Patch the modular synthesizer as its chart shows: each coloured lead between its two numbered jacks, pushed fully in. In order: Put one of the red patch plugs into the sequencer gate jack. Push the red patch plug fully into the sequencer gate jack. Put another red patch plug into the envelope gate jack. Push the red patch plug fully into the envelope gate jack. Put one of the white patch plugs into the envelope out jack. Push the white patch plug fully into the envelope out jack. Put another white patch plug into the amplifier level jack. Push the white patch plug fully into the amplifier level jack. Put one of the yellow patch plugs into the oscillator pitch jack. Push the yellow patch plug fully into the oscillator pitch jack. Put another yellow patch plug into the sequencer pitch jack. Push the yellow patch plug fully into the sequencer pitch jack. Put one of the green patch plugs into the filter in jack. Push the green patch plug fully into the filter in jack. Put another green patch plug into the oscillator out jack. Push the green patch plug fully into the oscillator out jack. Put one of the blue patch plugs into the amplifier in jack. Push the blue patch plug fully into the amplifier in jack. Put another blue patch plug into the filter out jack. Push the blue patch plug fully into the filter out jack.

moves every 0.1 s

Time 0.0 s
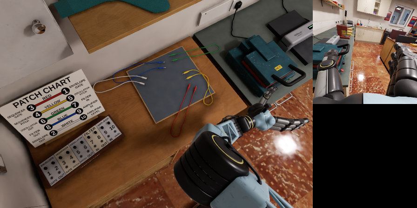C568 R633717333592507538539488408152t500408676i530590678m500590678r470590678e523616261

hold
Ri500503499r500503499
Ri500513494r500513494
Ri500520490r500520490
Ri500528483r500528483
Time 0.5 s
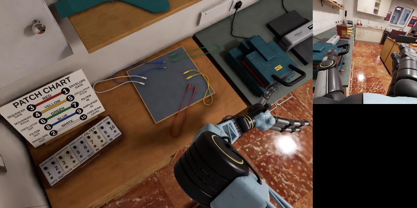C568 R633717333592507538539488408152t500408676i530605671m500590678r470605671e523616261

Ri500522485r500522485
Ri500512491r500512491
Ri500506495r500506495
Ri500503497r500503497
hold
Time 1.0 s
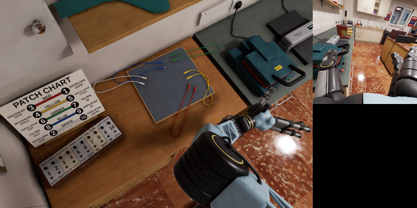C568 R633717333592507538539488408152t500407676i530622659m500590678r470622659e523616261

R494496497498499502500t500504500i500502498m500497500r500502498
R484490493496498506500t500507500m500493500
R473484489494496510500t500510500m500490500e485455480
R466480486492495513500t500510499m500490499e485445475
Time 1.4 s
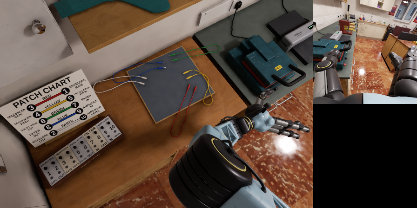C568 R625713330589519541544486411142t500416676i530622660m500581679r470622660e520606257

R463478484491495513500t500510499m500490499
R463476485491494513500t500508500m500490500
R463477486490494513500t500507500m500490500
R462476486490493512500t500506500m500489500
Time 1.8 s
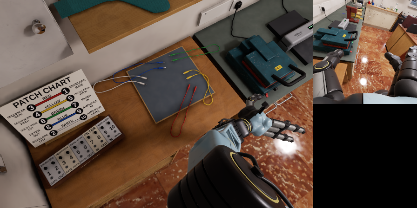C568 R609704323580541545555484418120t500426676i530622660m500568678r470622660e518580246

R462476486490493510500t500507500m500488500
R462476487489492510500t500507500m500488500
R462475488489491510500t500508499m500489500
R461474487489490509500t500508500m500489500
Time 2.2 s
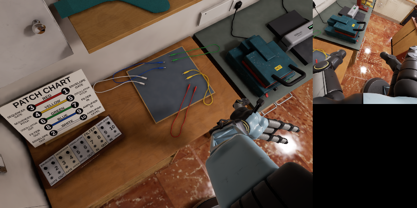C568 R594695318568556547566481427100t500432676i530622660m500556678r470622660e525554237

R460473487489489509500t500509499m500489497
R458472487489489509500t500509500m500488492
R457471486490488509500t500510500m500488487
R457470485490487509500t500510500m500489485
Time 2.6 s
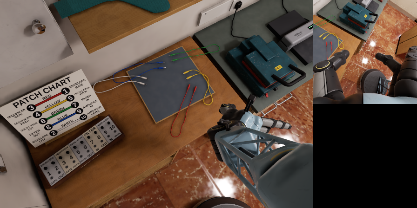C568 R574682311550572548581480445072t500443676i530622660m500538668r470622660e540531228

R456469484491485509500t500509500m500490490
R457469482492484509500t500509496m500491495
R458469480494484509500t500510491m500490499
R460469478495484509500t500511486m500489500
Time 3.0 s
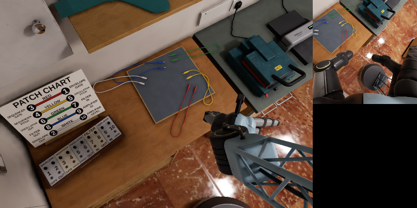C568 R556669303529582549594486467047t500456670i530622660m500527660r470622660e557514218

R461468476497483508500t500511486m500495500
R463468473498482507500t500510490m500495500
R466468470500482507500t500508495m500496500
R469469469502483507500t500507499
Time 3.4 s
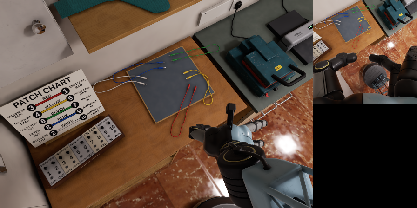C568 R540656291508584553600496493029t500468657i530622660m500520660r470622660e572502205

R474473473503486505500t500506500
R480480479502489504500t500506501
R489490490501494502500t500506500
Rt500505500
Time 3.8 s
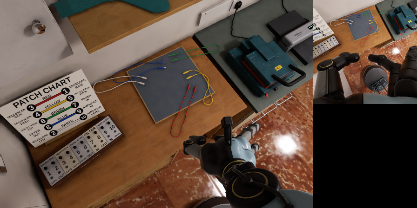C568 R533649283497583556600500506022t500474658i530622660m500519660r470622660e581497196

Rt500505500
Rt500501499m500498499
Rt500501500m500500499
R500502500t500501499m500498499
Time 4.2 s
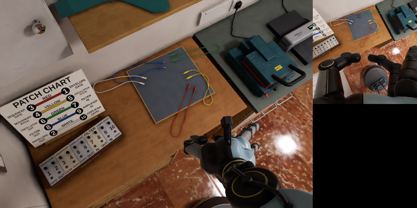C568 R533649284497583556600500506018t500477658i530622659m500518660r470622659e581497196

R500506500t500504498i500500499m500494497r500500499e499506498
R500511500t500502500i500503497m500501501r500503497e500511498
R500514499i500505496m500502501r500505496e502515499
R501517500i500505496r500505496e501518500
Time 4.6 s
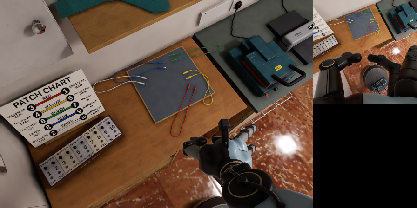C568 R533654283497583556600500506015t500479658i530623659m500517660r470623659e581501196

R500521500i500504496r500504496e499521500
R500525500i500501499r500501499e496523501
R500526500i500501499r500501499e496523502
R500524500i500503497r500503497e498523501
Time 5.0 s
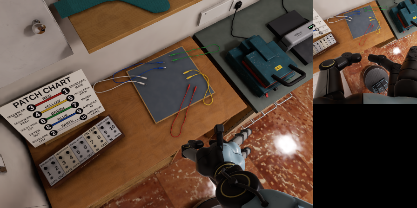C568 R533664283497583556600500506016t500479658i530623659m500518660r470623659e579511196

R500523500e499522500
R500522500e500522500
R500522500e501522500
R500521500e501522499
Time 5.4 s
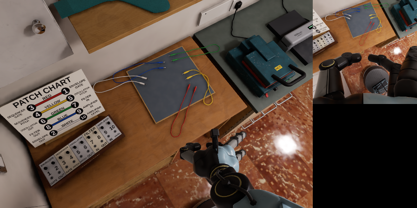C568 R533674284497583556600500506016t500479658i530622659m500518660r470622659e579520196

R501522500e500522500
R501521500e501521500
R500522500e500522500
R500521500e501522499
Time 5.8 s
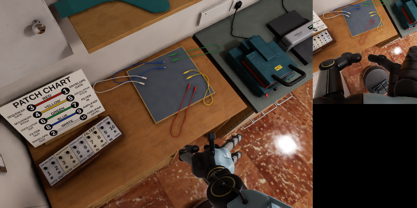C568 R533683283497583556600500506016t500479658i530622659m500518660r470622659e579529196

R500522500e500522500
R500521500e500521500
R500521500e500521500
R500521500e500521500
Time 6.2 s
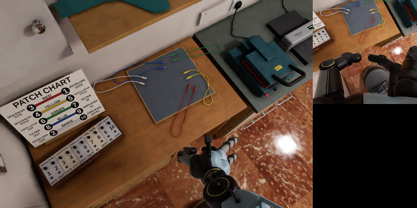C568 R533692284497583556600500506016t500479658i530622659m500518660r470622659e579538196

R500521500e500521500
R500520500e501521500
R500521500e500521500
R501520500e501521500
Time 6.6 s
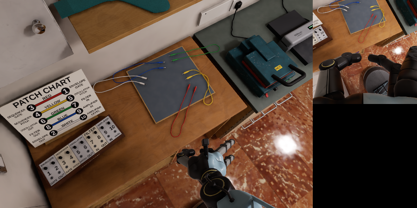C568 R533701283497583556600500506016t500479658i530622659m500518660r470622659e579547196

R501521500e500521500
R500521500e500521500
R500521500e500521500
R500520500e501521499
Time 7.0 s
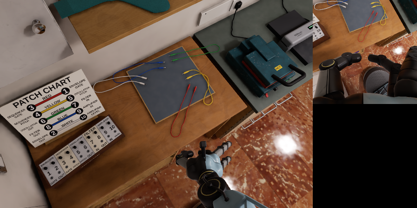C568 R533710284497583556600500506016t500479658i530622659m500518660r470622659e579556196

R500521500e501521499
R500522500e500522500
R500522500e500522500
R500522500e499522500
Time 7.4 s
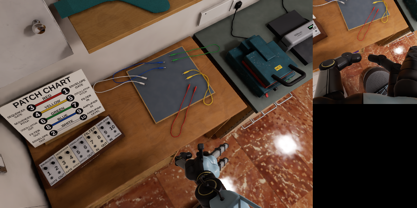C568 R533719284497583556600500506016t500479658i530622659m500518660r470622659e579565196

R500521500e500521500
R500519500e502520499
R500515500e506519497
R501511500e505514498
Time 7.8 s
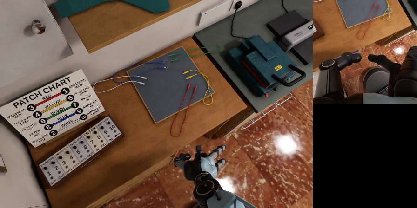C568 R533726283497583556600500506016t500479658i530622659m500518660r470622659e580574196

R501506500e502508499
hold
hold
R500501500
B504500499
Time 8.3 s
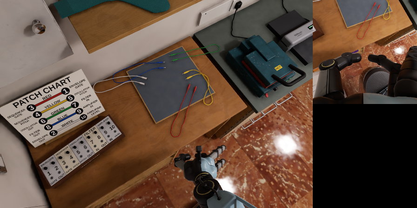C568 R533727284497583556600500506016t500479658i530622659m500518660r470622659e581576195

B514500495
B527500491
B539500487
B550499484
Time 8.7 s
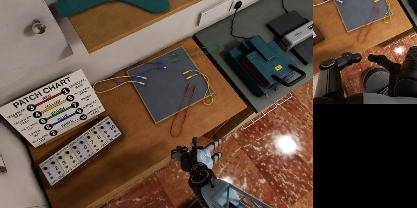C568 R530727293498583556600500504016t500479658i530622659m500518660r470622659e575576204

B558499481
B563499480
B566499480
B566499479
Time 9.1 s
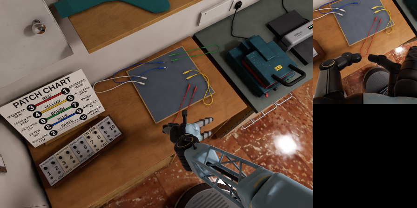C568 R522727319501583556600500498016t500479658i530622659m500518660r470622659e562576227

B562499480
R501500500 B556499481
R501499499 B548499485
B537499489
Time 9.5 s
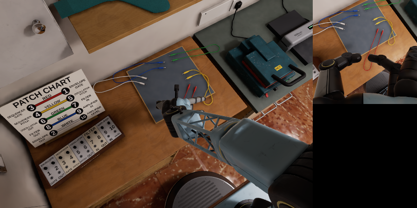C568 R516727343504583556600500492016t500479658i530622659m500518660r470622659e552576250

B524500493
B511500497
hold
hold
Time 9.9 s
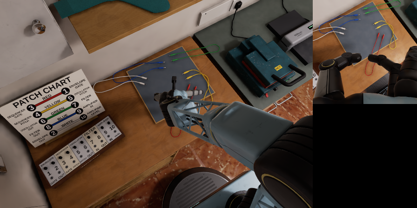C568 R515727350505583556600500491016t500479658i530622659m500518660r470622659e549576256

hold
hold
R500506511502502497500
R502513523504504493500
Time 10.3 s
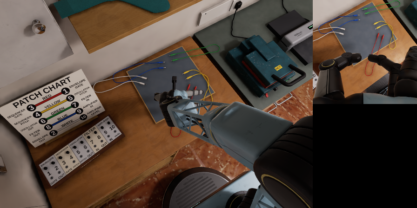C568 R515728351507582557599499490016t500479658i530622659m500518660r470622659e547576257

R506525532506506491500
R514532532507507492500
R522537528507507493500
R527539523506506494500
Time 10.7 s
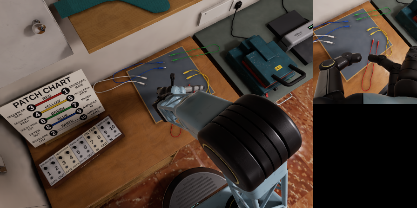C568 R521740364522576562597488480016t500479658i530622659m500518660r470622659e529587270

R529540520506505495500
R530540519507505496500
R528540519509505497500
R526539520511505497500
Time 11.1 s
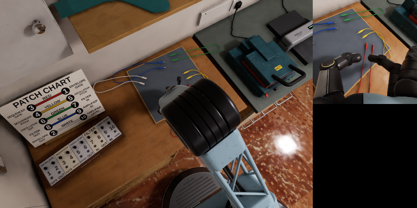C568 R531755372530569565595485473016t500479658i530622659m500518660r470622659e515602285

R521533519511504497500
R515524517511503497500
R507513510507502498500
hold
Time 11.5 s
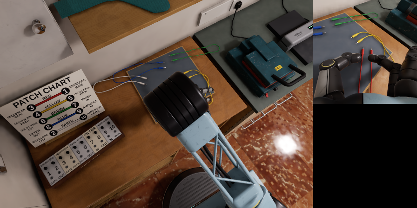C568 R539767380537558573593485465016t500479658i530622659m500518660r470622659e507617296

hold
R501500499501500500500
R500500500
R500500500
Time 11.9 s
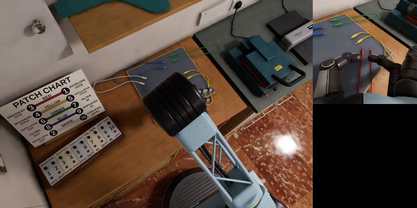C568 R539767380537557574592486465016t500479658i530622659m500518660r470622659e506617297

hold
hold
R503505505
R505510511
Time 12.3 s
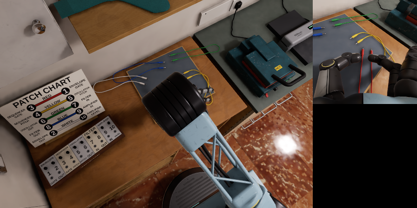C568 R540768380537557574592486465016t500479658i530622659m500518660r470622659e506618297

R508516517500501500500
R509518518
R507519515
R505518511
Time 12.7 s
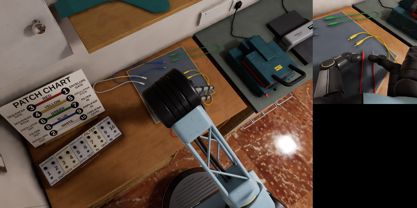C568 R543775387538557573592485464016t500479658i530622659m500518660r470622659e505626304

R503516506500500500500
R501513502
R500510500
R500508500
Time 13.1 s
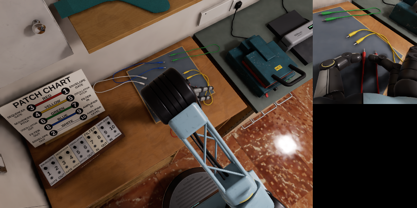C568 R544781389538556573592485463016t500479658i530622659m500518660r470622659e504631308

hold
hold
hold
hold
hold
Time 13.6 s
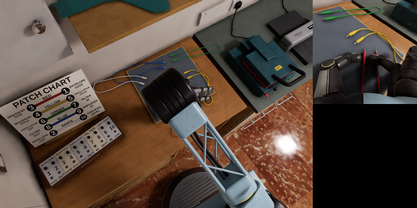C568 R544782389538557573592486463016t500479658i530622659m500518660r470622659e504632308

R500503500t500504500i500502498m500497500r500502498
R500504500t500505500m500495500
hold
Rt500504500i500503497m500495500
Rt500504500m500495500
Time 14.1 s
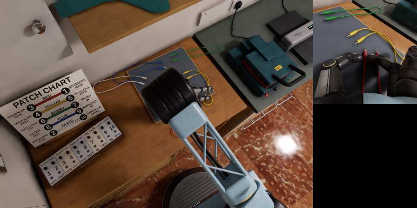C568 R543782389537557573592487464008t500482658i530621660m500513660r470623659e504632308

Rt500504500m500495500r500502498
Rt500505500m500495500
Rm500495500
Rt500505499m500499500
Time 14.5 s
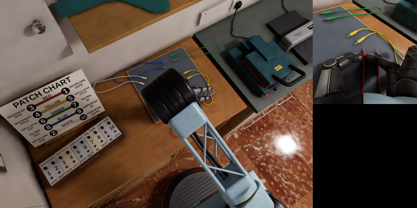C568 R543782389537557573592486464002t500483659i530621660m500509661r470623659e504632308

Rt500502498i500503497m500497498
Rt500504497i500499500m500494496r500498502
R503504499i500496503r500494505
Ri500495504r500492506
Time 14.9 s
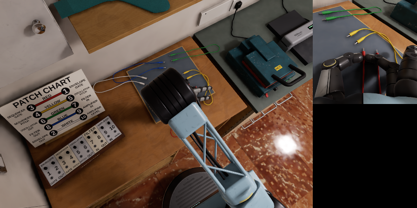C568 R543782389538557573592486463002t500483658i530616664m500509660r470622660e504632308

Ri500497502r500491507
Ri500499501r500492506
hold
hold
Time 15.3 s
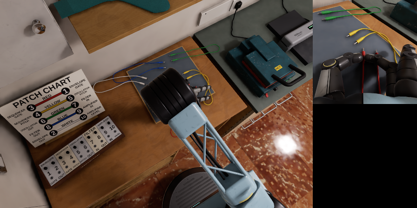C568 R543782389538557573592486463002t500483658i530611668m500508660r470620661e504632308

Rt500509496i500502498m500489494r500492506
Rt500514492m500481487
Rt500518489i500499500m500475482
R501503500500500500500i500501500
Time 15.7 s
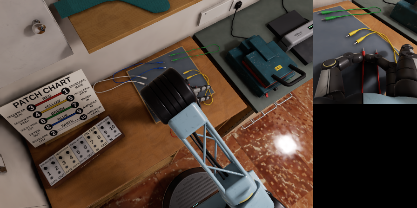C568 R543782389538557573592486463002t500483658i530607671m500508660r470620661e504632308

R501500500i500502499
R501496500i500502499
R497488498500500501500r500492506
R491481494499500504500r500492506
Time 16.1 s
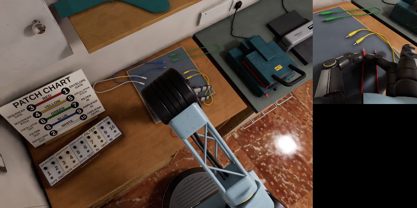C568 R543780388538557573592486463002t500483659i530608670m500508661r470615665e505629307

R477476485498502510500t500517489i500499500m500477483r500492505e516465483
R465476477497503515500t500513492i500499501m500481487r500492505
R457475473496504517500t500510494m500486491r500492505
R456476472495504518500t500512493m500484489r500492505
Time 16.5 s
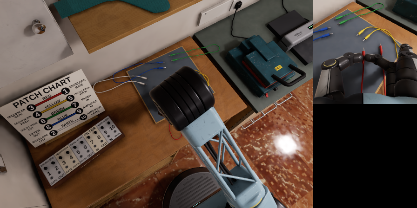C568 R530770380529566569592501460002t500483659i530605672m500508661r470605671e511614298

R456477471495505518500t500513492i500502499m500481488r500492504
R457478470495505518500t500515490m500479485r500495502
R456481467494505517500t500517489i500501499m500477483r500497501
R457483466493505517500t500518488m500475481r500497501
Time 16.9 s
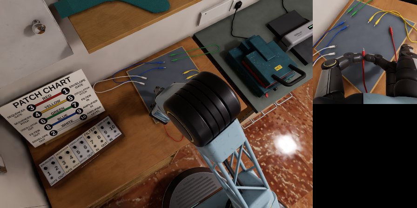C568 R512761367516576563586521453002t500483659i530606672m500508661r470598675e519600286

R458486464492504516500r500497501
R459488463492504516500
R460491461492504515500
R460492460492504515500
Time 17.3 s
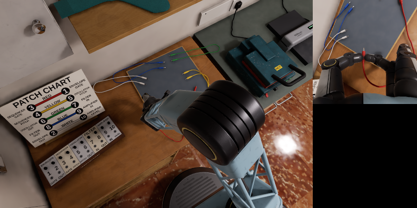C568 R494756351502584554576534445002t500483659i530602674m500508661r470595676e524592277

R460494459492504514500
R461495459491504514500
R461497458491503514500
R463498458491503513500
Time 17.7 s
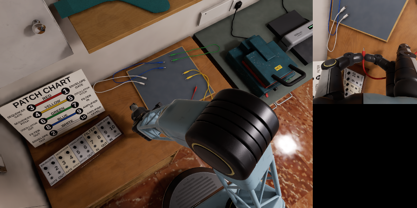C568 R478754334487589544565541436002t500483659i530602674m500508661r470595676e527588272

R463499457490503513500
R462498458490503513500
R462498459490503512500
R461498461490503511500
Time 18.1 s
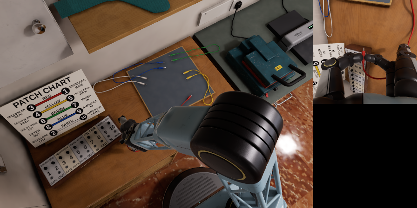C568 R462753316473590533554543428002t500483659i530602674m500508661r470595676e528587270

R459499462489503511500
R458498464488503511500
R458497466488503511500
R457497468488503510500
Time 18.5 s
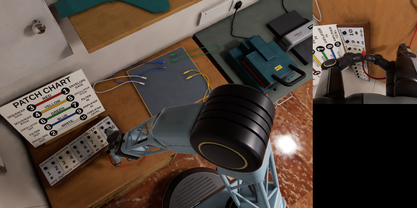C568 R445752300461590521544538419002t500483659i530602674m500508661r470595676e528590276

R455497470487503509500
R453497473486502508500
R452496477486502507500
R452496480486502506500
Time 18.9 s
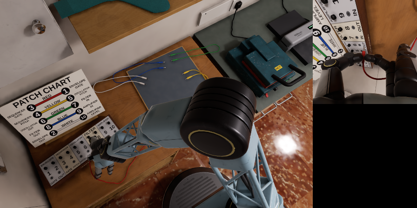C568 R428751289453588508538528412002t500483659i530602674m500508661r470595676e523594280

R457496484488502505500e475508486
R464496489490501504500e480508489
R470496493491501503500e483508493
R466497492490502503500e481511495
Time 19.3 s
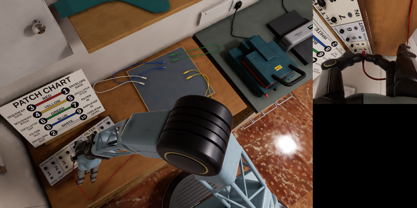C568 R410750282448585494534514407002t500483659i530602674m500508661r470595676e513597272

R458497488488502503500e476515494
R458504489489502503500e474520500
R465513491492501503500
R478520494495501502500
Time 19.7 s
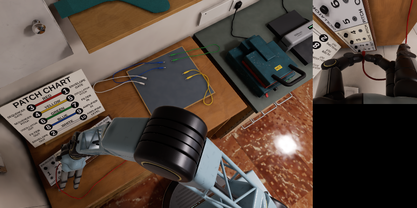C568 R393751277445582483531501405002t500483659i530602674m500508661r470595676e502605272

R489520497
R496514499499500501500
hold
Rt500515491m500478486r500498501
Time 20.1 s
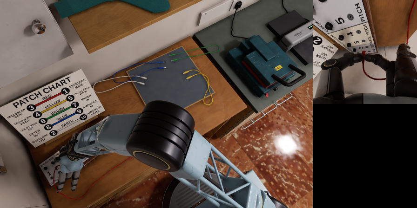C568 R390757276444581481531499405002t500483659i530602674m500508661r470595676e499610276

Rt500512493i500503498m500483489r500495502
R500500499t500510495i500504498m500486492r500497501
Rt500510494r500499500
Ri500505497r500502499
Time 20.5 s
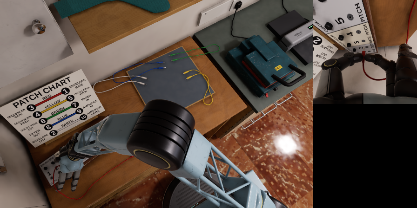C568 R390758276444581481531499405002t500484659i530604673m500508661r470591677e499610277

hold
hold
R500504501500500501500
R501508501500499503500
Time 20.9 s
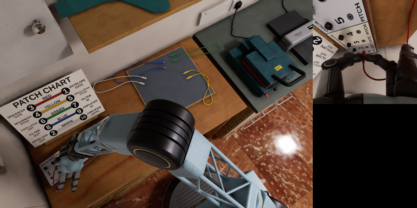C568 R390758276444581481531499405002t500484659i530607671m500508661r470593677e499611278

R502512502499499505500
R502512502499499505500e510518539
R501510502499499504500t500512493m500483489r500502500
R500506500t500511494m500485491r500501500e497506504
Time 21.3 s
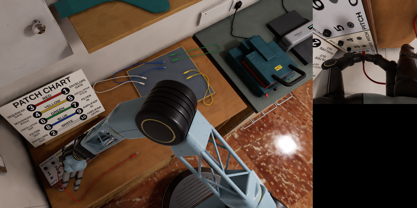C568 R391762277440577480532500405002t500484659i530607671m500508661r470593677e502617291

R500504500t500510494m500486491
R500503500
R500503500
Rt500512493m500483489r500501500
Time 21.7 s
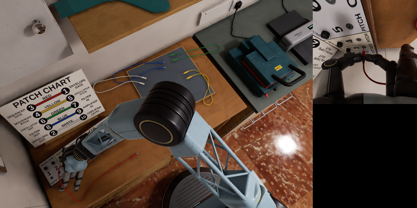C568 R390764277439576479532500405002t500484659i530607671m500509661r470594677e501618291

Rt500513492m500481487
Rt500515491i500501499m500478486
Rt500517489m500476483
R501503500t500518488m500474481
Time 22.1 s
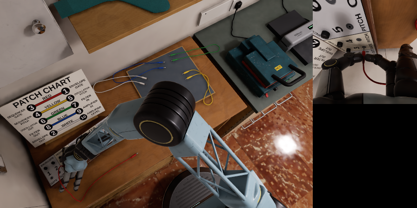C568 R390764277439576479532500405002t500484659i530605672m500509661r470595677e501618291

Rt500519488m500473480
hold
R500503500
R500502500
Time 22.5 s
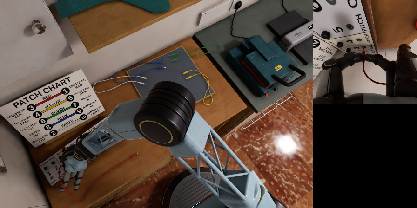C568 R391764277439576479532500405002t500484659i530604673m500509661r470595677e501617291

R500499500
R501498500
R502498500t500517489i500504497m500475482r500499500
Rt500514491i500502498m500479486r500497501
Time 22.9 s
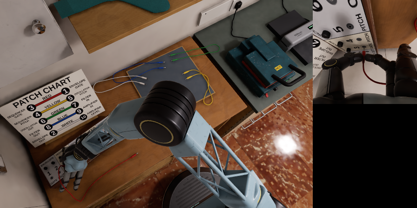C568 R391763277439577479532500405001t500484660i530603673m500509661r470595677e502617291

R502499500t500511494i500502499m500485491r500497501
R501501500t500510494i500504497
R501502500i500506496r500500499
R500503500r500501499
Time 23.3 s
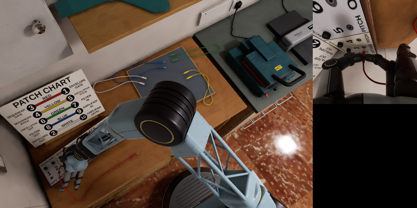C568 R391763277439577479532500405001t500484660i530602674m500509662r470592677e502617291

R500504500
hold
R501502500t500511493i500506496m500484490r500502500
Rt500513492m500481488
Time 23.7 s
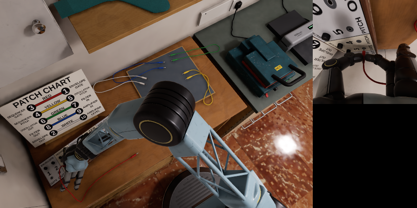C568 R391764277439576479532500405001t500484660i530602674m500509662r470594676e501618291

Rt500514491m500479486
Rt500516490m500476484
Rt500517488m500474481
Rt500519487m500472479
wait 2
R500502500
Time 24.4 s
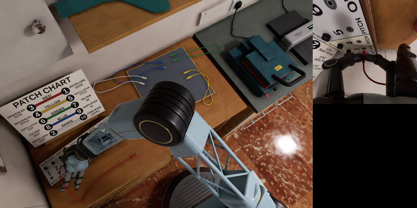C568 R391764277439576479532500405001t500484660i530603673m500509662r470595677e501618291

R500503500
R500504499
R500505499
R500505499
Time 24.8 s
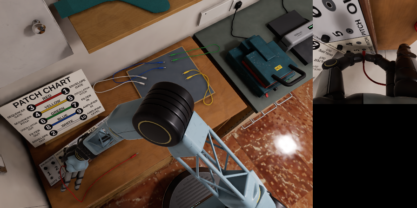C568 R391765277439576479532500405001t500484660i530603673m500509662r470595677e500618291

R500503500
hold
hold
hold
Ri500504498m500473480r500500499
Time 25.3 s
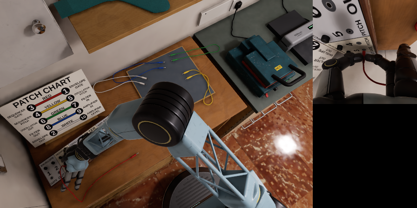C568 R391765277439576479532500405001t500484660i530603673m500509662r470595677e500618291

Rt500513491i500506496m500481486r500509495
Rt500503496i500511492m500497495r500522487
Rt500497498i500516488m500507498r500522487
Rt500496499i500512491m500509499r500516489
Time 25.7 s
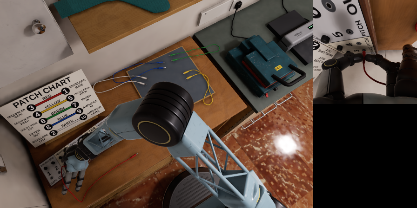C568 R391766277439577479532500405003t500484658i530613666m500510660r470612667e500619291

Rt500496499i500511491m500509500r500512490
Rt500498500i500506494m500504501
hold
Rm500499500
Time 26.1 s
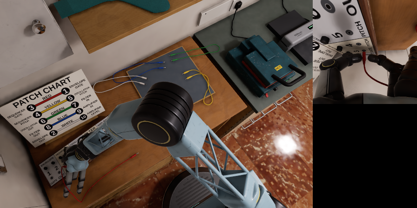C568 R391766277439577479532500405014t500481658i530623658m500518660r470623657e500619291

hold
R500498499r500501500
R497494499
R495489499
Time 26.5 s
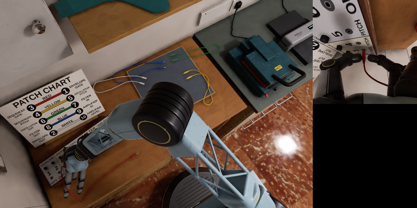C568 R391765277439577479532500405013t500481658i530624657m500517660r470626656e500618291

R494487500
R495488500e504495499
R496493500e503497500
R499497500
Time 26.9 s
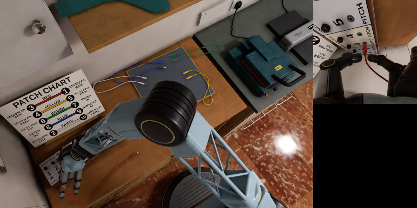C568 R389761276439577479532500405013t500481658i530624657m500517660r470625657e502617291

hold
hold
Rr500500499
hold
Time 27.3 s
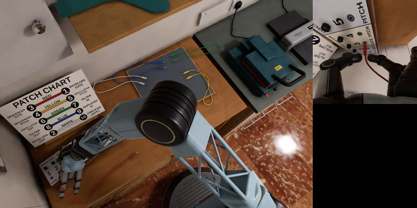C568 R389761276439577479532500405013t500481658i530624657m500517660r470624658e502617291

hold
hold
hold
Rt500502500m500498500
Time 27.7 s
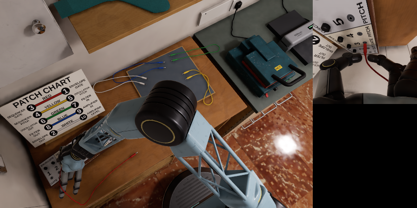C568 R389761277439577479532500405013t500481658i530624657m500517660r470624657e502617291

Rt500505500m500495500r500501500
hold
Rt500504500m500495500
Rt500504500m500495500r500499501
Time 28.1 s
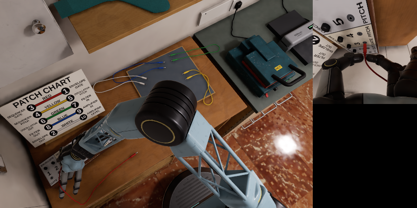C568 R389761276439577479532500405004t500485658i530624657m500513660r470625656e502617291

Rm500495500
Rt500504500m500495500
Rt500504500m500494500
Rt500501499m500498499
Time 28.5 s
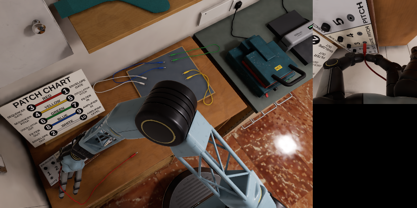C568 R389760276439577479532500405000t500487659i530624657m500510661r470624657e502616291

Rt500504497i500499502m500492495r500497502
R500502500t500505497i500497503m500491495r500495504
R500505500i500495504m500493496r500494505
R501508500i500493506m500492496r500495504
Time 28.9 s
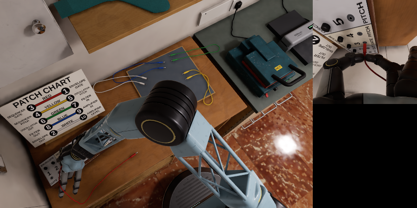C568 R389761276439576479532500405000t500487658i530621659m500510661r470620661e502617291

R501511500t500505497i500494505m500491495r500495504
R501513501t500506497i500495504m500490495r500496503
R501515501i500495503r500497502
R501516501t500507497i500496503m500489495r500497502
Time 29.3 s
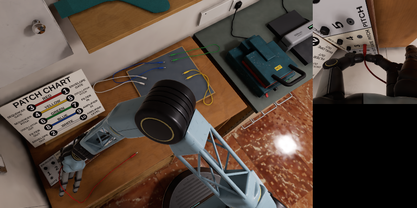C568 R388763277439576480532501405000t500487657i530615665m500510660r470615665e501619292

hold
R502511500t500508497i500498502m500487494r500498502
R502508500
R501505500t500509497i500497502m500486493r500497502e501503504
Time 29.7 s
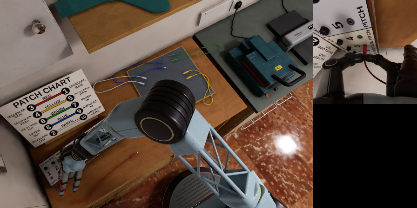C568 R389763277439576480532501405000t500487657i530612667m500510660r470612667e501619292

R501505500t500509496i500498501m500485492r500499501e500503504
Re499503503
Rt500510495i500498501m500484491r500499501
Ri500497502m500483491r500500499
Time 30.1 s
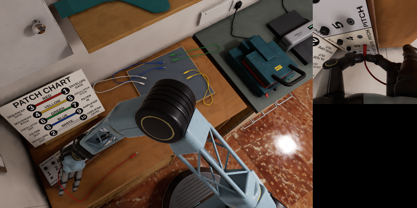C568 R389763277439576480532501405000t500487657i530610668m500510660r470611668e502619293

hold
Rt500511495i500497502m500482490r500499500
Rt500512494i500497501m500481489r500495503
R501505500
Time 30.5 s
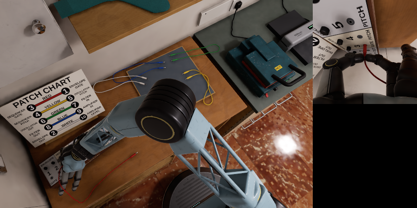C568 R389763277439576480532501405000t500487657i530606671m500510660r470609668e502619293

Rt500513493i500498501m500480487r500494504
hold
Ri500498502m500478487r500496502
hold
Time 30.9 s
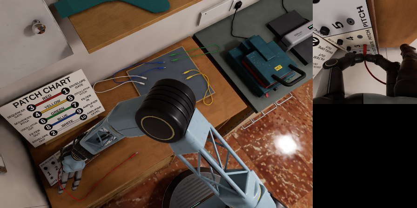C568 R389763277439576480532500405000t500487657i530604672m500510660r470603672e502619293

Rt500514492i500497502m500477485r500497501
Rt500515492r500498501
Rt500512493i500501499m500480487r500502499
Rt500504497i500511493m500492494r500512493
Rt500495500i500520486m500505498r500520487
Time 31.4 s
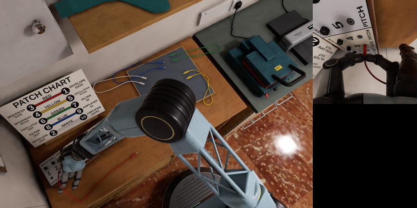C568 R389763277439576480532500405000t500487657i530604672m500510660r470604672e502619293

Rt500492501i500520485m500509500r500519487
Rt500492501m500510501r500513490
Rt500494501
Rt500498500m500502500r500503497
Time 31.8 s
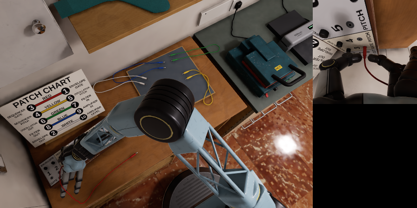C568 R389764277439577479532500405016t500479658i530624657m500519660r470623658e501619293

hold
Rm500499500
hold
R503496500
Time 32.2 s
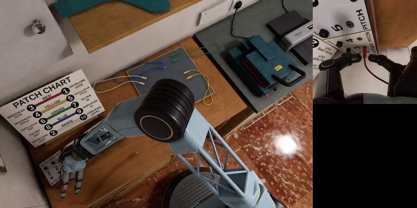C568 R389764277439577479532500405017t500479657i530624657m500519660r470624657e501619293

R507491502
R512480504
R517470505
R524463502503501499500
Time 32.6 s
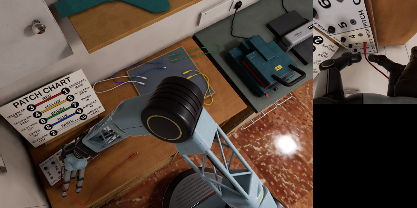C568 R393756278439576479532500405016t500479658i530624657m500519660r470624657e507612291

R530462497507502497500
R527471493509502497500
R518485492508501497500e516481486
R513497493507501497500e506489485
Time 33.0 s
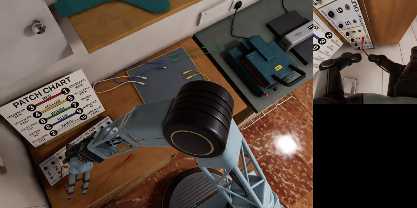C568 R403744276441580489530509405016t500479658i530624657m500519660r470624657e517599282

R511498493506501497500e498487471
R512497490506501497500e494484460
R511496491506501498500e494485457
R512498494507501498500e496488460
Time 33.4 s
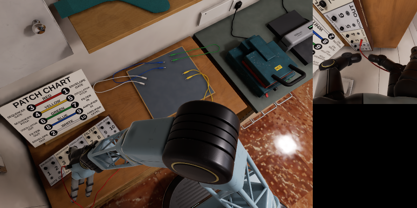C568 R408743274443582497529516406016t500479658i530624657m500519660r470624657e515593267

R514500495508501496500e498490465
R516501496508501495500e498491467
R516502496508501495500
R518503497508501494500
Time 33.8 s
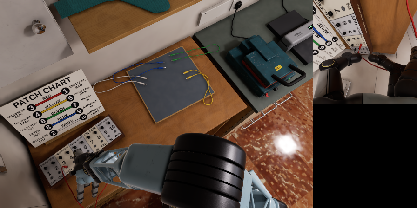C568 R413744272447585505529524407016t500479658i530624657m500519660r470624657e514590252

R527508500510501490500
R535515507512500486500
R539521511512499484500e492503484
R539525514511499483500e488507493
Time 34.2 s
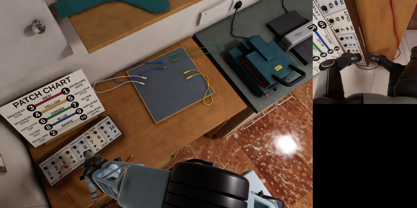C568 R428749275463591519535533412016t500479658i530624657m500519660r470625657e513589243

R537526515509499482500e486510505
R535525516508499481500e485512514
R531522514507499481500e484513517
R527520511506499480500e482516517
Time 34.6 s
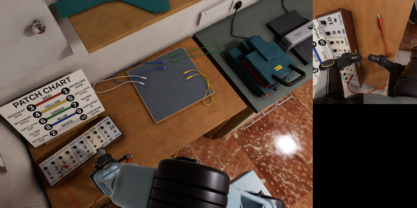C568 R443759281486594530545533417016t500479658i530624657m500519660r470625657e507593246

R522517509505499480500e481518516
R518515507505500480500
R514511506504500480500
R511509504503500480500
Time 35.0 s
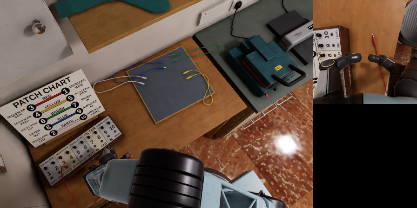C568 R451765284508593536554526420016t500479658i530624657m500519660r470625657e499600252

R509508502503500480500
R507507501503501480500
R504505499502501480500
R503504499502501480500
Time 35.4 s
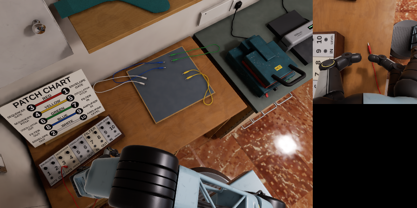C568 R455768285537584539560511420016t500479658i530624657m500519660r470625657e489610255

R503503499502501480500
R502503498502501480500
R502503498502501480500
R502503499502501480500
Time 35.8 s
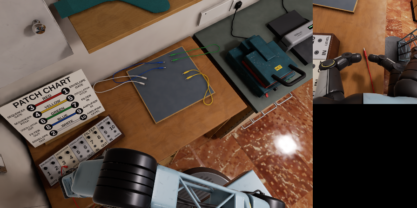C568 R457768284557572540560498420016t500479658i530624657m500519660r470625657e479623255

R502503499501501483500
R501502499501501487500
R501501500501501493500
hold
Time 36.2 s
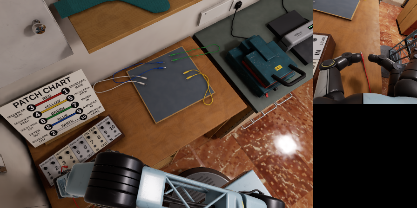C568 R458769284572557540557485419016t500479658i530624657m500519660r470625657e472633255

hold
hold
hold
R503505501500496501500
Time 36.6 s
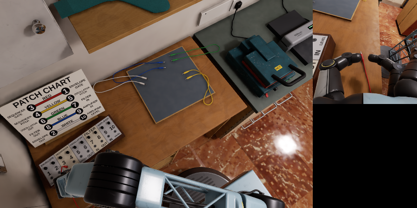C568 R458769284572557540557486419016t500479658i530624657m500519660r470625657e472634255

R506510503500491501500
R509515503500486500500
R509518503499484500500
R509520503500484500500
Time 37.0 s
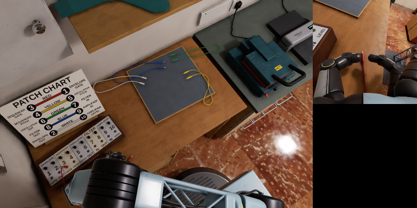C568 R461776285562557553572485432016t500479658i530624657m500519660r470625657e472634252

R508520503501486500500
R506519502500491500500
R503516501
R501512501
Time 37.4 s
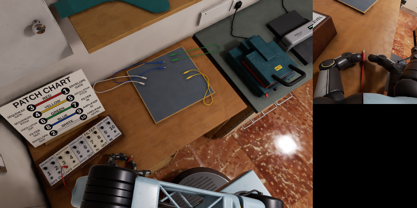C568 R463783287556557560579485440016t500479658i530624657m500519660r470625657e469637249

R500509500
hold
hold
hold
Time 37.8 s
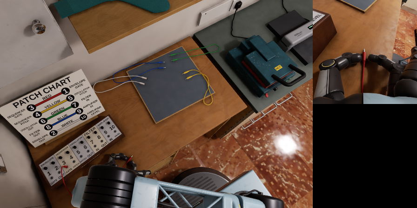C568 R463784287556557560579487440015t500480657i530624657m500519660r470625657e469638249

R500503499t500499501
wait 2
R500504499t500502501m500497500
Rt500504501m500495500
Rt500504501m500495500
Rt500504501m500495500
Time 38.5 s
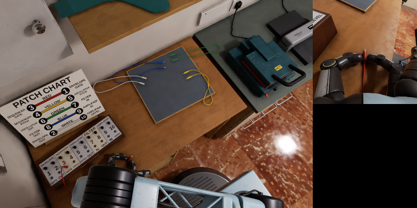C568 R462784287556557560579487440009t500482658i530624657m500515660r470625657e469638249

Rt500504500m500495500
Rt500504500m500495500
Rt500504500m500495500
Rt500504500m500501500
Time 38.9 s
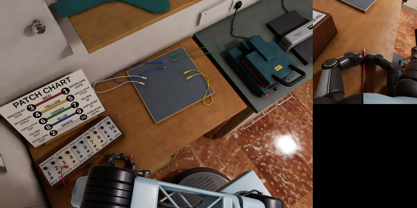C568 R462784287556557560579487440003t500484658i530624657m500510661r470625657e468638249

Rt500500499i500500501m500498498
Rt500502498i500497503m500495496r500495504
Ri500493506m500494497r500493506
R502504499i500493506r500493506
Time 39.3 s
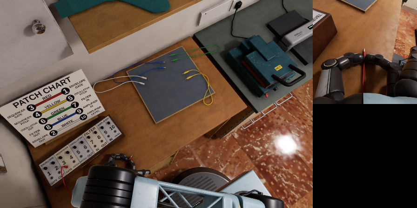C568 R462784287556557560579487440003t500484657i530622659m500510660r470621660e468638249

Ri500492506r500492506
Ri500492506r500492506
Ri500492506r500492506
Ri500492505r500492505
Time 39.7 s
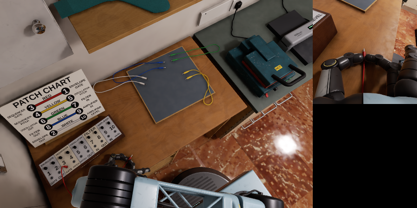C568 R462784287556557560579487440003t500484657i530612667m500510660r470612667e468638249

Ri500492505r500492505
Ri500493504r500493504
Rt500504498i500495503m500493496r500495503
Rt500509496i500498501m500485492r500499500
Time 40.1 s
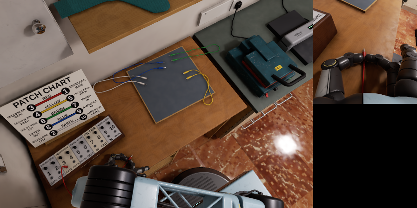C568 R462784287556557560579487440003t500484657i530604672m500510660r470604672e469638249

Rt500514492i500498501m500477485r500499500
Rt500516491i500496502m500475483r500497502
R502503499i500494503m500475482r500494503
R502500499i500494503r500494503
R502496499i500495502r500495502
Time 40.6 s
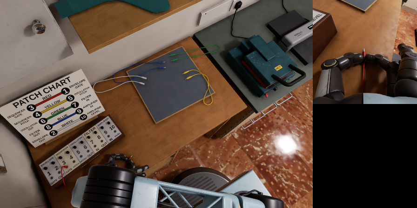C568 R462784287556557560579487440002t500484658i530598675m500510660r470598675e469638249

R500488499499500501500
R498480499498501504500t500513492i500497501m500479486r500496502
R494475498496503509500t500510494i500495502m500484490r500494503
R492475496494505514500t500508496i500496502m500487493r500496502
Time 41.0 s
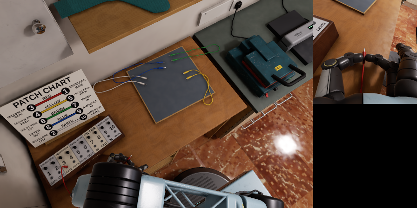C568 R461777286553563557579490439002t500484658i530594676m500510660r470594677e474630250

R490475495492506516500t500509495i500499501m500486491r500499500
R490476495491507517500r500502499
R487477495491507517500t500510494i500502499m500484490
R486477494491507516500t500512493m500481488
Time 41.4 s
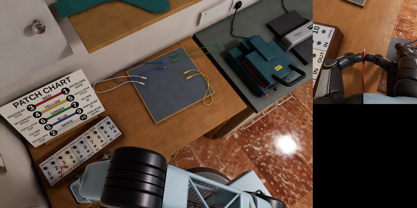C568 R456768283540580545574501432002t500484658i530593677m500510661r470593677e487613255

R483477493491507516500t500513492m500479486
R480479491491507516500t500515490m500477483
R475480489490507517500t500516489i500501500m500475481r500501500e526478506
R470482487490507517500
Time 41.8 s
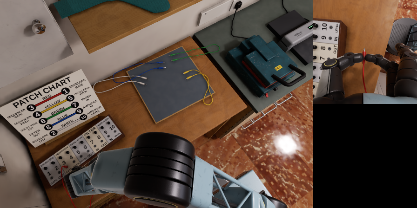C568 R447759279524592531566508425002t500484658i530594676m500510661r470594677e499602258

R463483484490507516500
R458485482491506516500
R453487481491506517500
R452489480491506517500
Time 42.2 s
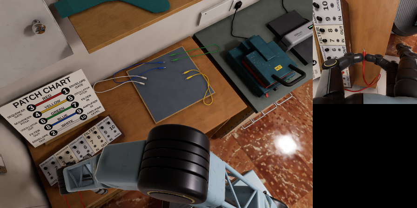C568 R430753271504598517556512418002t500484658i530595677m500510661r470595677e504598261

R451491483490506516500
R451492486490505516500
R452493490490505517500
R455494493489506518500
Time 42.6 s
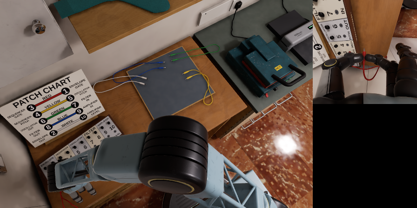C568 R412749265486599506547512413002t500484658i530595677m500510661r470595677e504600265

R457496497488506517500
R458498501488505517500
R459498503488505517500
R461500504488505516500
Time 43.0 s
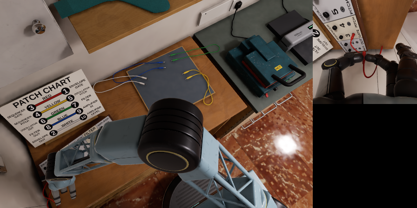C568 R391747264461592492536507407002t500484658i530595677m500510661r470595677e504606277

R462506505489505515500
R466514505489504514500
R475523502493502510500
R487529501496501505500
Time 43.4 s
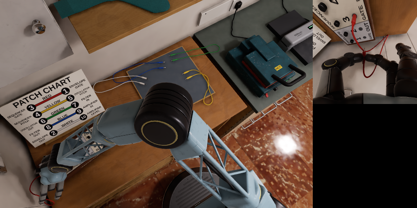C568 R377751266445582483530500405002t500484658i530595677m500510661r470595677e500618290

R494528497
R497523499t500515490i500499500m500477483
R499513500500500501500t500512493i500497501m500481488r500497501
Rt500508495i500496501m500487492
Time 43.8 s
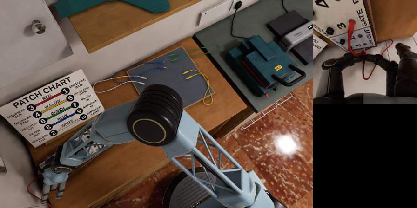C568 R375761265444581482529499404002t500484658i530593677m500510661r470594677e496624292

Ri500499501
Ri500501500r500500499
Ri500502499r500501499
hold
hold
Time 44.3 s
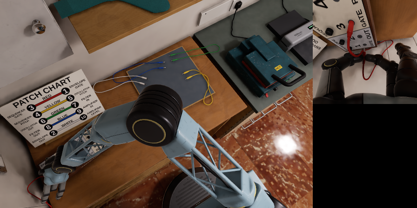C568 R375761265443580482529499404002t500484658i530593677m500510661r470593677e496624292

R500505500500500502500
R501509499499499504500
R501509499i500501500m500486491r500502500
R501505501t500509495m500486492
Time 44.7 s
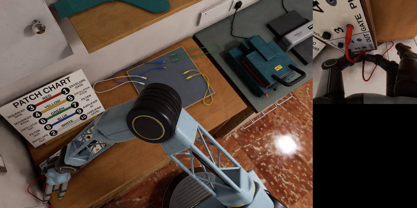C568 R375764265441578480530499405002t500484658i530594676m500510661r470594676e496627295

R500503500
R500504500
hold
Rt500510494m500485491
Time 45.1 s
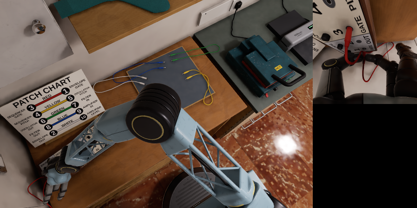C568 R375765264441578480530499405002t500484658i530594677m500510661r470595677e495628295

Rt500511493m500483489
Rt500509495i500499500m500486492r500499500
Rt500511494m500484490
Rt500512493i500501500m500481488
Rt500514492m500479486r500501500
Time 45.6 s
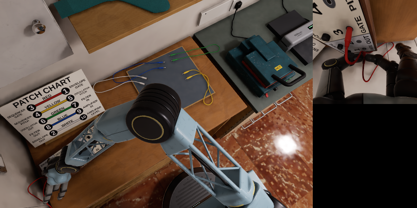C568 R375765265441578480530499405002t500484659i530595676m500510661r470594677e495628295

Rt500515490i500501500m500477484
Rt500517489m500473481
R500502500
R500504500
R500505500t500518489
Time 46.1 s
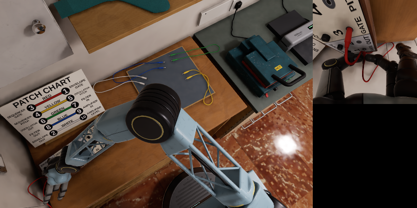C568 R375765265441578480530499405002t500484659i530595677m500510661r470595677e495628295

R501506500
hold
hold
hold
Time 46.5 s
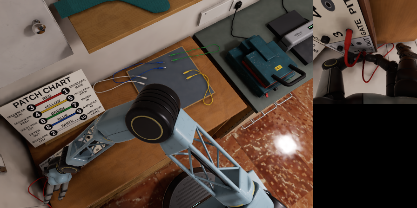C568 R375766265441578480530499405002t500485659i530595677m500510661r470595677e495629295

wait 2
Rt500516490i500503498m500475483r500503498
Rt500508494i500514492m500487491r500514492
Rt500499498i500517491m500502497r500520489
Rt500496499i500521487m500507499r500521487
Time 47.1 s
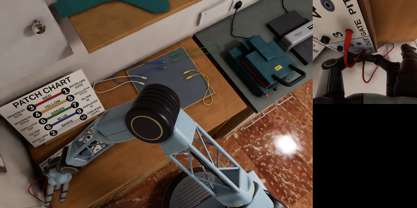C568 R375766265441578480530499405003t500484658i530609669m500510659r470611668e495629295

Ri500517488m500508499r500516489
Rt500496500i500511491m500507501r500510491
Rt500497500i500507494m500503500r500505495
Rr500504496
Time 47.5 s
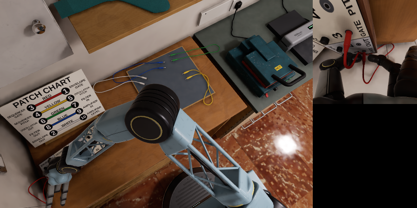C568 R375767265441578480530499405014t500480657i530622660m500518660r470623658e494629295

Ri500504496
Ri500502498
R499497500i500502498m500499501
R496491500i500503497
R495487499t500500501
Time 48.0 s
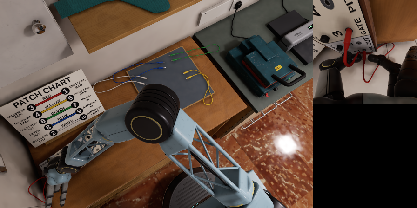C568 R374765264441578480530499405014t500480657i530622659m500517660r470624657e495628295

R495485499t500501501
R496489499t500501500
R498494499
hold
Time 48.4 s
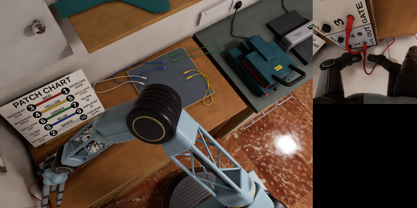C568 R373761264441578480530499405013t500480658i530622659m500517660r470624657e496626294

hold
hold
hold
hold
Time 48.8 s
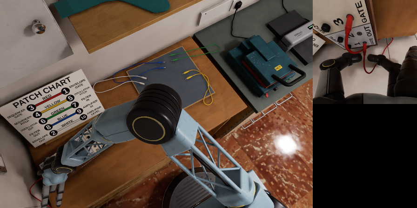C568 R373761264441578480530499405013t500480658i530622659m500517660r470624657e496626294

hold
Rt500501500i500503498m500498500
Rt500504500m500495500
Rt500505500m500494500
Rt500505500m500494499
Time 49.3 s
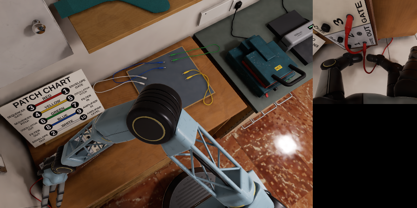C568 R373761264441578480530499405006t500483658i530624657m500513661r470624657e496626294

Rt500504500m500494499
Rt500504500m500495500
Rt500504500m500495500
Rt500505499m500494499
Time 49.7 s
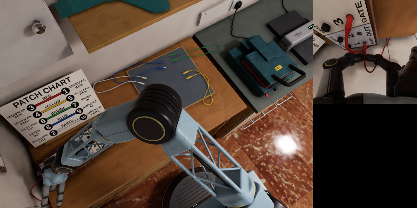C568 R373760264441578480530499405000t500486659i530624657m500509661r470624657e496626294

Rt500503498i500499501m500493496r500499501
Rt500504497i500495504r500497503
R500501500i500493506m500492495r500495504
R500503500t500505497i500492506m500491495r500493506
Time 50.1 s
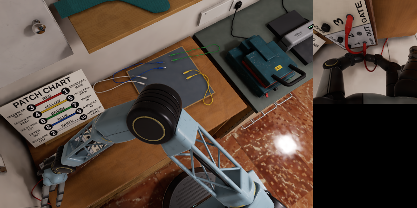C568 R373761264441578480530499405000t500486658i530621660m500509661r470622659e496626294

R501507501i500493506r500492506
R501510501t500506497i500492506m500490495r500493505
R501512500i500493505m500489495r500492505
R501515500i500496503m500489494r500494504
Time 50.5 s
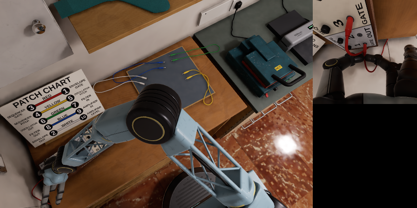C568 R373762264441578480530499405000t500487658i530612667m500509660r470613666e495627294

R502516500t500507497i500497502m500488494
R503513501m500487494
Rt500508497i500499500m500487494
R502510500m500486493
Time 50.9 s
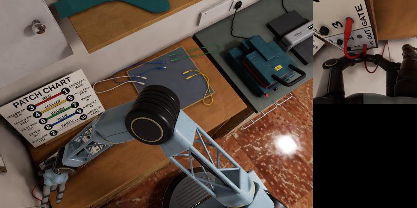C568 R373763264440578481530500405000t500487657i530609669m500509660r470609668e494628294

R502506500t500509496m500485492
R502505500i500499501m500484492r500499501
hold
Rt500510495i500498502m500483491r500498502
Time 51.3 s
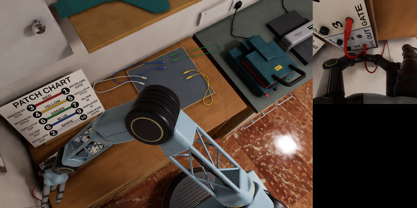C568 R373763264441578481530499405000t500487657i530609669m500509660r470609669e494628294

hold
Rt500511495i500498501m500482490r500497502
hold
Rt500512494m500481489r500499500
Rt500508495i500504497m500486491r500503498
Rt500500498i500512492m500498496r500512492
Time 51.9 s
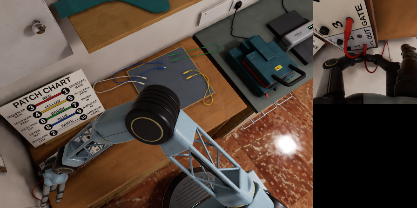C568 R373763264441578481530499405000t500487657i530606671m500508660r470605671e494628294

Rt500494501i500516489m500508500r500516489
Rt500492501i500514489m500510501r500515488
Rt500492502i500508493m500511502
Rt500495501m500506501
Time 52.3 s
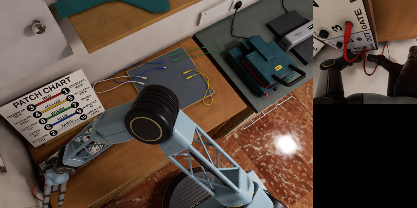C568 R373764264441578480530499405013t500480658i530623659m500517660r470621660e494628294

Rt500498500i500502498m500502500r500505496
Rm500499500r500505496
Rt500501500
R501499500
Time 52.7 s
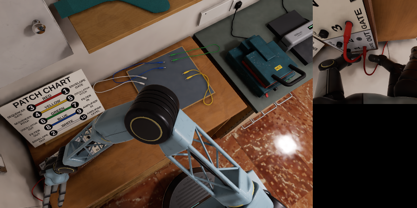C568 R373764264441578480530499405017t500479657i530624657m500519660r470624658e494628294

R504495501
R507489503
R513478504
R518469506
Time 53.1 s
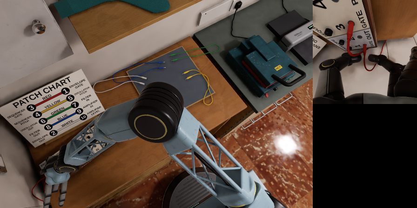C568 R376760265441578481530499405016t500479658i530624657m500519660r470625657e498624295

R522464512502501499500
R525465521504501497500
R527472530506502494500e525467486
R529482540509503491500
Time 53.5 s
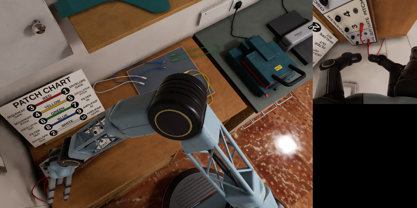C568 R386746273443581486528503404016t500479658i530625657m500519660r470625657e509611292

R528489545511503490500
R527493546512504490500
R529496548511504491500
R529498547510504492500
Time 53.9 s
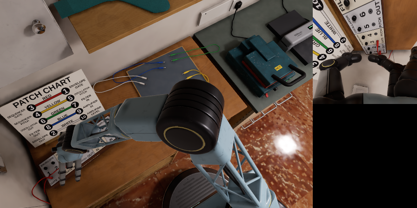C568 R398743292453589501525515404016t500479658i530625657m500519660r470625657e514602283

R531502548509504493500
R531504547507504494500
R532507546505504496500
R532509546504504497500
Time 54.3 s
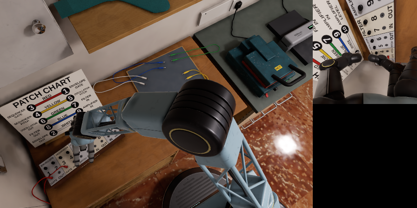C568 R411744312461591512521522405016t500479658i530625657m500519660r470625657e517599283

R533511545503504498500
R532512544502503498500
R532514544501503498500
R532515545500503498500
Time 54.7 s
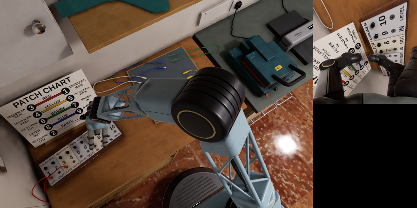C568 R424749331464592517517524405016t500479658i530625657m500519660r470625657e522601291

R532515544499503496500e513510525
R531514545499503494500
R529514545498503493500
R529514545497503491500
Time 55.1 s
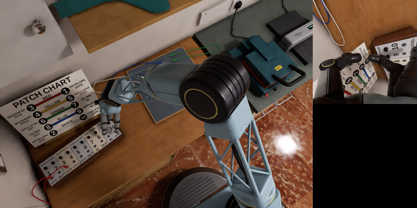C568 R437755350471594516515521403016t500479658i530625657m500519660r470625657e528606302

R528514546497502489500
R526514546496502487500
R526515547495503485500
R526515548495503483500
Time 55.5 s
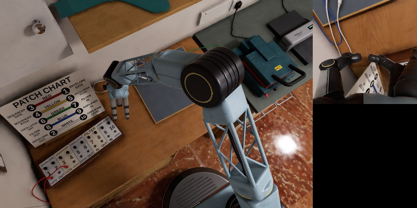C568 R449761369489599511515512402016t500479658i530625657m500519660r470625657e529617315

R526514548495503482500
R524514547495503482500
R521512541496503484500
R517510533497502487500
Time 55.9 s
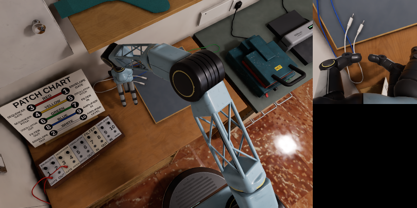C568 R459767387511599503513502401016t500479658i530625657m500518660r470625657e523634324

R510505519499501492500
hold
R500500500501500499500
hold
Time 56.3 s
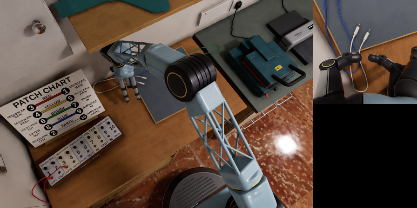C568 R463768394521598501512498401016t500479658i530625657m500518660r470625657e521640326

hold
hold
hold
hold
R506505501500499500500
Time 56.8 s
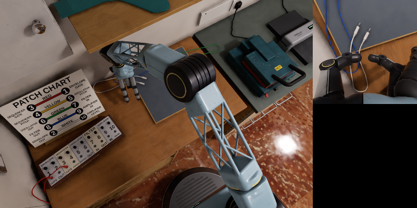C568 R462769393521598501512499401016t500479658i530625657m500518660r470625657e520640326

R514510502
R522515502500498500500
R525517502500498500500
R522518501500498500500
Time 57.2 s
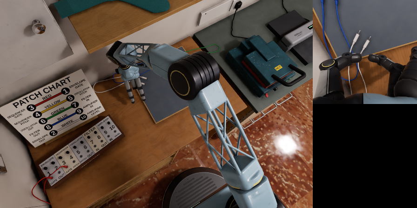C568 R470774394521598502515499401016t500479658i530625657m500518660r470625657e524640328

R517518501
R510516501500499500500
R505514501
R501512500
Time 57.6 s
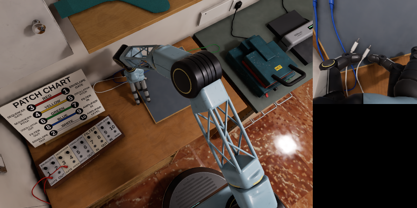C568 R475781395521598502516499401016t500479658i530625657m500518660r470625657e525642330

R500509500
R500504500
R500503499
hold
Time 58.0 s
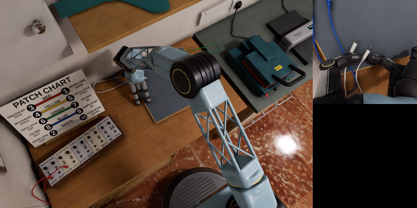C568 R475783395521598502516499401016t500480657i530625657m500519660r470625657e525643330

Rt500499501
hold
Rm500500501
hold
Rt500499502
hold
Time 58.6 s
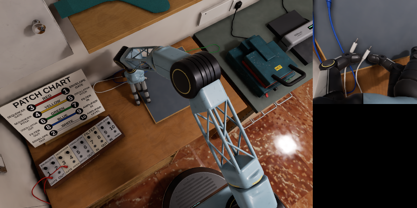C568 R475783395521598502516499401016t500479657i530625657m500518660r470625657e525643330

hold
R500504500t500502501m500497501
Rt500504500m500495500
hold
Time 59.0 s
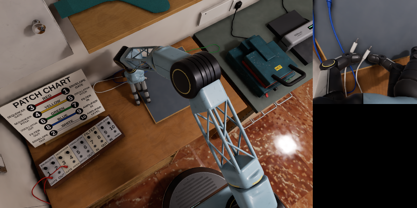C568 R475783395521598503516499401013t500480658i530625657m500517660r470625657e525643330

R500505499t500504500m500495500
Rm500495500
Rt500503501
Rt500498500m500500501
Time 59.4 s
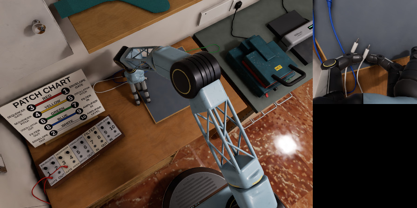C568 R475783395520598503516499401007t500483657i530625657m500513660r470625657e525643330

Rt500501500i500498502m500497499r500499501
Rt500502499i500494505m500496498r500495505
Ri500493506r500492507
Ri500492506r500492507
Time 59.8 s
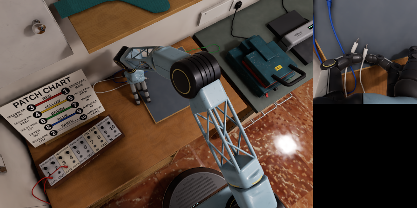C568 R475783395520598503516499401005t500483656i530620661m500511659r470621661e525643330

Ri500492506r500492506
Ri500492506r500494505
Ri500492505
Ri500492505m500497499r500494504
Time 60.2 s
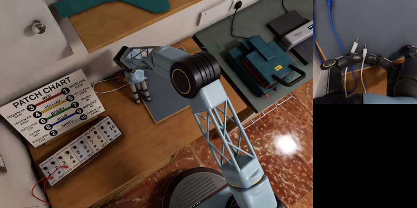C568 R475783395521598502516499401004t500483656i530611667m500511659r470615665e525643331

Ri500492505r500495503
Ri500493504r500495503
Ri500493504r500493504
Rt500503500i500492504r500492505
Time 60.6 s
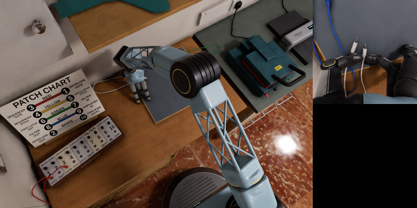C568 R475783395521598501516498401004t500483656i530607670m500510659r470612667e525644331

Rr500492505
Rr500492505
Rm500497499r500492505
hold
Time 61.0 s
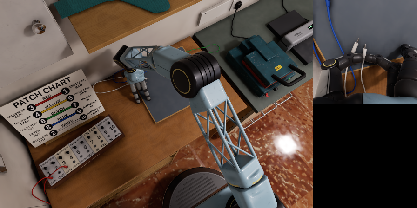C568 R475783395521598501516497401003t500484656i530605671m500510659r470610668e525644331

hold
R500500500t500504499m500494497
R500495500m500493497r500492504
R500488501t500505498i500495503m500492496r500493504
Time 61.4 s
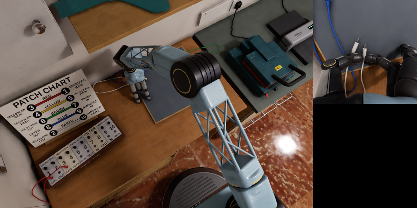C568 R475782395521598501516497401003t500484657i530602672m500510659r470606671e525643331

R501482501t500506498i500495503r500493504
R507480495t500505498i500495503m500493496r500492504
R515483486t500503499m500496498r500494503
R524488478i500501500r500499500
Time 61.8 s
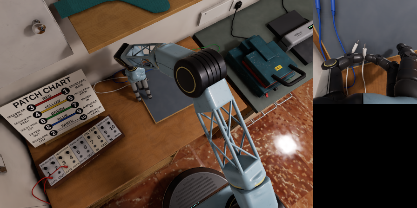C568 R478775392521598502516499401002t500485657i530596676m500510660r470597675e528635328

R531494473i500504498r500503498e513470487
R535499470r500504498
R535500469i500503498
R535499469i500499500m500495497r500500501
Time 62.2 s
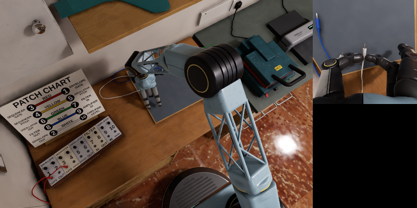C568 R491774380521598503516499401002t500485657i530600674m500510660r470600674e534623322

R534499469t500504498i500497501r500497502
R534500468t500503499i500496502r500496502
R535500469i500500501m500496498r500499500
R535499469i500503499r500502499
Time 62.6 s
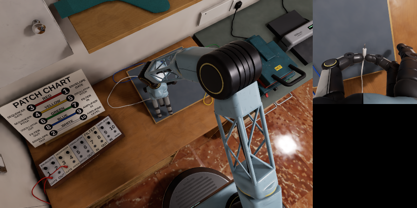C568 R506774367521598503516499401002t500485658i530597675m500510660r470597675e540613317

R534499469i500502499m500495497r500502499
R528505474m500496498
R520511482i500501499r500501499
R510516491
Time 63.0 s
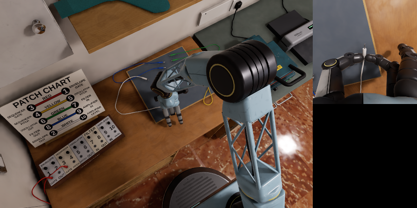C568 R518776357520598503516499401002t500485658i530599674m500510660r470599674e543608313

R504517497r500502499
R501515500i500502499
R500512500r500502499
R500507500
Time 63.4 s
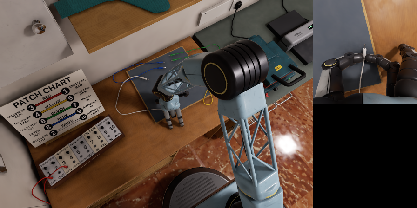C568 R519782356521598502516499401002t500485658i530601673m500510660r470602673e541612316

R500504499
Ri500498501m500495497r500496502
Rt500504498i500496502m500494497r500494503
Rt500505497i500495503m500493496r500493504
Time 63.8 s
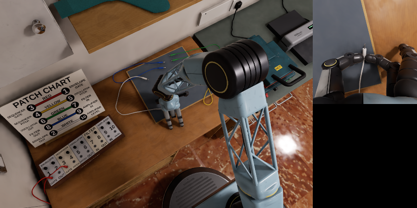C568 R519782356521598501516497401002t500485658i530600674m500510660r470603672e542613317

Ri500496502m500492496r500493504
Rr500494503
Rt500502499i500500499m500496498r500497501
Rt500499500i500502499m500501500r500500499
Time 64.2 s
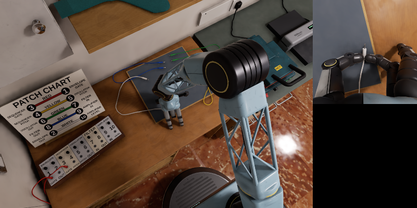C568 R519782356521598500516497401002t500485658i530596675m500510660r470602672e542613317

hold
R500501500t500499500m500501500
Rt500498500m500501500r500498501
Rt500497500m500503500
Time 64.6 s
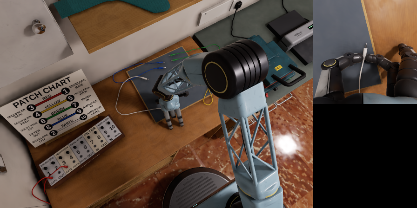C568 R519783356521598501516498401005t500483658i530598674m500511660r470603671e542612317

Rt500494500i500505498m500507500r500503499
Ri500514492r500513493
Rt500498500i500518489r500514492
Ri500516489r500511493
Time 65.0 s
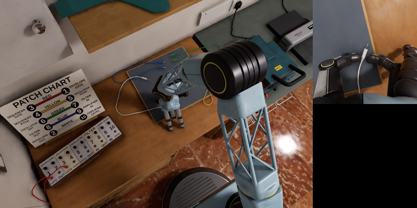C568 R519783356521598502516498401016t500479658i530613666m500518660r470616664e541613317

Ri500513490r500510492
Ri500508493
Ri500506495
Rr500502498
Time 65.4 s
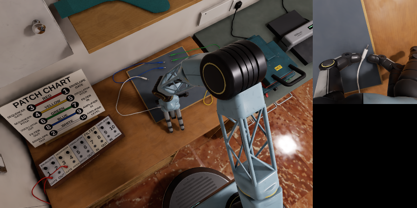C568 R519783356521598502516499401016t500479658i530624658m500518660r470624658e541612316

R497496500
R492491499r500501499
R486481498
R481470498
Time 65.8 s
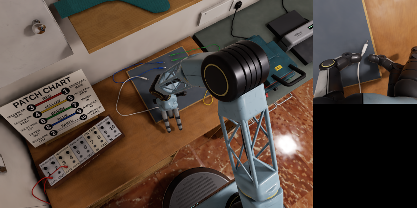C568 R515777356521598502516499401016t500479658i530625657m500518660r470624657e541610314

R478464506502501502500e503480481
R477464515506502505500e504481480
R479471527509504507500e505485484
R483480535512505510500e503490490
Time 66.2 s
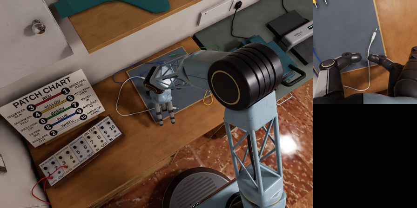C568 R506765361515598509513507401016t500479658i530625657m500518660r470625657e543603306

R481491542511507510500e497500500
R476499545508509508500
R472509545502511504500
R469516542498512501500
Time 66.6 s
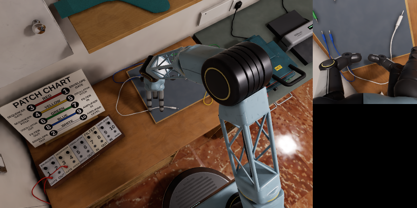C568 R496763379507598518499518402016t500479658i530625657m500518660r470625657e540607311

R468520539495513498500
R468520536493513497500
R471515534492513496500
R476508532492513496500
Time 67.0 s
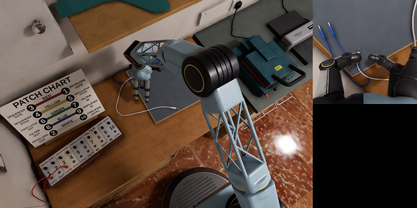C568 R482771396514599503478507403016t500479658i530625657m500518660r470625657e532627324

R479501530493512496500
R483495527494510496500
R488491523494508497500
R494493514497505498500
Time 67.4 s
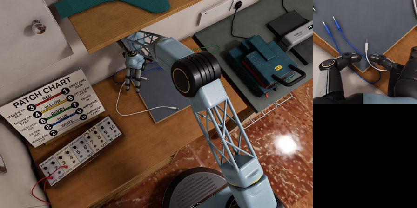C568 R476769406519598491465498406016t500479658i530625657m500518660r470625657e526645332

hold
hold
hold
hold
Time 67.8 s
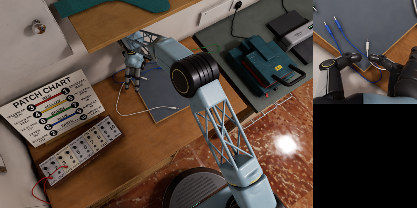C568 R476769407519598492464499407016t500479658i530625657m500518660r470625657e525647332

R503507496
R507515492500499500500
R509522489
R509524489500498501500
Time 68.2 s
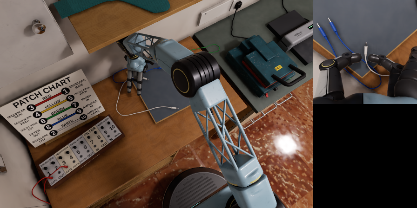C568 R478776404520598492465499406016t500479658i530625657m500518660r470625657e526646333

R506522492
R503518496
R501514499
R500510500
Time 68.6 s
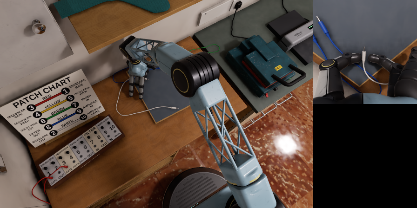C568 R480783402519598492466499406016t500479658i530625657m500518660r470625657e526649334

R500505500
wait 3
Rt500500501m500500501
hold
hold
R500504500t500503501m500497501
Rt500504501m500495501
R500505500
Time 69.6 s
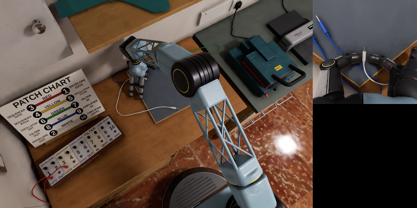C568 R480783402519598492466499406013t500481657i530625657m500518660r470625657e526649334

Rt500504500m500495500
Rm500495500
Rt500503500m500495500
Rt500503501m500496501
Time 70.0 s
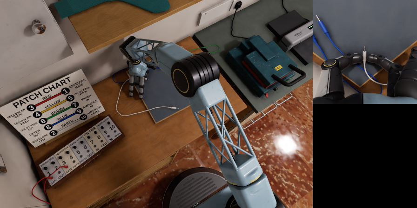C568 R480783402519598492466499406007t500483657i530625657m500513659r470625657e526649334

Rm500496501
Rt500499500m500499499
Rt500500499i500495504m500496498r500495504
Rt500501499i500493506r500493506
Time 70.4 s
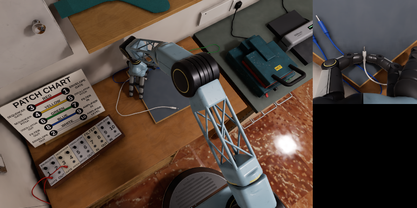C568 R480783402519598492466499406005t500484656i530624658m500512659r470624658e526649334

R500504499i500493506r500493506
Ri500492506r500492506
Ri500492506r500492506
Ri500492506r500492506
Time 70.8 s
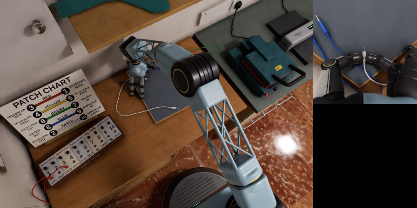C568 R480783402519598492466499406004t500484656i530614665m500511659r470615665e526649334

Ri500492505r500492505
Ri500493505r500492505
R500504499500500499500
Rt500502500i500494503m500497499r500492505
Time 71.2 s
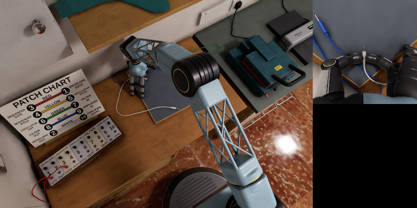C568 R480783402518598491466498406004t500484656i530609669m500511659r470612667e526650334

R500503499i500498501r500492505
R500498500i500500499r500494504
R501493500t500503500i500499500r500496502
R501485500i500501499m500497499r500499501
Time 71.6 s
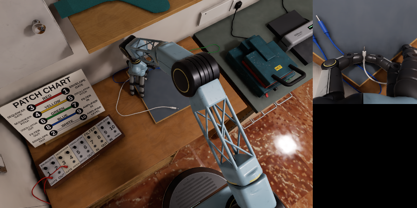C568 R479782402519598491466498406003t500484657i530607670m500510659r470607670e526649334

R502478499501499499500t500503499i500501500m500496498
R508473499501494500500i500497502r500497502
R517472497501489500500i500495503m500496499r500496502
R527474495502485500500m500496498
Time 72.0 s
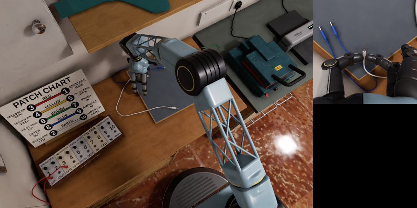C568 R483772402520598494474500403003t500485658i530605671m500511660r470605671e530639331

R531479493502482499500t500504498i500495503m500495497r500496502
R533485492501481499500i500494503m500494497r500494503
R533490492501481500500t500505497i500494503m500493496r500493503
R533496492501480500500i500495502m500492496r500494503
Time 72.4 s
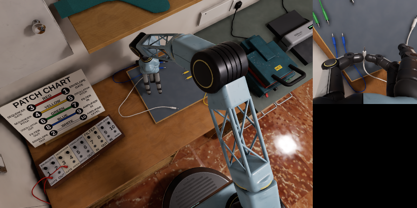C568 R496765399520598503501503400003t500485658i530599674m500510660r470599674e539625326

R531500492501480500500t500506497i500496502m500491495r500496502
R525504493500481499500e515486494
R520507494499481499500r500498501e511491497
R515510494498481499500
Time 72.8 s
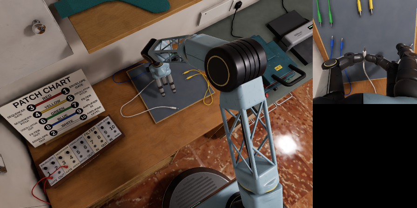C568 R508767396519598509530503405002t500485658i530595676m500510660r470596676e546619324

R512511495498481499500
R510513495498480499500
R509514495498481499500
R507517496498486499500
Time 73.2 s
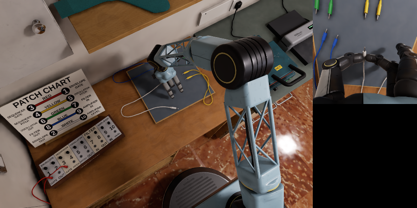C568 R512772394518598512556500417002t500485658i530595676m500510660r470595676e550619326

R504519498499491500500
R502520499499495500500
R501518499i500499500m500492496
R500514500t500504498m500495498
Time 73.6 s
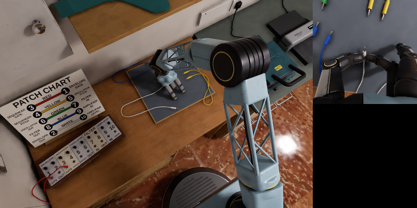C568 R513779394517598511563498422002t500485658i530595676m500510660r470596675e551624329

R500515499m500494497
Rm500493496
Rt500505497m500492495
R502510497t500506497m500491495
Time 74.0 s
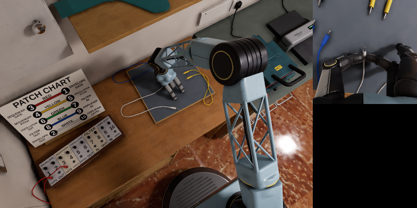C568 R513780394519598507563493423002t500485658i530594676m500510660r470598674e551627332

Rm500490495
hold
hold
Rt500503498m500495497r500499501
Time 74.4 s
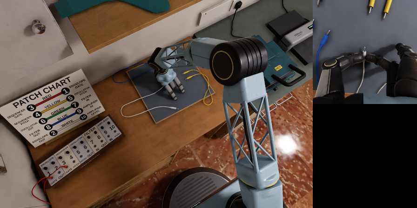C568 R513781394519598506563493423002t500485658i530594676m500510660r470597675e551627332

Rt500500499m500500499r500500501
Rt500499500m500501500r500499500
Rr500499500
Rt500498500m500502500r500497501
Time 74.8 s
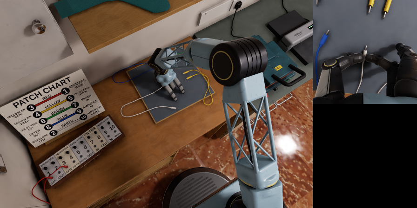C568 R513781393519598507563493423003t500484658i530594676m500511660r470600673e551627332

R501507499t500498500m500502500
Rt500495500i500502499m500506500r500498502
Ri500515492m500507500r500511494
Ri500520489r500511494
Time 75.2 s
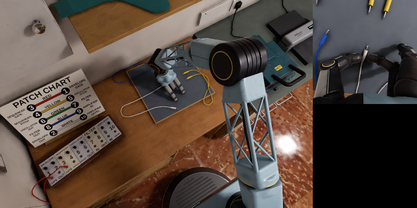C568 R513782393519598507563494423014t500480658i530602673m500517660r470607669e551627331

Ri500517490m500503500r500517489
R501503500i500514490r500513490
Ri500512491r500513490
Rr500512489
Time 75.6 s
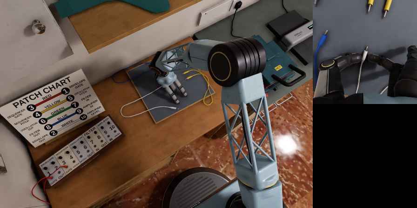C568 R513783393517598511563497422016t500479658i530621660m500519660r470625657e550626331

Ri500506496r500506495
R500499500503500498500r500499501
R500499500505499494500r500496504
R498498499507499489500
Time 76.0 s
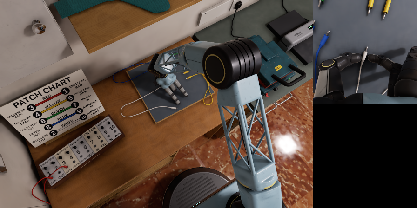C568 R513782393522596516563498423016t500479658i530624658m500519660r470626656e546625329

R498497499508499485500i500501499r500498502
R498497499510498483500
R499497499510498482500
R498497499511498481500
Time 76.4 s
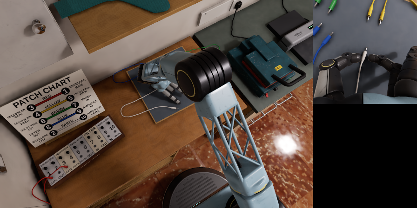C568 R513781393543586528564493424016t500479658i530623658m500519660r470625657e527627321

R498496500511499481500i500502498
R498497499511499481500
R498496499510499481500
R498497499510499482500
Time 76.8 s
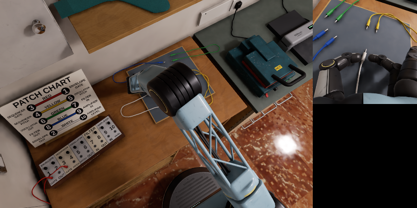C568 R513779393562568540563488423016t500479658i530623659m500519660r470625657e508634314

R498498500508499485500
R499499500506499490500
R500499500503500495500
hold
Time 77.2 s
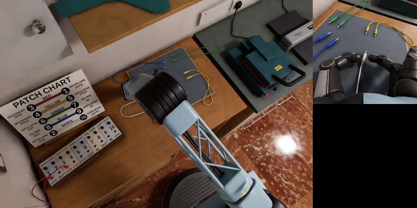C568 R513778393569557545562486423016t500479658i530623659m500519660r470625657e499641311

hold
hold
hold
R500498500500502500500
R500497500500505500500
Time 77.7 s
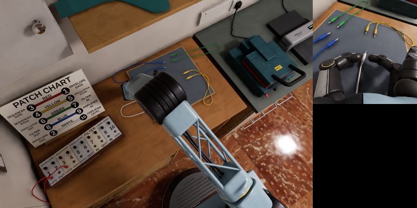C568 R513778393569557544562486422016t500479658i530623659m500519660r470625657e499641311

R500497500500510500500
R500499500500515500500
R500502500500516500500
R500505501500513500500
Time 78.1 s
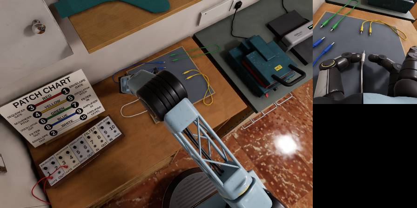C568 R513778393576557531546486413016t500479658i530623659m500519660r470625657e501646315

R500509500500507500500
R500511500
R500510500
R500508500
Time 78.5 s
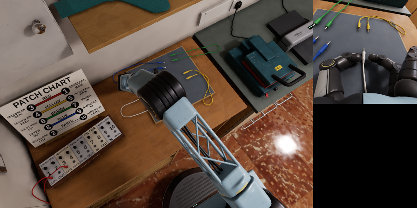C568 R513782393578557526541486410016t500479658i530623659m500519660r470625657e500651317

R500505500500500500500
hold
hold
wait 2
Rt500503501i500502498m500497500
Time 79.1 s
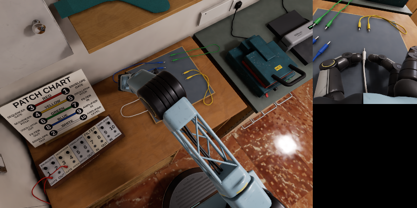C568 R513782393578557527541486410015t500480657i530623659m500519660r470626656e500651317

Rt500504501m500495500
Rt500504500
Rt500504500m500495500
Rt500504500m500495500
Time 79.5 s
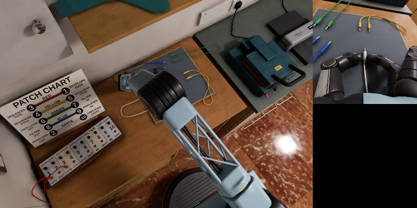C568 R513782393577557527541487410009t500482658i530622660m500514660r470626656e500651317

Rt500504500m500495500
Rt500505500m500495500
Rm500496500
Rt500505499m500499500
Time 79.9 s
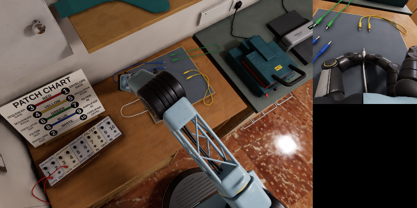C568 R513782393578557527541487410002t500483659i530622660m500509661r470626656e500651317

Rt500502498i500502498m500497498r500498502
Rt500503497i500499501m500495496r500494505
Rt500503498i500495504r500491508
Rt500504498i500493505m500495497
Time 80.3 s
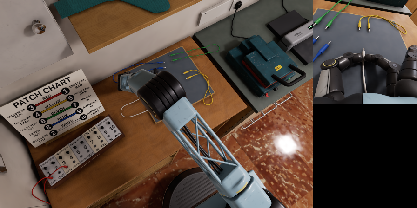C568 R513782393578557526541486410003t500483658i530618663m500509660r470625657e500651317

Ri500493505r500493506
Ri500492505r500490508
Ri500492505r500489509
Ri500492505r500489509
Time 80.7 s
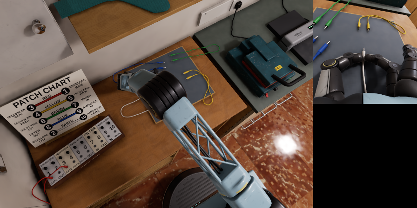C568 R513782393578557525540485410003t500483658i530608669m500509660r470620661e501651318

Rt500508496i500494503m500489494r500492506
Rt500513493m500481488
Rt500517490i500495503m500476483r500492507
Rt500518489i500494503r500491507
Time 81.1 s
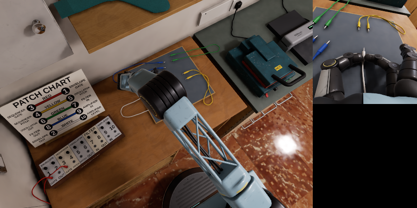C568 R513782393578557525540484410002t500483658i530602672m500508660r470619662e501651318

R501503500i500494504m500475482r500490507
R501500500i500494503r500491507
R500494498r500492506
R499486496502499502500
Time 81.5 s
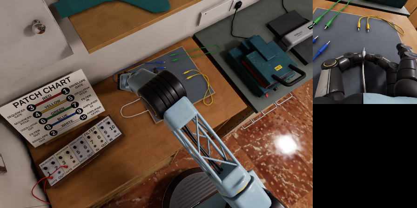C568 R513781392578557525540484410002t500483659i530596676m500508660r470616664e501650317

R494479486501499506500r500492506e502467483
R486475471500498512500t500516490i500498501m500476483e506452475
R478474460500497516500t500513492i500495502m500481487r500497502
R477475455499498519500i500497501r500499501
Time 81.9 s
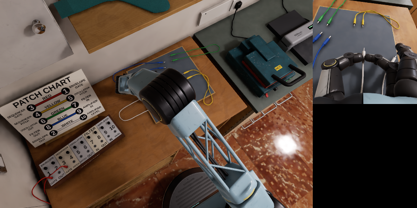C568 R507772382568568528545491411002t500483659i530594677m500508661r470608671e504632308

R476477455498498519500t500515491i500499500m500479485
R475479454497498518500t500516490i500502499m500477484r500501499
R472482453497499517500t500518488m500475481
R472486454496499516500
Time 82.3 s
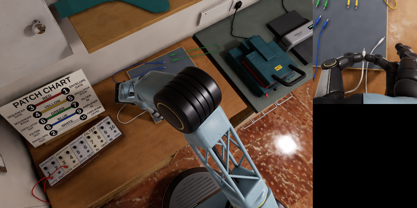C568 R495762360545585528549503413002t500484659i530594677m500509661r470604673e513612297

R471488455496499515500
R470490454495500515500t500517489
R470491454495500514500
R470492454495500514500
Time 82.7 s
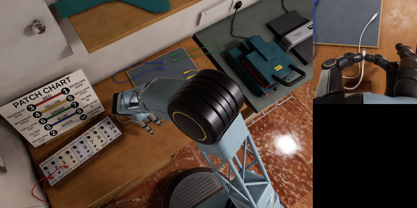C568 R482758341526594523549508413002t500484659i530594676m500509661r470603673e520601289

R469493454495500513500
R468494454495500513500
R468495455495500513500
R469495455495500513500
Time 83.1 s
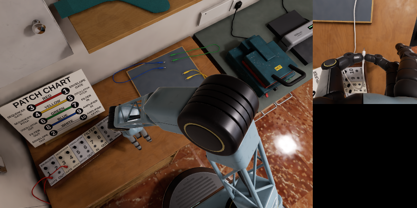C568 R469756322509598518547512412002t500484659i530594676m500509661r470603673e524595282

R469495455495500513500
R468496454495500513500
R467496455494500512500e502494490
R467496456494500512500
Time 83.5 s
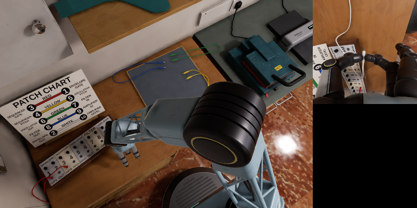C568 R455754302492599511544514411002t500484659i530594676m500509661r470603673e526592277

R466496456494500513500
R466496458495500513500
R464495460494500512500
R463496461494500512500
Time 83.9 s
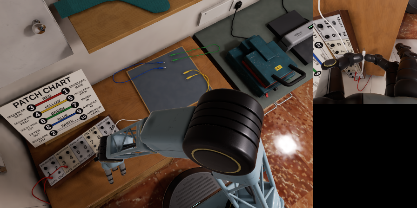C568 R443752286477597505541515410002t500484659i530594676m500509661r470603673e524591273

R461496464494500512500
R459495466494500512500
R456495471493501512500
R453495477492501511500
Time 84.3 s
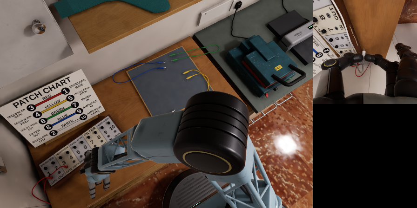C568 R423750271460592497537513408002t500484659i530594676m500509661r470603673e520593273

R451495485492501510500
R449495494492502509500
R448495502492502508500
R448495507492502508500
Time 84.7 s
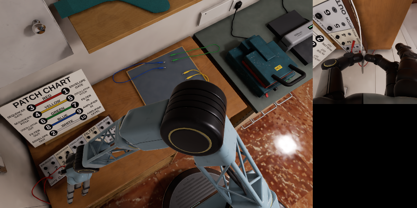C568 R402748268450586488534507406002t500484659i530594676m500509661r470603673e515601283

R451498510492502507500
R455505509493502506500
R464515507495501505500
R477525503497501503500
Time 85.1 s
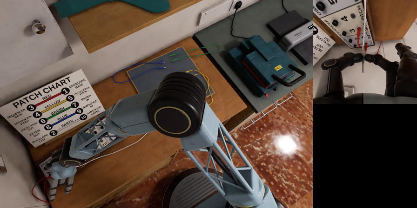C568 R385751270445581482532501405002t500484659i530594676m500509661r470603673e508614295

R489528501
R495525500
R498517500m500475482
R499509501500500501500t500514492i500498501m500480487r500503498
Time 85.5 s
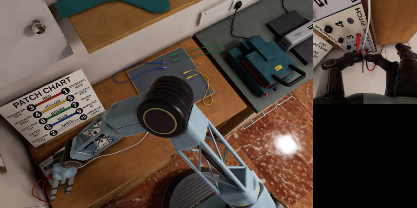C568 R383760270444581482531500405002t500484659i530594676m500509661r470603674e502622297

Rt500511494i500496502m500485491
Rt500510495i500498501m500486492
Ri500501500r500504497
Rr500505497
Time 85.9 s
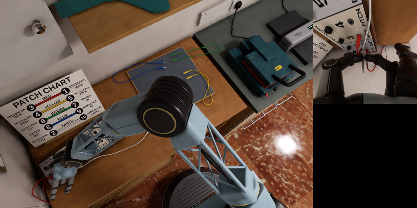C568 R383760270443580482531501405002t500484659i530592677m500509661r470602674e502622297

hold
hold
hold
hold
Rt500510494i500501499r500501499
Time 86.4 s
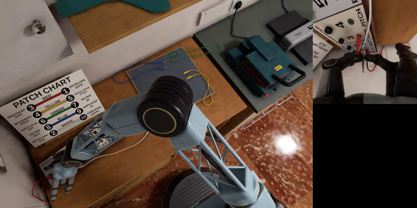C568 R383760270443580482531501405002t500484659i530593677m500509661r470607671e502622297

hold
hold
R500492501
R500483501
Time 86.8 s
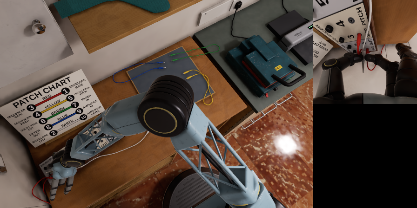C568 R383758271443580482531501405002t500484659i530594676m500509661r470603673e503622297

R499475502
R498472502e512487499
R493473508e511491501
R490477513e508497506
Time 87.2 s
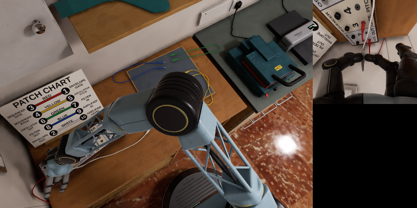C568 R382748272443580482531501405002t500484659i530594676m500509661r470603673e507617297

R489486516e504504509
R490494513
R501501498
R511505485
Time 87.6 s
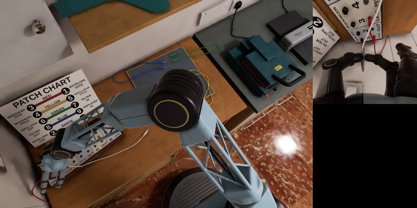C568 R380746275444581481531500405002t500484659i530594676m500509661r470603673e508618299

R514513482
R510520488
R505526494
R502526497
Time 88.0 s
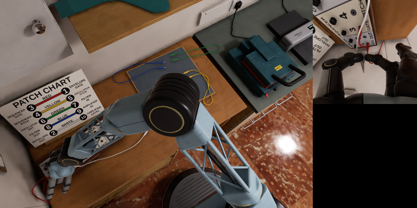C568 R383754270443580482531500405002t500484659i530594676m500509661r470603673e506618297

R501523499
R500518500
R501510500
hold
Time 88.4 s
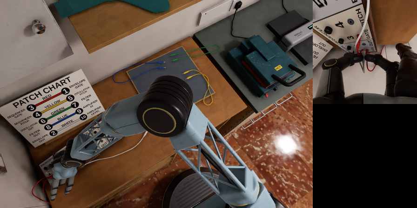C568 R383760270443580482531500405002t500484659i530594676m500509661r470603673e502622297

hold
hold
hold
R500504501499500501500
R501508502499501501500
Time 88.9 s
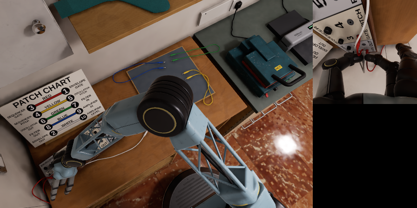C568 R383761270443580482531500405002t500484659i530594676m500509661r470603673e502623298

R501509502m500484490
R501506500499500500500m500485491
R500504500t500511493m500483489
R500504501t500513492m500480487
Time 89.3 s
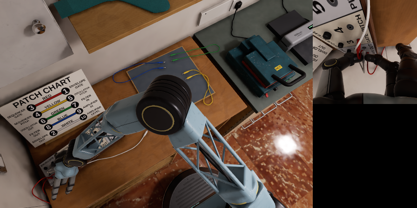C568 R383764271443580481531499405002t500484659i530594676m500509661r470603673e501625299

Rt500515491m500478485
Rt500516489m500476483
R501501501t500518488m500474481
Rm500473480
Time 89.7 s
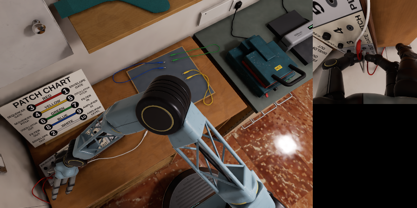C568 R383764271443580481531499405002t500484659i530594676m500509661r470603673e501625299

hold
hold
R500502500
R501504500
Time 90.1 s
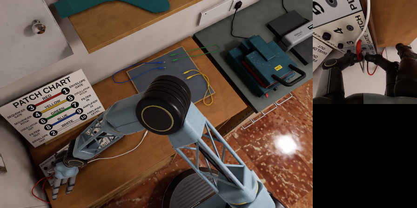C568 R383764271443580481531499405001t500484659i530594676m500509661r470603673e501625299

R501506500
R501507500
hold
hold
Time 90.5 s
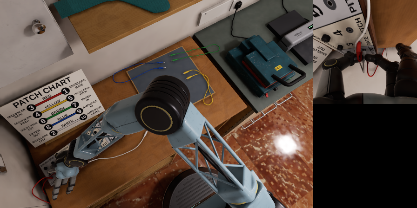C568 R383765271442580481531499405001t500484659i530594676m500509661r470603673e501626300

hold
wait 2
Rt500517489i500503499m500475482r500504498
Rt500509493i500514493m500487490r500508494
Rt500500498i500519489m500502497r500515489
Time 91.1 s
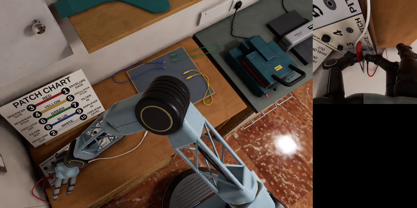C568 R383765271442580481531500405002t500484659i530599674m500509661r470606672e501626300

Rt500497499i500521487m500508499r500512491
Rt500496499i500518487m500509499r500513490
Rt500495500i500512491m500507501r500510492
Ri500507494m500503500
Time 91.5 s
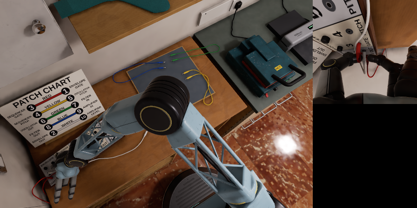C568 R383766271443580481531499405012t500482657i530622659m500517660r470622660e500626300

Rm500500501
Rm500499500
hold
R499497500t500499501
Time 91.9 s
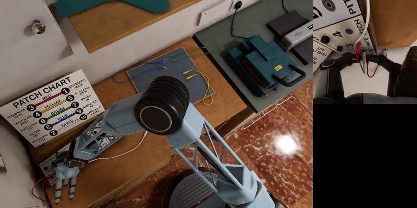C568 R383766271443580481531499405014t500480657i530623659m500517660r470625657e500626300

R497492500i500503497
R495488499
R494487499t500501500
R496490499
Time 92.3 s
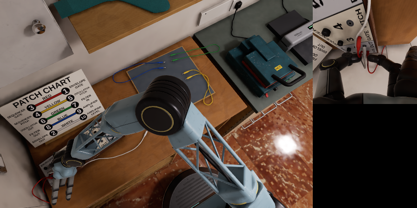C568 R381762270443580481531499405014t500480658i530622659m500517660r470625657e501625299

R498495500
hold
hold
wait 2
Rt500503500i500502498m500497500
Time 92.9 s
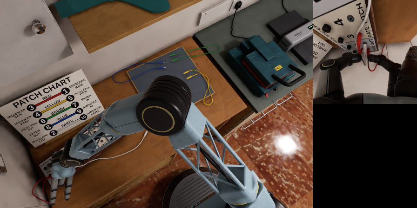C568 R381761270443580481531499405013t500480658i530622659m500517660r470625657e501624299

Rt500505500m500495500
hold
Rt500504500m500495500
Rt500504500m500495500
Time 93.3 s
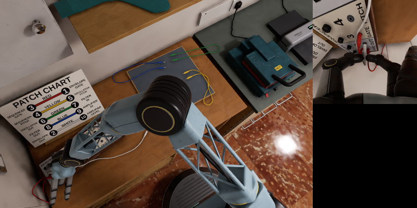C568 R381761270443580481531499405003t500485658i530621660m500511660r470625657e501624299

Rt500504500m500495500
Rt500504500m500495500
Rt500500499m500499499
Rt500503498i500502498m500494497r500498501
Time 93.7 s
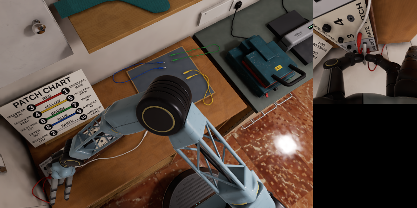C568 R381761270443580481531499405001t500486658i530621660m500510661r470625657e501624299

Ri500500499m500493496r500497503
R500502500t500504498i500499500r500497503
R501505500r500494505
R501509500t500505498i500502499m500492496r500496503
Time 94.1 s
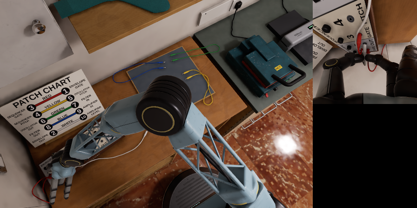C568 R381761270442580481531499405000t500486658i530615665m500510660r470618663e501624299

R501512500i500503498
R501514501t500506497m500491495r500502498
R501515500m500490495
R502514500i500499500m500488495r500504497
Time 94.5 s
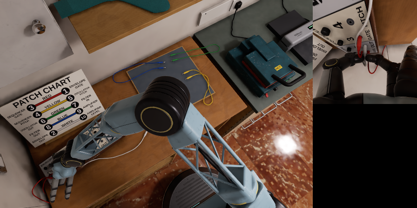C568 R381763270442579481531500405001t500487657i530618663m500511660r470613666e500626299

Rt500506498m500488495r500504497
R502511500t500507497m500487494
R502507500i500502498m500486494r500501499
R501506500
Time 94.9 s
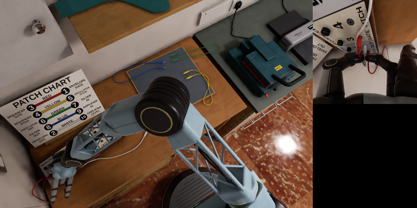C568 R381763271442580481531500405001t500486657i530611668m500511660r470615665e500626299

R501505500t500509497i500504497m500485493
Rt500509496i500504497m500484492r500501499
R501506500
Rt500510495i500503498m500483490
Rm500482490r500502498
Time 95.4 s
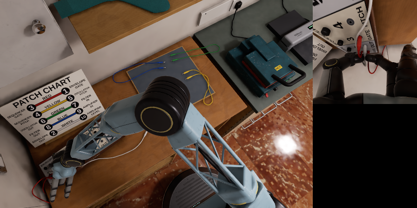C568 R381763271442579481531500405001t500487657i530612667m500511660r470611668e500626299

hold
Rt500509496m500484491r500505496
Rt500503498i500505496m500493495r500510493
Rt500495500i500509492m500504499r500508494
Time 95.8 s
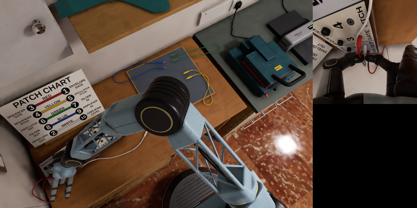C568 R381763271442579481531500405001t500486657i530616665m500511660r470613667e500626299

Rt500493501i500509492m500508500r500514488
Rt500492502i500508492m500509501r500511491
Ri500508493r500510491
Rt500498500i500505496m500502500r500506494
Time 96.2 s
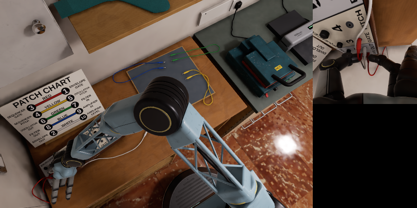C568 R381765270443580481531499405016t500479658i530622660m500519660r470621660e500626299

Ri500505496r500505496
Rr500503497
R500499500
R503496500r500504496
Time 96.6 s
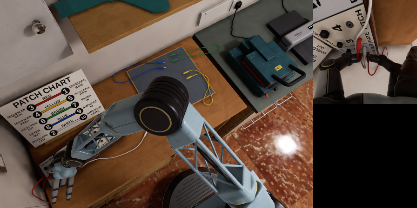C568 R381764270443580481531499405016t500479657i530623658m500519660r470621661e500626299

R506491502r500503497
R511483504r500503497
R516472506r500503497
R523465507502499499500r500503497
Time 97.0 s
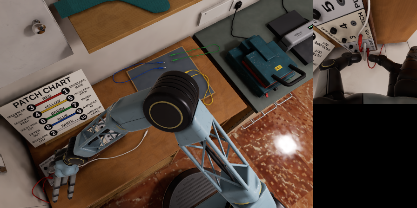C568 R386756272443580481531500405016t500479657i530623658m500519660r470619662e506621300

R531465510505498496500r500503497
R536473512508496493500r500503497
R538485514510494490500r500507494e518468476
R540496516512493488500e510473472
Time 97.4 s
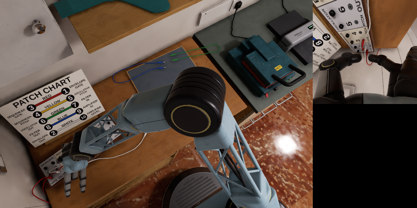C568 R402746278452587488537508407016t500479657i530623658m500519660r470620661e517606293

R541502516513493487500r500508493
R543506517513493487500r500503497
R545510518513492486500
R547512519513492486500
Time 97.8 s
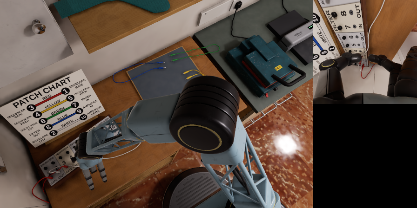C568 R420750286469595501550517415016t500479657i530623658m500519660r470624657e519598283

R547513519513492486500
R548513519513492486500
R548514520513492486500
R549516519512492486500
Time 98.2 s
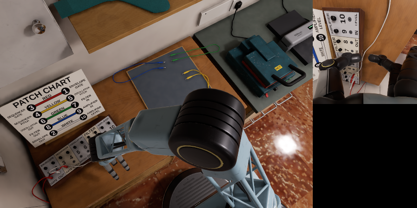C568 R441755294485598515563521425016t500479657i530623658m500519660r470625657e519594275

R549516519512492485500
R547515519512492485500
R544514518511493485500
R542514517511493484500e481506484
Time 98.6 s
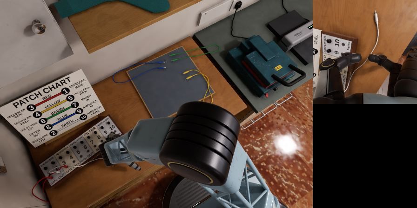C568 R460761302502596529575518436016t500479657i530623658m500519660r470625657e515594269

R539513516511493484500
R533512513511493484500
R529511512512493484500
R525510510512493484500
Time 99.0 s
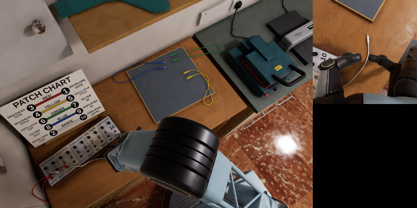C568 R474766309518588545584510447016t500479657i530623658m500519660r470625657e506598264

R519508508511493484500
R513507506511494484500
R508506505512494485500
R504504502512494485500
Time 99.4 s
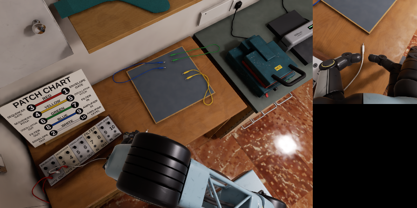C568 R480768311531575559590499456016t500479657i530623658m500519660r470625657e495606259

R502503501512495484500
R501503501511496485500
R501503501509497487500
R501502500506498491500
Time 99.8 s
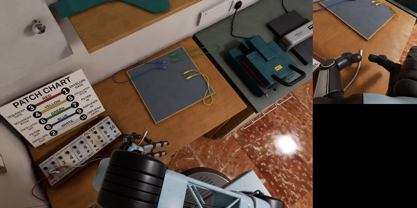C568 R480769312540559570590486459016t500479657i530623658m500519660r470625657e484616254

hold
hold
R500500500501500500500
hold
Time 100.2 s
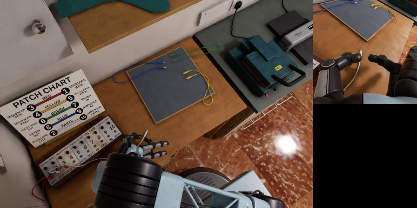C568 R481769312541557571590485459016t500479657i530623658m500519660r470625657e482618253

hold
R502506505
R503512511
R504518516500501500500
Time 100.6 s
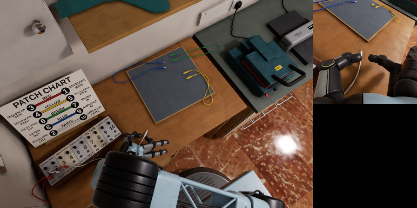C568 R481772315541556571590485459016t500479657i530623658m500519660r470625657e480621254

R504521517500502500500
R505522514
R503520510
R502516505500500501500
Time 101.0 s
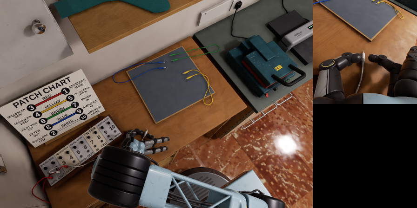C568 R483781320543556571589485457016t500479657i530623658m500519660r470625657e476629258

R501513502
R500510500
R500508500
hold
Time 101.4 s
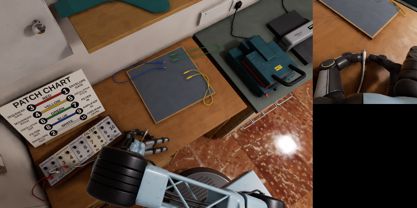C568 R483784321543556571589486457016t500480657i530623658m500519660r470625656e474632258

Rt500500501
Rr500499501
hold
R501504499t500499501
Rr500498502
Rt500498502
hold
Rt500501501m500498500
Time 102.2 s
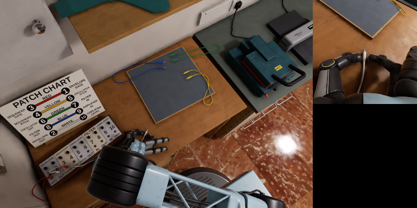C568 R483784321542557570589487457016t500480657i530623658m500519660r470625656e474632259

Rt500504501m500495500r500499501
hold
Rt500504500m500495500r500499501
Rt500504500m500495500
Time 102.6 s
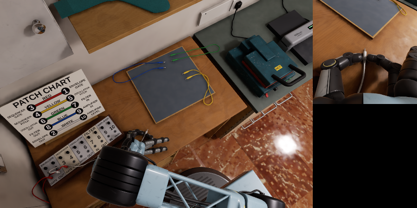C568 R482784321542557570590487457008t500482658i530623658m500514660r470626656e474632259

Rt500504500m500495500
Rt500504500m500495500
Rt500505500m500495500
Rm500499500
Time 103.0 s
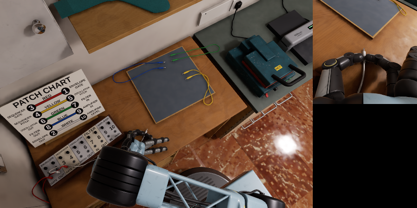C568 R482784320542557571590487458003t500484658i530623658m500510661r470626656e474632259

Rt500501499i500501499m500497498r500498502
Rt500502498i500497502m500494496r500494505
R502504500i500493505r500491508
Rt500504498i500493506
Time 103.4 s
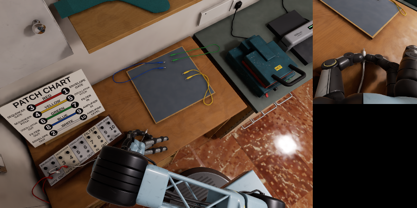C568 R482784320542557570589486457002t500484658i530615665m500509660r470624657e474632259

Ri500496503r500493506
Ri500499501r500490508
Ri500499501r500489509
hold
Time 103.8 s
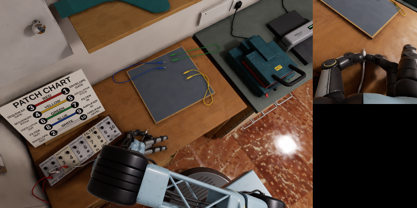C568 R483784320543557570589485457002t500484658i530611668m500509660r470621661e474632259

Rt500505498i500501499m500492496
Rt500510495i500502498m500485491r500493505
Rt500516491i500501499m500477484r500493506
Rt500517490i500496503m500475482r500491507
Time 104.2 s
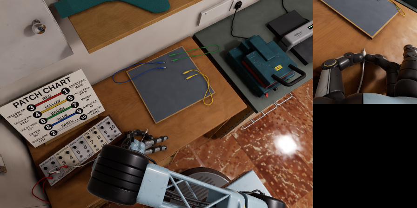C568 R483784320544557570589484457002t500484658i530612667m500509660r470619662e474632259

Ri500492505r500490507
R501501500t500517489i500493504m500474481
R501497501i500498501r500491507
R500490502501500504500i500496502
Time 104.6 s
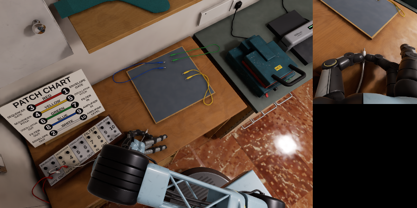C568 R483784320543557570589484457002t500484659i530605672m500509661r470616664e475631259

R500484502500501507500i500495503r500492506
R501483503498501512500
R501486505495502516500t500514491i500496502m500478485r500496503
R501489505494503518500t500511493i500497501m500483489r500497502
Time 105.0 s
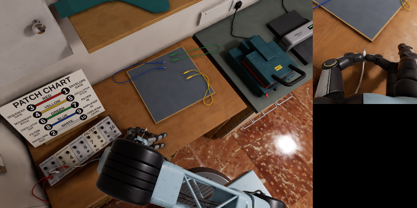C568 R482777322533567566590499455002t500484659i530599675m500509661r470608670e483620260

R501490505493503518500t500513492m500481487r500498501
R500490505493503518500t500514491i500498501m500478485
R500490505492504518500t500516490i500497501m500476483r500502499
R500490504492504517500t500517489m500474481
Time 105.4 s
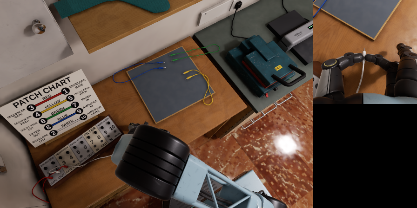C568 R482773324517580557585517450002t500484659i530596676m500509661r470604673e494608263

R498490502491504517500
R496490500491504517500i500499500
R495489499491504517500
R492489496490504517500
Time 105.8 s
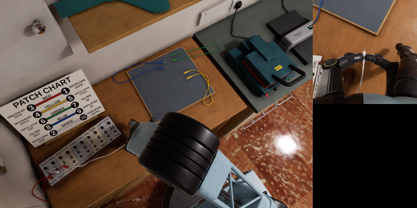C568 R480769323500589546576530442002t500484659i530594676m500509661r470606672e506599266

R489490493489504516500
R486490490489504516500
R483490487489504515500
R483491487489503513500e530491522
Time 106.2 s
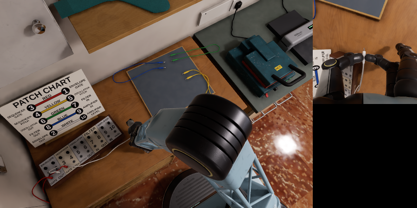C568 R473765318483593533565536433002t500484659i530594676m500509661r470606672e518593272

R484493488490502511500e527495523
R484493489491502510500
R484492491491503510500
R484491493490503510500
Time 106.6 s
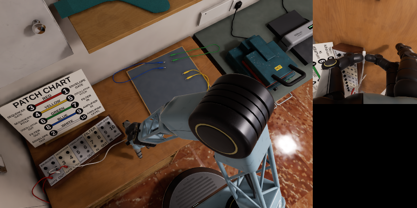C568 R467762313471593522556535425002t500484659i530594676m500509661r470606672e529592281

R484490495489504509500
R483488499488505510500
R481486501486505511500
R481484507484506511500
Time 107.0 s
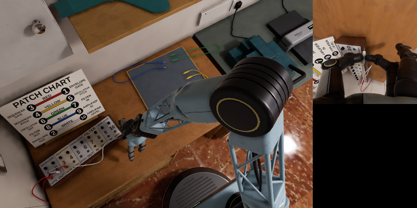C568 R459757312460591507546527416002t500484659i530594676m500509661r470606672e540592291

R482483511483506510500
R482483512483506509500
R483484515483506509500e512507518
R484489517483507508500e510513523
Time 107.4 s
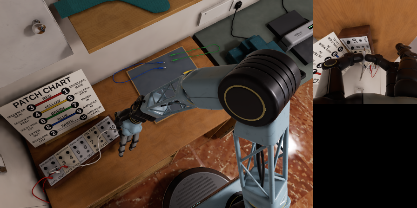C568 R452750317449586490535511407002t500484659i530594676m500509661r470606672e545594296

R483498515484506507500e505518528
R486513509489504505500
R490525504494502503500
R495526501
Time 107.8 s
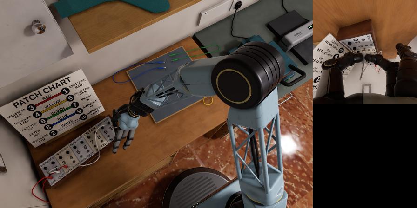C568 R447756320444581481530499405002t500484659i530594676m500509661r470606672e544602307

R497520500
R499511499
Rt500514491i500499501m500478485r500501499
R500500500t500511493i500496502m500483489r500499500
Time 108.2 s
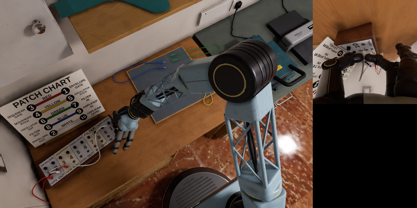C568 R446760320444581481530499405002t500484659i530594677m500509661r470605672e544607312

Rt500509495i500497501m500487492
Ri500499500r500503498
Ri500502499r500506496
hold
hold
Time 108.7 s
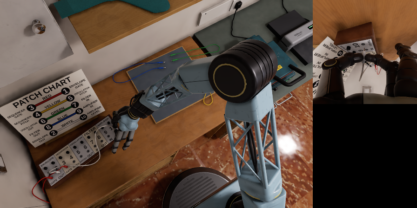C568 R446760320444581482530499405002t500484659i530593677m500509661r470601675e544607312

R499503501500499501500
R499505502501499502500
R499507503501498503500
R500506502
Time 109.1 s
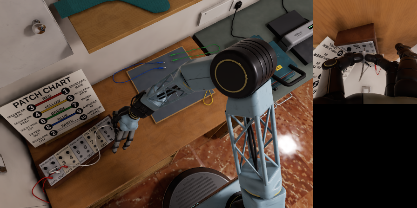C568 R446762321442579481532501405002t500484659i530593677m500509661r470601675e546610316

R499505501500499502500
R499505500
R501505500
R500503500
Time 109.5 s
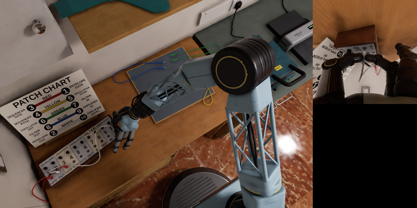C568 R446764321441578481533501405002t500484659i530593677m500509661r470601675e548613320

R500502499
hold
hold
Ri500501500r500507496
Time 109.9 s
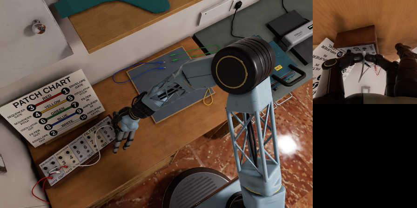C568 R446765321441578481533501405002t500484659i530593677m500509661r470601675e548613320

hold
hold
R500502500t500511493m500483489
R500504500t500509495m500487492
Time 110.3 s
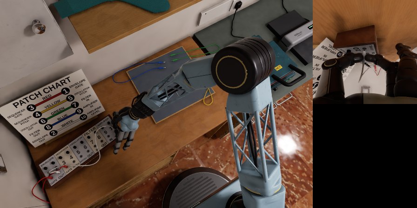C568 R446765321441578481533501405002t500484659i530594677m500509661r470606671e548614320

R500505500t500510493m500484490
R500505500t500512492m500482488
Rt500514491m500480486
Rt500515490m500477484
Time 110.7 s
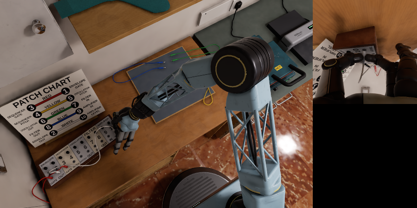C568 R446766321441578481533501406002t500484659i530594677m500509661r470606671e548615321

Rt500517489m500475482
Rm500474481
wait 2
Rt500509495m500486492r500501500
R500502500t500500499m500499500
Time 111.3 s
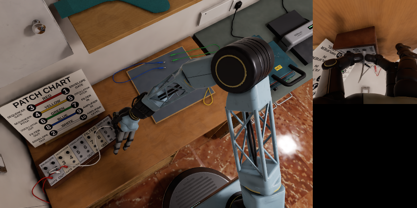C568 R446766321441578481533501406002t500484659i530594677m500509661r470607671e548615321

Rt500499500m500501500
Rr500500501
Rt500498500m500502500r500498502
Rm500502500r500499501
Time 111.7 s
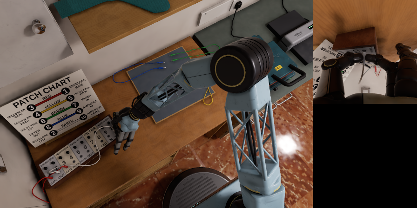C568 R446766321441578481533501405004t500483659i530594677m500510661r470606672e548615322

Rt500495500i500506497m500506500r500504497
Rt500496500i500517491m500506500r500512491
Rt500499500i500523486r500510493
Rt500501499i500521486r500510493
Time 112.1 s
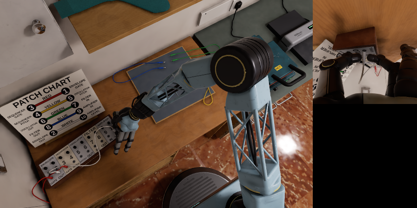C568 R446766321441578481533501405013t500480659i530609669m500516661r470610669e548615322

Ri500514490m500501499r500513489
Ri500508493r500509492
Ri500504496r500509492
Ri500503497r500509492
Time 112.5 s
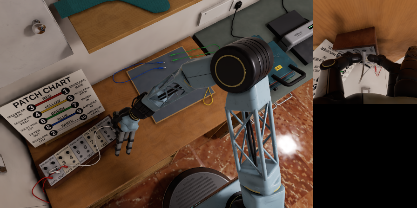C568 R446766321441578481533501405013t500481658i530620661m500517660r470618663e548615322

R499497500
R497492500i500505496r500505496
R496488499i500505496r500504497
R495487498r500502498
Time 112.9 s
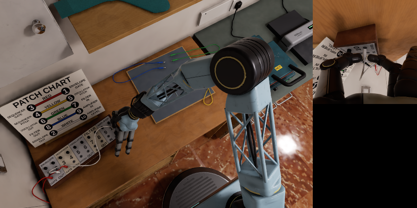C568 R445764321441578481532501405013t500481658i530624658m500517660r470624657e547613319

R496490499i500501499
R498495500i500501499
hold
hold
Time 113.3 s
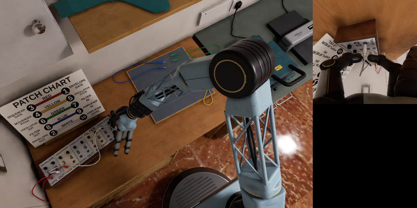C568 R443761320441578481533501405013t500481658i530623658m500517660r470623659e546610316

Rt500503500m500497500r500502498
Rt500505500m500495500
hold
Rt500504500m500495500
Rt500504500m500495500
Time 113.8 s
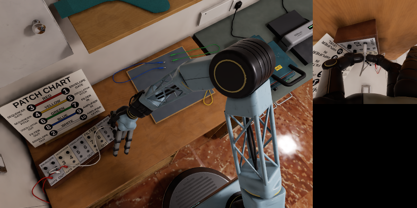C568 R443761320441578481533501405003t500485658i530623658m500512660r470622659e546610316

Rm500495500
Rt500504500m500495500
Rt500504500m500499500
Rt500500499m500498499
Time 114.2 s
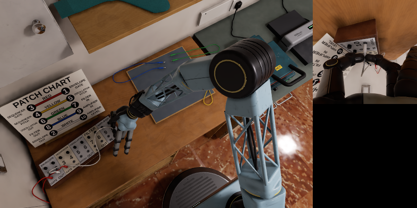C568 R444761320441578481533501405000t500487659i530623658m500510661r470622659e546610316

Rt500503497i500499500m500493496r500501499
R500502500i500499501r500499500
R500505500i500499501
R500508500t500504498i500500499m500492496r500499500
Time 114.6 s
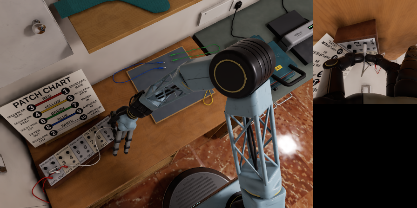C568 R444761320441578481533501405000t500487658i530621661m500510660r470618663e546611317

R501510501t500505498i500499501
R501511501i500498501m500491496r500503498
R500512500i500495504m500490495
R500510500t500506497i500496503r500503497
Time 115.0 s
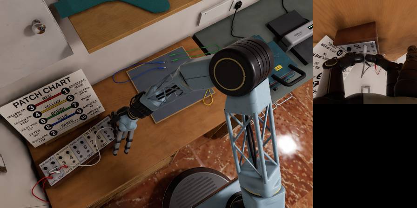C568 R444763321441578481533501406001t500487657i530618663m500511660r470616664e546613319

Rt500506498i500495504
R500508500t500504499i500497502m500493498
R500504500
R499502500t500505499i500500499m500491497r500506495
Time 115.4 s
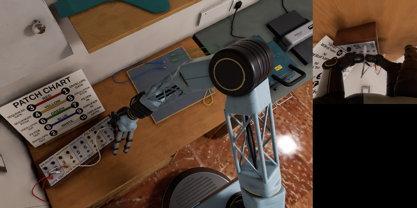C568 R444763320441578481533502406001t500486657i530614666m500511659r470613667e546612318

R499502500
Rt500506498i500501500m500490496r500506495
hold
Rt500507497i500498502m500489494r500504497
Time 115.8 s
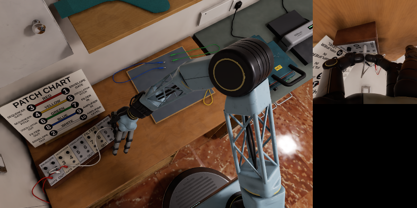C568 R444763321441578481533501405000t500487657i530615665m500510660r470614666e546612318

Ri500499501m500488494
hold
Rt500506497i500502498m500489494
Rt500501499i500505496m500497497r500505496
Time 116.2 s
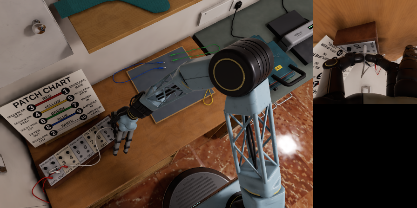C568 R444763321441578481533501405000t500487658i530615665m500510660r470616664e546612318

Rt500495500i500509492m500505499r500505496
Rt500493501i500511490m500508500r500508493
Rt500492501m500509501r500505495
Rm500505501
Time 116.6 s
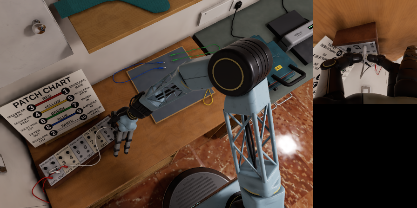C568 R444764320441578481533501405012t500481658i530619662m500517660r470622659e546613319

Rt500498500r500503497
Ri500506495r500503497
Ri500503497r500503497
Ri500504497r500503497
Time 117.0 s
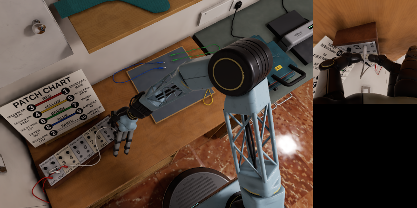C568 R444764320441578481533501405016t500479658i530622660m500519660r470620661e546613319

R503496501i500503497r500503497e503497498
R507491502r500503497e505492494
R513482504e507482486
R518471505r500503497e509473475
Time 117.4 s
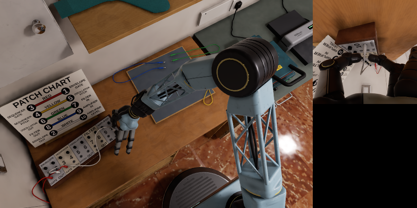C568 R446760321441578481532501405016t500479658i530624657m500519660r470618663e548609316

R523465511499503499500r500503497e511468468
R529467519497509497500e511469467
R533478527495515495500e509476474
R533490534494520494500r500506495e506485483
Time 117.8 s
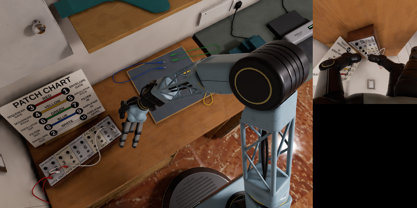C568 R458747329442580485521497402016t500479658i530625657m500519660r470615665e553597304

R532499537493522494500r500506495
R532502537493524495500
R533503537493524495500r500505496
R535503538493524496500r500505496
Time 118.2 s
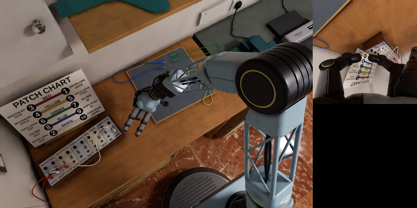C568 R472747345445583496487486402016t500479658i530625657m500519660r470619662e555594301

R537505539492524496500r500505496
R539506539491523497500r500504496e504503506
R540507538491521497500e505506509
R542508538491519498500r500503497
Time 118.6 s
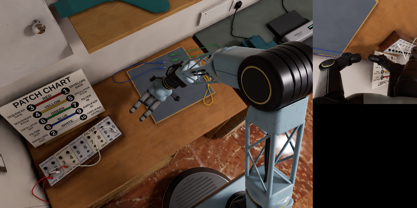C568 R487750361448585503455475414016t500479658i530625657m500519660r470621660e556595303

R543509537490518498500r500505496
R542509536489516498500
R542510535489515497500r500503497
R544512535489514497500
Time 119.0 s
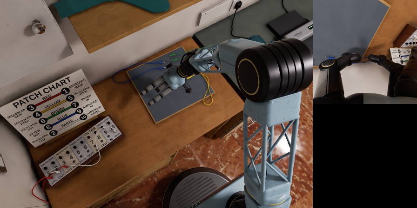C568 R505754377451587501435464433016t500479658i530625657m500519660r470625657e556600309

R544512535489514498500e504520523
R545512534488513498500e507523526
R545512533486514498500e506525527
R544512533485516499500e506529528
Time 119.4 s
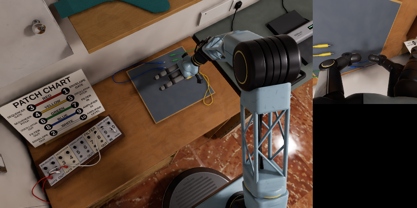C568 R524758391453588494423456454016t500479658i530625657m500519660r470625656e558610320

R541512531484518499500e508531528
R537511527483518500500
R532509523483518501500
R526508519483518501500
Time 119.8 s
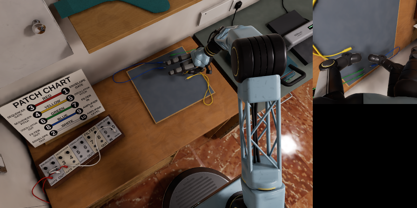C568 R540763403450585485415449488016t500479658i530625657m500519660r470625656e562623331

R522507516483519501500
R518506513482519502500
R514506510482518503500
R512505508482517502500
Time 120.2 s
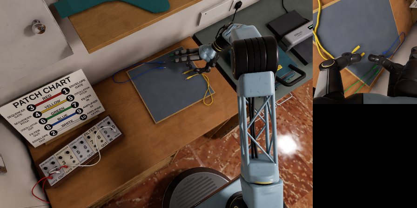C568 R548765408444579478418449525016t500479658i530625657m500519660r470625656e566635339

R509504505482517502500
R507503504481517502500
R507504504480516503500e516524512
R507503504480515503500e517524511
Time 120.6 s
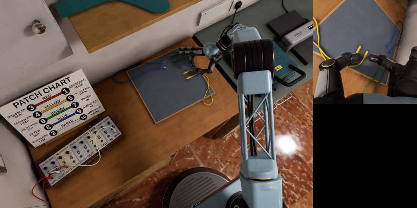C568 R550766410437572472427457553016t500479658i530625657m500519660r470625656e571644344

R507503504480515502500e515524510
R506503504479515501500
R505503503481513501500
R505503503484510501500
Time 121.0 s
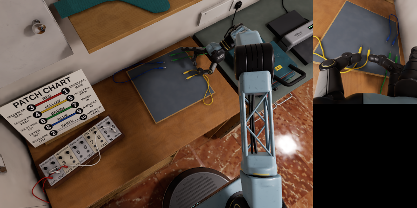C568 R553767412429562467442476578016t500479658i530625657m500519660r470625656e576654348

R504502502489507501500
hold
hold
hold
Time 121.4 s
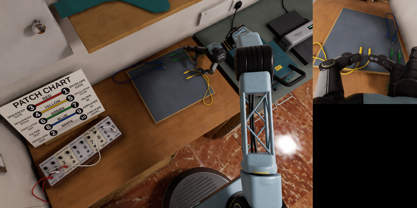C568 R554768413426557465449486585016t500479658i530625657m500519660r470625656e578658349

hold
hold
R495504496500501500500
R489509491500502500500
R484515487500503500500
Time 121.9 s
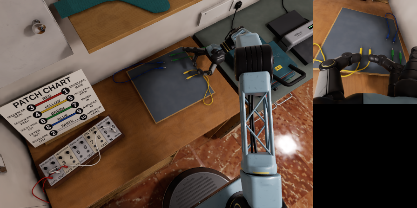C568 R552770411425557466450486586016t500479658i530625657m500519660r470625656e576657349

R482517485500503500500
R483519486500503500500
R487518489
R493517494500501500500
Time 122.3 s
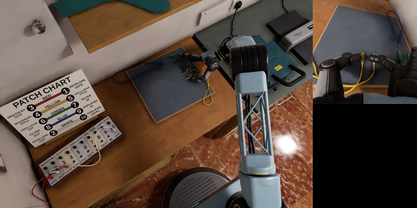C568 R546777405424556469454486588016t500479658i530625657m500519660r470625656e573657349

R497515498
R499511499e503506502
R500508499
R500506500r500499501
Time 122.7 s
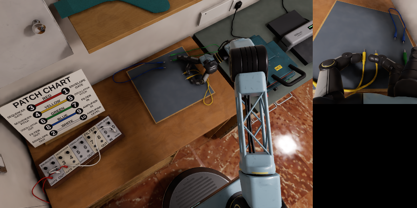C568 R545781405423556470454485588016t500480657i530625657m500519660r470626656e573659350

R500506500r500498502
hold
Rt500499501
R500506500499501500500r500497503
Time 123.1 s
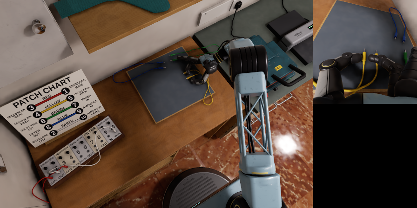C568 R545781405424557470454485588015t500480657i530625657m500519660r470626656e573659350

hold
hold
Rt500503501m500497500r500498501
Rt500505501m500495500r500499501
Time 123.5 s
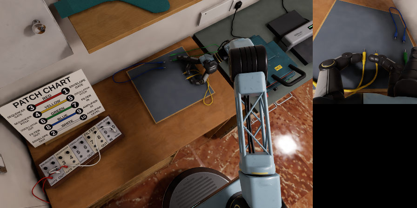C568 R545781405424557470454485588016t500480657i530625657m500519660r470626656e573659349

Rm500495500
Rm500495500
Rt500504500m500495500
Rt500504500m500495500
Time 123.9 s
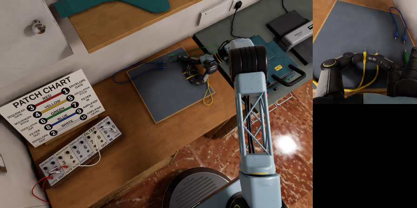C568 R545781405424557470454486588008t500482658i530625657m500513660r470625656e573659349

Rt500505500m500495500
Rm500495500
Rt500505500m500500499
Rt500501499m500498499
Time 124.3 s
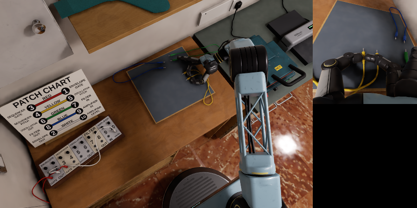C568 R545781404424557470454486588002t500483659i530625657m500509661r470625656e573659350

Rt500504498i500496503m500495497r500497503
Ri500493506m500494497r500493506
Ri500493506m500494497r500490508
Ri500492506
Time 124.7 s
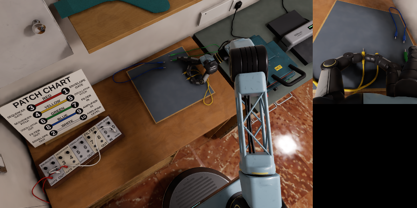C568 R545781405423557470455485588002t500482658i530619661m500508660r470624658e573659349

Rt500505498i500492506r500493506
Ri500492506r500492506
Ri500492505
Ri500492505
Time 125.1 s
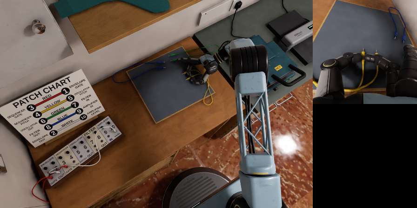C568 R545781405423557471455485588002t500482658i530611668m500508660r470623659e573658349

Ri500493504
Rt500509495i500497502m500488493
Rt500515492i500498501m500481487r500492506
Rt500518489i500496502m500476482
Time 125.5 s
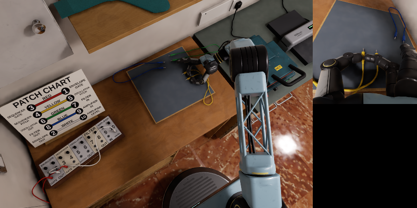C568 R545781405423557471455485588002t500482658i530604672m500508660r470622659e573658349

Ri500495503
R498504501i500494503
R498500501t500519489i500495502m500475483
R497494499500499500500m500475482r500492506
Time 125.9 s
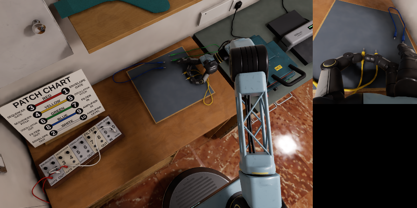C568 R545781405423557471455484588002t500483659i530597675m500508660r470620660e573658349

R495485496501498500500t500519488i500497501r500492506
R487477488506496499500m500474481r500492505
R477473478512493497500t500515490i500497501m500479486r500492505
R469470470517490496500t500512493i500494502m500484490r500492505
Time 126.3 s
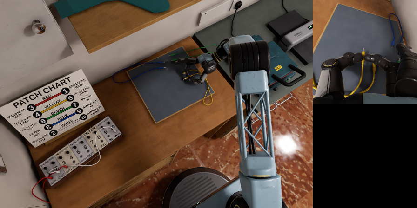C568 R541775402425559472452479585002t500483659i530595676m500508660r470611667e568646345

R465469466519488496500i500497502m500483489r500492505e473439466
R465469465520487496500t500514491i500500501m500480487r500492504e476440461
R465470465519487495500t500516490i500502499m500478485r500493504e476444458
R464472463518486495500t500517489i500502499m500476483r500494503
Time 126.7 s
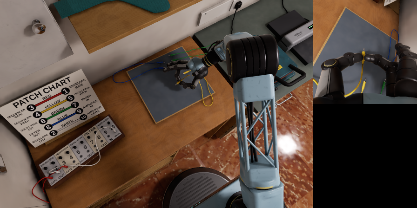C568 R525761386433572480436459565001t500483660i530593677m500508661r470601673e557621329

R464475461517485496500t500519488m500474481r500495503
R465478459517484498500r500495503
R466481457516483499500
R467484456514483499500
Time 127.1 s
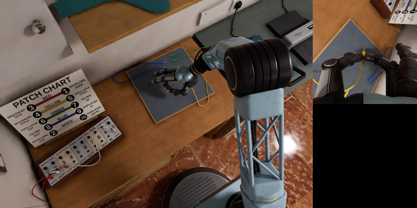C568 R511752369440578485423448536001t500483660i530594676m500508661r470595676e551604311

R468487455513482499500
R469489454512482500500
R469491452512482501500
R470493452511482502500e500483475
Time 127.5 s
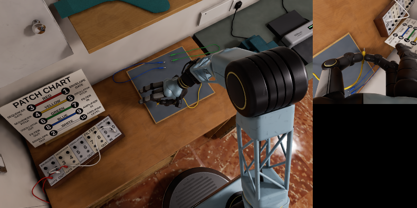C568 R499747352443581485418444509001t500484660i530594676m500508661r470594677e548594297

R471495451510481502500
R472496452510482503500
R471497451510482504500
R471498451510481504500
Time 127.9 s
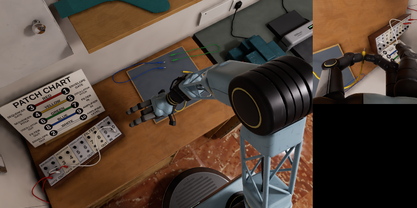C568 R486745328444581483423442475001t500484660i530594676m500508661r470594677e547588288

R470498453510481504500
R468498455510481505500
R466499456511480505500
R463499459512479505500
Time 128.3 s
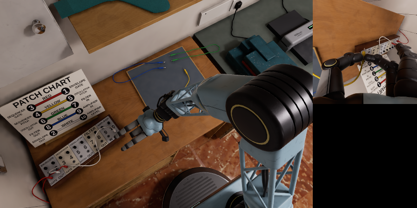C568 R474745311444581480435443449001t500484660i530594676m500508661r470594677e544586282

R461499463512479506500
R458499466513479506500
R456500471514478506500
R453500477515478506500
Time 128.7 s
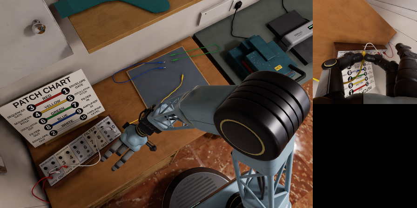C568 R455745294445581478464453419001t500483660i530594676m500508661r470594677e538587279

R450501484515478507500
R449501491516479507500
R448501497516480507500
R448501500516480506500e477515508
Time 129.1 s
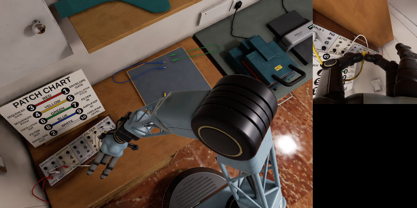C568 R433745289444580479495472404001t500484660i530594676m500508661r470594677e528591280

R448502503516480506500e476516507
R450505504515481506500e475518507
R455511502513484505500e475521509
R465518501510488504500e478522514
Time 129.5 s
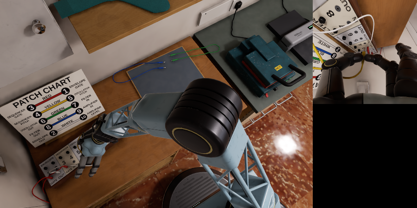C568 R413748290444581480524493403001t500484660i530594676m500508661r470594677e517599282

R479525501506494502500e484524521
R491528500e490523525
R496525500501500501500e495520525
R499517500e498514519
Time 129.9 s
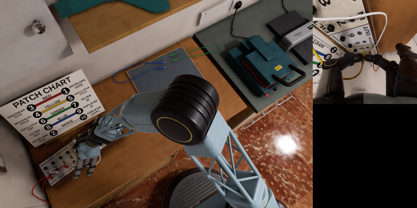C568 R406759290444581481530499405001t500484660i530594676m500508661r470594677e511608290

R500508500m500474482
Rt500515490i500498501m500479486r500498501
Rt500511493i500496502m500484491r500496502
Ri500498501m500485491r500498501
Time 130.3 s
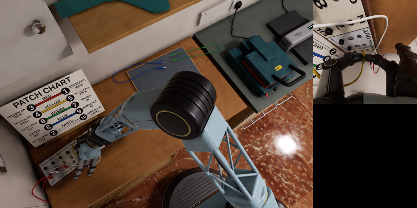C568 R406761289444580482530499405001t500483660i530593677m500508661r470593677e511610293

Ri500501500
Ri500502499m500485491r500502499
hold
hold
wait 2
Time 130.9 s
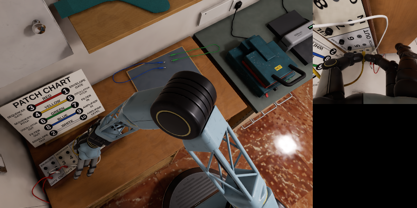C568 R406761290444580482530499405001t500484660i530593677m500508661r470593677e511610293

R500504500500500502500e505507513
R501508499500499504500e509513524
R502509500i500501499m500484490r500501499e504511517
R500505500500499502500e498505504
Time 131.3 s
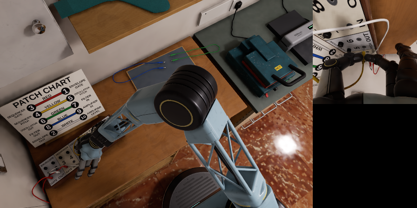C568 R407763290441579481531500405001t500484660i530593677m500508661r470593677e513614299

R499503499m500485491e496502498
R500504500i500501500
hold
hold
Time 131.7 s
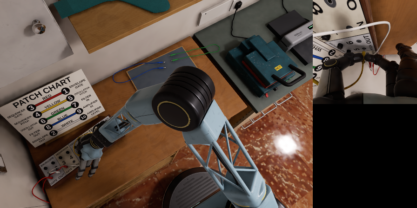C568 R407765289440578481531501405001t500484660i530595676m500508661r470594676e512614299

hold
hold
hold
R500502500
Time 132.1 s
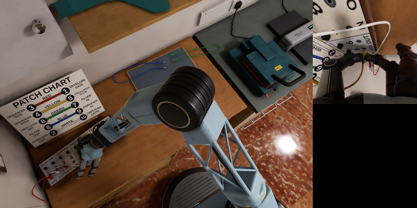C568 R406765289440578481531501405001t500484660i530595676m500508661r470594676e512614299

R500504500
R501505500m500484490
R501506500t500513492m500481488
Rt500515491m500479486
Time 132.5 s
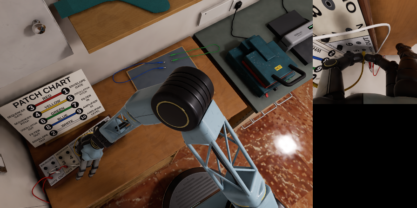C568 R407766289440578481531501405001t500484660i530595676m500508661r470594676e511615299

Rt500516489m500477484
Rt500518488m500475482
Rt500519487m500472480
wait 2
Rt500510494m500485491
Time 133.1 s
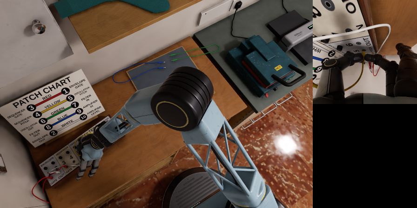C568 R407766289440578481531501405001t500484660i530595676m500508661r470594676e511615299

Rt500500499m500499500
Rt500499500m500501500
hold
R500501500t500498501m500502500
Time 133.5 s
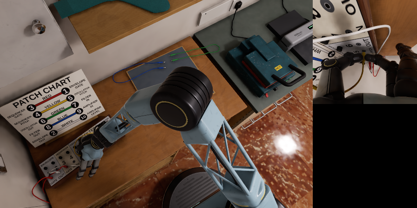C568 R407767289440578481531501405003t500483660i530595676m500509661r470594676e511616299

R500500500t500498500
Rt500495500i500502499m500505500r500502499
Rt500495499i500515492m500508499r500514493
Rt500498499i500520489r500517491
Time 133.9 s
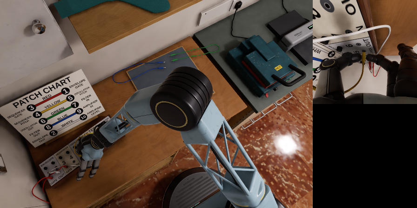C568 R407767289440578481531501405013t500479659i530603672m500515661r470602673e511616299

Rt500501498i500520488m500504499r500520488
Rt500502499i500515489r500517488
Ri500510492r500513491
Ri500507494r500508494
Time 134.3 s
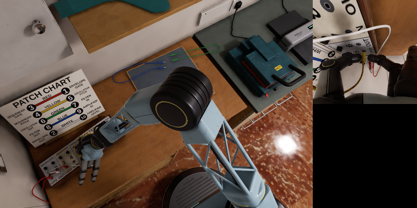C568 R407767289440578481531501405014t500480658i530622660m500517660r470622660e511616299

Rt500501500
R499497500i500502498r500502498
R497491500
R495487500
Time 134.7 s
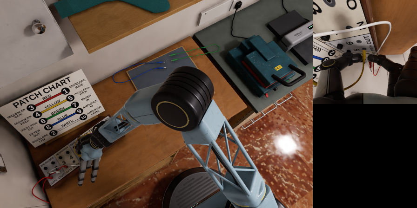C568 R406764289440578481531501405013t500481658i530624657m500517660r470624657e511615299

R494486500
R495489500
hold
hold
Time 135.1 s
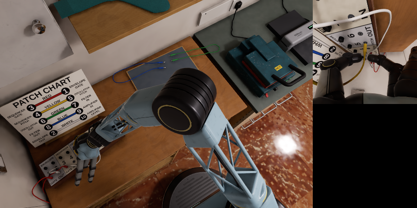C568 R404761289440578481531501405013t500481658i530624657m500517660r470625657e512612296

hold
hold
Rt500502500m500498500
Rt500505500m500495500
hold
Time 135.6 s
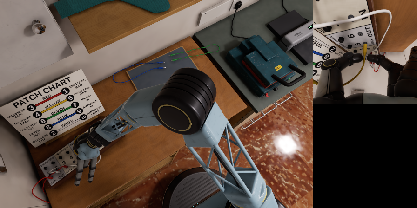C568 R404761289440578481531501405008t500483658i530624657m500514660r470625657e512612296

Rt500504500m500495500
Rt500504500m500495500
Rt500504500m500495500
Rt500504500m500495500
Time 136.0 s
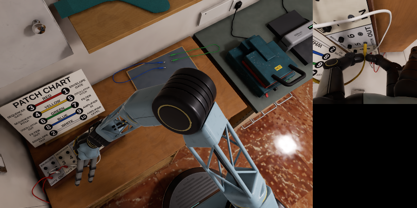C568 R404761289440578481531501405001t500487659i530624657m500511661r470625657e512612296

Rt500505499m500497499
Rt500501499
Rt500504497i500497502m500493496r500497503
R500501500i500495504r500495505
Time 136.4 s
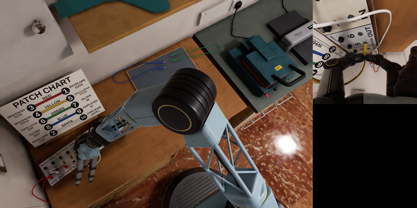C568 R404761289440578481531501405000t500487658i530623659m500510661r470624658e512612296

R500504500i500494505r500493505
R501508500m500492496r500496503
R501511500i500495504m500491496r500497502
R501512500t500505497i500496503m500490495r500497503
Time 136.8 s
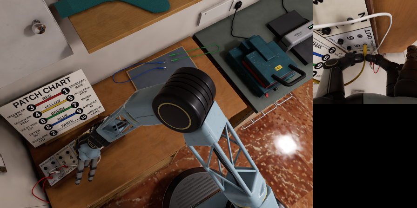C568 R405763289440578481531501405000t500487658i530617663m500510660r470618662e512613298

R500513500t500506497i500496503r500496503
R501513501i500497502m500489495r500495503
R501513501t500507498i500497502m500488495r500498501
Rt500507498i500497502m500487495r500498502
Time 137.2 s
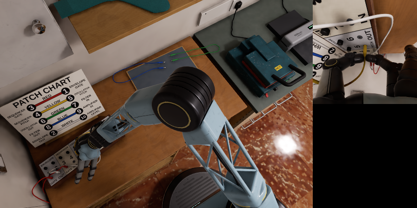C568 R404763289440578481531501405001t500486657i530613666m500511660r470613666e511615299

R501508501
R501505501t500508497i500497502m500486493r500496502
Rt500509497m500485493r500499501
Ri500497502m500485492r500499500
Rt500510496m500484492r500497502
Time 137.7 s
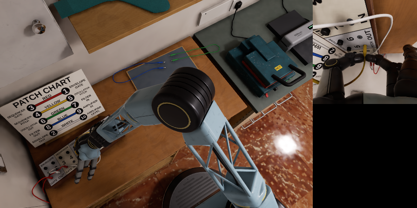C568 R404763289440578481531501405001t500487657i530610668m500511660r470611668e512614298

Ri500497502m500483491r500499501
Rt500511495m500482490r500497502
hold
Ri500498501r500500499
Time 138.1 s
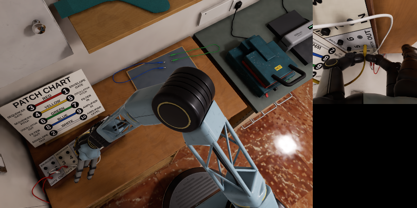C568 R404763289440578481531501405000t500487657i530607670m500511660r470607670e512614298

Rt500506497i500504498m500489493r500506495
R500505500t500498499i500512491m500500497r500513490
Rt500493501i500517488m500507500r500513490
Rt500492501m500509500
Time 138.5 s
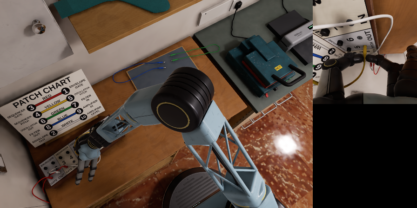C568 R404764289441578481531501405007t500484657i530620661m500514659r470620661e511614298

Rt500492502m500509502r500506496
Rt500496501m500504501r500504497
Rt500499500i500501499
Rm500499500
hold
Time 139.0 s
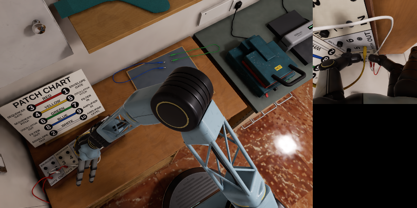C568 R404764289440578481531501405017t500479657i530624657m500519660r470625657e511615299

R501499501
R505494502
R510486503
R515474505
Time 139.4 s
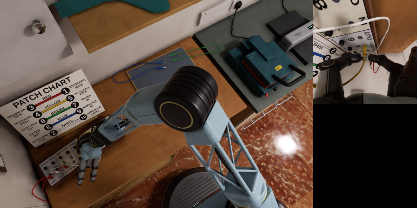C568 R407760290440578481531501405016t500479657i530625657m500519660r470625657e513612298

R520465506501500500500
R527461505505501499500
R529463504509501498500e528462468
R524474501510501497500e522471474
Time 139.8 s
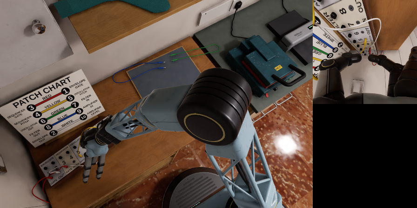C568 R418745292441580488530508405016t500479657i530625657m500519660r470625657e524598287

R516486500510501497500t500500501e515482483
R512493500509501497500e510488487
R513493499509501497500e504486477
R514493499509501498500e499485469
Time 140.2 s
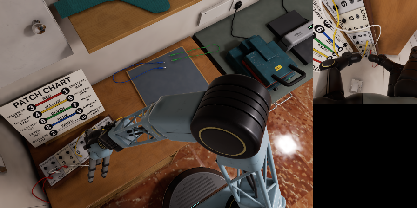C568 R424741293444583500529520406016t500479658i530625657m500519660r470625657e529591280

R512494499508501498500e497487467
R512495501508501497500e496489467
R513495501507501497500e496489466
R512494501507501497500
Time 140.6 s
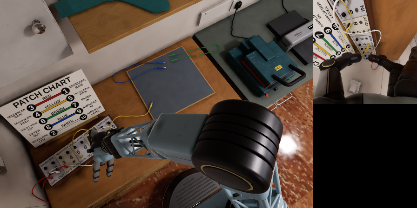C568 R429739293447584509529528409016t500479658i530625657m500519660r470625657e527586266

R516493505509501494500
R525489512513501490500
R530488517513501489500e515489484
R526491515509500489500e516493499
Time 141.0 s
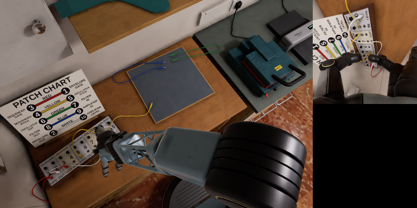C568 R438736297456587522532538413016t500479658i530625657m500519660r470625657e531582256

R521494515506500490500e515496508
R519495515505500490500e512498509
R522493520505500488500e510498507
R527493527505500485500e508499508
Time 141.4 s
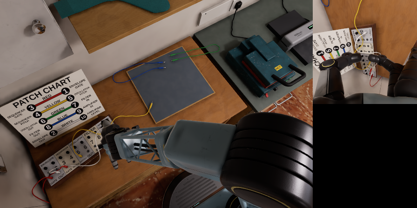C568 R448733306471591530540540417016t500479658i530625657m500519660r470625657e536580259

R530495531504500482500
R530497532504500480500
R527500531504500480500
R523504529503500480500
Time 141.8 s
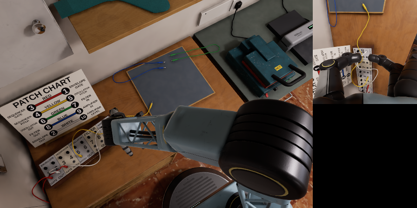C568 R460732318493594534549533419016t500479658i530625657m500519660r470625657e537582264

R521509527503500479500
R519513525503500479500
R516516522503500480500
R513519520503500480500
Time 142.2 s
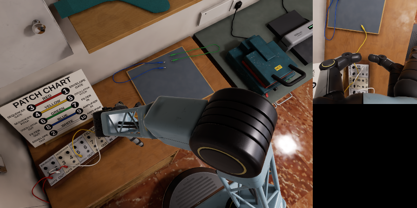C568 R469737329522590538558519421016t500479658i530625657m500519660r470625657e528588272

R511522518503501479500
R509525517503501479500
R507527516503500480500
R507528515503500480500
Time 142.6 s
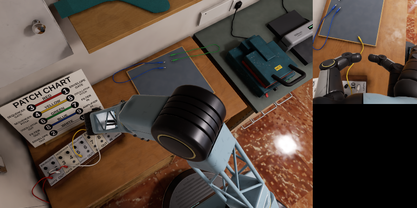C568 R473747336547579540561504421016t500479658i530625657m500519660r470625657e512602280

R506529514503500480500
R506529514503501479500
R506526513502501481500
R506521511502501485500
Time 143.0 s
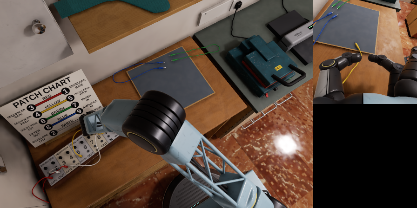C568 R476757341566563541559490420016t500479658i530625657m500519660r470625657e495620286

R504514507502500490500
hold
hold
R501500500
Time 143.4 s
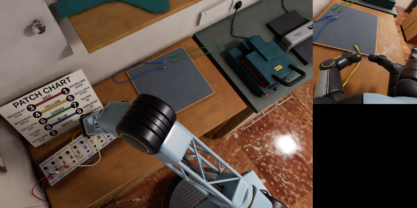C568 R477760343571557542558486420016t500479658i530625657m500519660r470625657e490627287

hold
hold
hold
R504504504499496501500
R507509509498491502500
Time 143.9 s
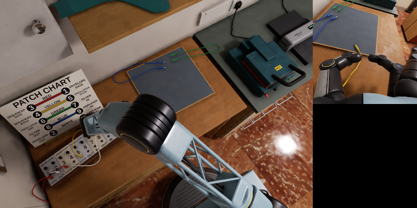C568 R477760343571557542559486420016t500479658i530625657m500519660r470625657e491627288

R511513513498486502500
R513515515498483502500
R514516516499481502500
R514517517500481501500
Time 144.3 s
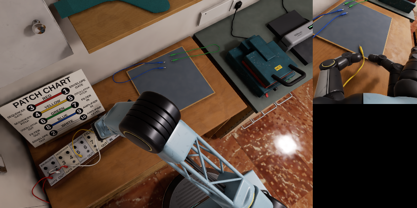C568 R481766349559560554574485434016t500479658i530625657m500519660r470625657e493624288

R514517516501481500500
R513518516501481500500
R513518515502482499500
R512519513502485499500
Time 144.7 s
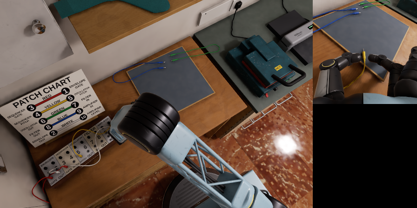C568 R487775357541558570590486459016t500479658i530625657m500519660r470625657e491626287

R507518507502490499500
R503516503
R501513500
R500509501
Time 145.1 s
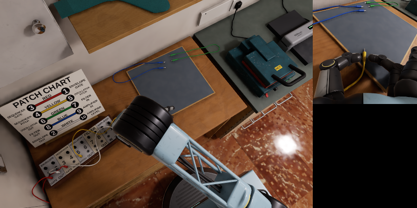C568 R489781359535556575593485467016t500479658i530625657m500519660r470625657e488631288

R500505500
Rt500499500
hold
Rt500498501
hold
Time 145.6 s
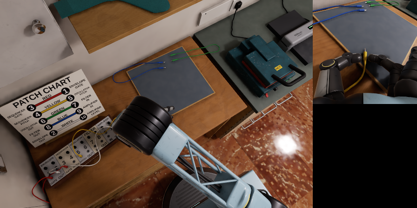C568 R489782360535556575593486466015t500480657i530625657m500519660r470625657e488631288

Rt500498502
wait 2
Rt500502502m500496500
R501504499t500504501m500495500
Rm500495500
Rt500504501m500495500
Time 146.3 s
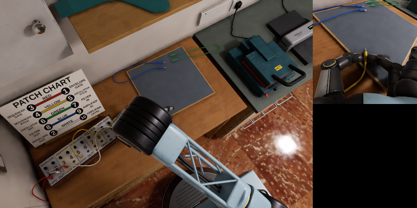C568 R488782360535556575593487467008t500482657i530625657m500514660r470625656e488631288

Rm500495500
Rt500504500m500499500
Rt500505500m500501500
hold
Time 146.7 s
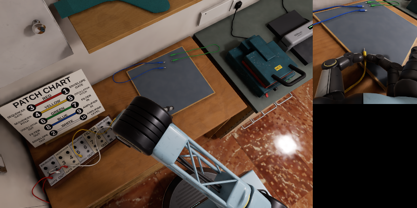C568 R488782360535556575593487467005t500484658i530625657m500513661r470625656e488631288

R503504499499500499500t500505500
Rt500505499
Rt500505499
Rt500505499
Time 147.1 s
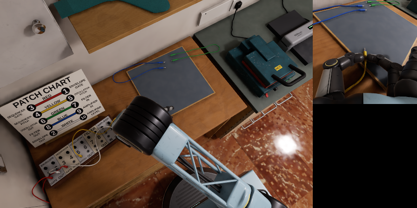C568 R488782360535557575593487467004t500486658i530625657m500513661r470625656e488631288

R504504499t500505499
Rt500500499m500498499
Rt500501498i500497503m500495497r500496503
Rt500502498i500493506m500494497r500493506
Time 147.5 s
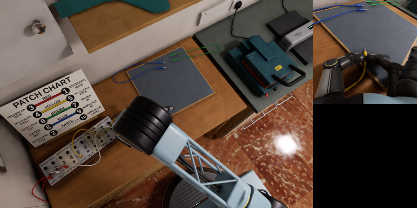C568 R489782360535557575593486467003t500486658i530624658m500512660r470624657e488631288

Ri500493506r500493506
Rt500507497i500493506m500490495r500492506
Rt500513493i500492506m500482489
Rt500517490i500492506m500477484r500492506
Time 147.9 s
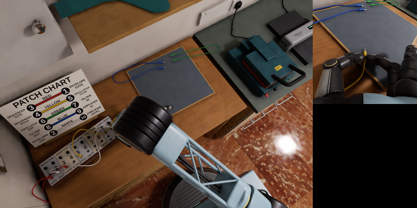C568 R489782359535557574593486467002t500486658i530614666m500511660r470622659e488631288

hold
R502502500t500517489i500494504m500476484
R502499500i500495503r500492506
R501492501500500501500i500495503
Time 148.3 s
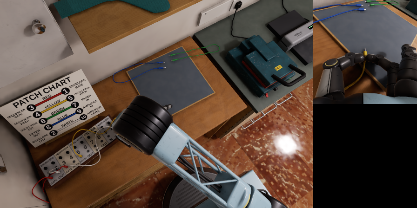C568 R489781359536557574593485467002t500487658i530607671m500512660r470620661e488631288

R499483502500500502500i500495503m500475483r500492506
R496472504497502505500i500495503r500492505
R491462506493506509500t500514491i500495503m500479486r500492505
R488456509490509513500t500510493i500496502m500484490r500492505
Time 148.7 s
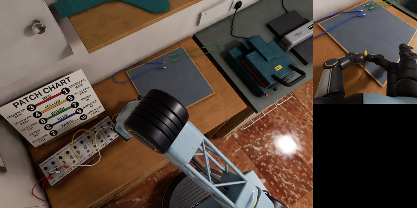C568 R486769361534565568592492462002t500487658i530602674m500512661r470609668e496620287

R487455510488510514500t500509494m500487492r500493504
R487455510488510513500t500510493m500484490r500494504
R486456509488511512500t500512492i500499500m500482488r500494503
R484458505487511512500t500513491i500499500m500479486r500495503
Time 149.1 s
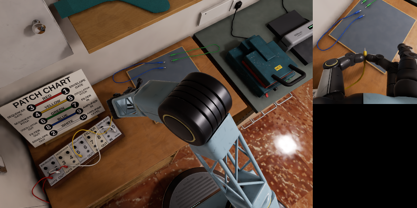C568 R481751364530580552586501449002t500487658i530599675m500512661r470602672e515604289

R482461501487511513500t500515490i500498501m500477485r500495503
R480466495488512513500t500516489i500497501m500475483r500496503
R477470488488512512500r500495503
R474475481488512512500
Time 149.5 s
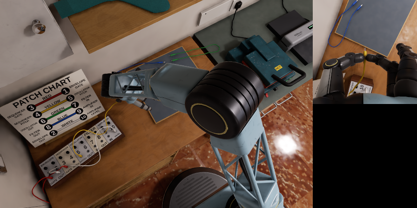C568 R472737360521592533576505435002t500487658i530596676m500512661r470597675e529597290

R472478476488512512500i500498500
R470482470488512512500
R467486464488512512500
R466490460489512512500
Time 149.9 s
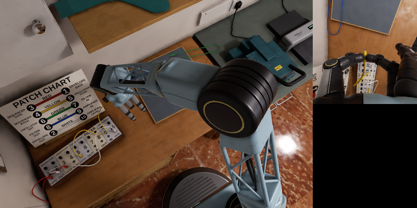C568 R459730347510598515562506422002t500487658i530594676m500512661r470595676e534595290

R465493457489512511500
R465496455489511510500
R466499454489511510500
R466500454489510510500
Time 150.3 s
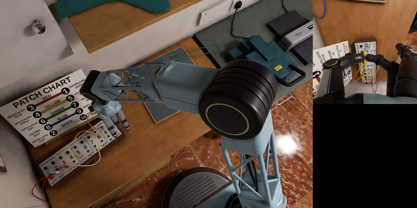C568 R445729328497600501548502412002t500487658i530594676m500512661r470595676e534594289

R466500454489510510500
R466502455489509510500
R466504456490509510500
R465506457490508511500
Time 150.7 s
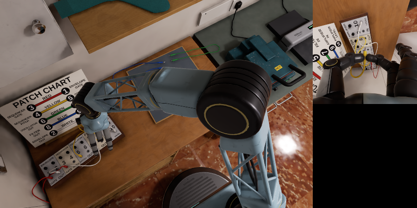C568 R430730309483598489536495407002t500487658i530594676m500512661r470595676e533595290

R464507458491507512500
R464511461492506512500
R464514462493505513500
R463520467495503516500
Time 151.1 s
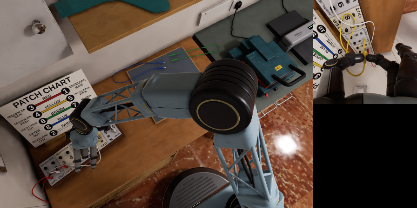C568 R415735293466592481530491405002t500487658i530594676m500512661r470595676e529599293

R463526474498502518500
R467531479500501517500
R471534483501500514500
R479535488501500510500
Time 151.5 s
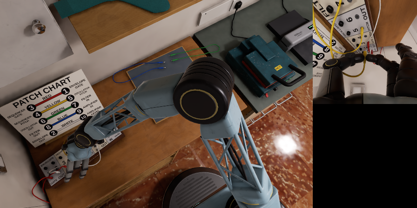C568 R401747285447583482530498405002t500487658i530594676m500512661r470595676e523609301

R487534493501500506500
R494531496500500503500t500517489m500474482
R497526497
R498518499500500501500
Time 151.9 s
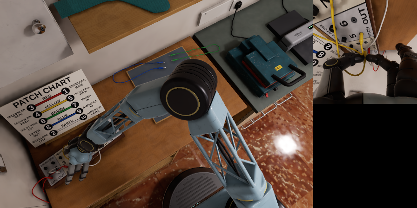C568 R398759284444581482530499405002t500487658i530594676m500512661r470595676e516618306

hold
hold
Rt500516489i500500501m500475483r500499500
Rt500513492i500498502m500480488r500496501
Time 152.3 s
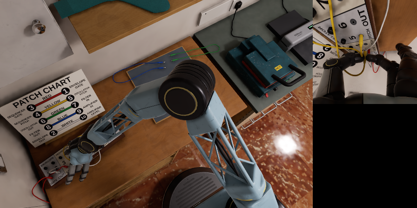C568 R398760284444581482530499405002t500487659i530594676m500512661r470594676e515619307

Rt500509495i500496502m500485492r500495502
Ri500498501m500486492r500498501
Rr500501500
Ri500502499r500503499
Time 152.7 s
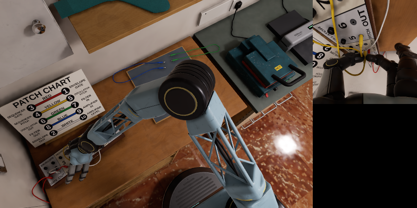C568 R398760284444581482530499405002t500487659i530592678m500512661r470592677e515619307

hold
hold
hold
R501505499500499501500
R501509499500498502500
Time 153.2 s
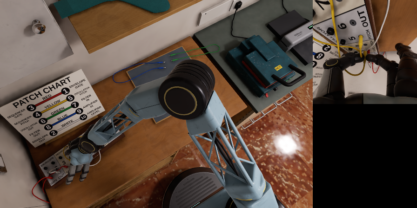C568 R398761284444581482530500405002t500487659i530593677m500512661r470594677e515620308

R501509499500499502500t500510494i500501499m500485491
R501506499t500509494m500486492
R501504499
R500504500i500501500
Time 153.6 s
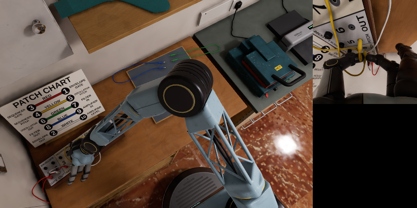C568 R399764284443580481531500405002t500487659i530594676m500512661r470594677e515623310

hold
hold
Rt500511493m500484490
Rt500510494m500485491
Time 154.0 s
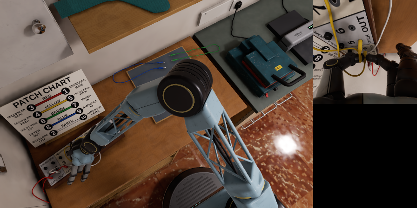C568 R399764284443580481531500405002t500487659i530595676m500512661r470594677e515623310

Rt500511493m500482489
Rt500513492m500480487
Rt500514490m500478485
Rt500516489m500475483
R500501500t500517488m500473481
R501502500
R501504500
R500505500
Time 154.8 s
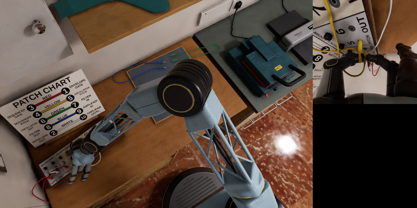C568 R399765284443580481531500405002t500487659i530595676m500512661r470594677e514623310

R500506500
hold
hold
hold
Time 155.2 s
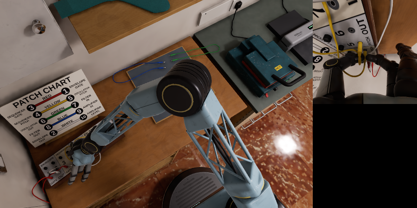C568 R399766284443580481531500405002t500487659i530595676m500512661r470594677e514624310

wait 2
Rt500515489i500503499m500476483r500504498
Rt500507494i500514493m500486491r500515492
Rt500497498i500524486m500500497r500522488
Rt500494500i500521486m500505499r500521487
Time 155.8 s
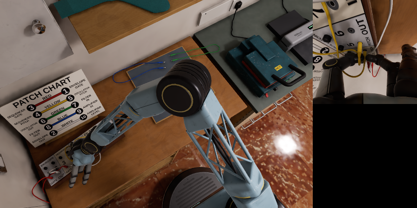C568 R399766284443580481531500405003t500486658i530613667m500512659r470611668e514624311

Rt500494500i500517487m500506500r500516489
Rt500494500r500510491
Ri500508493r500507494
Rt500497500i500503497
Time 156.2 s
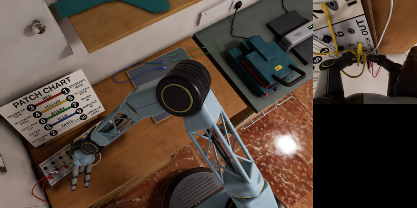C568 R399766284443580481531500405014t500480658i530624658m500517660r470623658e514624311

Ri500501499
hold
R499497500i500503497m500499500
R497492499i500503497
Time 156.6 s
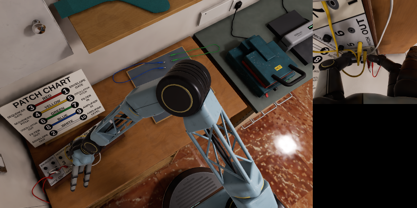C568 R398765284443580481531500405015t500479658i530623659m500517660r470625657e514624310

R496488498t500501500
R496487497
R496490498
R498494499t500502500
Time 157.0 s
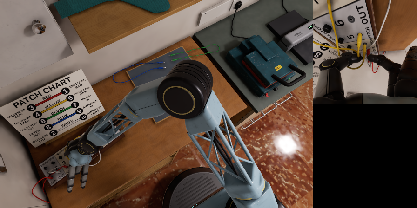C568 R397761283443580481531500405014t500480658i530623659m500517660r470625657e514621308

hold
hold
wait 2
Rt500503500i500502498m500497500
Rt500504500m500495500
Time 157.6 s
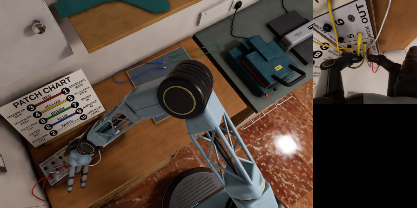C568 R397761283443580481531500405011t500481658i530622659m500516660r470625657e514621308

Rt500504500m500495500
Rt500504500m500495500
R500500500t500504500m500495500
Rt500504500m500495500
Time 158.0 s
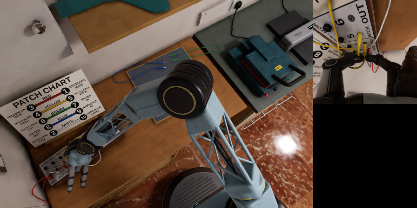C568 R397761283443580481531500405002t500486658i530622660m500511660r470625657e514621308

Rt500504500m500495500
Rt500505500m500494500
Rt500503498m500493496r500499501
Rt500510493i500499500m500483489r500495505
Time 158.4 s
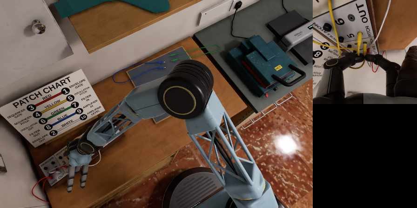C568 R397760283443580481531500405000t500487659i530622660m500509662r470625657e515621308

Rt500516489i500496504m500474481r500493506
Rt500518488i500493506m500473480r500492507
R500503500i500493505r500491507
R500506500i500493505r500493505
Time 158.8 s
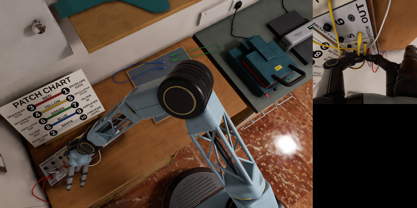C568 R397760283443580481531500405000t500487659i530614666m500509662r470615665e514621308

R501510500t500517488i500493504r500494504
R501513500i500493504m500472480r500495503
R501515500i500493504r500495503
R501514500i500492505r500494504
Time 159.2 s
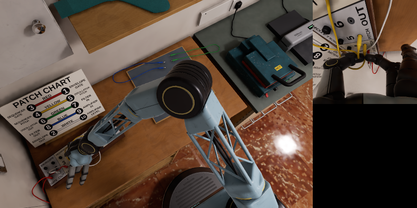C568 R397762283442579481531501405000t500487658i530606671m500510661r470608670e514622309

R501516500i500492504r500494503
hold
R501513500
R500508500i500497501r500496502
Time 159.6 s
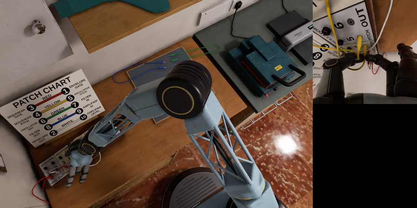C568 R397763283442579482531501405000t500487658i530598675m500510661r470601673e513623309

R500506500i500497501r500495502
hold
Rr500496502
hold
hold
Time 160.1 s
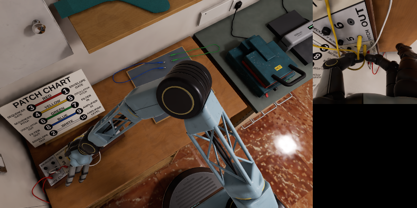C568 R397763283443580481531500405000t500487658i530595676m500510661r470595676e514622309

Rt500515491i500503499m500475483r500502499
R500506500t500507495i500514493m500487491r500514492
Rt500496499i500521488m500503497r500523486
Rt500493500i500516490m500509499r500518489
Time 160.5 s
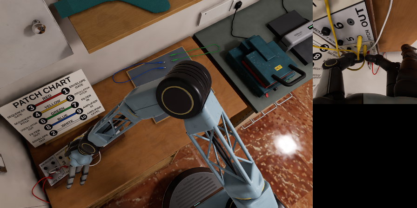C568 R397763283443580481531500405002t500486657i530610668m500511659r470612667e514623309

Rt500492501i500516489m500510500r500516489
Rt500493501i500512490r500510492
Rt500497501m500503501
Rt500499500
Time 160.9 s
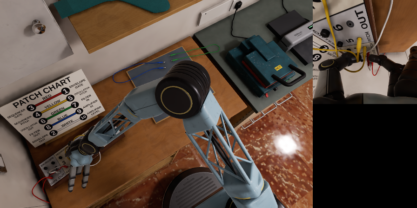C568 R397764283443580481531500405018t500479658i530623658m500520660r470623658e513623309

Rm500499500
Rr500501499
R502497501
R506492502
R511482503
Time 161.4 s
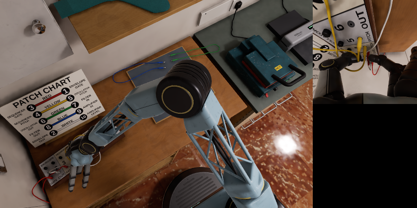C568 R398763283443580481531500405017t500479658i530624657m500519660r470624657e515622309

R516472505
R521464508499502499500t500501500
R525460512498506498500e531465485
R527464519496515495500e526460473
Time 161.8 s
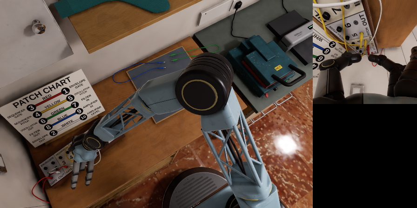C568 R406749287443580483527499404016t500479658i530625657m500519660r470625657e526611306

R527472526492526492500e516460462
R528480531490533491500
R528483532491536492500
R529484533491538493500
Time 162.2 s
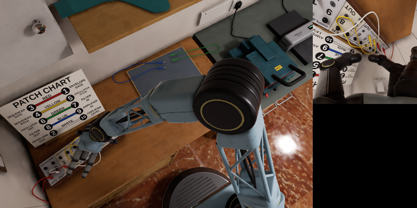C568 R418740299447585496484486402016t500479658i530625657m500519660r470625657e531595290

R529484535492538495500
R531487538492538497500
R533491541491536499500
R535496543491534501500
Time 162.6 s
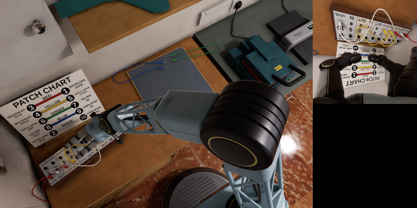C568 R430734315453587511436475427016t500479658i530625657m500519660r470625657e533587275

R536500544491532502500
R535503543490529503500
R534504543490526504500
R535507543490524505500e517504522
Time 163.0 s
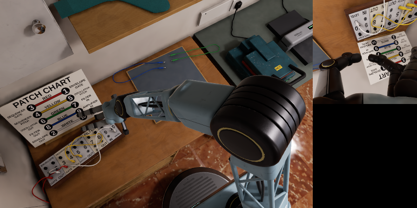C568 R445735333455588518414463464016t500479658i530625657m500519660r470625657e538586278

R534508542491522505500e518506525
R532510540490520505500e521508529
R532511540490518506500e523510532
R533512541490517506500e524512532
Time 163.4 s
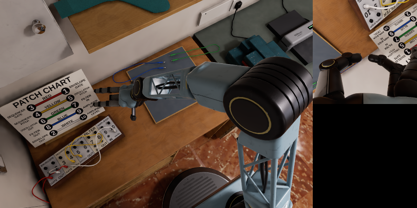C568 R458739350454587519411454497016t500479658i530625657m500519660r470625657e546590290

R533513541490517506500
R533514542489516506500
R534514543488516506500
R534515542488517506500
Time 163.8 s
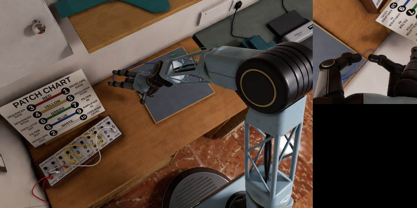C568 R471744366452586517417449523016t500479658i530625657m500519660r470625657e556596303

R534514541489517506500
R534514541489517507500e518518526
R535514541489517507500
R535515541488517507500
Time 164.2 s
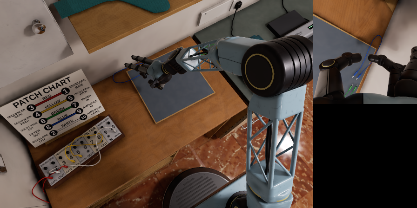C568 R486750386447584514433449554016t500479658i530625657m500519660r470625657e563603314

R536515540488517508500
R536514540489517509500
R538514540489517509500
R538514539488517510500
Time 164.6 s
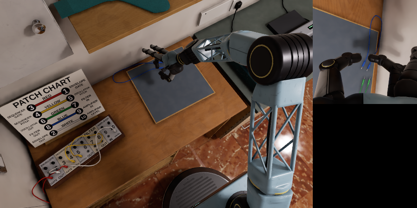C568 R499756401442580514452453574016t500479658i530625657m500519660r470625657e572613324

R538514538488517512500e527528523
R539514537488518513500
R539514536488518514500
R540514536488518515500
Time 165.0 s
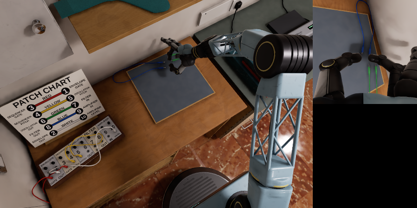C568 R517762419432571516484465592016t500479658i530625657m500519660r470625657e583626334

R541514536487517515500
R538513534487515515500
R531511528489512513500
R523508520493509510500
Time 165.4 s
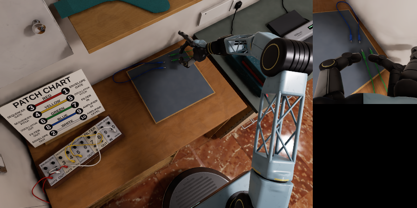C568 R532767433422560519510482598016t500479658i530625657m500519660r470625657e595641342

R512503510497505505500
hold
hold
hold
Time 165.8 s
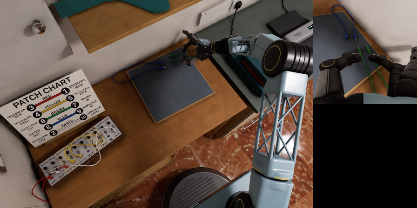C568 R535768436420557521515486598016t500479658i530625657m500519660r470625657e598644343

hold
hold
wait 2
R499500500
hold
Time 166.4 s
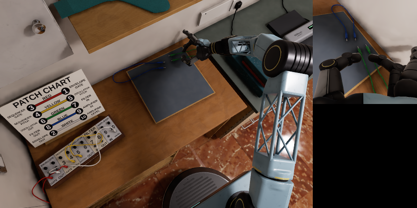C568 R535768436420557521515486598016t500479658i530625657m500519660r470625657e598644343

hold
hold
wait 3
R494505500
R488510500
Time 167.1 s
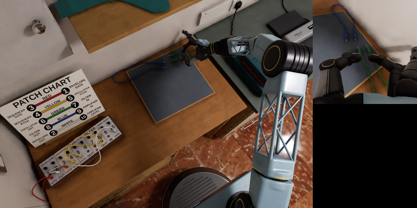C568 R534769436420557521515486598016t500479658i530625657m500519660r470625657e598645343

R481516499500499500500e489512507
R479518499
R480519500500499500500
R486518500
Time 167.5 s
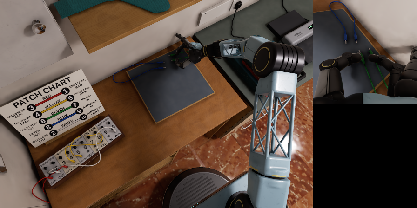C568 R526777436420557519514486598016t500479658i530625657m500519660r470625657e594650346

R493517499
R497513500i500498502
R499512500i500498502
R499508500
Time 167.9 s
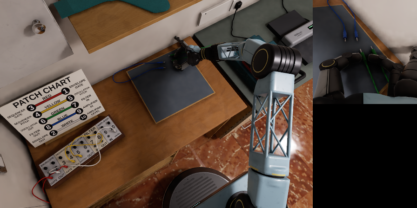C568 R525781435420556520514486598016t500480657i530624657m500519660r470625657e594654347

R500507501i500501500
Rt500499501i500500501
Ri500501500
Ri500501499
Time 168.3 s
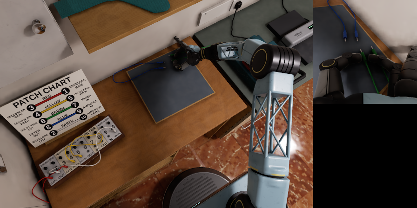C568 R525781435420557519514486598015t500480657i530623658m500519660r470625657e593655347

Ri500502498
hold
Rt500498502
Ri500502498
Rt500500501m500498500
R499505501t500504501i500501499m500495500
hold
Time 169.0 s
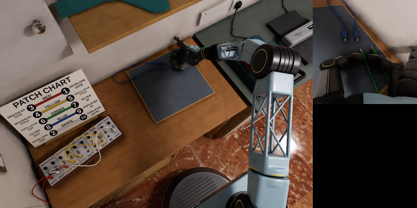C568 R525781435420557519514486598012t500481657i530624657m500516660r470625657e593655347

R500504501t500504501m500495500
Rt500504500m500495500
Rt500504500m500495500
Rt500504500m500495500
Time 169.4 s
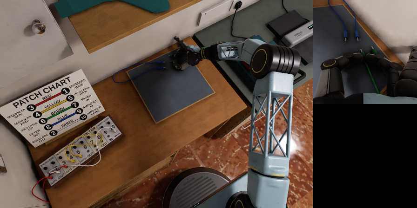C568 R525781435420557519514487598005t500482658i530624657m500511660r470625657e593655347

Rt500500499m500499499
Rt500502498i500496503m500497497r500496504
Ri500493506m500497497r500493506
Rt500504499m500496498r500493506
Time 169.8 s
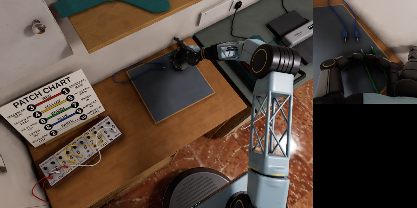C568 R525781435420557519514486598004t500482657i530621660m500510659r470622660e593655347

Ri500492506r500492506
R500504501i500492506r500492506
Ri500492506r500492506
Ri500492505r500492506
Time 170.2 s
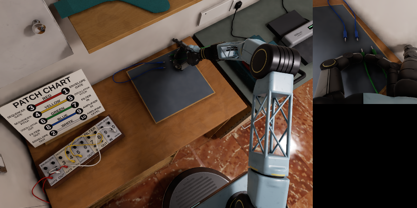C568 R525781435420557519514486598004t500482658i530611668m500509659r470616664e593655347

Ri500492505r500492506
hold
Ri500494503m500497499
Rr500494504
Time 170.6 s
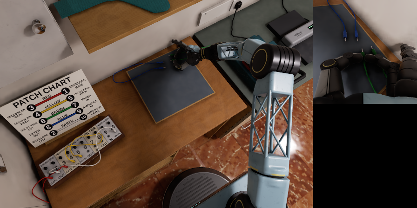C568 R525781435420557520514485598004t500482658i530604672m500509659r470615665e593654347

R500504501t500505498i500496502m500496498r500495503
R500500500t500507497i500497501m500493497r500494504
R500494500i500496502m500493496r500492505
R500487499t500507497i500496502m500492496r500492505
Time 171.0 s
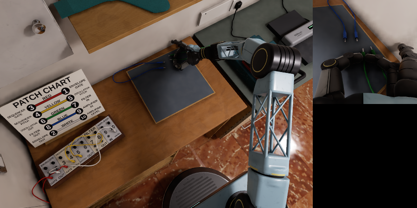C568 R525780435420557520514485598003t500483658i530598674m500509660r470609669e593654347

R501481498i500497502m500491495r500492505
R504482492t500505497i500497502m500494497r500492505
R507486486t500504498i500499500m500496498
R507499487500499500500i500502499r500498501
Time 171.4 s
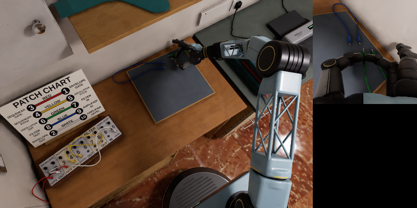C568 R526774432420557520514485598003t500483658i530595676m500509660r470601674e595647344

R505511492i500505498r500502499
R501518497i500505498
R500516499i500503498e498512505
R500512499i500502499m500496498r500502498
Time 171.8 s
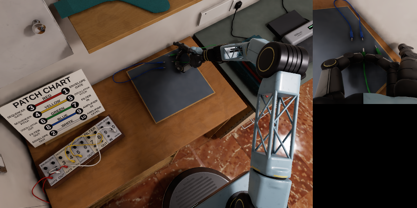C568 R527779430420557519513485598003t500483658i530600674m500509660r470605672e596650345

R500512500499500500500i500501500m500495498
Rt500505497i500498501m500494497r500497501
R501508501i500496502m500493496r500492504
Rt500506497m500492495
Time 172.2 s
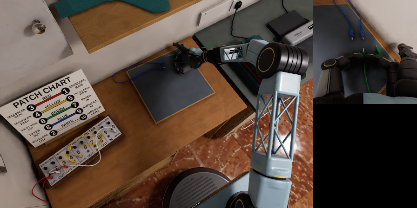C568 R527780430420557521512481597003t500484658i530599675m500509660r470605671e597651345

Ri500496501m500491495r500491504
Rm500490495r500492504
Rt500507496i500497501
Rt500505497m500493496r500496503
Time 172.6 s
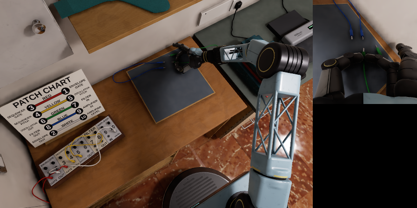C568 R527780430420557521512481597002t500483659i530595676m500509660r470604671e597651345

Rt500502499i500501500m500498499r500498501
Rt500499500m500501500r500499500
Rr500499500
Rt500498500m500502500
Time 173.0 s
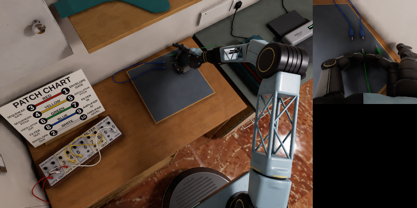C568 R527780430420557521512481597003t500483658i530596676m500510660r470606670e597651345

hold
Rt500496500m500504500
Rt500495500i500509495m500508500r500502499
Rt500497500i500517490r500512493
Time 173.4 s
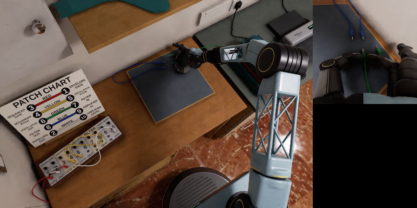C568 R527780430420557521512481598013t500479658i530600673m500515660r470607669e597651345

Ri500517490r500512492
Rt500501499i500515490r500516488
Ri500511492r500513489
Ri500510493r500511490
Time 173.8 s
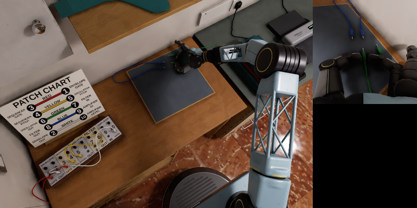C568 R527781430420557519513485598016t500479657i530619662m500519660r470626655e596652346

Ri500507494r500505496
R501501500r500498502
R501499500501498500500r500496504
R502496500501496500500t500500501
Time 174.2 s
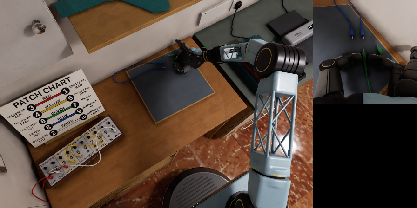C568 R527781430420557517511486598016t500480657i530624657m500519660r470625657e596652346

R502494499500495500500r500502499
R501493499500495500500r500502498
R500495500500496500500r500501499
hold
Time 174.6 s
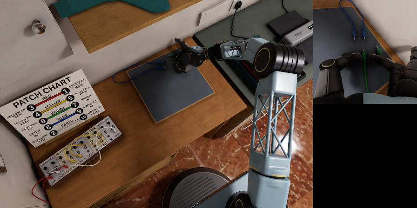C568 R528778430419557512505486599016t500479658i530624657m500519660r470625656e595652346

hold
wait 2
R500497500
R499494500500499500500
R498494501500495500500
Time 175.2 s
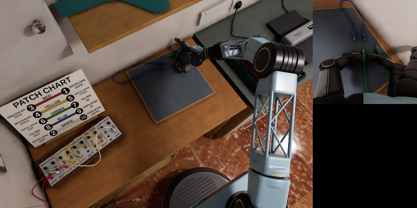C568 R528777430419557512505486599016t500479658i530624657m500519660r470625657e594651346

R497497502500490500500
R497504502500492500500
R499509501
R500511500
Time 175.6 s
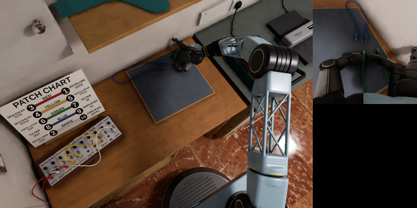C568 R527778430418557504495486599016t500479658i530624657m500519660r470625657e592655348

R500511500
R500510500
R500507500
R500506500
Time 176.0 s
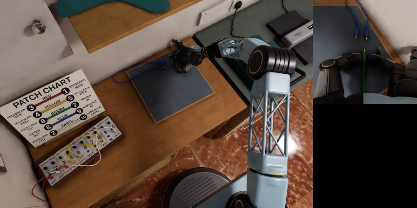C568 R527781430418557504495486599015t500480658i530624657m500519660r470625657e592658349

Rt500499500
hold
hold
hold
Rt500503501m500496500
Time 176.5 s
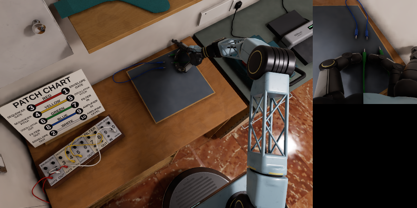C568 R526781430418557504495487599015t500480657i530624657m500519660r470625657e592658349

Rt500504501m500495500
Rt500504501m500495500
Rt500504501m500495500
Rt500504500m500495500
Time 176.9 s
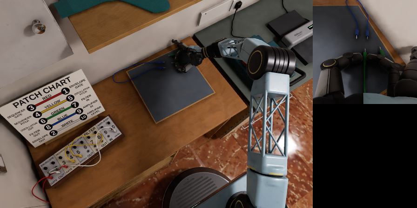C568 R527781430418557503495487599009t500482658i530624657m500514660r470625657e592658349

Rt500504500m500495500
R500506502t500504500m500499500
Rt500505500
hold
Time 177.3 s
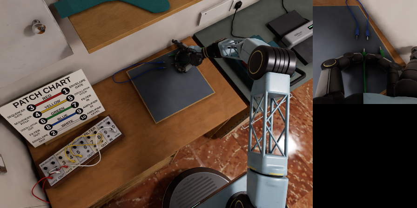C568 R527781430418557504495487599004t500483658i530624657m500511661r470625657e592658349

Rt500505500
Rt500505500
Rt500505500
Rt500506499
hold
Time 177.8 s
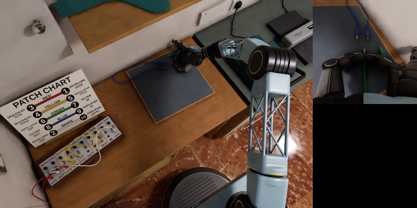C568 R527781429418557504495487599003t500485659i530624657m500511661r470625657e592658348

hold
Rt500502498i500500501m500496497r500499501
Rt500507496i500497503m500488493r500496504
Rt500513492i500493506m500479487r500493506
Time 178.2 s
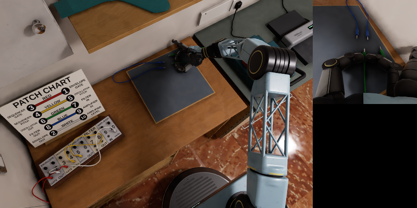C568 R527781430418557504495487599003t500485658i530624657m500511660r470625657e592658349

R500505502t500517489i500493506m500475483r500491507
R500502502i500492506r500489509
R500498501500499500500i500492506m500475482r500489508
R498491497500498500500i500492506r500491507
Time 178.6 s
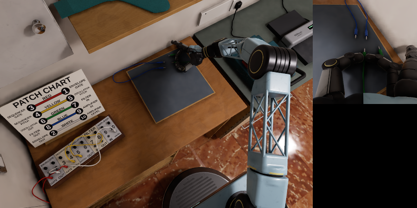C568 R527781431418557505495485599002t500485659i530616664m500510660r470618663e592657348

R495483491502497497500i500492505r500492506
R488477478507494491500i500492505r500493505e496460486
R480473466511489485500t500517489i500492505m500476483r500497502e497446478
R477473459513486482500i500492505m500475482e485441474
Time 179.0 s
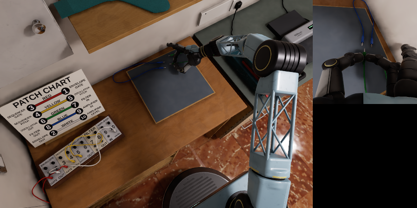C568 R522773422425566503484477596002t500485659i530605671m500510660r470608671e592643343

R476474458513485481500i500492504
R474475457512484482500i500495502
R473476455512483484500
R474477454512482486500t500517488i500497501
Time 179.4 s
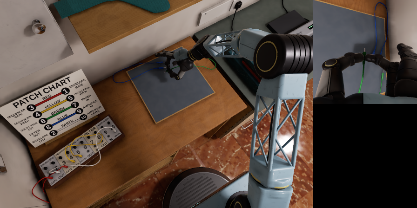C568 R512763404442581503458466584002t500485659i530598675m500510660r470606672e579620330

R473479454511482488500
R472481453511482490500
R473483453511482492500
R473483453511482493500t500517489i500499501m500476483r500502499
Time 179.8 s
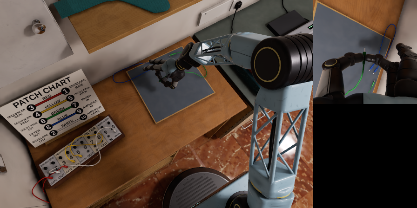C568 R502755384453588505433461564002t500485659i530595676m500510660r470606672e569605316

R473483453511482494500
R472484452510482494500i500499501
R472485453510482495500i500499500
R472486453510483496500
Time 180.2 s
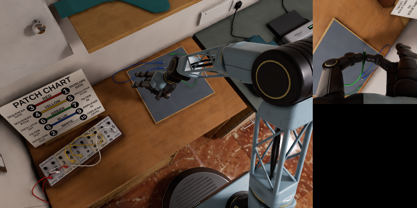C568 R490748364459591508417459537002t500485659i530594677m500510660r470607671e563594303

R473486453511483496500
R473486452511482496500
R472486452510482496500t500513491i500498501m500481488r500499501
R472488453510482496500t500512492m500483490
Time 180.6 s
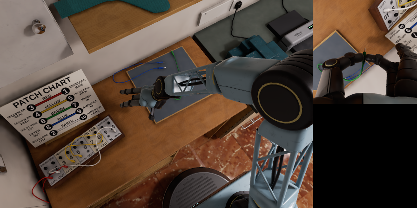C568 R479743344461591513409460508002t500485659i530594677m500510660r470608671e558587290

R471488454510481496500t500514490i500499500m500480487r500499500
R471488455510480496500t500512491m500483489
R470489456510478496500t500514490i500501499m500481487r500502498
R468491457510476496500t500515489i500502500m500478486r500505497
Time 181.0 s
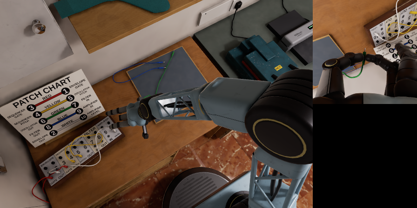C568 R467738325462591515409466475002t500485659i530593677m500510660r470601674e550582276

R466493458511473497500t500517488m500476484
R465496461511470497500t500517487i500501500m500475482
R464498466510467498500m500475483
R463502473509465500500
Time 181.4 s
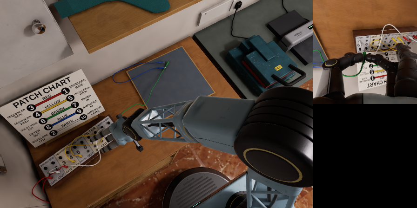C568 R452736308460591513428477435002t500485659i530594677m500510660r470607671e544581270

R465506481508464502500
R470509489507466503500
R474510496505470504500
R477510500504473506500
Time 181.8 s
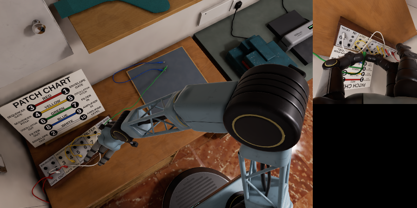C568 R439739302454589502468485406002t500485659i530594677m500510660r470607671e543588285

R477511502504472507500
R477512502505471508500
R476516502506472509500
R476521502506474510500
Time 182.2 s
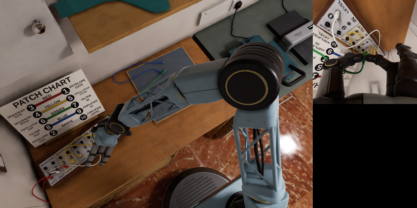C568 R429744302448584488510492401002t500485659i530594677m500510660r470607671e546603309

R480527501505479509500t500518488m500474482
R487531500502489506500
R493530498501496503500
R496525498
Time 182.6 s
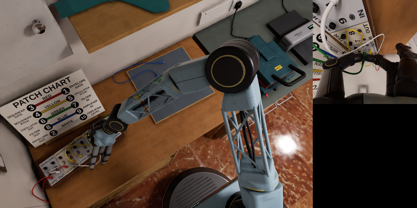C568 R423755302444581481529498404001t500485660i530594677m500510660r470607671e543619323

R498517500
R500508500m500475483
R501502500t500517489i500499500m500477485
Rt500513491i500497501m500482489r500499501
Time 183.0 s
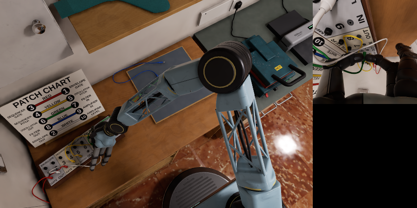C568 R422761302443580481530499404001t500485660i530594677m500510660r470607671e541622324

Rt500510494m500487493
R500500500t500510493i500499500
Ri500501500r500501499
hold
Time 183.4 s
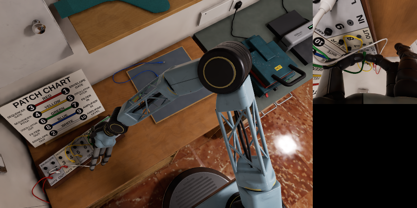C568 R422761302444580482529499404001t500485660i530592677m500510661r470606671e541621324

Ri500502499r500500499
Rr500497502
Rr500495503
Rr500494503
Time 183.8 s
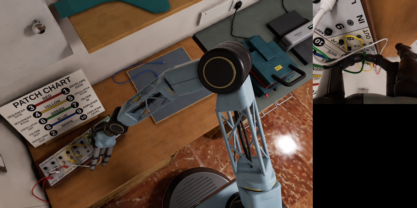C568 R422761302444580482529499404002t500485660i530594676m500510661r470604672e541621324

Rr500498501
Rr500498501
Rr500497501
Rr500498501
Rr500498501
Rr500497501
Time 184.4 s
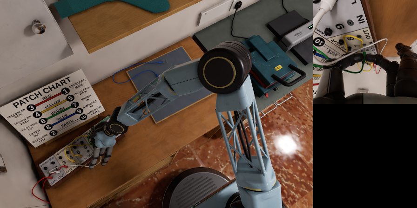C568 R422761302444580482529499404002t500485660i530594676m500510661r470598675e541621324

Rr500498501
hold
Rr500498500
hold
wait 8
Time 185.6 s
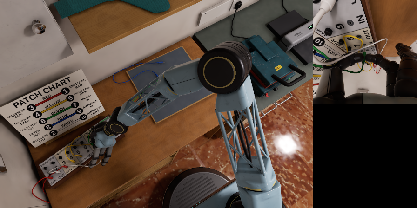C568 R422761302444580482529499404002t500485660i530594676m500510661r470594676e541621324

hold
hold
hold
hold
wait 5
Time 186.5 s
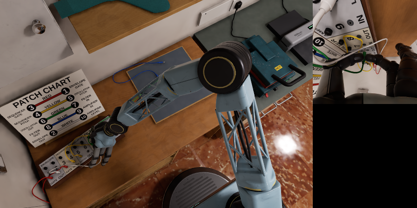C568 R422761302444580482529499404002t500485660i530594676m500510661r470594676e541621324

hold
hold
hold
hold
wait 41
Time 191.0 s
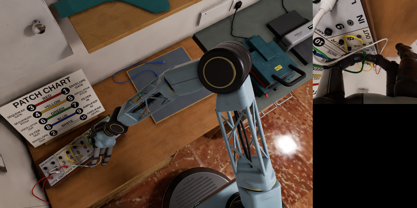C568 R422761302444580482529499404002t500485660i530594676m500510661r470594676e541621324

hold
hold
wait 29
R500502500502497502500
R501505501504493503500
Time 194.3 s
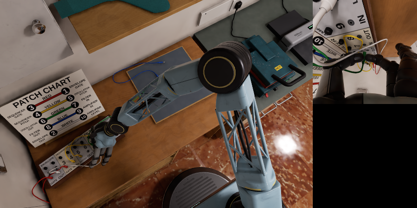C568 R422761302443580481532501405002t500485660i530594676m500510661r470594676e541622324

R501507501505492504500
R500506501505492504500t500512492i500501500m500484490
R500505500503495503500t500513491m500481488
R501504501t500512492i500500501m500484490r500499501
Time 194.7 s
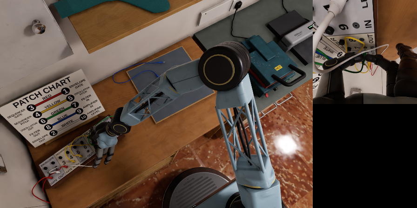C568 R422764302441578480541508409002t500485660i530595676m500510661r470594676e542626328

R501504500t500511493i500498501m500485491
R500503500m500486492
R500503500i500499500m500485491
Rt500513492i500501499m500483490r500501500
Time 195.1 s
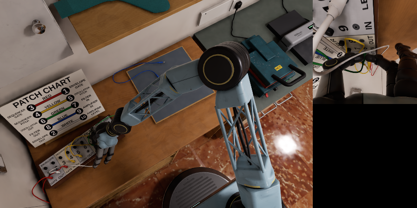C568 R422764302441578480541508409002t500485660i530593677m500510660r470594677e542627328

Rt500514491m500480488
Rt500516490m500478486
Rt500517488m500476483
Rt500519487m500474482
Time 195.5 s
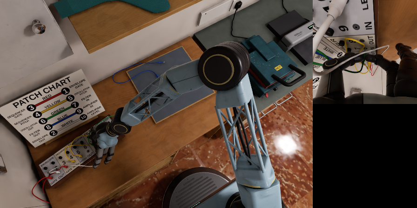C568 R422764302441578481540508409001t500485660i530594676m500510660r470595677e542627328

hold
hold
R501500500
R501498499
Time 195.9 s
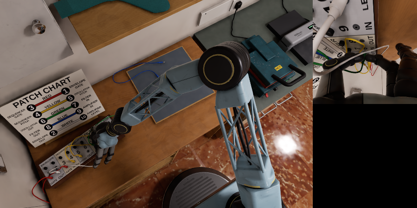C568 R422764302441578480540508409001t500485660i530594676m500510660r470595677e542627328

R499498499
R497498499t500516489i500499501m500478486r500498500
R497499499t500513492i500496502m500483490r500497501
R498500499t500511493i500497502m500486492r500497501
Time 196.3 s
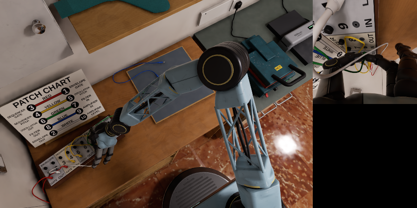C568 R421764302441578480540508409001t500485660i530592677m500510660r470593677e542626328

R499501500i500499500r500499500
R499503500i500501499r500501500
R500504500
R500504500
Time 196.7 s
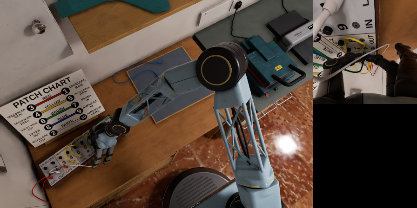C568 R421765302441578480540508409001t500485660i530592677m500510661r470593677e541627328

Ri500502499r500501499
Rt500512492m500484491
Rt500514491m500481489
Rt500516490m500479487
Rt500517488m500477484r500501500
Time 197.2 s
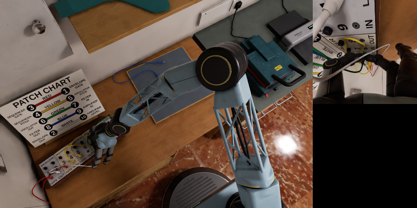C568 R421765302441578480540508409001t500485660i530594676m500510660r470594676e541627328

Rt500519487m500475482
Rt500519486m500474481
hold
hold
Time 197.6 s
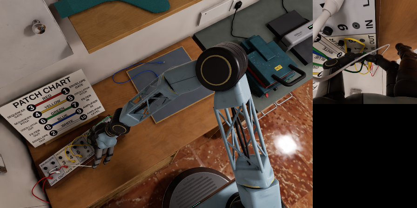C568 R421765302441578481540508409001t500485660i530594676m500510660r470595676e541627328

R502502499
R503502500
R504502500
R504503500
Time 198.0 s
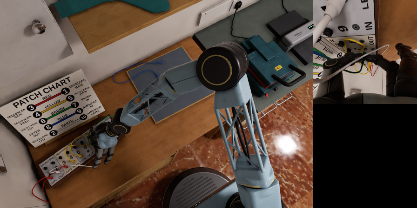C568 R422765302441578481540508409001t500485660i530594676m500509660r470595676e541627328

hold
R502504499
R502505499
R502505499
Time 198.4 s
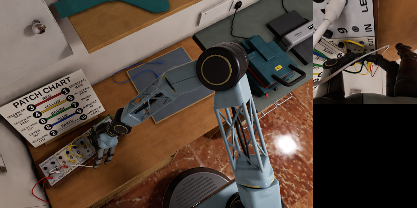C568 R422766302441578481540508409001t500485660i530594676m500509660r470595676e541627328

hold
R501503499
hold
hold
hold
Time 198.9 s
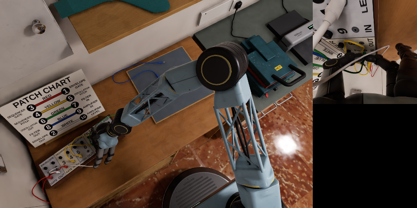C568 R422766302440578481540508409001t500485660i530594676m500509660r470595676e541627328

Rm500474482
Rt500517488i500504498m500477485r500503498
Rt500508493i500517492m500490493r500515492
Rt500499497i500524486m500503499r500524485
Rt500496498i500523485m500508500r500521487
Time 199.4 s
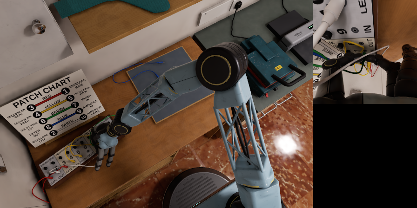C568 R422767302441578481540508409003t500484659i530612667m500510659r470612667e541628328

Ri500515488m500509501r500515489
Rt500496499i500509493r500509493
Rt500497499m500502500
Rt500499500
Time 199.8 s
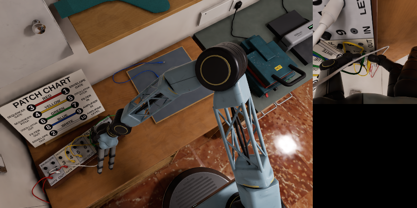C568 R422767302441578480540508409014t500480658i530625657m500518660r470624657e541628329

hold
hold
R499496500t500501500
R497490500
R496486499
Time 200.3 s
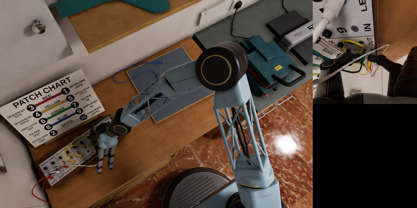C568 R422765302441578480540508409014t500481658i530625657m500517660r470625657e541627328

R496485499
R496489499
hold
hold
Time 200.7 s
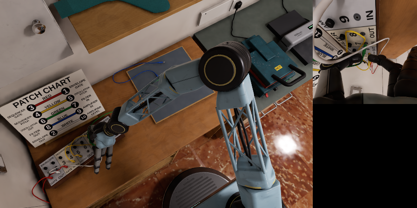C568 R420761302441578480540508409013t500481658i530625657m500517660r470625657e542625327

hold
hold
hold
hold
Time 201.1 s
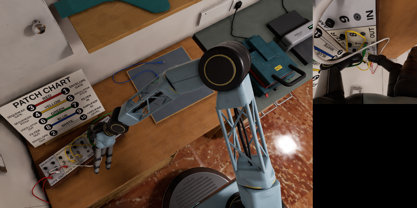C568 R420761302441578480540508409013t500481658i530625657m500517660r470625657e542625327

hold
hold
hold
hold
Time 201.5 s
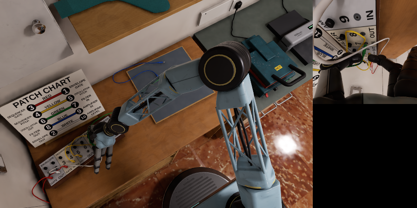C568 R420761302441578480540508409013t500481658i530625657m500517660r470625657e542625327

hold
hold
hold
hold
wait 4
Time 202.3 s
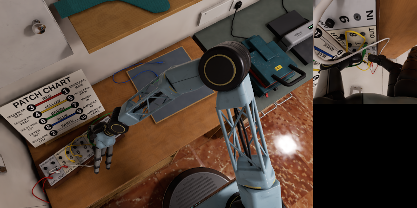C568 R420761302441578480540508409013t500481658i530625657m500517660r470625657e542625327

hold
Rt500503500m500497500
Rt500505500m500495500
hold
Rt500504500m500495500
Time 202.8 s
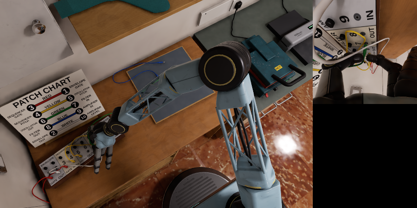C568 R420761302441578480540508409005t500485658i530625657m500513660r470625657e542625327

Rt500504500m500495500
Rt500504500m500495500
Rt500504500m500495500
Rt500505500m500500499
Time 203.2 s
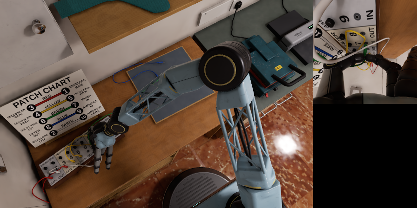C568 R420761302441578480540508409000t500487659i530625657m500510661r470625657e542625327

Rt500505496i500499501m500491494r500499501
Rt500503497i500497503m500493496r500497503
R500502500
R501505500i500497503m500492496r500497503
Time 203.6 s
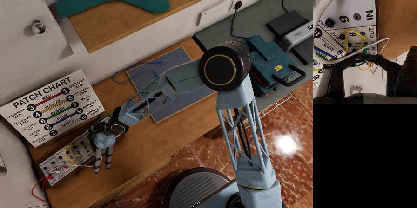C568 R420761302441578480540508409000t500487658i530622659m500510660r470622659e542625327

R501508500t500504497i500497502m500491496r500497502
R501511500t500505498i500497502r500497502
R500513500t500506497i500498501m500490495r500498501
R500514500
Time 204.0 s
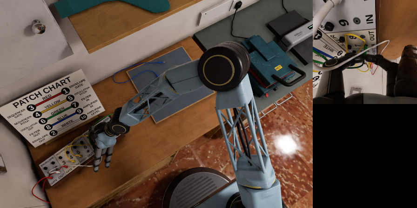C568 R421763302440578481540508409001t500486657i530614666m500510659r470614666e541626327

R500515499t500504498m500493498
hold
R499507499i500507495m500493499r500507495
R498503499
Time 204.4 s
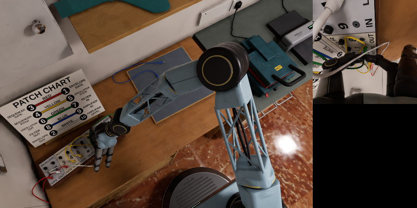C568 R421764302441578481540508409001t500486657i530614666m500510659r470614666e541626328

R498501499
hold
hold
hold
Rt500504499i500504497m500495499r500503497
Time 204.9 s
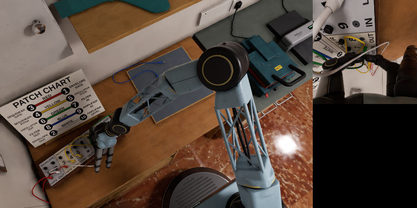C568 R421764302441578481540508409000t500486658i530618663m500510659r470618663e541626328

R498501499t500500499i500505496m500500499r500505496
Rt500495500i500505496m500506500
Rt500493501i500505496m500509501r500509492
Rt500493501m500510502r500505496
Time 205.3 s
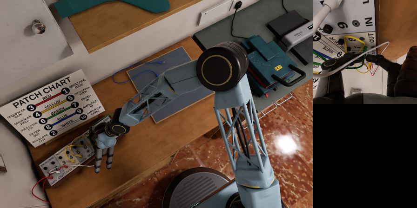C568 R421764302441578480540508409008t500483658i530623659m500514659r470621660e541627328

Rt500494501m500505501r500504496
Rt500496500r500502498
Ri500502498r500501499
hold
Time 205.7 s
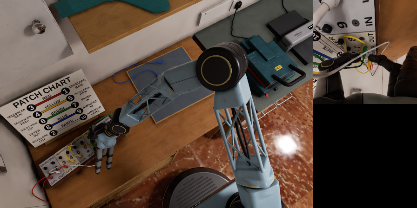C568 R421764302441578480540508409018t500478658i530623659m500519660r470625657e541626328

hold
R502497501
R506493502i500503497
R512483504t500501500
R518471506
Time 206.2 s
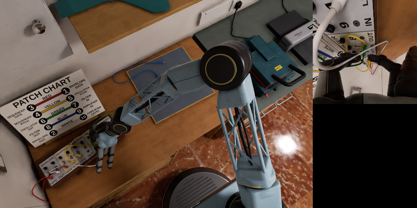C568 R423761303441578481540508409018t500477658i530622659m500519660r470625657e544624327

R524463508501500498500e535474490
R529461512503499495500t500501500e533466481
R533465515506498491500e526462474
R537471520508497486500e517461468
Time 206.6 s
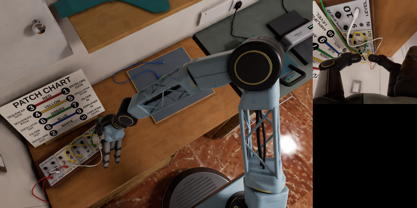C568 R435746307446583484542510410017t500479658i530622659m500519660r470625657e558611320

R538477523509497483500e507463464
R537481524509497483500e501468464
R536486527510497483500e496474468
R534492532511496483500
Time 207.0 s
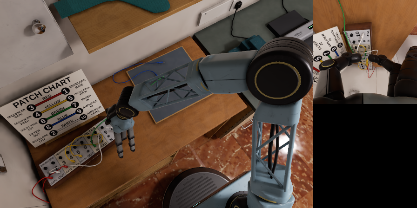C568 R451738318467594494548512413017t500479658i530622659m500519660r470625657e560597306

R532498536511495483500
R529504540511494483500
R527509544512494484500
R524513547512493485500
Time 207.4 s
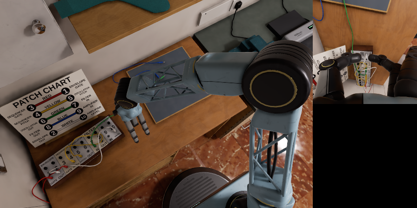C568 R464739334488599508558513419017t500479658i530622659m500519660r470625657e556595302

R523517548512492485500
R521520548511492485500
R518521547511493485500
R517521546511493484500
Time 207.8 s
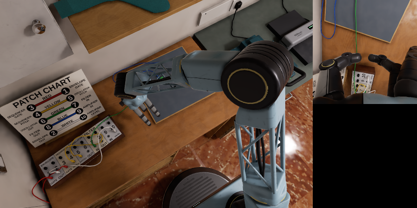C568 R473747355506597522569511429017t500479658i530622659m500519660r470625657e547601307

R516520542512493484500
R514518537512494483500
R511516531511495483500
R509514525511496482500
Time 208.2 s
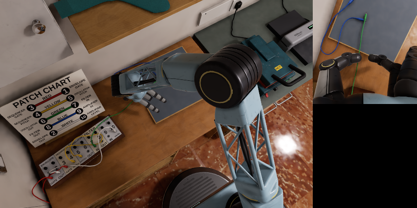C568 R479754371525590537577504436017t500479658i530622659m500519660r470625657e535609310

R508512520511497482500
R505509515512498482500
R503508511512499482500
R502508508512499482500
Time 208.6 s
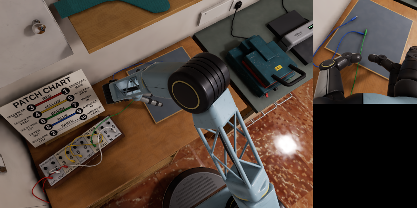C568 R482758378545574550579494439017t500479658i530622659m500519660r470625657e520619310

R502507506511499484500
R501506505509500486500e472526499
R501504504506500490500
R500503502503500495500
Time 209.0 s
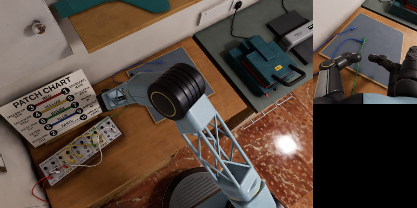C568 R483760380557559558577486438017t500479658i530622659m500519660r470625657e509628309

hold
R500500500501500499500
hold
hold
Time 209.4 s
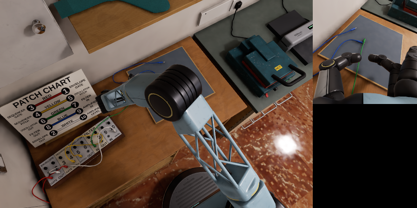C568 R483760381558557558577486438017t500479658i530622659m500519660r470625657e507630309

hold
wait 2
R501500500
hold
hold
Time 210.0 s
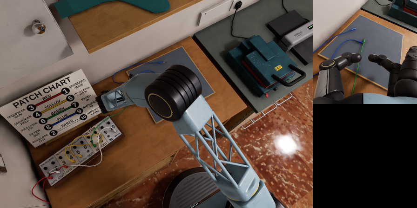C568 R484760381558557559577486438017t500479658i530622659m500519660r470625657e507630309

hold
R506504506500501500500
R513508513500502500500
R520512519500503500500
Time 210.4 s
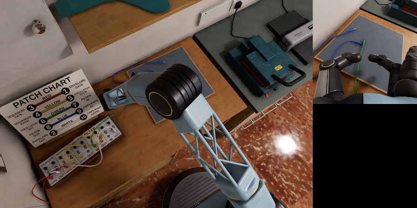C568 R487762384559556557576486436017t500479658i530622659m500519660r470625657e508631311

R523514522500503501500
R524516524500503501500
R524515525500503500500
R524515525500503500500
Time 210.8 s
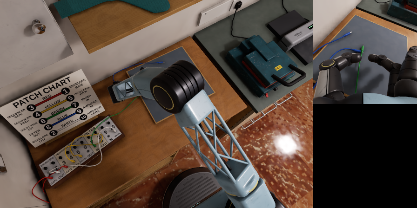C568 R497769394562557554572486432017t500479658i530622659m500519660r470625657e511636317

R523515524500503500500e510515517
R524515524500503500500
R523516522500503500500
R516516516500502500500
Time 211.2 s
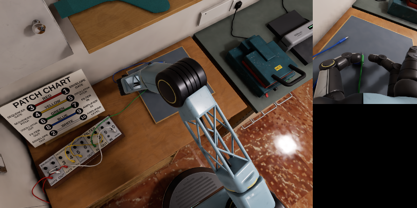C568 R506775404565557551569485429017t500479658i530622659m500519660r470625657e514642323

R508516508500501500500
R501514502
R498511498
R495506495
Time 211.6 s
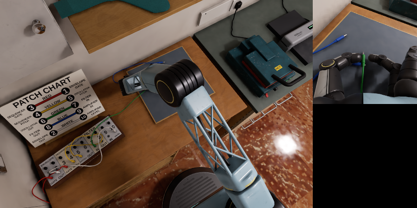C568 R507780405565557551568486429017t500479658i530622659m500519660r470625657e514647326

R494502494
R495502494
hold
R500503500
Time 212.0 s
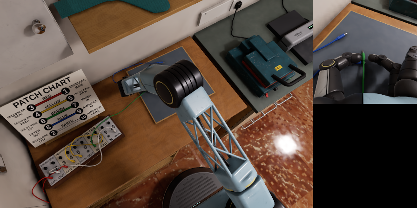C568 R506780403565557551568487428016t500479657i530622659m500519660r470625657e513647325

R503503502t500500501
R503503502
hold
hold
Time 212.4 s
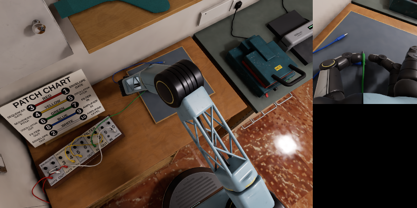C568 R506780404564557551569487429016t500480658i530622659m500519660r470625657e513647325

hold
hold
R500501499496499503500
R500500499492499507500t500499501
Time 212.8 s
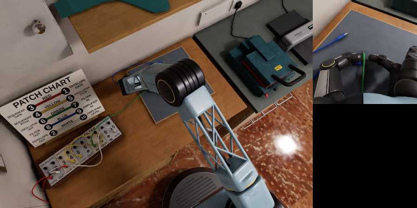C568 R506780404562561550569487429016t500480658i530622659m500519660r470625657e514646325

R500499500490499509500
R500499500489499509500e530486510
R499498500489498510500
R500498501491499509500
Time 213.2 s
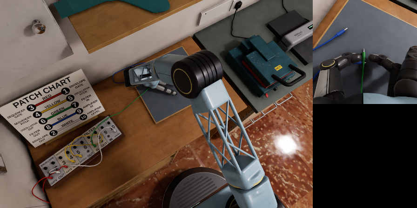C568 R506780404553573542572486432016t500479658i530622659m500519660r470625657e526640329

R500498501494499506500
hold
hold
Rt500500499
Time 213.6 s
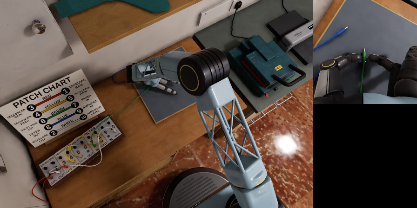C568 R505780404549578538574486434016t500479658i530622659m500519660r470625657e530638330

hold
hold
hold
Rt500501500i500502498m500499500
R501500501t500504500m500495500
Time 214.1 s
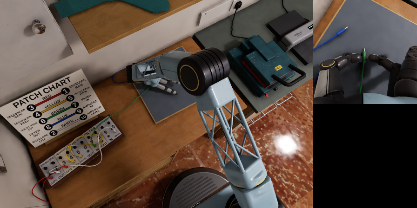C568 R506780404549578538574486434016t500480658i530622660m500518660r470625657e530638330

Rt500505500
Ri500503497m500495499
Rt500504500m500495499
R500500500t500503500m500495500
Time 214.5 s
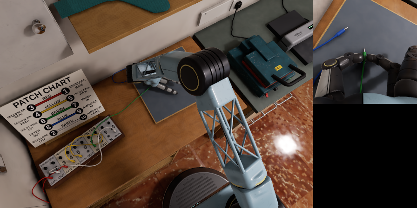C568 R506780404549578538574486434004t500484658i530621660m500512660r470625657e530638330

Rt500503500m500495500
Rt500504500m500495500
Rt500500499m500499499
Rt500501498i500502498m500496497r500496503
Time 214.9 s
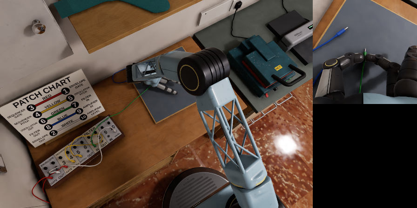C568 R506780404549578538574486434002t500485658i530621661m500510661r470625657e530638330

Rt500502497i500497502m500495496r500493506
Rt500503498i500495504m500495497r500493506
Ri500495504r500492506
Ri500498501m500497499r500492506
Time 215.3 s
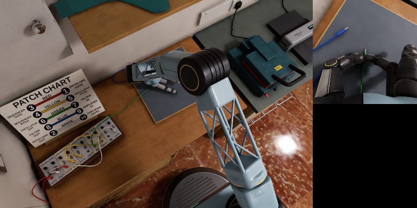C568 R506780404549578538574486434000t500487657i530612667m500507658r470615664e530638330

Rt500501500i500501499m500500501r500492506
Ri500503497r500494504
Ri500506496r500497502
Rm500499500r500500499
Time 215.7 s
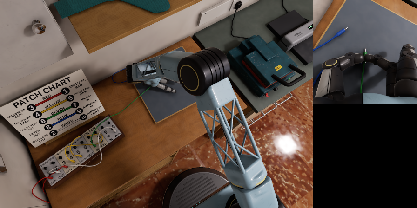C568 R506780404549578538574486434000t500486657i530611668m500507658r470609669e530638330

Ri500506495r500501499
Ri500504497m500498500r500499500
Rt500502500
Rt500499500i500505496m500501500r500503498
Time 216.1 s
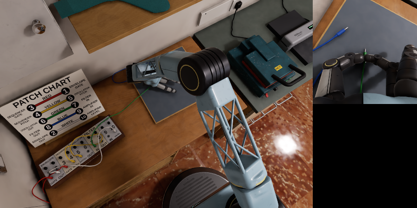C568 R506780404549578538574486434000t500487657i530614666m500507659r470608669e530638330

Rt500496500i500505496m500507501r500510493
Rt500493501i500505496m500511502r500516489
Ri500505496m500511502r500513490
Ri500505496m500509501
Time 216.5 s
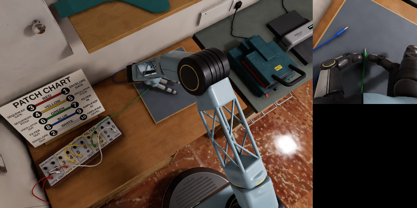C568 R506780404549578538574486434013t500481658i530618663m500517660r470623658e530638330

Rt500498500i500505496m500503500
Ri500505496
Ri500505495m500499500
hold
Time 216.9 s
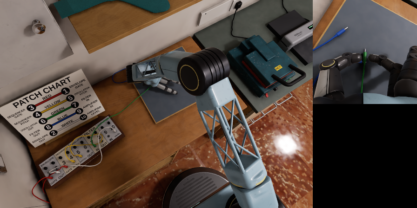C568 R506780404549578538574486434016t500480658i530623659m500519660r470625657e530638330

R500500500501500500500
R500500501503501497500
R501500501506502493500
R502501501510502490500
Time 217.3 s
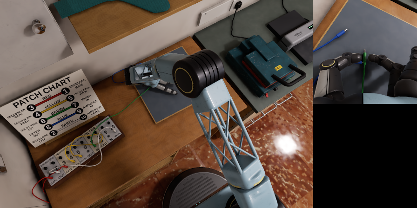C568 R506780405555573542571486432016t500480658i530624657m500519660r470625657e527640329

R503501502512502488500
R503501500511502488500
R504502498509502490500
R507502494
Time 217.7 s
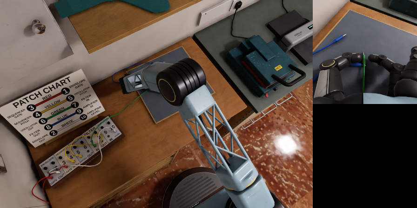C568 R508780405565558549568486428016t500480658i530625657m500519660r470625657e515646326

R511502489502500498500
R513501486
R512500485e504491498
R510499486e504492499
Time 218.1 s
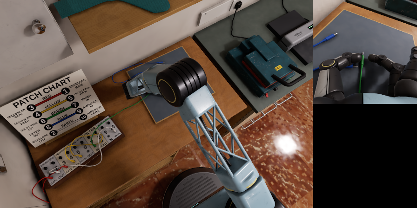C568 R513781399565557550568486428016t500479658i530625657m500519660r470625657e515644325

R508498487e503493498
R503497492
R499497496
R498498499
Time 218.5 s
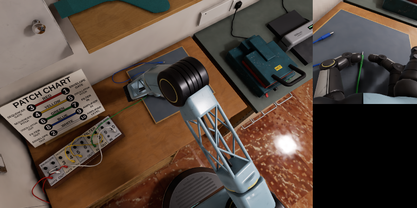C568 R514780396565557550568486428016t500479658i530625657m500519660r470625657e516641324

hold
hold
hold
hold
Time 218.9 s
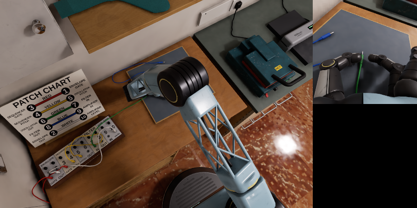C568 R514779396565557550568486428016t500479658i530625657m500519660r470625657e515641324

hold
hold
R500497500
R499494500
R497493499500503500500
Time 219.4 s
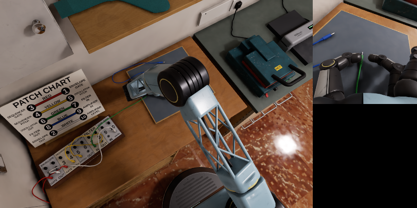C568 R513778396566557550567486428016t500479658i530625657m500519660r470625657e516641323

R494496499500505500500
R493501500500505500500
R495506500500503500500
R499509500
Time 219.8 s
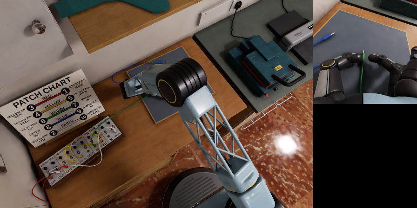C568 R511779396568557546563486424016t500479658i530625657m500519660r470625657e515643324

R500511500
R500510499500500500500
R500512499t500499501
Rt500498501
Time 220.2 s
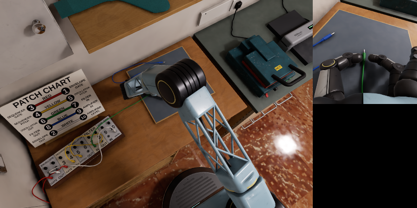C568 R511780396567557547563489423014t500481656i530625657m500519660r470625657e514644324

R501511498t500497502
hold
Rt500496503
hold
Rt500496503
hold
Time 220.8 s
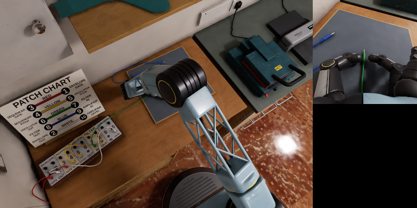C568 R511780396567558547563490423015t500480657i530625657m500519660r470625657e514644324

Rt500496503
R500510499
R500507499497501496500t500495503
R501504500497502496500
R503502502497502496500
R505501503497502497500
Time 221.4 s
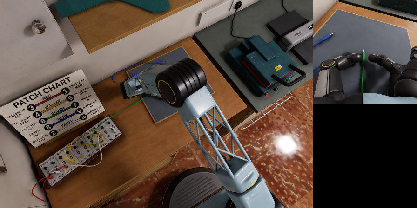C568 R512780396568558545561488421016t500479658i530625657m500519660r470625657e514644324

R507503502
R508504499
R509504493t500499501
R511504487t500501500
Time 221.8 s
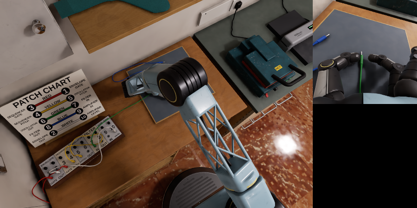C568 R515780396570558543560487421020t500475660i530625657m500519660r470625657e515644325

R511503483t500502499
R510502483t500503499
R507500486t500503499
R503498489500500499500t500503499e501496499
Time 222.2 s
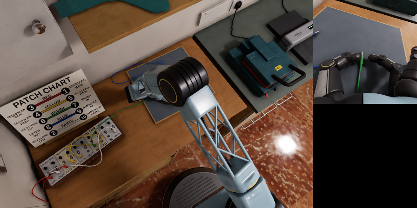C568 R519781389570557543560486421018t500477659i530625657m500519660r470625657e515641323

R498497494t500502499
R496497498t500501499
hold
hold
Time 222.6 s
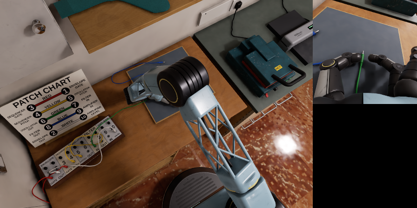C568 R518780388570557543560486421016t500479658i530625657m500519660r470625657e515640323

R500500500
hold
hold
R500498499
R500495500500501500500
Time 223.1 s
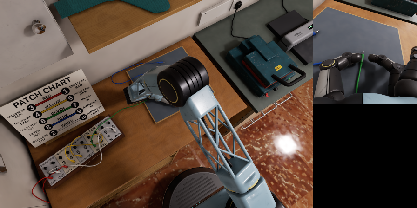C568 R518779387570557543560486421016t500479658i530625657m500519660r470625657e515640323

R497494500500504500500
R495496501500507500500
R495501501500507500500
R497506501500504500500
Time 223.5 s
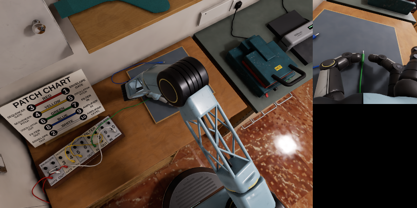C568 R516778387573557537554486417016t500479658i530625657m500519660r470625657e515641324

R499509500500502500500
R500510500
R500508500
R500506500
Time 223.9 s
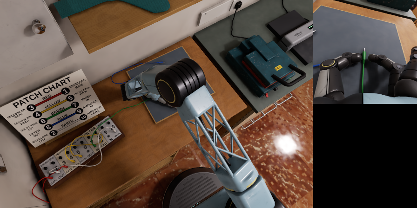C568 R516781388574557536552486416016t500479658i530625657m500519660r470625657e514645325

hold
hold
Rr500499501
hold
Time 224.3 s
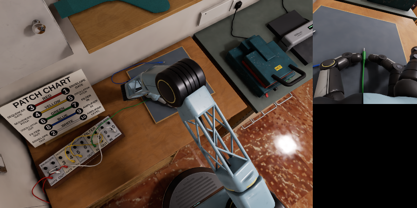C568 R516782388574557536552486416016t500480658i530625657m500519660r470625656e514645325

hold
hold
Rt500503500m500497500
Rt500504500m500495500
Rt500505500m500495500
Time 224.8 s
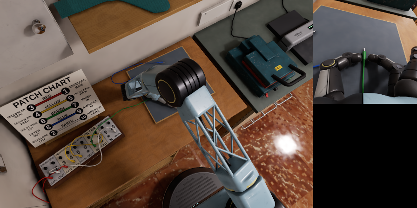C568 R515782388574557536552486416012t500481658i530625657m500516660r470626656e514645325

Rm500495500r500499501
R501504498t500504500m500495500
Rt500504500m500495500
Rt500505500m500495500
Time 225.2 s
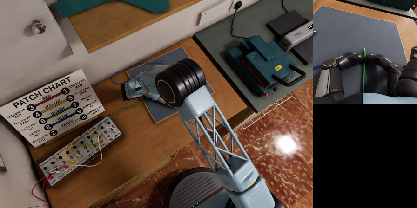C568 R515782388574557536552487416005t500483658i530625657m500511660r470626656e514645325

Rm500496500
Rt500505499m500500499
Rt500502498i500499501m500497498r500498502
Rt500503497i500495504m500494496r500493506
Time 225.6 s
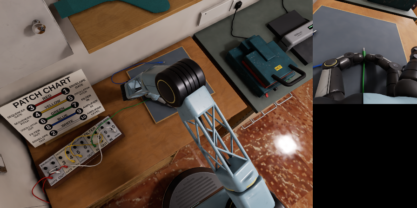C568 R515782388574557536552486416002t500484659i530624657m500510660r470626656e514645325

Ri500493506
Rt500504498i500492506r500493506
Ri500492506m500495498r500493506
Ri500492506r500493506
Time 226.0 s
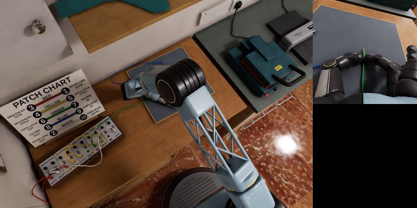C568 R515782388574557536552486416002t500483658i530616663m500509660r470624658e514645325

Ri500492505r500493506
Ri500492505m500495497r500492506
Rt500508496i500494504m500489494
Rt500514492i500496503m500482487
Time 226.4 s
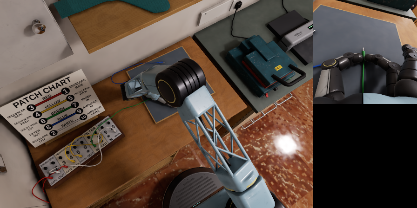C568 R515782388574557535552485416002t500483658i530607670m500509660r470622659e514645325

Rt500518489i500495503m500476482r500492506
Ri500492504
R501502499i500492504m500475482
R501499499i500494503
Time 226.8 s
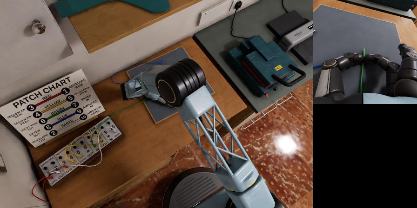C568 R515781388574557535552485416002t500483659i530599674m500508660r470621660e514645325

R500492499501499501500t500518488i500496502r500492506
R497484500501499503500
R491477498502499508500i500498501r500492505
R483474496502499514500t500515490i500497501m500479486r500492505
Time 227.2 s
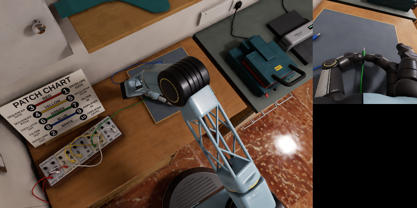C568 R514776387571561537553489416002t500483659i530596676m500509660r470613666e517638323

R477472494501499518500t500512493i500496502m500484490r500492505
R475472494500500520500t500514491i500498501m500482488r500492505
R474473494500500520500t500515490m500479486r500492505e530463489
R474473494500500520500t500517489i500501500m500477484r500492504
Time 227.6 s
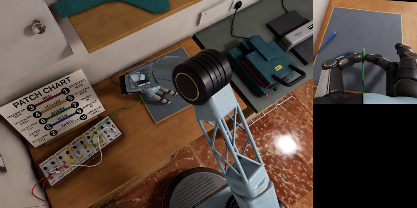C568 R503765385552576538555505417002t500484659i530593677m500509660r470603672e527622317

R473473492499499520500t500518488m500475482r500492504
R471472488498500520500r500494503
R468471483496501520500
R466471478494502520500
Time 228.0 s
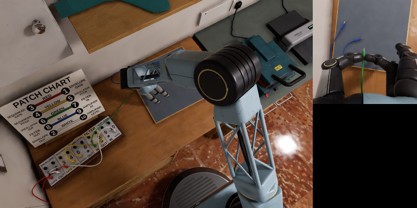C568 R490753379529589537552518416002t500484659i530594677m500509660r470595676e538609311

R465471473492502518500
R464472468490502515500
R464474465488503513500
R465477464487503511500
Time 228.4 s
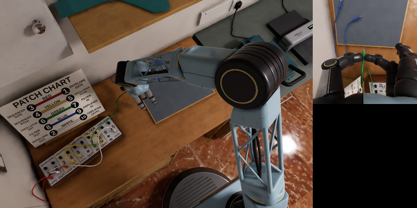C568 R475742366509597524544518412002t500484659i530594677m500509660r470595676e547601307

R467478462486503509500
R467480460486502507500
R467482459486502506500
R468484458485503506500e506506510
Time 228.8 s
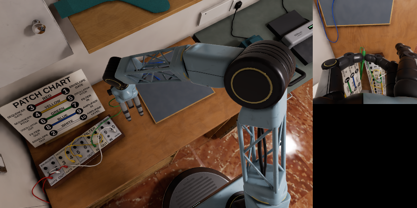C568 R461733349499600507540506408002t500484659i530594677m500509660r470594676e550600306

R468487458485503507500
R467489458486502507500
R466493458488502508500
R466497458489503510500
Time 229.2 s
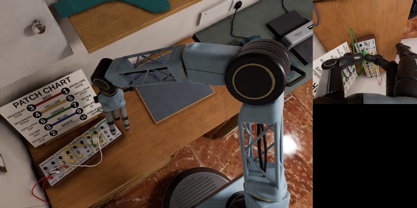C568 R447728331490599489536493407002t500484659i530594677m500509660r470594676e550602309

R467503459490503511500
R467508460492503513500
R467515461495502514500
R469521463497503516500
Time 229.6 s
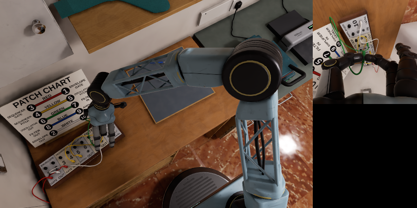C568 R433731314473594480534489406002t500484659i530594677m500509660r470594676e549605312

R470526466499503517500
R471529467500503518500
R473531470500503517500
R478532475500503514500
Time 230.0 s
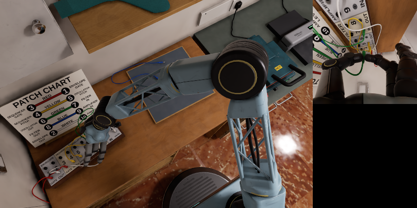C568 R420742300451585481531496405002t500484659i530594677m500509660r470594676e544610315

R484534484500502509500
R490534491500500505500
R494531496500500503500
R497526498
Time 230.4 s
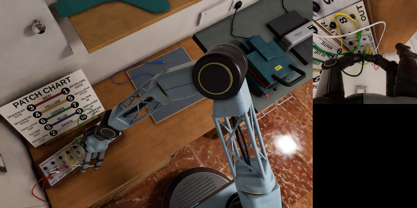C568 R415756296444581481530499405002t500484659i530594677m500509660r470594676e535618319

R499517499
R499508499t500517489m500476483
Rt500514492i500498501m500480488r500497501
Rt500511494i500497501m500486492r500496502
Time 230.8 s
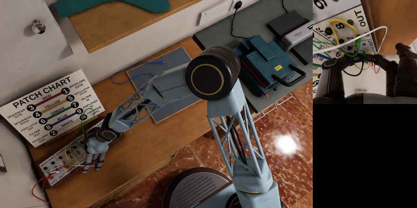C568 R415760296443580482530499405002t500484659i530594677m500509660r470594676e532620319

Rt500510494i500498500r500498501
Ri500500499
Ri500502499r500502499
hold
hold
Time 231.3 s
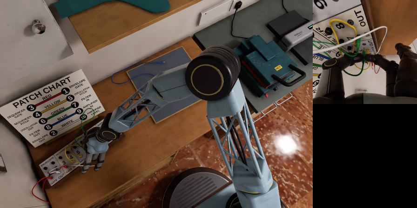C568 R415760296443580482530499405002t500484660i530593677m500509661r470593677e532620319

R501504500500499500500
R501508500500498501500
R500508500
R500505500
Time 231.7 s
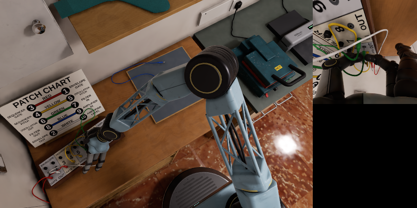C568 R415763296443580481531499405002t500484660i530593677m500509661r470593677e532623321

R500504499
R500504500
hold
hold
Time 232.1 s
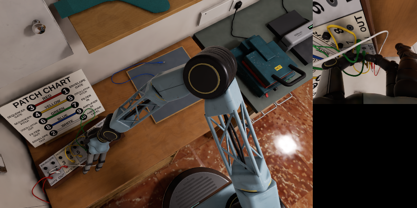C568 R415764296443580481531500405002t500484659i530593677m500509661r470593677e531624321

Ri500501500r500501500
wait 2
R500502500
R500504500
R501506500t500511494m500485491
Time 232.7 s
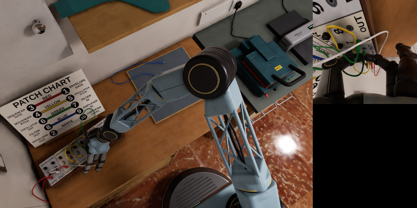C568 R414764296443580481531500405002t500484659i530595677m500509661r470595677e531624322

R501506500t500513492m500482489
Rt500514491m500480487
R500503500t500516490m500477485
Rt500517489m500475483
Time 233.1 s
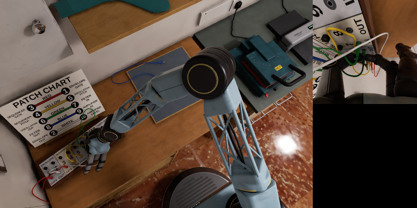C568 R415766296443580481531500405001t500484659i530594677m500509661r470595677e531625322

R500502500500500500500t500519488m500473481
hold
Rm500473480
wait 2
Rt500517489i500503498m500475483r500503498
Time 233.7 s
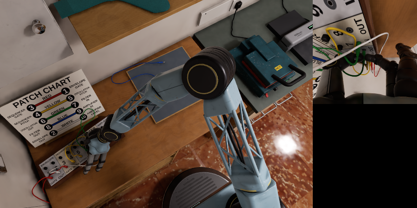C568 R415765296443580481531500405001t500484660i530595677m500509661r470595677e531624322

Rt500509493i500514492m500488490r500514492
Rt500500497i500524485m500502497r500517491
Rt500497499i500521487m500508499r500522486
Rt500496499i500514490m500509500r500518487
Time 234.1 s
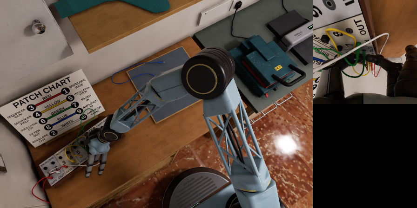C568 R415766296443580481531500405004t500484658i530615665m500511659r470612667e530625322

Rt500496500i500509493m500507501
Rt500497500i500507495m500502501r500507494
Rt500498500
Rt500498500m500499500
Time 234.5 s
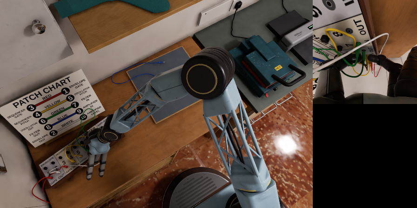C568 R415766296443580481531500405014t500480657i530624657m500517661r470624657e530625322

hold
R499497500
R497492500t500500501i500502498
R495489500
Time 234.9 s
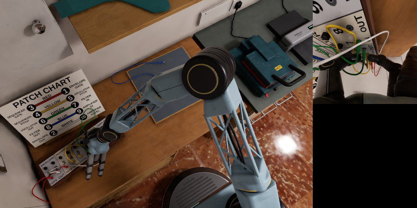C568 R414764296443580481531500405015t500479658i530623659m500517660r470625657e531624321

R494487500t500502500
R495490500
Ri500503497
hold
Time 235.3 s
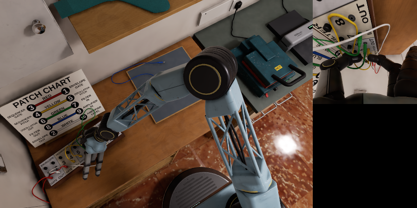C568 R412761296443580481531500405013t500481658i530623659m500517660r470625657e531622320

hold
Rt500503500i500502498m500496500
Rt500505500m500495500
Rm500495500
Rt500504500m500495500
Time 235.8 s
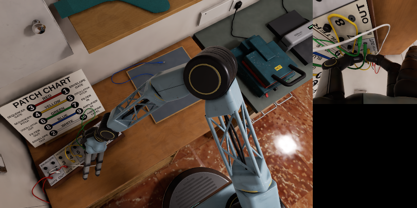C568 R412761296443580481531500405004t500485658i530622660m500512660r470625657e531623321

Rt500504500m500495500
Rt500504500m500495500
Rt500504500m500499500
Rt500500499m500498498
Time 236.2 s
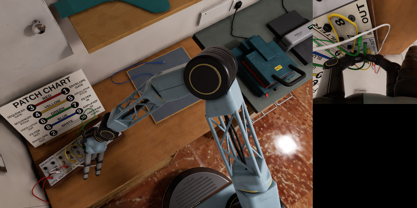C568 R412761296443580481531500405001t500487659i530622660m500511662r470625657e531622321

Rt500503498i500502498m500493496r500498502
Ri500500499r500495504
R500501500t500503498i500499500r500494505
R501504500i500499501m500492496r500494505
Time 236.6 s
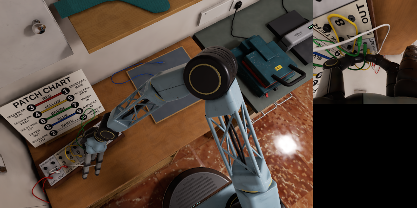C568 R412761296443580481531500405000t500487658i530617664m500510661r470620661e531623321

R501508500t500504498i500499500r500492506
R501510500m500491496r500493505
R500512500t500505497i500499500m500490495r500494504
R501513500t500506498i500494504m500489495r500496503
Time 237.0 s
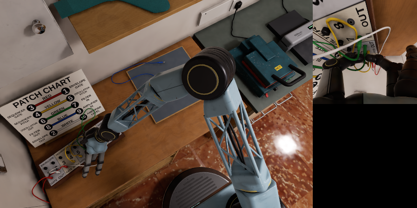C568 R412763296442580481531500405001t500487657i530616664m500511660r470613666e530624321

R501511500t500506498
Rm500487494
R501509500t500507498
R501505500t500507497m500486493
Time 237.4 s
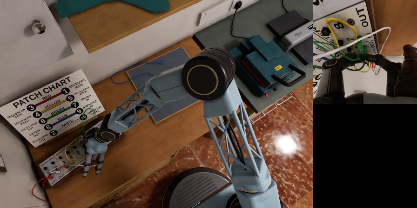C568 R412763296443580481531500405001t500486657i530610668m500511660r470610668e530624321

R501503500
Rt500508496i500498501m500485492r500499501
hold
R500503500t500509496i500497502m500483491
hold
Rt500510495i500498502m500482490r500500499
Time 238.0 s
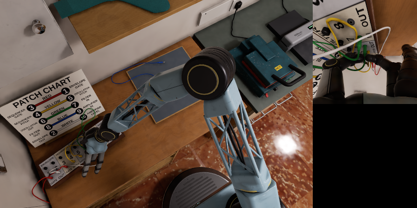C568 R412763296443580481531500405001t500487657i530607670m500511660r470609669e530624321

hold
Rt500509495i500499500m500484490r500502498
Rt500503498i500507495m500493495r500508495
Rt500495500i500515490m500504499r500513490
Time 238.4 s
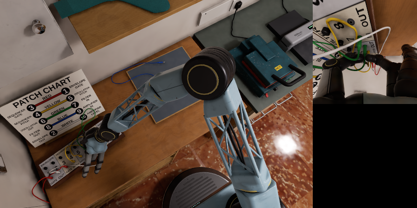C568 R412763296443580481531500405001t500487657i530610668m500511660r470614666e530624321

Rt500493501i500515489m500508500r500513490
Rt500492502i500512491m500509501
R500500499
Rt500498500m500502500
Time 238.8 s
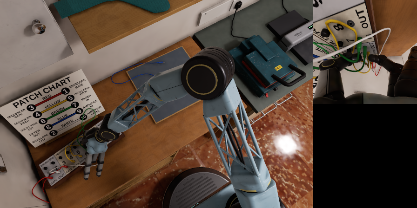C568 R412764296443580481531500405016t500480658i530624658m500519660r470625657e530624321

hold
hold
hold
R503497501
R507492502
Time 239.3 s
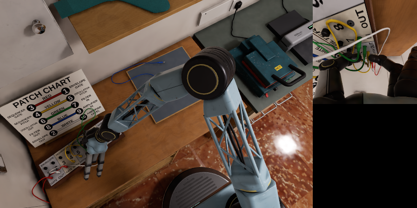C568 R413763296443580481531500405016t500479657i530625657m500519660r470625657e531624321

R512481504
R518469506
R523462510501500499500
R529461515502499496500e539473491
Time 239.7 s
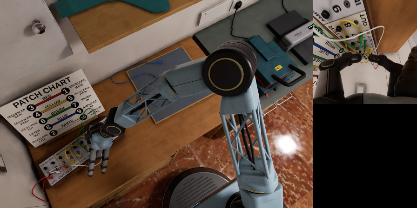C568 R421750299444581482531501405016t500479657i530625657m500519660r470625657e542616320

R532464522503497492500e537473488
R536469527504496489500
R538474532505496487500
R539478535506495485500
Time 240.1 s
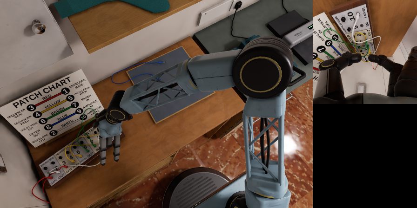C568 R437738311458589485536502407016t500479657i530625657m500519660r470625657e555605314

R537483539506495485500
R535490542507495485500
R533496545509496484500
R531502547510496484500
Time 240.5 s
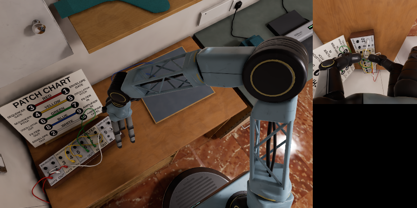C568 R452734328478597494543504410016t500479657i530625657m500519660r470625657e559600310

R529506548510496485500
R528510549510496485500
R525513550510496485500
R523515549511496485500
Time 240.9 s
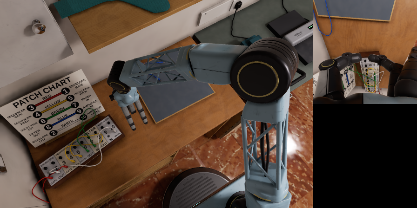C568 R462738346495600504549506413016t500479657i530625657m500519660r470625657e554602310

R523517549511496486500
R523518549511497486500
R522519549510497485500
R520519550510497484500
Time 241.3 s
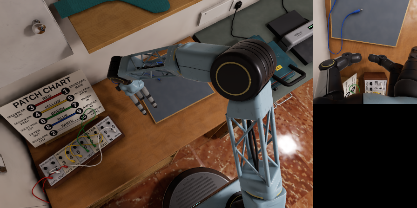C568 R473746370516597519556507417016t500479657i530625657m500519660r470625657e545608314

R520519550509497484500
R520519550509498483500
R519521551509499482500
R518522551508499482500
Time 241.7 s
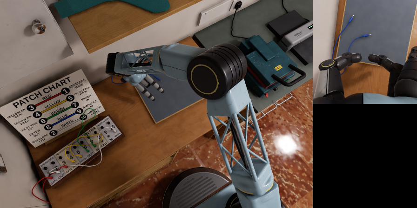C568 R482754391538588530559502419016t500479657i530625657m500519660r470625657e534620320

R517522550507500481500
R516521549507501480500
R513522546506502480500
R512521543505502481500e462559509
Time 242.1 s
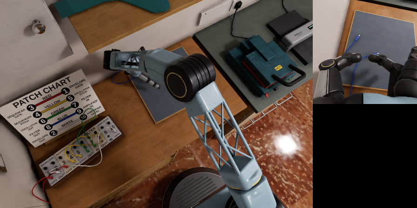C568 R488762411560572534556492418016t500479657i530625657m500519660r470625657e521641327

R511519540505501482500
R508515534505501485500
R506512526504501488500
R504507515503500493500
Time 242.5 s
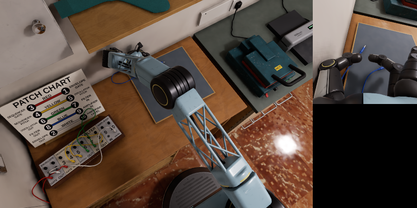C568 R493767423573558535552485416014t500481657i530625657m500519660r470625657e510663330

R501503506t500499501
Rt500497501
hold
Rt500496501
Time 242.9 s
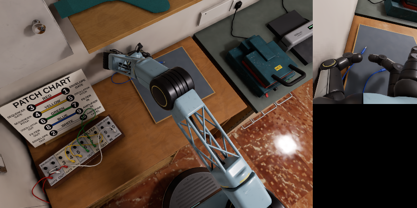C568 R493767424573557537553486417014t500481657i530625657m500519660r470625657e509664329

hold
Rt500495501
hold
R500502503500500499500t500495501
R506508505499498499500t500495501
R511514506499495499500
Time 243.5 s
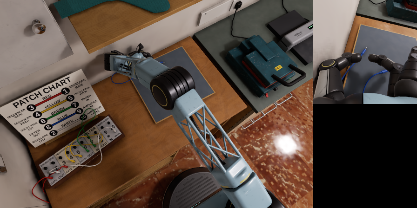C568 R494769425572557540556486418017t500478658i530625657m500519660r470625657e510663329

R515517507499494499500
R513515504499494499500
R508508501t500502500
hold
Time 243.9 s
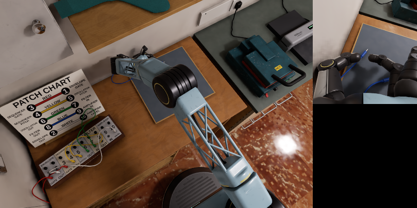C568 R499774427570556545562485423019t500477658i530625657m500519660r470625657e512662330

R500500500t500503499
hold
hold
hold
R504502503500498500500
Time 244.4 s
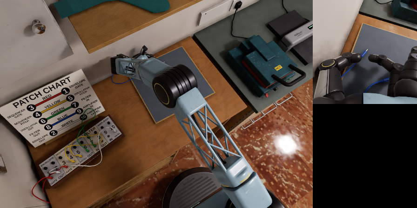C568 R499774426570556544561485422017t500479658i530625657m500519660r470625657e512662330

R507504506500496500500
R511507507500495501500
R511509507500495501500
R508511505
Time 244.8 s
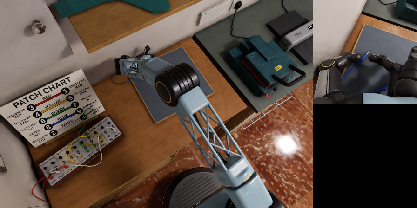C568 R502777429566557549566486427017t500479658i530625657m500519660r470625657e514661331

R504512501
R503509495
R505504489
R506501486500501500500e504491499
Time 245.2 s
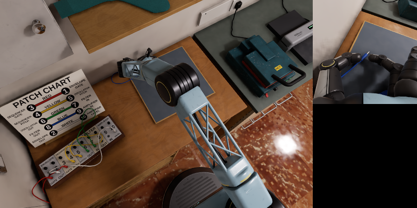C568 R504780429566557549567486427017t500479658i530625657m500519660r470625657e514661331

R507500484500504500500
R507501484500508500500
R505500485500510500500
R502498492499508500500
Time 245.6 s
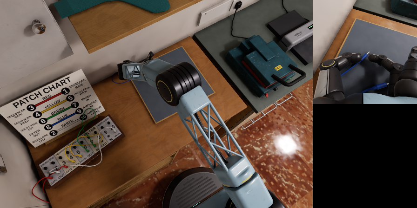C568 R507780421570557543560486421017t500479658i530625657m500519660r470625657e514660331

R500497499
R500498502
R499499501
hold
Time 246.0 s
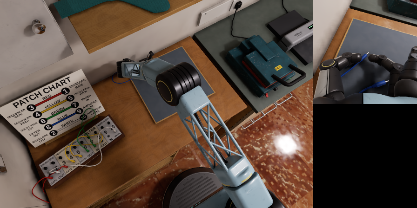C568 R507780421571557540557485419017t500479658i530625657m500519660r470625657e514660331

hold
hold
hold
hold
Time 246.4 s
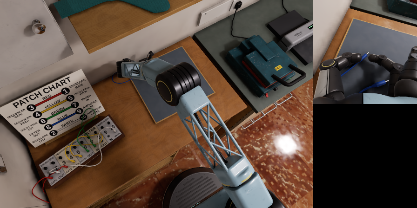C568 R507780421571557541557485419017t500479658i530625657m500519660r470625657e514660331

R500497500
R500494500500501500500
R499493502500505500500
R498495503500508500500
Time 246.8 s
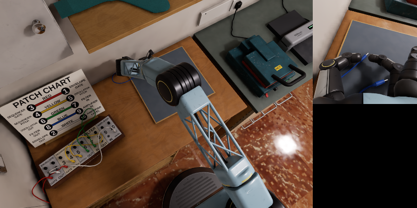C568 R506777421573557537554485417017t500479658i530625657m500519660r470625657e514661331

R498500504500509500500
R498504503501508500500
R499508501501505500500
R499510500
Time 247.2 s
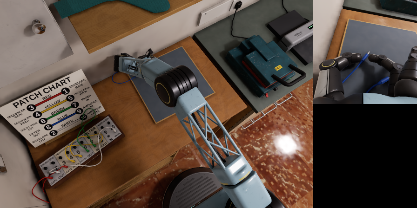C568 R506780422576557530546486412017t500479658i530625657m500519660r470625657e513668333

R500509500
R500507500
R500504500
hold
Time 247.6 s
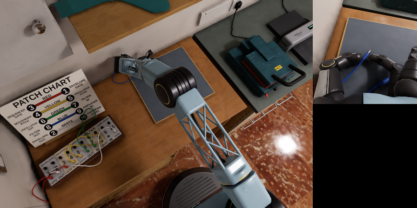C568 R506781422576557531546486412016t500480657i530625657m500519660r470625656e513670333

Rr500500499
Rt500499501
Rr500499501
Rr500498502
Rr500498502
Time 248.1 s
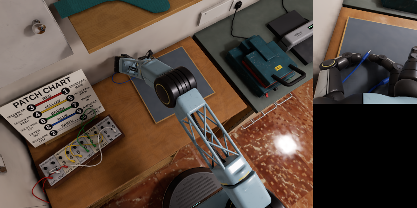C568 R506782422576557531546486412016t500480658i530625657m500519660r470625656e513670333

hold
Rt500501501m500498500r500499501
Rt500505500m500495500
hold
Rm500495500r500499501
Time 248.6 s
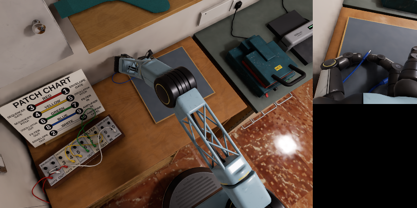C568 R506782422576557531546487412011t500481658i530625657m500515660r470626656e513670333

Rt500504500m500495500
Rt500504500m500495500
Rt500500499m500499499
Rt500501498i500498501m500497498r500496503
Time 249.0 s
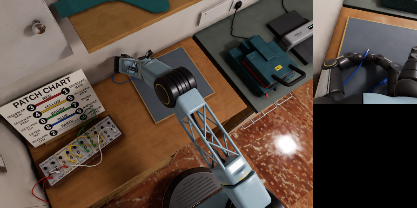C568 R506782422576557531546486412006t500483658i530625657m500512660r470626656e513670333

Rt500502498i500494505m500496497r500493506
Ri500493506r500493506
Rt500503499i500492506r500493506
R501502500500500499500i500492506m500497499r500493506
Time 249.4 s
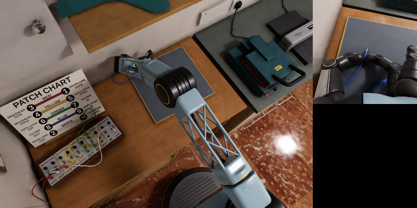C568 R506782422576557530546486412004t500483657i530618663m500511659r470624658e513670333

Ri500492506r500492506
Ri500492505r500492506
Rt500504499i500492505m500496499r500492506
R500500500t500506498i500492505m500493497
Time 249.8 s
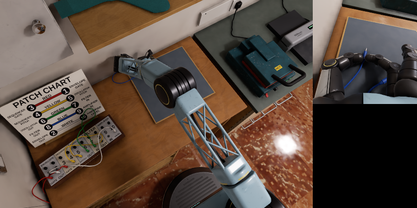C568 R506781422577557530545485412003t500484658i530607670m500510659r470621660e513671333

R502498499t500506497i500492505m500493496r500492506
R512496493501501501500t500507497i500492504m500491496
R524495487501503501500m500491495r500492506
R532497482501504500500i500496502r500492505
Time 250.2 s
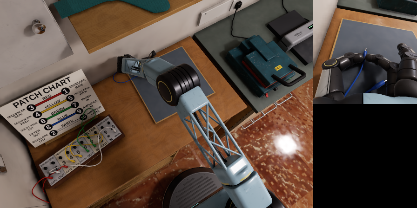C568 R512780418577557528543485411003t500485658i530598675m500511660r470613666e515665333

R534498481501504500500t500505497i500496501m500492495r500492505
R533500482500505500500i500497501m500493496r500492505e518480503
R534500484500506500500m500492495r500492505
R534501488500508500500t500506497m500491495r500492504
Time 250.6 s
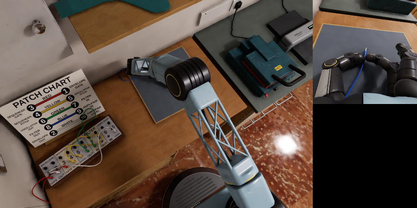C568 R526779411579557522537485408003t500485658i530595676m500511660r470606670e521657334

R534502490500508500500m500490495r500492504
R534502491501508500500r500493504
R533503493501508500500
R522505495m500490494
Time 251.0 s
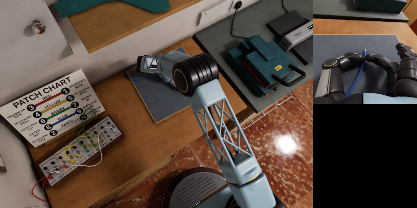C568 R539780407581557512525484405002t500485658i530595676m500511661r470604671e527654336

R511507498502502500500t500506496r500493504
hold
R501506500
R501506500
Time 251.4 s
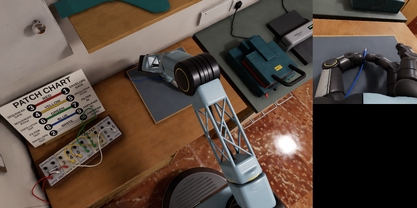C568 R540780407582557510524482405002t500485658i530595676m500511661r470604672e529655337

hold
R501505500
hold
Rt500505497m500493495r500495503
Rt500502499m500497498r500498501
Rt500499500m500501500r500499500
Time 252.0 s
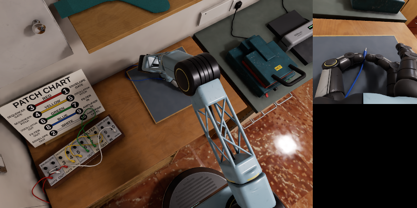C568 R540780407582557509524482405002t500485658i530595676m500511660r470604672e529655338

Rr500499500
Rt500498500m500501500r500499501
Rt500498500m500502500r500499501
Rt500496500m500504500
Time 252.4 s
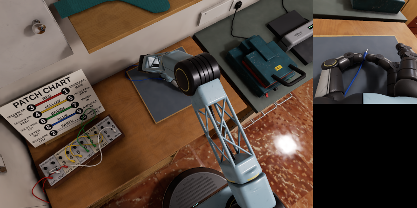C568 R541780407582557510524482405005t500483658i530595676m500512660r470605670e529655338

Rt500494500i500510495m500507500r500505497
Rt500496500i500517491r500511494
Rt500498500i500517491r500510494
Ri500516490r500513491
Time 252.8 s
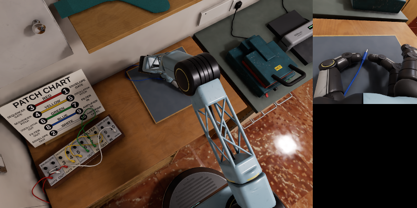C568 R541781407582557511524483404016t500479658i530609669m500518661r470616664e529655337

Ri500514490r500513489
Ri500511491
Rr500507493
R499500501501501500500r500499500
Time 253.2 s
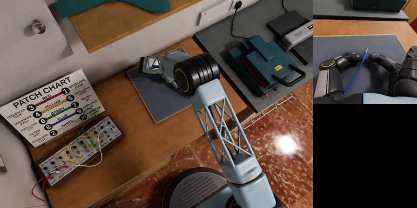C568 R541781407581557512525485404016t500479658i530622659m500519661r470627655e528654337

R499498501500505501500i500504497r500497503
R500496501500510501500
R501495501500513501500i500503497
R500495500500514500500i500501499
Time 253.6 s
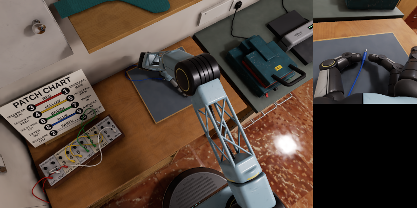C568 R541780407582558503513486402016t500479658i530625657m500519661r470625656e530657339

R500495500500514499500
R501496501500513499500
R501498501499508499500
hold
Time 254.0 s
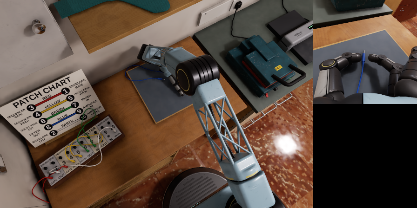C568 R541778407581557488496486401016t500479658i530625657m500519661r470625657e531663341

R499499499
hold
hold
hold
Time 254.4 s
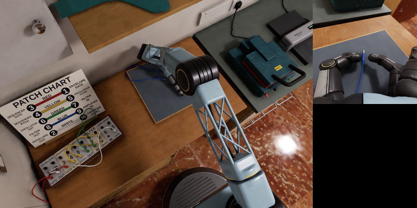C568 R541778407581557488496485401016t500479658i530625657m500519661r470625657e531663341

R501503500
R501505500
R500507500500501500500
R500506499
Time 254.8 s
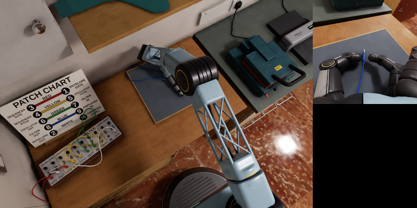C568 R541780407581557487495485401016t500479658i530625657m500519661r470625657e531665341

R500506499
R500505499
R500504500
hold
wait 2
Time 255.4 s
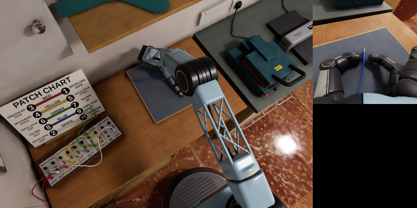C568 R541781407581557488495486401016t500479658i530625657m500519661r470625656e530666342

hold
Rt500503500m500496499
Rt500505500m500494499
hold
Rt500505500m500495500
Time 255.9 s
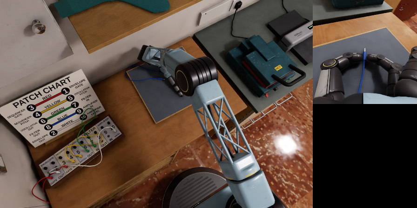C568 R541782407581557488495486401008t500482658i530625657m500513660r470625656e531666342

Rm500496501
Rt500504499m500495500
Rt500505499m500495500
hold
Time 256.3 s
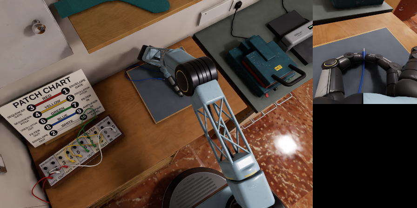C568 R541782407581557488495486401003t500484658i530625657m500510661r470625656e531666342

Rt500501499m500498499
Rt500502498i500496503m500495497r500496503
Rt500503498i500493506m500494496r500493506
Rt500504498i500493506r500493506
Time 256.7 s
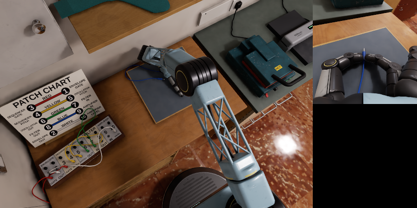C568 R541782407581557487495486401002t500484658i530620661m500509661r470624658e531666342

Ri500492506r500493506
Rt500508496i500492506m500488493r500493506
Rt500513492i500492506m500481487r500492506
Rt500517490i500492505m500475482
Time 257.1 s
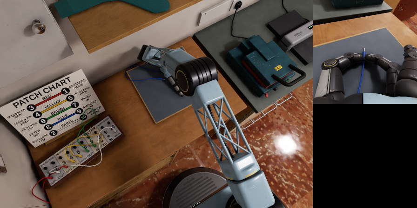C568 R541781407581557487495485401002t500484658i530611668m500509660r470622660e531666342

Rt500517489i500492505r500492506
R500501499t500518489i500492505m500474482
R500497499i500492505r500492506
R499491498501499500500i500493504m500474481
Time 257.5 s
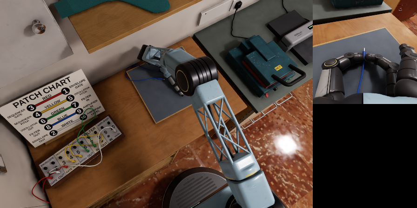C568 R541781406581557487495484401002t500484659i530601674m500509661r470617663e531666342

R497484496502499501500r500492506
R491479487503498505500t500516489m500476482r500492505e513466495
R481476475503497510500t500512492i500496501m500480487r500492505e528452494
R475474467504495514500t500509494i500496502m500485490r500492505e530443489
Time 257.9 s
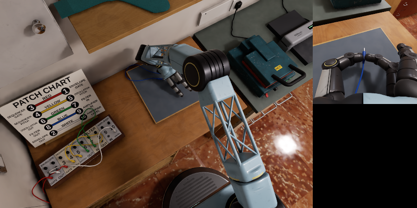C568 R535772399576565493500488401002t500484659i530596676m500509661r470607669e536652339

R471474463504494516500t500511493i500496501m500483489r500492505
R469475461504495516500t500513492m500480486r500492505
R469475460503495517500t500515491m500477484r500491504
R469476460501496517500t500516489i500501500m500475481r500494503
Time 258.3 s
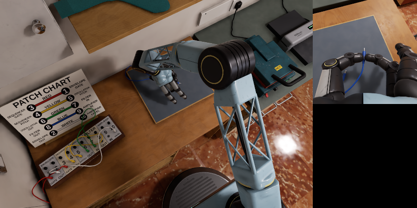C568 R522762383559581503511496401002t500484659i530593677m500509661r470597675e544628330

R469476459500496517500t500517488m500474480r500496502
R468478459499497517500r500498501
R469479458499497517500
R468480458498498517500e523470478
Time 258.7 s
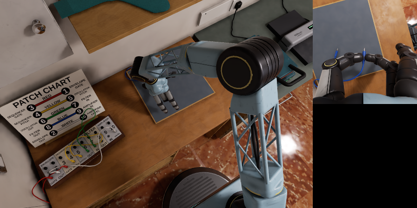C568 R509753366539592506517500401002t500484659i530595677m500509661r470594677e551611318

R468481458497498517500
R469482458496498517500
R469483458495498517500
R467484459495498518500
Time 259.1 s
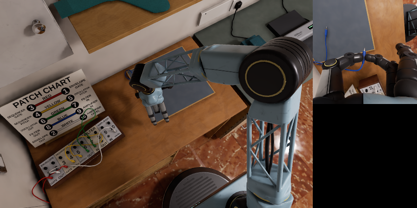C568 R495746348516599503520500402002t500484659i530595677m500509661r470594677e559600309

R466485460495498518500
R466486461495498518500
R464488463494497518500t500519486m500479487
R461491466494497519500t500517489m500481489
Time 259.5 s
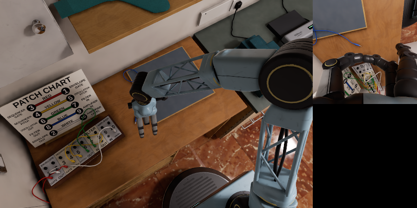C568 R480741331492600497524499403000t500486658i530595677m500503656r470594677e566595304

R459495469494498519500
R457499472495498519500m500480488
R455503478495498519500
R453507483494498520500t500517488
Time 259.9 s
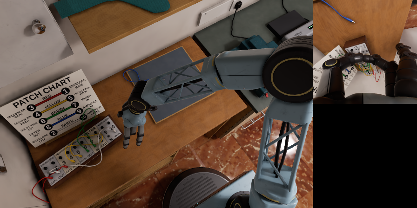C568 R461741320467594490527499404000t500486659i530595677m500503656r470594677e569598309

R452511488494498519500
R454514490495498518500t500515490i500496502m500484490r500495502
R459520491496499516500t500511492i500492503m500489494r500491503
R468525494497500513500t500507494i500491503m500494497r500491503
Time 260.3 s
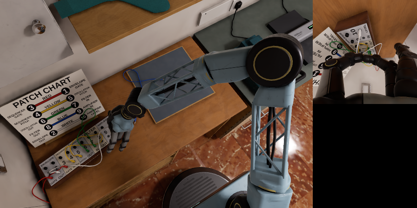C568 R443747315448583483530499404000t500486659i530589679m500503656r470588679e568612323

R480529497498500508500t500503497i500491503m500500501r500491503
R489530499t500501498i500500499m500504502r500501500
R495527499t500505496i500513495m500497499r500513495
R497520500t500512492i500517493m500487493r500518493
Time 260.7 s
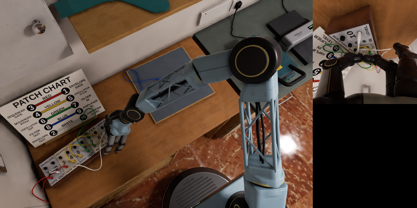C568 R438758314444581482530499405000t500485658i530592677m500504657r470592678e562622330

R499511500t500517489i500512495m500479486r500512495
Ri500502499m500480487r500503499
Ri500497501m500480487r500497501
Rt500516490
Ri500497501r500497501
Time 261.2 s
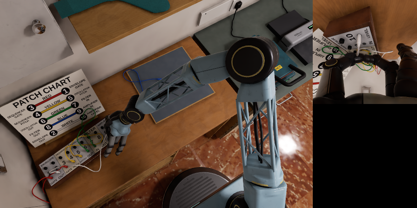C568 R438760314444581482530500405000t500487658i530596676m500504657r470596676e560624331

Ri500498501m500479487r500498501
Rm500479486
hold
R502498500i500501500m500480487r500501500
R506490501t500509494i500510495m500490493r500510495
R509482502t500499498i500520489m500505500r500523486
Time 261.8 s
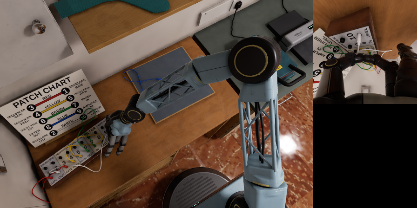C568 R440757315444581482530500404000t500487658i530600674m500504657r470600674e562623331

R511478503t500493500i500521487m500514503
R511478503t500493500i500517488m500514503r500516489
R510478503i500512490r500511491
R509481502i500508493
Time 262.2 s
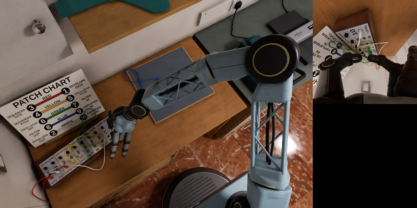C568 R444748316444581483529500404014t500480658i530622659m500518660r470621660e571618328

R506489501r500505496
hold
hold
hold
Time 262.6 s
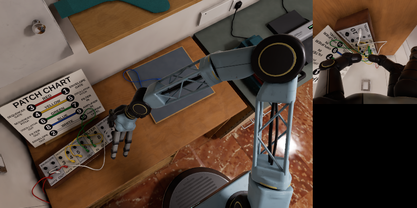C568 R445746316444581482530500404016t500480658i530624657m500519660r470625657e574617328

hold
R500500494504497499500
R500500489508493498500
R499499482511490497500
R499499480513489496500
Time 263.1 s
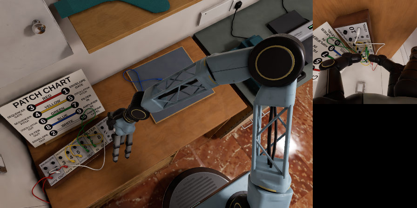C568 R445746312447583485538508408016t500479658i530625657m500519660r470625657e568611322

R500500479514488495500
R499500478514487495500
R500500478514486494500
R500499479514487494500
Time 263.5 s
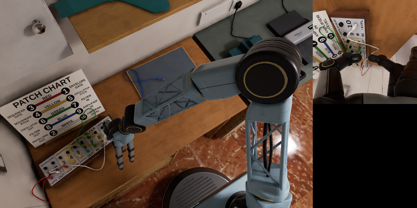C568 R445747303454589493555522420016t500479658i530625657m500519660r470625657e554600307

R500499479513487494500e466476454
R499500479513487493500e468480457
R498502481512486493500e470486462
R497504482512486493500e471490466
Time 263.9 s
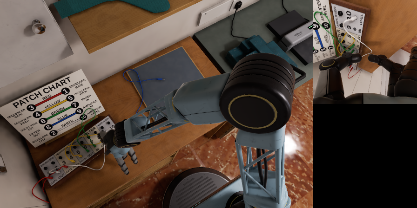C568 R445747295463593502572530438016t500479658i530625657m500519660r470625657e541591290

R496506483512487492500e471495470
R495507485512487492500e471498473
R493510486511486491500e471502478
R491511487510486491500
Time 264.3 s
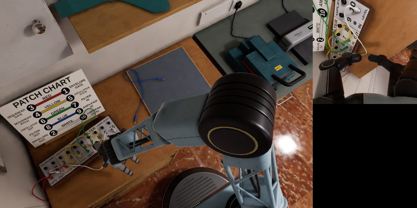C568 R443750288472595511586530459016t500479658i530625657m500519660r470625657e530590279

R490514488510486491500
R490515489510486491500
R488516490510486491500
R488517491510486490500
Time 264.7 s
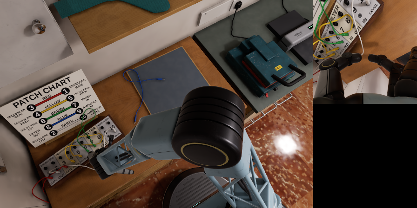C568 R439757284481596519596522482016t500479658i530625657m500519660r470625657e518595276

R488517491509485490500
R488517491508485490500
R488516491508486489500
R488516491508487489500
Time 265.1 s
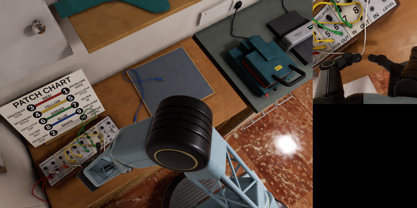C568 R434764280491596528600508505016t500479658i530625657m500519660r470625657e506603275

R490515492507488491500
R493512494505490493500
R496506496503495496500
hold
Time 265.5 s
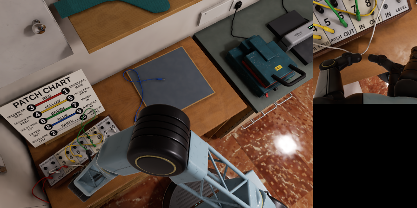C568 R431769278497594534598496519016t500479658i530625657m500519660r470625657e498610273

R500499500500500500500
hold
R500500500
hold
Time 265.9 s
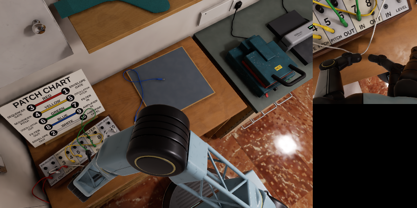C568 R431769278497594534598496519016t500479658i530625657m500519660r470625657e498610273

hold
hold
R500511503500505500500
R501521505500509500500
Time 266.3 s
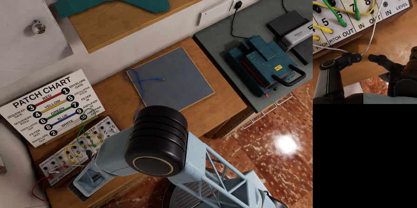C568 R431772278498594534599496515016t500479658i530625657m500519660r470625657e496611273

R500525505500509500500
R501521503500506500500
R501517501
R500514500
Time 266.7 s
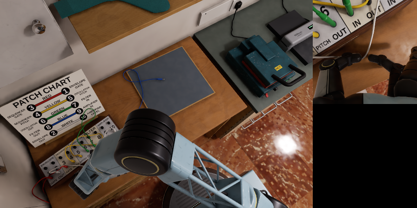C568 R431780280501594534600496508016t500479658i530625657m500519660r470625657e491618274

R500508499
hold
hold
hold
hold
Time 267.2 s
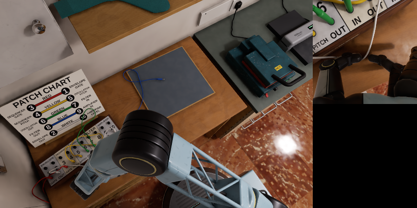C568 R431782279501594534600496508016t500479658i530625657m500519660r470625657e489619274

Rt500504500m500497500
Rt500505500m500495500
Rt500505500
Rt500504500m500495500
Rt500503500m500495500
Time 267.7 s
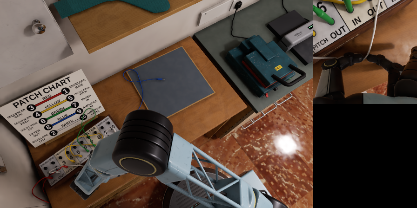C568 R431781279501594534600496508006t500484658i530625657m500514660r470625657e489619274

Rt500503500m500495500
Rt500504500m500495500
Rt500505500m500495500
Rt500505499m500494499
Rt500501499m500498499
Rt500503497i500498502m500494496r500498501
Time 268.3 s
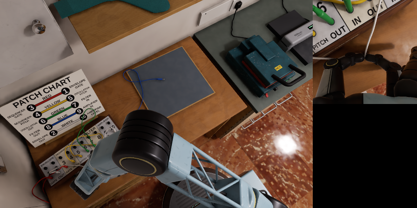C568 R431781279501594534600496508001t500486659i530625657m500510661r470625657e489619274

Rt500505496i500494505m500491495r500495505
Rt500507496i500493506m500490494r500493506
Ri500492506r500492506
Ri500492506m500491495r500492506
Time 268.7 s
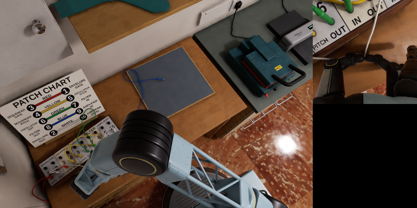C568 R431781279501594534600496508000t500487658i530617663m500509660r470616664e489619274

Ri500492506r500492506
Ri500492505r500492505
Ri500492505r500492505
Ri500492505r500492505
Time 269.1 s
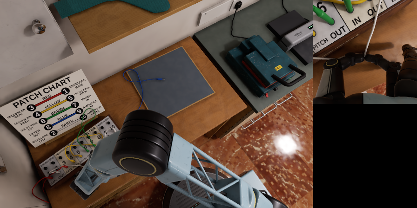C568 R431781279501594534600496508000t500487658i530608669m500509660r470608670e489619274

R503500501t500508495i500492505m500488493r500492505
R508500501t500509494i500492505m500485491r500492504
R514500500t500508495i500493504m500487493r500495503
R519501500t500507496i500495502m500489494r500496502
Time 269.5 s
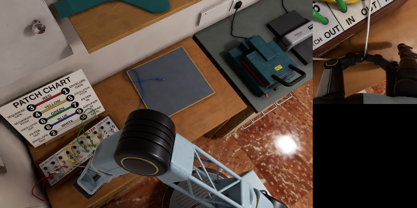C568 R435781279501594534600496508000t500488658i530598675m500508660r470600674e490617274

R522502501t500508496m500488494r500496502
R522502501t500509495i500498501m500487492r500497501
R522504501i500499501m500486492r500497501
R521506500r500496501
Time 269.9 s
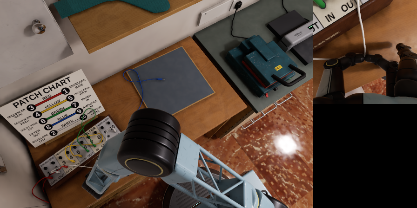C568 R443782280502594534600495508000t500488658i530596676m500508660r470600674e493614273

R519506501r500495502
R517506501
R512506501
Ri500500499
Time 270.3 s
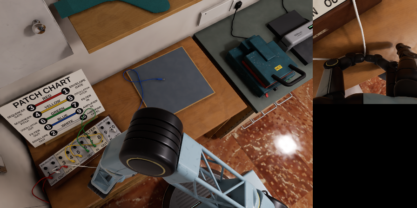C568 R449782279504594533599493508000t500488658i530595677m500508660r470599674e494613274

hold
hold
hold
Rt500507495i500503499m500488493r500498501
Rt500501498i500513494m500497497r500509496
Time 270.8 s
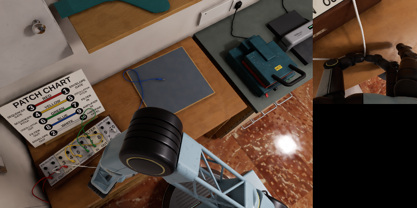C568 R449783279505594533599492508000t500488658i530597675m500508660r470600673e494614274

Rt500494500i500522488m500507500r500520488
Rt500492500i500517490m500511500r500514491
Rt500492500i500513490m500511500r500510493
R500499500501500502500t500493500i500506495m500507501r500511491
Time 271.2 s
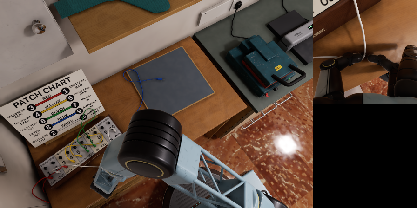C568 R449784280502594534600495508015t500480658i530615665m500518660r470618662e493614273

Rt500497500i500507494m500502501r500509493
Rt500499500i500506495
Rt500501500i500505496m500499500r500501499
R500499501i500505496
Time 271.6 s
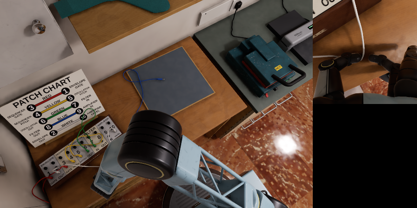C568 R449783280501594534600496508017t500478658i530620662m500519660r470625657e493613272

R500496500i500505496
R500491500i500504496
R502482500
R505472501
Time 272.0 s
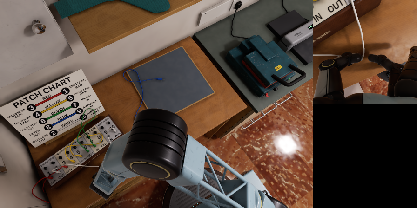C568 R449778280501594534600496508017t500479658i530624658m500519660r470625657e496610272

R511462501500502500500
R517456501499504500500
R526456498498509501500
R534460494496517501500
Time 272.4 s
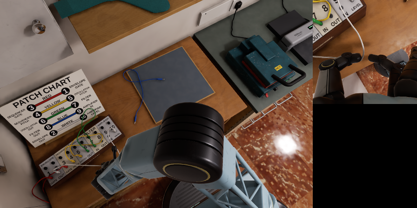C568 R458760279503594533600498498017t500479658i530624657m500519660r470625657e511597269

R541464489495524500500t500501500
R544467488495527500500
R543471492495529501500
R539475500495532502500
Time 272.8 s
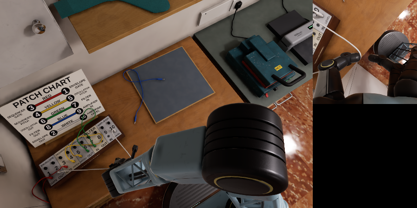C568 R475747275511597523592499460021t500474660i530624657m500519660r470625657e529585264

R532482511494533503500t500504498
R527488520493532504500t500509496
R523494528492532505500t500513494
R520498533491532505500t500516493
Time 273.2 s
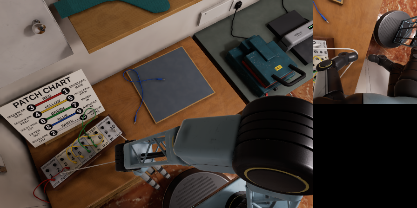C568 R483743283511599508564499423022t500473661i530624657m500519660r470625657e541580266

R515501538491532506500t500517491
R505503542491532507500t500505498
R500506544490531506500t500498501
R499509547489531505500t500496502
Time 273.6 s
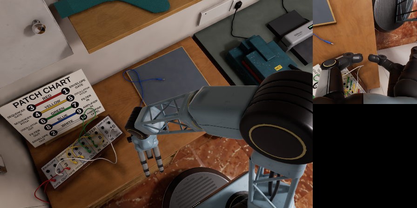C568 R485744300502600491524490403013t500482657i530624657m500519660r470625657e548583277

R498509548488530505500
R496510549488530504500t500498501
R496511549487529503500
R496511549486529502500
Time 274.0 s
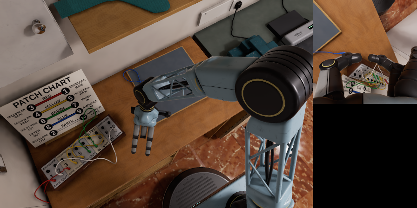C568 R483748318492597476487475404016t500480658i530624657m500519660r470625657e553592297

R496511549485529500500
R495511549484528499500
R495511547483527498500e503536540
R495512545482527497500
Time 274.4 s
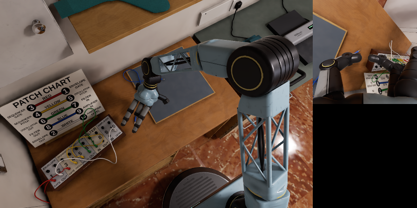C568 R481752341479588457446453430016t500480658i530624657m500519660r470625657e555606315

R495512541482526495500
R494513538481525493500
R494513534480524491500
R492514529480523490500
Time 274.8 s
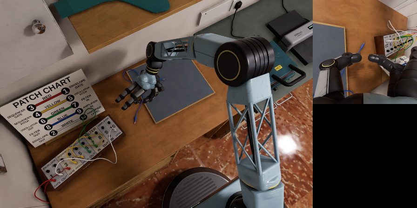C568 R478757356470577443421447469016t500480658i530624657m500519660r470625657e553623329

R491516522480522488500
R491517513479520486500
R489519501479518484500
R488520489480517481500
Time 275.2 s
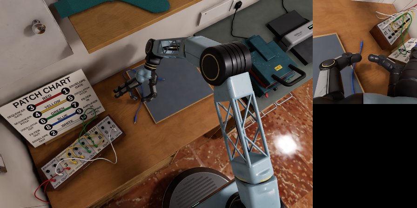C568 R474764360468564431408463508016t500480658i530624657m500519660r470625657e547640338

R488519484482514481500
R490516485485511484500
R494511490490507490500
R497505495496503496500
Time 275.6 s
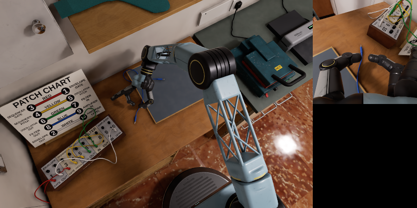C568 R470770354470557423405485526016t500480658i530624657m500519660r470625657e540650340

R499501498499501499500
R500500500
hold
hold
hold
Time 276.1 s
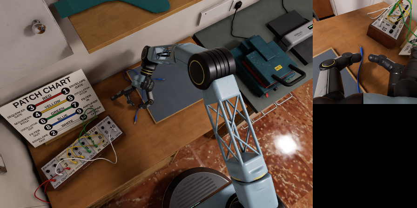C568 R470770354470557423405486527016t500480658i530624657m500519660r470625657e540650340

R499504494
R497509487e494499498
R495514480500499500500
R494518477
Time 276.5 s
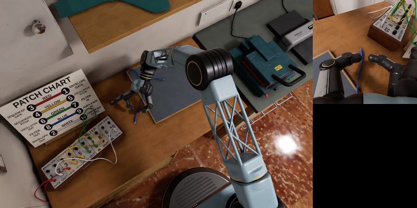C568 R469774348471557423405486526016t500480658i530624657m500519660r470625657e538650339

R496519479500499500500
R497518485
R498516492
R499514496
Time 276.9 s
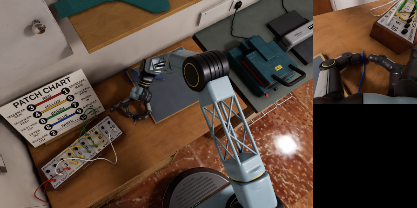C568 R467782343471557423404486526016t500480658i530624657m500519660r470625657e536653340

R500511499
R500508500
R500505500
hold
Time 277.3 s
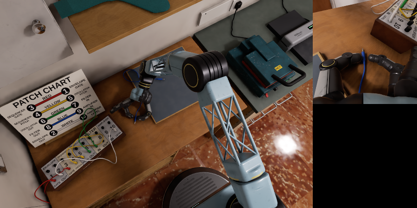C568 R467784342471557423404486526016t500480658i530624657m500519660r470625656e536655340

hold
Rt500499500r500499501
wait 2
Rt500503501m500496500
Rt500504501m500495500
Rt500504501m500495500
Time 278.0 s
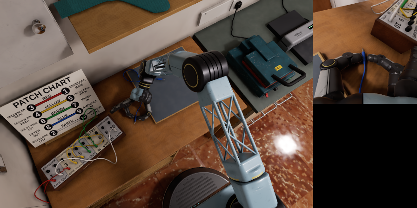C568 R468784342471557423404486526011t500481658i530624657m500515660r470626656e535655340

Rt500504500m500495500r500499501
Rt500504500m500495500
Rt500504500m500495500
Rt500504500m500495500
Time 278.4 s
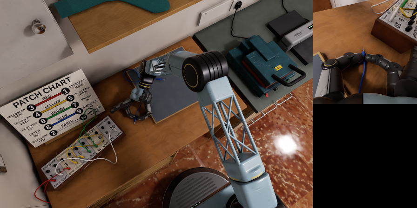C568 R468784342471557423404486526004t500484658i530624657m500510660r470626656e535655340

Rt500505500
Rt500501499i500499501m500497498r500498502
Rt500502498i500494505m500495496r500495505
R499504500i500493506r500491508
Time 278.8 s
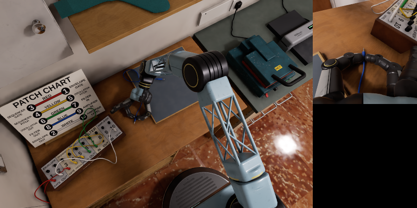C568 R468784342471557423404486526002t500484658i530622659m500509660r470625657e535655340

Rt500504498i500492506m500494497r500491508
Ri500492506r500491508
Ri500492506r500490508
Ri500492505r500490508
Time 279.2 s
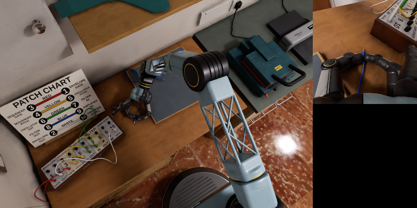C568 R467784343470557424405485526002t500483658i530612667m500509660r470622659e536655340

Rt500508496i500492505m500489493
Rt500513493i500493504m500481488r500492506
Rt500517490i500493504m500475482
Ri500493504
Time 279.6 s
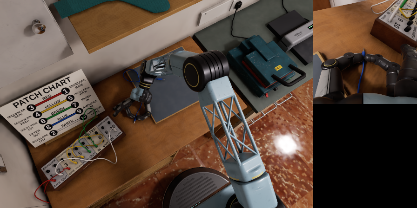C568 R467784343470557424405484526002t500484658i530603672m500509660r470621660e536655340

R500502499t500518489i500493504
R500499499i500494503m500474482
R500492501499500499500i500495502r500492506
R499483503501500498500
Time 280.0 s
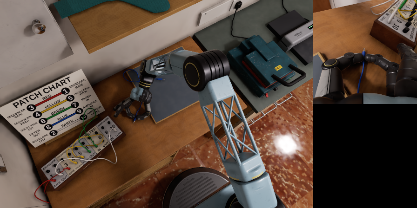C568 R467783343470557424405484526002t500484659i530597675m500509661r470617663e536654340

R494473512506502497500i500498501m500474481r500492506
R487465523513505497500t500516490i500499501m500476483r500492505
R482460532518508497500t500514491i500499501m500478485r500492505e494450473
R481458534521508497500t500516490m500476483r500492505
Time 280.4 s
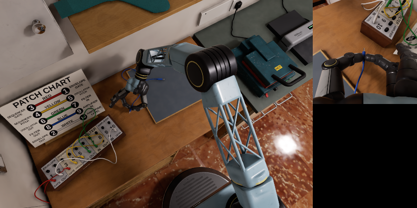C568 R463769351468570436406484530002t500484659i530595676m500509661r470607670e535638333

R479458529523506499500t500517488m500474480r500492505
R477458520524502501500r500492504
R477460508525497503500r500494503
R477465496525492505500r500496502
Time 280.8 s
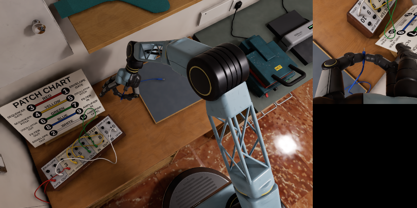C568 R452751361464587467407471523002t500484659i530594677m500509661r470598675e534618318

R479471487524489505500r500496502
R481475481522486504500
R482478477521484504500
R482480474519482503500
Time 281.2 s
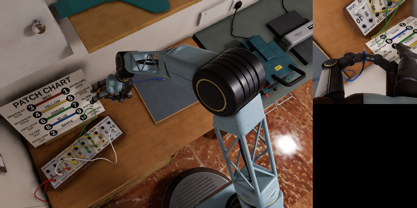C568 R445742354463592485408462497002t500484659i530594677m500509661r470595676e534604304

R485483473518481503500t500516490m500476483
R485486474517480502500t500517488m500474481
R488490476515479502500
R489492477514478502500
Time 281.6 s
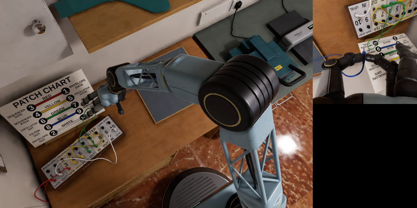C568 R438735342461592498417464458002t500484659i530594677m500509661r470595677e535596294

R492495479513478502500
R492496479511478503500e506495495
R494499481510477503500
R496501483509476503500
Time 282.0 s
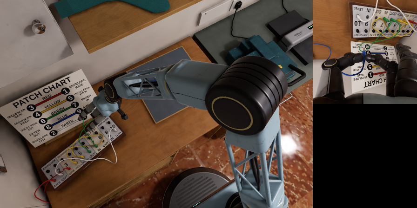C568 R435734335458591500434470431002t500484659i530594677m500509661r470595677e538594291

R497504484508476504500
R498505485507476505500
R499507486507476505500
R500507487507476506500
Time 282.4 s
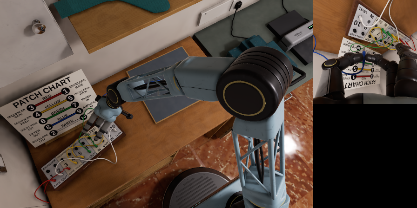C568 R434737328453588494469478408002t500484659i530594677m500509661r470595677e544596299

R500509487507476507500
R501509488506476507500
R500509488506476507500
R500509488507476508500
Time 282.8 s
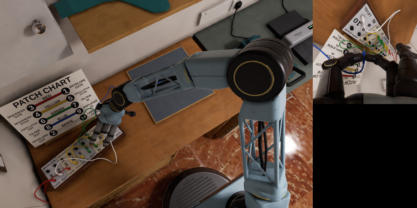C568 R434740322449585486505487401002t500484659i530594677m500509661r470595677e553603311

R501512488507477509500
R502516488507478509500e518528531
R501522489506483507500e512530529
R501528492503490504500e505530526
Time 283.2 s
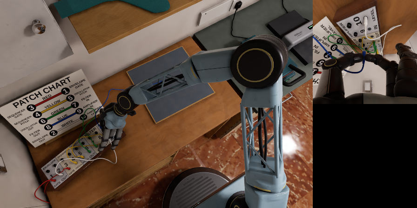C568 R434748317445581479533498406002t500484659i530594677m500509661r470595677e559614324

R504530494e501525520
R508526494t500516489m500476483r500499500
R510519493m500475482
R510512494t500514491i500498500m500479486r500498500
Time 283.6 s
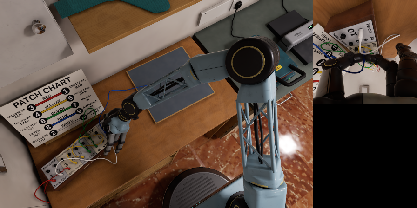C568 R438758315444580478535498406002t500484659i530594677m500509661r470593677e560622330

R508508497t500511494i500496501m500483490r500497501
Rt500510494i500498501m500486491r500499501
Ri500501500r500501500
hold
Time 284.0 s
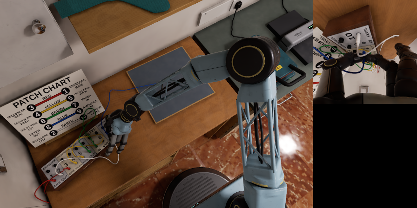C568 R439759315444580478535498406002t500484659i530593677m500509661r470593677e560623330

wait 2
R501503500501499501500i500502499r500501499
R501507501
R501509501500499501500
R500509501500499502500
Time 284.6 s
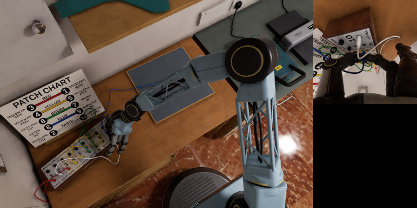C568 R439761315444580478536499407002t500484659i530594676m500509661r470594676e560625332

R500507500
R501505500
R500504500
R500504500
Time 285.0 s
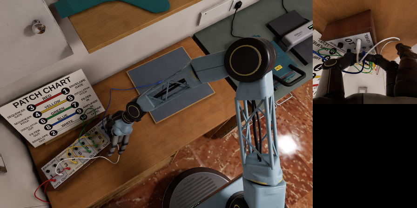C568 R439764315443579478536500407002t500484659i530594676m500509661r470594676e561628334

hold
hold
hold
hold
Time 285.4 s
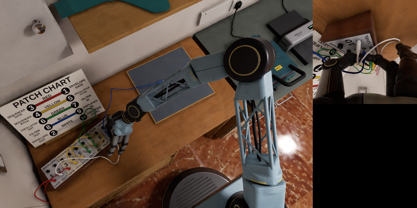C568 R439764315443579478536500407002t500484659i530594676m500509661r470594676e561628334

hold
hold
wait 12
R500502500
R500503500
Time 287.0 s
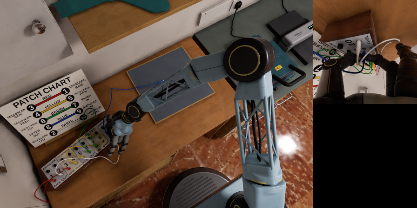C568 R439765315443579478536500407002t500484659i530594676m500509661r470594676e561628334

R500504500m500484491r500501500
R500504500t500512493m500482489
Rt500514492m500479487
Rt500515490m500477484
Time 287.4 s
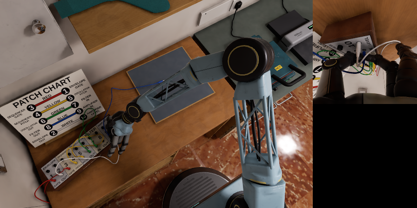C568 R439766315443579478536500407001t500484659i530594676m500509661r470595676e560629335

R500501500t500517489m500475482
Rt500518488m500473480
hold
hold
Rt500516489i500503499m500475482r500503499
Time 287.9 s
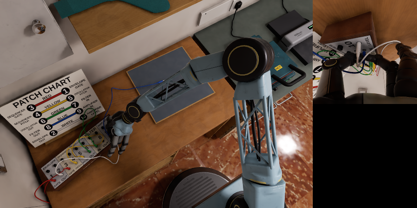C568 R439766315443579478536500407002t500484659i530594676m500509661r470595676e560629335

Rt500509493i500514493m500487490r500514493
Rt500500498i500521487m500502497r500524485
Rt500496499i500524484m500508499r500521486
Ri500517487m500508499r500515489
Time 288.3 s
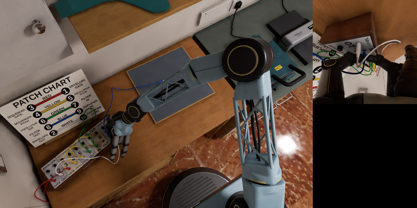C568 R439766315443579478536500407007t500483658i530617663m500513659r470617663e560629335

Rt500496500i500510492m500508501r500509492
Rt500498500i500505496m500503500
Rr500503497
Rm500499500
hold
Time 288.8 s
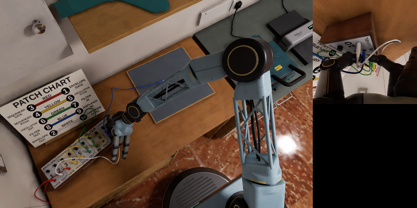C568 R439766315443579478536500407014t500480658i530625657m500518660r470624657e560629335

R499497500
R497492499t500501500
R496488499
R495487499
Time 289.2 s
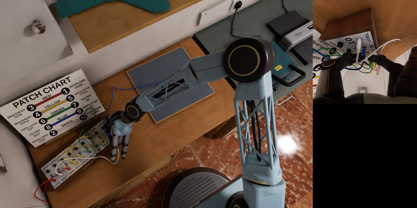C568 R438763315443579478536500407013t500481658i530625657m500517660r470625656e560627334

R496490500
R498494500
hold
R500500500
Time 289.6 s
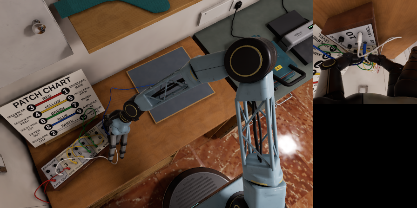C568 R437760315443579478536500407013t500481658i530625657m500517660r470625656e560626332

hold
hold
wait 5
Rt500501500m500498500
Rt500504500m500495500
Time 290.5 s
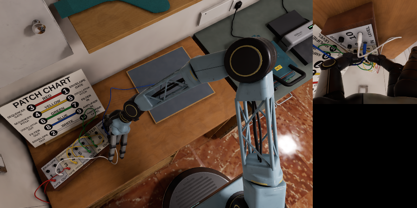C568 R437760315443579478536500407012t500482658i530625657m500516660r470625656e560626333

hold
Rt500504500m500495500
Rt500504500m500495500
Rt500504500m500495500
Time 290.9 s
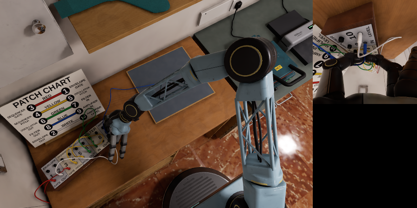C568 R437760315443579478536500407002t500486658i530625657m500511660r470625656e560626333

Rt500504500m500495500
Rt500504500m500494500
Rt500500499m500498498
Rt500504498i500497502m500493496r500498502
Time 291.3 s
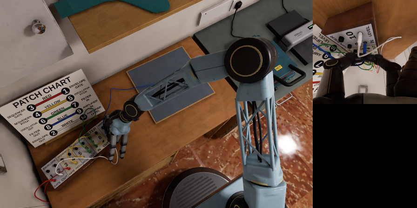C568 R437760315443579478536500407000t500487659i530625657m500510661r470625656e560626332

R500501500t500504497i500495504r500497503
R500504500i500494505r500496503
R501507500t500505498m500492496r500495504
R501510500t500505497i500495504m500491495r500495504
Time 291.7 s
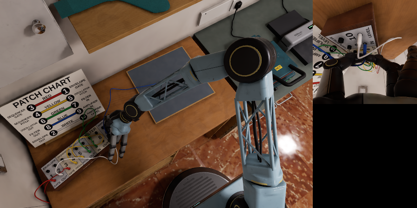C568 R437761315443579478536500407000t500487658i530619662m500510661r470620661e560626333

R501512500i500496503m500490495
R500513500t500506497i500496503m500489495r500496503
R500513500i500497503r500496504
Rt500505498m500491496r500496503
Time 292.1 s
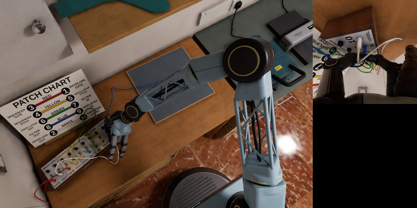C568 R438763315443579478536500407001t500487657i530615665m500510660r470616664e560628334

hold
R499506499t500504499i500504497m500492498r500500499
R498502499
R498501499
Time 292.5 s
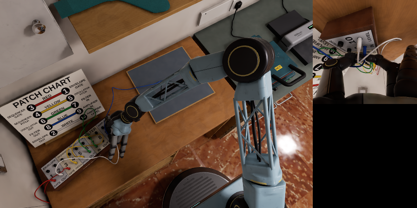C568 R438763315443579478536500407000t500486658i530618663m500510660r470614665e560628334

Ri500503497r500502499
hold
hold
Rt500504498i500505496m500494497r500501499
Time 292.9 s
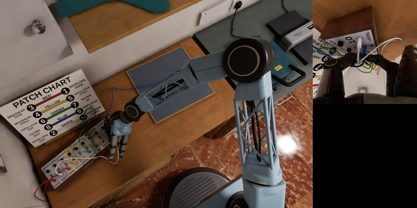C568 R438763315443579478536500407000t500486658i530615665m500510660r470616664e560628334

Rt500499499i500509493m500500498r500504497
Rt500495500m500506500r500507494
Rt500493500m500509500r500507494
Rt500493501i500504496m500509501r500505496
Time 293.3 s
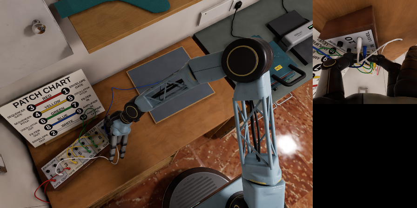C568 R437764315443579478536500407011t500482658i530622660m500516660r470623658e559628334

Rt500496500m500505500
hold
Ri500505496
hold
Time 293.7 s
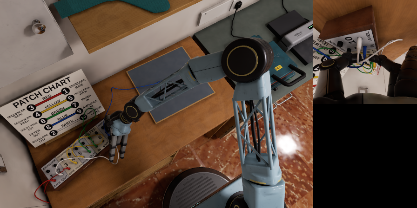C568 R437764315443579478536500407016t500479657i530623658m500519660r470625657e559628334

Ri500503497
R502497501
R506492502
R512482504
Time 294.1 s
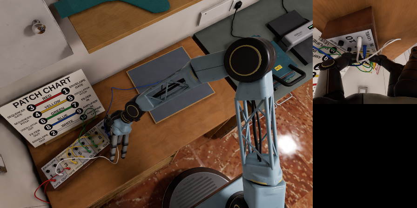C568 R439762315443579478536500407017t500479658i530625657m500519660r470625657e561627334

R517471507m500499500
R521463511501500499500
R526461516502500496500
R530464521505500493500e522464473
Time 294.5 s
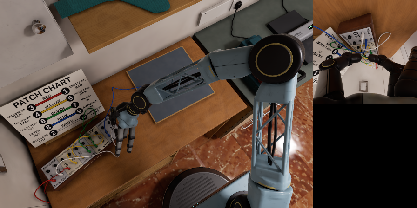C568 R449747321446581480536501407016t500479658i530625657m500518660r470625657e572617327

R532470528508500489500e512462467
R534478534511500486500e499462463
R533483537512500484500e489464462
R531489538511500484500e480472468
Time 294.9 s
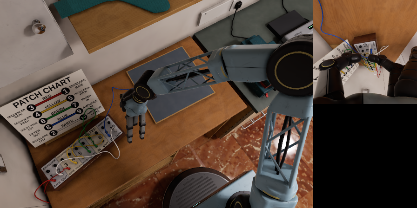C568 R463738335462592494537509408016t500479658i530625657m500518660r470625657e574601313

R528497541511499483500e474482477
R524507544510499482500e468493487
R521513546509499481500
R519518546509498481500
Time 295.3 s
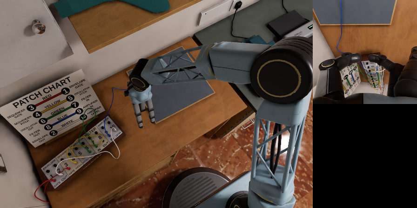C568 R473741353485599505541511410016t500479658i530625657m500518660r470625657e564598308

R517523547508498481500
R514526546508498481500
R513528545507498481500
R512527541507497481500
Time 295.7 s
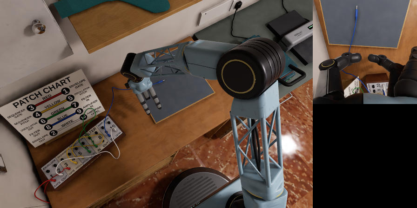C568 R480752372510599514547507412016t500479658i530625657m500518660r470625657e549607314

R512525538507498480500
R510522533507498480500
R508519528506499480500
R508516523506499480500e454530501
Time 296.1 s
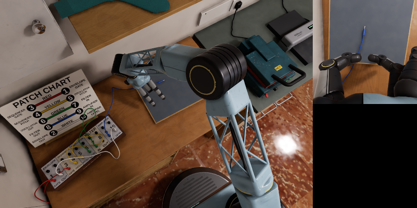C568 R485760385536591521550500414016t500479658i530625657m500518660r470625657e534620320

R507513518506499480500
R505510512506499480500
R505507508506500480500
R505506506506500480500
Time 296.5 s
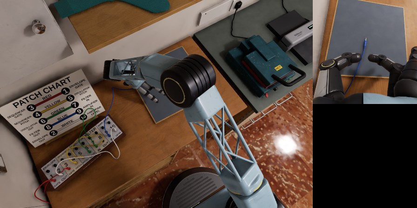C568 R488763391558576527550492414016t500479658i530625657m500518660r470625657e518632319

R504505504506500480500
R504504503505500482500
R503503502504500484500
R502502502503500489500
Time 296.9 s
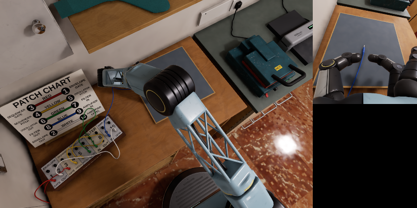C568 R490764392574559531547486413016t500479658i530625657m500518660r470625657e506644318

hold
R501501500501500498500
hold
hold
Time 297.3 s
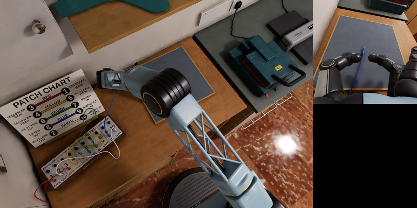C568 R490765392576557531547486413016t500479658i530625657m500518660r470625657e503646317

hold
hold
R506505502500501500500
R512512505500502500500
R519518508500503500500
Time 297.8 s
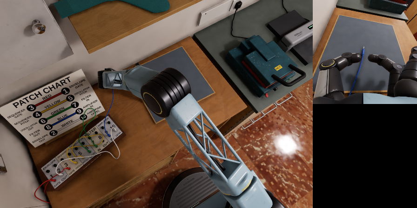C568 R493767393577557530546486412016t500479658i530625657m500518660r470625657e504648318

R522521509500503500500
R521523508500503500500
R517522506500502500500
R510519504
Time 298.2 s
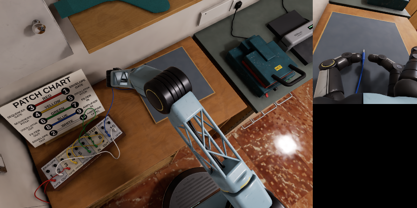C568 R501776396578556527542486410016t500479658i530625657m500518660r470625657e505654323

R505516501
R501512500500500501500
R500509500
R500505500
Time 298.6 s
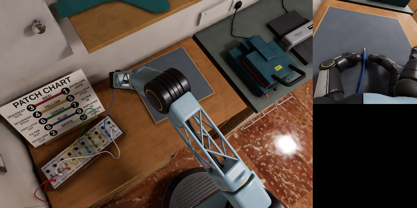C568 R502781397578557527541486410016t500479657i530625657m500518660r470625657e505657324

hold
Rr500500499
hold
Rt500500501r500499500
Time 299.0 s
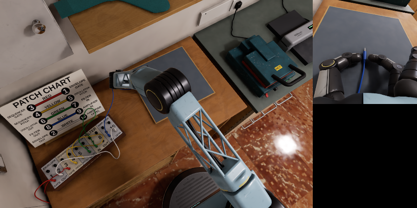C568 R502782397577557527542486410016t500479657i530625657m500518660r470625656e505657324

Rr500501500
Rr500502499
Rr500501500
Rt500501501m500498500r500498502
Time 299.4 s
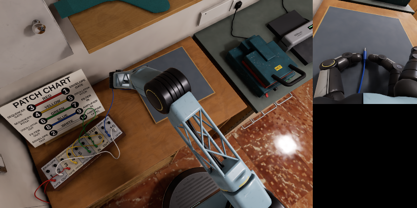C568 R502782397577557527542487410015t500480658i530625657m500518660r470627654e505657324

Rt500505500m500495500
hold
Rm500495500r500498502
Rt500504500m500495500
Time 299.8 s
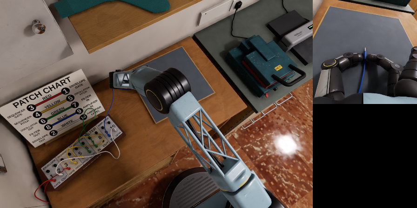C568 R502782397577557527542487410007t500483658i530625657m500513660r470627655e505657324

Rt500504500m500495500
Rt500504500m500495500
Rt500505499m500496500
Rt500501499m500499499
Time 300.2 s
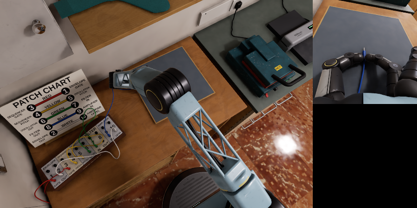C568 R502782397577557527542486410002t500484659i530625657m500510661r470626656e505657324

Rt500502498i500496503m500496497r500496503
Rt500503497i500493506m500495496r500492507
Rt500504498i500493506m500494497
Ri500492506r500493506
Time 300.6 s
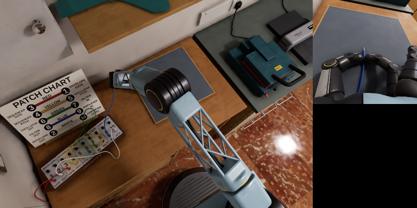C568 R502782397578557527541486410002t500484658i530618662m500510660r470624658e505657324

Ri500492506r500493506
Ri500492506r500493506
Rt500506497i500492505m500492495r500492506
Rt500510494i500493504m500485490
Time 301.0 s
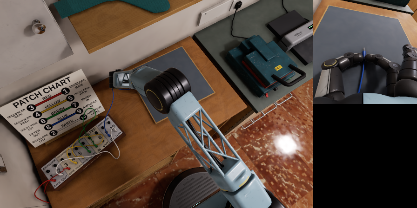C568 R502782397578557526541485410002t500484658i530608669m500509660r470622659e505658324

Rt500516491i500494503m500477484r500492506
Rt500517489i500493504m500475482
Ri500492504r500492506
R501499500t500518489i500493504
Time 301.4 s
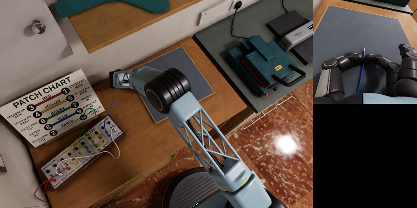C568 R502781397578557526541485410002t500484659i530600674m500509660r470621660e505658324

R501495500i500494503
R500488498501500501500r500492506
R499482494501500504500m500474481r500492505e509477497
R497476485502499510500t500514491i500497501m500478485r500492505e526459500
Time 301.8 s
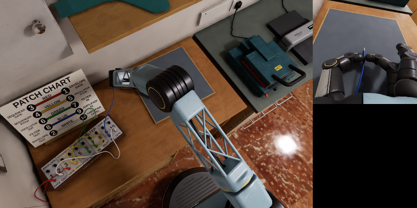C568 R502777396576559526542486410002t500485659i530596676m500510661r470612666e507652323

R496474476502498515500t500511493i500496502m500483489r500492505e536445497
R495473471501498518500t500509494m500485491r500492505
R494474468500498519500t500511493i500499500m500483489r500492505
R492474467499499520500t500512492i500501499m500480487r500492504
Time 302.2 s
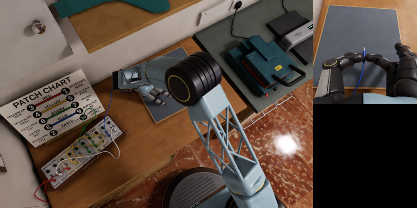C568 R499767384560574531547499411002t500485659i530592677m500510661r470603672e521629319

R492474465498499520500t500514491m500478485r500491504
R491475463497500519500t500516490m500476483
R488475460495500519500t500517489i500501500m500474481
R487475459493501519500r500499501
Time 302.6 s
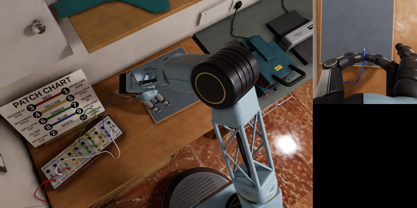C568 R494756367534590528546510412002t500485659i530594676m500510661r470594676e535609310

R487475458492501519500
R485477456491501519500
R484477455491502518500
R482478456490502517500
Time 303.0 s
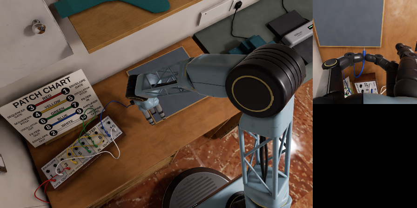C568 R488747350513597519542512410002t500485659i530594676m500510661r470595676e549595300

R480479457490501518500
R477482458489501518500
R474485460489501518500
R468489463489501517500
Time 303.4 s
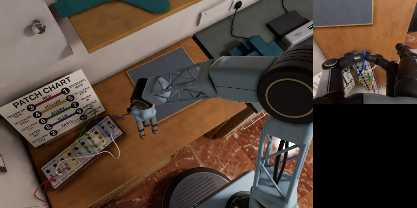C568 R477739330486599504537509408002t500485659i530594676m500510661r470594676e561589295

R464493466489500517500
R460497471490500517500
R457501476490500516500
R454505480491499515500
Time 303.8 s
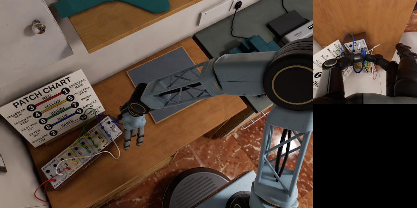C568 R460738318465593492535505407002t500485659i530594676m500510661r470594676e567594303

R453509484492499514500
R453510486492499513500
R454512487492499513500
R459517488494500512500
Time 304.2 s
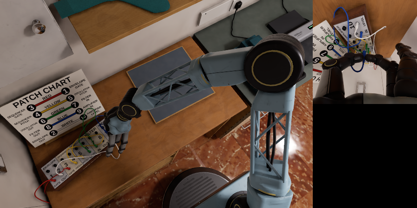C568 R441742311450585482536501407002t500485659i530594676m500510661r470594676e564607318

R467523491495500509500
R478527493497500506500
R488530497
R494526498
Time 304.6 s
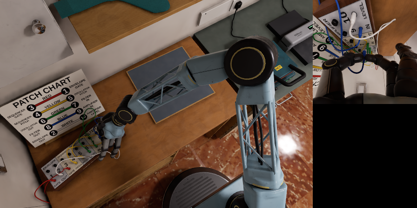C568 R433752309445581479536500407002t500485659i530594676m500510661r470594676e557619327

R497521499
R498512500
Rt500515490i500499500m500477485r500499500
Rt500512493i500496502m500482489r500496502
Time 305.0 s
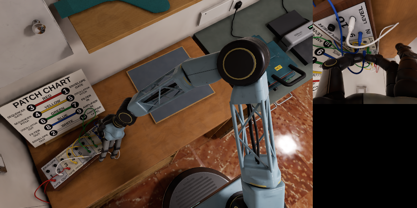C568 R432758309445580479536500407002t500485659i530593677m500510661r470594677e554623329

Rt500509494i500497501m500486492r500497501
Ri500499500r500499500
Ri500502499r500501499
hold
hold
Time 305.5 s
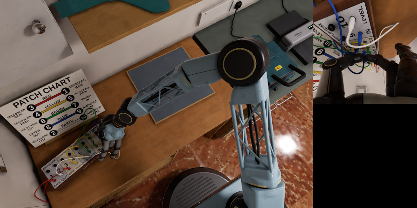C568 R432758309445581479536500407002t500485659i530593677m500510661r470592677e554623329

R503502499r500502500
R505504498
R506506498
R505507498
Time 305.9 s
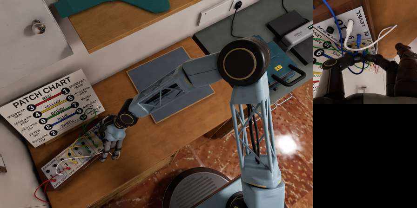C568 R433759308445580479536500407002t500485659i530593677m500510661r470595677e554623329

R503508499t500511493i500501500m500483489
R500508500t500513492m500481487
R496506500t500514491m500478486
R492503500t500516490m500476484
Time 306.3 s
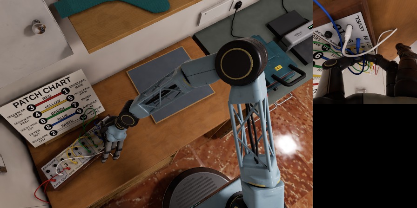C568 R433762308445581479536500407002t500485659i530594677m500510661r470594677e553625330

R490500501t500517489m500474482
R489500501m500475482
R488500501t500514491i500497501m500479486r500498501
R487500501t500510494i500496501m500484491r500497501
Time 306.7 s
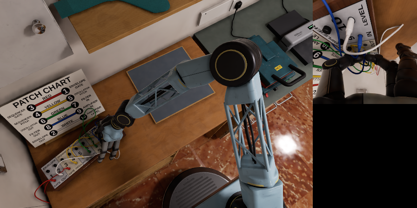C568 R429762308445581479536500407002t500485659i530594677m500510661r470594677e549626330

R489500501i500498501m500485491r500498500
R492499501i500501500
R498497501i500502499r500502499
R504496500
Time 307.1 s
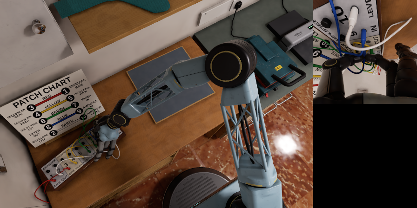C568 R425762309445581479536500407002t500485659i530593677m500510662r470592677e547627330

R507495500
R508494500
R509496500
R511499499
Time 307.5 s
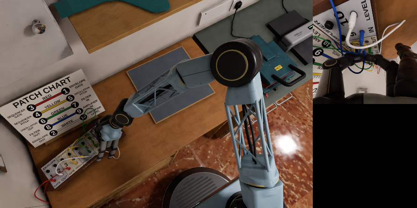C568 R428760309445581479536500407002t500485659i530593677m500510662r470594677e550625330

R510501499i500501500r500501500
R508501500
hold
R502500500
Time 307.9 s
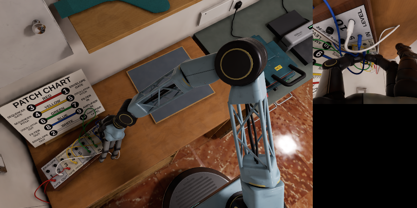C568 R432760308444580479536500407002t500485659i530594677m500510662r470595676e553624330

hold
hold
hold
R502504499500501505500
R504508499500502510500
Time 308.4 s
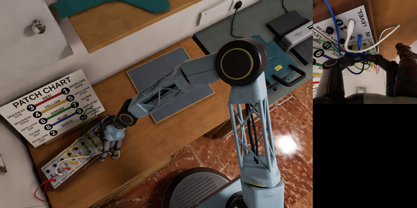C568 R432761308443579479536501407002t500485659i530594677m500510662r470595677e554625331

R504508500500502508500m500484490
R502505500t500512492i500501500m500482488
R499504499500500501500t500514491m500479486
R500504499t500515490m500477484
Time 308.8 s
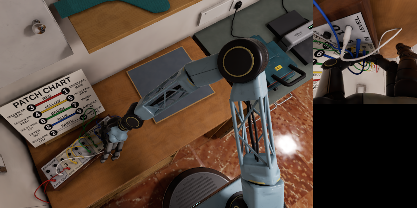C568 R432763308437575480534504406002t500485659i530595676m500510661r470595677e557629334

R501503501t500517489m500475482
Rt500518488m500473480
hold
hold
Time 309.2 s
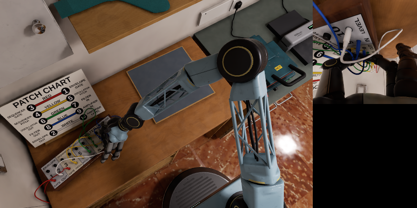C568 R432764308437575480534504406002t500485659i530595677m500510661r470595677e557630335

hold
R499501500498500495500
R497501501497500491500
R497502500498500492500
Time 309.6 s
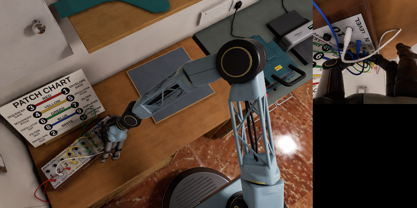C568 R432764308441578478534500406002t500485659i530595677m500510661r470595677e554629333

R499503500t500517489m500475482r500499500
R501503500t500518488m500472480
R500504500
R500503499
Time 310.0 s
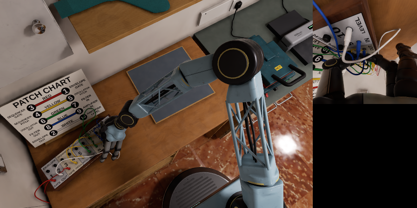C568 R432765309444580478534498406001t500485659i530595677m500510662r470594677e552628332

hold
hold
hold
hold
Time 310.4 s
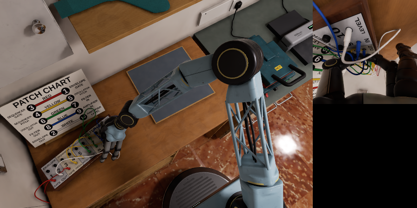C568 R432765308444580478534498406001t500485659i530595677m500509662r470594677e552628332

Rt500517489i500503498m500475482r500504498
Rt500509493i500514492m500487490r500515492
Rt500499498i500521487m500502497r500522488
Rt500496499i500517490m500507498r500521487
Rt500495499i500516489m500508499r500516489
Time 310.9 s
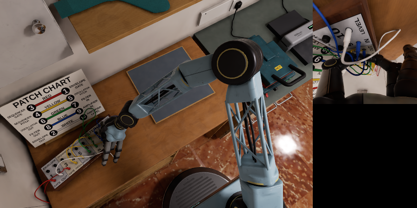C568 R432765308444580478534498406004t500484658i530613666m500511659r470615665e552628332

R500500500i500511491r500507494
Rt500497500m500503501r500509492
Rt500498500i500504496r500505496
Rr500505496
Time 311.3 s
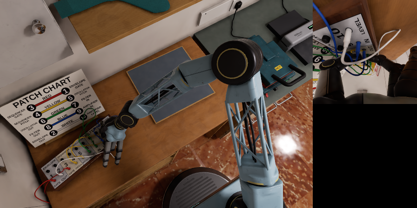C568 R432765308444580478534498406014t500480658i530623658m500517660r470621660e552628333

hold
R499497500m500499500
R496493499r500502498
R495489499t500500501r500502498
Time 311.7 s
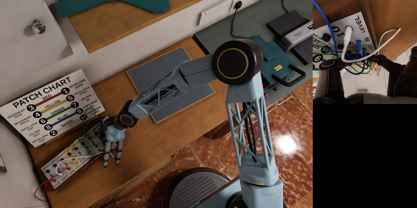C568 R432764308444580478534498406014t500480657i530625657m500517660r470623659e552628332

R494488499t500501501
R496491500t500501500
Rr500503497
Rt500501500
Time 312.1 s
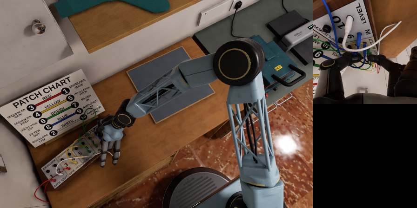C568 R430761308444580478534498406013t500480658i530625657m500517660r470623659e552626331

Rt500501500
R500499500
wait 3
Rt500498500m500502500
hold
R501499500
R504495501
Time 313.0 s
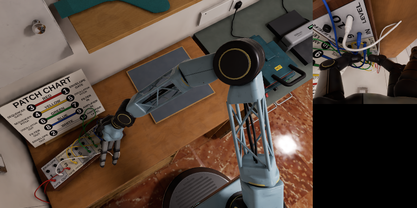C568 R430760308444580478534498406016t500479658i530625657m500518660r470623659e552626331

R508488504e511491496
R512477507
R513469510501499499500
R507469511504497495500
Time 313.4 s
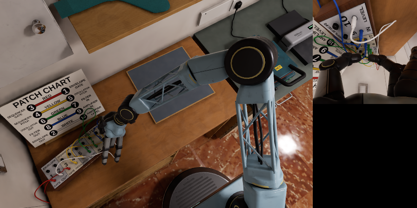C568 R434752311444580479534499406016t500479658i530625657m500519660r470622659e559620328

R497476509507495491500
R487488505509493488500
R484497503510492486500
R483501502510491486500
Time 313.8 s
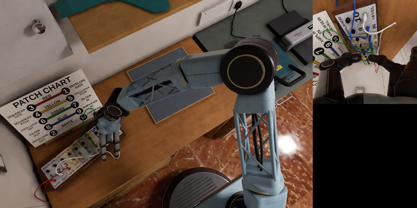C568 R431746313459590484543504410016t500479658i530625657m500519660r470622659e549611318

R482502502510491486500
R482503502509491485500
R482504502509492485500
R482504501509491485500
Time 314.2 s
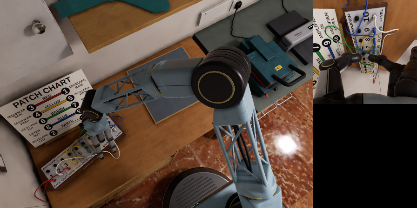C568 R424747315479597491556504417016t500479658i530625657m500519660r470622659e531611310

R483503500508491485500
R485502501507492486500
R489502501506494489500
R494502500
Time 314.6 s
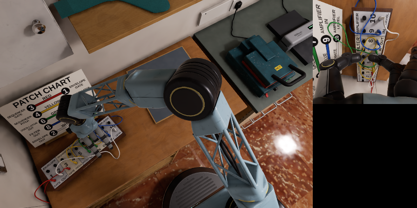C568 R419748315498600499566500424016t500479658i530625657m500519660r470622659e517616305

hold
hold
hold
hold
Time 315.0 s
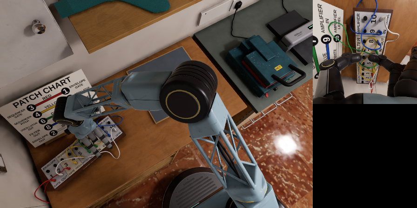C568 R418748315499600500566501425016t500479658i530625657m500519660r470622659e515616304

R500507500498500498500
R499515500496500496500
R498523500495500495500
R499525500494500495500
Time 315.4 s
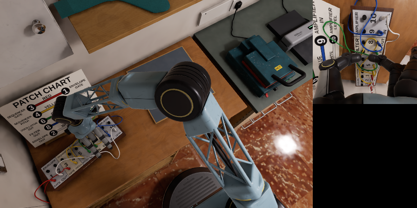C568 R418752315503600497566495425016t500479658i530625657m500519660r470622659e512622307

R500523499495500496500
R500520500
R500517500
R501515500
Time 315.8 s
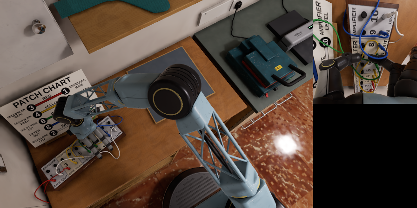C568 R418762314508599491566488425016t500479658i530625657m500519660r470622659e508630310

R501515501
R500515500
R500512499
R500509500
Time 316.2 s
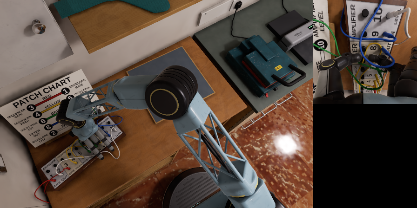C568 R418768314508599491566488425016t500479658i530625657m500519660r470622659e507633311

hold
hold
hold
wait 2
Rt500504500m500496500r500502498
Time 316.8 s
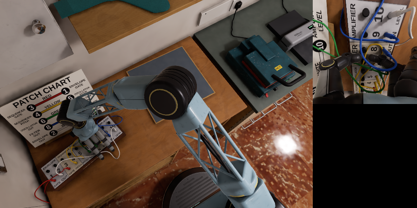C568 R418769315508599491566489425016t500479658i530625657m500519660r470622659e506633312

Rt500506500m500495500
Rm500495500
Rt500504500m500495500
Rt500504500m500495500
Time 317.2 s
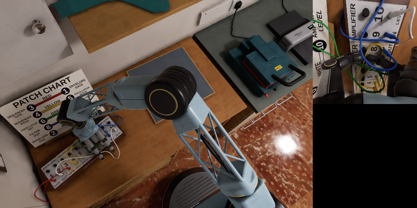C568 R418769315508599491566489425006t500484658i530625657m500513660r470621660e506633312

Rm500495500
Rt500504500m500495500
Rt500505499m500494499
Rm500494499
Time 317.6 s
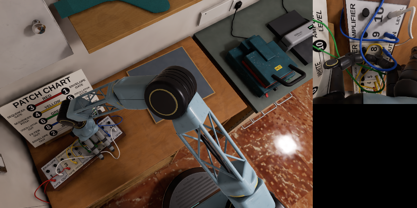C568 R418769315508599491566489425000t500487659i530625657m500509661r470621660e506633312

Rt500505499m500497499
Rt500502498i500499501m500496497
Rt500504497i500496504m500493495r500500499
Rt500504497i500493506m500491495r500495504
Ri500493506r500492506
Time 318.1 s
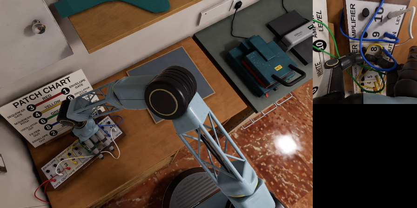C568 R418769315508599491566489425000t500488659i530620661m500509661r470616665e506633312

Ri500492506r500493505
Ri500492506r500496503
Ri500492506r500499500
Ri500492505r500501499
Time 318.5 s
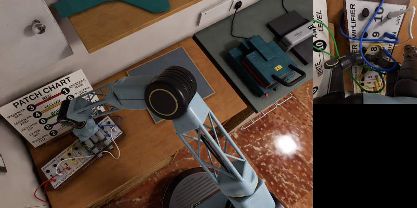C568 R418769315508599491565489425000t500488659i530611668m500509661r470606671e506633312

Ri500492505
R500498500i500492505r500503498
R500495500i500492505
R500492500i500493504
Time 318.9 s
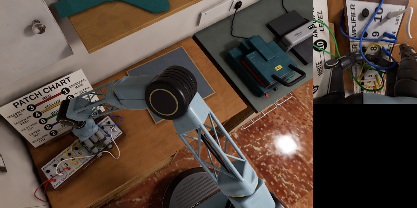C568 R418768315508599491566489425000t500488659i530601674m500509661r470604673e507633311

R500490500i500496502
R501492500
Ri500498500
R500499500
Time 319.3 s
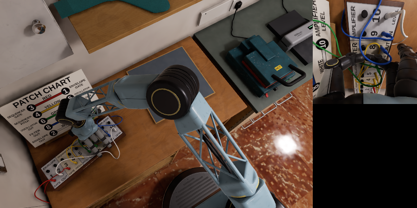C568 R418766315508599491566489425000t500488659i530597675m500508661r470605672e508631311

Ri500497501
hold
Ri500498501
hold
R499499502
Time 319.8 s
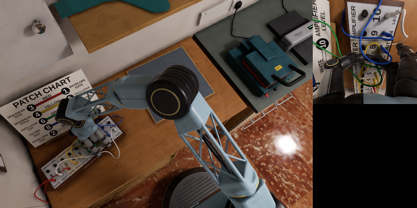C568 R418766315508599491566489425000t500488659i530595676m500508661r470605672e507631311

R498497504
R496497507
R494498509
R493500509
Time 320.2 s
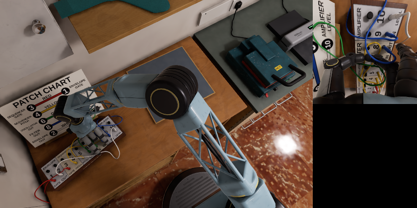C568 R416765318508599491566488425000t500488659i530595676m500508661r470605672e507633311

R494500508
R496500506
hold
hold
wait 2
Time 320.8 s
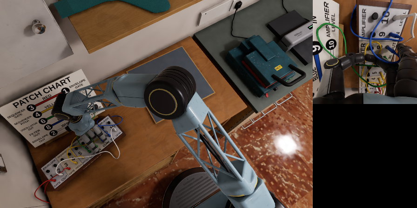C568 R414765319508599491566488425000t500488659i530595676m500508661r470605672e506634312

R500504500
R500508500
R500509500
R500508500
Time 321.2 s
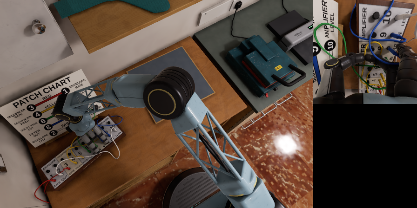C568 R414767319508599491565488425000t500488659i530595676m500508661r470606672e505636312

R501505500
hold
hold
hold
Rt500503497i500502499m500494496r500504497
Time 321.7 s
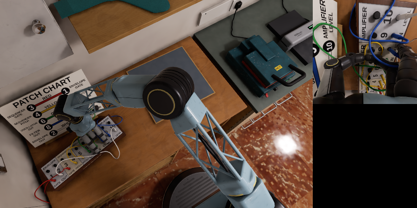C568 R414768319508599491565488425000t500488659i530595676m500508661r470606671e505637313

Rt500498498i500514493m500500497r500505496
Rt500493499i500517491m500508499r500513491
Rt500492500i500521487m500510500
Rt500492500i500516489m500510500r500513490
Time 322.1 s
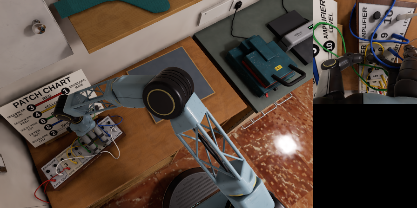C568 R414769320508599491565488425007t500483657i530612667m500514660r470613667e505637313

Rt500496500i500513490m500505500r500509492
Rt500498500r500507494
hold
Ri500502498r500504497
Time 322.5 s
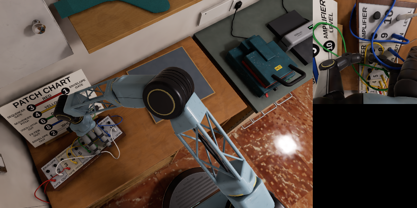C568 R414769320508599491565488425016t500479657i530624658m500519660r470620661e505636313

Rr500505496
Rr500504496
Ri500502498r500503497
Ri500503497r500503497
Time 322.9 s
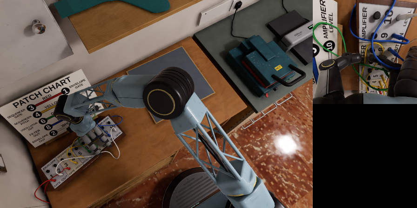C568 R414769320508599491566489425016t500479658i530622659m500519660r470621660e505636313

R501497499r500505496
R503491497
R505481494r500503497
R507469492
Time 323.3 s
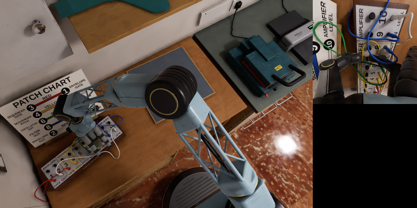C568 R416765318508599491566489425016t500479658i530622659m500519660r470625657e507633312

R511461492499501502500
R516460493498504505500
R519467495497506509500
R521478497495508512500
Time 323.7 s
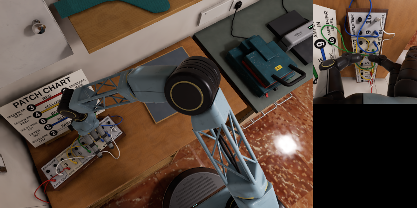C568 R422748315497599489562493422016t500479658i530622659m500519660r470625656e519619310

R521487499494509514500
R522491501493510515500
R521493499493509515500
R519497498493509515500
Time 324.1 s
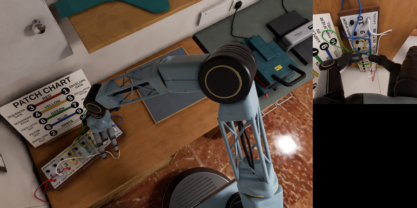C568 R430745314475595483551498414016t500479658i530622659m500519660r470625656e538611314

R517502497493509515500
R515508496493509515500
R514514495493509515500
R511518493493509515500
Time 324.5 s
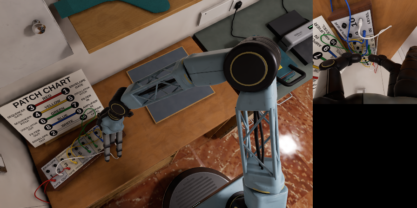C568 R436748312454586479540499408016t500479658i530622659m500519660r470625656e554613321

R505520492494507513500
R498521493496504508500
R492520494498502504500
R491516496
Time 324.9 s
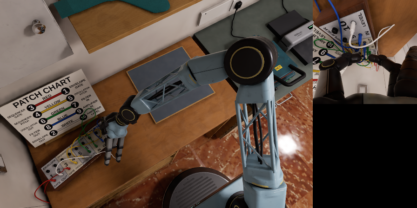C568 R434756310444580478534498406016t500479658i530622659m500519660r470625656e558621329

R494509498
hold
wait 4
Ri500502498m500499500r500499501
Rt500503499i500501499m500495498r500497503
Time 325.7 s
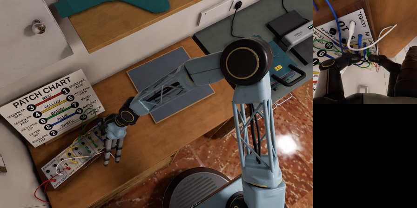C568 R433758309444580478534498406016t500479658i530622660m500518660r470625657e556623330

R500501500t500501500i500503498m500499500r500500501
Rt500502499i500502498m500497499r500499501
Rt500505498i500499501m500492497r500497503
Rt500500501i500502498m500499500r500501499
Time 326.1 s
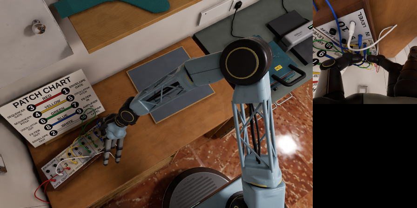C568 R433758310444580478534498406007t500482656i530623659m500512658r470622659e556623330

R498501499t500500501m500503501r500502498
R494503497t500498502
R491505496i500504497
R491506496m500501501
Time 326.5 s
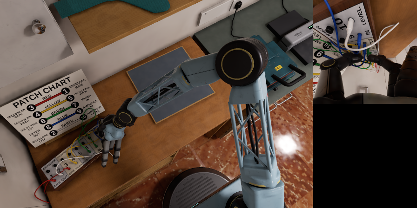C568 R431760308444580478534498406013t500481658i530623658m500517659r470624657e553624330

R493504498i500503498
hold
Rt500500499
hold
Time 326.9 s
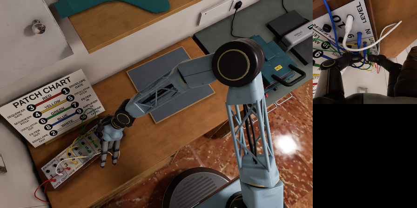C568 R429760308444580478534498406013t500481658i530624658m500517660r470625657e551625330

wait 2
Rt500503500m500497500
Rt500505500m500495500
Rm500495500
Rt500504500m500495500
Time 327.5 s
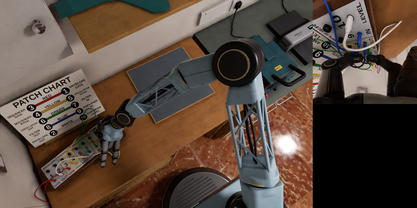C568 R429760308444580478534498406005t500484658i530624658m500513660r470625657e551625330

Rt500503500m500495500
Rt500503500m500495500
Rt500504500m500495500
Rt500504500m500494500
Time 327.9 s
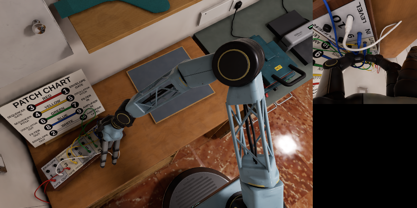C568 R429760308444580478534498406000t500486658i530624658m500510661r470625657e551625330

Rt500500499m500498498
Rt500507496i500499501m500488493r500496503
Rt500513491i500496504m500479485r500493506
Rt500514492i500491507m500478486r500493506
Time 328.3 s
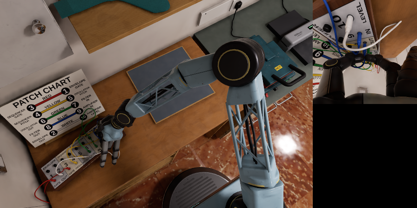C568 R429760308444580478534498406000t500487658i530622659m500509661r470621660e551625330

R500502500i500491507r500492506
R500506500i500492506m500478485r500492506
R501509500t500515490i500492505m500475483r500492506
R501512500t500516489i500492505m500473481r500492505
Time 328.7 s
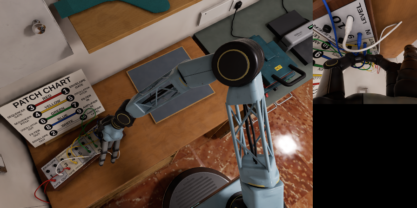C568 R430761308444580478534499406000t500487658i530612667m500510661r470612667e551625330

R501514500i500492505r500492505
R500513500i500492505r500492505
R500514500i500492505r500492505
R500514500
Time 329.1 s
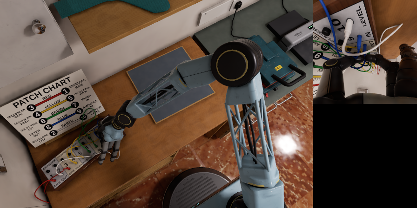C568 R430762308444580479534499406000t500487657i530602673m500510660r470603673e550626331

R500512500
R500507500
R499504499
hold
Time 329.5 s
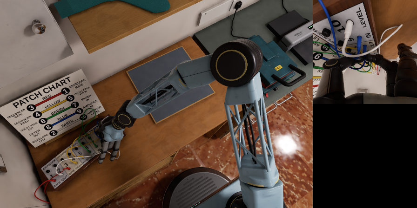C568 R430763308444580479534499406000t500487658i530599675m500510661r470599675e550626330

hold
hold
R499504500t500515491i500503498m500475483r500503498
Rt500506495i500512493m500488491r500512493
Rt500496500i500519487m500503498r500519487
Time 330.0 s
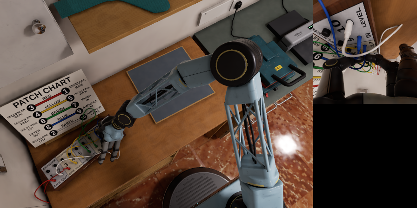C568 R430763308444580478534499406000t500487657i530606671m500510660r470606671e550626331

Rt500492501i500516489m500508500r500516489
Rt500491502i500513490m500510501r500512491
Rt500493501i500510492r500510492
Rt500497500m500503500
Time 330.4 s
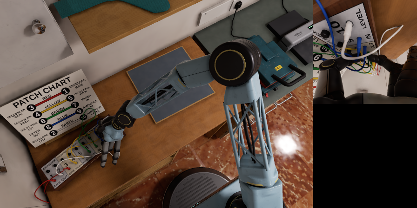C568 R430764308444580478534498406017t500479658i530623659m500520660r470623659e550627331

hold
Rm500499500
Rt500501500
R502497501
R506492502
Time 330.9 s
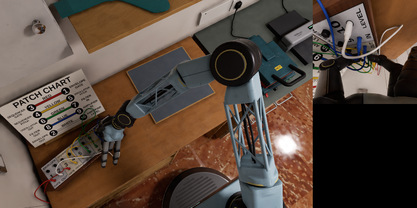C568 R430763308444580478534498406016t500479658i530624657m500519660r470625657e550627331

R511483504
R515472505e524483494
R516464503500502500500e525474486
R513459499500505499500e520465476
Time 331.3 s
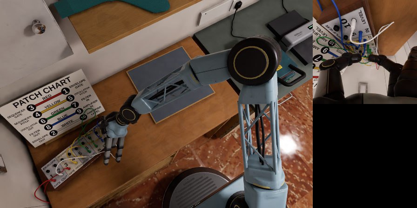C568 R436751310443580480532499405016t500480658i530625657m500519660r470625657e559619328

R507466492500508498500e504461467
R498480484500511497500e483462461
R491492479501513497500e468466457
R489497480501513498500e465471457
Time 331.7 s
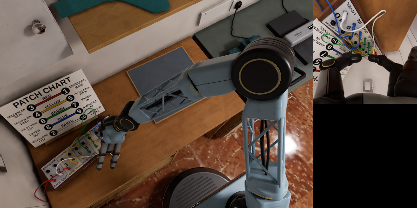C568 R435743303444582489516498401016t500480658i530625657m500519660r470625657e555603312

R491498482501511499500
R493499485501510499500
R492500485501510499500
R492500485501510499500
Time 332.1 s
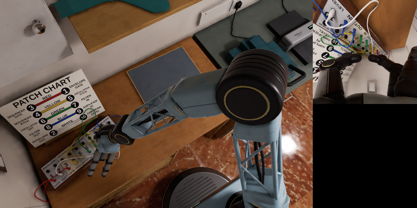C568 R432743298444583497503499400016t500480658i530625657m500519660r470625657e543595297

R492499485502509499500
R493499486502509500500e475488461
R493499485501510500500e478490463
R493500486501510500500e478492464
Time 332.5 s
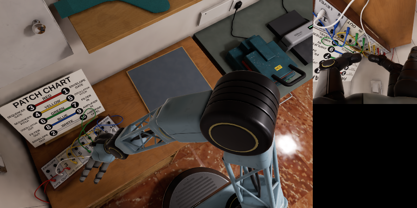C568 R428743291444583507487500401016t500480658i530625657m500519660r470625657e533590281

R492500485502510500500e479493463
R492499484502510500500e480494464
R492499484501510501500e481496464
R492499483501510502500e482497465
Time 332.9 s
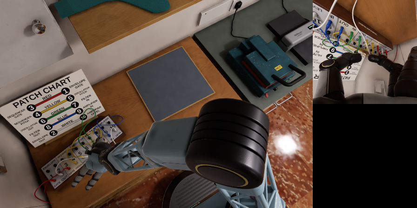C568 R425742286445582515475501403016t500480658i530625657m500519660r470625657e525588268

R491500482502511502500e483499467
R489499480502513502500e483500469
R487500477502515503500e482502472
R487500475502515504500e482504477
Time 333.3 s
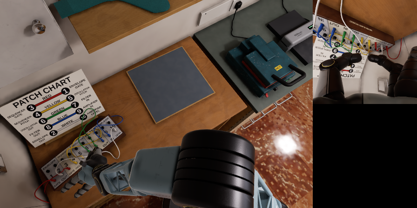C568 R420742276446579528455501411016t500480658i530625657m500519660r470625657e518588256

R489500477502514504500e484505481
R493500484501510503500
R497501492501505501500
R499500498
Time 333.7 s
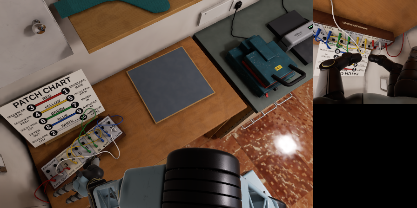C568 R417742271447577536444500417016t500480658i530625657m500519660r470625657e513590250

hold
hold
hold
R504489501t500497500m500503500
R509477503t500493500m500506500
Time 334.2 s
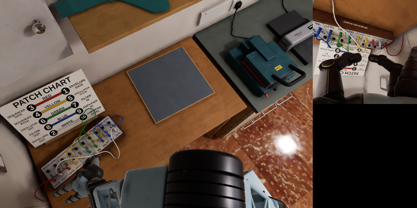C568 R418740271447577536444501417018t500479658i530625657m500520660r470625657e514589249

R512471503t500490500m500509500
R511472504t500488502m500511500
R509473504t500488501m500512501
R509474504t500489505m500511506
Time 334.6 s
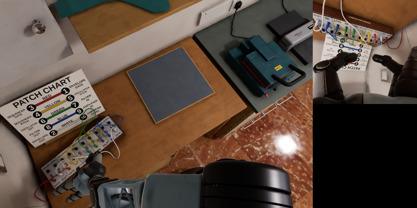C568 R423728273447577536444501417043t500466659i530625657m500533661r470625657e526582244

R507483502
Rm500504504
hold
hold
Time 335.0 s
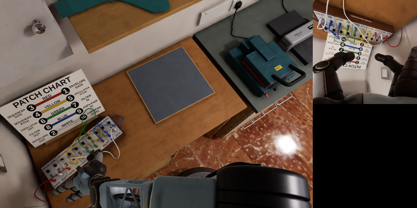C568 R424725273447577536444501417055t500460663i530625657m500538666r470625657e530580242

hold
hold
hold
hold
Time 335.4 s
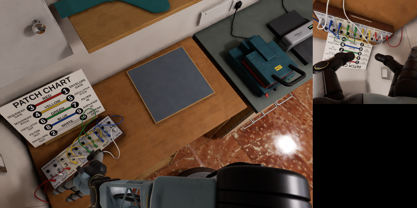C568 R424725273447577536444501417055t500460663i530625657m500538666r470625657e530580242

hold
hold
hold
hold
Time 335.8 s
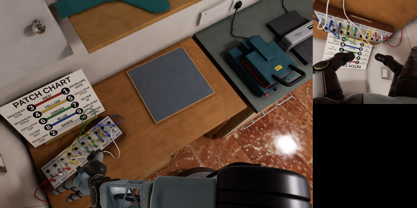C568 R424725273447577536444501417055t500460663i530625657m500538666r470625657e530580242

hold
hold
hold
hold
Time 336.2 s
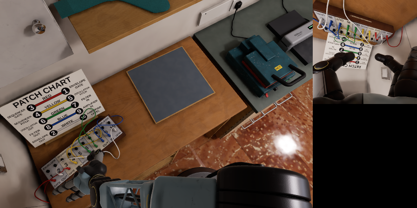C568 R424725273447577536444501417055t500460663i530625657m500538666r470625657e530580242

done
